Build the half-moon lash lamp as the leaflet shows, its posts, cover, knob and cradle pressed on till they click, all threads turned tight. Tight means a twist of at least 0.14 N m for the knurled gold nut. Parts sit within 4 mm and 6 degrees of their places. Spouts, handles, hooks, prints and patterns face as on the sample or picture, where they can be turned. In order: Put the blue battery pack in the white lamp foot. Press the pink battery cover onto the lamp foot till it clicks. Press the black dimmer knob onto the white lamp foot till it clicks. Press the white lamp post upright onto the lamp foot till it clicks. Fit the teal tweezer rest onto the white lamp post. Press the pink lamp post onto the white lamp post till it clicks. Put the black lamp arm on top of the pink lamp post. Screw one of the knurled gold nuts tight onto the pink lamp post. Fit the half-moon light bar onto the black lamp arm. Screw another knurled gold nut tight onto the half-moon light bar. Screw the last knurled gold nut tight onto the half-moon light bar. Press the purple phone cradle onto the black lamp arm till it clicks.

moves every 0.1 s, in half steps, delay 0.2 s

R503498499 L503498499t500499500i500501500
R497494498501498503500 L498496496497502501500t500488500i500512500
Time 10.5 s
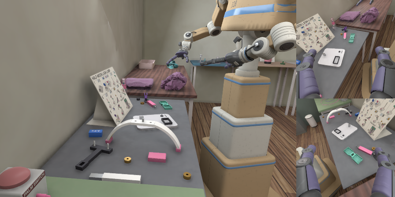C516 R553544628463544418414518548126t500426646i500574647e625485676 L580530495453537580588514545126t500575646i500426647e665489436

R489488496502494505500 L489492487493502501500
R476478493502488508500 L478488474487506499500t500489500i500511500
R462466490504482514500 L470484460478510502500t500493500i500511500
R448458487503478520500 L462484449470514504500t500494500i500511500
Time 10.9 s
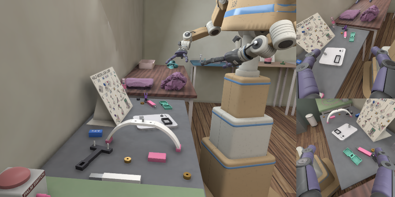C516 R550542627466543417411514544126t500426646i500574647e621485677 L577529492455542579589516542108t500563646i500438647e662487434

R440452484502474524500 L459482442465518505500t500495500i500511500
R438450483500470525500 L458480437463518509500t500494500i500511500
R438450483497470526500 L460480436464518512500t500493500i500511500
R445454487496472523500e387448480 L465482444466516511500t500493500i500511500
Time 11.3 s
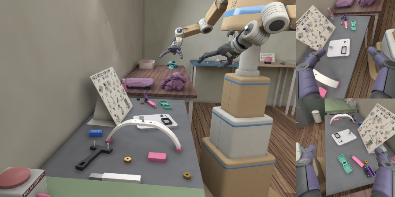C516 R538533623475539411403498526126t500426646i500574647e603480677 L568527480462558572592528526089t500556646i500450647e649480428

R460464489495478518500e402450474 L474486457473512510500t500492500i500511500e462466485
R465468492496482516500e410452465 L478486462478510510500t500492500i500511500e471466486
R467468488497482514500e419454461 L479488460480510511500t500492500i500505500
R465462485499476518500 L475488456478512515500t500492500i500505500
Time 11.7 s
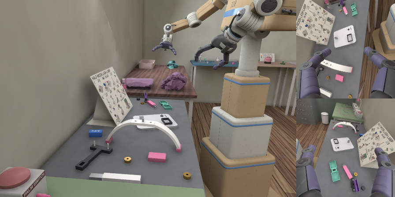C516 R527525621486532407402485510126t500426646i500574647e582469672 L561524469463569562591540510067t500546646i500463647e640472424

R467456481501472519500 L469486450476514518500t500492500
R474448476503468520500 L466484446474514522500t500496499i500510498
R484442472507466520500 L464484443472514525500i500501500
R490438469510466522500 L464484438473516528500t500493499i500509498
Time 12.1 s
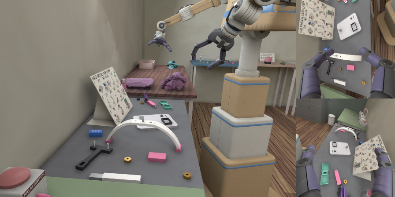C516 R520516617500531405405471490126t500426646i500574647e568459664 L554522458460574553585552492052t500537646i500468647e636468423

R496436466513466526500 L464486438476516530500t500496500i500496500
R504436465512466527500 L462484437477516533500i500497500
R509436464512466527500 L462484437478516536500
R514438464514466528500 L462486437482516536500
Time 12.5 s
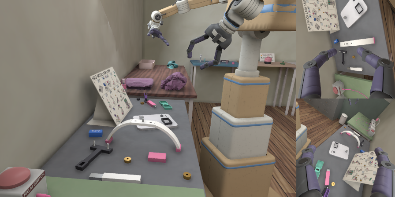C516 R518503611517541410418456464126t500426646i500574647e562445661 L545519444449573545570566472046t500533646i500470646e634464421

R517436466513466530500 L460486436485516538500
R522438469510464531500 L465488444487516534500
R526438474510462531500 L473490455489512531500
R532444479510464531500 L481492469494508522500
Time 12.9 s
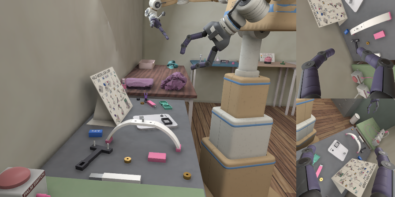C516 R521491604528553420441444442126t500426646i500574647e561430659 L536516431437563545547577457048t500533646i500468646e630462422

R539444483512462532500 L489492480497506514500
R546450492513462533500 L496492491498502508500
R550454496515462534500 L501496498
R559458501514462536500
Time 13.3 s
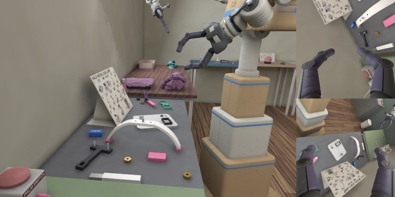C516 R529480600534568435474440424126t500426646i500574647e564416659 L532515426432557546535581452048t500533646i500468646e626461423

R562464505513462535500e530460517
R561468507512462536500e530474524
R562468508508462539500e538478531
R562470508502462540500
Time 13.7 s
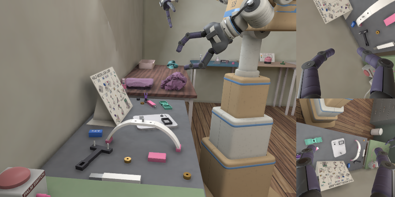C516 R541473601529582451512446417126t500426646i500574647e572407665 L532515425431556546535581453048t500533646i500468646e626461423

R564472509501462539500
R557476509499466534500
R546482508496472528500
R534488505494480519500
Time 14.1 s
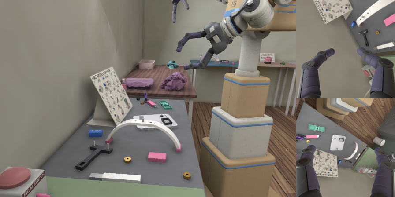C516 R553467603515589458549456425126t500426646i500574647e582405674 L533515426431556546535581453048t500533646i500468646e626461423

R523490504496486511500
R514494503499492506500
hold
hold
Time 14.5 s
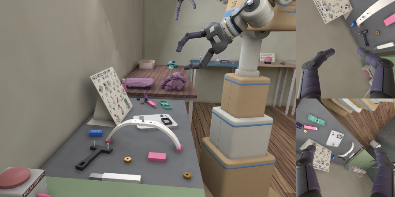C516 R558466604510590457562461432126t500426646i500574647e587407678 L532515426431557546535581453048t500533646i500468646e626461423

hold
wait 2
R505494503 L506492506
hold
hold
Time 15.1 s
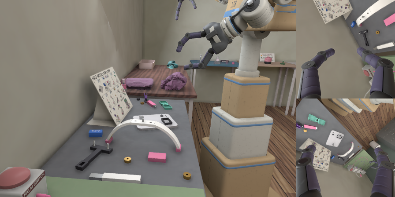C516 R558466604510590457562460432126t500426646i500574647e587407678 L532515426431557546535581453048t500533646i500468646e626461423

hold
hold
hold
R503502502 L505500503
R503510502e489524499 L505510503e496512502
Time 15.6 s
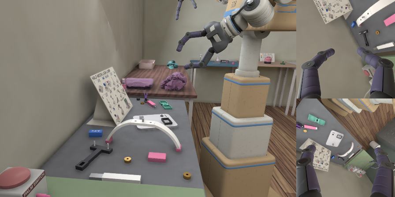C516 R558465604510590457562460432126t500426646i500574647e587407678 L533515426431557546535581453048t500533646i500468646e627461423

R503522502e482546499 L503522502e495524502
R502536501e482560499 L502532504e495536502
R502542501e483562497 L501540503e494540503
R502552501e485568498 L503550502e490546506
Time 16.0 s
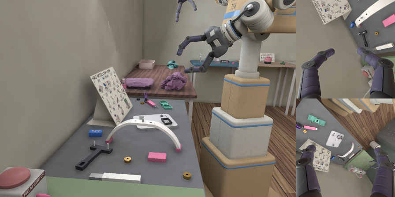C516 R558470604510590457562460432126t500426646i500574647e584415679 L533520426431557546535581453048t500533646i500468646e627466423

R503550502e487562499 L503546502e491544504
R503540502e490552497 L502540504e495540502
R502536501e490548497 L502536504e495540502
R502538501e489550496 L503536502e495542502
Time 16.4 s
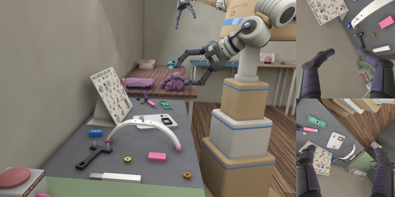C516 R558481604510590457562460432126t500426646i500574647e582429679 L533531426431557546535581453048t500533646i500468646e626475423

R502540501e490552497 L503538502e495542502
R503540502e490552497 L503540502e495542502
R504538500e490550497 L503536502e495540502
R503538502e490548497 L502536504e495538502
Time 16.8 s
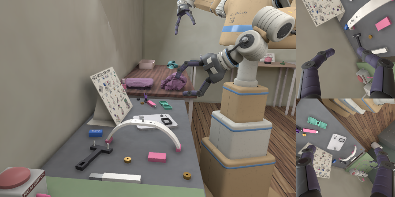C516 R558490604510590457562460432126t500426646i500574647e581440678 L533540426431557546535581453048t500533646i500468646e626485423

R502536501e491546495 L502534504e495538502
R502534501e493544496 L503534502e496538500
R503538502e495544497 L503538502e496542500
R503538499e497544498 L502536504e496542500
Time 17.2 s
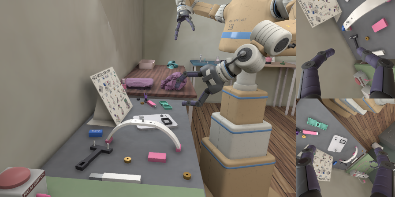C516 R558499604510590457562460432126t500426646i500574647e579450678 L533549426431557546535581453048t500533646i500468646e626493423

R502540501e497544498 L502538504e495542502
R502538501e497540498 L503536502e495540502
R503536502e497538498 L503534502e496538500
R503528502e497534498 L503526502e498536499
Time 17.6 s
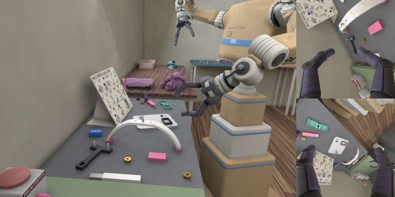C516 R558507604510590457562460432126t500426646i500574647e579459678 L533557426431557546535581453048t500533646i500468646e626503423

R503516502e498526496 L502514501e499528497
hold
hold
hold
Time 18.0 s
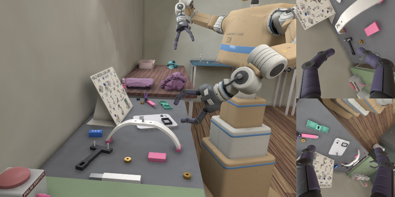C516 R559512604510590457562460432126t500426646i500574647e579465678 L533562426431557546535581453048t500533646i500468646e627509422

R502500501
hold
B501500499
B505502491
B511505478
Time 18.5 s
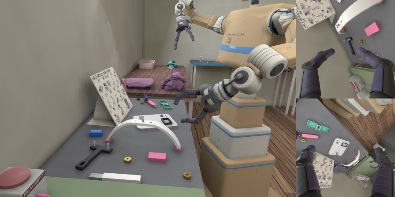C516 R558512604510590457562460432126t500426646i500574647e579465678 L533561426431557546535581453048t500533646i500468646e627508422

B519508464
B527510452
B533512441
B537514432
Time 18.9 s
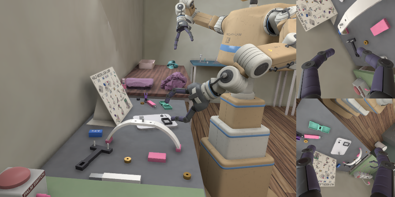C516 R558512606507590456558460429126t500426646i500574647e582465679 L522561430434556550532581451048t500533646i500468646e615508421

B540514428
B542514426
B540514428
B538514431
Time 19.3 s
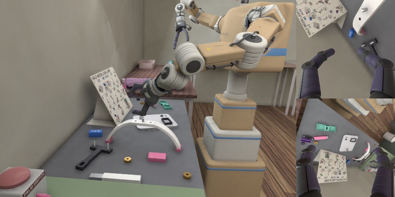C516 R554512615498590456541461418126t500426646i500574647e596465680 L480562451447556563520581445048t500533646i500468646e564508422

B532512441
B527510451
B520508463
B513505477
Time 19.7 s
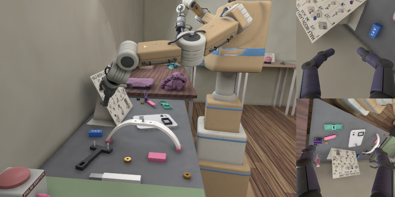C516 R553512623489590457524460411126t500426646i500574647e607465679 L449562476460557572509581442048t500533646i500468646e528508431

L506496501 B505502490
hold
hold
hold
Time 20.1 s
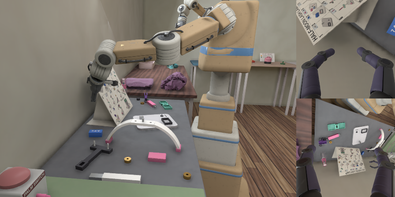C516 R554512625487590458518460410126t500426646i500574647e610465678 L441562485464557574506581441048t500533646i500468646e520508434

hold
hold
hold
hold
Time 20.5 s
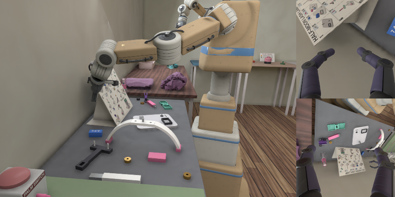C516 R554512625487590458519460410126t500426646i500574647e609465678 L441562485464557574506581441048t500533646i500468646e520508434

L505504498495500502500
L504514498486500501500
L505528496476498502500
L506542494467498502500
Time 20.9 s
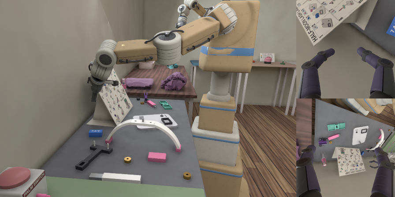C516 R554512625487590458519460410126t500426646i500574647e609465678 L441563485464559573506579439048t500533646i500468646e520508434

L509554492455498502500
L510556494449498501500
L514556496445498499500
L514554496443498500500
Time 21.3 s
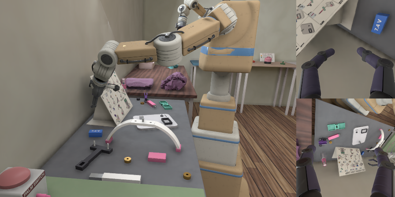C516 R554512625487590458519460410126t500426646i500574647e609465678 L442573483462576554505560420048t500533646i500468646e521510435

L513550498442498501500
L508544502444498505500
L504542505454498504500
L502542504466498504500
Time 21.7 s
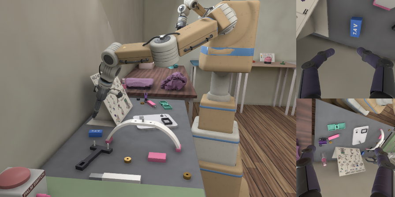C516 R554512625487590458519460410126t500426646i500574647e609465678 L444586481462591518506522403048t500533646i500468646e517512443

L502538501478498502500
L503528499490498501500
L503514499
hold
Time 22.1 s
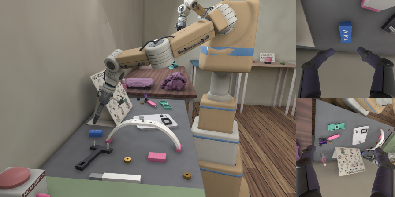C516 R554512626487590458519460410126t500426646i500574647e609465678 L444595482460592498507500400048t500533646i500468646e514515451

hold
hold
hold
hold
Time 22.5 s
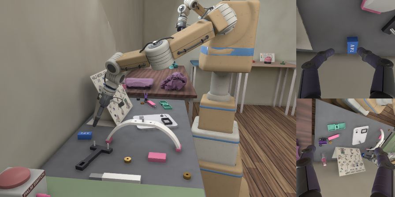C516 R554512625487590458519460410126t500426646i500574647e609465678 L444596482460591497507500400048t500533646i500468646e515516451

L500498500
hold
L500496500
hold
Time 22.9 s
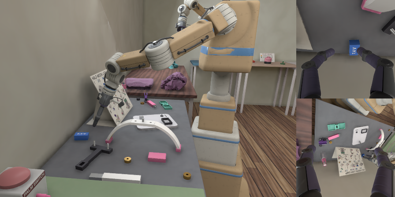C516 R554512625487590458519460410126t500426646i500574647e609465678 L444596482460591497507500400048t500533646i500468646e514516451

hold
L496498495
L487498490
L477498484
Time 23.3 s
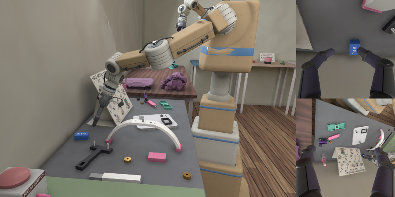C516 R554512625487590458519460410126t500426646i500574647e609465678 L443596481460591497508500400048t500533646i500468646e514516452

L469498478
L459502475
L454508472
L465512480
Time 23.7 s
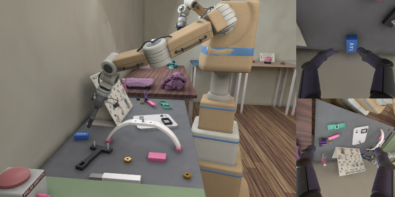C516 R554512625487590458519460410126t500426646i500574647e609465678 L436597477460592497507500400048t500533646i500468646e512514457

L482512487
L476500498500500509500e495502545
L480504495e501510535
L502524492498498499500e507516529
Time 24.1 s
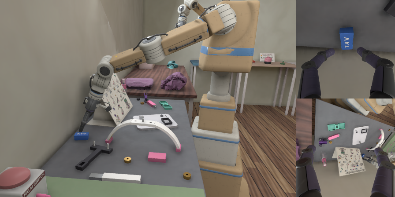C516 R554512626487590458519460410126t500426646i500574647e609465678 L428599475458591498507501400048t500533646i500468646e509512469

L515536494
L515534497499500497500
L507522495500500500500e510522515
L508514498e507506520
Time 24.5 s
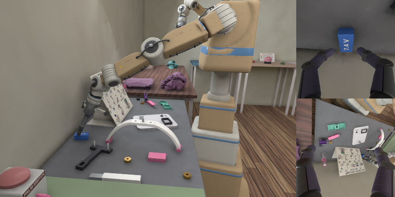C516 R554512626487590458519460410126t500426646i500574647e609465678 L429606474459591497508500400048t500533646i500468646e510517473

L523514497e505500516
L517508498e501504510
Le499502502
Lt500496500i500504500e500504500
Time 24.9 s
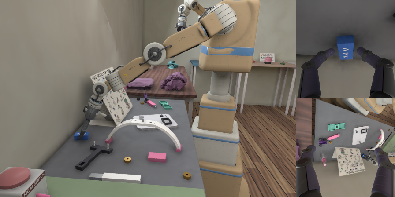C516 R554512626487590458519460410126t500426646i500574647e609465678 L430609473459591497508500400048t500533646i500468646e511517475

Lt500489500i500511500e500504500
L504494500500500500500t500488500i500511500e501504503
Lt500489500i500511500e501504503
Lt500494498i500510497
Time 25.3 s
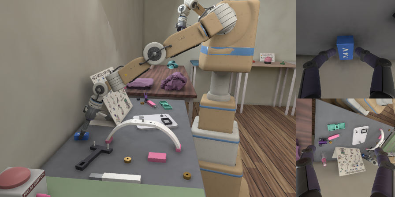C516 R554512626487590458519460410126t500426646i500574647e609465678 L430609473459591497508500400032t500524646i500476646e511517475

Lt500483493i500527489
L505494498t500471485i500542475
Lt500468483i500545472
Lt500467482i500546471
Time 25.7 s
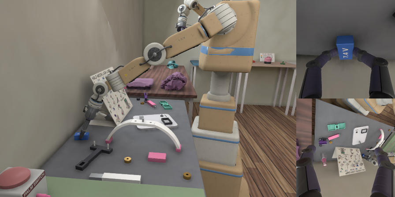C516 R554512626487590458519460410126t500426646i500574647e609465678 L430609474459591497508500400026t500521645i500479646e510517475

Lt500468483i500546472
hold
hold
L498484499
L493474501e518534496
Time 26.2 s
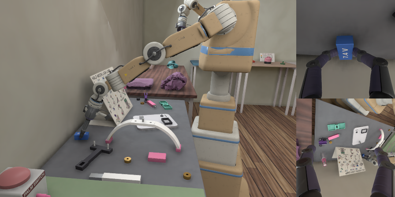C516 R554512626487590458519460410126t500426646i500574647e609465678 L430609473459591497508500400025t500521645i500479646e510516475

L497464501e542570494
L511456501500500500500e551576495
L525442505e553570496
L535430511
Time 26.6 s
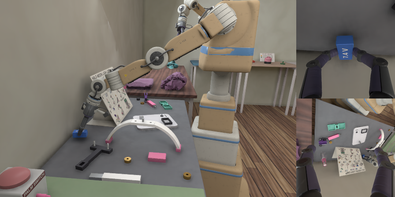C516 R554512626487590458519460410126t500426646i500574647e609465678 L428604474459591497508500400025t500521645i500479646e518528474

L555430517
L584436530
L602452535
L601468537
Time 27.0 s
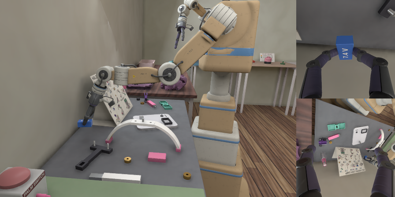C516 R554512626487590458519460410126t500426646i500574647e609465678 L438590477459591497508500400025t500521645i500479646e533542474

L581480532
L555490524501500498500
L532494513
hold
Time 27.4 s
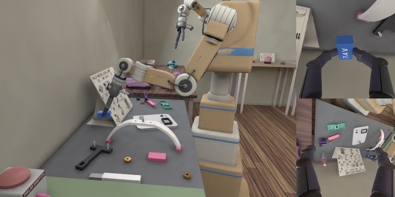C516 R554512626487590458519460410126t500426646i500574647e609465678 L458584484459591496508500400025t500521645i500479646e546550472

hold
hold
hold
hold
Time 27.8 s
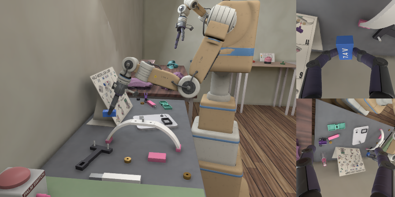C516 R554512626487590458519460410126t500426646i500574647e609465678 L460584485459591497508500400025t500521645i500479646e547550472

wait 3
L506496506497506501500
L512492516494514503500
L519488531490524506500
L527484545486532508500
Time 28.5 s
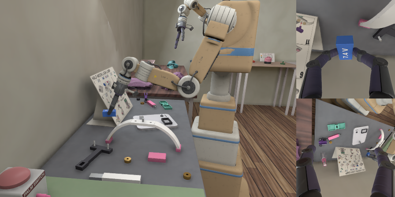C516 R554512626487590458519460410126t500426646i500574647e609465678 L461584486459591497505498400025t500521645i500479646e548551472

L533480555482540511500
L536478562480546514500
L537480565481548517500
L538478567485550519500
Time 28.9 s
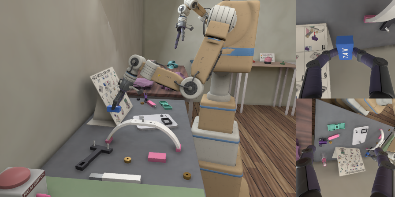C516 R554512626487590458519460410126t500426646i500574647e609465678 L466580497452588497480486403025t500521645i500479646e551551466

L537478565486548520500
L539478566488550521500
L539478566492550523500
L536478566493550524500
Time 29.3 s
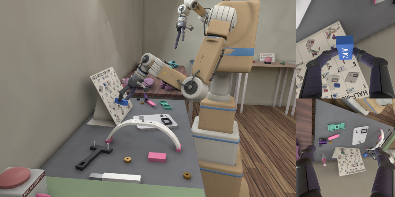C516 R554512626487590458519460410126t500426646i500574647e609465678 L474576511440580506451469419025t500521645i500479646e550549456

L538478567497550526500
L538480567500550525500e416424454
L539484561501550523500
L540484559502550522500
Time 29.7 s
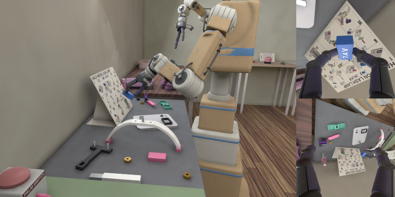C516 R554512626487590458519460410126t500426646i500574647e609465678 L481572526432569526432454442025t500521645i500479646e534535444

L539482552503550520500
L543484550501552519500
L545486546497556517500
L545490539495554513500e477466487
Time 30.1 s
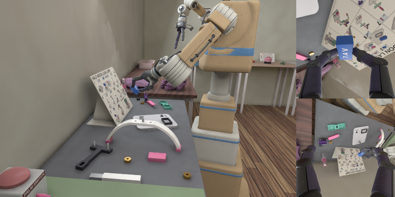C516 R554512626487590458519460410126t500426646i500574647e609465678 L489568540437558551423443470025t500521645i500479646e529529442

L547494531491554511500
L547496527487554511500
L550498521484556512500
L550500517481552512500
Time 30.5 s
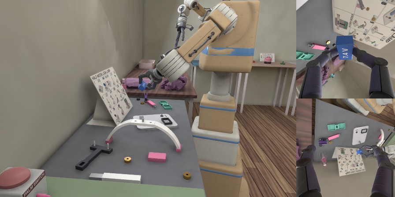C516 R554512626487590458519460410126t500426646i500574647e609465678 L500567549455556570425435504025t500521645i500479646e524522441

L551502511479552516500
L551502508478550518500
L551504504479548520500
L547506502480546523500
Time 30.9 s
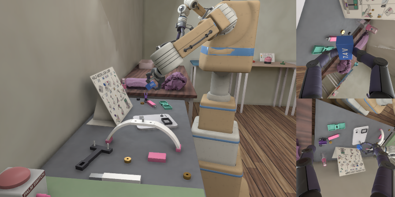C516 R554512626487590458519460410126t500426646i500574647e609465678 L511568552477563575441430541025t500521645i500479646e518517444

L549508498482548524500
L549510495484548523500
L546510492484552523500e479480525
L544512488485554522500e479478525
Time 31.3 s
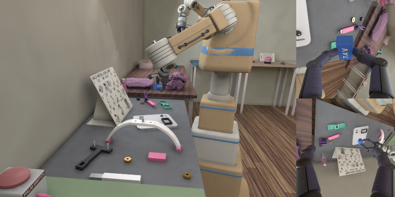C516 R554512626487590458519460410126t500426646i500574647e609465678 L522570553491570570472430566025t500521645i500479646e515514449

L538514485486556520500e482478524
L535516479486560517500
L528516475481562512500
L520520470479562509500
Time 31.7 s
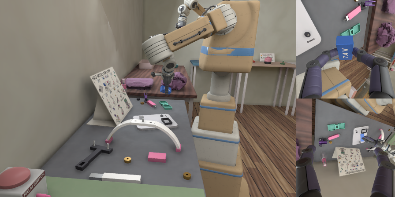C516 R554512626487590458519460410126t500426646i500574647e609465678 L531574550507578563513437576025t500521645i500479646e510510454

L513520466473564508500
L504520461468562505500
L497520457461558503500
L491522456456556505500e484452608
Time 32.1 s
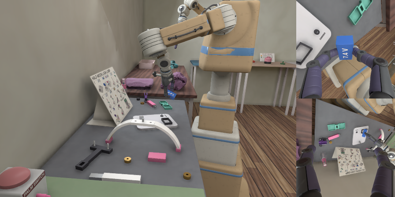C516 R554512626487590458519460410126t500426646i500574647e609465678 L535579544524586544548450572025t500521645i500479646e507505462

L486522455454554508500e496456617
L484526454455552511500e510456625
L487534454455550514500e525466627
L487540454458548517500e538490623
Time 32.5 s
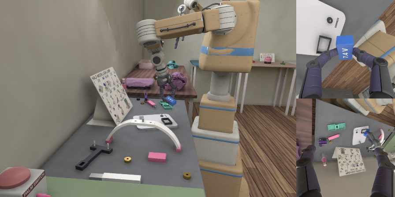C516 R554512626487590458519460410126t500426646i500574647e609465678 L533585532531595498580475554025t500521645i500479646e504494489

L489544462468540516500e542510600
L493546471476530514500
L496540482486518508500
L499530490495510504500
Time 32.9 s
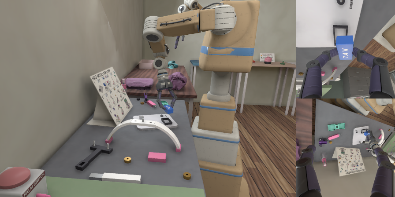C516 R554512626487590458519460410126t500426646i500574647e609465678 L530594523515592464596496529025t500521645i500479646e512495510

L500516496499504502500
hold
hold
hold
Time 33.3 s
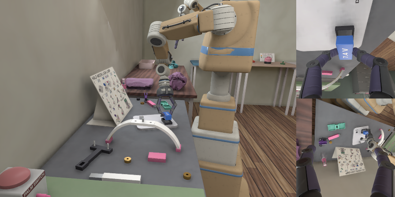C516 R554512626487590458519460410126t500426646i500574647e609465678 L529600521510591459597500523025t500521645i500479646e515498513

L501498498
L501502498501500503500
L501506498
L501508498
L503508499
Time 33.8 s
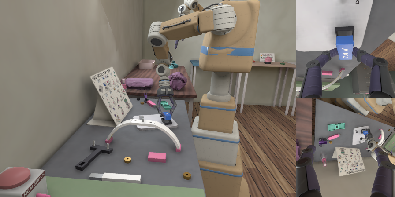C516 R554512626487590458519460410126t500426646i500574647e609465678 L529601521509591459597501523025t500521645i500479646e515499514

L503508499
L501506498
L501506498
L501506498
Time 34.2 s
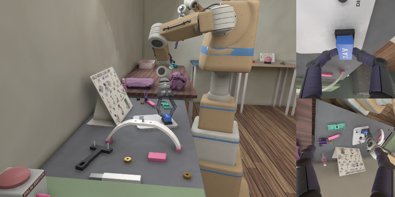C516 R554512626487590458519460410126t500426646i500574647e609465678 L529603521509591459597501523025t500521645i500479646e516500514

L501506498
L502506497
L502508497
L501506498
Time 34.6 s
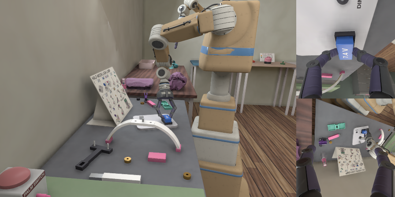C516 R554512626487590458519460410126t500426646i500574647e609465678 L529605521509591459597501523025t500521645i500479646e516502514

hold
L501498498
hold
hold
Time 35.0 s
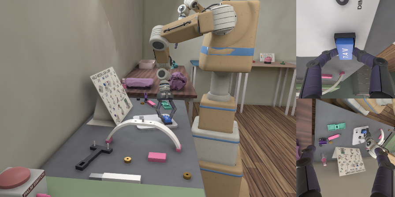C516 R554512626487590458519460410126t500426646i500574647e609465678 L529606521509591459597501523025t500521645i500479645e517502515

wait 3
L501498498t500483494i500526489
Lt500501500i500501500
Lt500502500i500498500
Lt500503499i500496500
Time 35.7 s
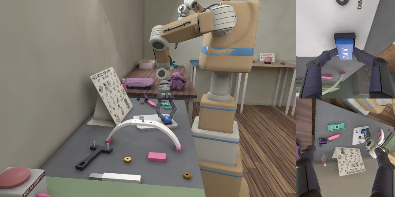C516 R554512626487590458519460410126t500426646i500574647e609465678 L529605521509591459597501523026t500521645i500478646e517502515

Lt500506500i500492500
Lt500508500i500492500
Lt500506501i500494501
Li500498501
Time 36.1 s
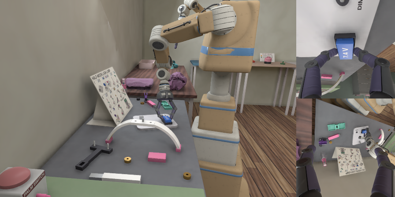C516 R554512626487590458519460410126t500426646i500574647e609465678 L529606521509591459597501523037t500527645i500473646e517502515

hold
hold
L502482497
L504464493500496500500t500506500i500494500
L507446479501486498500t500518501i500482500
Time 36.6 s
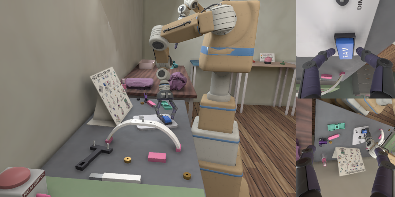C516 R554512626487590458519460410126t500426646i500574647e609465678 L529605521509591459597501523045t500531646i500469647e516501514

L508434461501474494500t500519500i500481500
L510438441502460492500
L514446427503450490500
L516456419503444490500
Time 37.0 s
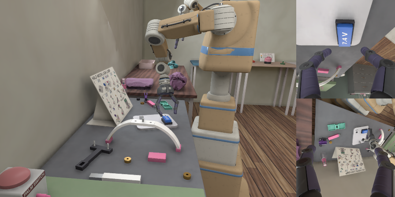C516 R554512626487590458519460410126t500426646i500574647e609465678 L531594516516591462593499536077t500548646i500454647e508493501

L517468418504444489500
L518472416504442489500
L517476418503442490500
L514478414505440491500
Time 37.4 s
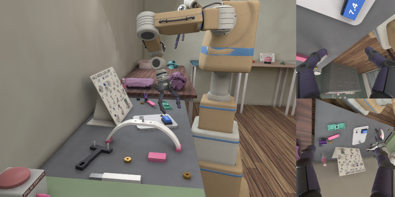C516 R554512626487590458519460410126t500426646i500574647e609465678 L534585499536590476571491570084t500551646i500450647e502489470

L513480413507442492500
L510482409506442494500
L507484410506442494500
L505486411503444495500
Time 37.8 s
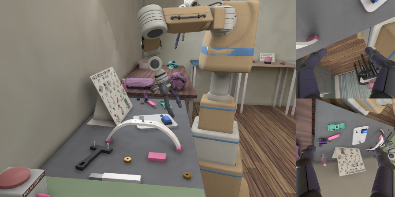C516 R554512626487590458519460410126t500426646i500574647e609465678 L537581482546589498534484593084t500551646i500450647e514487436

L498488409500444496500
L494492409500446496500
L490494409498446495500
L485496413496448495500
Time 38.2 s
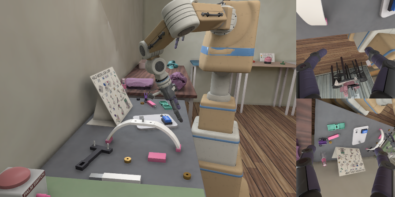C516 R554512625487590458519460410126t500426646i500574647e609465678 L537578463545587521492481598084t500551646i500450647e536486413

L480498413494448494500
L476502417495448493500
L472506427495446493500
L468510438496442491500
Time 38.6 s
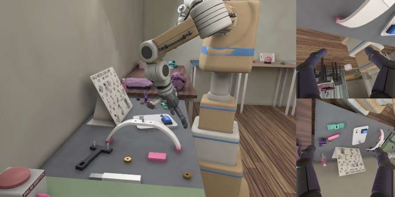C516 R554512625487590458519460410126t500426646i500574647e609465678 L533578445538585536453484587084t500551646i500450647e549486407

L467512453496442491500
L461516471497440489500
L459522488497438489500
L461532501497440489500
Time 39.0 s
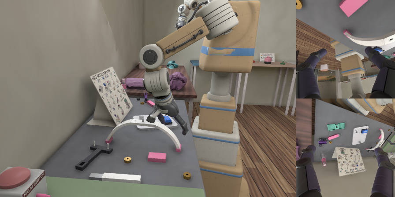C516 R554512625487590458519460410126t500426646i500574647e609465678 L526581433525584548420490559084t500551646i500450647e550487407

L461542508499444490500
L467552509501454494500
L479556509502468497500
L492548507501482498500
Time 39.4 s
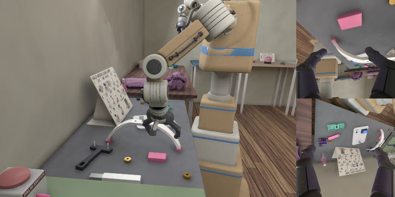C516 R554512625487590458519460410126t500426646i500574647e609465678 L516589433511583555402499521084t500551646i500450647e546488408

L500534504
L501516503499498502500
hold
hold
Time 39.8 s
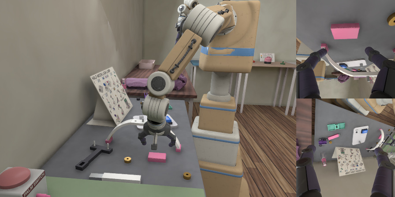C516 R554512625487590458519460410126t500426646i500574647e609465678 L514599433506582557400501510084t500551646i500450647e542492411

hold
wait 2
L502496504
hold
hold
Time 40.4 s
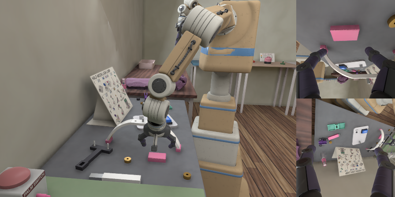C516 R554512625487590458519460410126t500426646i500574647e609465678 L514599434506582557400500509084t500551646i500450647e542492410

hold
L502504501
L502514501
L502528501
L503536499
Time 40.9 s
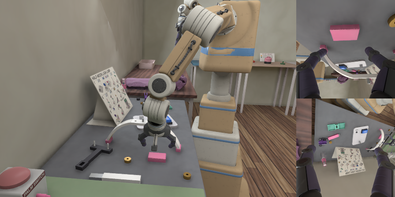C516 R554512625487590458519460410126t500426646i500574647e609465678 L514600434506582557400500509084t500551646i500450647e541493411

L503538499
L502536501
L502526501
L503516502
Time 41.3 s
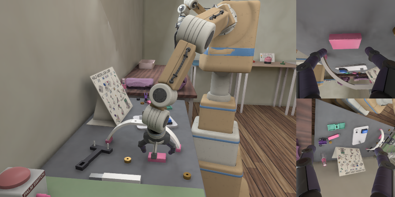C516 R554512625487590458519460410126t500426646i500574647e609465678 L514608434506582557400501510084t500551646i500450647e538500415

hold
hold
hold
L503498499t500492500i500505500
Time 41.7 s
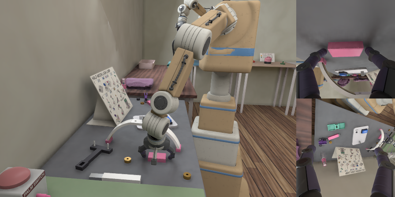C516 R554512625487590458519460410126t500426646i500574647e609465678 L514611434506582557400500509084t500551646i500450647e537502416

Lt500486500i500511500
Lt500487500i500511500
Li500511500
Lt500501500i500501500
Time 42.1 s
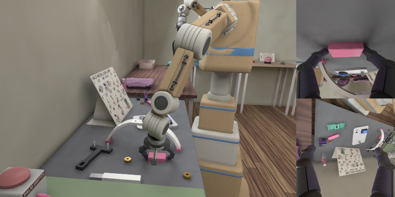C516 R554512625487590458519460410126t500426646i500574647e609465678 L514612434506582557400500509066t500540646i500457647e537502416

Lt500487498i500521496
Lt500472493i500540488
Lt500462488i500552479
hold
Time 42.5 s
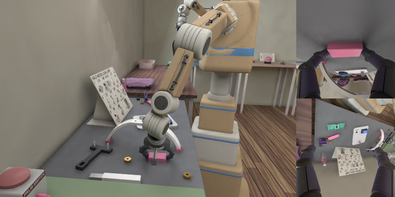C516 R554512625487590458519460410126t500426646i500574647e609465678 L514612434506582557400500509062t500539646i500460646e537502416

Lt500462487i500553478
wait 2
L500482500
L502462501e513474482
L507436499502504501500
L515414497503508499500
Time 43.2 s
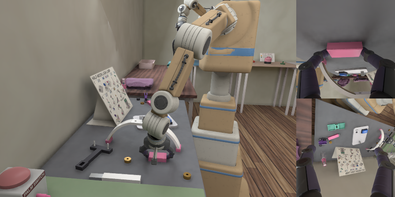C516 R554512625487590458519460410126t500426646i500574647e609465678 L514609434505582557400500509061t500538645i500460646e539499414

L524400495504516498500
L533392498506526497500
L538398515508534498500
L538408535508538498500
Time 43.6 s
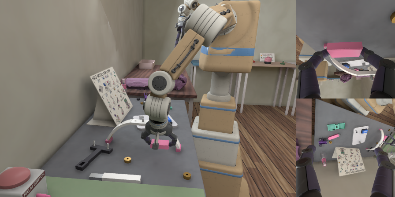C516 R554512625487590458519460410126t500426646i500574647e609465678 L517591433510581557402500517061t500538645i500460646e548488407

L534432565505538498500
L528454589504536500500
L521476604503534499500
L515490612502534501500
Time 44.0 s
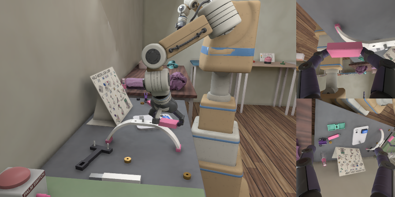C516 R554512625487590458519461410126t500426646i500574647e609465678 L525574443525579556410499543061t500538645i500460646e552485406

L510500616502534501500
L508506615502534501500
L506512611499534502500
L504516610499534502500
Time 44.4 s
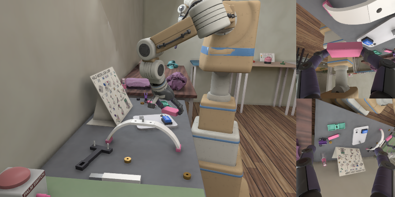C516 R554512625487590458519461410126t500426646i500574647e609465678 L528573466538579548423498564061t500538645i500460646e539487411

L503518608499534502500
L502522607498534503500e406522601
L500526606498534503500
L501532604498536503500
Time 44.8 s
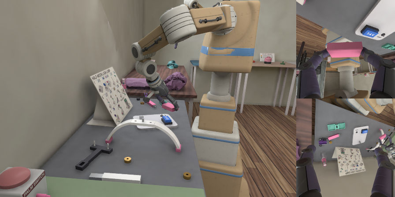C516 R554512625487590458519461410126t500426646i500574647e609465678 L529578489549580535443498582061t500538645i500460646e519493429

L503542600498534503500
L504552594498530503500
L502558573498524503500
L502560549500516504500
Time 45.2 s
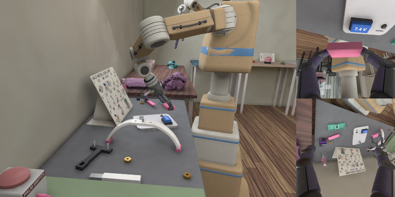C516 R554512626487590458519461410126t500426646i500574647e609465678 L529586511554581520466500594061t500538645i500460646e506500457

L502548524501508503500
L502532508
L500516500
L499504497501500503500
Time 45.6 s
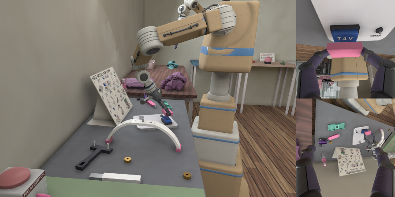C516 R554512626487590458519460410126t500426646i500574647e609465678 L529598521556582514476500597061t500538645i500460646e506506471

L501498498
hold
hold
hold
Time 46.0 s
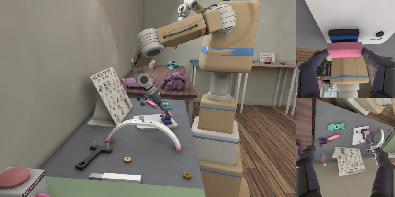C516 R554512626487590458519460410126t500426646i500574647e609465678 L529600521555582514476500597061t500538645i500460646e506506471

L502498497
L501498494
hold
hold
hold
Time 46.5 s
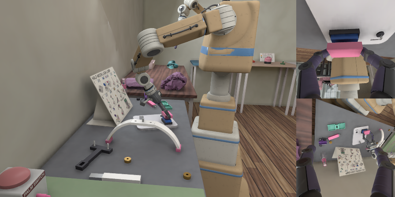C516 R554512626487590458519460410126t500426646i500574647e609465678 L529600520555583514476500597061t500538645i500460646e506506471

L501500498
L501504498
L503506499
L503506499
L503506499
L501508498
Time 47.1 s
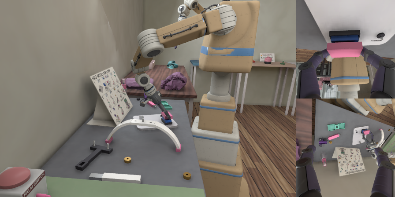C516 R554512626487590458519460410126t500426646i500574647e609465678 L529601520555582514476500597061t500538645i500460646e506507471

L501508498
L501508498
L501510498
L501510498
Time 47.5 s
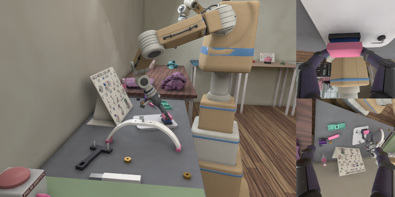C516 R554512626487590458519460410126t500426646i500574647e609465678 L529603520555582514476500597061t500538645i500460646e507509472

hold
hold
L501500498
hold
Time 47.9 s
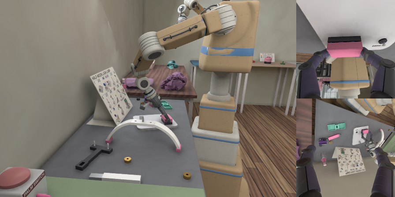C516 R554512626487590458519460410126t500426646i500574647e609465678 L529605520555582514476500597061t500538645i500460646e507510473

hold
L502502497
L504508498
L502514497
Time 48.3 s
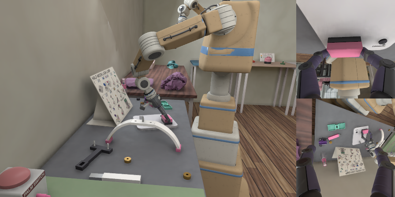C516 R554512626487590458519460410126t500426646i500574647e609465678 L529605520555582514476500597061t500538645i500460646e507510473

L502518497
L502522497
L502524497
hold
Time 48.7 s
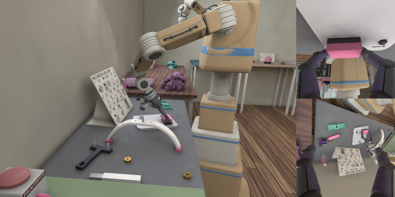C516 R554512626486590458519460410126t500426646i500574647e609465678 L529606521555582514476500597061t500537645i500459646e507510474

hold
L503512495
L503504495
L503498495
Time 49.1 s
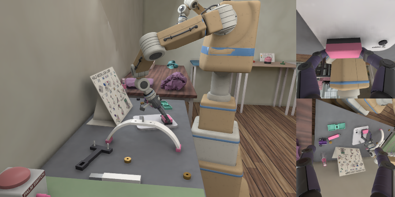C516 R554512626487590458519460410126t500426646i500574647e609465678 L529606521555582514476500597061t500536645i500458646e507510474

L503492495
L502492497
hold
hold
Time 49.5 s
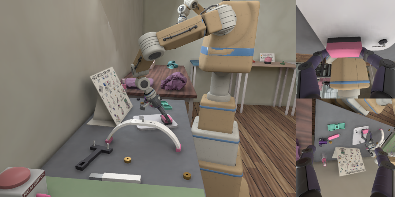C516 R554512626487590458519460410126t500426646i500574647e609465678 L529605521555583514476500597061t500537645i500459646e507510473

L502496497t500481496i500530494
L502498497t500499500i500500501
Lt500502500i500498500
Lt500504500i500496500
Lt500510500i500491500
Lt500511500i500491500
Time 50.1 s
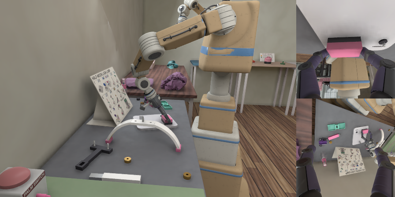C516 R554512626487590458519460410126t500426646i500574647e609465678 L529605520555583514476500597066t500540645i500457647e507510473

Lt500508500i500496500
R499500497t500505500i500494500 L501496498t500502501
R494508499501502503500t500512500i500488500e499496497 L501482498i500502500
R482520499502504504500t500512500e500494500 L501464498
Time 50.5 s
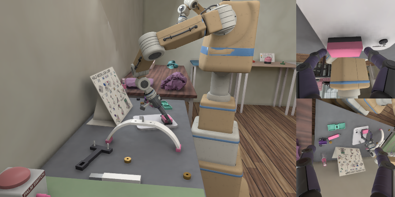C516 R554512626487590458519460410126t500426646i500574647e609465678 L529605520555582514476500597084t500550645i500450647e507510473

R466538499505508507500t500510500i500489500e493500501 L497438498
R452556500506510510500t500507500i500489500e481512501 L493416496497500501500
R438572499506512513500t500505500i500489500e470520499 L482398492493498501500
R430582497508514514500t500505500i500489500 L471388490488494500500
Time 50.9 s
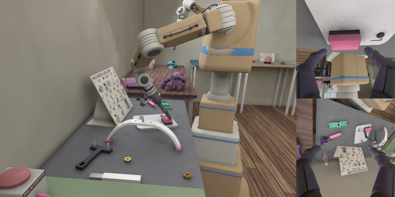C516 R548518626482590460516463409104t500439646i500560647e607465678 L528596520554583514476500597082t500549646i500451647e505503469

R426588497510514515500t500506500i500489500 L458388485486490501500
R427588495511514513500t500507500i500489500 L451392481483488502500e491404508
R429590496513516510500t500508500i500489500 L456392477486486504500e497392498
R429588499514516508500t500508500i500489500 L464390475492484507500e507406476
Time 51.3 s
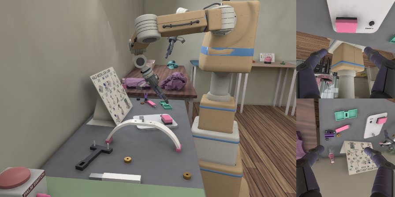C516 R532537626471590468511470405083t500446647i500547647e597471677 L520573518552585510470507595082t500549646i500451647e503485466

R431590500517516507500t500508500i500488500 L475388472499480511500e520412449
R433588501518516505500t500508500i500490500 L485390471504480514500
R430586502519518506500t500508500i500494500 L491388467506478515500e539432428
R425584503518520508500t500511500i500496500 L494388467508476514500e548436424
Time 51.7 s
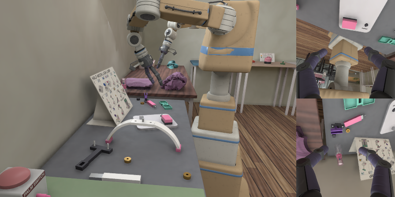C516 R517556627465592481502480402061t500456647i500534647e581479671 L513550513544589513457508590082t500549646i500451647e507466455

R420578503519520511500t500508500 L499392465514472512500
R420572503518520513500t500508498i500485496 L502402464518470513500
R426576501516518516500t500505500i500499500 L504420465518474513500
R435584502514516515500t500503500i500502500 L505438471515478511500
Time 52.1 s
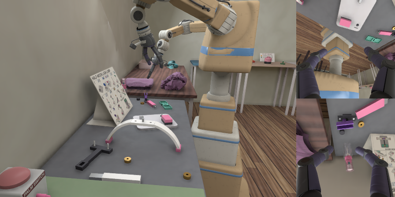C516 R500574628459591498489493401045t500467647i500529647e566489659 L511527506530591528440495580082t500549646i500451647e519457435

R455584502510512510500 L505458480509482508500
R477572501505506507500 L504474489507488504500
R492556502
R499534502 L504494500
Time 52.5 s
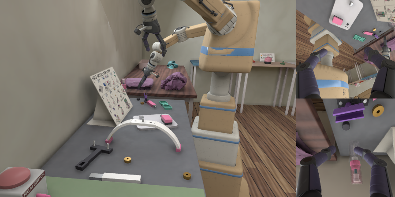C516 R487592629453587510479500402040t500471646i500528647e560502647 L511515500517590541429482568082t500549646i500451647e528460424

R503516499
R503504499
hold
hold
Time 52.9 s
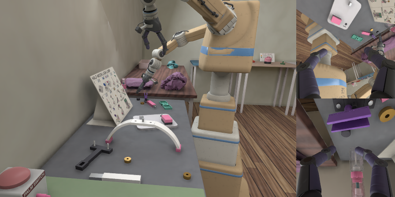C516 R486599629451587511479500402041t500471646i500528647e560506645 L511514500516589542428482567082t500549646i500451647e528460424

hold
hold
L504496505
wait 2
L503498502
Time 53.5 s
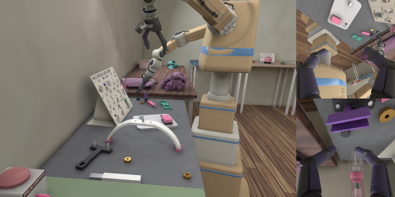C516 R486599629451587511479500402041t500471646i500528647e560506645 L511514500517589542428482567082t500549646i500451647e528460424

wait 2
R503504502
R503514502
R503526502
R503536502500502500500
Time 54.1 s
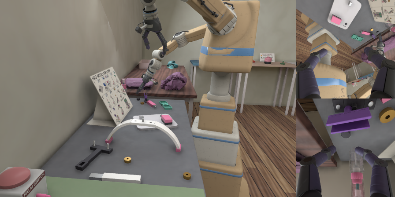C516 R486600629451587511479500402041t500471646i500528647e560507645 L511514500517589542428482567082t500549646i500451647e528460424

R502538501
R504536500
R504528500
R502514501
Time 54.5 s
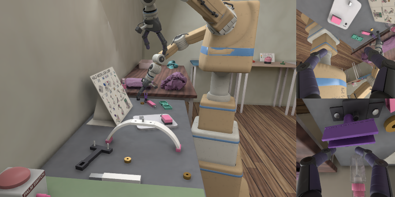C516 R486609629452587511478500402041t500471646i500528647e560513640 L511514500517589542428482567082t500549646i500451647e528460424

hold
hold
R503498502t500506500i500494500
Rt500512500i500488500
Rt500512500i500488500
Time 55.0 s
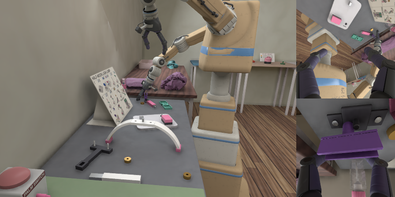C516 R486611629451587511478500402041t500471646i500528647e560514639 L511514500517589542428482567082t500549646i500451647e528460424

Rt500506500i500495500
Rt500510496i500485494
Rt500522489i500468483
Rt500532481i500454470
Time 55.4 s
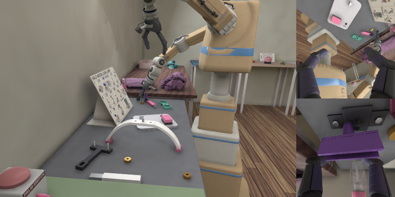C516 R486611629451587511478500402022t500481647i500520647e560514639 L511514500517589542428482567082t500549646i500451647e528460424

Rt500532481i500455470
hold
hold
R500482500t500530483
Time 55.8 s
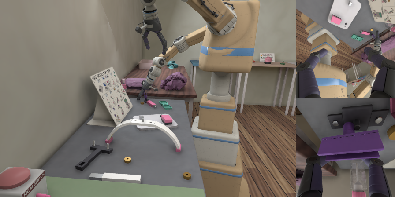C516 R486611629451587511478500403018t500484645i500518645e560514639 L511514500517589542428482567082t500549646i500451647e528460424

R497464498
R487442486500496500500e484462505
R479430468497492501500
R490436437496484500500
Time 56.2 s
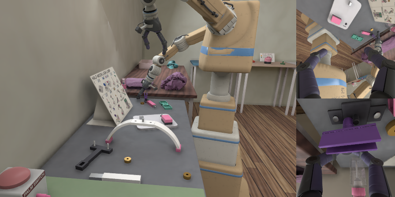C516 R485607628451587511478500402017t500484645i500518645e559510641 L511514500517589542428482567082t500549646i500451647e528460424

R507456410496476500500
R522474397496470500500
R532490399496468500500
R538496400496462500500e490494485
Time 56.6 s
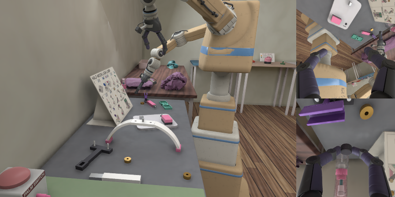C516 R484595613450587502492498400017t500484645i500518645e557504640 L511514500517589542428482567082t500549646i500451647e528460424

R542496406498460499500
R543494412501458498500
R544494419505456498500
R546494423504454500500
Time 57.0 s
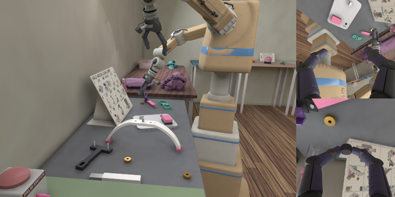C516 R492595591452587487520496402017t500484645i500518645e555503637 L511514500517589542428482567082t500549646i500451647e528460424

R550494425502454501500
R556494421501454503500
R557494420501456503500
R555494423499458502500e490496473
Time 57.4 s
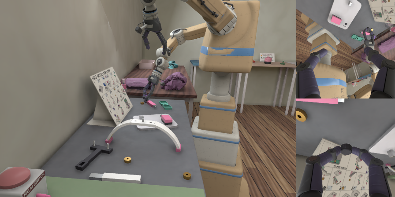C516 R502594574458587474551499414017t500484645i500518645e553502633 L511514500517589542428482567082t500549646i500451647e528460424

R558496422498458503500e489496471
R560500423498458503500
R561510424496460502500
R550522436496468500500
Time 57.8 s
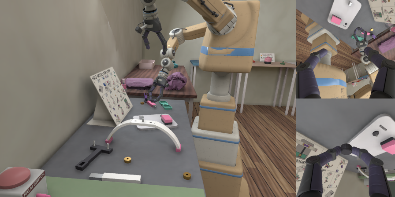C516 R514594557466586462575501434017t500484645i500518645e551502627 L511514500517589542428482567082t500549646i500451647e528460424

R537532454497476501500
R521530475499486502500
R510526490499494502500
R505514498
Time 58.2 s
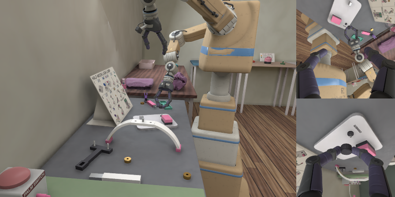C516 R524599544475585454588500452017t500484645i500518645e551507621 L511514500517589542428482567082t500549646i500451647e528460424

hold
R501498503500500500500
hold
hold
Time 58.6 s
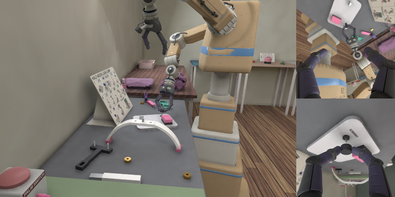C516 R524602543475585454589501454017t500484645i500518645e552509620 L511514500517589542428482567082t500549646i500451647e528460424

hold
hold
hold
R501496503
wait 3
R503500499501500498500
R503504499504500498500
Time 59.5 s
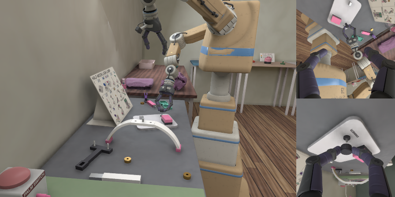C516 R524602543475585454589501454017t500484645i500518645e552509620 L511514500517589542428482567082t500549646i500451647e528460424

R503506499504500498500
R503508499504500498500
R502508501504500498500
R502508501
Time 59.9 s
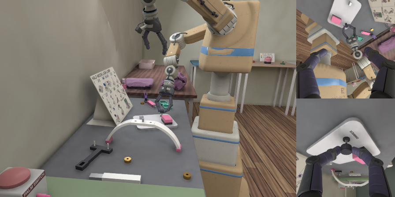C516 R524604543477587456589500454017t500484645i500518645e551509618 L511514500517589542428482567082t500549646i500451647e528460424

R502508501
R503508499
R503508499
R502508501
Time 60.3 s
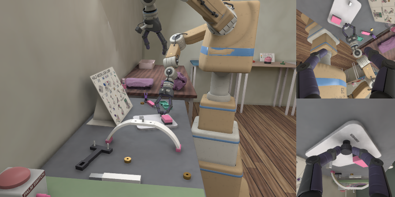C516 R524606543478587457589500454017t500484645i500518645e552511617 L511514500517589542428482567082t500549646i500451647e528460424

R502506501
hold
R503498502
hold
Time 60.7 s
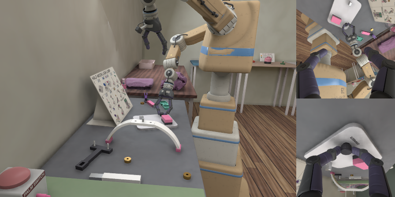C516 R524608543478587457589500454017t500484645i500518645e552512616 L511514500517589542428482567082t500549646i500451647e528460424

hold
R502502501
R502508501
R502514501
R503518502e511522497
R503520502e511524497
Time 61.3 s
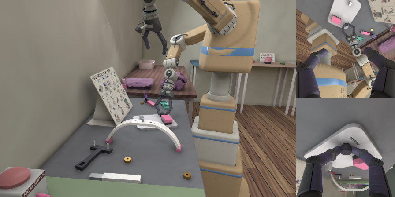C516 R524608543478587456589500454017t500484644i500518645e553513616 L511514500516589542428482567082t500549646i500451647e528459424

R502524504
hold
hold
hold
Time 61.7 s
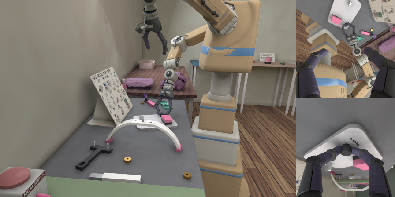C516 R524609543477587456589500454017t500485644i500518644e553514617 L511514500517589542428482567082t500549646i500451647e528460424

R505512503
R505502503
R505496503
R503492502
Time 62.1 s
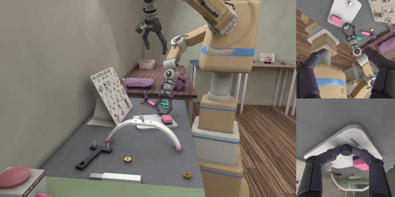C516 R524609543478587456589500454017t500484644i500518645e553514617 L511514500517589542428482567082t500549646i500451647e528460424

R503490502
hold
hold
R503496502t500524488i500464481
R503500502t500509497i500487496
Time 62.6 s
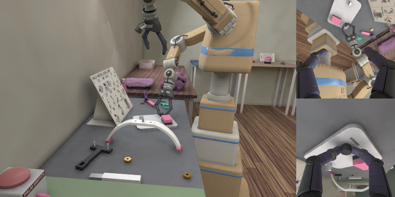C516 R524608543478587457589500454017t500484644i500518645e553514617 L511514500517589542428482567082t500549646i500451647e528460424

Rt500499500i500501500
Rt500497500i500503500
Rt500495500i500505500
Rt500492500i500507500
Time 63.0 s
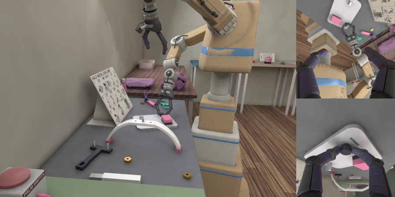C516 R524608543478587456589500454022t500481645i500520646e553514617 L511514500517589542428482567082t500549646i500451647e528460424

Rt500492501i500506501
hold
R502488501 L504500500499496502500t500489500i500512500
R501474503 L506506497497490501500
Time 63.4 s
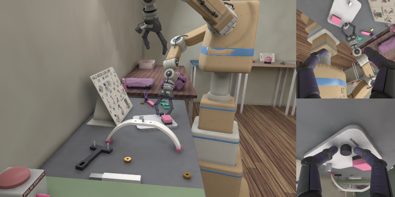C516 R524609543478587457589500454036t500473645i500526646e553514617 L511514500517589542428482567082t500549646i500451647e528460424

R505450512 L501514489497480501500i500512500
R509424528 L493526480496466500500t500494500i500512500
R520410550499500497500 L485536473494456499500t500491500i500505500
R530408577e504428585 L481542469492450498500t500496500i500505500
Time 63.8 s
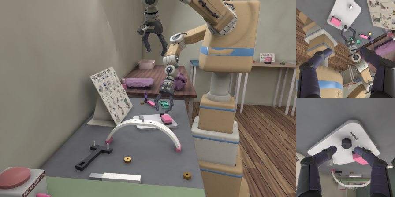C516 R525599546477587457589500454038t500473646i500527646e552508623 L510518498510590542419483556058t500538646i500464647e530463421

R537414592500500496500e517424595 L478544467492446498500t500495500i500503500
R541418602499500493500e532424598 L476544466493444496500t500496499i500507499
R540418603499500493500 L475546463493446496500t500488497i500518496
R536414603501498494500 L473546462493446496500t500494499i500507499
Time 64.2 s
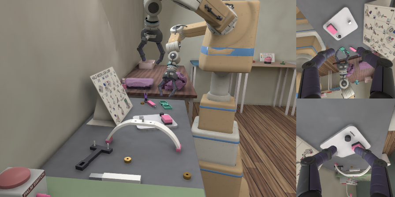C516 R532580564480588457588497453038t500473646i500527646e555492643 L505528490497592539403488521045t500532646i500470647e533468417

R531408603501498494500 L474548460493444496500t500502501i500496501
R527408598502498492500 L475546463493446496500
R526404595502496492500 L475546463494446494500
R527402594501496494500e593430555 L474548460496446495500
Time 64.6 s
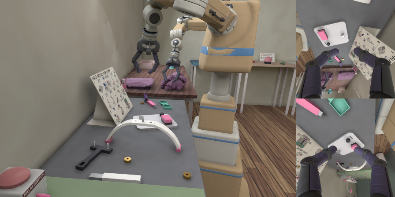C516 R538561586483589457588495454038t500473646i500527646e570476662 L498539481486594531402492481039t500529646i500473646e535473415

R528400592501498494500e598436546 L474548460496446495500i500499500
R531396587499500493500e599448536 L476548461497446494500
R532394582499504493500 L474546460497446494500e492500507
R533392579498504495500 L473548459497446494500e489498507
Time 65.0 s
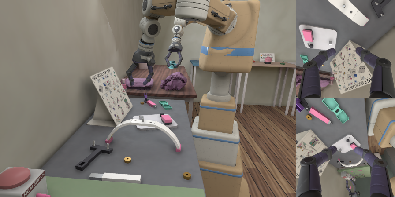C516 R544540605487590457589492454038t500472646i500527646e592463673 L492550473481596521417496444043t500530647i500470647e535477414

R532398573498504495500 L473548459498446495500e485508510
R527416561498504495500 L475548458499448493500e485514510
R520438546 L476544461499452493500e485508510
R514458531499502497500 L479538468501458494500e485508510
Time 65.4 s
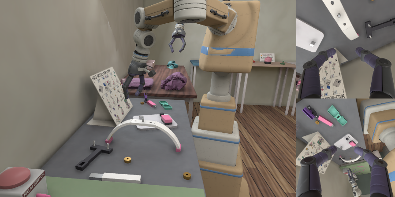C516 R550519621487589457587489451038t500472646i500527646e609458676 L486561463480597512446499416043t500530647i500470647e533478416

R511474518 L486526476502468497500e492504507
R505486507 L493516484501480498500
L496508491500488500500
R503498499
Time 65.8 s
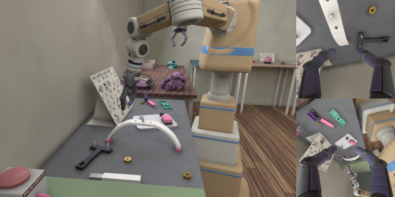C516 R552514625488589457586488450038t500472646i500527646e613457676 L482568458481598508468502405043t500530647i500470647e531479417

hold
hold
hold
hold
hold
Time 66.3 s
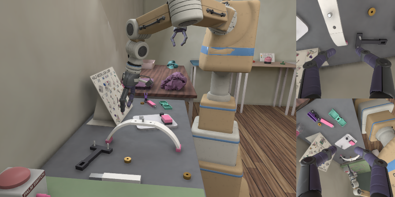C516 R552514625488589457586488451038t500472646i500527646e612457676 L482569457481598508470502405043t500530647i500470647e531479417

B498505495
B494513485
B489522475
B485531466
B482538458
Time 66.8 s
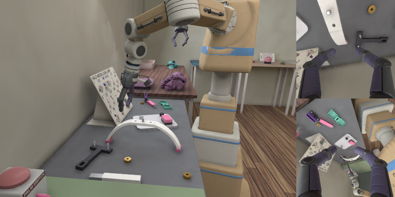C516 R557514622486589457584487447038t500472646i500527646e619457670 L479569457481598508466501406043t500530647i500470647e526479414

B480544451
B478549445
B477552442
B477551443
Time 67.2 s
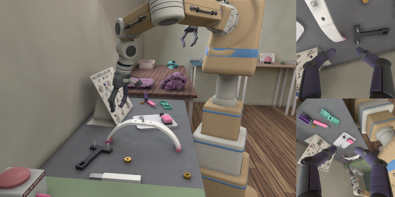C516 R571514607480589459575487436038t500472646i500527646e639457646 L470569455483598511453502412043t500530647i500470647e511479406

B478551444
B479548446
B481542453
B483537458
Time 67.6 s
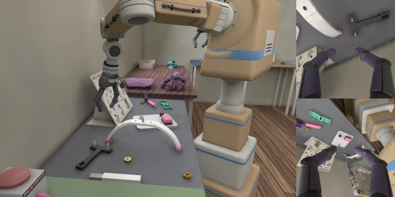C516 R583514588474589464564488424038t500472646i500527646e658457615 L460569454485598514439502421043t500530647i500470647e491479400

B486529467
B490521477
B495511488
hold
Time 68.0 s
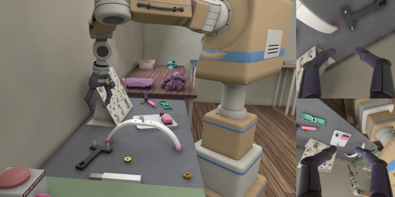C516 R590514575470589467556488418038t500472646i500527646e667457595 L453569455486598516431502428043t500530647i500470647e479479398

hold
hold
hold
hold
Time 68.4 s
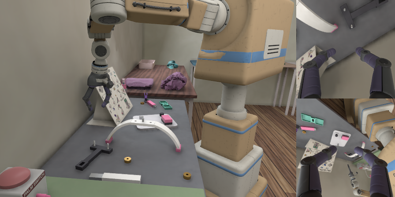C516 R590514575470589466555487417038t500472646i500527646e667457594 L453569456486598515430502428043t500530647i500470647e478479398

hold
hold
hold
L509500489497496498500
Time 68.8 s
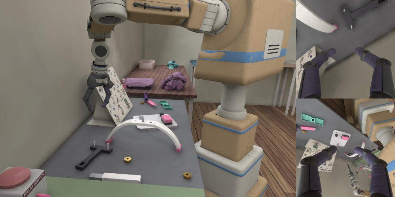C516 R590514575470589467555488417038t500472646i500527646e667457594 L453569456486598516431502428043t500530647i500470647e478479398

L517504475494492494500
L525510457490484490500
L528518438486476485500
L530530423482470478500
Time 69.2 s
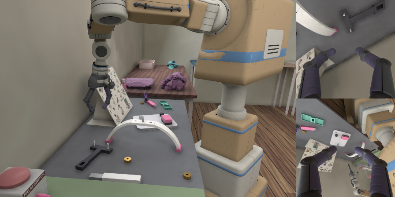C516 R590514575470589467555488417038t500472646i500527646e667457594 L456570451490599511435501424043t500530647i500470647e479480397

L529542413483468474500
L529548413482470471500
L530548414483470470500
L532544415486470469500
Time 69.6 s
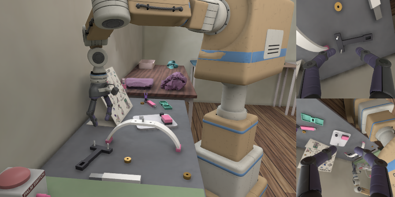C516 R590514575470589467555488417038t500472646i500527646e667457594 L462579433507600497454501411043t500530647i500470647e480482395

L533540413488470468500
L536536412489470466500
L536534412489470466500
L529534429492474473500e491538525
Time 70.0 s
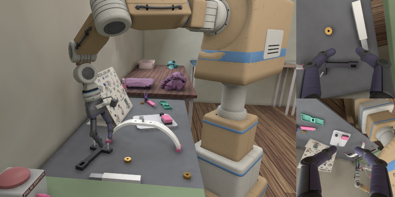C516 R590514575470589467555488417038t500472646i500527646e667457594 L470589414533594493476501403043t500530647i500470647e480487395

L523536447496480479500e494546527
L519534467498488487500
L509528484498494495500
L503514495
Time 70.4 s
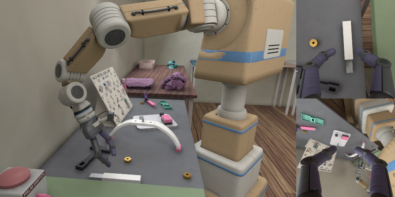C516 R590514574470589467555488417038t500472646i500527646e667457594 L475597402549587496491500400043t500530647i500470647e478495400

hold
hold
hold
L502498501
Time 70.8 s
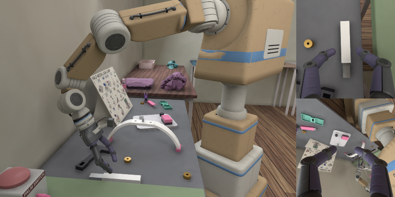C516 R590514574470589467555488417038t500472646i500527646e667456594 L476599401550587496492500400043t500530647i500470647e478497402

hold
L502504501
L503512499
L503526499
L502536501
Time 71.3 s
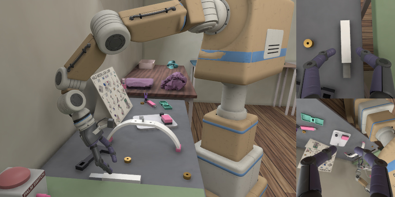C516 R590514575470589467555488417038t500472646i500527646e667456594 L476601401550587496492500400043t500530647i500470647e478498403

L500538500
L501536498502502501500
L503526499
L503516499500500500500
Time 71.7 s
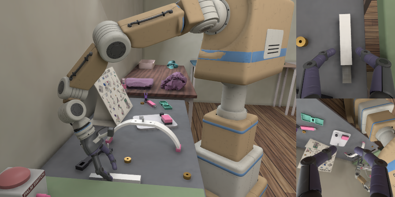C516 R590514575470589467555488417038t500472646i500527646e667456594 L475609401550587496492500400043t500530647i500470647e478505408

L502506501
L502500501
hold
Lt500493500i500506500
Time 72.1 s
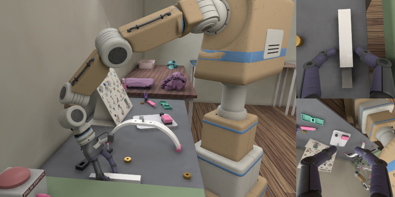C516 R590514575470589467555488417038t500472646i500527646e667456594 L475611401550586496492500400043t500530646i500470647e479508410

Lt500487500i500512500
Lt500487500i500512500
Lt500497499i500505499
Lt500491496i500512495
Lt500480490i500529486
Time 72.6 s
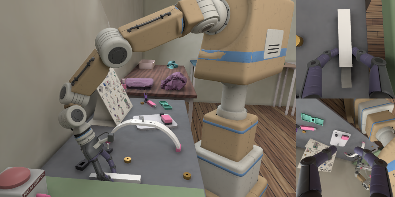C516 R590514575470589467555488417038t500472646i500527646e667456594 L475611401550586496492500400025t500520647i500479647e479508410

Lt500477490i500531485
Lt500485494i500521491
Li500521492
hold
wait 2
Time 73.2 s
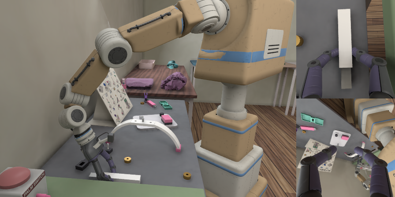C516 R590514575470589467555488417038t500472646i500527646e667456594 L475612401550586496492500400021t500519645i500481646e479508410

hold
L501496498
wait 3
L502480501
L502462505
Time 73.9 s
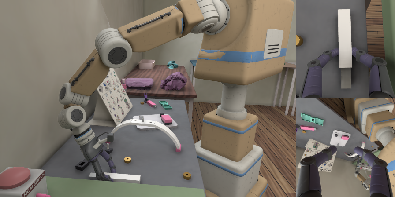C516 R590514575470589467555488417038t500472646i500527646e667456594 L475612401550587496492500400021t500519645i500481646e479508410

L498438515503502506500
L497420530506506510500
L497410546509512517500t500484494i500524490
L496412560514518524500t500481492i500529486
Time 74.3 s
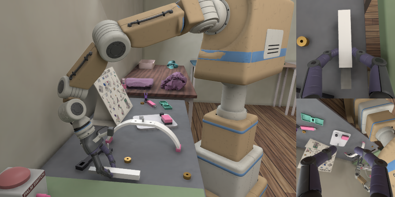C516 R590514575470589467555487417038t500472646i500527646e667456594 L475602403547588497491501400021t500519645i500481646e479496400

L495418570518522529500t500477490i500533483
L495430573521522528500t500474487i500537479
L497436574523524529500t500471485i500541475
L496440576524526530500t500469483i500544471
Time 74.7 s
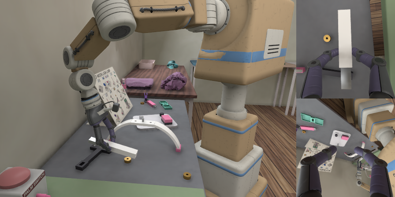C516 R590514574470589467555488417038t500472646i500527646e667456594 L472585417529596501476508403021t500518645i500481646e485486386

L496446576523528529500
L495448578523532529500
L494452575521534528500
L494454575520534530500
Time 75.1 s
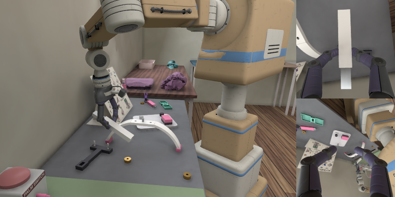C516 R590514574470589467555487417038t500472646i500527646e667456594 L470573433508599513454516412020t500518645i500481646e490484381

L495458573518536529500
L495458573519536527500
L494460575522536526500
L494462572522538526500
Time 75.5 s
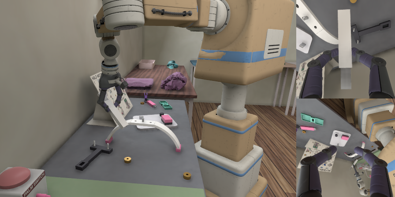C516 R590514575470589467555488417038t500472646i500527646e667456594 L468564450492596527430514430020t500518645i500481646e489483382

L493462569522538526500
L494464568523538524500
L494470559520532521500
L494476547519526515500
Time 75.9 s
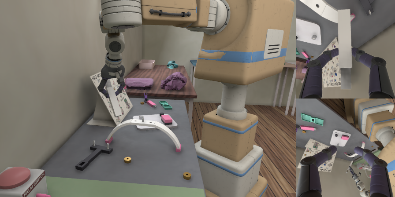C516 R590514575470589467555488417038t500472646i500527646e667456594 L466556466484588545411508455020t500518645i500481646e488483383

L498482531515518511500
L501488519509512508500
L500492509505506503500
hold
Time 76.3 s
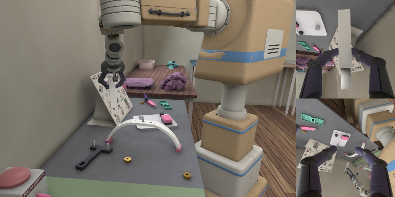C516 R590514575470589467555488417038t500472646i500527646e667456594 L465552476485580558404502472020t500518645i500481645e488483383

hold
hold
B500497501
B502489505
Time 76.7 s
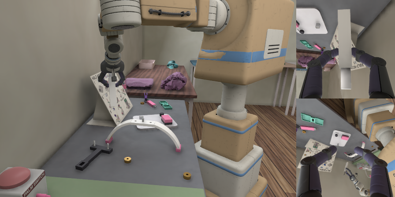C516 R590514575470589467555488417038t500472646i500527646e667456594 L464551477485579559404502473020t500518645i500481645e488483383

L504496500 B505477511
B508466517
B510455522
B511447526
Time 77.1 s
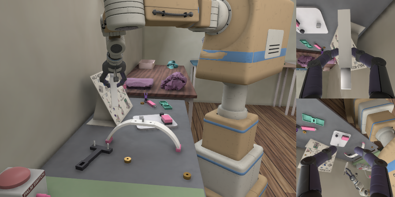C516 R591513579471590466557488419038t500472646i500527646e669457604 L468552479484579559404502471020t500518645i500481645e495483388

B513440530
B514437531
B514437531
B514438530
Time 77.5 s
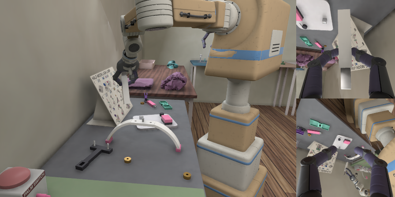C516 R596514600474589464563488424038t500472646i500527646e670457630 L481551489479579557407502464020t500518645i500481645e516483401

B512443528
B511449525
B509457521
B507467516
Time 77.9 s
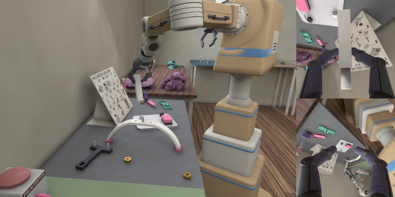C516 R599514622477589461570487429038t500472646i500527646e670456658 L494551502474579555410502455020t500518645i500481645e536483416

B504479510
B502492504
hold
hold
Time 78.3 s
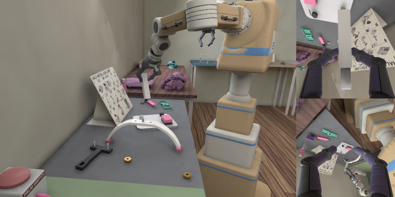C516 R600514633479589460573487432038t500472646i500527646e669456668 L500551509472579554412502452020t500518645i500481645e544483422

hold
hold
hold
hold
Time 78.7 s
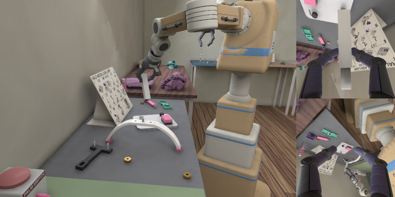C516 R599514632479589461573488432038t500472646i500527646e669457668 L499552508472579554412502452020t500518645i500481645e544483422

hold
L503504506505504503500
L502514513510508506500
L498532520517514510500
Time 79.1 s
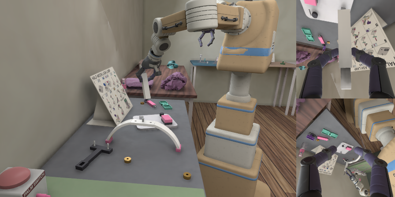C516 R599514632479589461573488432038t500472646i500527646e669456668 L499552508472579555412502452020t500518645i500481645e544484422

L493550528525520512500
L488564530532524513500
L484574528533526514500
L487572523530522512500
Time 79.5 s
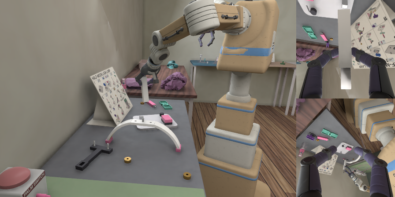C516 R599514632479589461573488432038t500472646i500527646e669456668 L498560514475568569407502463020t500518645i500481645e541487424

L495562518523514508500
L501546510513506505500
L502532504505502503500
L503516499t500472486i500542474
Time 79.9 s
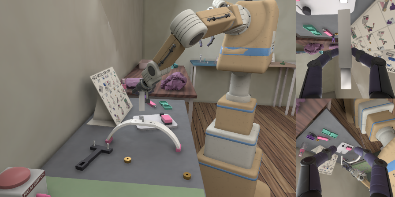C516 R599514632479589461573488432038t500472646i500527646e669457668 L495575519481552583403501477020t500518645i500481645e534496432

Lt500478490i500535481
Lt500484493i500528487
L502496501t500487495i500522490
Lt500482493i500529486
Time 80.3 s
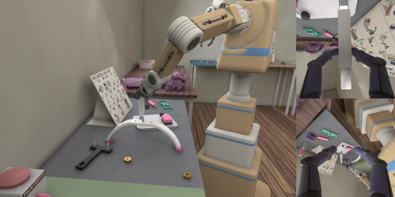C516 R599514632479589461573488432038t500472646i500527646e669457668 L496578519481551584403500478021t500518645i500481646e534498433

L502500501t500478490i500533482
L501504503498500499500t500474488i500537479
L501506503t500471485i500541475
L502504501t500469483i500544471
L503506499
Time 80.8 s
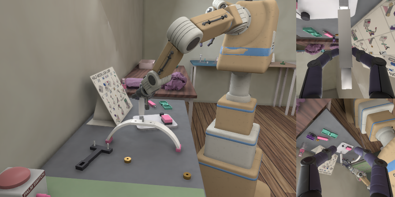C516 R599514632479589461573488432038t500472646i500527646e669456668 L495579520481551584403501478020t500518645i500481645e533498434

L503508499
L503508499
L503508499
L502508501
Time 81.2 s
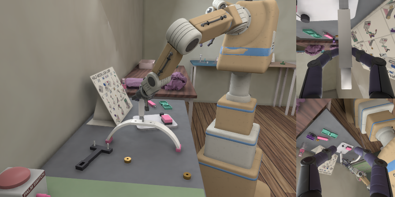C516 R599514632479589461573488432038t500472646i500527646e669456668 L495581520481551584403501477020t500518645i500481645e533500435

L502508501
L503506499
L503508499
L503508499
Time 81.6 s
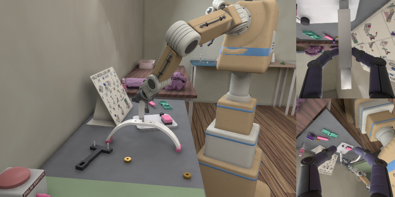C516 R599514632479589461573488432038t500472646i500527646e669457668 L495584520481551584403501477020t500518645i500481645e533501436

L503508499
L503508499
L503508499
L502508501
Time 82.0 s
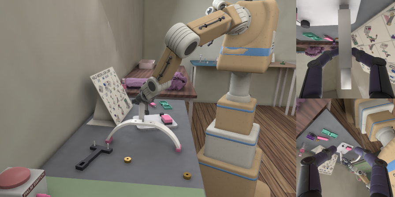C516 R599514632479589461573488432038t500472646i500527646e669457668 L495586520481551584403501477020t500518645i500481645e532503437

L502506501
hold
hold
hold
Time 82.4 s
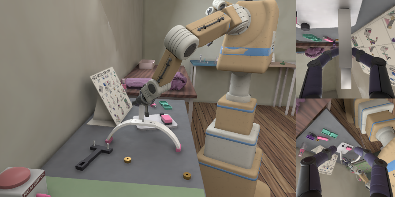C516 R599514632479589461573488432038t500472646i500527646e669457668 L495588520481551584403501477020t500518645i500481645e532504438

L501502498
L503508499
L503512499
L503518499
L503520499
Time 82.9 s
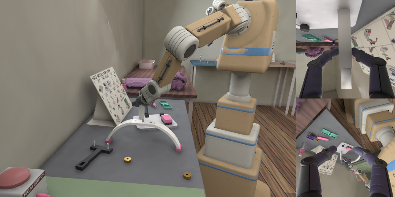C516 R599514632479589461573488432038t500472646i500527646e669456668 L495589520481551584403500477020t500518645i500481645e532505439

L503522499t500469483i500544473
hold
hold
L503512499
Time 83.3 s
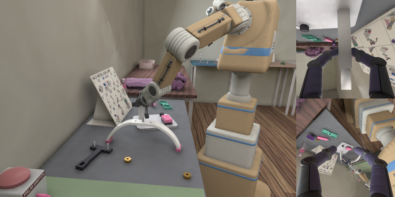C516 R600514632478589460573488432038t500472646i500527646e669456668 L495589520481550585403500478020t500517644i500481645e532506440

L505504498
L503498499e495490502
L503492499
L504490500
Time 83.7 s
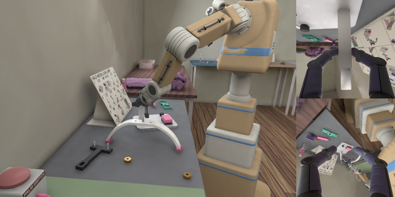C516 R599514632479589460573487432038t500472646i500527646e669457668 L495589520481551584403501478020t500517644i500481645e532505439

hold
hold
hold
L502496501t500476488i500535481
L502498501t500491497i500513496
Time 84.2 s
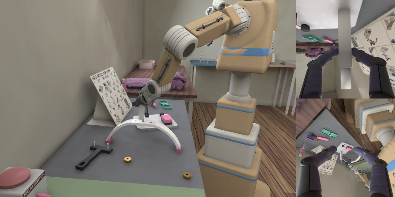C516 R599514632479589461573488432038t500472646i500527646e669457668 L495589520481552584403501477020t500518645i500481645e532504439

Lt500501500i500499500
Lt500503500i500497500
Lt500505500i500495500
Lt500508500i500493500
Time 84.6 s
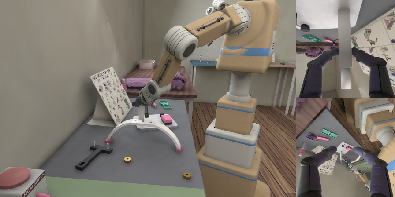C516 R599514632479589461573488432038t500472646i500527646e669457668 L495589520481551584403501478024t500520645i500479646e532504439

L503500499t500508501i500493501
Lt500505501i500496501
L504492493
L506482481
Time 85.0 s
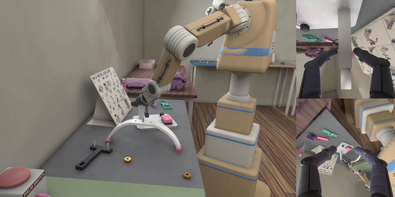C516 R599514632479589461573488432038t500472646i500527646e669457668 L495589520481551584403501477038t500528646i500473646e532505439

L511464465t500506500i500494500
L520442449
L548448456498498499500
L587476480494496499500
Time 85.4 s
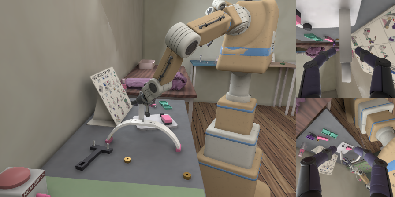C516 R599514632479589461573488432038t500472646i500527646e669457668 L497584515481551584403501477045t500531646i500470647e535498432

L608508520489496499500
L601528557484498496500
L582534586481502494500
L563530604478504494500e446540571
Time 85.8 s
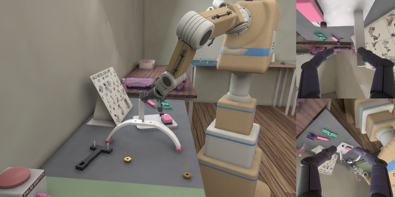C516 R599514632479589461573488432038t500472646i500527646e669457668 L515581513479557580403500474052t500535646i500466647e539496428

L546520613478504494500
L535512621478502494500
L527506623480502495500
L520502631481502496500e446516651
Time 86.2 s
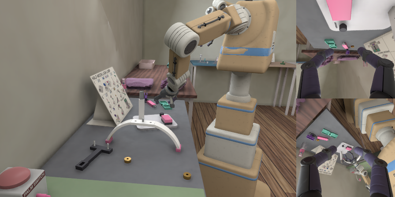C516 R599514632479589461573488432038t500472646i500527646e669456668 L527588536484569570403501476052t500535646i500466647e527505446

L517500629483500497500e460504659
L512496629485500498500e480500661
L513500631485500498500e499500665
L513508627486500497500e520502656
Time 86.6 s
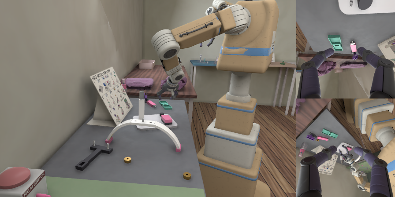C516 R599514632479589461573488432038t500472646i500527646e669456668 L531589564486578561403500477052t500535646i500466647e519508479

L512518617488498498500e536508640
L510532588489500499500
L508538555494500499500
L504534525
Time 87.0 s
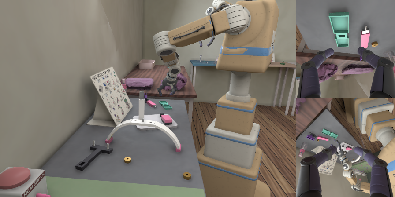C516 R599514633479589461573488432038t500472646i500527646e669456668 L533592591487584553403500477052t500535646i500466647e525509507

L502522505
hold
L501500498
L501498498
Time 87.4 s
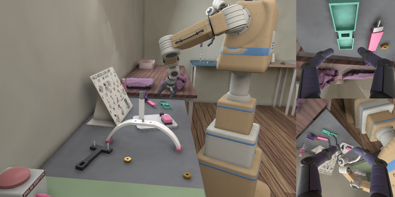C516 R599514632479589461573488432038t500472646i500527646e669456668 L533599596488585552403500477052t500535646i500466647e529513512

hold
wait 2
L498498495
hold
L500498496
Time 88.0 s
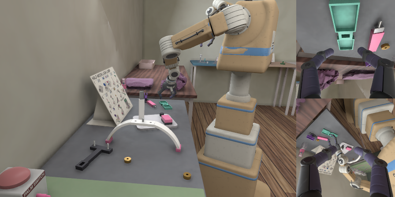C516 R599514632479589460573487432038t500472646i500527646e669456668 L533599596487585552403500477052t500535646i500466647e529513512

hold
hold
L501504498
L501512498
L501524498
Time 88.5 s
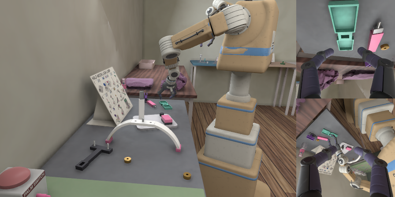C516 R599514632479589460573488432038t500472646i500527646e669456668 L533600596487585552403500477052t500535646i500466647e529513512

L501536498500502500500
L501540498
L501534498500500500500
L501524498
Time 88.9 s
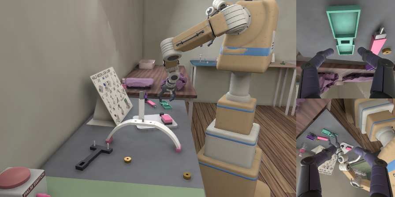C516 R599514632479589460573488432038t500472646i500527646e669456668 L533606596488585552403500478052t500535646i500466647e532517513

L502514497
hold
L500500496
hold
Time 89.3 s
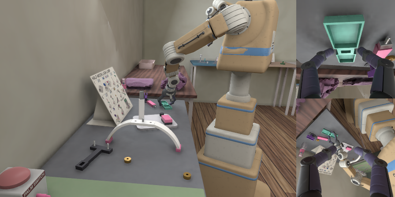C516 R599514632479589460573488432038t500472646i500527646e669456668 L533611596488585551403500477052t500535646i500466647e534520514

Lt500488500i500512500
hold
Lt500488500i500512500
Lt500494498i500508498
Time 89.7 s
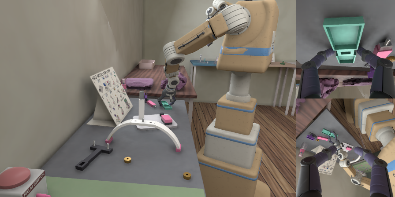C516 R599514632479589460573488432038t500472646i500527646e669456668 L533612596488585552403500477037t500526646i500473647e534520514

L501498498t500487495i500520493
Lt500480491i500531486
Lt500485494i500523491
hold
Lt500486495
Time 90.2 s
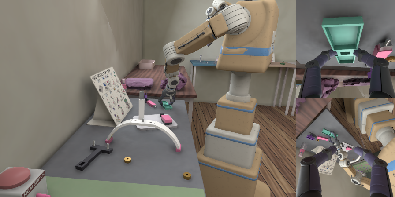C516 R599514632479589460573488432038t500472646i500527646e669456668 L533612596488585551403500477030t500523645i500476646e534520514

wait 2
L499480497
L498460495
L496434486
L491414472e455446470
L479402447t500484494i500525490e444436445
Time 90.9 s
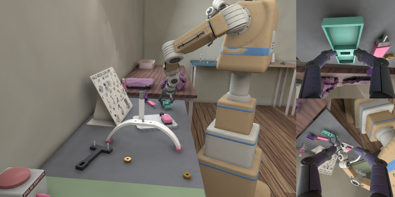C516 R599514632479589460573487432038t500472646i500527646e669456668 L533606596488585551403500477030t500523645i500476646e530516511

L468402422502502501500t500480492i500530487e442434419
L462414405t500477491i500534484
L459420394t500474488i500539480
L460428392501502498500t500471486i500542476
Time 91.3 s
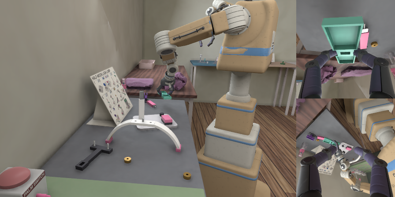C516 R599514632479589460573487432038t500472646i500527646e669456668 L528587583487584552403499478030t500523645i500476646e519502494

L460428392t500468484i500546473
L457430393499502497500e501444385
L452428390e512440385
L449434391499502497500
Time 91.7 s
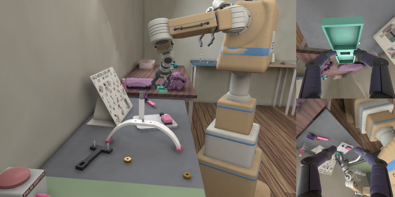C516 R599514632479589460573487432038t500472646i500527646e670457668 L519571560488584553402500478029t500522645i500476646e516491469

L445442391
L436452390497500498500
L430466396497498498500
L440496415498496499500
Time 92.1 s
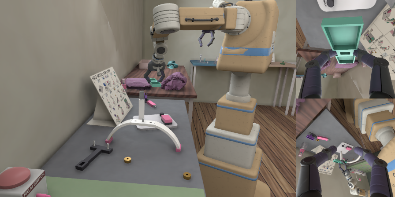C516 R599514632479589460573487432038t500472646i500527646e670457668 L508558537489584553402501479029t500522645i500476646e523483446

L454522435t500471486i500543476
L474532465t500477490i500536482
L492528486t500483494i500528489
L499516497t500487496i500523492
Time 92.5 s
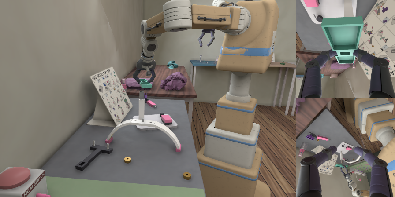C516 R599514632479589461573488432038t500472646i500527646e669457668 L496559521489585552403501478029t500522645i500476646e528484438

L503504499
L503498499t500486495
hold
hold
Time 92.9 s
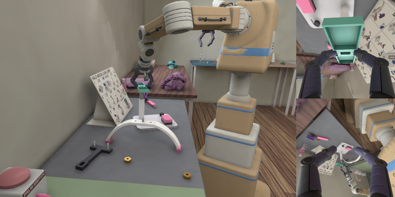C516 R599514632479589461573488432038t500472646i500527646e669457668 L495563520489585552403501478030t500523645i500476646e528485438

hold
L502496501
L502496504
hold
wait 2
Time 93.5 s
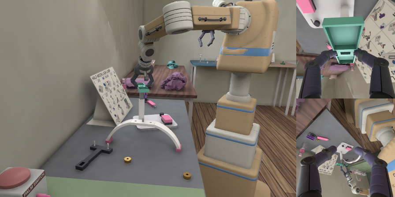C516 R599514632479589461573488432038t500472646i500527646e669457668 L495563520489585552403501477030t500523645i500476646e528485438

L504500498
L504504498499500502500
L504506498
L504506498
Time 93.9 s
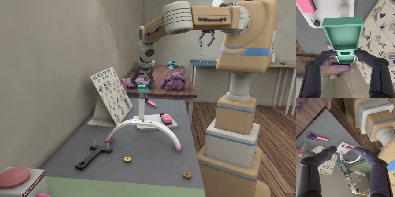C516 R599514632479589461573488432038t500472646i500527646e669457668 L495563520489585551403501477030t500523645i500476646e528485438

L504508498
L501508498502498501500
L500508500
L503508499
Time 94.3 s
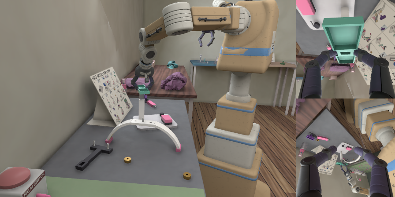C516 R599514632479589461573488432038t500472646i500527646e669457668 L496566520488585551403500477030t500523645i500476646e528486438

L503508499
L503508499
L503508499
L503508499
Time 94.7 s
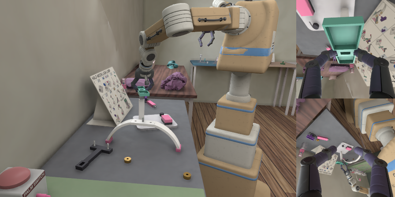C516 R599514632479589461573488432038t500472646i500527646e669457668 L495568520488585552403500477030t500523645i500476646e528487438

L503508499
L503508499
L501508498
L501508498
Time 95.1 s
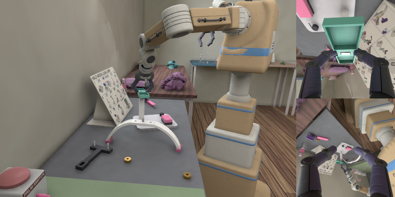C516 R599514632479589461573488432038t500472646i500527646e669457668 L496570520488585552403500477030t500523645i500476646e528488439

L503508499
L503510499e491498511
L503508499e495500509
L503506499e496502507
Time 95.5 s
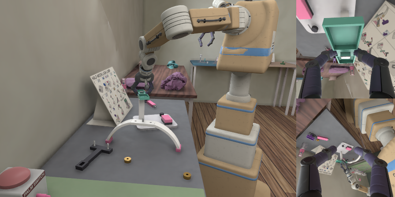C516 R599514632479589461573488432038t500472646i500527646e669457668 L496573520488585552403500477030t500523645i500476646e527488440

L503508499499500502500
L501510498
L501508498
L503508499
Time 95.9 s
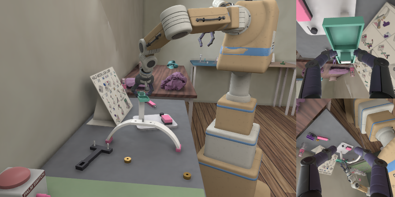C516 R599514632479589461573488432038t500472646i500527646e669456668 L496575520487585551403500477030t500523645i500476646e527489440

L503506499
hold
hold
hold
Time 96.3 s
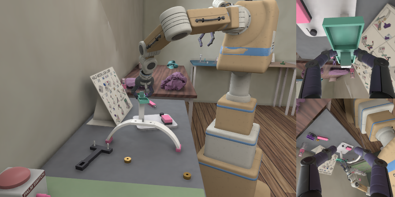C516 R599514632479589461573488432038t500472646i500527646e669456668 L496577520487585551403500477031t500524646i500476646e527489441

Lt500492498i500511497
Lt500499500i500501500
Lt500502500i500498500
Lt500504500i500496500
Lt500508500i500493500
Lt500508500i500492500
Lt500505500i500495500
hold
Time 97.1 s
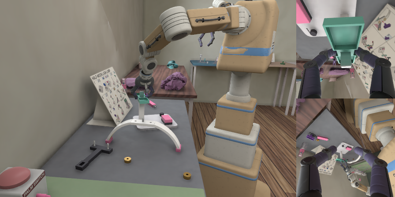C516 R599514632479589461573488432038t500472646i500527646e669456668 L496577520487585551403500477045t500531646i500470646e527489441

hold
hold
L500480500
L499462506
L497444530t500492499i500512498
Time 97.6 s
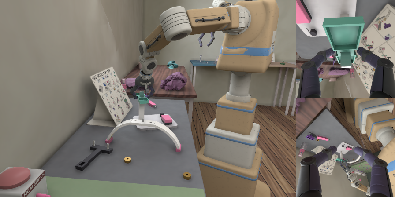C516 R599514632479589461573488432038t500472646i500527646e669456668 L495576520487585551403500477049t500533646i500468646e527489441

L494438559498502499500t500497500i500503500
L491458594495502497500t500487497i500518496
L494488621495500497500t500502501i500497501
L511514630497498498500t500503501
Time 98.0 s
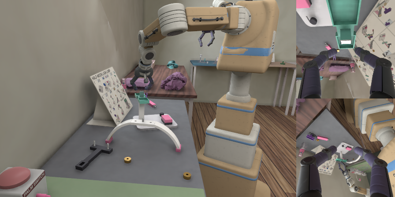C516 R599514632479589461573488432038t500472646i500527646e669456668 L494565532489586550403500478036t500527645i500475645e522486449

L532530622500494500500e473522616
L554542611505488503500e486532602
L566552599508484507500
L562556597512484507500
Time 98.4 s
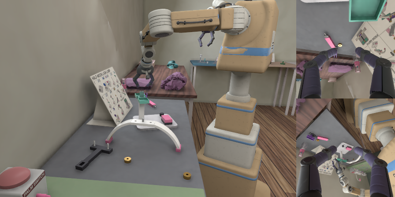C516 R599514632479589461573488432038t500472646i500527646e670457668 L499572559487586549404501473042t500530646i500471646e515490473

L551556600515486506500
L538558604517488507500
L526562604519490506500
L515564582518494505500
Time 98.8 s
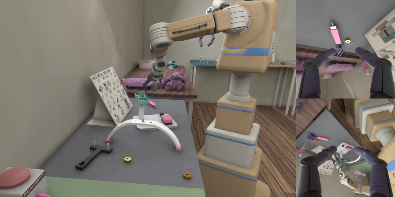C516 R599514632479589461573488432038t500472646i500527646e670457668 L510584581478581555407500464043t500530646i500471646e518503492

L509560553513496505500
L503548527e530536536
L501536507503498502500e519522523
L498518499
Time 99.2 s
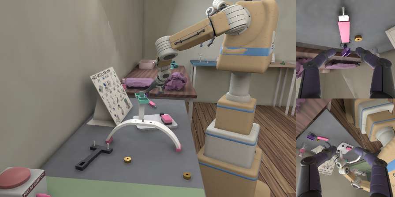C516 R599514632478589461573488432038t500472646i500527646e670456668 L512597596474575561408501461043t500530646i500471646e526515503

hold
hold
L500498496
hold
hold
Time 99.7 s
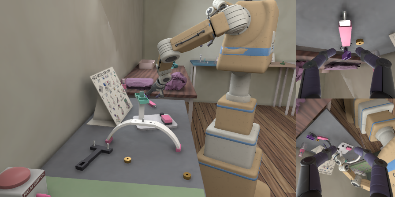C516 R599514632479589460573488432038t500472646i500527646e669457668 L512599596474575561408500460043t500530646i500471646e527516504

L500498496
L498498495
hold
hold
hold
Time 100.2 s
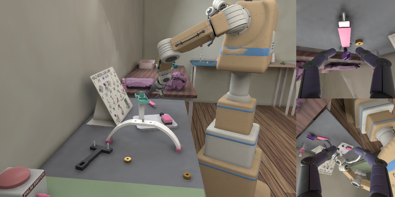C516 R599514632479589460573488432038t500472646i500527646e669457668 L511599595474575561408500460043t500530646i500471646e527516504

L502504497
L502514497
L501526498
L501536498501500503500
L504538498
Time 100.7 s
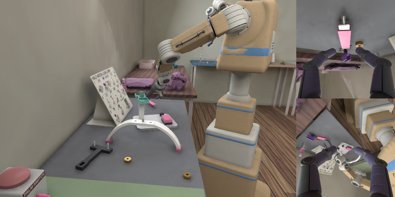C516 R599514632479589460573488432038t500472646i500527646e670457668 L511603595474575561408500460043t500530646i500471646e529518505

L502534497
L501524498
L501516498
hold
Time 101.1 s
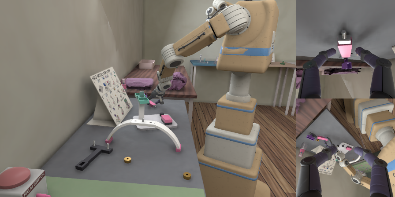C516 R599514632479589460573488432038t500472646i500527646e669457668 L512611595473574561408499460043t500530646i500471646e533523507

L502500497
hold
Lt500488500i500512500
hold
Lt500487500i500512500
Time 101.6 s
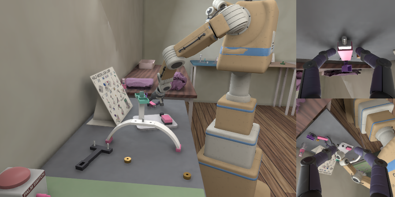C516 R599514632479589460573488432038t500472646i500527646e669457668 L512612595473574561408499460042t500530646i500471646e534524508

Lt500494498i500508498
Lt500487494i500520492
Lt500481491i500529486
Lt500485494i500523490
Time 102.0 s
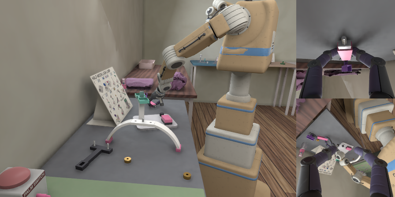C516 R599514632479589460573488432038t500472646i500527646e669457668 L512612595473574561408499460023t500520646i500480647e534524508

Lt500484494i500524490
hold
hold
L501480498
L502462497
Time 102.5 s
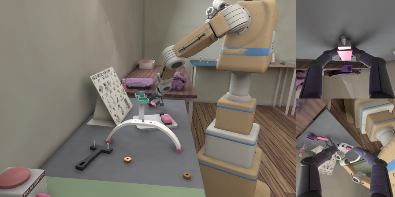C516 R599514632479589460573488432038t500472646i500527646e669457668 L512612595473574561408499460021t500519646i500481646e534524508

L505440491498506499500
L508422486494516499500
L512414484488530498500t500481492i500528487e455426486
L518418480483542497500t500478490i500533483e459416495
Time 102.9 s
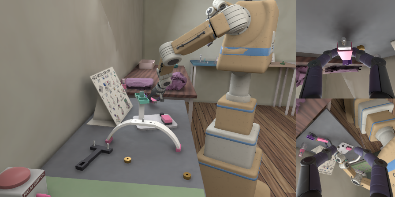C516 R599514632479589460573487432038t500472646i500527646e669457668 L513601594476576561406499465021t500519646i500481646e527517503

L522428478479548500500t500474488i500537480
L524438477477552501500t500472486i500541476
L524442479477556503500t500469483i500544472
L524448479476558505500t500468482i500546470
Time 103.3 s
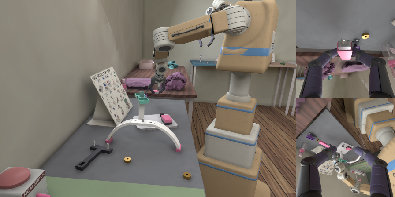C516 R599514632479589460573487432038t500472646i500527646e670457668 L518586590496584554400496498020t500518645i500481646e520500503

L523450481474558509500
L519448483475558511500
L516446484475558511500
L515446486476556514500
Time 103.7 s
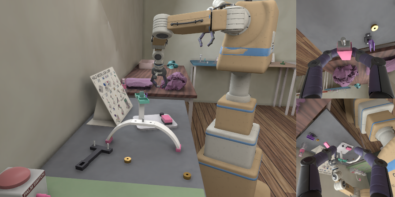C516 R599514632479589460573487432038t500472646i500527646e670457668 L522576586510592538409493540020t500518645i500481646e520486510

L512446486477556517500
L512446486477556519500
L511446488481556521500
L510446487483556522500
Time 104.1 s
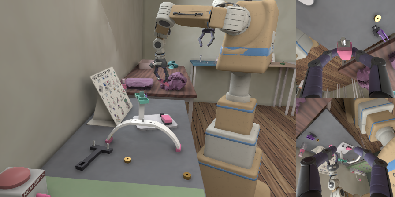C516 R599514632479589460573487432038t500472646i500527646e670457668 L525565583510598517434494575020t500518645i500481646e527473520

L510446487485554526500
L510446487487554527500e545436526
L508446486489554528500
L508448486493552528500
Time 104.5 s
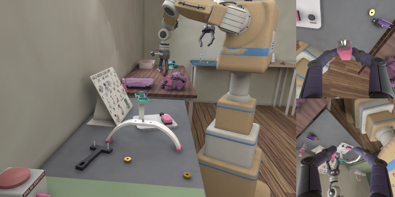C516 R599514632479589460573487432038t500472646i500527646e669456668 L527554580495600505471494596020t500518645i500481646e536459527

L505452487495546525500
L504462489498538520500
L502472492499526513500
L503482495500516509500
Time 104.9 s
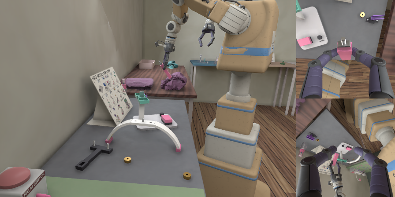C516 R599514632479589460573487432038t500472646i500527646e669456668 L527544578478597505506496600020t500518645i500481646e541448526

L502490497500508504500
hold
hold
hold
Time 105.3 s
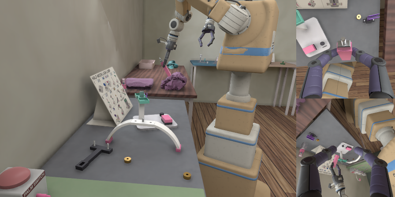C516 R599514632479589460573487432038t500472646i500527646e669456668 L527542578475597507513496599020t500518645i500481646e542446526

B499505498
B496514494
B493525490
B491534487
B490543484
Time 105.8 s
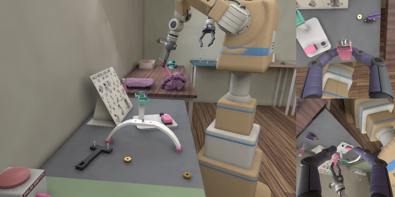C516 R599514628478589461572487431038t500472646i500527646e670456662 L526542575475597507515497599020t500518645i500481646e540446521

B488551481
B486556479
B485562476
B484564475
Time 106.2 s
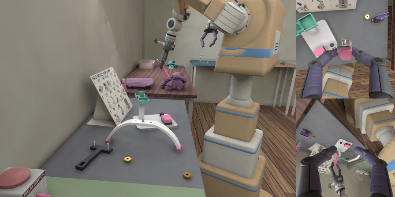C516 R597514608476589462568487427038t500472646i500527646e670456639 L522542559475597508520497598020t500518645i500481646e533446505

B484565475
B484567475
B485563476
B485561477
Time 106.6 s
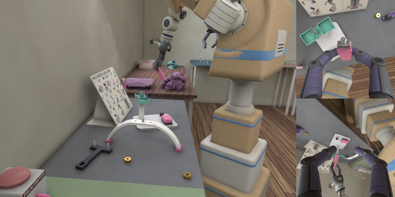C516 R594514583473589464562488423038t500472646i500527646e668456608 L514542539476597511527496596020t500518645i500481646e522446486

Li500546469 B487553480
B488547482
B490539485
B492531488
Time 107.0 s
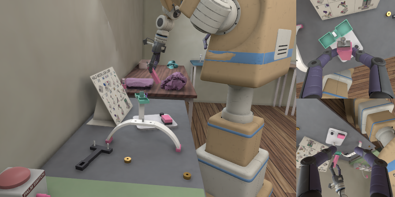C516 R589514562471589466557488419038t500472646i500527646e665457582 L507542523477597512534496594020t500518645i500481646e511446469

B495520492
B498510496
hold
hold
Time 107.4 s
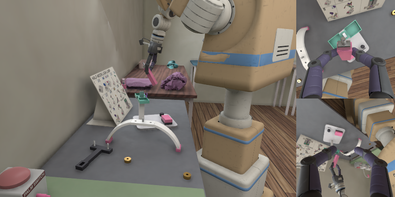C516 R586514553470589467555488417038t500472646i500527646e663456572 L504542517477597513536496593020t500518645i500481646e506446463

hold
hold
hold
hold
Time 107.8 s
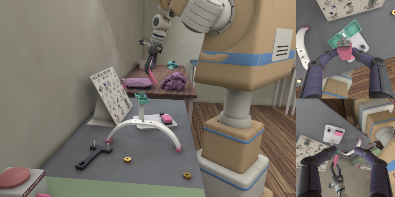C516 R587514554470589466555487417038t500472646i500527646e663456572 L504542518477597512536497593020t500518645i500481646e506446463

hold
hold
hold
L498496495502506504500
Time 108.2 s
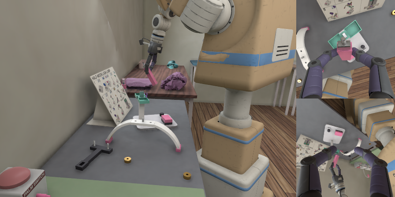C516 R587514554470589467555488417038t500472646i500527646e663456572 L504542518477597512536496593020t500518645i500481646e506446463

L497496494504514509500
L494494494507526516500
L493492496510536522500
L489492496515544527500
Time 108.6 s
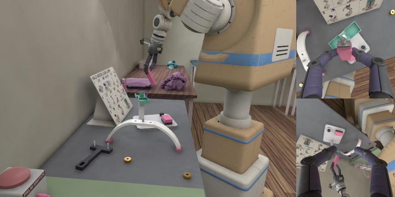C516 R587514554470589467555487417038t500472646i500527646e663456572 L503542517473594518546497589020t500518645i500481646e506445462

L484496496518550529500
L480498495522552526500
L480502495524552523500e440518468
L482502499525554521500e403548452
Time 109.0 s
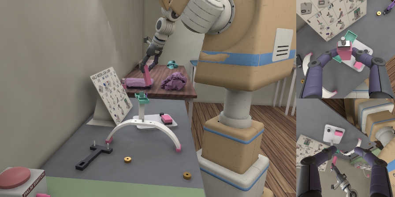C516 R587514554470589467555488417038t500472646i500527646e663456572 L500541518465584541574499567020t500518645i500481646e504442458

L485502503525554517500e381576430
L487512502523546513500e387590420
L488520500518536508500e412592425
L493524501513522505500
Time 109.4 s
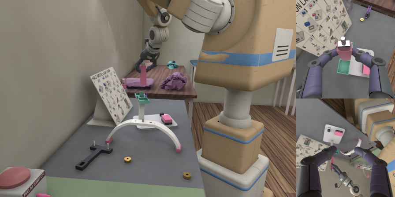C516 R587514553470589467555488417038t500472646i500527646e663456572 L497543519475571566594501535020t500518645i500481646e482455445

L497520501
L500512500t500471485i500544472
L501502498500502500500t500477489i500537479
Lt500483493i500530485
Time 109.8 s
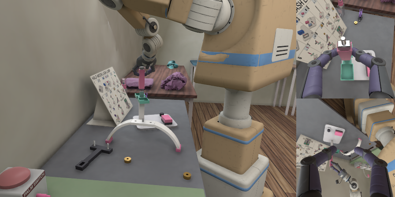C516 R587514553470589467555488417038t500472646i500527646e663457572 L496547520480567572597501525020t500518645i500481646e475465439

Lt500486495i500525489
hold
L501502498
L501504498
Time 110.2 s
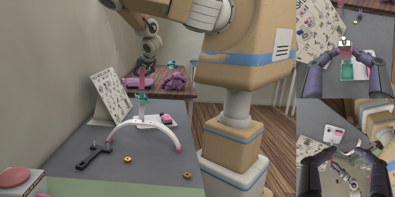C516 R587514553470589467555488417038t500472646i500527646e663457572 L496548520481567572597501525021t500519646i500481646e475465438

L501506498500498500500
L502506497
L502506497
L502508497t500483493i500527487
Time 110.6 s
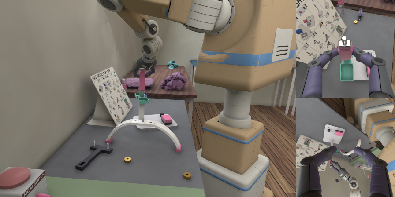C516 R587514554470589467555488417038t500472646i500527646e663457572 L496549520480567571597501526021t500519646i500481646e475467439

L499508497t500479491i500531484
L499508497t500476489i500535481e495518497
L501508498t500473487i500539477e492526493
L500512496t500470484i500543473e492526493
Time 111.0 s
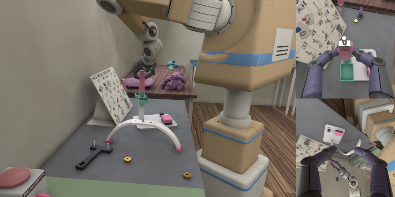C516 R587514553470589467555488417038t500472646i500527646e663457572 L496551520480567572597501526021t500519646i500481646e474469439

L499510497500500500500t500468482i500546469e494522499
L499508497
L502508497t500473487i500540476
L502508497t500479491i500533483
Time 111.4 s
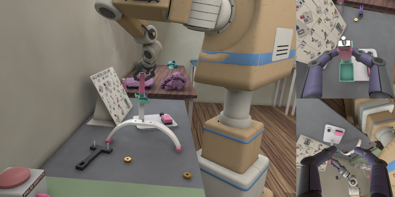C516 R587514553470589467555487417038t500472646i500527646e663456572 L496554520480567571597501526020t500518645i500481646e473474438

L499510497t500485495i500525489
L499508497t500486495i500524490
L500508496500500500500
L500508496
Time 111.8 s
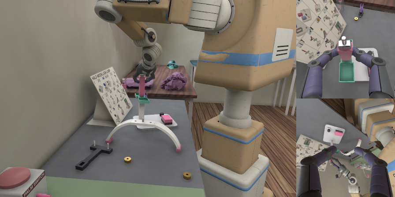C516 R587514553470589467555488417038t500472646i500527646e663456572 L496556520480567571597501525021t500519646i500481646e473476438

L501504498
L501500498
hold
hold
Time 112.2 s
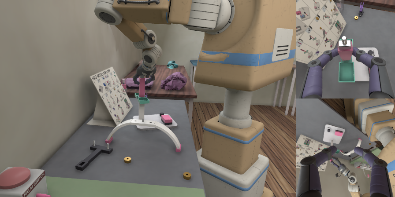C516 R587514553470589467555488417038t500472646i500527646e663456572 L496558520480567571597501525021t500519646i500481646e473477438

L499504497
L499508497
L500512496t500483493i500526488
L500518496t500479491i500531485
L499520497t500476489i500535481
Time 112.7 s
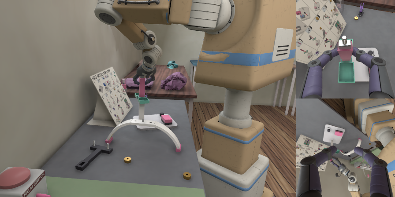C516 R587514553470589467555488417038t500472646i500527646e663456572 L496558520480567572597501526021t500519646i500481646e473478438

L500520496t500473486i500538478
L500520496t500470484i500542475
L500520496t500468482i500545471
hold
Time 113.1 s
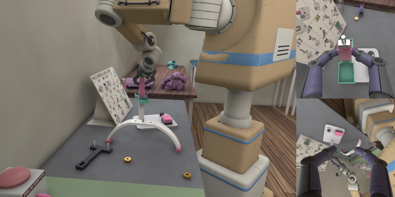C516 R587514553470589467555488417038t500472646i500527646e663456572 L496559520480566572597501526020t500517645i500481645e473479438

hold
L500510496
L500502496
L500496496
L500490496
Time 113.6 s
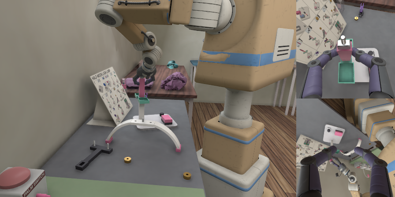C516 R587514554470589467555487417038t500472646i500527646e663456572 L496559520480567572597501526020t500517645i500481645e473478438

L500490496
hold
hold
L500494496t500483493i500526489
L500496496t500500499i500501500
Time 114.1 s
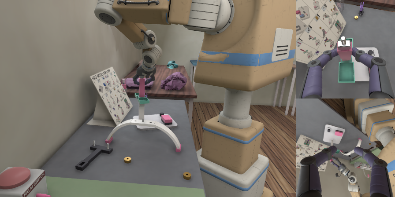C516 R587514554470589467555487417038t500472646i500527646e663456572 L496558520480568571597501525020t500518645i500481646e473477438

Lt500502500i500498500
Lt500503500i500496500
Lt500507500i500493500
Lt500509500i500492500
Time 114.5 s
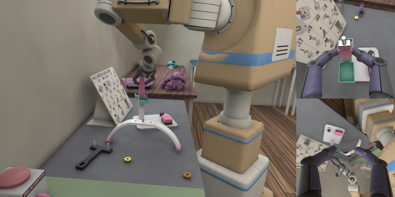C516 R587514553470589467555488417038t500472646i500527646e663456572 L496558520480567571597501526026t500521646i500478646e473477438

Lt500507500i500495500
L500496496t500503500
L502486488
L506472478
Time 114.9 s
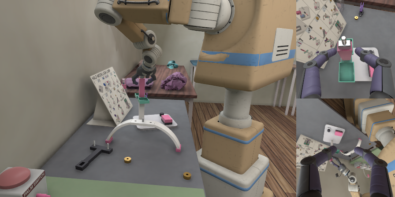C516 R587514553470589467555488417038t500472646i500527646e663456572 L496558520480567571597501525040t500529646i500472646e473477438

L511452465497496498500
L512438454493490496500t500501500e517426510
L505456447483472493500t500494499i500509498e543410543
L493482443474456490500t500498500i500501500e563416568
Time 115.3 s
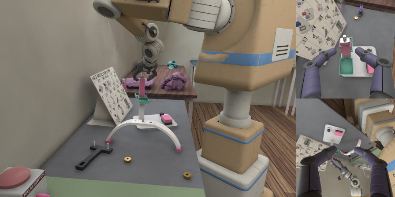C516 R587514553470589467555487417038t500472646i500527646e663457572 L498549513479569569596500528041t500529646i500472646e474468437

L485500441469446485500t500491498i500513497
L482514442470444483500t500501501i500497501
L481522441472442480500t500502501
L481526443474444476500
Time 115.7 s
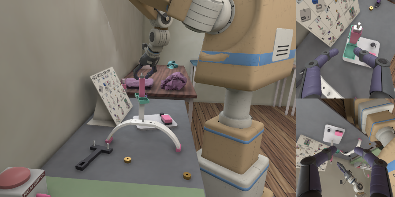C516 R587514554470589466555487417038t500472646i500527646e663456572 L495549501468583545580499560026t500523645i500480645e484455447

L479530444477446476500
L474532444480446475500
L470534444484448472500
L465536444486450472500
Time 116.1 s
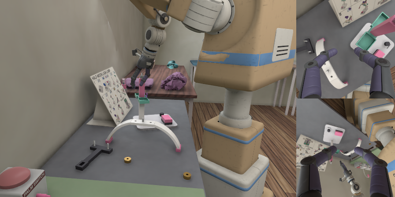C516 R587514553470589467555488417038t500472646i500527646e663456572 L491555490470593520554499584036t500527646i500474646e483456447

L460540445490452473500
L457542446491452474500
L453544446494452474500
L450544446496452475500
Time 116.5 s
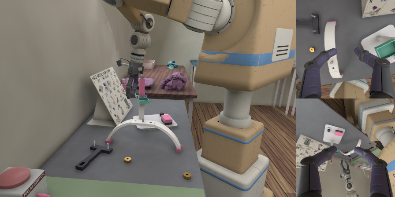C516 R587514553470589467555488417038t500472646i500527646e663456572 L482565477488599501515500599037t500527646i500474646e474465435

L450544446499452474500e473552434
L451542445501452473500
L452540443505450475500
L455538445508448477500
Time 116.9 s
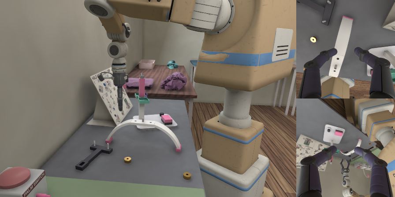C516 R587514553470589467555488417038t500472646i500527646e663456572 L472575465509600499479503598037t500527646i500474646e468475420

L460536445512446479500
L463532444514446480500
L463530444515444481500
L464530445518442485500
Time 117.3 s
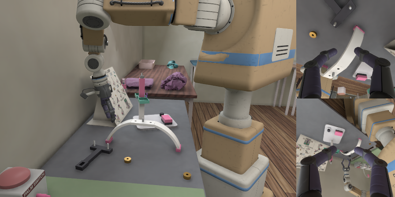C516 R587514553470589467555488417038t500472646i500527646e663456572 L463583454523596513443503582037t500527646i500474646e467483404

L468534447521442487500
L470538448522444490500
L475538456518454492500
L480538466514464496500
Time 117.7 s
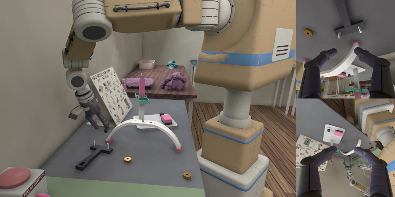C516 R587514553470589467555488417038t500472646i500527646e663456572 L456591443523590536414501551037t500527646i500474646e471490387

L490532481510478499500
L497526489504488500500
L500512496502496501500
L503502499
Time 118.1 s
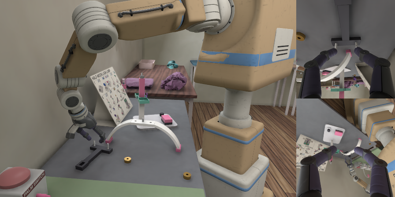C516 R586514553470589467555488417038t500472646i500527646e663456572 L453598438518587547406500535037t500527646i500474646e473495382

hold
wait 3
L503496502
L502496504
hold
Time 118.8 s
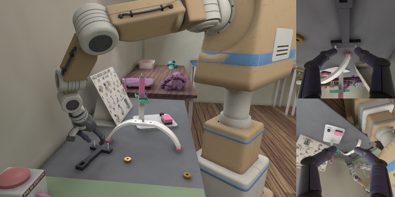C516 R586514553470589467555488417038t500472646i500527646e663456572 L453599438517587547406500534037t500527646i500474646e473496382

hold
hold
L503504499
L503514499
L503526499
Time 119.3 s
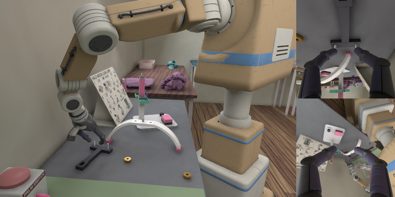C516 R586514553470589467555488417038t500472646i500527646e663456572 L453599439517587547406500534037t500527646i500474646e473496382

L503536499
L501540498
L503536499
L503524499
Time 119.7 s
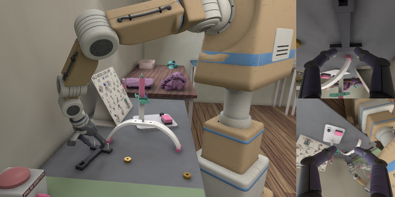C516 R586514553470589467555488417038t500472646i500527646e663456572 L453606439517587547406500535037t500527646i500474646e473501386

L503514499
L501506498
hold
hold
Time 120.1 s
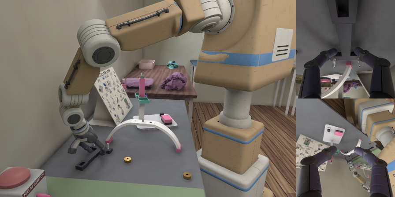C516 R586514553470589467555488417038t500472646i500527646e663456572 L453611439517587547406500535037t500527646i500474646e473505388

Lt500494500i500505500
Lt500488500i500511500
Lt500488500i500511500
Li500511500
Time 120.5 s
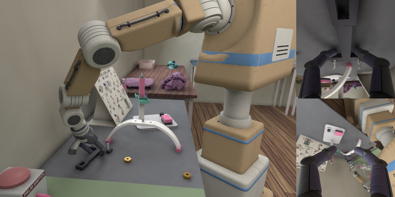C516 R586514553470589467555488417038t500472646i500527646e663456572 L453612439517587547406500534028t500522646i500477646e473505388

Lt500493497i500510496
Lt500481490i500528485
Lt500470482i500541472
Lt500475486i500535479
Lt500482491i500527486
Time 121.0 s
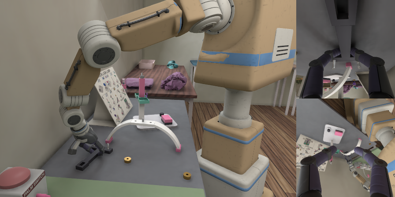C516 R586514553470589467555488417038t500472646i500527646e663456572 L453612438517587547406500534016t500516645i500484646e473505388

Lt500488494i500519491
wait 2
L502480501
L502462501
L501436503500502500500
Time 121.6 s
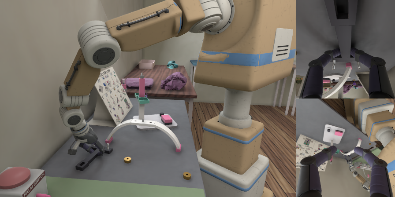C516 R586514553470589467555488417038t500472646i500527646e663456572 L453611438517587547406500534016t500516645i500484645e473504388

L501410507500504500500t500485494i500522490
L509394517500510500500t500481492i500526487
L520384525499518502500t500478489i500531483e498440478
L533388535499524502500t500475487i500535479e496446491
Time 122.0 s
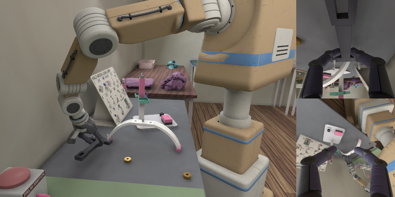C516 R586514553470589467555488417038t500472646i500527646e663456572 L453596440518587546407500536016t500516645i500484645e473493381

L543396543499530502500t500473485i500539476
L551408547498532503500t500470483i500542472
L560412557500532504500
L565422564502530501500
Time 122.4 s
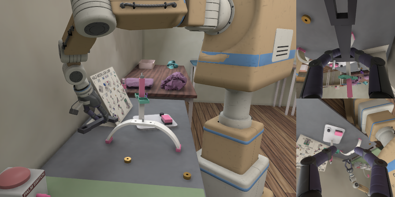C516 R586514553470589467555487417038t500472646i500527646e663457572 L460574447523588542415498552015t500515645i500484645e473483379

L570432567501528498500t500471483
L577438576501524498500
L579446579502520497500
L579452579503518495500
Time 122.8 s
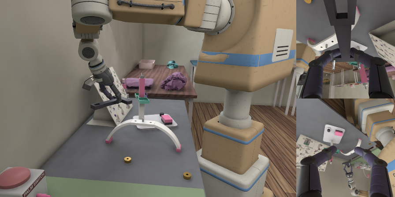C516 R586514553470589467555488417038t500472646i500527646e663457572 L474559461530588537428496569015t500515644i500484645e470478388

L581456585503516495500e488476583
L575458586503516495500
L570456591503520495500
L563454591502522497500
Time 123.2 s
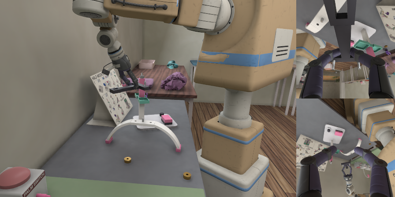C516 R586514553470589467555488417038t500472646i500527646e663456572 L491549479537587533437497578015t500515644i500484645e467474405

L560452594499522497500
L552450594498524499500
L545450595498528499500
L544454596497530501500
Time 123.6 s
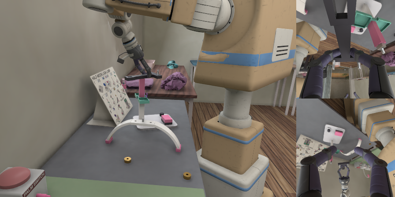C516 R587514553470589467555488417038t500472646i500527646e663456572 L504540499544586526451499587015t500515644i500484645e471468429

L542466595499528502500
L537490581499524502500
L525516560499518502500
L513526533501510503500
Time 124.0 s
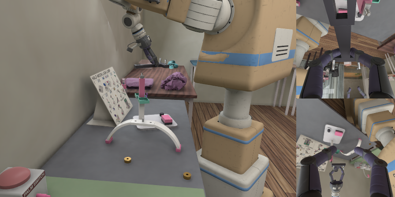C516 R587514554470589467555488417038t500472646i500527646e663456572 L514532520549586514471501596015t500515644i500484645e488462456

L503526511
L499516497502500501500
hold
hold
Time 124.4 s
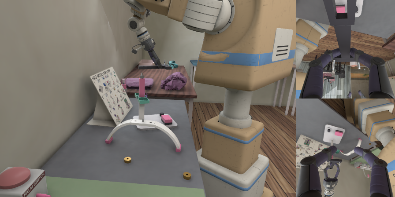C516 R587514553470589467555488417038t500472646i500527646e663456572 L516538527549587510477502597015t500515644i500484645e494465463

hold
hold
hold
L498498492
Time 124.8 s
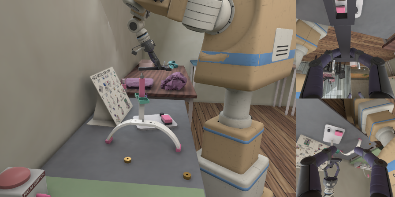C516 R587514554470589467555488417038t500472646i500527646e663456572 L516538527548587510477501597015t500515644i500484645e493465463

hold
hold
L501496494
hold
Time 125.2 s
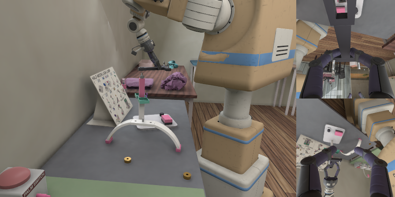C516 R587514553470589467555488417038t500472646i500527646e663456572 L516538526548587510477501597015t500515644i500484645e493465462

hold
L500500496
L501504498
L501506498497498501500t500472484i500542471
L502506497
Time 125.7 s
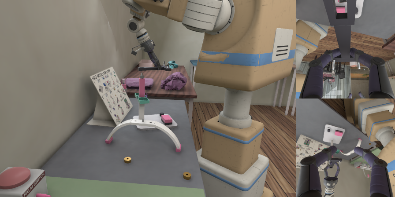C516 R587514554470589467555488417038t500472646i500527646e663456572 L516539526548587510477501597015t500515644i500484645e493465462

L503508495
L500508496
L500506496
L500506496
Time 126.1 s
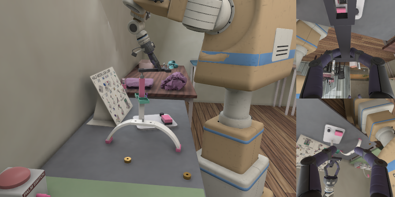C516 R587514554470589467555488417038t500472646i500527646e663456572 L516541526548587509476503597015t500515644i500484645e493467463

L500508496
L500508496
L502508497
L500508496
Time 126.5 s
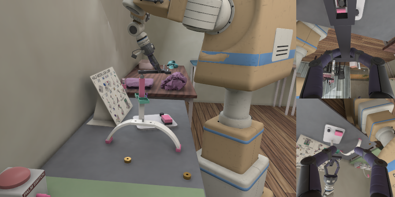C516 R587514554470589467555488417038t500472646i500527646e663456572 L516543526548587509476503597015t500515644i500484645e493468463

L500508496
L500506496
L500506496
L500508496
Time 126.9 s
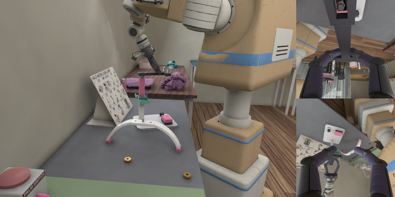C516 R587514554470589467555488417038t500472646i500527646e663456572 L516546526548587509476503597015t500515644i500484645e493469464

L501508494
L501508494
L500508496
L500508496
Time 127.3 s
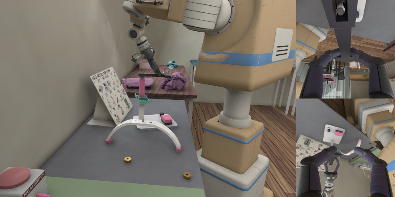C516 R587514554470589467555488417038t500472646i500527646e663456572 L516548526548587509476503597015t500515644i500484645e493471464

L500504496
hold
hold
L500492496502500497500
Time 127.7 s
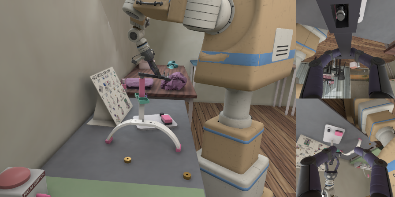C516 R587514554470589467555488417038t500472646i500527646e663456572 L516550526548587509476503597015t500515644i500484645e493472464

L500484496501500494500
L500472496504500489500
L498462496506500485500
L498460496505498482500
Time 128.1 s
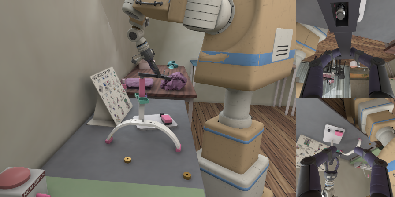C516 R587514554470589467555488417038t500472646i500527646e663456572 L516548526550586510477503597015t500515644i500484645e492471463

L500462496504498484500
L500472496504500489500
L500480496502500492500
hold
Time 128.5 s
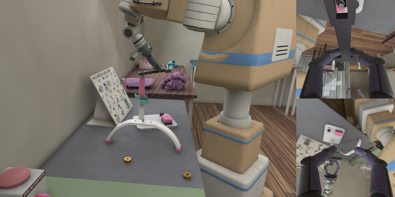C516 R587514553470589467555488417038t500472646i500527646e663456572 L516540526560579514476501597015t500515644i500484645e489470460

L502494497501500498500
hold
L500498496
hold
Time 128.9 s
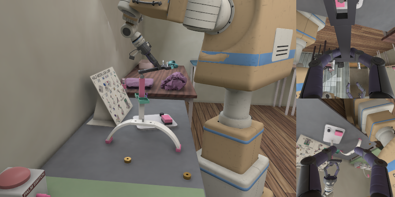C516 R587514554470589467555488417038t500472646i500527646e663456572 L516539527562577514476501597015t500515644i500484645e489470460

L500496496500500504500
L503494495497500510500
L505494496496500516500
L505496496494500522500
L503496495495500518500
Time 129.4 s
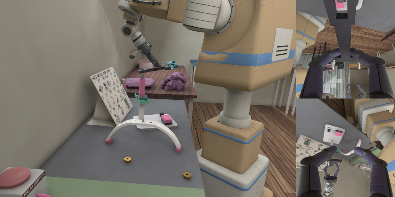C516 R587514554470589467555487417038t500472646i500527646e663456572 L516538526558580513476502597015t500515644i500484645e490468461

L502498497496500511500
L500498496499500506500
hold
hold
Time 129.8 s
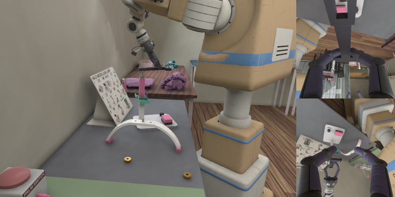C516 R587514554470589467555488417038t500472646i500527646e663456572 L516539527548587510476502597015t500515644i500484645e493465462

hold
L502498497
L502500497
L502504497
L500506496
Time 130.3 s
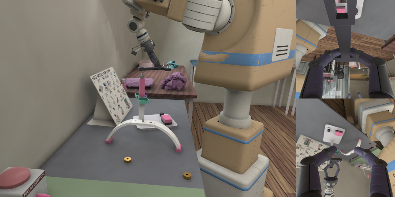C516 R587514554470589467555488417038t500472646i500527646e663456572 L516539527548587510476502597015t500515644i500484645e493465462

L500506496
L500506496
L502508497
L502508497
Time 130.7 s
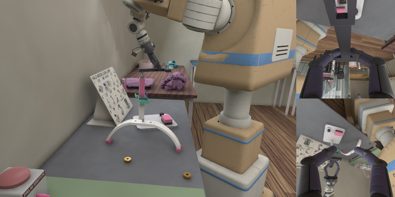C516 R587514554470589467555488417038t500472646i500527646e663456572 L516541527548587510476502597015t500515644i500484645e493466463

L500508496
L500508496
L500508496i500543470
L501506494
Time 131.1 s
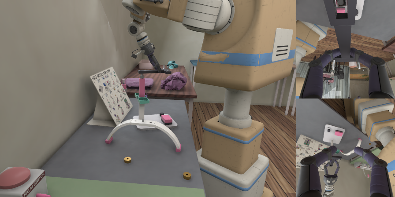C516 R587514554470589467555488417038t500472646i500527646e663456572 L516543527548587510476502597015t500515644i500484645e493468463

L501506494
L500506496
L500508496
L502508497
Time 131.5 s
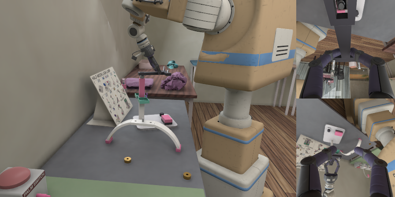C516 R587514554470589467555488417038t500472646i500527646e663456572 L516545526548587510476502597015t500515644i500484645e492469463

L502508497
L500508496
L500508496
L500506496
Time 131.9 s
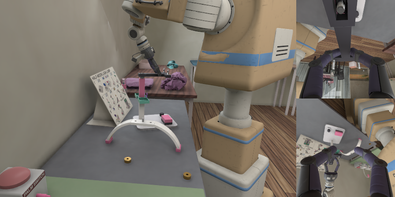C516 R587514554470589467555488417038t500472646i500527646e663456572 L516548527548587510476502597015t500515644i500484645e492471463

L500506496
hold
hold
hold
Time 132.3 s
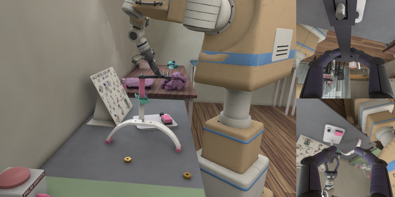C516 R587514554470589467555488417038t500472646i500527646e663456572 L516550527548587510476502597015t500515644i500484645e492472464

L500498496t500485494i500525488
Lt500499500i500501500
Lt500502500i500498500
Lt500504500i500496500
Lt500506500i500494500
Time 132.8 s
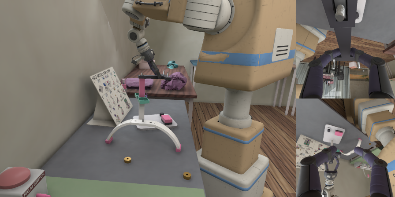C516 R587514554470589467555488417038t500472646i500527646e663456572 L516550527548587510476502597017t500517645i500483646e492472464

Lt500508500i500493500
Lt500506501i500495501
hold
hold
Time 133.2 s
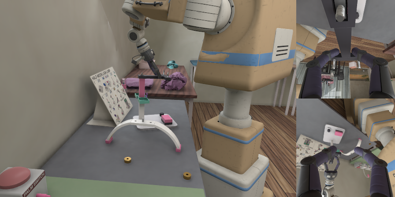C516 R587514554470589467555488417038t500472646i500527646e663456572 L516550527548587510476502597031t500524645i500476646e492472464

hold
L502482497
L501464494t500504500i500496500
L496442479499496502500
L489430462497490505500
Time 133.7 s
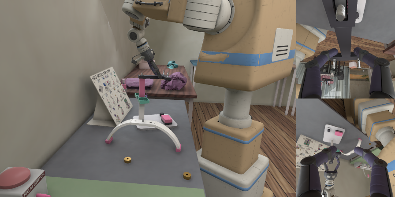C516 R587514554470589467555487417038t500472646i500527646e663456572 L516548527548587510476502597035t500526646i500475647e492470463

L481444436495480509500
L474472412491472511500e444472420
L470502403489468515500
L472524404488466514500
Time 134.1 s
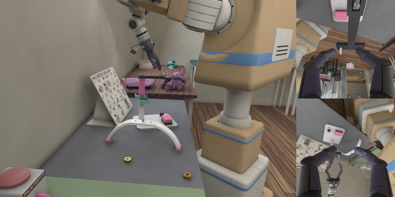C516 R587514554470589466555487417038t500472646i500527646e663456572 L513536517542590513465503594042t500530646i500471647e482462449

L476536408489464512500
L477542411489464512500
L480546410489462512500
L480550413488462509500
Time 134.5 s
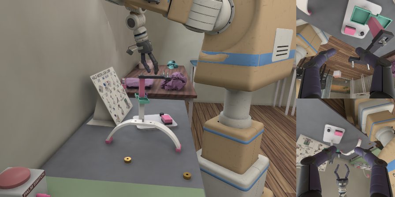C516 R587514554470589466555487417038t500472646i500527646e663457572 L506542498529594516441505581042t500530646i500471647e473464432

L483552417489460507500
L483554417489460507500
L483554417488460509500
L484554419489462507500e493522464
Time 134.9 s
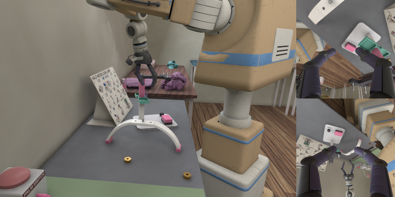C516 R587514553470589466555487417038t500472646i500527646e663457572 L502553479518597515420505560042t500530646i500471647e468471420

L483556421489460507500
L481556420490460506500
L479556419490460506500
L477554418490460506500
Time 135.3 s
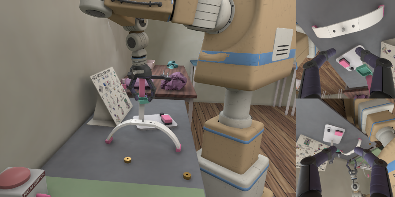C516 R587514553470589467555488417038t500472646i500527646e663456572 L498566462508599511406504533042t500530646i500471647e467477411

L475552419491462504500
L470554419491462504500
L469560420491464504500
L471566426491466504500
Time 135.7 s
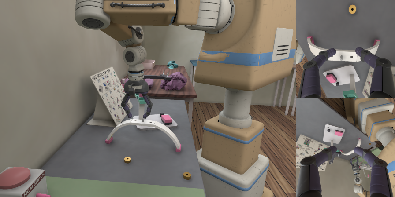C516 R587514553470589467555488417038t500472646i500527646e663456572 L492578445503600505400503504042t500530646i500471647e467484398

L478566442494474503500
L487560463496482502500
L494548478499490502500
L499532490
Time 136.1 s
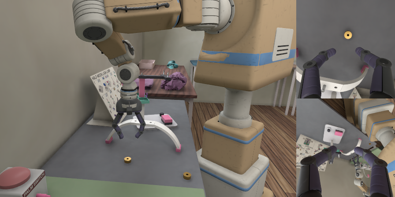C516 R587514553470589467555488417038t500472646i500527646e663456572 L486592431501600500402501482042t500530646i500471647e470491390

L501514498
hold
hold
hold
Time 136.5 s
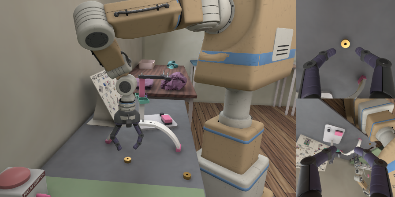C516 R587514553470589467555488417038t500472646i500527646e663456572 L486599429500600500402500479042t500530646i500471647e470494390

L501498498
hold
L501504498e496496511
L501514498e497504517
L500526500e499516513
L500536500
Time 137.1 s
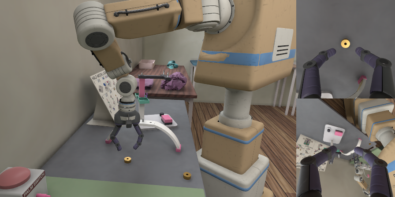C516 R587514553470589467555488417038t500472646i500527646e663457572 L486600429500600500402500479042t500530646i500471647e470494392

L502540501
L503536499
L503526499e505522503
L501516498e505518498
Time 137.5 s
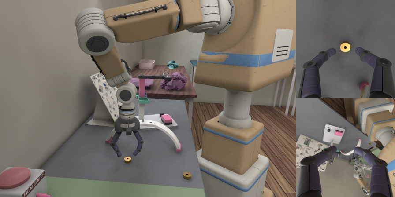C516 R587514553470589467555488417038t500472646i500527646e663457572 L486608429500600500402500479042t500530646i500471647e470499394

Le504510498
hold
hold
Lt500494500i500506500
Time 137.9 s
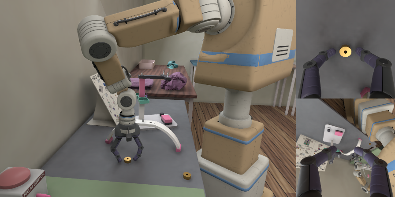C516 R587514553470589467555488417038t500472646i500527646e663456572 L486611429500600500402500479042t500530646i500471647e471501394

Lt500488500i500512500
Lt500488500i500512500
Lt500495500i500505500
Lt500490497i500515495
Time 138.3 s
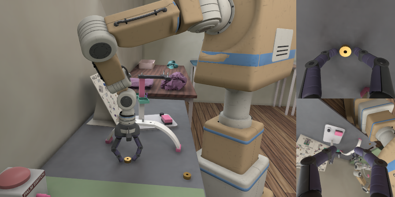C516 R587514553470589467555488417038t500472646i500527646e663456572 L486611429500600500402500479025t500520646i500479647e471501394

Lt500478489i500533483
Lt500467481i500546469
hold
Lt500468482i500546470
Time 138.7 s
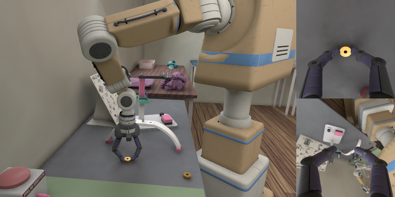C516 R587514553470589467555488417038t500472646i500527646e663456572 L486611429500600500402500479020t500518645i500481646e471501394

hold
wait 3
L503498502500498500500
hold
hold
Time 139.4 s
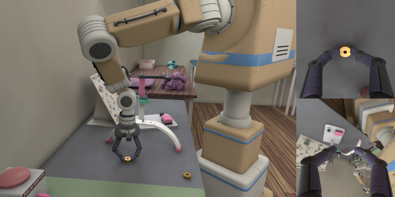C516 R587514553470589467555488417038t500472646i500527646e663456572 L486611430500600500402500478019t500517645i500481646e471502394

hold
L500482500
L500462500
L503436502
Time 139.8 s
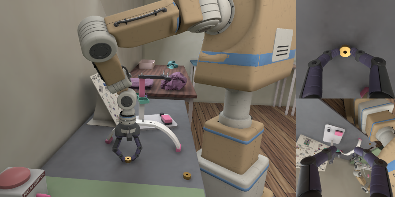C516 R587514553470589467555488417038t500472646i500527646e663456572 L486610430500600500402500478019t500517645i500481646e471501394

L506412506500498500500
L504392514502494501500
L501386526502490504500
L495392545502482504500e488446530
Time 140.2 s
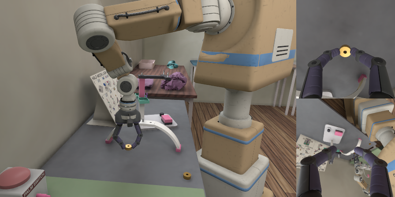C516 R587514553470589467555488417038t500472646i500527646e663456572 L486593431500600501403500476019t500517645i500481646e470493389

L492408567502476504500e483452555
L495420582504472498500e486452570
Re497500501 L503430587505472491500e492446571
L509434590507474488500e497450563
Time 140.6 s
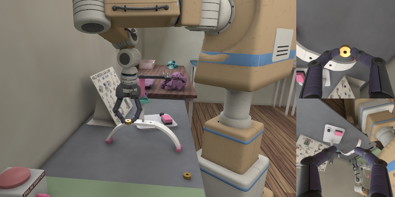C516 R586514553470589467555487417038t500472646i500527646e663457572 L485573445498600504408499461019t500517645i500481646e467482398

L512436588507476483500
L513444574507480483500
L511454561508484486500
L509468542506488490500
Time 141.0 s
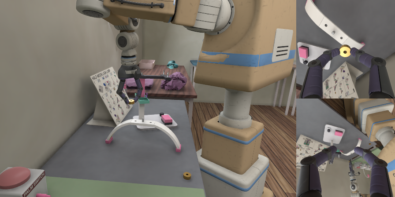C516 R587514553470589467555488417038t500472646i500527646e663457572 L487560463507599508417511445019t500517645i500481646e467473409

L507480525504492493500
L503488511
hold
hold
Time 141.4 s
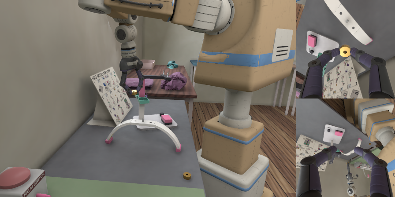C516 R587514553470589467555488417038t500472646i500527646e663457572 L489555470512599512422517440019t500517645i500481646e467472412

hold
hold
hold
L502500497
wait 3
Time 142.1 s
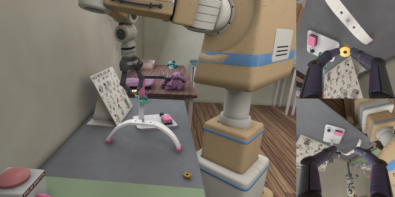C516 R587514553470589467555488417038t500472646i500527646e663457572 L489555470512599512422517440019t500517645i500481646e467472412

B500498503
B502490511
B505480523
B507470535
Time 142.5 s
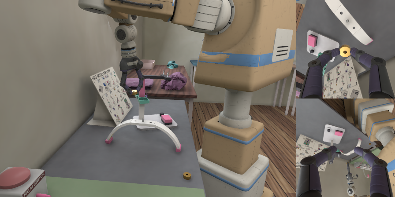C516 R586513554471589466556488418038t500472646i500527646e663457574 L489556469512599512422517439019t500517645i500481646e469472412

B509460547
B511452557
B514445565
B516440571
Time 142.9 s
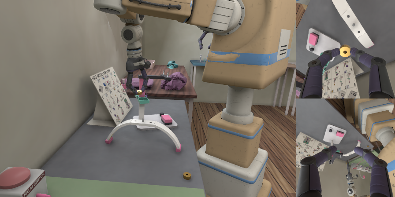C516 R581514567475589463566488426038t500472646i500527646e654457597 L496556470510599514431517429019t500517645i500481646e484472410

B517438574
B518434578
B517435577
B517436576
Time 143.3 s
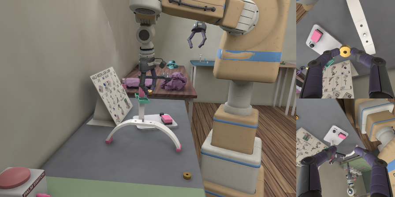C516 R569514586484589458581487442038t500472646i500527646e634457631 L508556473507599516448517416019t500517645i500481646e509472412

B516440571
B514444566
Lt500469483i500546469 B511453556
B509460547
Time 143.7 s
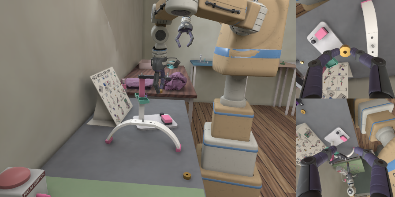C516 R554514603493589455591487461038t500472646i500527646e608457659 L518555479503599516467517407019t500517645i500481646e532472418

B507471534
B505480524
B502491511
hold
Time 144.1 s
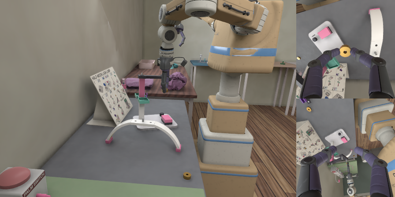C516 R545514609498589455595487472038t500472646i500527646e592456672 L523555482501599517478517404019t500517645i500481646e544472423

hold
hold
hold
hold
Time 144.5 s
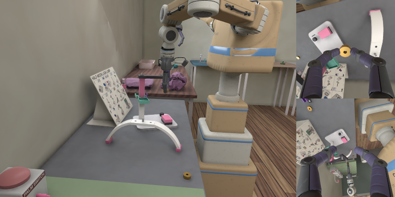C516 R545514609498589455595488472038t500472646i500527646e592457672 L523556482501599517478517404019t500517645i500481646e545472424

hold
hold
L496488507498498499500
L488478521496496500500
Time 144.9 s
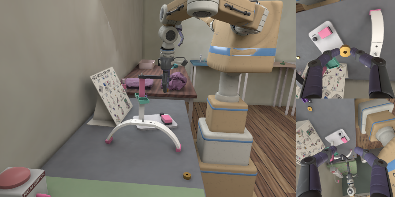C516 R545514609498589455595487472038t500472646i500527646e592457672 L523555482501599517478517404019t500517645i500481646e544472424

L479466541494492499500e472464553
L472456558492488498500e468448576
L468446569491482500500e472438590
L465438579492478502500e478438600
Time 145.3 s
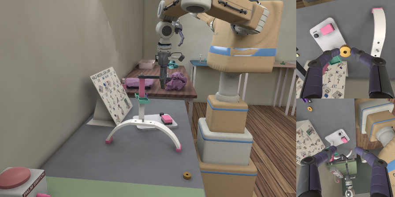C516 R545514609498589455595488472038t500472646i500527646e592457672 L519549490502599513484513402019t500517645i500481646e539465434

L462438580493474505500e488440601
L459442576494472506500e496452601
L447454573494470503500e498464616
L437470570492472498500e501482632
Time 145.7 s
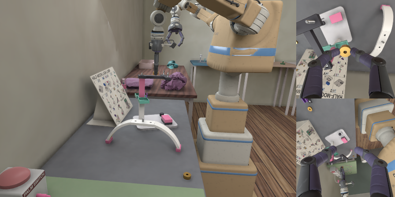C516 R545514609498589455595488472038t500472646i500527646e592457672 L510537507498600506502506400019t500517645i500481646e536452456

L439492559492478498500
L450510543496484500500
L472522521498490499500
L490524506
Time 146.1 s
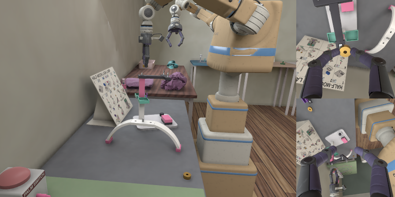C516 R545514609498589455595487472038t500472646i500527646e592457672 L497535520500600500520500402019t500517645i500481646e537452481

L501514498
L502504497501500503500
hold
hold
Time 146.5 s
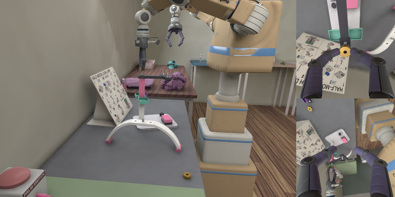C516 R545514609498589455595488472038t500472646i500527646e592457672 L496538521500600500521500402019t500517645i500481646e536455484

hold
L504500498
L504504498
L504506498
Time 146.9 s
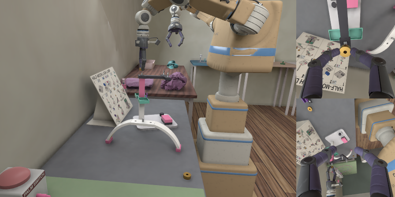C516 R545514609498589455595487472038t500472646i500527646e592457672 L496539521499600500521500402019t500517645i500481646e536456483

L502508497
L502506497
L504506498
L504506498
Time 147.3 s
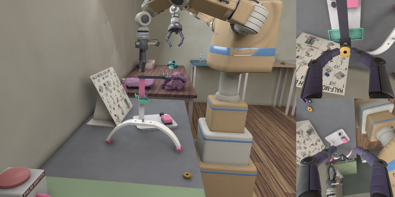C516 R545514609498589455595488472038t500472646i500527646e592457672 L495541521499600500521500402019t500517645i500481646e535457483

L504506498
L502506497
L504508498
L504508498
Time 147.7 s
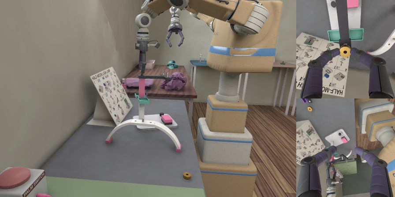C516 R545514609498589455595488472038t500472646i500527646e592457672 L495542521499600500521500402019t500517645i500481646e535458483

L504506498
hold
hold
L501498498500526500500
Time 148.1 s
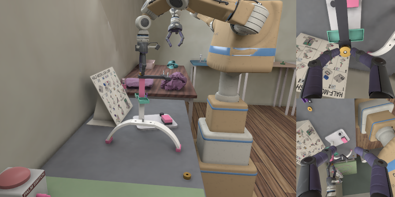C516 R545514609498589455595488472038t500472646i500527646e592457672 L496544521499600500521500402019t500517645i500481646e534459483

L501498498498558499500t500470484
L501498498500584500500
L504498498500600500500
L502498497500610500500i500545470
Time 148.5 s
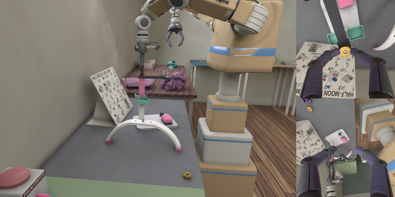C516 R545514609498589455595488472038t500472646i500527646e592457672 L495544521500600500484500401019t500518645i500482646e535457484

L501498498500612500500e503500511
L501498498500610500500
L501498498500612500500e500506504
L503498499500610500500e497510505
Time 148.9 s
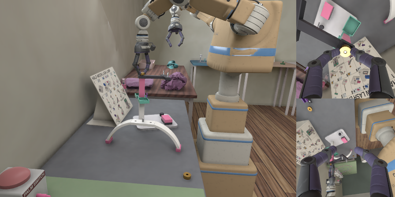C516 R545514609498589455595487472038t500472646i500527646e592457672 L495544521500600500417500444020t500518645i500481646e536455485

L503498499500612500500e497510505
L503498499500610500500
L503498499500612500500e501506507
L503498499500612500500e500508504
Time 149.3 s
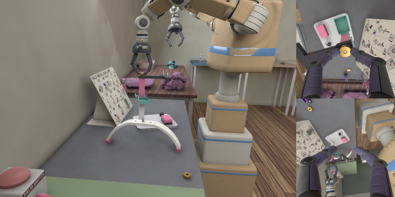C516 R545514609498589455595488472038t500472646i500527646e592457672 L495544521501600500402501521020t500517645i500481646e536456486

L503498499502612501500e500504504
L503498499500610500500e502502505
L503498499500612500500e500504504
L504498498500612500500e500504504
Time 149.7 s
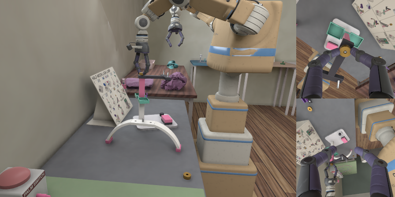C516 R545514609498589455595488472038t500472646i500527646e592457672 L495544521500600499449501586020t500517645i500481646e536456486

L504498498500610500500e499504502
L504498498500610500500e499504502
L504498498500610500500t500477489i500536480
L504498498500610500500t500492497i500514495
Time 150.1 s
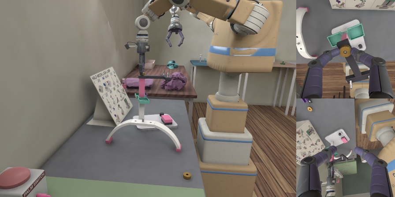C516 R545514609498589455595488472038t500472646i500527646e592456672 L495544521500600499529501596020t500517645i500481646e536456486

L504498498501608498500t500501500i500499500
L504498498501590498500t500503500i500497500
L504498498500560500500t500504500i500497500
L504498498502508501500i500498500
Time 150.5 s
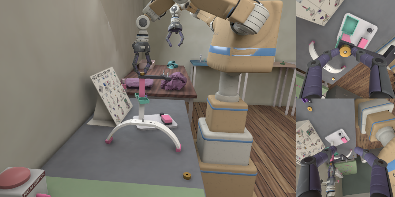C516 R545514609498589455595488472038t500472646i500527646e592457672 L495544521500600499587500549024t500520645i500479646e538452487

L502498497502456501500
L502498497500418500500
L501496498500396500500t500501500i500499500
L504498498500390500500t500502500
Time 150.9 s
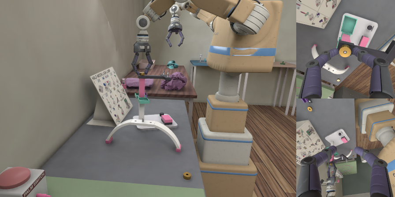C516 R545514609498589455595488472038t500472646i500527646e592457672 L495544521500600499574501567029t500523645i500477646e538453486

L504498498500388500500i500499500
L504498498500388500500t500502501
L504498498500388500500
L502496497499388502500i500499500
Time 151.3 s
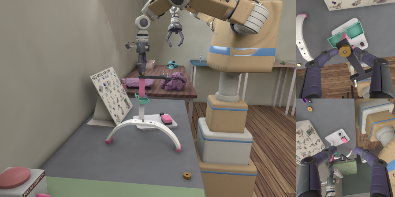C516 R545514609498589455595488472038t500472646i500527646e592457672 L495544522501600500501500600032t500525645i500476646e535458485

L502496497499390502500
L504498498500390500500e499508502
L505498496500388500500e502498504
L502496497499388502500e502500504
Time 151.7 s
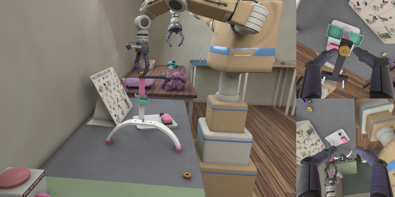C516 R545514609498589455595488472038t500472646i500527646e592457672 L495544522500600500428500569033t500525646i500475646e534461485

L504496498499388502500e502502505
L504498498500386500500e501504507
L504498498500388500500e501504507
L504498498500386500500e501504507
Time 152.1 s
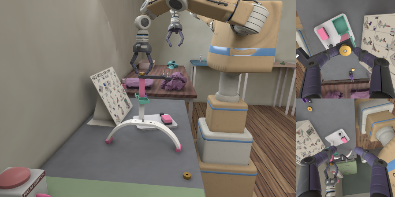C516 R545514609498589455595488472038t500472646i500527646e592457672 L495544521500600499400500494033t500525646i500475646e534460485

L504496498500390500500e502502505
L502496497500388500500e502504505
L502496497500390500500e501506507
L504498498500388500500e502502505
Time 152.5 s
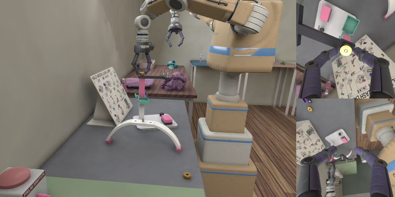C516 R545514609498589455595487472038t500472646i500527646e592457672 L495544521500600499438500422033t500525646i500475646e534460485

L504498498500392500500t500495500i500504500
L504496498500412500500e502502505
L502498497500434500500t500495500i500504500
L504498498499464502500t500500499i500504500
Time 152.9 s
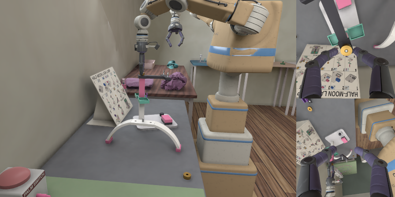C516 R545514609498589455595487472038t500472646i500527646e592457672 L495544521501600499509499400028t500523646i500478646e534461485

Li500504500
L504498498502498501500t500498499i500501500
Lt500488497i500513495
Lt500475490i500530484
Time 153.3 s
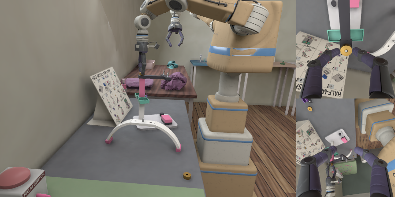C516 R545514609498589455595488472038t500472646i500527646e592457672 L495544522500600499525499403025t500523646i500481646e534461485

Lt500466482i500544471
Li500544471
L504498498500516500500t500468482i500543472
L504504498498542499500t500474486i500537476e506492510
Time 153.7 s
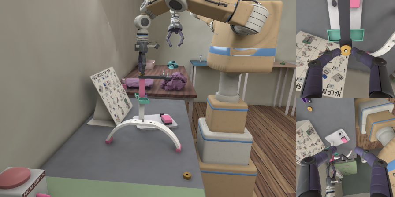C516 R545514609498589455595488472038t500472646i500527646e592457672 L495543521500600500525500403011t500514643i500487644e534461485

L504504498500568500500
L505504496500594500500t500475486i500536477
L505504496501606498500
L505504496498612499500t500476488i500535479
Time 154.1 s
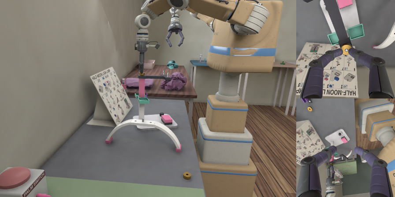C516 R545514609498589455595488472038t500472646i500527646e592457672 L495543522499600500479499402011t500514643i500487644e535457485

L505504496498612499500i500534479e504496505
L505504496500610500500e498504503
L505504496500610500500t500477488i500533480
L505504496500610500500t500479489i500532482e500504504
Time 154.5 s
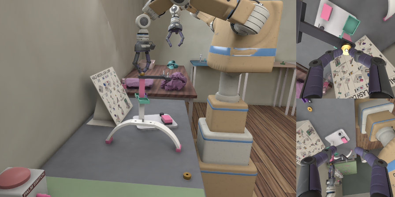C516 R545514609498589455595488472038t500472646i500527646e592456672 L495543522500600499414499448011t500514644i500486644e536455485

L505504496498610499500i500531483e498510503
L503504495498614499500t500480490i500530483e496510502
L502504497500614500500i500529484
L502504497500612500500t500481491e499506502
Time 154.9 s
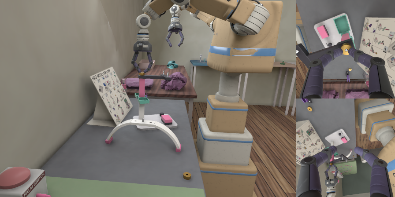C516 R545514609498589455595488472038t500472646i500527646e592457672 L496543521499600499403500526011t500514644i500486644e536455485

L502504497500612500500
L502504497500612500500t500482491i500528485e498506503
L502504497500614500500e495510504
L502504497500612500500t500483492i500527486e496510502
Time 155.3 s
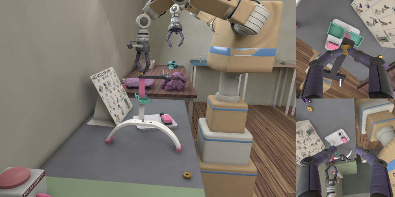C516 R545514609498589455595488472038t500472646i500527646e592457672 L496543521500600500452500588011t500514644i500486644e537454485

L504504498500610500500e498508503
L503504499500614500500e498508508
L501504498500612500500t500485493i500524488
L503504499500612500500t500495498i500511496
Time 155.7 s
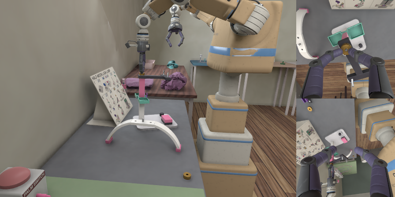C516 R545514609498589455595488472038t500472646i500527646e592457672 L495543521500600500532500595011t500514644i500486644e536455485

L503504499500602500500t500507501i500495501
L503504499500580500500t500512502i500489502
L503504499500536500500t500514503i500487503
L505504498501482498500t500514504i500487503
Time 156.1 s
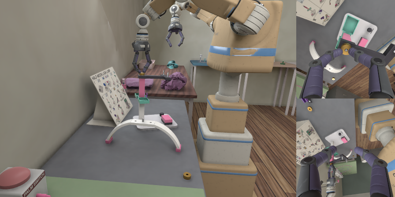C516 R545514609498589455595488472038t500472646i500527646e592457672 L495543521500600500586500551014t500515643i500484644e538451486

L506504497501436498500t500514504i500495501
L504500498500408500500t500504501i500500499e487526495
L504498498499392502500t500498500i500502500
L504498498499390502500t500496499
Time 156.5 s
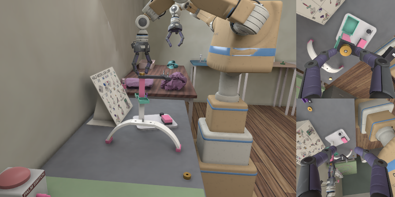C516 R545514609498589455595488472038t500472646i500527646e592457672 L495544521500600500561500579040t500530647i500474647e537454485

L502498497500388500500i500501500
L504498498500388500500t500498499
L504498498500388500500
L504498498500388500500e497514505
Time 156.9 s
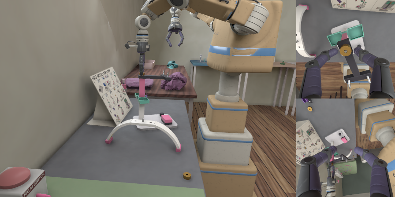C516 R545514609498589455595488472038t500472646i500527646e592457672 L495544521500600500484500599034t500526646i500475647e535459484

L504498498500388500500e501506507
L504498498499388502500e501502510
L504498498499388502500e501502510
L504498498500390500500e501504510
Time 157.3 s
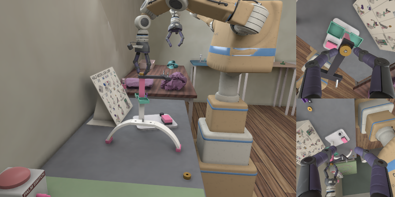C516 R545514609498589455595488472038t500472646i500527646e592457672 L495544521500600500416500554033t500525646i500476646e534460484

L504498498500388500500e501506507
L504498498500386500500e501506507
L504498498500390500500e502502505
L504498498500388500500e502502508
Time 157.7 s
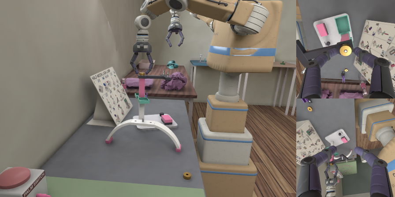C516 R545514609498589455595488472038t500472646i500527646e592457672 L495544521500600499403500476033t500525646i500476646e534461484

L504498498500388500500e502502505
L504498498500388500500e502502505
L504498498502390501500
L504498498502390501500e498506503
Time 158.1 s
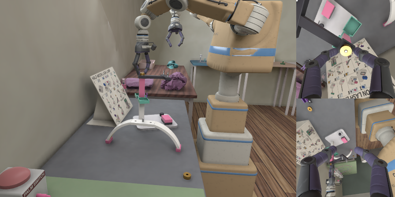C516 R545514609498589455595488472038t500472646i500527646e592457672 L495544521500600499453499412033t500525646i500476646e534460485

L503498495500398500500t500496500i500505500e502498508
L504496498500422500500
L504498498500448500500t500496500
L502498497500478500500t500496500i500505500
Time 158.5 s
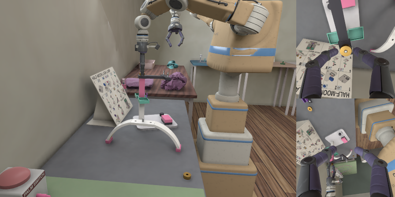C516 R545514609498589455595488472038t500472646i500527646e592457672 L495544521500600500522500403028t500523646i500478646e534461485

Lt500496500i500501500
L504498498t500489496i500517493
Lt500476489i500534482
L504498498500514500500t500468482i500545470
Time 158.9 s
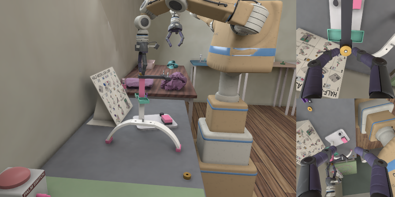C516 R545514609498589455595488472038t500472646i500527646e592457672 L495544521500600499532499405023t500520646i500481646e534461485

L504498498500540500500
L504500498500570500500i500543473
L505504496500594500500t500475486i500538475e507482504
L503504495500608500500
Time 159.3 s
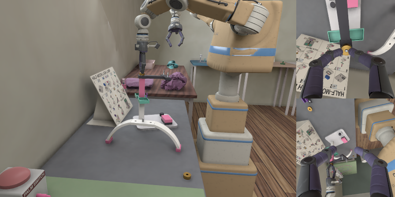C516 R545514609498589455595488472038t500472646i500527646e592457672 L495543522500600499505499400011t500514643i500487644e535460485

L503504495500612500500t500476487i500537477
L503504495500614500500
L503504495500612500500t500477488i500536478e500502504
L503504495500614500500i500535479e496510502
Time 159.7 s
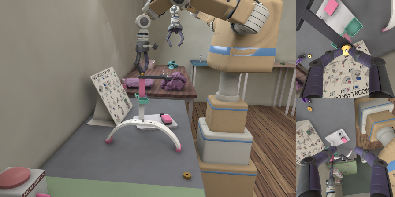C516 R545514609498589455595488472038t500472646i500527646e591456672 L496543521500600500432500427011t500514643i500487644e537455485

L503504495500614500500t500478489e498508503
L502504497500614500500i500534480e499508506
L502504497500614500500t500479489i500533480
L502504497500614500500e497506505
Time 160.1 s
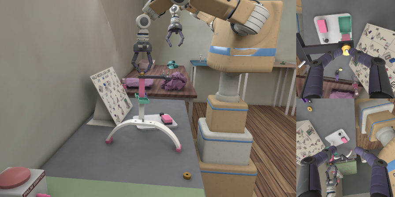C516 R545514609498589455595487472038t500472646i500527646e592457672 L496543521500600500400500501011t500514643i500487644e536455485

L502504497500612500500t500480490i500532482
L501504498500612500500e498508503
L503504499500614500500i500531482e498510503
L503504499500614500500e498508503
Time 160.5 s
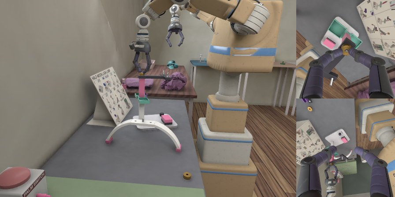C516 R545514609498589455595488472038t500472646i500527646e592457672 L495543521500600500433500574011t500514643i500487644e537455485

L503504499500614500500e498508503
L503504499500612500500
L503504499500616500500e498506503
L504504500500616500500t500483492i500528485
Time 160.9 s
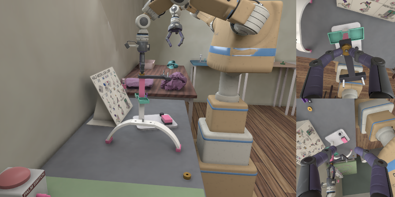C516 R545514609498589455595487472038t500472646i500527646e592457672 L495543521500600500509500600011t500514643i500487644e537454485

L504506500501614498500t500494497i500513494
L505504498501600498500t500506502i500496501e503498511
L505504498500580500500t500511503i500489503
L505504498500538500500t500513503i500487503
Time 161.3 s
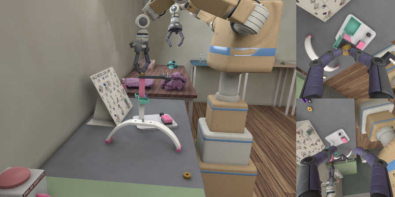C516 R545514609498589455595487472038t500472646i500527646e592457672 L495543521500600500578500563011t500514643i500486644e537453486

L505504498500482500500t500515504i500486503
L505506498501438498500t500516504i500494501
L505504496500408500500i500499500
L504498498500394500500t500499500i500502500
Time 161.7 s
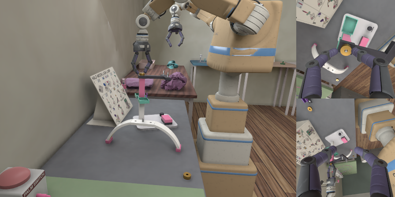C516 R545514609498589455595488472038t500472646i500527646e592457672 L495544521500600500575500567038t500528647i500473647e537454485

L505498498500388500500t500495499i500502499
L504498498500388500500
L502498497500388500500
L502498497500388500500
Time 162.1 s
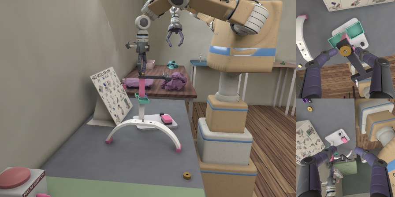C516 R545514609498589455595488472038t500472646i500527646e592457672 L495544521500600500504500600035t500526646i500475647e535458484

L504498498499390502500e497514505
L506498497500390500500e501502507
L504496498500390500500e502500508
L504498498500388500500e501502510
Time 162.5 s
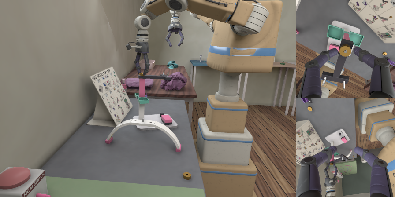C516 R545514609498589455595488472038t500472646i500527646e592457672 L495544521500600500429500570034t500526646i500475646e534460484

L504498498500388500500
L504498498500388500500e502502505
L504498498500390500500
L504498498500390500500e502502505
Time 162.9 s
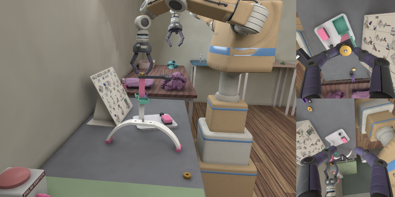C516 R545514609498589455595487472038t500472646i500527646e592457672 L495544521500600500400500494034t500526646i500475646e534461484

L505498496500388500500e502500505
L505498496500390500500e502498505
L504498498500388500500
L502498497502388501500e498506503
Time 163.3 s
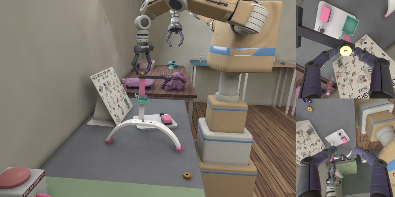C516 R545514609498589455595488472038t500472646i500527646e592457672 L496544521500600499436500423034t500526646i500475646e534460484

L502498497500388500500e502500501
L504498498500400500500t500495500i500504500
L504498498500422500500e502502505
L504498498500450500500t500495500i500504500
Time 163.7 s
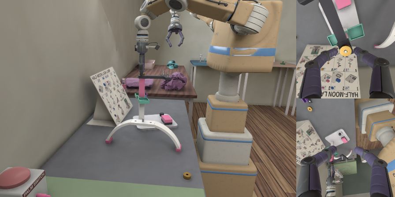C516 R545514609498589455595488472038t500472646i500527646e592457672 L495544521500600500511500401033t500525646i500476646e534461484

Lt500495500i500504500
L504498498502494501500t500499500i500504500
Li500501500
Lt500487495i500518494
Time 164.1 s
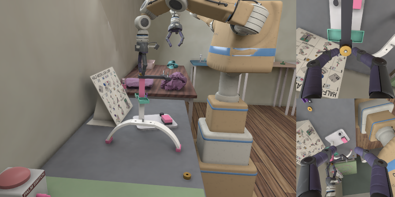C516 R545514609498589455595488472038t500472646i500527646e592457672 L495544521500600500533500406025t500521647i500479647e534461484

Lt500474487i500534482
L504498498500516500500t500465480i500545470
L504496498500542500500t500468482i500543472
L502496497500570500500t500473487i500537479
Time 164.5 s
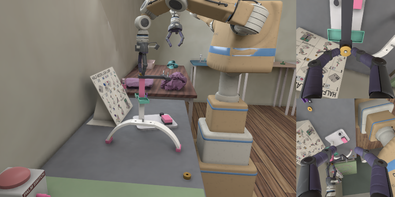C516 R545514609498589455595488472038t500472646i500527646e592457672 L496544521500600500529500404020t500518645i500482646e534461484

L502498497500594500500t500479491i500530485e510478510
L501500498500606500500t500477490i500533483
L504500498500612500500t500478491i500532484
L504500498500612500500t500477489i500532483e501502503
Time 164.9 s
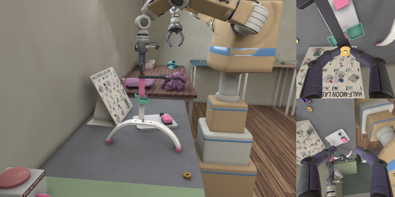C516 R545514609498589455595488472038t500472646i500527646e592457672 L496544521500600500466500406020t500518645i500482646e536456485

L503498499500612500500t500476489i500533483
L503498499500612500500t500475488i500534481e500506504
L503498499500614500500t500474488i500535481
L504500498500612500500t500474487i500536480e498506503
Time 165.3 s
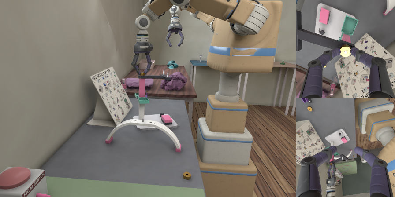C516 R545514609498589455595487472038t500472646i500527646e592457672 L495544521500600499408500461020t500518645i500482646e536455485

L504500498500612500500e496508502
L504502498501610498500t500478490i500531484e497508501
L503506499501612498500i500527486e498508503
L503506499500612500500i500528485e498508503
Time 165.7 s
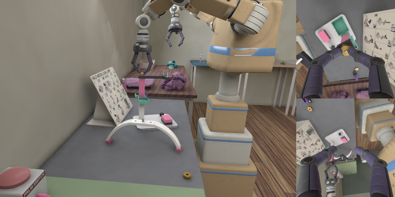C516 R545514609498589455595488472038t500472646i500527646e592457672 L495543521500600499409500542011t500513644i500486644e536455485

L503506499500610500500t500481491i500529484e499508506
L505506498500610500500t500480490i500530483e498508508
L505506498500614500500t500481491i500530484e498506508
L505506498499612497500t500482491i500529485e499508506
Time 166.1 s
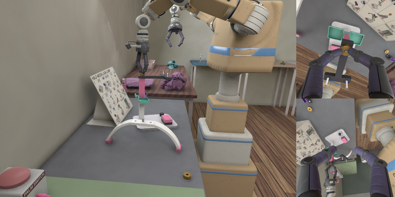C516 R545514609498589455595487472038t500472646i500527646e592457672 L495543521499600500469500595011t500513644i500485644e536455485

L505506498499610497500i500528485e497512505
L505506498500612500500t500485493i500525487
L505506498500612500500t500495498i500512495
L506506497498600499500t500507502i500496501
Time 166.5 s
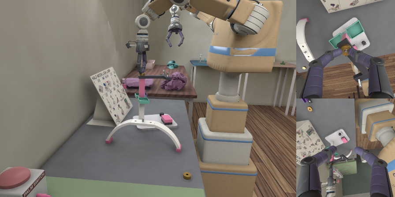C516 R545514609498589455595488472038t500472646i500527646e592457672 L495543521499600500549501587011t500513644i500485644e537454485

L506506497499578497500t500512502i500490502
L506506497501536498500t500514503i500488502
L505506496500482500500t500516504i500487503
L506504497500436500500t500517504i500494501
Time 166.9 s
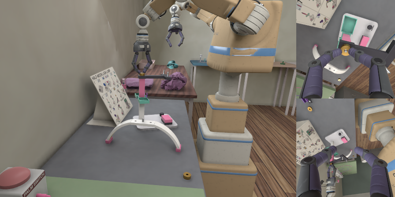C516 R545514609498589455595487472038t500472646i500527646e592457672 L495543521500600500588500548020t500515643i500479646e538452486

L505504498500406500500t500517504i500499500
L504502498500390500500t500506502i500502500
L502498497500388500500t500496500
L504498498500388500500t500493499
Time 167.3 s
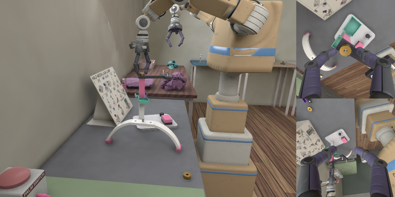C516 R545514609498589455595488472038t500472646i500527646e592457672 L495544521500600500544500590042t500532647i500474647e536455485

L504498498500388500500
L503498495500390500500
L504498498500390500500
L504498498500388500500e498510508
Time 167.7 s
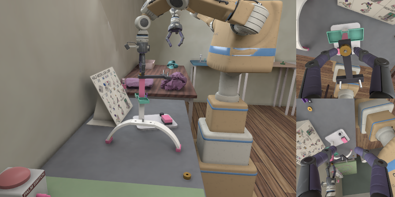C516 R545514609498589455595488472038t500472646i500527646e592457672 L495544521500600500464500593034t500526646i500475647e534460484

L504498498499388502500e502500508
L504496498499388502500e502500508
L504496498500386500500e502502505
L504498498500390500500e501504507
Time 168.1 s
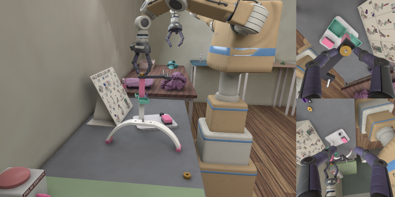C516 R545514609498589455595487472038t500472646i500527646e592457672 L495544521500600500406500535034t500525646i500475647e534461484

L502498497500388500500e501504507
L502498497500390500500e502502505
L504498498500390500500e502502505
L504498498500390500500e501504503
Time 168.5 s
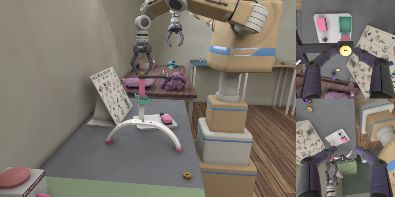C516 R545514609498589455595488472038t500472646i500527646e592457672 L495544521500600500411500455034t500525646i500475647e534461484

L504496498502388501500e500502504
L504498498500386500500e502502505
L504498498500390500500e501504507
L504498498500400500500t500495500i500506500e501504507
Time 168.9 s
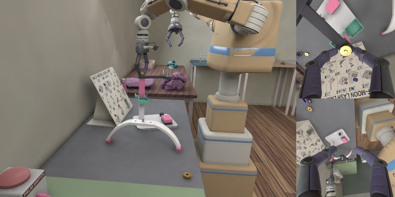C516 R545514609498589455595488472038t500472646i500527646e592457672 L495544521500600500473500404034t500525646i500475647e534460484

L502498497500422500500
L502498497500450500500t500495500i500506500
L505498496500478500500t500495500i500505500
Lt500488496i500518493
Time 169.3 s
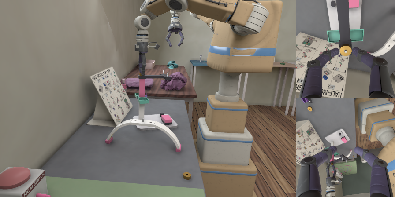C516 R545514609498589455595488472038t500472646i500527646e592457672 L495544521500600499531499405025t500521646i500480647e534461485

Lt500476489i500535481
L504498498t500471484i500542473
L504498498500514500500t500476488i500536480
L504500498500540500500t500476489i500536481
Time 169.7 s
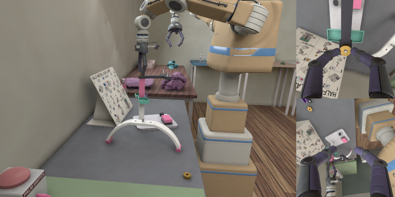C516 R545514609498589455595488472038t500472646i500527646e592457672 L495544521500600499533499405019t500518645i500482646e534461484

L505504496500568500500t500481491i500531483e505488503
L503504495500590500500i500532483
L503504495500604500500i500531483
L503504495500608500500t500482492i500529485
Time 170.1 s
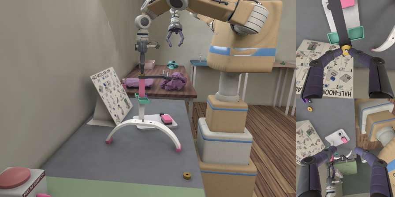C516 R545514609498589455595488472038t500472646i500527646e592457672 L495543521500600499488499401011t500514644i500486645e535458485

L503504495500608500500t500483492i500527486
L503504495500608500500t500485493i500526487e502498505
L502504497500608500500t500486494i500524488e498508503
L502504497500608500500t500487494i500523489
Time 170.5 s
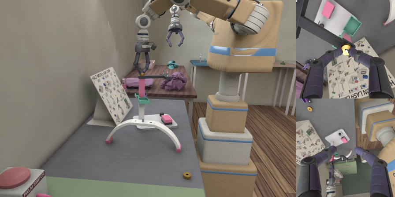C516 R545514609498589455595488472038t500472646i500527646e591457672 L496543521500600500421500438011t500514644i500486645e536455485

L502504497500606500500t500488495i500522490e500504504
L502504497500608500500i500521490e497508505
L502504497500608500500e496510502
L501504498500610500500i500520491
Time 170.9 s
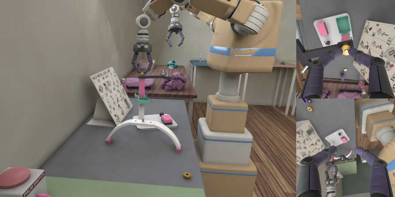C516 R545514609498589455595488472038t500472646i500527646e591457672 L496543521500600500401500512011t500514644i500486645e536455485

L501504498500610500500t500491496i500518492e498508503
L503504499500612500500t500499499i500507497
L503504499500596500500t500508502i500494501e498508503
L503504499500578500500t500511502i500489502
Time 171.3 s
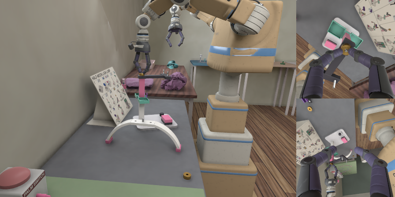C516 R545514609498589455595488472038t500472646i500527646e592457672 L495543521500600500439500580011t500514644i500486645e537455485

L503504499500538500500t500513503i500487502e495514502
L504504500500486500500t500515503i500488502
L503504499501444498500t500514504i500496501
L502500497500416500500t500503501
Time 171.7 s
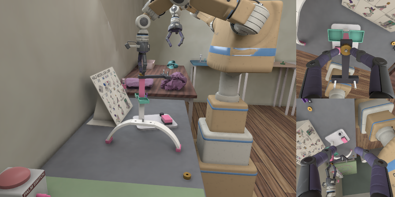C516 R545514609498589455595488472038t500472646i500527646e592457672 L495544521500600500463500593033t500525646i500475646e536456485

L505498496500402500500t500498500i500502500
L505498496500398500500t500495499
L504498498500400500500e498512503
L504498498500400500500
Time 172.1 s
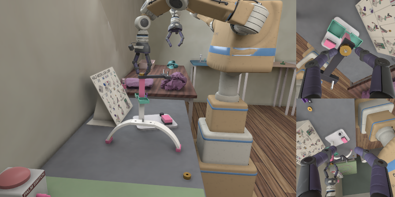C516 R545514609498589455595488472038t500472646i500527646e592457672 L495544521500600500412500548036t500527647i500475647e534461484

L504496498499400502500e502502505
L504498498500400500500e502500505
L504498498500412500500t500495500i500505500
L504498498500430500500e502500505
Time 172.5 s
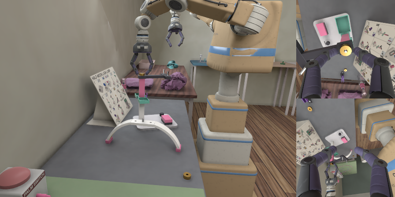C516 R545514609498589455595488472038t500472646i500527646e592457672 L495544521500600500403500476034t500525646i500475647e534461484

L504500498500454500500t500495500i500505500
L504498498500480500500t500495500i500505500
Lt500490496i500514495
Lt500478490i500531485
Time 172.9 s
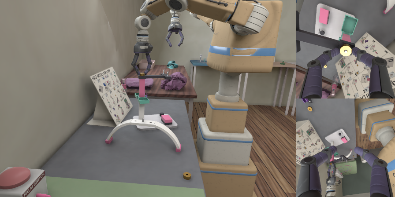C516 R545514609498589455595488472038t500472646i500527646e592457672 L495544521500600500418500443025t500521647i500480647e534461484

Lt500469483i500542473
Lt500471485i500540476
L504496498500504500500t500469483i500543473
L505496496500524500500t500468482i500544471
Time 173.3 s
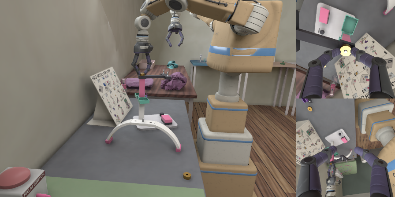C516 R545514609498589455595487472038t500472646i500527646e592457672 L495545521500600500418500443020t500519645i500482646e534461484

L505496496502548501500i500545470
L504498498502564501500
L505504496500570500500t500475486i500539475
L503504495498570499500
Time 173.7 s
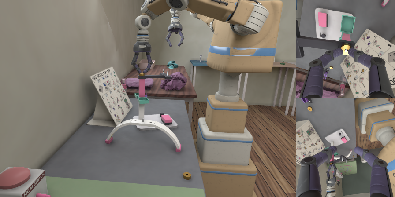C516 R545514609498589455595488472038t500472646i500527646e592457672 L496544521499600500405500469011t500514643i500486644e535459483

L502504497498566499500t500473485i500540473
L502504497500564500500
L503504495500562500500
L503504495500562500500
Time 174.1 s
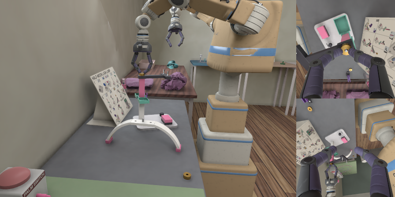C516 R545514609498589455595487472038t500472646i500527646e592457672 L496544521500600500402500518011t500514643i500486645e536456485

L502504497500562500500e500504504
L502504497500562500500
L502504497500562500500
L504504498500562500500e499506506
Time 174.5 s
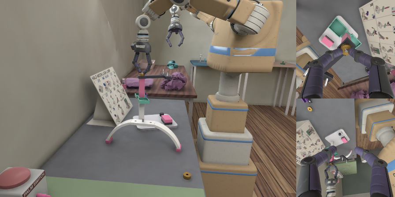C516 R545514609498589455595488472038t500472646i500527646e592457672 L496544521500600500420500560011t500514643i500486645e536455485

L504504498500562500500
L502504497500560500500e497510505
L504504498500560500500
L504504498500546500500
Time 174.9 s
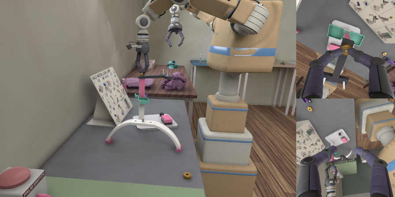C516 R545514609498589455595488472038t500472646i500527646e592457672 L496544521500600500453500588011t500514643i500486645e536455485

L504504498500530500500e495512504
L504498498500488500500e498506503
hold
hold
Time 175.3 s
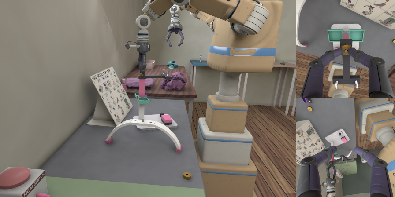C516 R545514609498589455595488472038t500472646i500527646e592457672 L496544521500600500469500595011t500514643i500486645e536455485

hold
hold
L502498497500512500500
L502500497500522500500e498510503
L503500499500526500500
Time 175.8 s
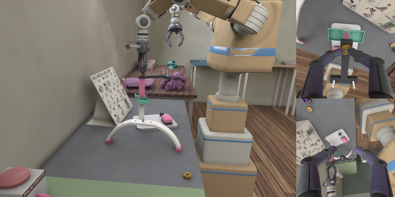C516 R545514609498589455595488472038t500472646i500527646e592457672 L496544521500600500466500594011t500514643i500486645e537454485

L502500497500526500500
L502500497500528500500
L504500498500528500500
L504502498500522500500e496510502
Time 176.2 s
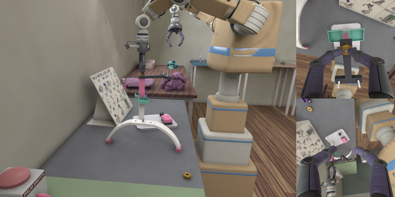C516 R545514609498589455595488472038t500472646i500527646e592457672 L495543521500600500483500599011t500514644i500486645e537455485

L504502498502514501500
L504502498502512501500
L504502498500512500500
L504498498500496500500
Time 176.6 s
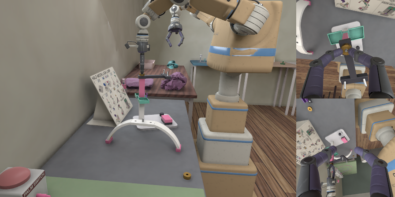C516 R545514609498589455595488472038t500472646i500527646e592457672 L495543521499600500496500600011t500514644i500486645e536455484

hold
hold
hold
hold
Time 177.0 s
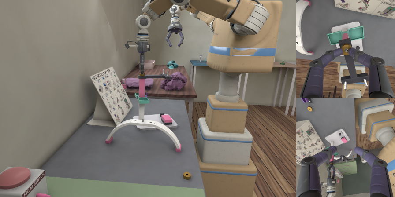C516 R545514609498589455595487472038t500472646i500527646e592457672 L495543521499600500495500600011t500514644i500487645e536455484

Lt500476486i500537476
L502496497t500489495i500520490
Lt500506501i500496500
Lt500513502i500487502
Lt500515502i500485502
L503498499t500514502
Lt500505501i500495501
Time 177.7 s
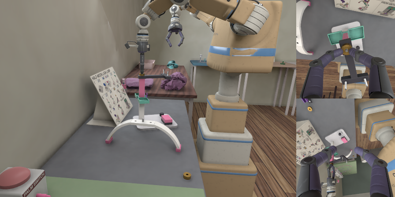C516 R545514609498589455595488472038t500472646i500527646e592457672 L495543520499600500495500600023t500521645i500481645e536455484

L504496498t500499500
L505482496t500497500
L502466492500498500500t500505500i500493500
L502454476502488497500t500509500i500491500
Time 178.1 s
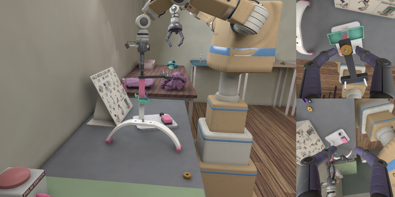C516 R545514609498589455595487472038t500472646i500527646e592457672 L495543521499600500495500600039t500528646i500473647e537454484

L504450456504474493500
L506464441507458488500
L505486434509446484500
L505504434511442485500
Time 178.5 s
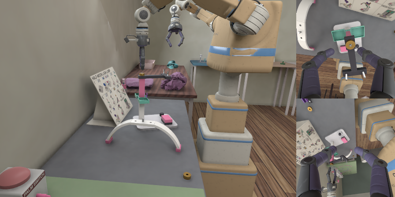C516 R545514609498589455595488472038t500472646i500527646e592457672 L496534515503600502482498598054t500536646i500465647e537450476

L507512435512440486500
L508518438513438489500
L509522443512438491500
L509526452509438492500
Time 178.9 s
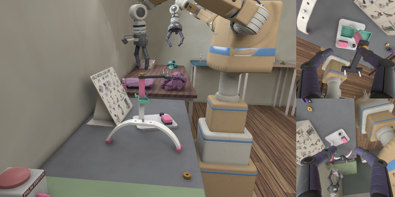C516 R545514609498589455595487472038t500472646i500527646e592457672 L496535501510599514441494580055t500537646i500464647e535454457

L509530457508436493500
L511534465507436495500
L512540470505434496500
L511540476503434495500
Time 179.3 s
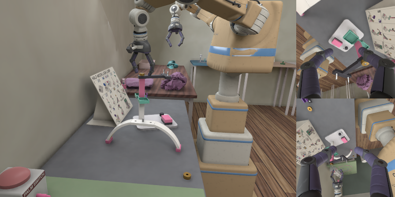C516 R545514609498589455595488472038t500472646i500527646e592457672 L497540493507597524414494550055t500537646i500464647e537460444

L510540478506434494500
L509538473507434495500
L509536468508436498500e525532452
L509534464509436500500e530528451
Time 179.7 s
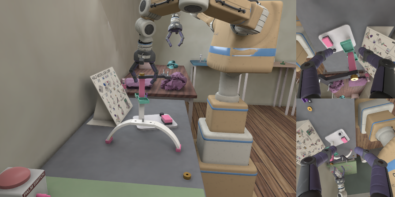C516 R545514609498589455595487472038t500472646i500527646e592457672 L499551487496596529400497497056t500537646i500464647e541471429

L507528460511436501500
L506526457511436504500
L505526455512436507500
L505526455513436510500
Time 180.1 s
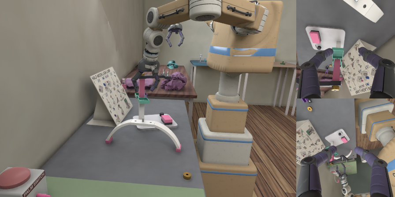C516 R545514609498589455595488472038t500472646i500527646e592457672 L500558479482594530413499451056t500537646i500464647e549477418

L505526455512436511500
L505528455509438512500
L504532456507440511500
L503534463506448510500
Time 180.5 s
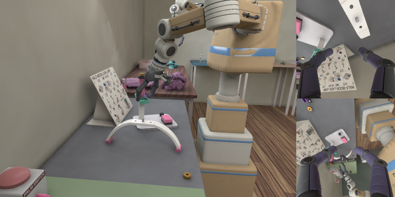C516 R545514609498589455595488472038t500472646i500527646e592457672 L500564469462589524445499416056t500537646i500464647e558484409

L504534472502460508500e499516502
L504530481501474507500
L503524490500486504500
L503514495
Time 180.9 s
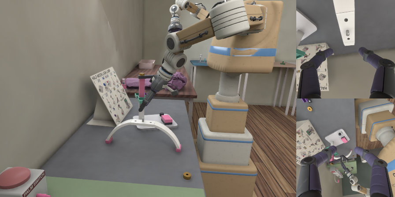C516 R545514609498589455595488472038t500472646i500527646e592457672 L500572461450586512478500403056t500537646i500464647e560488409

hold
hold
hold
hold
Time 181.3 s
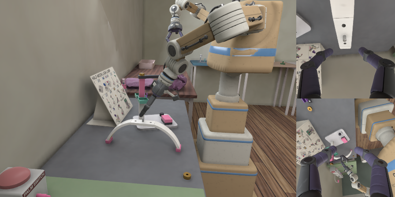C516 R545514609498589455595488472038t500472646i500527646e592457672 L500574460448585510481500402056t500537646i500464647e559489409

L502496501
L501496503
L501496503
hold
L502496501
hold
L502498501
L503504499
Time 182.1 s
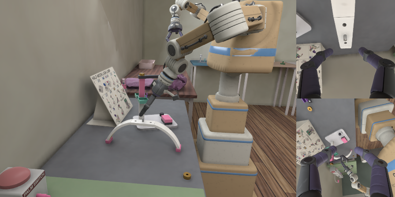C516 R545514609498589455595488472038t500472646i500527646e592457672 L500574461448585510481500402056t500537646i500464647e559489409

L503514499
L503526499
L503536499502500501500
L503540499
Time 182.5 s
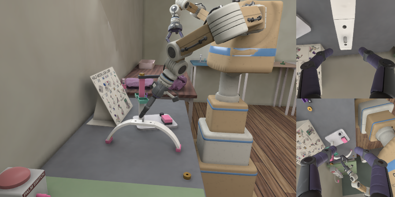C516 R545514609498589455595488472038t500472646i500527646e592457672 L500577461448585509481500402056t500537646i500464647e559491409

L502536501
L500526500
L501516498
hold
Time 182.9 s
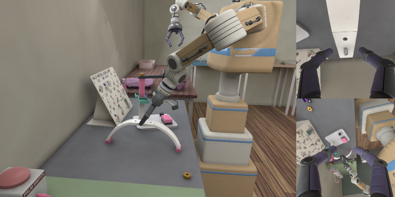C516 R545514609498589455595488472038t500472646i500527646e592457672 L500586461448585510481500402056t500537646i500464647e558495411

hold
hold
L502498501t500488500i500512500
hold
Lt500488500i500512500
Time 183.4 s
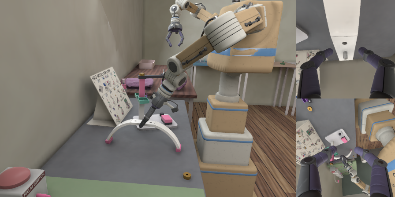C516 R545514609498589455595488472038t500472646i500527646e592457672 L500586461448585510481500402055t500536646i500464647e558496411

Lt500496499i500507498
Lt500485495i500524491
Lt500472488i500541479
Lt500466483i500547472
L503496499i500546473
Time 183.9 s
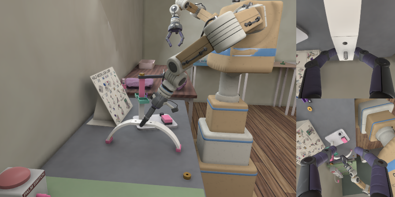C516 R545514609498589455595488472038t500472646i500527646e592457672 L500587461448585510481500402033t500525645i500475646e558496411

Lt500466483i500547472
Lt500467484
Li500548472
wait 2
L502482501
L501462507
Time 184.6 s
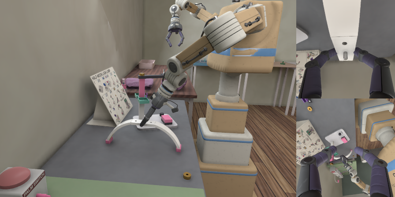C516 R545514609498589455595488472038t500472646i500527646e592457672 L500587461448585510481500402033t500524645i500475646e558496411

L497438521500502500500
L495418536499506502500e478462510
L495400553501512503500e473454515
L496396560502518505500e474448517
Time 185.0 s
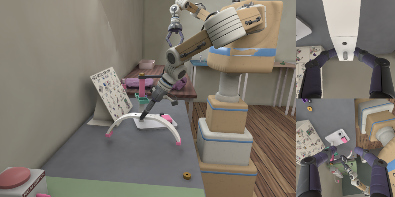C516 R545514609498589455595488472038t500472646i500527646e592457672 L499575465448584511479500402033t500524645i500475646e557490411

L497394565502524505500e474448517
L501398567502528505500
L503404568503530506500
L503404571505532507500
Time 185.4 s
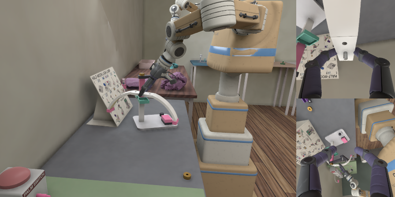C516 R545514609498589455595488472038t500472646i500527646e592457672 L498554478447582521464500407033t500524645i500475646e552480414

L508410571503534506500
L511416573502536505500
L519426580502536505500e480460530
L525436586500536504500e475460541
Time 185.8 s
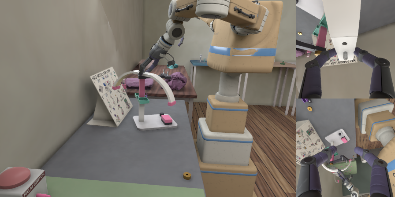C516 R545514609498589455595488472038t500472646i500527646e592457672 L500535494450579535442500419033t500524645i500475646e549472418

L533452588496536502500e470466549
L543464591495538502500e467470557
L552480587494540499500e470476557
L560488577492542498500e474482554
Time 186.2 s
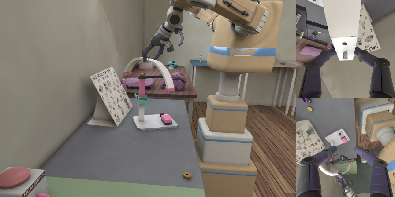C516 R545514609498589455595487472038t500472646i500527646e592457672 L506525514460579546422496438033t500524645i500475646e543463429

L569498557494544494500e483492539
L573512537494544490500
L561534518497536489500
L538550506498522492500
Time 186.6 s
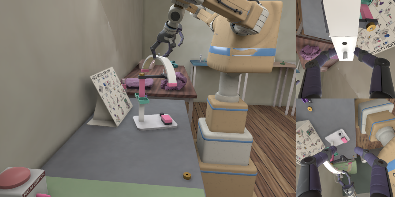C516 R545514609498589455595488472038t500472646i500527646e592457672 L521526527479584551406498466033t500524645i500475646e539461438

L521546500498510495500
L510536499499504497500
L504516498
L502502497
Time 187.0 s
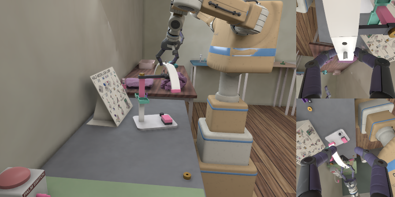C516 R545514609498589455595487472038t500472646i500527646e592457672 L526536529489585551403501476033t500524645i500475646e536468439

hold
hold
hold
hold
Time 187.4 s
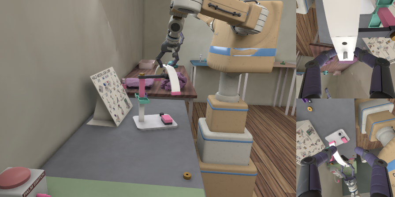C516 R545514609498589455595488472038t500472646i500527646e592457672 L526536528489585552403501476033t500524645i500475646e536468439

L502496497
hold
hold
hold
L502498497
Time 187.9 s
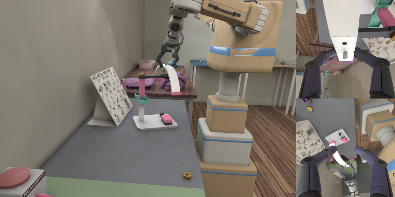C516 R545514609498589455595488472038t500472646i500527646e592457672 L526536528488585552403501476033t500524645i500475646e536468439

L502502497
L504506498
L504508498499500502500
L502506497
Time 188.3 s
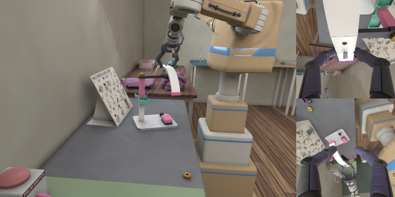C516 R545514609498589455595488472038t500472646i500527646e592457672 L526537528489585552403501476033t500524645i500475646e536469439

L501506498
L501506498
L504506498
L504506498
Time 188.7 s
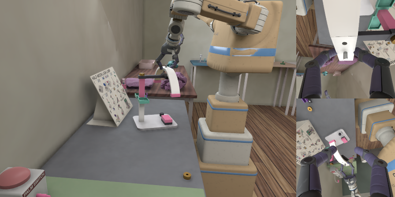C516 R545514609498589455595488472038t500472646i500527646e592457672 L526539528488585551403501476033t500524645i500475646e536470439

L502506497
L501506498
L502506497
L504506498
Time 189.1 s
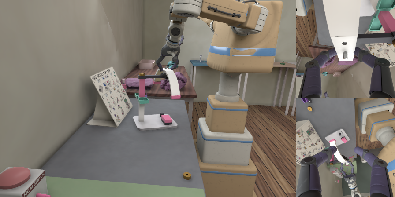C516 R545514609498589455595488472038t500472646i500527646e592457672 L526542528488585551403501476033t500524645i500475646e536472439

L504508498
L503506499
L501506498
L502504497
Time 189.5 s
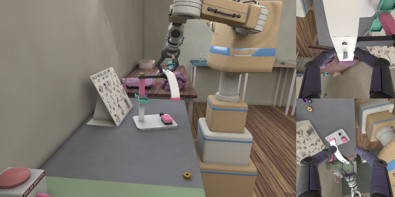C516 R545514609498589455595488472038t500472646i500527646e592457672 L526544528488585551403501476033t500524645i500475646e535473439

hold
hold
hold
L503498499t500482494i500527490
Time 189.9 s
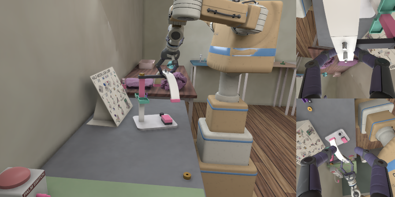C516 R545514609498589455595488472038t500472646i500527646e592457672 L526545528488585551403501476033t500524645i500475646e535474439

Lt500501500i500501500
Lt500502500i500498500
Lt500504500i500497500
Lt500508500i500492500
Lt500509501i500492500
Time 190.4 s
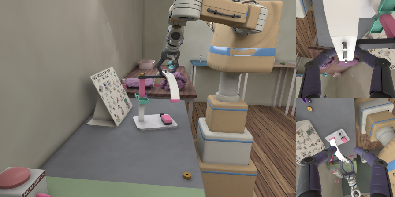C516 R545514609498589455595488472038t500472646i500527646e592457672 L526545528488585551403501476038t500527645i500473647e535474439

Lt500506501i500494500
Li500498500
hold
hold
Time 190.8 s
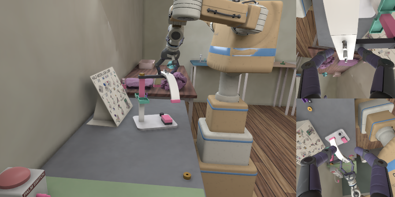C516 R545514609498589455595488472038t500472646i500527646e592457672 L526545528488585551403501476053t500535646i500465647e535474439

L503482499
L505462496t500495500i500505500
L515440486497498498500e512450495
L525432468494496494500t500499500i500501500e522438485
L521450434487490490500t500491498i500513497e530454464
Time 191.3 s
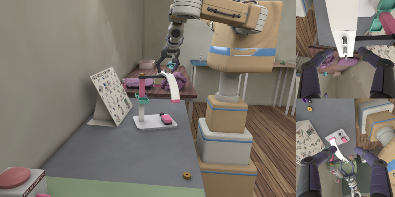C516 R545514609498589455595487472038t500472646i500527646e592457672 L527540527488585551403501476049t500533646i500467647e537469438

L513482399482486487500t500498499i500503499e537478447
L506508384483484486500t500490498i500514497e542498434
L502524384483484486500t500503501i500496501
L500534383485484487500
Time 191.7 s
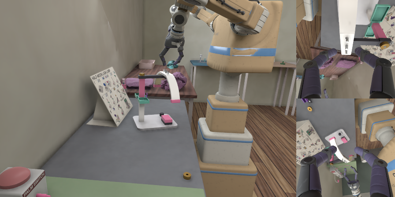C516 R545514609498589455595487472038t500472646i500527646e592457672 L530532512490590542405505468036t500527645i500475645e545462427

L500540383485482489500
L501546385487478490500i500496501
L501550388489478491500
L500554390490476494500
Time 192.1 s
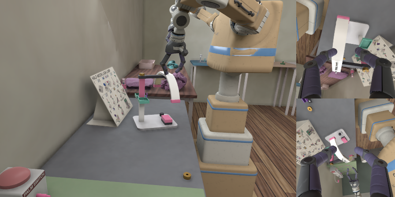C516 R545514609498589455595487472038t500472646i500527646e592457672 L530540487494595531411509455041t500530646i500472646e555469413

L501556393490474497500
L501558393492474498500
L503558398492474498500
L504560399492474498500
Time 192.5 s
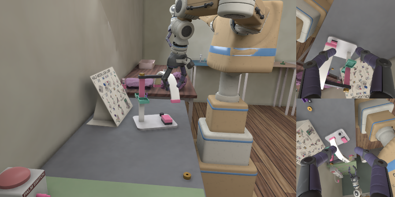C516 R545514609498589455595488472038t500472646i500527646e592457672 L530553463493597525421510439042t500530646i500471647e569477403

L505562397492472498500
L511562400490470497500
L513562404489470496500
L517562409487470495500
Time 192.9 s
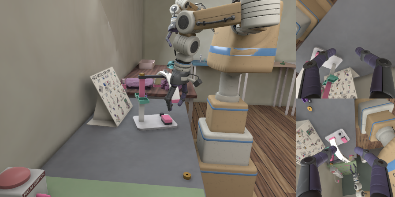C516 R545514609498589455595488472038t500472646i500527646e592457672 L530565443492598519433509426042t500530646i500471647e577482399

L522564413486470492500
L524566417486470492500
L526568423487472490500
L523568435489478491500e478510506
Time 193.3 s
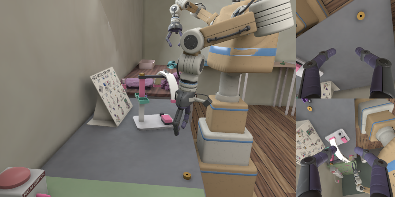C516 R545514609498589455595488472038t500472646i500527646e592457672 L535581420494600508454505411042t500530646i500471647e582486398

L516560456491484495500e472508509
L509546475495490497500e476514510
L506532490e484516507
L504514498
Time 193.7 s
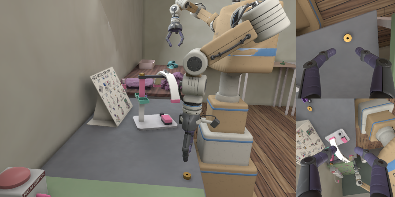C516 R545514608498589455595488472038t500472646i500527646e592457672 L538594408499600501467501405042t500530646i500471647e579487399

hold
hold
hold
hold
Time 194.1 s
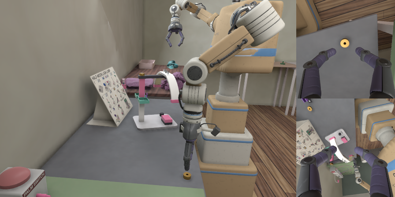C516 R545514609498589455595488472038t500472646i500527646e592457672 L539599407500600500469500405042t500530646i500471647e577489400

hold
L502496504
L502496505
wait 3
L502504501500498500500
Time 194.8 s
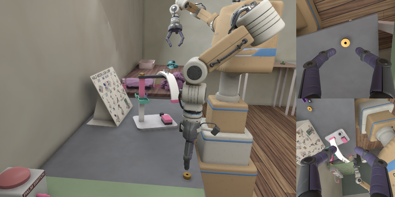C516 R545514609498589455595488472038t500472646i500527646e592457672 L539599407500600500469500405042t500530646i500471647e577489400

L502514501
L503528499
L502536501
L502540501
L502536501499500502500
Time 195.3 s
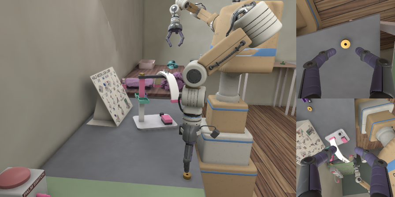C516 R545514609498589455595488472038t500472646i500527646e592457672 L539604407500600501470501405042t500530646i500471647e574492401

L502526501
L502514501
L502504501
hold
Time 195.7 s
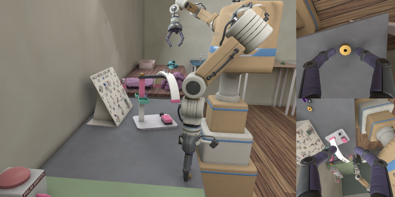C516 R545514609498589455595488472038t500472646i500527646e592457672 L539611407500600500470500405042t500530646i500471647e571496403

L502498501
Lt500494500i500506500
Lt500488500i500512500
Lt500488500i500512500
Lt500497500i500502500
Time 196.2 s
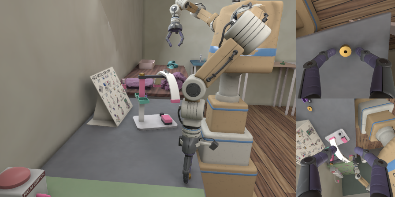C516 R545514609498589455595488472038t500472646i500527646e592457672 L539612407500600500470500405041t500529646i500472647e571496403

Lt500490496i500515494
Lt500478489i500533483
Lt500467481i500546469
L502496501i500545471
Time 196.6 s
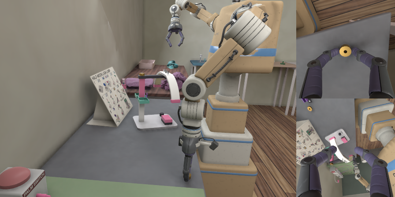C516 R545514609498589455595488472038t500472646i500527646e592457672 L539611407500600500470500405024t500520646i500480647e571496403

hold
Lt500469483
Li500545471
hold
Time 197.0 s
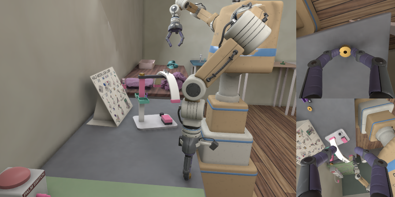C516 R545514609498589455595488472038t500472646i500527646e592457672 L539611407500600500470500405019t500518644i500481645e571496403

hold
L502482501
L500462504
L495442525501502498500
L489426547503504499500
L484420573504506498500
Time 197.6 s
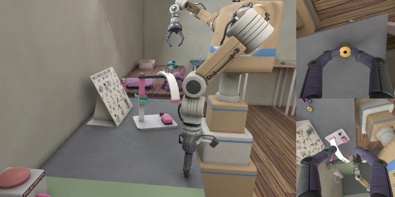C516 R545514608498589455595488472038t500472646i500527646e592457672 L539607408500600500470500405019t500518644i500481645e573492401

L482424593504508498500
L480428604506510497500
L480432608508510498500e450480522
L479430610508510498500
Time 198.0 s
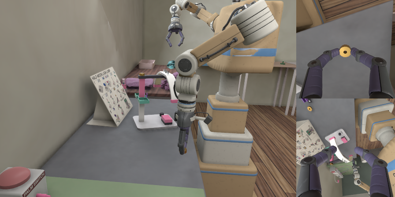C516 R545514609498589455595488472038t500472646i500527646e591457672 L535591425501600503465503406019t500518644i500481645e571488402

L482428605508510498500
L487424603508512498500
L490422598509512500500
L495414589511512504500e468456528
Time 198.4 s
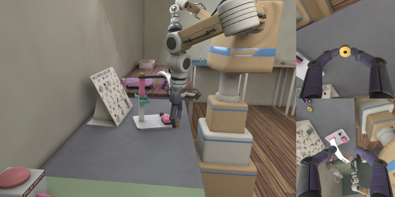C516 R545514609498589455595487472038t500472646i500527646e592457672 L531576448502600508458508410019t500517644i500481645e561483408

L501408583510512506500e473444528
L503406584509508505500e469440538
L503412592505502503500e461430552
L503418600501496503500
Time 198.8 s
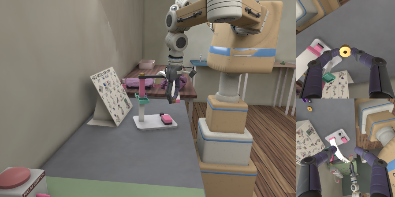C516 R545514609498589455595488472038t500472646i500527646e592457672 L529557467500599514450512414019t500517644i500481645e554472414

L502426607496490500500e446428596
L501438608492482498500e451424615
L499446607490478497500e461434625
L499452612489476496500e471444636
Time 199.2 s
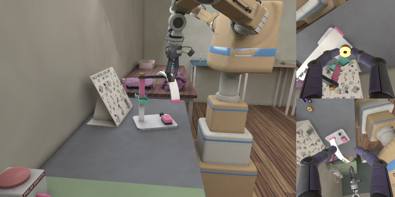C516 R545514609498589455595488472038t500472646i500527646e592457672 L529541489498599512454510412019t500517644i500481645e543455434

L500462610489476496500e487450637
L499482596490480497500e493470622
L500502573494484499500
L500516541497490498500
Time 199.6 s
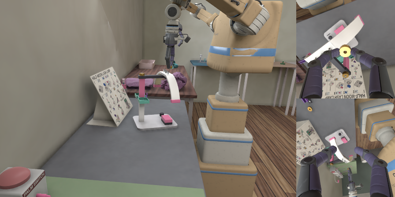C516 R545514609498589455595488472038t500472646i500527646e592457672 L529532513499600503470502404019t500517644i500481645e539445463

L500522516500496500500
L501516503
hold
L504498498
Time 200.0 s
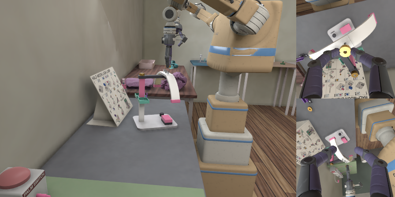C516 R545514609498589455595488472038t500472646i500527646e592457672 L528536521500600500477500403019t500517644i500481645e538448470

hold
hold
hold
L501498494
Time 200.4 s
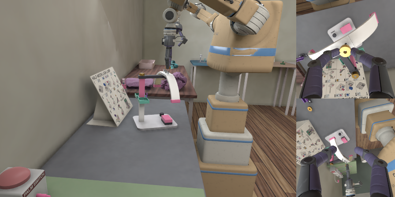C516 R545514609498589455595488472038t500472646i500527646e592457672 L528536521500600500476500403019t500517644i500481645e538448470

hold
L503498495
hold
hold
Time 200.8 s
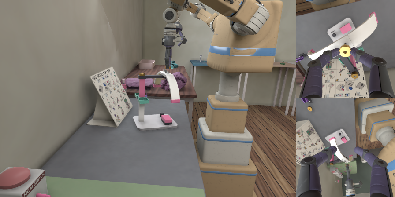C516 R545514609498589455595488472038t500472646i500527646e592457672 L528536521500600500476500403019t500517644i500481645e538448470

hold
L502502497
L502506497
L502506497
L504506498
L503506499
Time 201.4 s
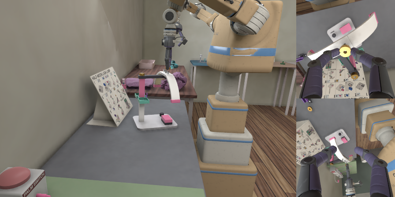C516 R545514609498589455595488472038t500472646i500527646e592457672 L528537520500600500476500403019t500517644i500481645e537449470

L503506499
L501506498
L502506497
L504506498
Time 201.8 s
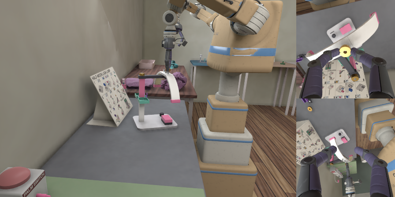C516 R545514609498589455595488472038t500472646i500527646e592457672 L528539520500600500477500403019t500517644i500481645e537450470

L504506498
L504506498
L501506498
hold
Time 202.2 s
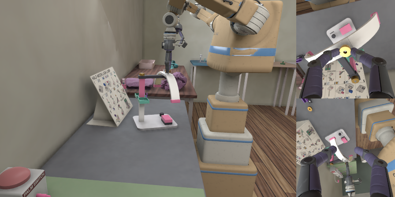C516 R545514609498589455595488472038t500472646i500527646e592457672 L528541520500600500476500403019t500517644i500481645e536451470

hold
L502498497500528500500
L502498497500558500500
L502498497500584500500e508486509
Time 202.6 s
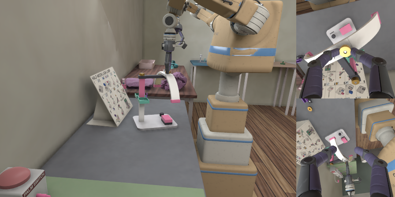C516 R545514609498589455595488472038t500472646i500527646e592457672 L528542520500600500474500403019t500518644i500481645e536451470

L501498498500602500500
L502498497500610500500
L502498497499614502500
L503498499499614502500t500470484i500545470e511482513
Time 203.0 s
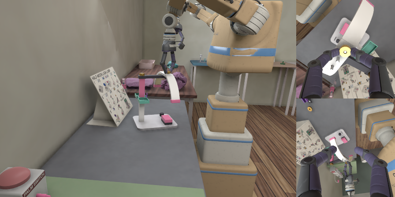C516 R545514609498589455595487472038t500472646i500527646e592457672 L528542520500600500421500439019t500518644i500481645e538448471

L503498499500612500500t500477489i500537480
L504498498500614500500t500492497i500514495
L502498497500610500500t500501500i500499500
L502500497500588500500t500503500i500497500e509486512
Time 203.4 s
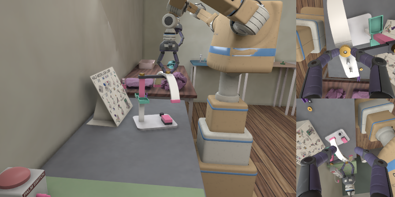C516 R545514609498589455595487472038t500472646i500527646e592457672 L528542521500600500402500518020t500518645i500481646e540445473

L501498498500562500500i500497500
L503498499500508500500i500498500
L503498499502456501500
L502498497502418501500
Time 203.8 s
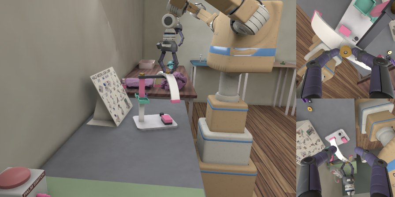C516 R545514609498589455595488472038t500472646i500527646e592457672 L528542520500600499426501567026t500521645i500479646e541442475

L502496497500400500500t500501500i500499500
L501496498500390500500e492514498
L503496499499388502500t500501500i500499500
L504496498499388502500t500502501i500499501
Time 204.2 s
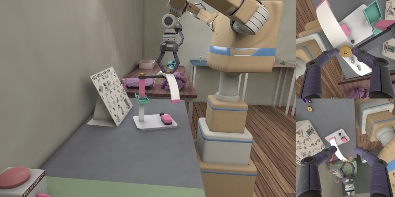C516 R545514609498589455595488472038t500472646i500527646e592457672 L528542520500600500401500513028t500522645i500478646e539445473

L504496498500390500500t500498501i500503501
L502496497500388500500
L501496498500394500500t500496501i500505500e494512499
L503498499500412500500t500496501i500505500
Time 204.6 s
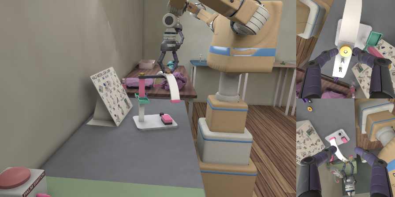C516 R545514609498589455595488472038t500472646i500527646e592457672 L528541521500600500424500435028t500522646i500478647e537449471

L504498498500438500500t500489496i500518493
L504498498500492500500t500477488i500535481
L504498498500544500500t500471484i500541475
L504496498500582500500t500475487i500537479
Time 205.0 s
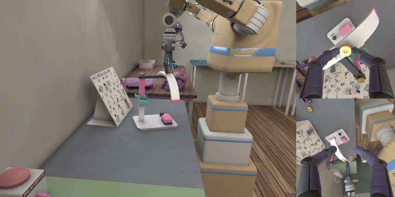C516 R545514609498589455595488472038t500472646i500527646e592457672 L528541521500600499469499405022t500519646i500481647e536451471

L504496498500602500500t500472485i500541476e509482505
L504496498502610501500t500471485i500542475
L504496498500612500500t500471484i500542474
L502496497500614500500e511482509
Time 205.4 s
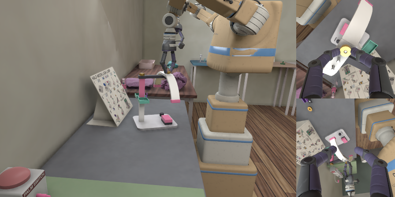C516 R545514609498589455595488472038t500472646i500527646e592457672 L528541521500600499419500441020t500518645i500482646e538448472

L502496497500610500500t500477489i500533483
L504496498500612500500t500492497i500512496
L504496498500608500500t500501500i500499500
L502496497500590500500t500503500i500497500
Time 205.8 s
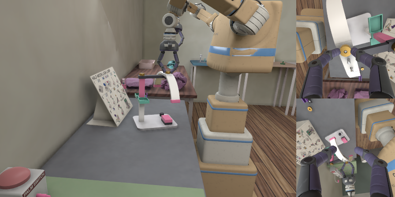C516 R545514609498589455595487472038t500472646i500527646e592457672 L528541520500600500402500521020t500519645i500482646e540444473

L502496497500560500500t500504500i500496500e508488507
L502498497500508500500
L503498499502456501500
L501498498502418501500i500498500
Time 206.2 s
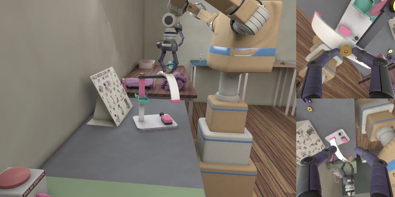C516 R545514609498589455595488472038t500472646i500527646e592457672 L528541520500600499428500569028t500523646i500479646e541442474

L502498497500398500500i500498500
L501498498500388500500t500501500e490516497
L503498499500388500500
L503498499500390500500
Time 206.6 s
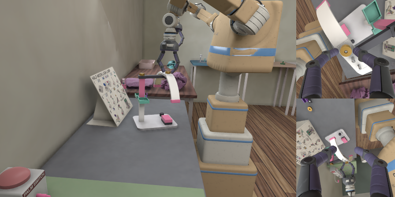C516 R545514609498589455595487472038t500472646i500527646e592457672 L528541520500600500401500514031t500524646i500476646e539445472

L501498498500388500500
L502498497500388500500e492514498
L502498497500392500500t500496500i500504500
L503498499500410500500
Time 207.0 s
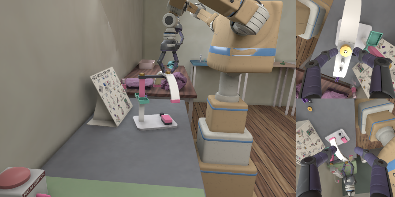C516 R545514609498589455595488472038t500472646i500527646e592457672 L528541520500600500423500436032t500525646i500476646e537449471

L503498499499432502500i500504500
L503498499499464502500t500496500i500504500
Li500504500
Lt500495499i500508498
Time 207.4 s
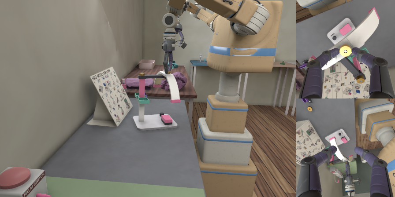C516 R545514609498589455595488472038t500472646i500527646e592457672 L528541521500600499472499404026t500521646i500479646e536451471

Lt500483493i500527488
L502498497500504500500t500471485i500541475
L502498497500528500500t500469482i500543471
L502496497500556500500t500468483i500543472
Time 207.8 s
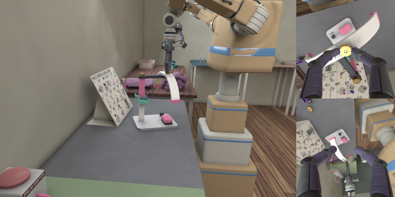C516 R545514609498589455595488472038t500472646i500527646e592457672 L528541521500600499474499404021t500519646i500482646e536451471

L502496497501582498500i500544472e508484502
L504496498501600498500t500468483i500545471
L504496498500610500500i500545470
L502496497500614500500
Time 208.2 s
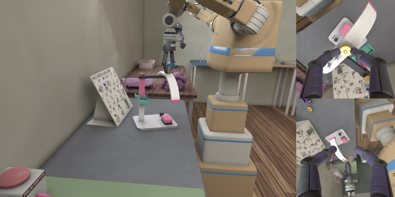C516 R545514609498589455595487472038t500472646i500527646e592457672 L528541520500600499433500426020t500518645i500482646e537448472

L502496497500612500500e510482506
L502496497502612501500t500475488i500536480
L504496498502612501500t500491497i500514495
L502496497500608500500t500501500i500499500
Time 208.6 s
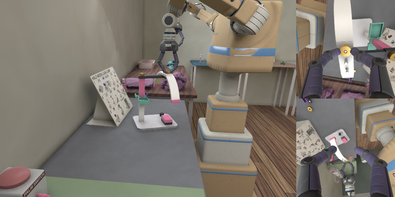C516 R545514609498589455595487472038t500472646i500527646e592457672 L528541520500600500400500500019t500518645i500482646e539445473

L502496497500588500500t500503500i500497500e510484510
L502496497500564500500t500503500i500496500
L502498497500510500500
L503498499500456500500
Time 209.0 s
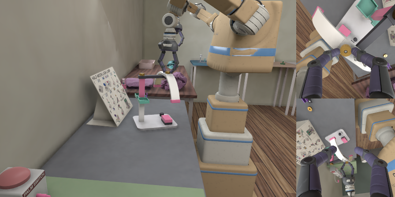C516 R545514609498589455595488472038t500472646i500527646e592457672 L528541520500600500424500565025t500522645i500479646e541442474

L503498499500418500500
L501498498500398500500t500501500i500499500
L501498498500392500500i500498500e491516495
L503498499500388500500t500502500
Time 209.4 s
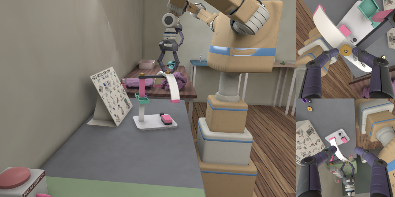C516 R545514609498589455595488472038t500472646i500527646e592457672 L528541520500600500406500534029t500523645i500477646e539445473

L504498498499388502500
L502498497500388500500t500496501i500504501
L502498497500390500500t500496500i500504500e491514495
L501498498500392500500t500496500i500504500
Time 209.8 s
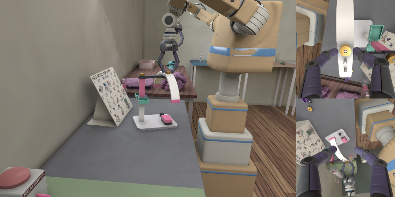C516 R545514609498589455595488472038t500472646i500527646e592457672 L528541520500600499411500454032t500525645i500476646e537448471

L503498499500412500500t500495500
L501498498500436500500t500491497i500514495
L503496499500492500500t500479491i500532485
L504496498502544501500t500469482i500546471
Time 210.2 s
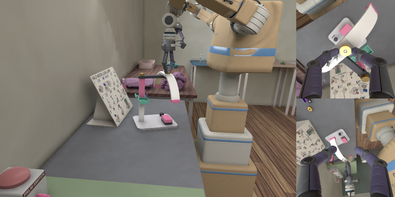C516 R545514609498589455595488472038t500472646i500527646e592457672 L528541520500600500463500407024t500520646i500479647e536451471

L504498498502582501500t500468482i500545471e509484505
L504498498500602500500t500468482i500545471
L504496498500608500500
L504496498500612500500
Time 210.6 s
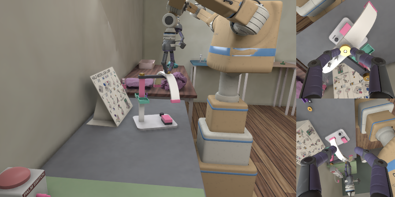C516 R545514609498589455595487472038t500472646i500527646e592457672 L528541520500600500432500427020t500518645i500481646e537448471

L504498498500612500500t500469483i500544472
L502500497500614500500t500477488i500535481e511484513
L500504496500612500500t500496499i500509497
L500504496500608500500t500505502i500495502
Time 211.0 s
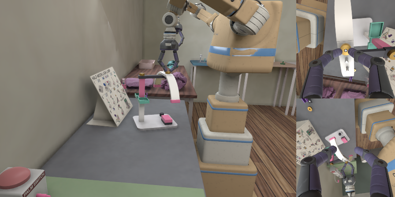C516 R545514609498589455595488472038t500472646i500527646e592457672 L528540521500600500400500500011t500513643i500486645e540445472

L500504496500588500500t500508502i500493502
L500506496499562502500t500509501i500492501
L500506496499508502500t500509502i500492501
L501504498500456500500t500509503i500494501e496506502
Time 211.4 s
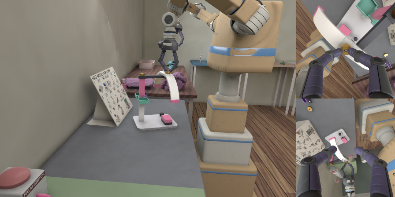C516 R545514609498589455595487472038t500472646i500527646e591457672 L528540520501600500425501566014t500514643i500484645e541442474

L499502497500418500500t500510503i500498500
L499504497500396500500t500511504
L499504497500388500500t500513504
L499502497500384500500t500510503
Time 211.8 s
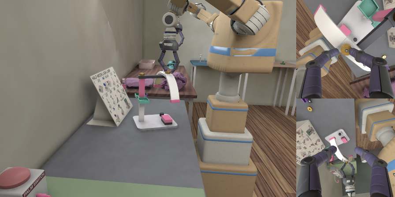C516 R545514609498589455595488472038t500472646i500527646e591457672 L528540520500600500407500536023t500517643i500477646e540444473

L501498498500386500500t500501500i500499500e490514497
L504498498500386500500t500498500
L504498498500390500500t500497500i500499501
L503498499500390500500t500495500i500503501
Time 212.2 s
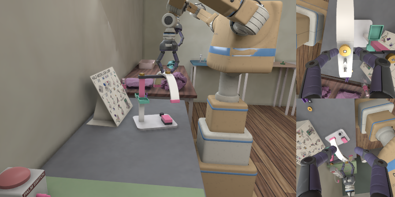C516 R545514609498589455595488472038t500472646i500527646e592457672 L528541520500600500411500454034t500528646i500477646e538448471

L503498499500408500500t500495500
L504498498500432500500t500495500i500505500e497506501
L502498497500464500500t500495500i500505500
Lt500494498i500510497
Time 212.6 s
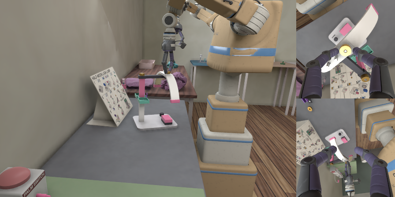C516 R545514609498589455595487472038t500472646i500527646e592457672 L528541521500600500464500407027t500522646i500479647e536451470

L502498497500498500500t500481492i500528487
Lt500471484i500542474
hold
L503496499500506500500t500471485i500542475
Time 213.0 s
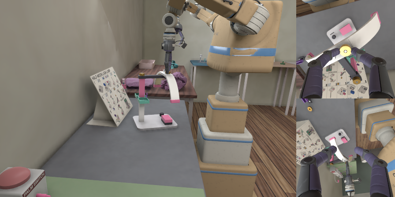C516 R545514609498589455595488472038t500472646i500527646e592457672 L528541520500600500474500403021t500519646i500481646e536451470

L503496499500528500500t500471484i500544472
L502496497502556501500t500470484i500545471
L502496497502584501500
L504496498500602500500
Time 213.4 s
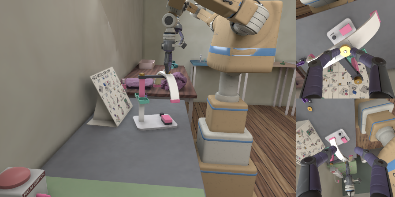C516 R545514609498589455595487472038t500472646i500527646e592457672 L528541521501600500461500408020t500518645i500482646e536450470

L502496497499610502500e510482510
L502496497500610500500
L502496497500612500500i500544472
L502496497500614500500t500477489i500535481e511482509
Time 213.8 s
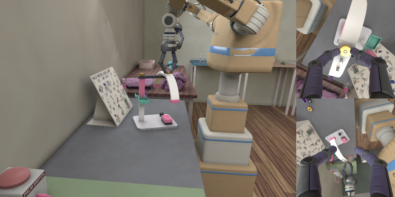C516 R545514609498589455595487472038t500472646i500527646e592457672 L528541520500600500409500459020t500518645i500482646e538447472

L502496497502610501500t500492497i500513496
L502496497502608501500t500501500i500499500
L500496496500590500500t500503500i500497500
L500498496500562500500t500503500i500496500
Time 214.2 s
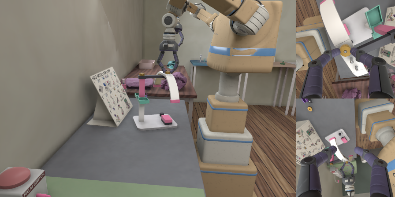C516 R545514609498589455595487472038t500472646i500527646e592457672 L528541520501600500408500540021t500519645i500481646e540444473

L502498497500510500500e503496506
L503498499500456500500t500501500
L503496499500418500500
L503498499502398501500t500501500i500499500
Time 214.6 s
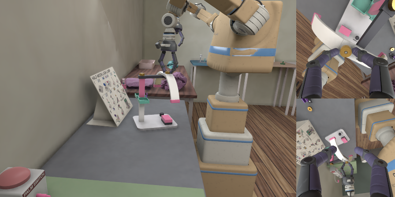C516 R545514609498589455595488472038t500472646i500527646e592457672 L528541520501600500422501563028t500522645i500477646e541443474

L501498498500390500500t500502500i500499500
L501498498500388500500e491514500
L503498499499388502500i500499500
L505498498499388502500t500496501i500505500
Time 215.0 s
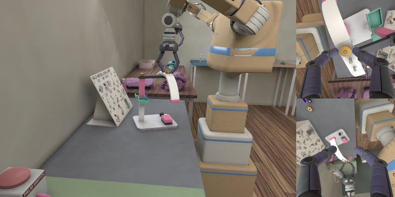C516 R545514609498589455595488472038t500472646i500527646e592457672 L528541520501600500400501494031t500524645i500476646e538446472

L504498498500390500500t500496501i500505500
L501498498500392500500
L501498498500408500500t500499500i500501500e496510500
L501498498500440500500t500487495i500519493
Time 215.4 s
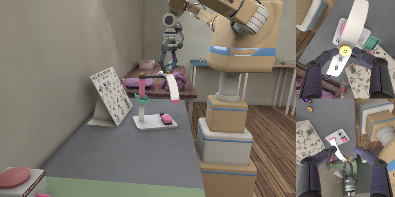C516 R545514609498589455595488472038t500472646i500527646e592457672 L528541521500600500437500422025t500521646i500479647e536450471

L501496498500492500500t500475488i500536481
L504498498500542500500t500468481i500546469
L504498498502582501500t500469483i500544471
L502498497502602501500i500545471
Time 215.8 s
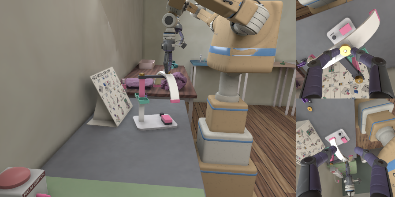C516 R545514609498589455595488472038t500472646i500527646e592457672 L528541521500600500460500408020t500518645i500481646e536450471

L502500497500612500500e509484508
L500504496498612499500t500475487i500539475
L500504496500612500500
L501504494500614500500t500476487i500539476
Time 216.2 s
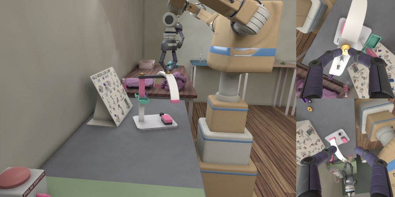C516 R545514609498589455595488472038t500472646i500527646e591457672 L528541521500600500409500459011t500513643i500485644e538447472

L501504494500612500500t500484492i500530484e509484512
L500504496500610500500t500500499i500509497
L500504496499592502500t500511503i500492502
L498504495499562502500t500514503i500489502
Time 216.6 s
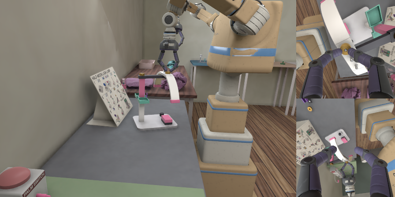C516 R545514609498589455595488472038t500472646i500527646e591456672 L528540521501600500409501541011t500513643i500485645e540443473

L498504496500508500500t500515504i500487503
L499504497502458501500t500516504i500489502
L501504498500418500500t500516504i500497501
L504498498500396500500t500502501i500501500e492512498
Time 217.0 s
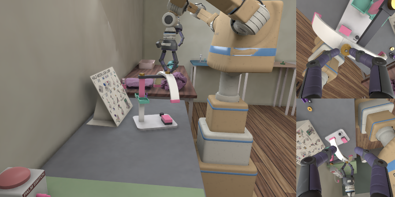C516 R545514609498589455595488472038t500472646i500527646e591457672 L528541520500600500426501567024t500518643i500477646e541442474

L503496499500392500500t500496500
L504498498500388500500t500494499
L502498497500388500500
L501498498500386500500e492516498
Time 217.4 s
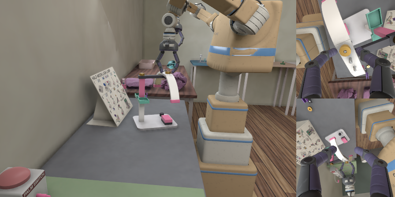C516 R545514609498589455595488472038t500472646i500527646e592457672 L528541521500600500400500494037t500528647i500474647e538446472

L501498498500386500500
L504498498500392500500t500494500i500506500
L504498498500412500500
L504498498500434500500i500506500
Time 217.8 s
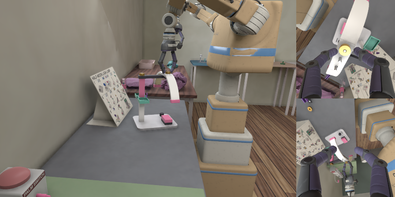C516 R545514609498589455595488472038t500472646i500527646e592457672 L528541520500600500437500422034t500525646i500475647e537450470

L501498498500464500500t500499499i500502499
L501498498500486500500t500487495i500520492
Lt500475488i500536481
Lt500468482i500545471
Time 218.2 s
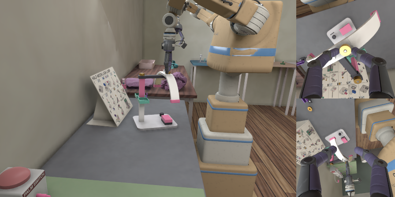C516 R545514609498589455595488472038t500472646i500527646e592457672 L528541521500600500473500404025t500521646i500479647e536452470

L502498497500506500500t500469482i500545470
L502498497500528500500t500469483i500545470
L502502497500556500500t500476487i500540474e505490507
L503504495500584500500t500475486i500540474
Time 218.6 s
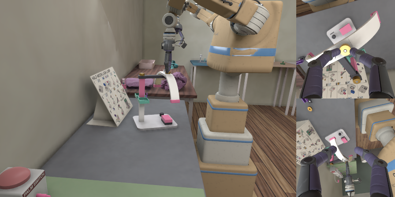C516 R545514609498589455595488472038t500472646i500527646e592457672 L528541521500600500470500405011t500513643i500485644e536451470

L501504494500604500500
L501504494500612500500t500475487i500539475
L500504496499612502500e510484510
L500504496499612502500
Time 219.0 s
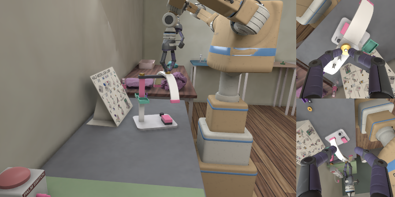C516 R545514609498589455595488472038t500472646i500527646e591457672 L528541521500600501419501442011t500513643i500485644e537448471

L501504494500614500500t500477488i500538477
L498504495500614500500t500485492i500529485
L498504495500612500500t500500499i500508497e511484513
L498504495500592500500t500511503i500492502
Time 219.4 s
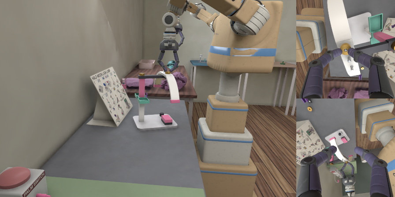C516 R545514609498589455595488472038t500472646i500527646e591457672 L528541521501600501402501520011t500512643i500485645e540445472

L498504495499562502500t500514503i500490502
L498504495499510502500t500515504i500487503
L499504497500458500500t500516504i500489502
L503502499502420501500i500497500
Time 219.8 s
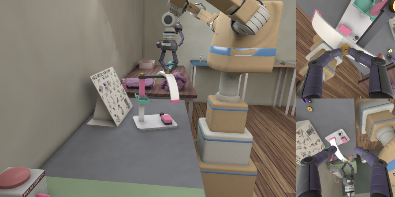C516 R545514609498589455595488472038t500472646i500527646e591457672 L528541520501600500428501569021t500517643i500479646e541442474

L505498498499400502500t500499500i500501500
L505496498500390500500e492512498
L503498499500388500500t500496499i500502500
L501498498500388500500
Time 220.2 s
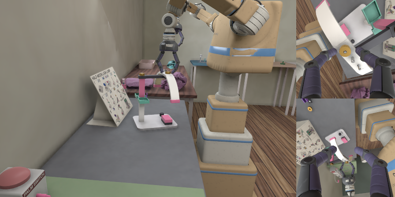C516 R545514609498589455595488472038t500472646i500527646e592457672 L528541520500600500401500515038t500529647i500474647e539446472

L501498498500388500500t500494500i500506500
L502498497499390502500t500495500
L502498497499390502500t500495500i500506500e493514501
L503498499500410500500t500495500i500501500
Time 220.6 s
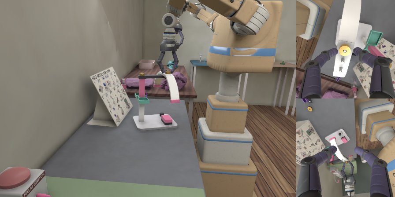C516 R545514609498589455595488472038t500472646i500527646e592457672 L528541520500600500422500437030t500523646i500477647e537450471

L503498499500436500500t500493497i500513495
L501498498500492500500t500482492i500529486
L501498498500544500500t500471484i500543473
L502498497500582500500t500470483i500545471
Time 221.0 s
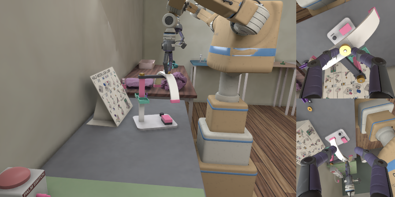C516 R545514609498589455595488472038t500472646i500527646e592457672 L528541521500600499468499405022t500519646i500480646e536451471

L502498497500602500500t500469483i500545471e509482505
L502500497500612500500t500472485i500544472
L500504496500612500500t500476487i500539475
L499504493500612500500t500475486i500540474
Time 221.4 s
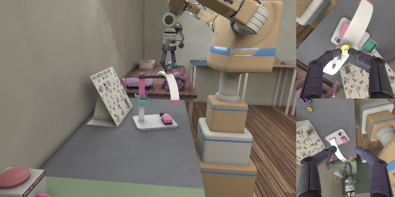C516 R545514609498589455595488472038t500472646i500527646e592457672 L528541521500600500418499443011t500513643i500485644e538448472

L499504493500614500500t500476487e511484509
L498504495500612500500t500484492i500530484
L498504495500608500500t500499500i500509497
L498504495500592500500t500511503i500492502
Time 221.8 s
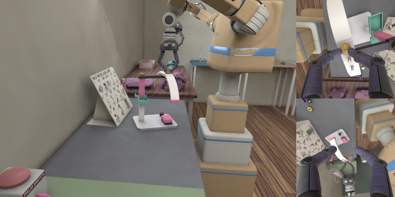C516 R545514609498589455595487472038t500472646i500527646e591457672 L528541521500600500402500521011t500513643i500485644e540444473

L498504495499560502500t500513503i500489502
L498504496499508502500t500516504i500487503
L499504497500458500500t500516504i500489502
L501502498500418500500i500497501e492510498
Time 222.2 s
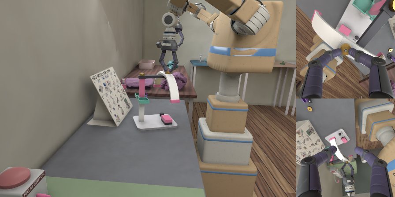C516 R545514609498589455595488472038t500472646i500527646e591457672 L528541520500600500428500570021t500517643i500479646e541443474

L504498498499398502500t500499500i500501500
L505496498499388502500
L504498498500388500500t500496500
L501498498500390500500t500498500e491516495
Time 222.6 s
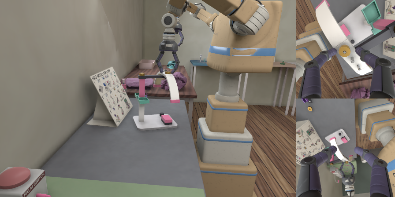C516 R545514609498589455595488472038t500472646i500527646e592457672 L528541520500600499401500515038t500529647i500474647e539446473

L501498498500388500500
L504498498500390500500
L504498498500390500500t500494500i500506500
L501498498499408502500e495510502
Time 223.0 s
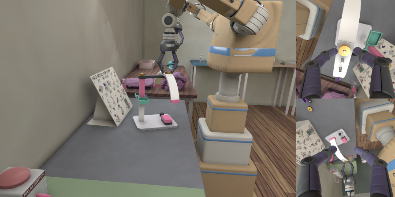C516 R545514609498589455595488472038t500472646i500527646e592457672 L528541520500600500422500438035t500526646i500474647e537450471

L501498498500432500500t500494500i500506500
L503498499500464500500
L504498498500488500500t500491496i500515494
Lt500479490i500531485
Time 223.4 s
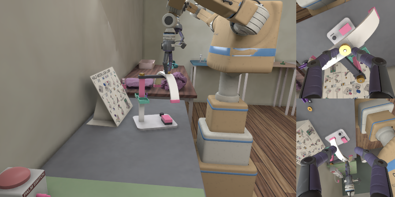C516 R545514609498589455595488472038t500472646i500527646e592457672 L528541521500600500471500404025t500520647i500479647e536451471

L502498497t500471485i500540476
L502498497500506500500
L501498498500528500500t500472485i500541475
L503498499502556501500t500472485i500542474
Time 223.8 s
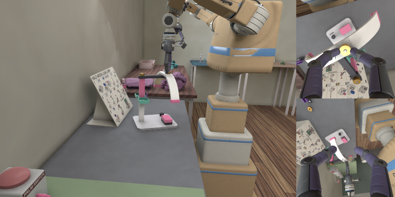C516 R545514609498589455595487472038t500472646i500527646e592457672 L528542520500600499473499404020t500517645i500481646e536451471

L504498498502584501500
L504498498500602500500t500471484i500543472e509482505
L504500498500612500500i500544472
L502500497500612500500t500474487i500540476
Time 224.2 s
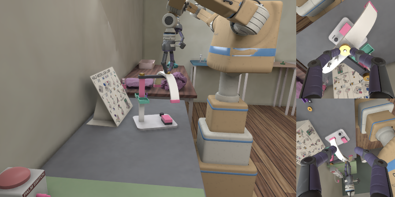C516 R545514609498589455595488472038t500472646i500527646e592457672 L528541521500600500432500427019t500516644i500481646e537449471

L501504494500610500500
L499504493500612500500t500477488e508486509
L499504493500610500500t500485493i500528486
L498504495500606500500t500500499i500508497
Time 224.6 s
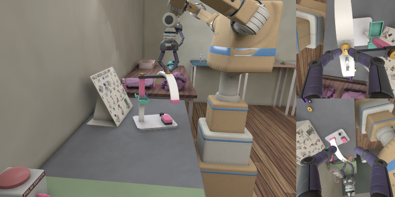C516 R545514609498589455595488472038t500472646i500527646e591457672 L528541521500600500400500502011t500513643i500485644e539445472

L498504495499590502500t500511503i500492502
L498504495499560502500t500514503i500490502
L498504495500506500500t500516504i500488503
L499504497500458500500t500516504i500489502e496506502
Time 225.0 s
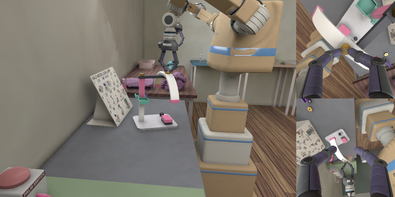C516 R545514609498589455595488472038t500472646i500527646e591456672 L528541521500600500425500567013t500514643i500484644e541443473

L501502498500418500500i500497501
L504498498500396500500t500499500i500501500
L504498498500390500500
L503498499500390500500t500496499e493514501
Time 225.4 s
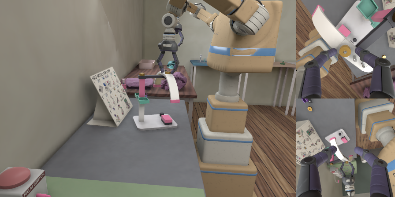C516 R545514609498589455595487472038t500472646i500527646e592457672 L528542520500600500406500534040t500530647i500473647e539445472

L503498499500386500500
L504498498500388500500t500494500i500506500
L502498497500388500500t500495500
L501498498500394500500t500495500
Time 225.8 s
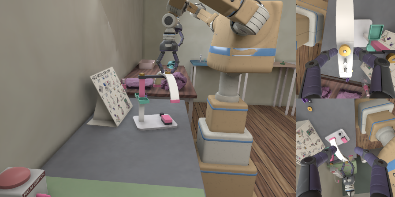C516 R545514609498589455595488472038t500472646i500527646e592457672 L528542520500600500411500454034t500526646i500475647e537449471

L501498498500412500500t500495500i500501500
L501498498500438500500t500496499i500508498e498504503
L501498498500490500500t500486494i500524490
L504498498500542500500t500475487i500540478
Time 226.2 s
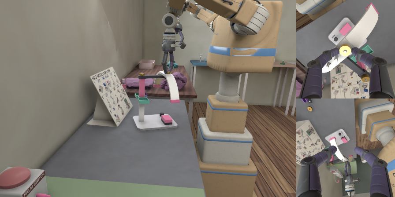C516 R545514609498589455595488472038t500472646i500527646e592457672 L528542520500600500462500407025t500520646i500478647e536451470

L502498497500582500500t500470484i500544472
L502496497500602500500t500472485i500542474
L504496498500612500500t500471485i500544473
L504496498500614500500e511480509
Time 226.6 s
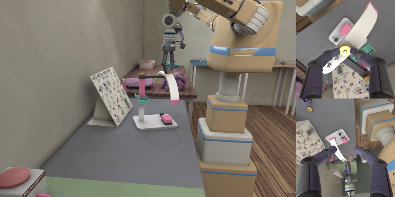C516 R545514609498589455595487472038t500472646i500527646e592457672 L528542520500600500432500426020t500517645i500481646e537449471

L502498497500614500500i500544472
L502498497500612500500t500478490i500535482
L502498497500614500500t500492497i500513496
L502496497501608498500t500501500i500499500e511482509
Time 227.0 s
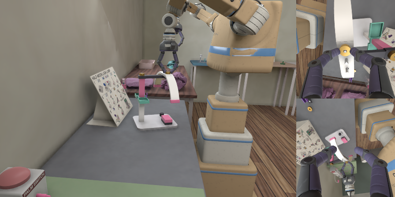C516 R545514609498589455595488472038t500472646i500527646e592457672 L528542521500600500400500501020t500517645i500481646e539446473

L503496495501590498500t500503500i500497500
L502498497502560501500t500504500i500496500
L502498497502510501500
L501498498500458500500
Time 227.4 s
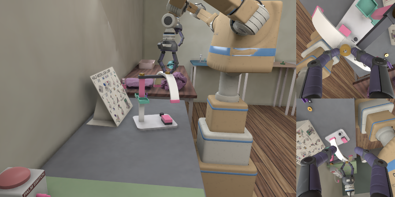C516 R545514609498589455595488472038t500472646i500527646e592457672 L528542520501600499425501566025t500521645i500479647e541443474

L503498499500418500500i500498500
L501498498500396500500t500501501
L501498498500390500500t500502501e492514498
L504498498499390502500
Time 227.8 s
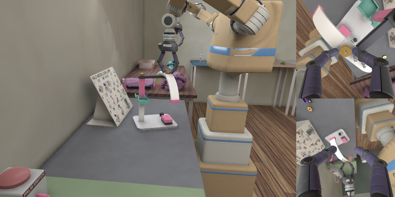C516 R545514609498589455595488472038t500472646i500527646e592457672 L528542520501600500406500535030t500523645i500476647e539446472

L504498498499388502500
L504498498500386500500t500501500
L501498498500388500500
L501498498500392500500t500495500i500505500e493514501
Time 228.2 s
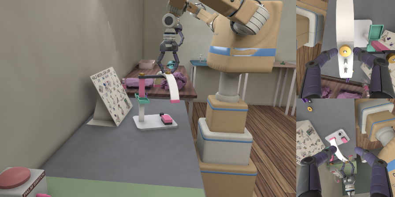C516 R545514609498589455595488472038t500472646i500527646e592457672 L528542520500600500411500454032t500524646i500475647e537449471

L502498497500410500500
L504498498500434500500t500495500i500505500
L501498498500464500500t500499500i500502500
L501498498t500491496i500515494
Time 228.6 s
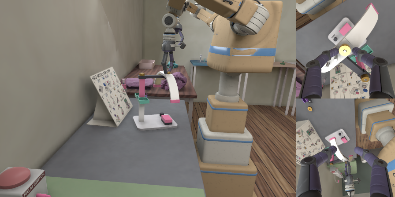C516 R545514609498589455595488472038t500472646i500527646e592457672 L528542520500600500463500407026t500521646i500478647e536451471

Lt500478490i500533484
Lt500468482i500546471
L502496497500506500500i500545471
L502496497500528500500t500468482i500545471
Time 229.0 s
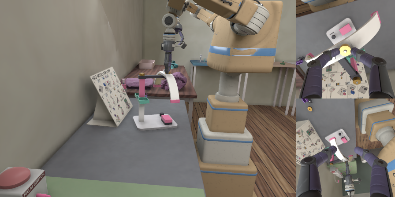C516 R545514609498589455595487472038t500472646i500527646e592457672 L528542520500600500473500404021t500518645i500481646e536452471

L504496498502556501500
L504498498502584501500i500545470e508486507
L502498497500602500500
L502498497500610500500
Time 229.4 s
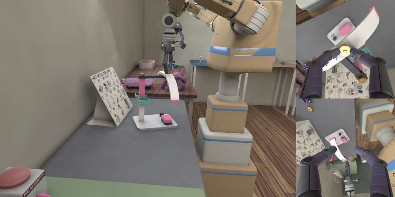C516 R545514609498589455595487472038t500472646i500527646e592457672 L528542520500600500447500415019t500517644i500481646e537450471

L502498497500612500500
L502500497500612500500t500472485i500544472e508484509
L500504496500612500500t500477487i500539476
L499504493500612500500t500484492i500530484
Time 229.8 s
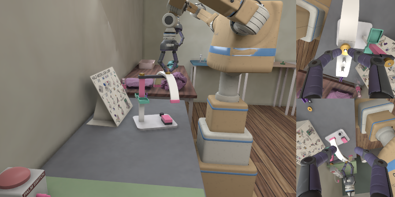C516 R545514609498589455595488472038t500472646i500527646e592457672 L528541521500600500402500481011t500512643i500485644e539446472

L498504495500608500500t500500499i500509497
L498504495500588500500t500511503i500493502e509490512
L498504495500560500500t500514503i500490502
L498504495499508502500t500516504i500488503
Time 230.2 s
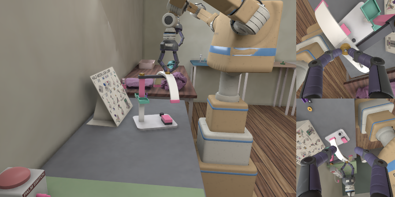C516 R545514609498589455595488472038t500472646i500527646e591456672 L528541521501600500414501551011t500513643i500485644e540444473

L499504497501456503500t500517505i500489503
L500504500500418500500t500515504i500497501
L503498499500396500500t500502501
L504496498500388500500t500496499i500502499e491514495
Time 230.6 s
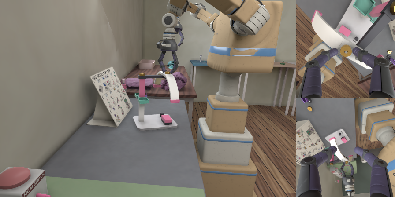C516 R545514609499589455595487472038t500472646i500527646e591457672 L528542520500600500415500553039t500529647i500473647e540445473

L504498498500388500500t500494499
L503498499500386500500
L501498498500388500500t500494500i500505500
L502498497500388500500t500494500e492514498
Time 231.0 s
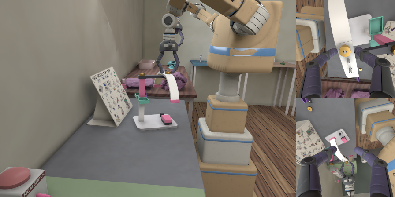C516 R545514609498589455595488472038t500472646i500527646e592457672 L528542520500600500403500474035t500527646i500475647e538448471

L502498497500392500500i500505500
L503496499499408502500t500494500i500500499
L502498497500436500500t500492497i500512496
L501498498500490500500t500482492i500529487
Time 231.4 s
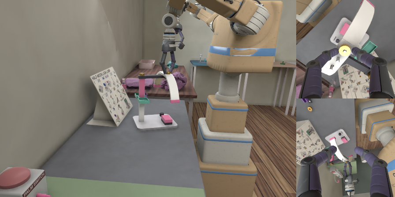C516 R545514609498589455595488472038t500472646i500527646e592457672 L528542520500600500451500413026t500521646i500478647e536451471

L501498498500544500500t500472484i500544475
L503498499500582500500t500470482i500546471
L504498498500604500500t500469482e509482508
L502500497500612500500t500472485i500544473
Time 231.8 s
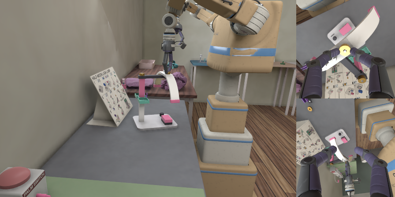C516 R545514609498589455595488472038t500472646i500527646e592457672 L528542520500600500447500415019t500517645i500481646e536450471

L501504494500614500500i500539475
L499504493500614500500
L499504493500614500500t500476487i500538476e510484510
L499504493499612502500t500484492i500529485
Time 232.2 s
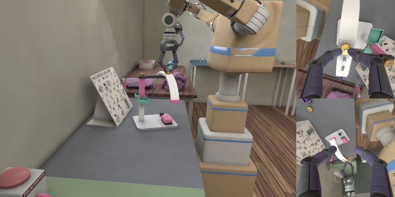C516 R545514609498589455595488472038t500472646i500527646e591457672 L528541521500600500402501480011t500512643i500485644e538447472

L499504493499608502500t500500499i500509497
L498504495500590500500t500511503i500493502
L498504495500560500500t500514503i500490502
L498504495499510502500t500516504i500487503
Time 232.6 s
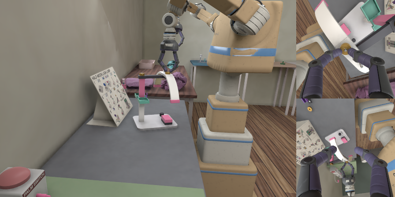C516 R545514609498589455595488472038t500472646i500527646e591457672 L528541521501600500417501556011t500513643i500485644e540443473

L500504496499458502500t500515504i500488503
L503500499500420500500t500505501i500496501e494510499
L504496500500398500500t500498500i500501500
L504496498500390500500i500503499
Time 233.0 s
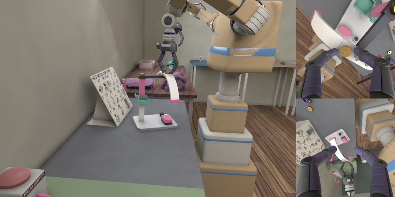C516 R545514609499589455595487472038t500472646i500527646e592457672 L528542520501600500414501552040t500529647i500473647e540444473

L502498497500386500500
L501498498499390502500e492512498
L503498499499390502500
L504498498500388500500t500499500
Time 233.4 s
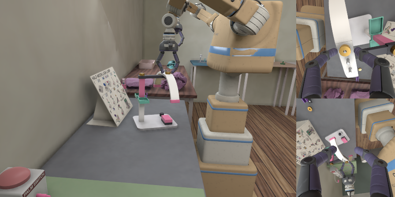C516 R545514609498589455595488472038t500472646i500527646e592457672 L528542520500600500403501474035t500526646i500475647e538448471

L502498497500392500500t500494500i500505500
L502498497500412500500
L503498499500436500500t500494500i500505500
L503498499500464500500t500498500i500501500
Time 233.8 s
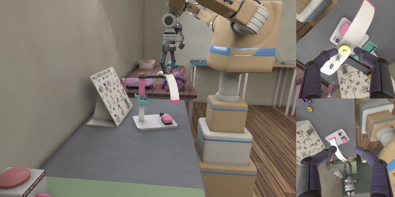C516 R545514609498589455595488472038t500472646i500527646e592457672 L528542520500600500452500412030t500523646i500477647e536452470

Lt500491497i500513496e501498503
Lt500479490i500530486
Lt500469482i500544473
L502498497500504500500t500469482i500544472
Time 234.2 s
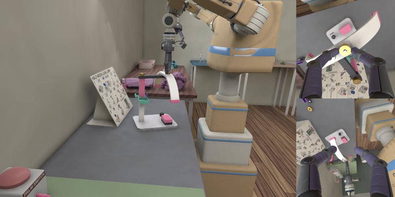C516 R545514609498589455595488472038t500472646i500527646e592457672 L528542520500600500473500404022t500519646i500480646e536452471

L502498497500524500500t500469482i500545471
L500504496500548500500t500475486i500539475
L500504496500562500500
L501504494500568500500t500474485i500540474
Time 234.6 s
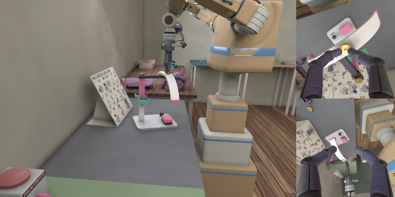C516 R545514609498589455595488472038t500472646i500527646e592457672 L528541521500600500462500408011t500513643i500485644e536451471

L500504496500566500500
L500504496500564500500e505490507
L500504496500562500500
L500504496499562502500
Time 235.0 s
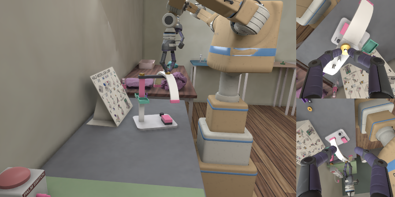C516 R545514609498589455595488472038t500472646i500527646e591457672 L528541521500600500423501436011t500512643i500485644e537449471

L500504496499562502500
L500504496500562500500
L500502496500564500500
L500502496500564500500
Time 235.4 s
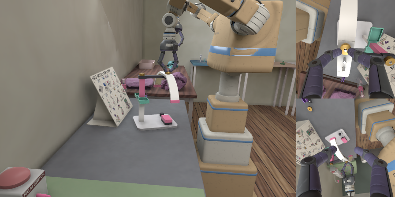C516 R545514609498589455595488472038t500472646i500527646e591457672 L528541521500600500403500475011t500512643i500485644e538447471

L500504496499562502500e507490508
L500504496499560502500
L500502496500546500500
L501498498500484500500
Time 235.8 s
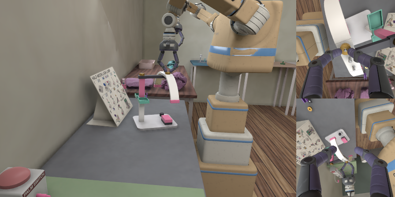C516 R545514609498589455595487472038t500472646i500527646e591457672 L528541520501600500401501515011t500512643i500484644e539446472

hold
hold
hold
hold
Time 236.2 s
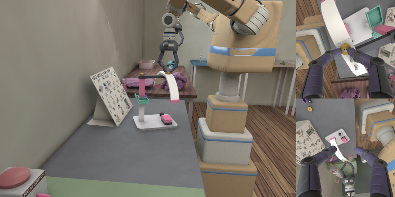C516 R545514609498589455595487472038t500472646i500527646e591457672 L528541521501600500402501518011t500512643i500485645e539445472

L502500497500510500500
L502500497500520500500
L502500497502526501500
L502502497502528501500
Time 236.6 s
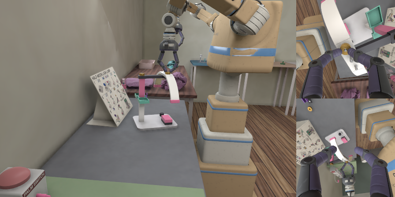C516 R545514609498589455595488472038t500472646i500527646e592457672 L528541521501600500403501523011t500512643i500485645e539445472

L501502498500528500500
L501502498500528500500
L501502498500522500500
L502502497500514500500
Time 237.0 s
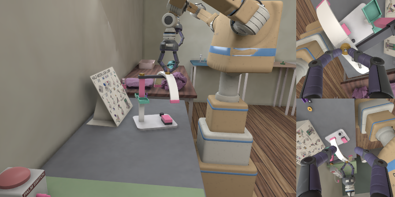C516 R545514609498589455595488472038t500472646i500527646e592457672 L528541521501600500409501541011t500512643i500485645e540445473

L502502497499512502500
L501498498500500500500
hold
hold
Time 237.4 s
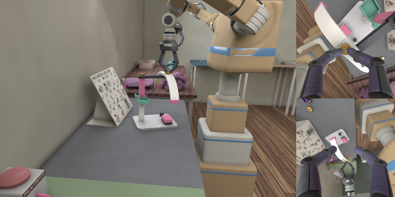C516 R545514609498589455595487472038t500472646i500527646e591457672 L528541520501600499412501548011t500512643i500485645e540444473

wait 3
L502496497t500481490i500532481
Lt500498498i500511495
Lt500512502i500492501
Lt500515503i500488502
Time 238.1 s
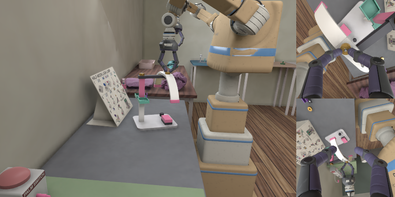C516 R545514609498589455595487472038t500472646i500527646e592457672 L528541520501600500412501547011t500513643i500485645e540444473

Lt500517504i500485503
Lt500509502i500491502
R501500498t500498500i500502500 L503496499t500502500i500497500
R496510500503502499500 L503482499t500498500i500501500
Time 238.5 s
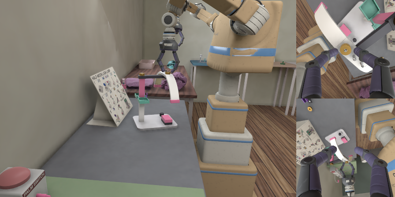C516 R545514609498589455595488472038t500472646i500527646e592457672 L528541520501600500412501547039t500529647i500473647e540444473

R488524500506506501500i500502500 L503466495502498501500
R476548505511510501500 L507446476504496498500
R467570513514514499500 L511432453508492493500
R457588519517520498500 L517436425515484490500
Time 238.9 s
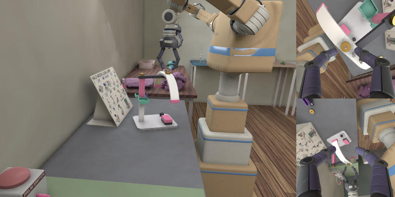C516 R542520610497591459594489468041t500471646i500529647e589458672 L529534519502600501411501545037t500527646i500474647e542441469

R449598521520522497500 L523448403519478488500
R448604523522522498500e438518472 L522456395521476484500e547508356
R449604524522522498500e437522469 L517458397523474483500
R447608528520524497500e430532461 L513458399525468484500
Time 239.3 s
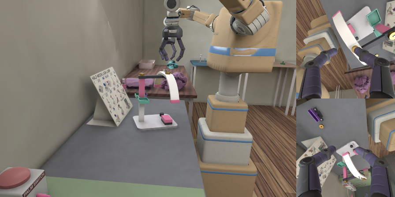C516 R531541615495596472588491453042t500471646i500529647e577461667 L532522501508599515406503533036t500527646i500474647e550439441

R447606525520522497500 L508460408525466484500
R446608527521522496500 L507470426525466489500
R448604526521522496500 L505484447519466495500
R455592523518520496500 L503492467513472498500
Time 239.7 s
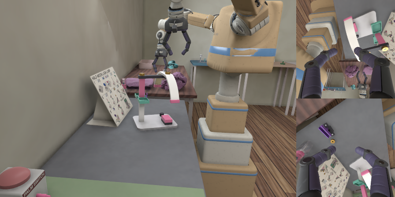C516 R519564621495599487579496439042t500471646i500529647e562469658 L534514483511592537401508510036t500527646i500474647e565448415

R461574519513516498500 L502496480509482500500
R473552515509512500500
R486530508506506501500 L503498499500498500500
R494514506 L503498502
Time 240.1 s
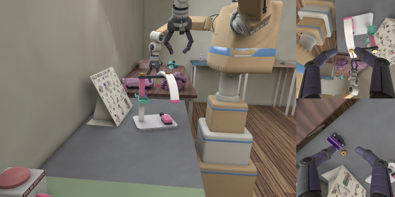C516 R511581625498600498571500430042t500471646i500529647e553480648 L534514478506589545400508497036t500527646i500474647e571455408

R498502503500502500500
hold
hold
hold
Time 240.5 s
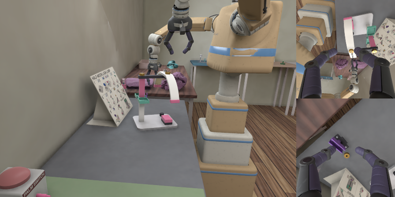C516 R510583626498600499570501429042t500471646i500529647e552481647 L534514478506589544400508496036t500527646i500474647e571454408

hold
hold
L502496504
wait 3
B502504500
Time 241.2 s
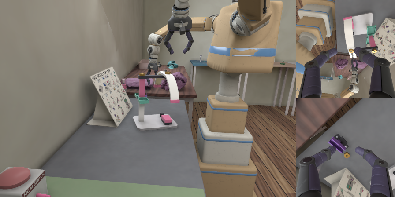C516 R510583626498600499570501429042t500471646i500529647e552481647 L534514478506589544400508496036t500527646i500474647e571454408

B509514500
B517527500
B522537500
R499496493 B524540500
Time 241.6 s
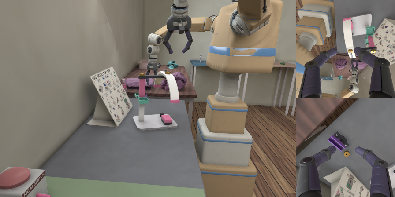C516 R506583621497600498570500429042t500471646i500529647e548481641 L531513474506590544400508496036t500527646i500474647e567454403

R504496498502500501500 B521534500
B514522500
hold
hold
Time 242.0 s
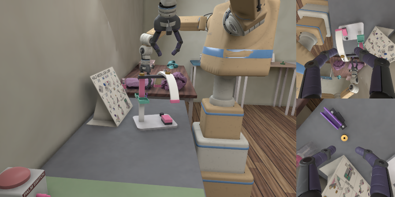C516 R495583606498600500570501429042t500471646i500529647e538481628 L520514458506589545400509496036t500527646i500474647e558454389

hold
hold
hold
hold
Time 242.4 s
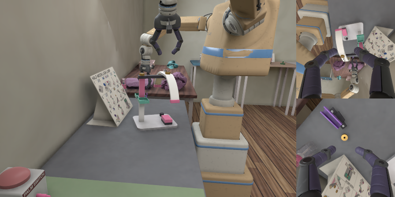C516 R496583608497600499570501429042t500471646i500529647e538481628 L521514460506589544400508496036t500527646i500474647e557454389

hold
hold
R497510501501502498500
R491528500502506497500
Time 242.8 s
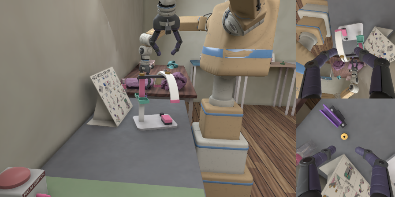C516 R496583607497600499570501429042t500471646i500529647e538481628 L520514459506589544400508496036t500527646i500474647e557454389

R491552500
R493566501501504498500
R497556501
R500534500e499538486
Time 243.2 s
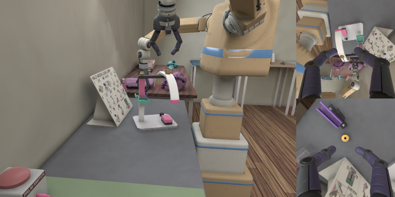C516 R494594607500600500568500426042t500471646i500529647e535489622 L520514459506589544400508496036t500527646i500474647e557454389

R502516501
hold
R503498502
hold
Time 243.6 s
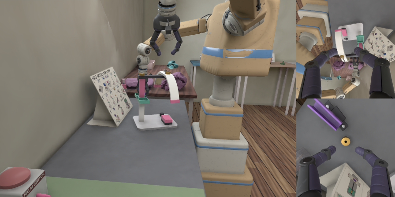C516 R494599607500600500567500426042t500471646i500529647e535494620 L520514459506589544400508496036t500527646i500474647e557454389

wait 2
R503504499
R503514499
R502528501
R500536500
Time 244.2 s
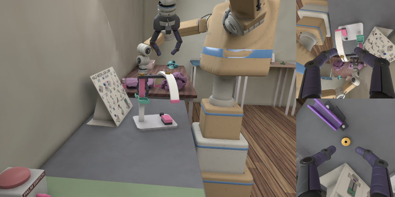C516 R494600607500600500567500426042t500471646i500529647e535495620 L520514459506589544400508496036t500527646i500474647e557454389

R503540499
R503534499
R502526501
R502514501
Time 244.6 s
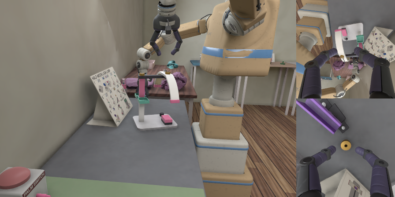C516 R494608607500600500568500426042t500471646i500529647e535502616 L520514459506589544400508496036t500527646i500474647e557454389

R503506499
hold
hold
Rt500505500i500494500
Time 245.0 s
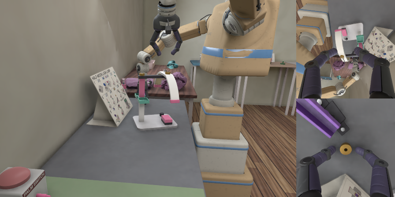C516 R494611607500600500568500426042t500471646i500529647e535504614 L520514459506589544400508496036t500527646i500474647e557454389

Rt500511500i500488500
Rt500511500i500488500
Rt500508500i500492500
Rt500509497i500486495
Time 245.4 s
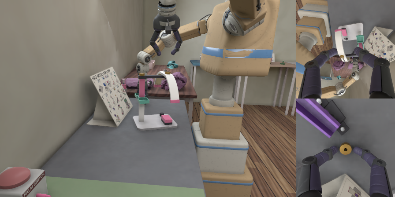C516 R493611607500600500567500426025t500479646i500521647e535504614 L520514459506589545400508496036t500527646i500474647e557454389

Rt500521490i500468484
R503498502t500531482i500455470
Rt500531482i500455470
Rt500529484i500456472
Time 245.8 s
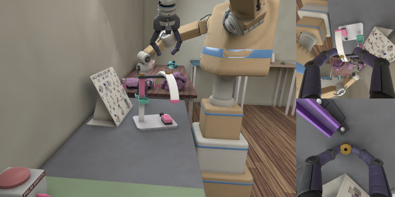C516 R493611607500600500567500426020t500482645i500519646e535504614 L520514459506589544400508496036t500527646i500474647e557454389

Rt500523489i500463480
Rt500517493i500471486
Rt500513495i500476490
hold
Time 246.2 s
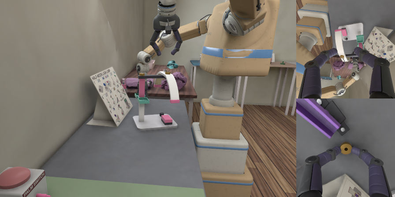C516 R494611607500600500567500426020t500482645i500519646e535504614 L520514459506589544400508496036t500527646i500474647e557454389

hold
hold
R503496499
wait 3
R502482501
R498462499500498500500
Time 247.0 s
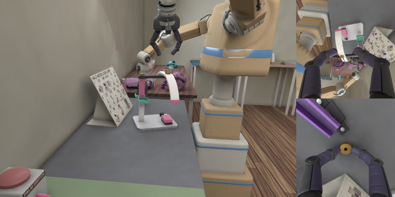C516 R494611607500600500567500426021t500481645i500519646e535504614 L520514459506589544400508496036t500527646i500474647e557454389

R491438492499490502500
R487422483498480503500
R494416467497466505500t500517493i500474488
R504422452497456505500t500520491i500469485
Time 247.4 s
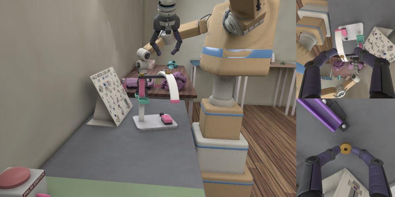C516 R492602605499600500571501430021t500481645i500519646e534495618 L520514459506589544400508496036t500527646i500474647e557454389

R513426445495448504500t500523489i500465481
R515430444495446504500t500526487i500461478
R519428446496448502500t500529485i500458474
R520426449497448501500t500532482i500454469
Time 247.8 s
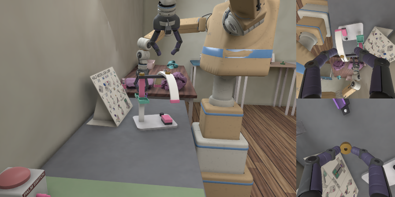C516 R492586595495600496591503458020t500482645i500518646e534483621 L520514459506589545400508496036t500527646i500474647e557454389

R520422449497446501500i500455470
R521420450497448501500
R522420453498450499500
R523416451501448498500
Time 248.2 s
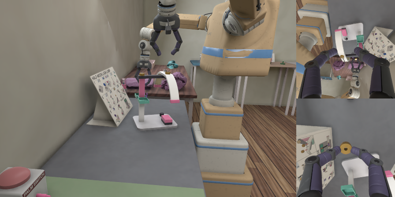C516 R496570584495600493600504495019t500482645i500518646e535471620 L520514459506589545400508496036t500527646i500474647e557454389

R525422452501450498500
R526424450501448498500
R530428448503448499500
R535430442503448499500
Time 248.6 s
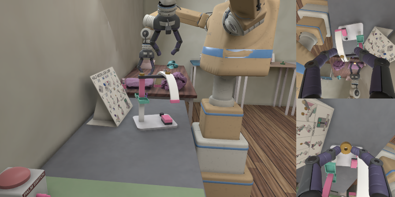C516 R501553573499600492594504533019t500482645i500518646e536459615 L520514459506589545400508496036t500527646i500474647e557454389

R539436439503448499500e507448451
R541440436503448499500
R546450434503450499500
R551456430503450502500
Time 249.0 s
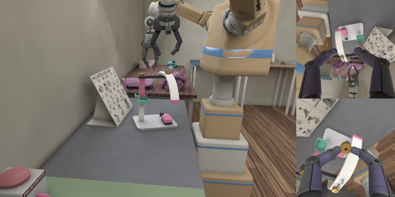C516 R508539560501600494574503567019t500482645i500518646e537448605 L520514459506589544400508496036t500527646i500474647e557454389

R554464429503450502500
R553474431503450502500
R546494439503456502500
R538512453502466501500
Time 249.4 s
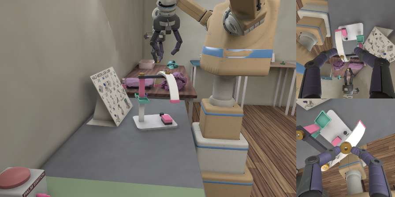C516 R519531545501600498544501590019t500482645i500518646e540441593 L520514459506589544400508496036t500527646i500474647e557454389

R522524473500480500500
R510526490t500529485i500457473
R504516500t500523489i500464480
R503504502500500500500t500517493i500471487
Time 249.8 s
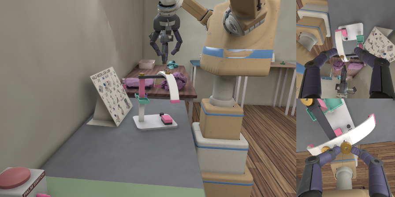C516 R525534536501600500524500597019t500482645i500518646e538443585 L520514459506589545400508496036t500527646i500474647e557454389

Rt500514495i500477490
hold
hold
R502500504499500502500
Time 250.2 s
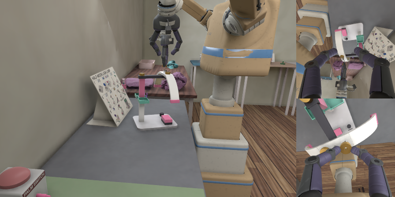C516 R525535536501600500524499597020t500481645i500518646e538443585 L520514459506589545400508496036t500527646i500474647e557454389

R502504504
R502506501499500502500
R502508501
R503508502
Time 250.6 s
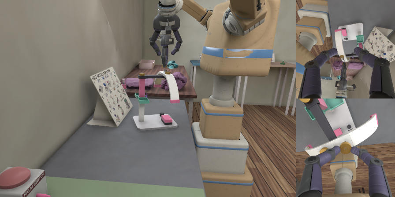C516 R525536536500600500524500597020t500481646i500518646e538444585 L520514459506589545400508496036t500527646i500474647e557454389

R503506502
R503506502
R503506502
R503506502
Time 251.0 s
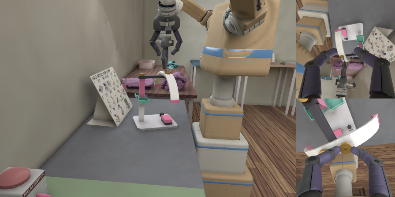C516 R525538536500600500524500597020t500481646i500518646e537445585 L520514459506589545400508496036t500527646i500474647e557454389

R503508502t500517493i500475489
R502496501t500522490i500468484
hold
hold
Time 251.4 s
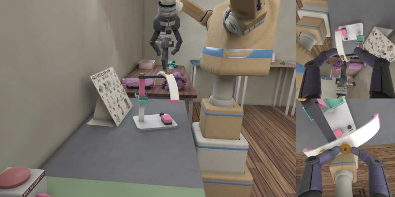C516 R525539536500600500524500597020t500481645i500518646e537445585 L520514459506589545400508496036t500527646i500474647e557454389

R502498504
hold
hold
R503496502t500517493i500476490
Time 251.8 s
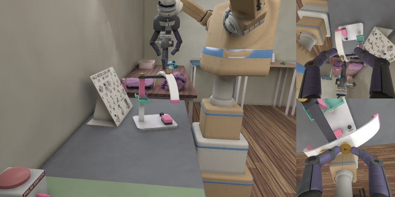C516 R525539536500600500524500597020t500481645i500518646e537445585 L520514459506589545400508496036t500527646i500474647e557454389

R503492502t500516494i500478491
R503490502499500502500
R502492504
R502498504
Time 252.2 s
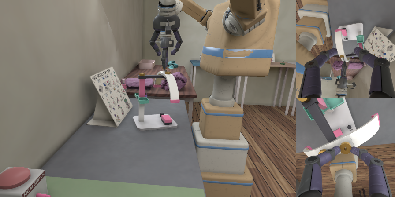C516 R525538536500600500524500597020t500481646i500518646e537445585 L520514459506589545400508496036t500527646i500474647e557454389

R502502504
R502506504
R503506502
R502506501
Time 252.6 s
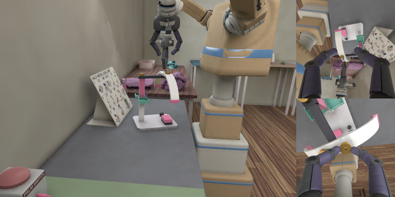C516 R525538536499600500523501597020t500481646i500518646e537445586 L520514459506589545400508496036t500527646i500474647e557454389

R502506501
R503506502
R503506502
R503506502
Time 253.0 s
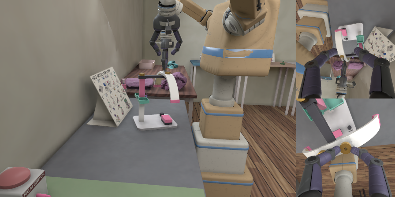C516 R525540536499600500524501597020t500481646i500518646e536446585 L520514459506589545400508496036t500527646i500474647e557454389

hold
Ri500476490
Rt500520492i500472487
Rt500523489i500467483
R502500501500508500500t500527486i500462478
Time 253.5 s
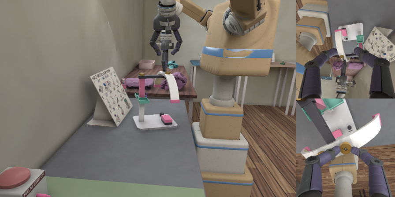C516 R525541536499600500524501597020t500481646i500518646e536447585 L520514459506589545400508496036t500527646i500474647e557454389

R502500501500534500500t500527486i500461478
R502498501500562500500t500524488i500464480
R502498501499588502500t500527486i500460477
R500498500499604502500t500528485i500458475
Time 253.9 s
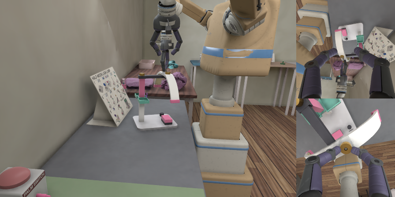C516 R525541536499600500540500592019t500482645i500518646e536448585 L520514459506589545400508496036t500527646i500474647e557454389

R500498500498610499500
R500500500498612499500i500459475e492516498
R499498502500614500500e498504495
R501498503500614500500t500519491i500471486e500500491
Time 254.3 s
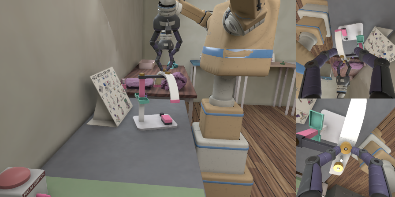C516 R524541536499600500595501530019t500482645i500518646e533452586 L520514459506589545400508496036t500527646i500474647e557454389

R501500503500614500500t500505499i500492498
R501500503500606500500t500498500i500501500e501498494
R501498503500584500500t500497500i500503500
R501498503500550500500t500496500i500504500
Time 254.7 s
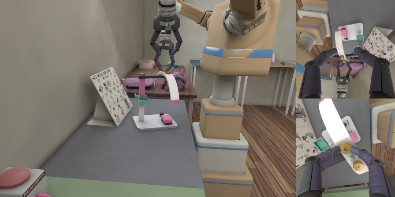C516 R524542536500600501586501450022t500481645i500519646e533452585 L520514459506589545400508496036t500527646i500474647e557454389

R502498501500498500500
R503498502500450500500t500499500
R505498503500414500500t500499500i500502500e509482496
R502496504500398500500t500499500
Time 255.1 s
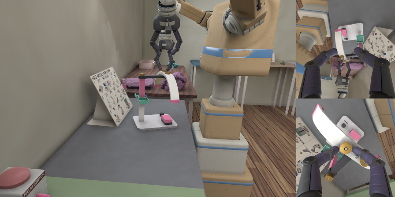C516 R524542536500600501585501447029t500477645i500523646e534451585 L520514459506589545400508496036t500527646i500474647e557454389

R502494504499392502500t500498500
R502496504498390499500
R502496504498390499500
R503496502500390500500t500503500i500496500
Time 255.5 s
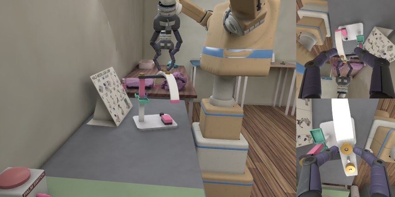C516 R524541536500600500598500522032t500476645i500524646e536447585 L520514459506589545400508496036t500527646i500474647e557454389

R505496503500392500500
R503496502500396500500i500496500
R502496504500418500500t500503500i500496500
R502498504500450500500t500503501i500501500
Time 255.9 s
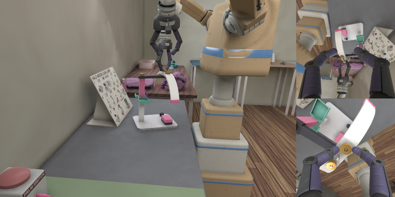C516 R524541536500600500552500585027t500478645i500522646e538444584 L520514459506589545400508496036t500527646i500474647e557454389

R503498502497502501500t500503501i500501500
R503498502499552502500t500507498i500487496
R502498504500588500500t500520491i500468485
R502498504500604500500t500530483i500455472
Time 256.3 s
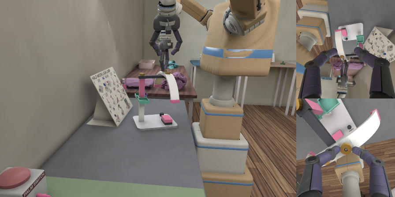C516 R524541536500600499549501587024t500480646i500521646e538444584 L520514459506589545400508496036t500527646i500474647e557454389

R502498501500612500500t500531482i500456472
R501500503500612500500i500456472e490516501
R501504503500614500500t500524487i500462476
R500504500500612500500t500523488i500462477
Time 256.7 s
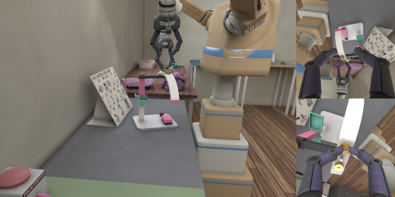C516 R525540537499600500597501526011t500487643i500514644e536448586 L521514459506589545400508496036t500527646i500474647e557454389

R499504502500612500500t500513494i500475488
R501504503500608500500t500498501i500496499
R501504503500586500500t500489503i500509502e495512502
R501504503500552500500t500487503i500512502e502498497
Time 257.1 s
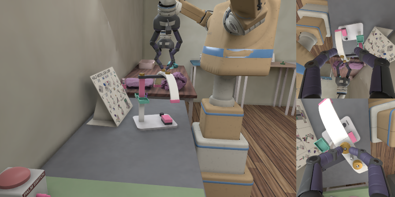C516 R525540536500600500585500447011t500487643i500514644e533452586 L520514459506589545400508496036t500527646i500474647e557454389

R501504503500498500500t500485504i500514503
R501504503500448500500t500483504
R500504504500412500500t500482504i500502500
R501504503500394500500t500489502i500498500
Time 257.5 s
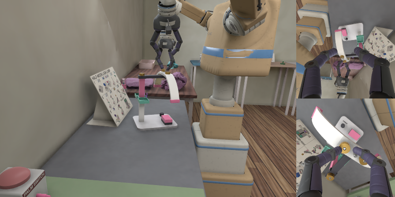C516 R524540536500600500582500443032t500478645i500527647e534450586 L520514459506589545400508496036t500527646i500474647e557454389

R503498502499388502500t500502500e511478493
R504496500499386502500t500506499
R503496502500386500500t500506499
R503498502500388500500t500504499
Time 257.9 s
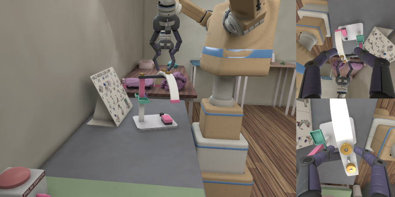C516 R524541536499600500598501520037t500471647i500525647e536447585 L520514459506589545400508496036t500527646i500474647e557454389

R502498504500388500500t500502500
R502496504500394500500t500505500i500495500
R503498502500416500500e511484493
R502498501499440502500t500505500i500495500
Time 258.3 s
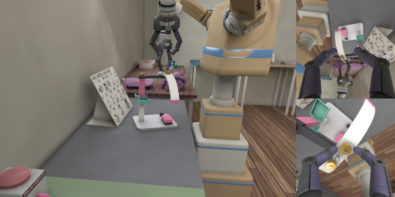C516 R524541537500600500552500585032t500475646i500524647e538444584 L520514459506589545400508496036t500527646i500474647e557454389

R502498501500470500500t500505500i500495500
Rt500508498i500487496
Rt500520491i500469485
Rt500530483i500457472
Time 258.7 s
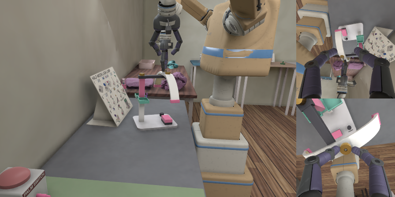C516 R524541536500600500527500596023t500480646i500520647e539442583 L520514459506589545400508496036t500527646i500474647e557454389

Rt500527486i500460476
hold
R503496502499520502500t500527486i500459476
R503496502499548502500i500459475
R503496502500576500500
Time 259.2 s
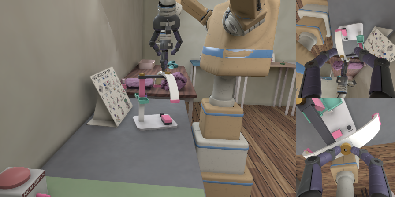C516 R524541536500600500532500595020t500482645i500518646e539442583 L520514459506589545400508496036t500527646i500474647e557454389

R503496502498598499500
R502498504500610500500
R502498504500612500500e490516501
R503498502500612500500
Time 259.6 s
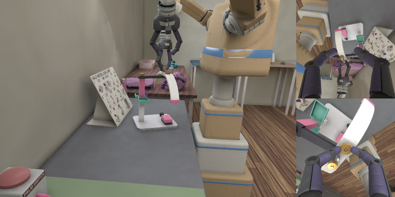C516 R524541537499600499584501554020t500482645i500518646e537446585 L520514459506589545400508496036t500527646i500474647e557454389

R503498502501612498500t500525488i500462479
R502498501501610498500t500512496i500481493
R502498501500610500500t500499500i500501500e493516501
R503496502500596500500t500497500i500502500
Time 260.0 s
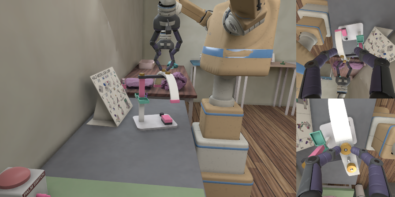C516 R524541536500600500597500474020t500482645i500519646e535450586 L520514459506589545400508496036t500527646i500474647e557454389

R503498502500572500500t500496500i500504500
R502498501500526500500
R502498501500470500500t500498500
R503498502500428500500i500502500
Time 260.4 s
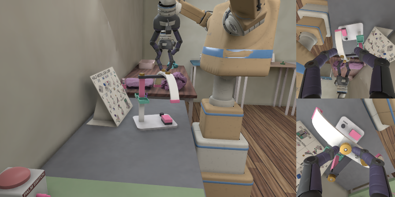C516 R524541536500600500572500431028t500478646i500522647e534452586 L520514459506589545400508496036t500527646i500474647e557454389

R503496502500404500500t500498500
R502496504499392502500e510480494
R503498502499388502500
R503498502500388500500
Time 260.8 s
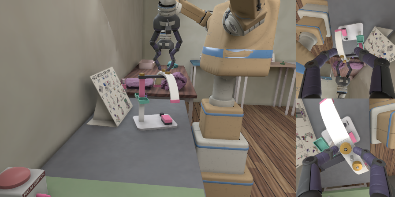C516 R524541536500600500598500478031t500476646i500524647e535450586 L520514459506589545400508496036t500527646i500474647e557454389

R502498501500388500500t500501501i500497500
R502496501500388500500t500504501i500495500e511480493
R502496504500388500500t500504500i500495500
R502496504500404500500t500506500i500495500
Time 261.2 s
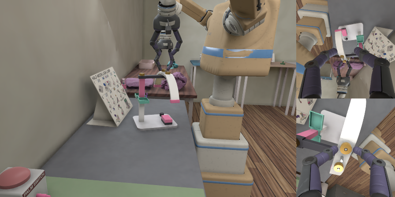C516 R524541536500600500575500566029t500477646i500522647e537445584 L520514459506589545400508496036t500527646i500474647e557454389

R502498501499426502500t500506498i500492497
R502498501499476502500t500518493i500473488
R503498502498530499500t500528485i500459475
R503498502498572499500t500529484i500458474
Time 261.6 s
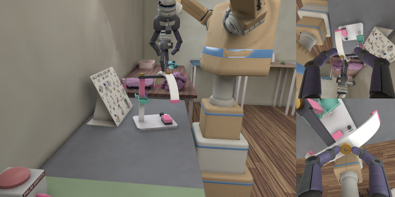C516 R524541536499600500534501594022t500481646i500519646e539443583 L520514459506589545400508496036t500527646i500474647e557454389

R502498501500600500500t500529485i500458475e492514502
R502502501500612500500t500522488i500465479
R500502500500614500500t500523488i500464478
R500502500500612500500t500522489i500465480
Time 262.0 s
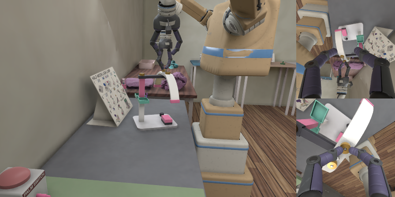C516 R525540537499600500584501554011t500487643i500514644e537445585 L520514459506589545400508496036t500527646i500474647e557454389

R500502500500616500500t500521489i500466480e489518499
R500504500500614500500t500516492i500471485
R502504501500614500500t500504498i500488495
R500504500500598500500t500491502i500505501
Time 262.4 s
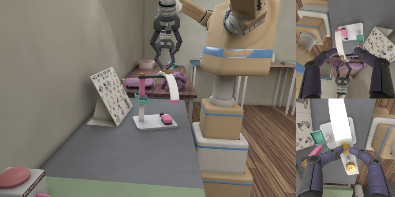C516 R525540536500600500597500475011t500487643i500515645e535449585 L520514459506589545400508496036t500527646i500474647e557454389

R499504502500576500500t500488503i500511502
R501502503500528500500t500486503i500513503
R502502504500474500500t500485504i500513503
R502504505500430500500t500484504i500504501e506488497
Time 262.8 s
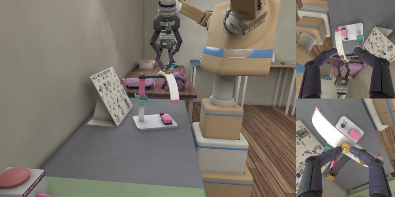C516 R524540536500600501573500431022t500484643i500522646e534451586 L520514459506589545400508496036t500527646i500474647e557454389

R502500504499402502500t500495501i500499500
R503496502499392502500t500502499
R503496502500388500500t500505499
R502498501500388500500
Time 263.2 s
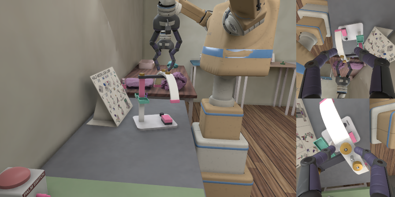C516 R524541536499600500599501489038t500470647i500526647e535448585 L520514459506589544400508496036t500527646i500474647e557454389

R502498501500388500500e511480493
R502498504500386500500
R502498504499388502500t500502500i500497500
R503498502499404502500t500505500i500494500
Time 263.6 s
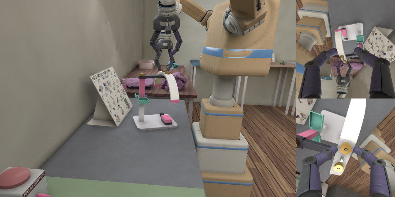C516 R524541536500600500575500566034t500474646i500525647e537445584 L520514459506589545400508496036t500527646i500474647e557454389

R502496501500424500500t500505500
R502496501500454500500t500505500i500494500
Ri500498499
Rt500511496i500481493
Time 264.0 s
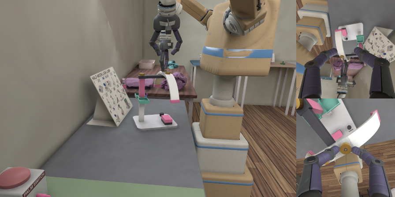C516 R524541536500600500529500596025t500479646i500521647e539443583 L520514459506589545400508496036t500527646i500474647e557454389

Rt500523489i500465481
R502498504500500500500t500528485i500458474
Rt500526486i500460476
R502500501500508500500t500522489i500464480
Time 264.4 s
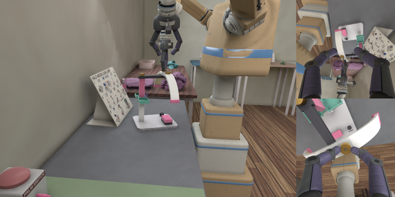C516 R524541537500600499527501596016t500484644i500517645e539442584 L520514459506589545400508496036t500527646i500474647e557454389

R501502498500534500500t500520490
R503502499500562500500i500466480e494510499
R502504501497588501500i500466481
R502504501497606501500i500467482
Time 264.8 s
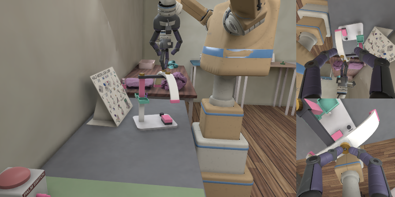C516 R524540537500600500549500587011t500487643i500514644e538443584 L520514459506589545400508496036t500527646i500474647e557454389

R502502501500614500500t500519491i500468482
R500504500500612500500t500518491i500469483e489518499
R500504500500612500500t500517492i500470484
R502504501500612500500t500516492i500471485
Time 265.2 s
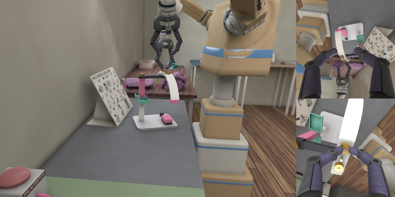C516 R525540537499600500597500526011t500487643i500514645e536446585 L520514459506589545400508496036t500527646i500474647e557454389

R500504500500616500500t500508496i500482492
R500504500500608500500t500496501i500500499
R499504502500586500500t500489503i500510502
R501504503499554502500t500487503i500512502e497508498
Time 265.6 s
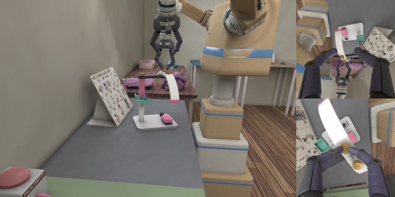C516 R525540536500600501585500448011t500486643i500514644e534451586 L520514459506589545400508496036t500527646i500474647e557454389

R501502503500498500500t500485504i500514503
R502502505500448500500t500484504i500507502
R502504505500414500500t500485503i500502500
R502500504500396500500t500499500i500499500
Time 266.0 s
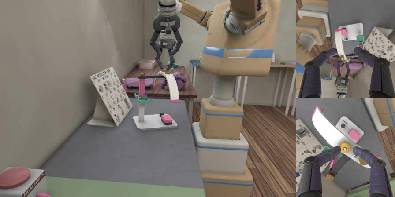C516 R524541536500600501579501438032t500477646i500525647e534451586 L520514459506589545400508496036t500527646i500474647e557454389

R504498500500388500500t500504499
R504496500499386502500t500506499i500499500e513478494
R503496502499388502500i500499500
R502498504500388500500t500505500i500495500
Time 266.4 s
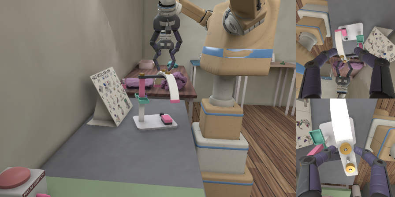C516 R524541536499600500598501520036t500473646i500526647e536447585 L520514459506589545400508496036t500527646i500474647e557454389

R501498503500390500500t500505500i500495500
R502498501500394500500t500505500i500495500
R503498502500414500500t500505500i500494500
R503496502500450500500t500502500i500497499e507490492
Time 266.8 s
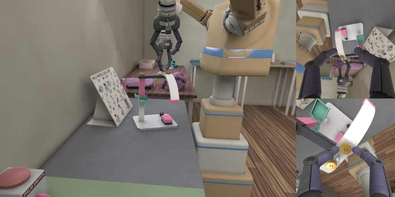C516 R524541536500600500560500580027t500478646i500522647e538444584 L520514459506589545400508496036t500527646i500474647e557454389

R502498504500504500500t500514494i500477490
R502498501500552500500t500526487i500462479
R502498501500586500500t500531483i500458473
R501498503500606500500t500530483i500457472
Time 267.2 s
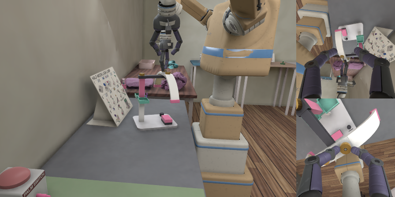C516 R524541536500600500549500587020t500482645i500518646e538443583 L520514459506589545400508496036t500527646i500474647e557454389

R502502501499610502500t500522488i500463477e490518506
R502502501499612502500
R502502501500612500500
R500502500500612500500t500521489i500465479
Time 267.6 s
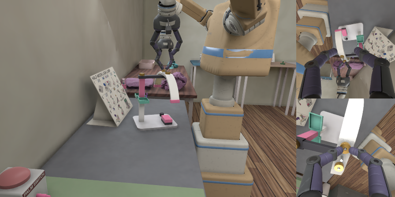C516 R525540537499600500597500526011t500487643i500514644e536447585 L520514459506589545400508496036t500527646i500474647e557454389

R499502502500614500500t500512494i500476488e490518501
R501502503500608500500t500497501i500497499
R501502503500588500500t500489503i500510502
R501502503500552500500t500487503i500512502
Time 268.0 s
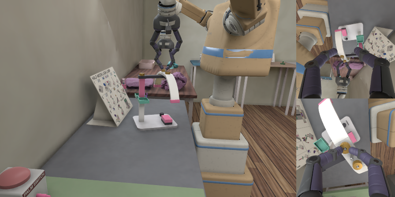C516 R525541536500600500585500447011t500486643i500514644e534450586 L520514459506589545400508496036t500527646i500474647e557454389

R501502503499498502500t500485504i500514503
R502504505499450502500t500484504i500508502
R502502504500414500500i500502501
R502498501500394500500t500501500i500498500e509480492
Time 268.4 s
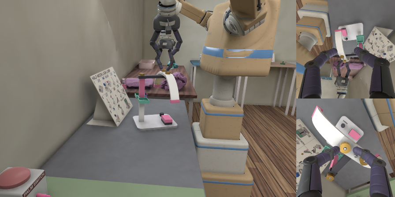C516 R524541536500600500582500443037t500473646i500526647e534451586 L520514459506589545400508496036t500527646i500474647e557454389

R503498502500390500500
R503496502500388500500t500505499
R503496502500388500500
R501498503499386502500
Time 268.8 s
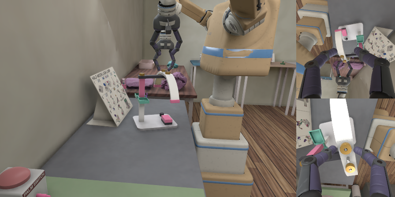C516 R524541536500600500598500520035t500473646i500525647e536447585 L520514459506589545400508496036t500527646i500474647e557454389

R502498501499386502500e512482491
R503498502500394500500t500505500i500494500
R503498502500416500500
R502498501498442499500t500505500i500494500
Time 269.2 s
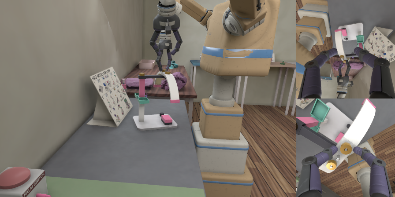C516 R524541536500600500552500585032t500475646i500524647e538444583 L520514459506589545400508496036t500527646i500474647e557454389

R502498504500468500500t500505500i500495500
Rt500509497i500486495
R502498501t500521491i500468484
Rt500529484i500458473
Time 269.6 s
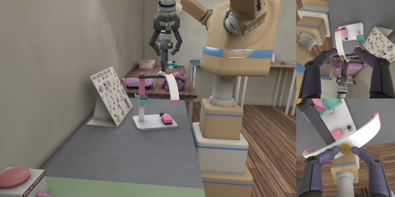C516 R524541537500600500527500596023t500480646i500519647e539442583 L520514459506589545400508496036t500527646i500474647e557454389

R502498501497510501500t500524488i500464480
R502498501499534502500t500525488i500463479
R502500501500562500500t500523489
R501502498498588499500t500518492i500469484e491514500
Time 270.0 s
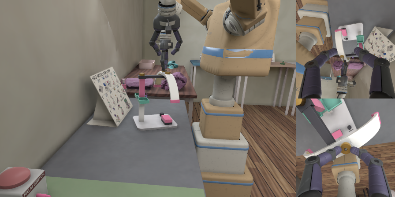C516 R524541537499600500537500593011t500487643i500514644e539443584 L520514459506589545400508496036t500527646i500474647e557454389

R501504498498606499500t500518491i500468483
R500504500500612500500t500519491i500467482
R500504500500614500500t500517491i500469483
R500504500500614500500t500516493i500471485
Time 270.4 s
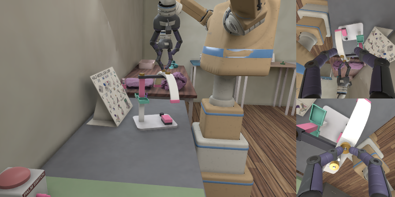C516 R525540537500600500589500546011t500487643i500515645e537446585 L520514459506589545400508496036t500527646i500474647e557454389

R500504500500616500500t500515493i500472486
R500504500500614500500t500507497i500482493e490518501
R500504500499608502500t500495501i500499499
R500504500499588502500t500488503i500509502
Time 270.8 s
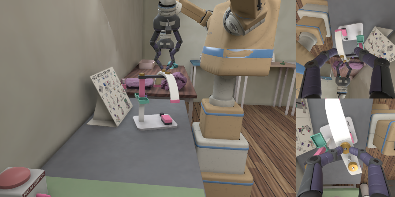C516 R524540536500600500594500465011t500487643i500515645e535450586 L520514459506589545400508496036t500527646i500474647e557454389

R499504502500554500500t500487503i500512502
R499504502500498500500t500485504i500513503
R501504503500450500500t500484503i500507501
R502502504498414499500t500490502i500502500
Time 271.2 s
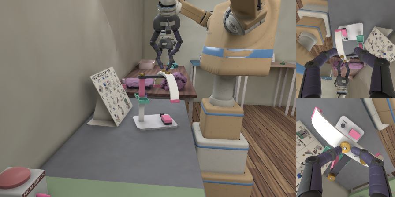C516 R524541536500600501575501434028t500479645i500524647e534451586 L520514459506589545400508496036t500527646i500474647e557454389

R505498503500396500500t500501500i500499500e511480497
R505496503499388502500
R503496502499390502500t500505499
R502498501500390500500
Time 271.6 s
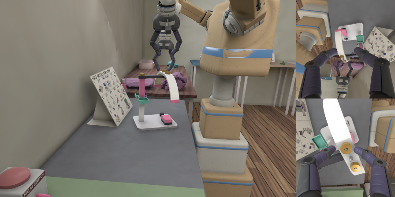C516 R524541536500600500600500500037t500472647i500525647e535448585 L520514459506589544400508496036t500527646i500474647e557454389

R502498504500390500500t500506500i500495500
R503498502499388502500t500505500e511480493
R503498502499396502500t500505500i500494500
R503498502500416500500t500505500i500494500
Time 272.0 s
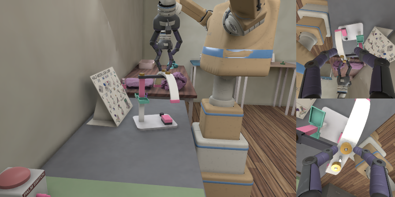C516 R524541536500600499568501574028t500478646i500522647e537445584 L520514459506589545400508496036t500527646i500474647e557454389

R501496503500448500500t500506498i500490497
R501498503500502500500t500519492i500472487
R501498503500552500500t500529484i500458474
R502498501500588500500t500527486i500461477
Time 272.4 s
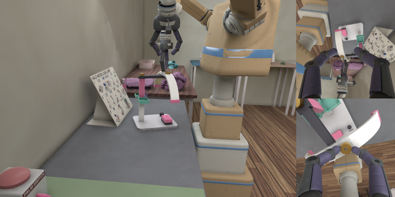C516 R524541536500600500537500593021t500481646i500519647e538443583 L520514459506589545400508496036t500527646i500474647e557454389

R502498504500606500500t500527486i500460476e491514504
R502500504500610500500t500525488
R502504501500614500500t500521489i500465480
R500504500500612500500i500464479
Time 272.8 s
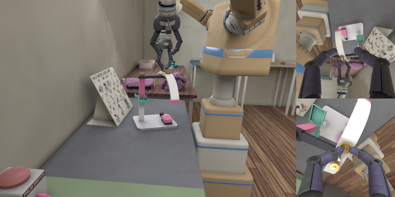C516 R524541537500600500589500545011t500487643i500515644e537446585 L520514459506589545400508496036t500527646i500474647e557454389

R500504500500610500500i500465480
R502504501500612500500t500511495i500477489e491518500
R502504501500610500500t500496501i500497499
R502504501500588500500t500488503i500509502
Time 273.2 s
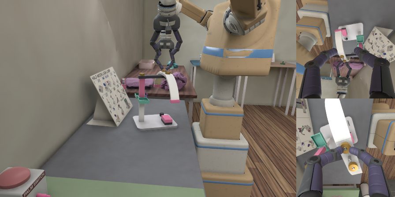C516 R524541536500600500594500465011t500487643i500515645e535450586 L520514459506589545400508496036t500527646i500474647e557454389

R502504501500552500500t500486503i500511502
R501504503500498500500t500485504i500513503
R500504504500448500500t500484504i500508501
R500504504500414500500t500483504i500502500
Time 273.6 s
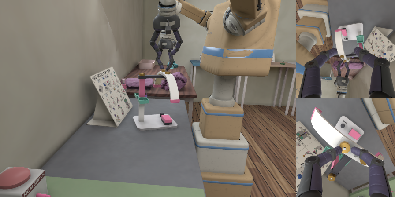C516 R525541536500600500575500433023t500483643i500523646e534451586 L520514459506589545400508496036t500527646i500474647e557454389

R502500501499394502500t500494501i500499500
R505496503499386502500t500503500e512478495
R505496503500386500500t500506499
R503498502500386500500t500505499
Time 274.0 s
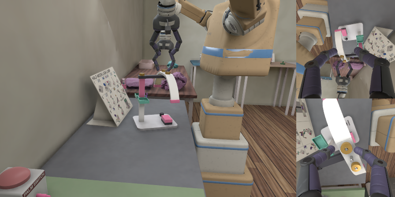C516 R524541536499600500600501499039t500469647i500525647e535449585 L520514459506589544400508496036t500527646i500474647e557454389

R501498503500388500500
R501498503499388502500
R502498501499394502500t500505500i500495500e512480491
R503498502500414500500
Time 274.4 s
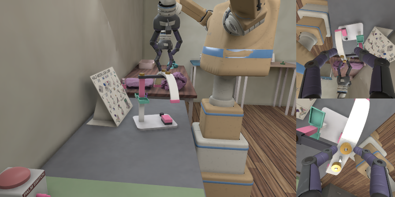C516 R524541536500600499568501573034t500474646i500525647e537445584 L520514459506589545400508496036t500527646i500474647e557454389

R503496502500440500500t500505500i500495500
R503496502500470500500t500505500i500495500
Rt500504499i500492498
Rt500516493i500475489
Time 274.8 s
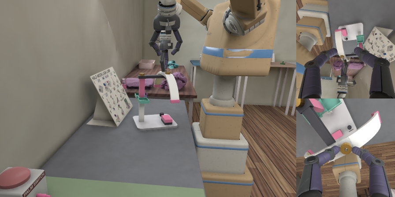C516 R524541536500600500528500596025t500480646i500521647e539442583 L520514459506589545400508496036t500527646i500474647e557454389

Rt500527486i500461477
Rt500529484i500458474
Rt500529484i500457472
R502504501498520499500t500521488i500464478
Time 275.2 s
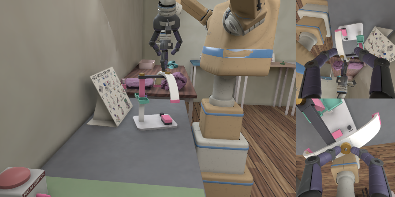C516 R524541537500600500528500596011t500487643i500515644e539442583 L520514459506589545400508496036t500527646i500474647e557454389

R501504498498548499500t500522488i500463477
R501502498500576500500i500464478
R503504499499598502500
R502504501499608502500t500521489i500465479
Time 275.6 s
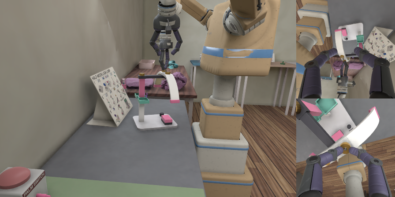C516 R524541537500600500557500582011t500487643i500515644e538444584 L520514459506589545400508496036t500527646i500474647e557454389

R500504500500614500500e489518503
R500504500500614500500
R500504500500612500500t500520490i500466480
R500504500500614500500t500516492i500471484
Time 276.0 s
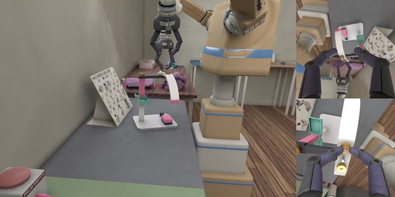C516 R525541537499600500599501516011t500487643i500515644e536447585 L520514459506589545400508496036t500527646i500474647e557454389

R500504500499614502500t500503498i500488495
R500504500499598502500t500491502i500505501e493516501
R499504502500576500500t500488503i500510502
R499502502500526500500t500486504i500513503
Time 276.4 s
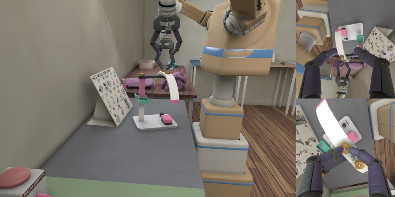C516 R525541536499600500581501441011t500486643i500514644e534451586 L520514459506589545400508496036t500527646i500474647e557454389

R501504503500472500500t500485504i500513503
R502504504500428500500t500486504i500505501
R503498502500402500500t500498500i500500501
R505496503500394500500t500503500i500498500
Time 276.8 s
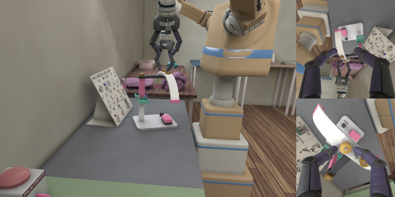C516 R524542536500600501588501452039t500471647i500527647e534451585 L520514459506589544400508496036t500527646i500474647e557454389

R503498502498388499500t500505499e511478497
R501498503499388502500
R502496501499388502500t500503500i500496500
R503498502500386500500t500506500i500494500
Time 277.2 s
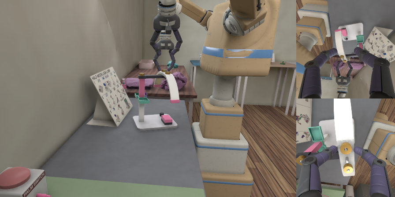C516 R524542536499600500596501529035t500474646i500526647e536447585 L520514459506589545400508496036t500527646i500474647e557454389

R503498502500388500500
R503498502500402500500t500506500i500494500
R501496503500426500500t500505498i500492497
R501498503500476500500t500515493i500476489
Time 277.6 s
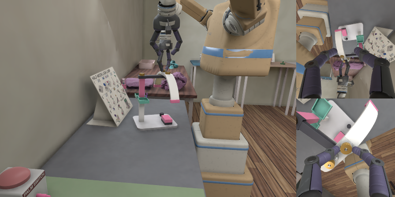C516 R524542536500600500546500589025t500480646i500521647e538444583 L520514459506589545400508496036t500527646i500474647e557454389

R502498501499530502500t500525487i500462479
R502498501499572502500t500527486i500461477e495508504
R502496504500598500500t500529484i500457472
R503496502500610500500t500529484i500455471
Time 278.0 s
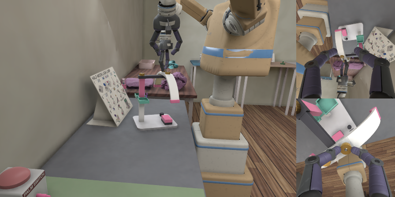C516 R524542536499600499556501583020t500483645i500519646e538444584 L520514459506589545400508496036t500527646i500474647e557454389

R503500502500612500500t500529484i500455471
R500504500500612500500t500524487i500461475
R500504500498612499500e489518503
R500504500500614500500t500520490i500466481
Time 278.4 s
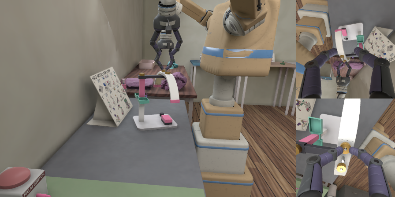C516 R525541537499600500599501516011t500487643i500515644e536448585 L520514459506589545400508496036t500527646i500474647e557454389

R500504500500610500500t500505498i500485494
R500504500500596500500t500491502i500505501
R500504500500574500500t500487503i500510502
R500504500500526500500t500485504i500512503
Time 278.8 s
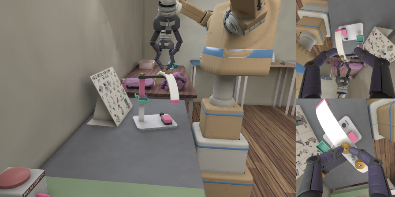C516 R525541536500600500581500441011t500487643i500515644e534451586 L520514459506589545400508496036t500527646i500474647e557454389

R501504503500472500500t500485504i500513503
R502504505499428502500t500484504i500505501
R502500504499400502500t500495501i500500499e509482496
R503496502500388500500t500502500i500498500
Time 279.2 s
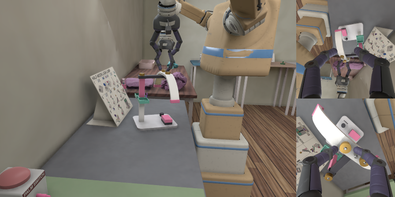C516 R524542536500600500587501450039t500471647i500527647e534452586 L520514459506589545400508496036t500527646i500474647e557454389

R504496500500386500500t500505500i500498500
R503498502500388500500t500504499
R503498502500388500500e511480493
R502498504500388500500
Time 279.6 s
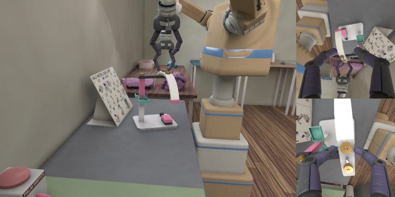C516 R524542536500600500595500530035t500474647i500525647e536448585 L520514459506589545400508496036t500527646i500474647e557454389

R503498502500386500500t500502500i500497500
R502498501499402502500t500505500i500495500
R502496501499426502500i500494500
R502498504500456500500t500505500i500494500
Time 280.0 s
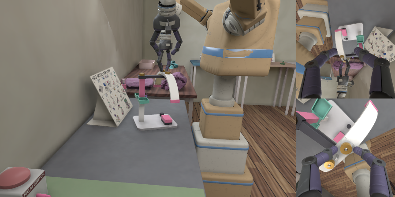C516 R524542536500600500546501589030t500476646i500523647e538444583 L520514459506589545400508496036t500527646i500474647e557454389

Rt500505500i500500499
R502498501t500505498i500490496
R502498501500500500500t500518492i500472486
Rt500527485i500457474
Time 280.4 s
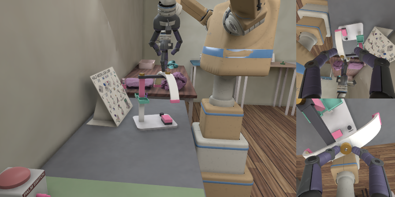C516 R524542536500600500527500596023t500481646i500521646e538443583 L520514459506589545400508496036t500527646i500474647e557454389

Rt500531482i500454470
R502496501500520500500t500530483
R502498501500548500500t500528485i500456472
R500502500497576501500t500524487i500461475e492514502
R500502500499598502500t500524486i500460474
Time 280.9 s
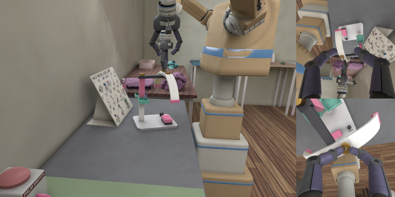C516 R524541537500600500537500593011t500487643i500515644e538443583 L520514459506589544400508496036t500527646i500474647e557454389

R500502500500608500500
R500504500500612500500
R500504500499614502500e489520503
R500504500499616502500t500524487i500460475
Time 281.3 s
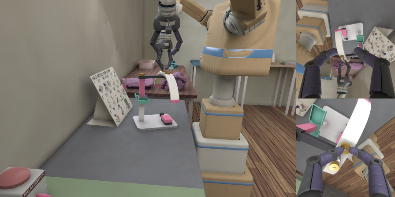C516 R524541537500600500589500547011t500487643i500515644e536447585 L520514459506589545400508496036t500527646i500474647e557454389

R499504502500614500500t500519490i500466481
R499504502500614500500t500505498i500484494
R499504502499598502500t500491502i500505501
R499504502499576502500t500488503i500510502e495512497
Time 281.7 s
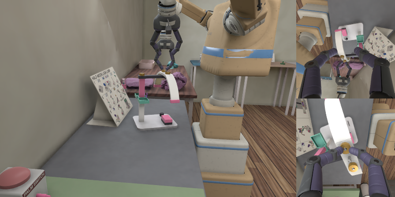C516 R524541537500600501594500465011t500487643i500515644e534451586 L520514459506589545400508496036t500527646i500474647e557454389

R499504502500526500500t500485504i500512503
R500502504500472500500t500484504i500513503
R502502505500430500500t500484504i500505501
R503498502500404500500t500498501i500501500
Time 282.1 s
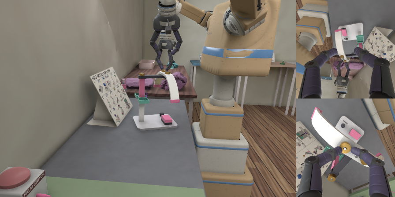C516 R524541536500600501575501434028t500478645i500523646e534451586 L520514459506589545400508496036t500527646i500474647e557454389

R504498500499392502500t500503500i500498500
R504498500499388502500t500505499e510480494
R502496504500386500500
R503496502500386500500t500504500i500497500
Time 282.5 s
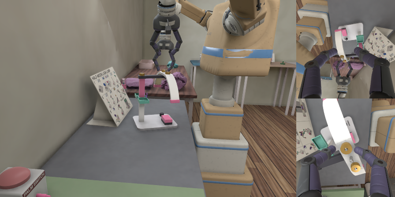C516 R524542536499600500600501499037t500472647i500526647e535448585 L520514459506589545400508496036t500527646i500474647e557454389

R502498501500388500500t500505500i500494500
R503498502500392500500t500505500
R503496502500406500500t500506500i500494500
R502498504499426502500t500502499i500497499e510486494
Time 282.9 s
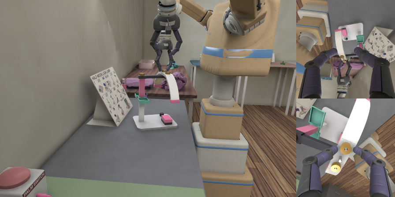C516 R524542536500600500568500573028t500477646i500522647e537445584 L520514459506589545400508496036t500527646i500474647e557454389

R501498503499474502500t500512495i500481492
R502498501500528500500t500524488i500465481
R502498501498572499500t500531483i500457472
R502498501498598499500t500531483i500456471
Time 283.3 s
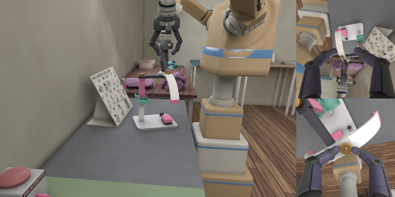C516 R524542536499600500537500593021t500481645i500519646e538443583 L520514459506589545400508496036t500527646i500474647e557454389

R501500503500610500500t500526487i500459475
R502502501500614500500t500523487
R502502501500614500500t500524486i500461475e490516501
R500502500500612500500i500460474
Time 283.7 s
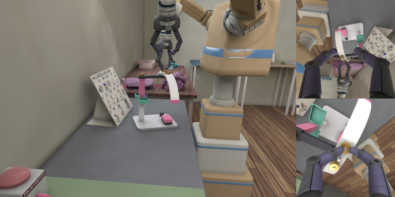C516 R524541537500600500589500545011t500487643i500515644e536447585 L520514459506589545400508496036t500527646i500474647e557454389

R500502500500612500500t500520489i500466480
R502502501500612500500t500506498i500484494
R499502502500596500500t500491502i500504501
R499502502500576500500t500487503i500510502
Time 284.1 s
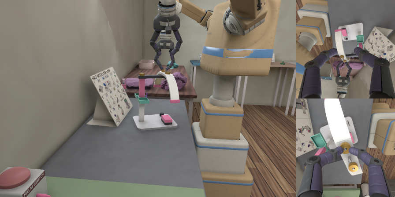C516 R524541536500600500594500466011t500487643i500515644e534451586 L520514459506589545400508496036t500527646i500474647e557454389

R502502501500528500500t500485504i500512503
R502504504500472500500t500486504i500513503
R503500502499428502500t500495501i500507501e507486495
R503496502499402502500t500501500i500501500
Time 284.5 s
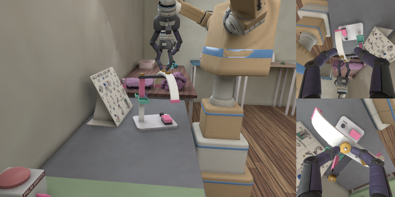C516 R524542536500600500575500434032t500475646i500523646e533452586 L520514459506589545400508496036t500527646i500474647e557454389

R503496502500392500500t500503499i500498499
R503498502500390500500i500497500
R502498501500390500500i500498500e511480493
R502498501500388500500t500501500
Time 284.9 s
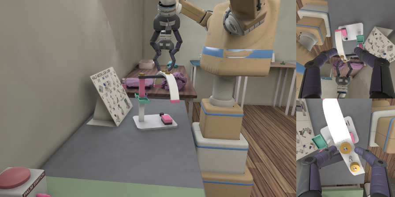C516 R524542536500600500600500500036t500474646i500526647e535449585 L520514459506589545400508496036t500527646i500474647e557454389

R502498504499386502500
R502498504499390502500t500502500i500497500
R502496504500404500500t500505500i500495500
R502498501500426500500t500505500i500495500
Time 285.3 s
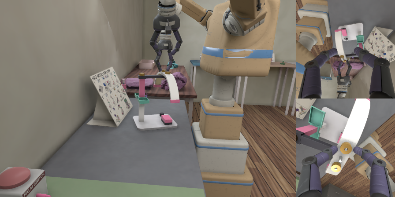C516 R524542536499600500568501573033t500475646i500525647e537445584 L520514459506589545400508496036t500527646i500474647e557454389

R502498501500456500500t500505500i500495500
R503498502500482500500t500501500i500498500
Rt500511496i500482493
Rt500523489i500465482
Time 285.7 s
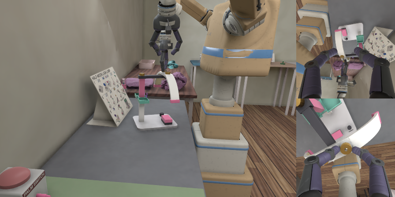C516 R524542536500600500527500596024t500480646i500521647e538443583 L520514459506589545400508496036t500527646i500474647e557454389

Rt500531482i500456471
Rt500530483i500457472
R502500501500508500500t500528485i500458474
R501502498500530500500t500524487e497504498
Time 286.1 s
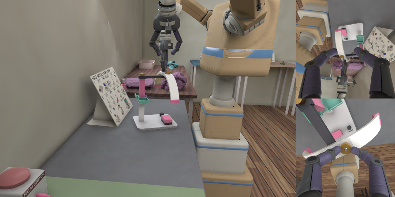C516 R524541537500600500527500596011t500487643i500515644e539443583 L520514459506589545400508496036t500527646i500474647e557454389

R503502499499552502500t500525486
R502502501499562502500i500460473
R501502503498562499500
R499502502498564499500
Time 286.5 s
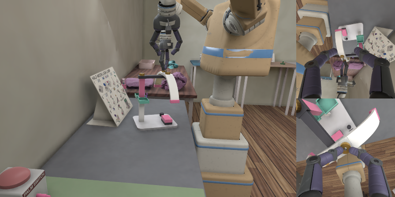C516 R525541536499600500550500586011t500487643i500515644e538444584 L520514459506589545400508496036t500527646i500474647e557454389

R499502502500564500500
R502502501502562501500e495508497
R502502501500562500500
R499502502500564500500
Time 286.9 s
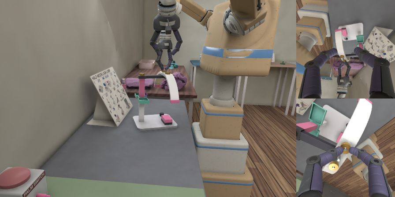C516 R524541537500600500583500556011t500487643i500515644e536446585 L520514459506589545400508496036t500527646i500474647e557454389

R499502502500564500500
R502498501500500500500
hold
hold
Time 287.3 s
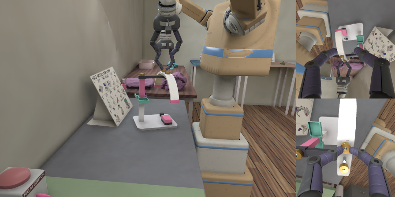C516 R525541536500600500598500520011t500487643i500515644e536448585 L520514459506589545400508496036t500527646i500474647e557454389

hold
hold
R502498504500502500500
R502500504500510500500
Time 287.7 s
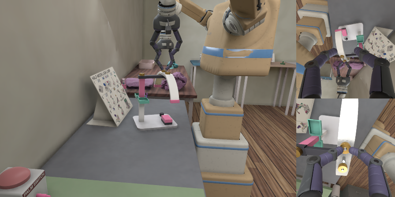C516 R524541536500600500595500530011t500487643i500515644e536447585 L520514459506589545400508496036t500527646i500474647e557454389

R502500501500520500500
R501500503500526500500
R501502503500526500500
R501502503500520500500
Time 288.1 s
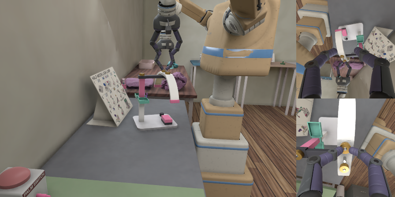C516 R525541536500600500598500519011t500487643i500514644e535448585 L520514459506589545400508496036t500527646i500474647e557454389

R501500503500516500500
R501502503500514500500
R502502504500512500500
R503498502500500500500
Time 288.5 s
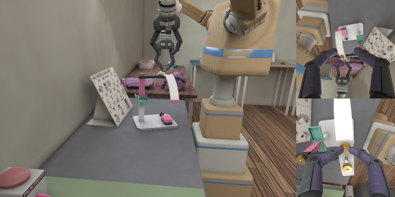C516 R525541536500600500600500508011t500487643i500515644e535449585 L520514459506589545400508496036t500527646i500474647e557454389

R502498501500496500500
hold
hold
hold
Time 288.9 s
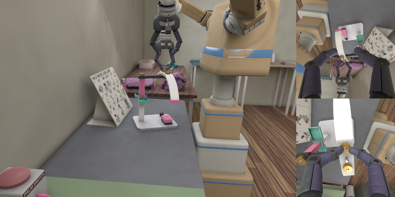C516 R525541536500600500600500508011t500487643i500514644e535449585 L520514459506589545400508496036t500527646i500474647e557454389

Rt500526485i500460473
R502496504t500520489i500467480
Rt500504498i500487494
Rt500490502i500508501
Rt500486503i500513502
Rt500484504i500515503
R502498501t500489502i500510502
R502496501t500497500i500503500
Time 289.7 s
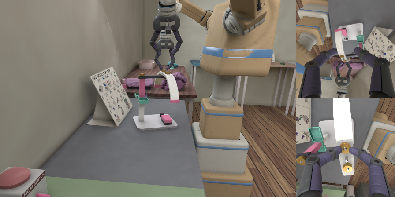C516 R525541537500600500600500508027t500477645i500521645e535448586 L520514459506589545400508496036t500527646i500474647e557454389

R503484502t500501500
R502468505t500502500i500499500
R492452526t500506499i500492499
R483450550501500498500t500501499i500500501
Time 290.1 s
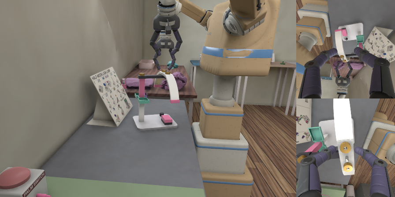C516 R525539537500600500600500508038t500472646i500527646e536447586 L520514459506589545400508496036t500527646i500474647e557454389

R474484582500500496500
R469522604t500498500i500503500
R467548610500500496500
R469558607e497534565
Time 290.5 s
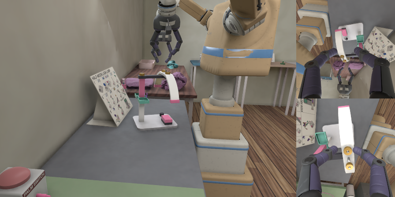C516 R520533549502600500600498508035t500474645i500525647e538445600 L520514459506589545400508496036t500527646i500474647e557454389

R472564606e500536560
R474566603502502501500
R474570603
R473572604501504503500
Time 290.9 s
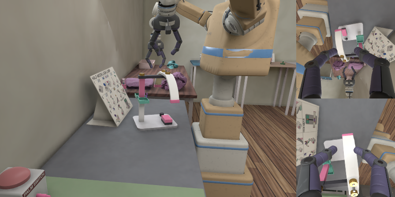C516 R513546572504600500600496508036t500473646i500526646e538453614 L520514459506589545400508496036t500527646i500474647e557454389

R475570601500504504500e509560558
R476570599500504504500e510576556
R475570601500504504500
R476570604500504504500e516562541
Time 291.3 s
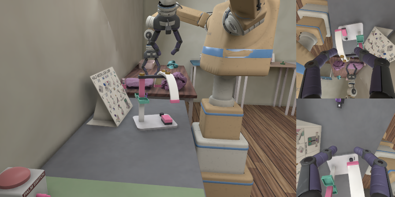C516 R506562594503600499600497506036t500473646i500526646e540466627 L520514459506589545400508496036t500527646i500474647e557454389

R478564603e513558533
R480564599502500504500
R484562576e506556506
R491562552502500504500
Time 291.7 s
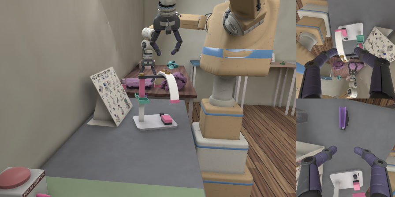C516 R501577616502600499600498503036t500473646i500526646e543479634 L520514459506589545400508496036t500527646i500474647e557454389

R498550524
R499532506
R500514500
hold
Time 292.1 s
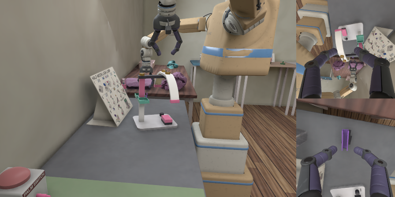C516 R499590626501600500600499504036t500473646i500526646e543488634 L520514459506589544400508496036t500527646i500474647e557454389

hold
hold
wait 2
R501504498
R501514498
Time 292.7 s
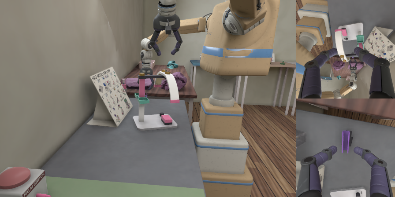C516 R499591626500600500600500504036t500473646i500526646e543488634 L520514459506589544400508496036t500527646i500474647e557454389

R503526499499500502500
R504536498
R503538499
R503536499
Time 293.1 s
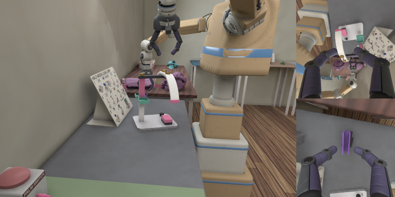C516 R499596626500600500600500504036t500473646i500526646e542492632 L520514459506589544400508496036t500527646i500474647e557454389

R503526499
R503516499
hold
R503500499
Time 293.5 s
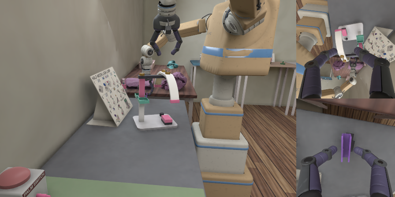C516 R499603626500600500600500504036t500473646i500526646e541497630 L520514459506589544400508496036t500527646i500474647e557454389

Rt500505500i500495500
Rt500511500i500489500
Rt500511500i500489500
Rt500511500i500489500
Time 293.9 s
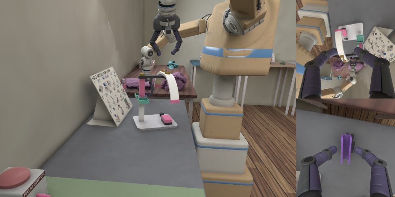C516 R499604625500600500600500504032t500475646i500524646e541497630 L520514459506589544400508496036t500527646i500474647e557454389

Rt500507497i500489496
Rt500518491i500472485
Rt500529483i500458471
Rt500531481i500457469
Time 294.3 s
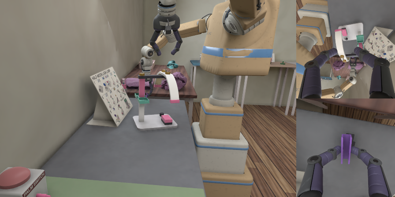C516 R499604625500600500600500504015t500484646i500516647e541497630 L520514459506589544400508496036t500527646i500474647e557454389

Rt500531481i500457470
hold
Rt500530482
hold
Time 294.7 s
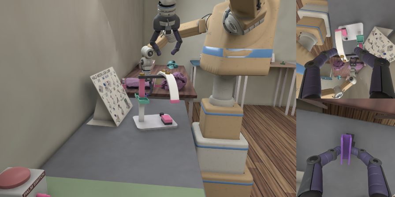C516 R499604625500600500600500504013t500485644i500515645e541497630 L520514459506589544400508496036t500527646i500474647e557454389

hold
R502480501
R503460499
R514434492499498502500
R524414482498496503500
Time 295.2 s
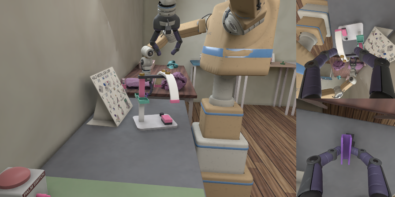C516 R499601625500600500600500504013t500485644i500515645e542494631 L520514459506589544400508496036t500527646i500474647e557454389

R531404458495492504500
R533400434493488505500
R533402418492486507500e518444517 Le496500502
R531406409492486507500e509444505
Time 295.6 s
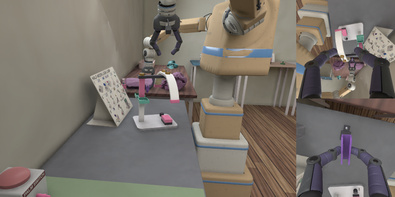C516 R504584619496600498600504508013t500486644i500515645e548482641 L520514459506589544400508496036t500527646i500474647e557454389

R531406405493488505500e499450493
R529406404493490501500
R531408405494494499500
R530406402494496499500
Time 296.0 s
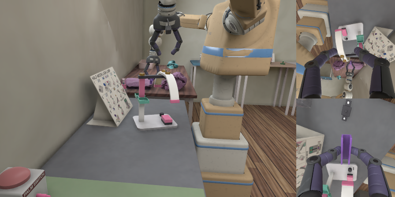C516 R510564600491599492598510517013t500486644i500515645e549471640 L520514459506589544400508496036t500527646i500474647e557454389

R528408401495498497500
R528408398496498495500
R528412394497498494500e472436427
R529420392499498493500e480424413
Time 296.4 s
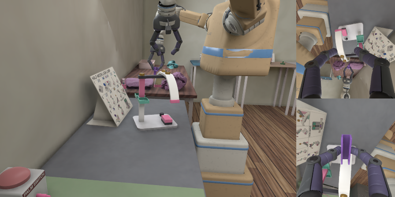C516 R515544579492599488598511519013t500486644i500515645e545459631 L520514459506589544400508496036t500527646i500474647e557454389

R528426385503498495500e482426393
R528434382506498494500e483440380
R524450380508498493500
R523464378513498494500e496464353
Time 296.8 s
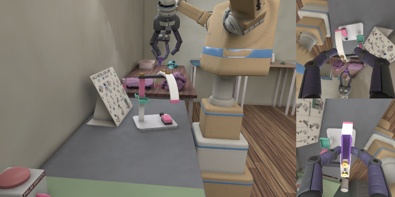C516 R520529558495599489598507521013t500486644i500515645e542447615 L520514459506589544400508496036t500527646i500474647e557454389

R522494397512498495500e506478368
R516520427509498496500e502500403
R508532461e493516443
R505530487
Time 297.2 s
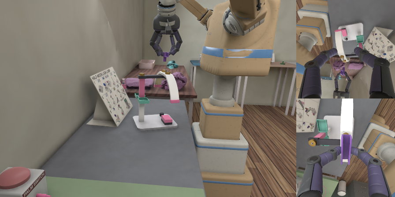C516 R526524532500600499597500522013t500486644i500515645e541439582 L520514459506589545400508496036t500527646i500474647e557454389

R503516499
hold
hold
hold
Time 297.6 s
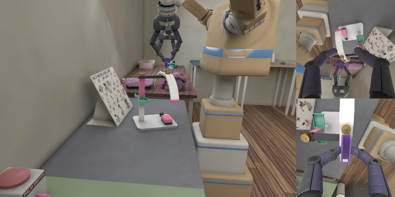C516 R526529528500600500597499523013t500486644i500515645e540442579 L520514459506589544400508496036t500527646i500474647e557454389

R503500502
R503502502
R502506504
R503508502
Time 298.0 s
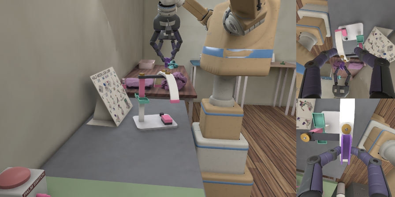C516 R526529528500600500597500523013t500486644i500515645e540442579 L520514459506589545400508496036t500527646i500474647e557454389

R503508502
R503508502
R502508504
R502508504
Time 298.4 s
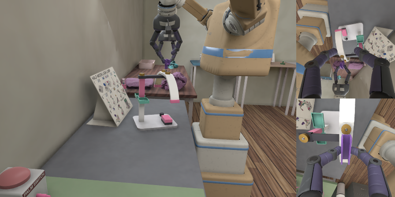C516 R526531528500600500597500523013t500486644i500515645e539443579 L520514459506589545400508496036t500527646i500474647e557454389

R502508501
R502508501
R503508502
R503510502
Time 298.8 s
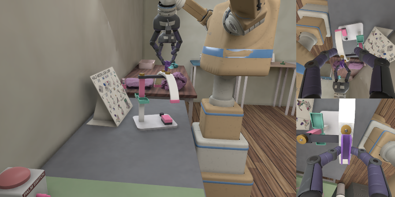C516 R526533528500600500597500523013t500486644i500515645e538444579 L520514459506589545400508496036t500527646i500474647e557454389

R502508501
R502504501
hold
hold
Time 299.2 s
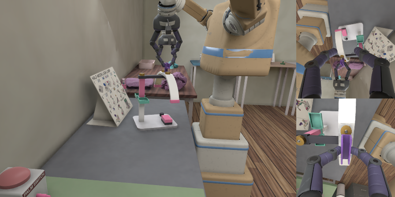C516 R526536528500600500597500523013t500486644i500515645e537446578 L520514459506589545400508496036t500527646i500474647e557454389

R503502502
R503508502
R503512502
R502516501
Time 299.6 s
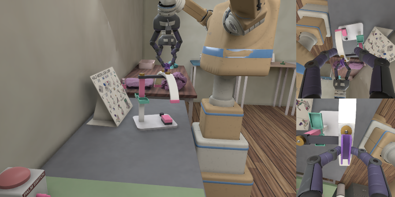C516 R526536528500600500597500523013t500486644i500515645e537446578 L520514459506589545400508496036t500527646i500474647e557454389

R502520501
R503522502
hold
hold
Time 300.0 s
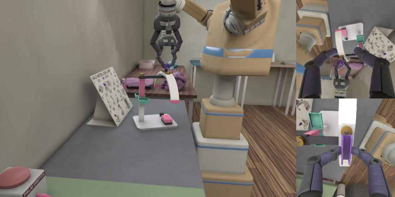C516 R526537528500600500597500523012t500487643i500516645e537447578 L521514459506589545400508496036t500527646i500474647e557454389

hold
R503510502
R503502502
R503496502
R503490502
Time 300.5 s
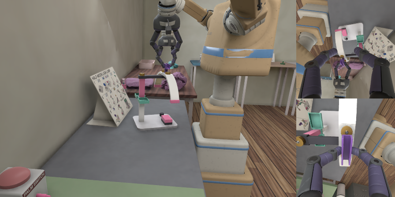C516 R526537528500600500597500523012t500487643i500516644e537446578 L520514459506589545400508496036t500527646i500474647e557454389

hold
hold
Rt500523488i500465480
R503498502t500508497i500487495
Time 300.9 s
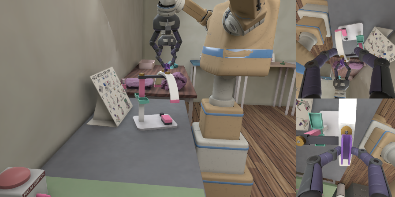C516 R526536528500600500597500523013t500486644i500515645e537446578 L520514459506589545400508496036t500527646i500474647e557454389

Rt500499500i500501500
Rt500497500i500503500
Rt500496500i500504500
Rt500493500i500506500
R503498502t500493501i500506501
R503498502
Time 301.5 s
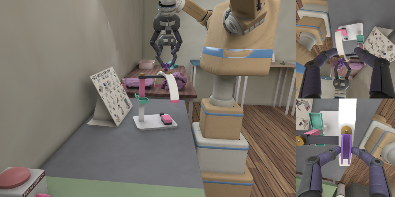C516 R526536528500600500597500523021t500482644i500519645e537446578 L520514459506589545400508496036t500527646i500474647e557454389

Ri500502501
R502500504t500499501
hold
hold
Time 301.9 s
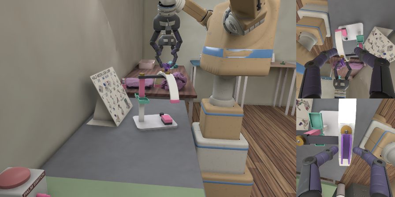C516 R526536528500600500597500523032t500476645i500524646e537446578 L520514459506589545400508496036t500527646i500474647e557454389

hold
R503486502
R503470502t500494500i500506500
R503450502t500485500i500515500
R502432501
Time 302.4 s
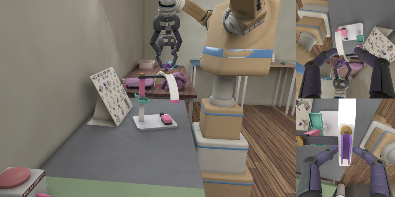C516 R526535528500600500597500523032t500475646i500524646e538445579 L520514459506589545400508496036t500527646i500474647e557454389

R501414498
R503408499
R502414501e543450492
R502432504e546454492
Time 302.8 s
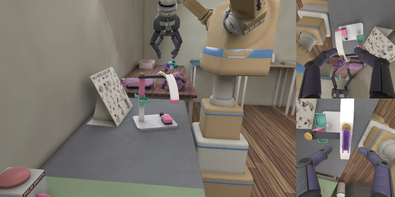C516 R526519528500600500597500523060t500461646i500538647e544436580 L520514459506589545400508496036t500527646i500474647e557454389

R504452505e533468494
R504470505e518484496
R502484504
hold
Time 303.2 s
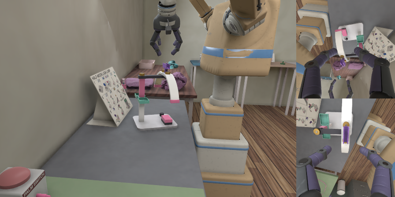C516 R526506528500600500597500523062t500460646i500539646e552428579 L520514459506589545400508496036t500527646i500474647e557454389

hold
hold
hold
hold
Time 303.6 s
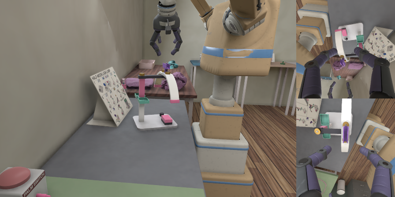C516 R526505528500600500597500523062t500460646i500539646e552428579 L520514459506589545400508496036t500527646i500474647e557454389

hold
hold
hold
hold
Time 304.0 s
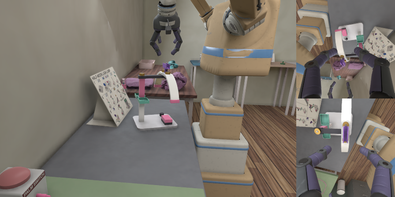C516 R526505528500600500597500523062t500460646i500539646e552428579 L520514459506589545400508496036t500527646i500474647e557454389

hold
hold
hold
hold
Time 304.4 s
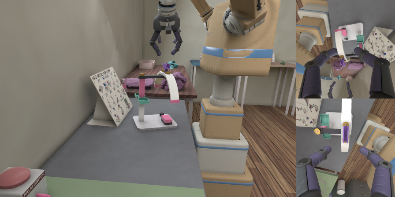C516 R526505528500600500597500523062t500460646i500539646e552428579 L520514459506589545400508496036t500527646i500474647e557454389

done
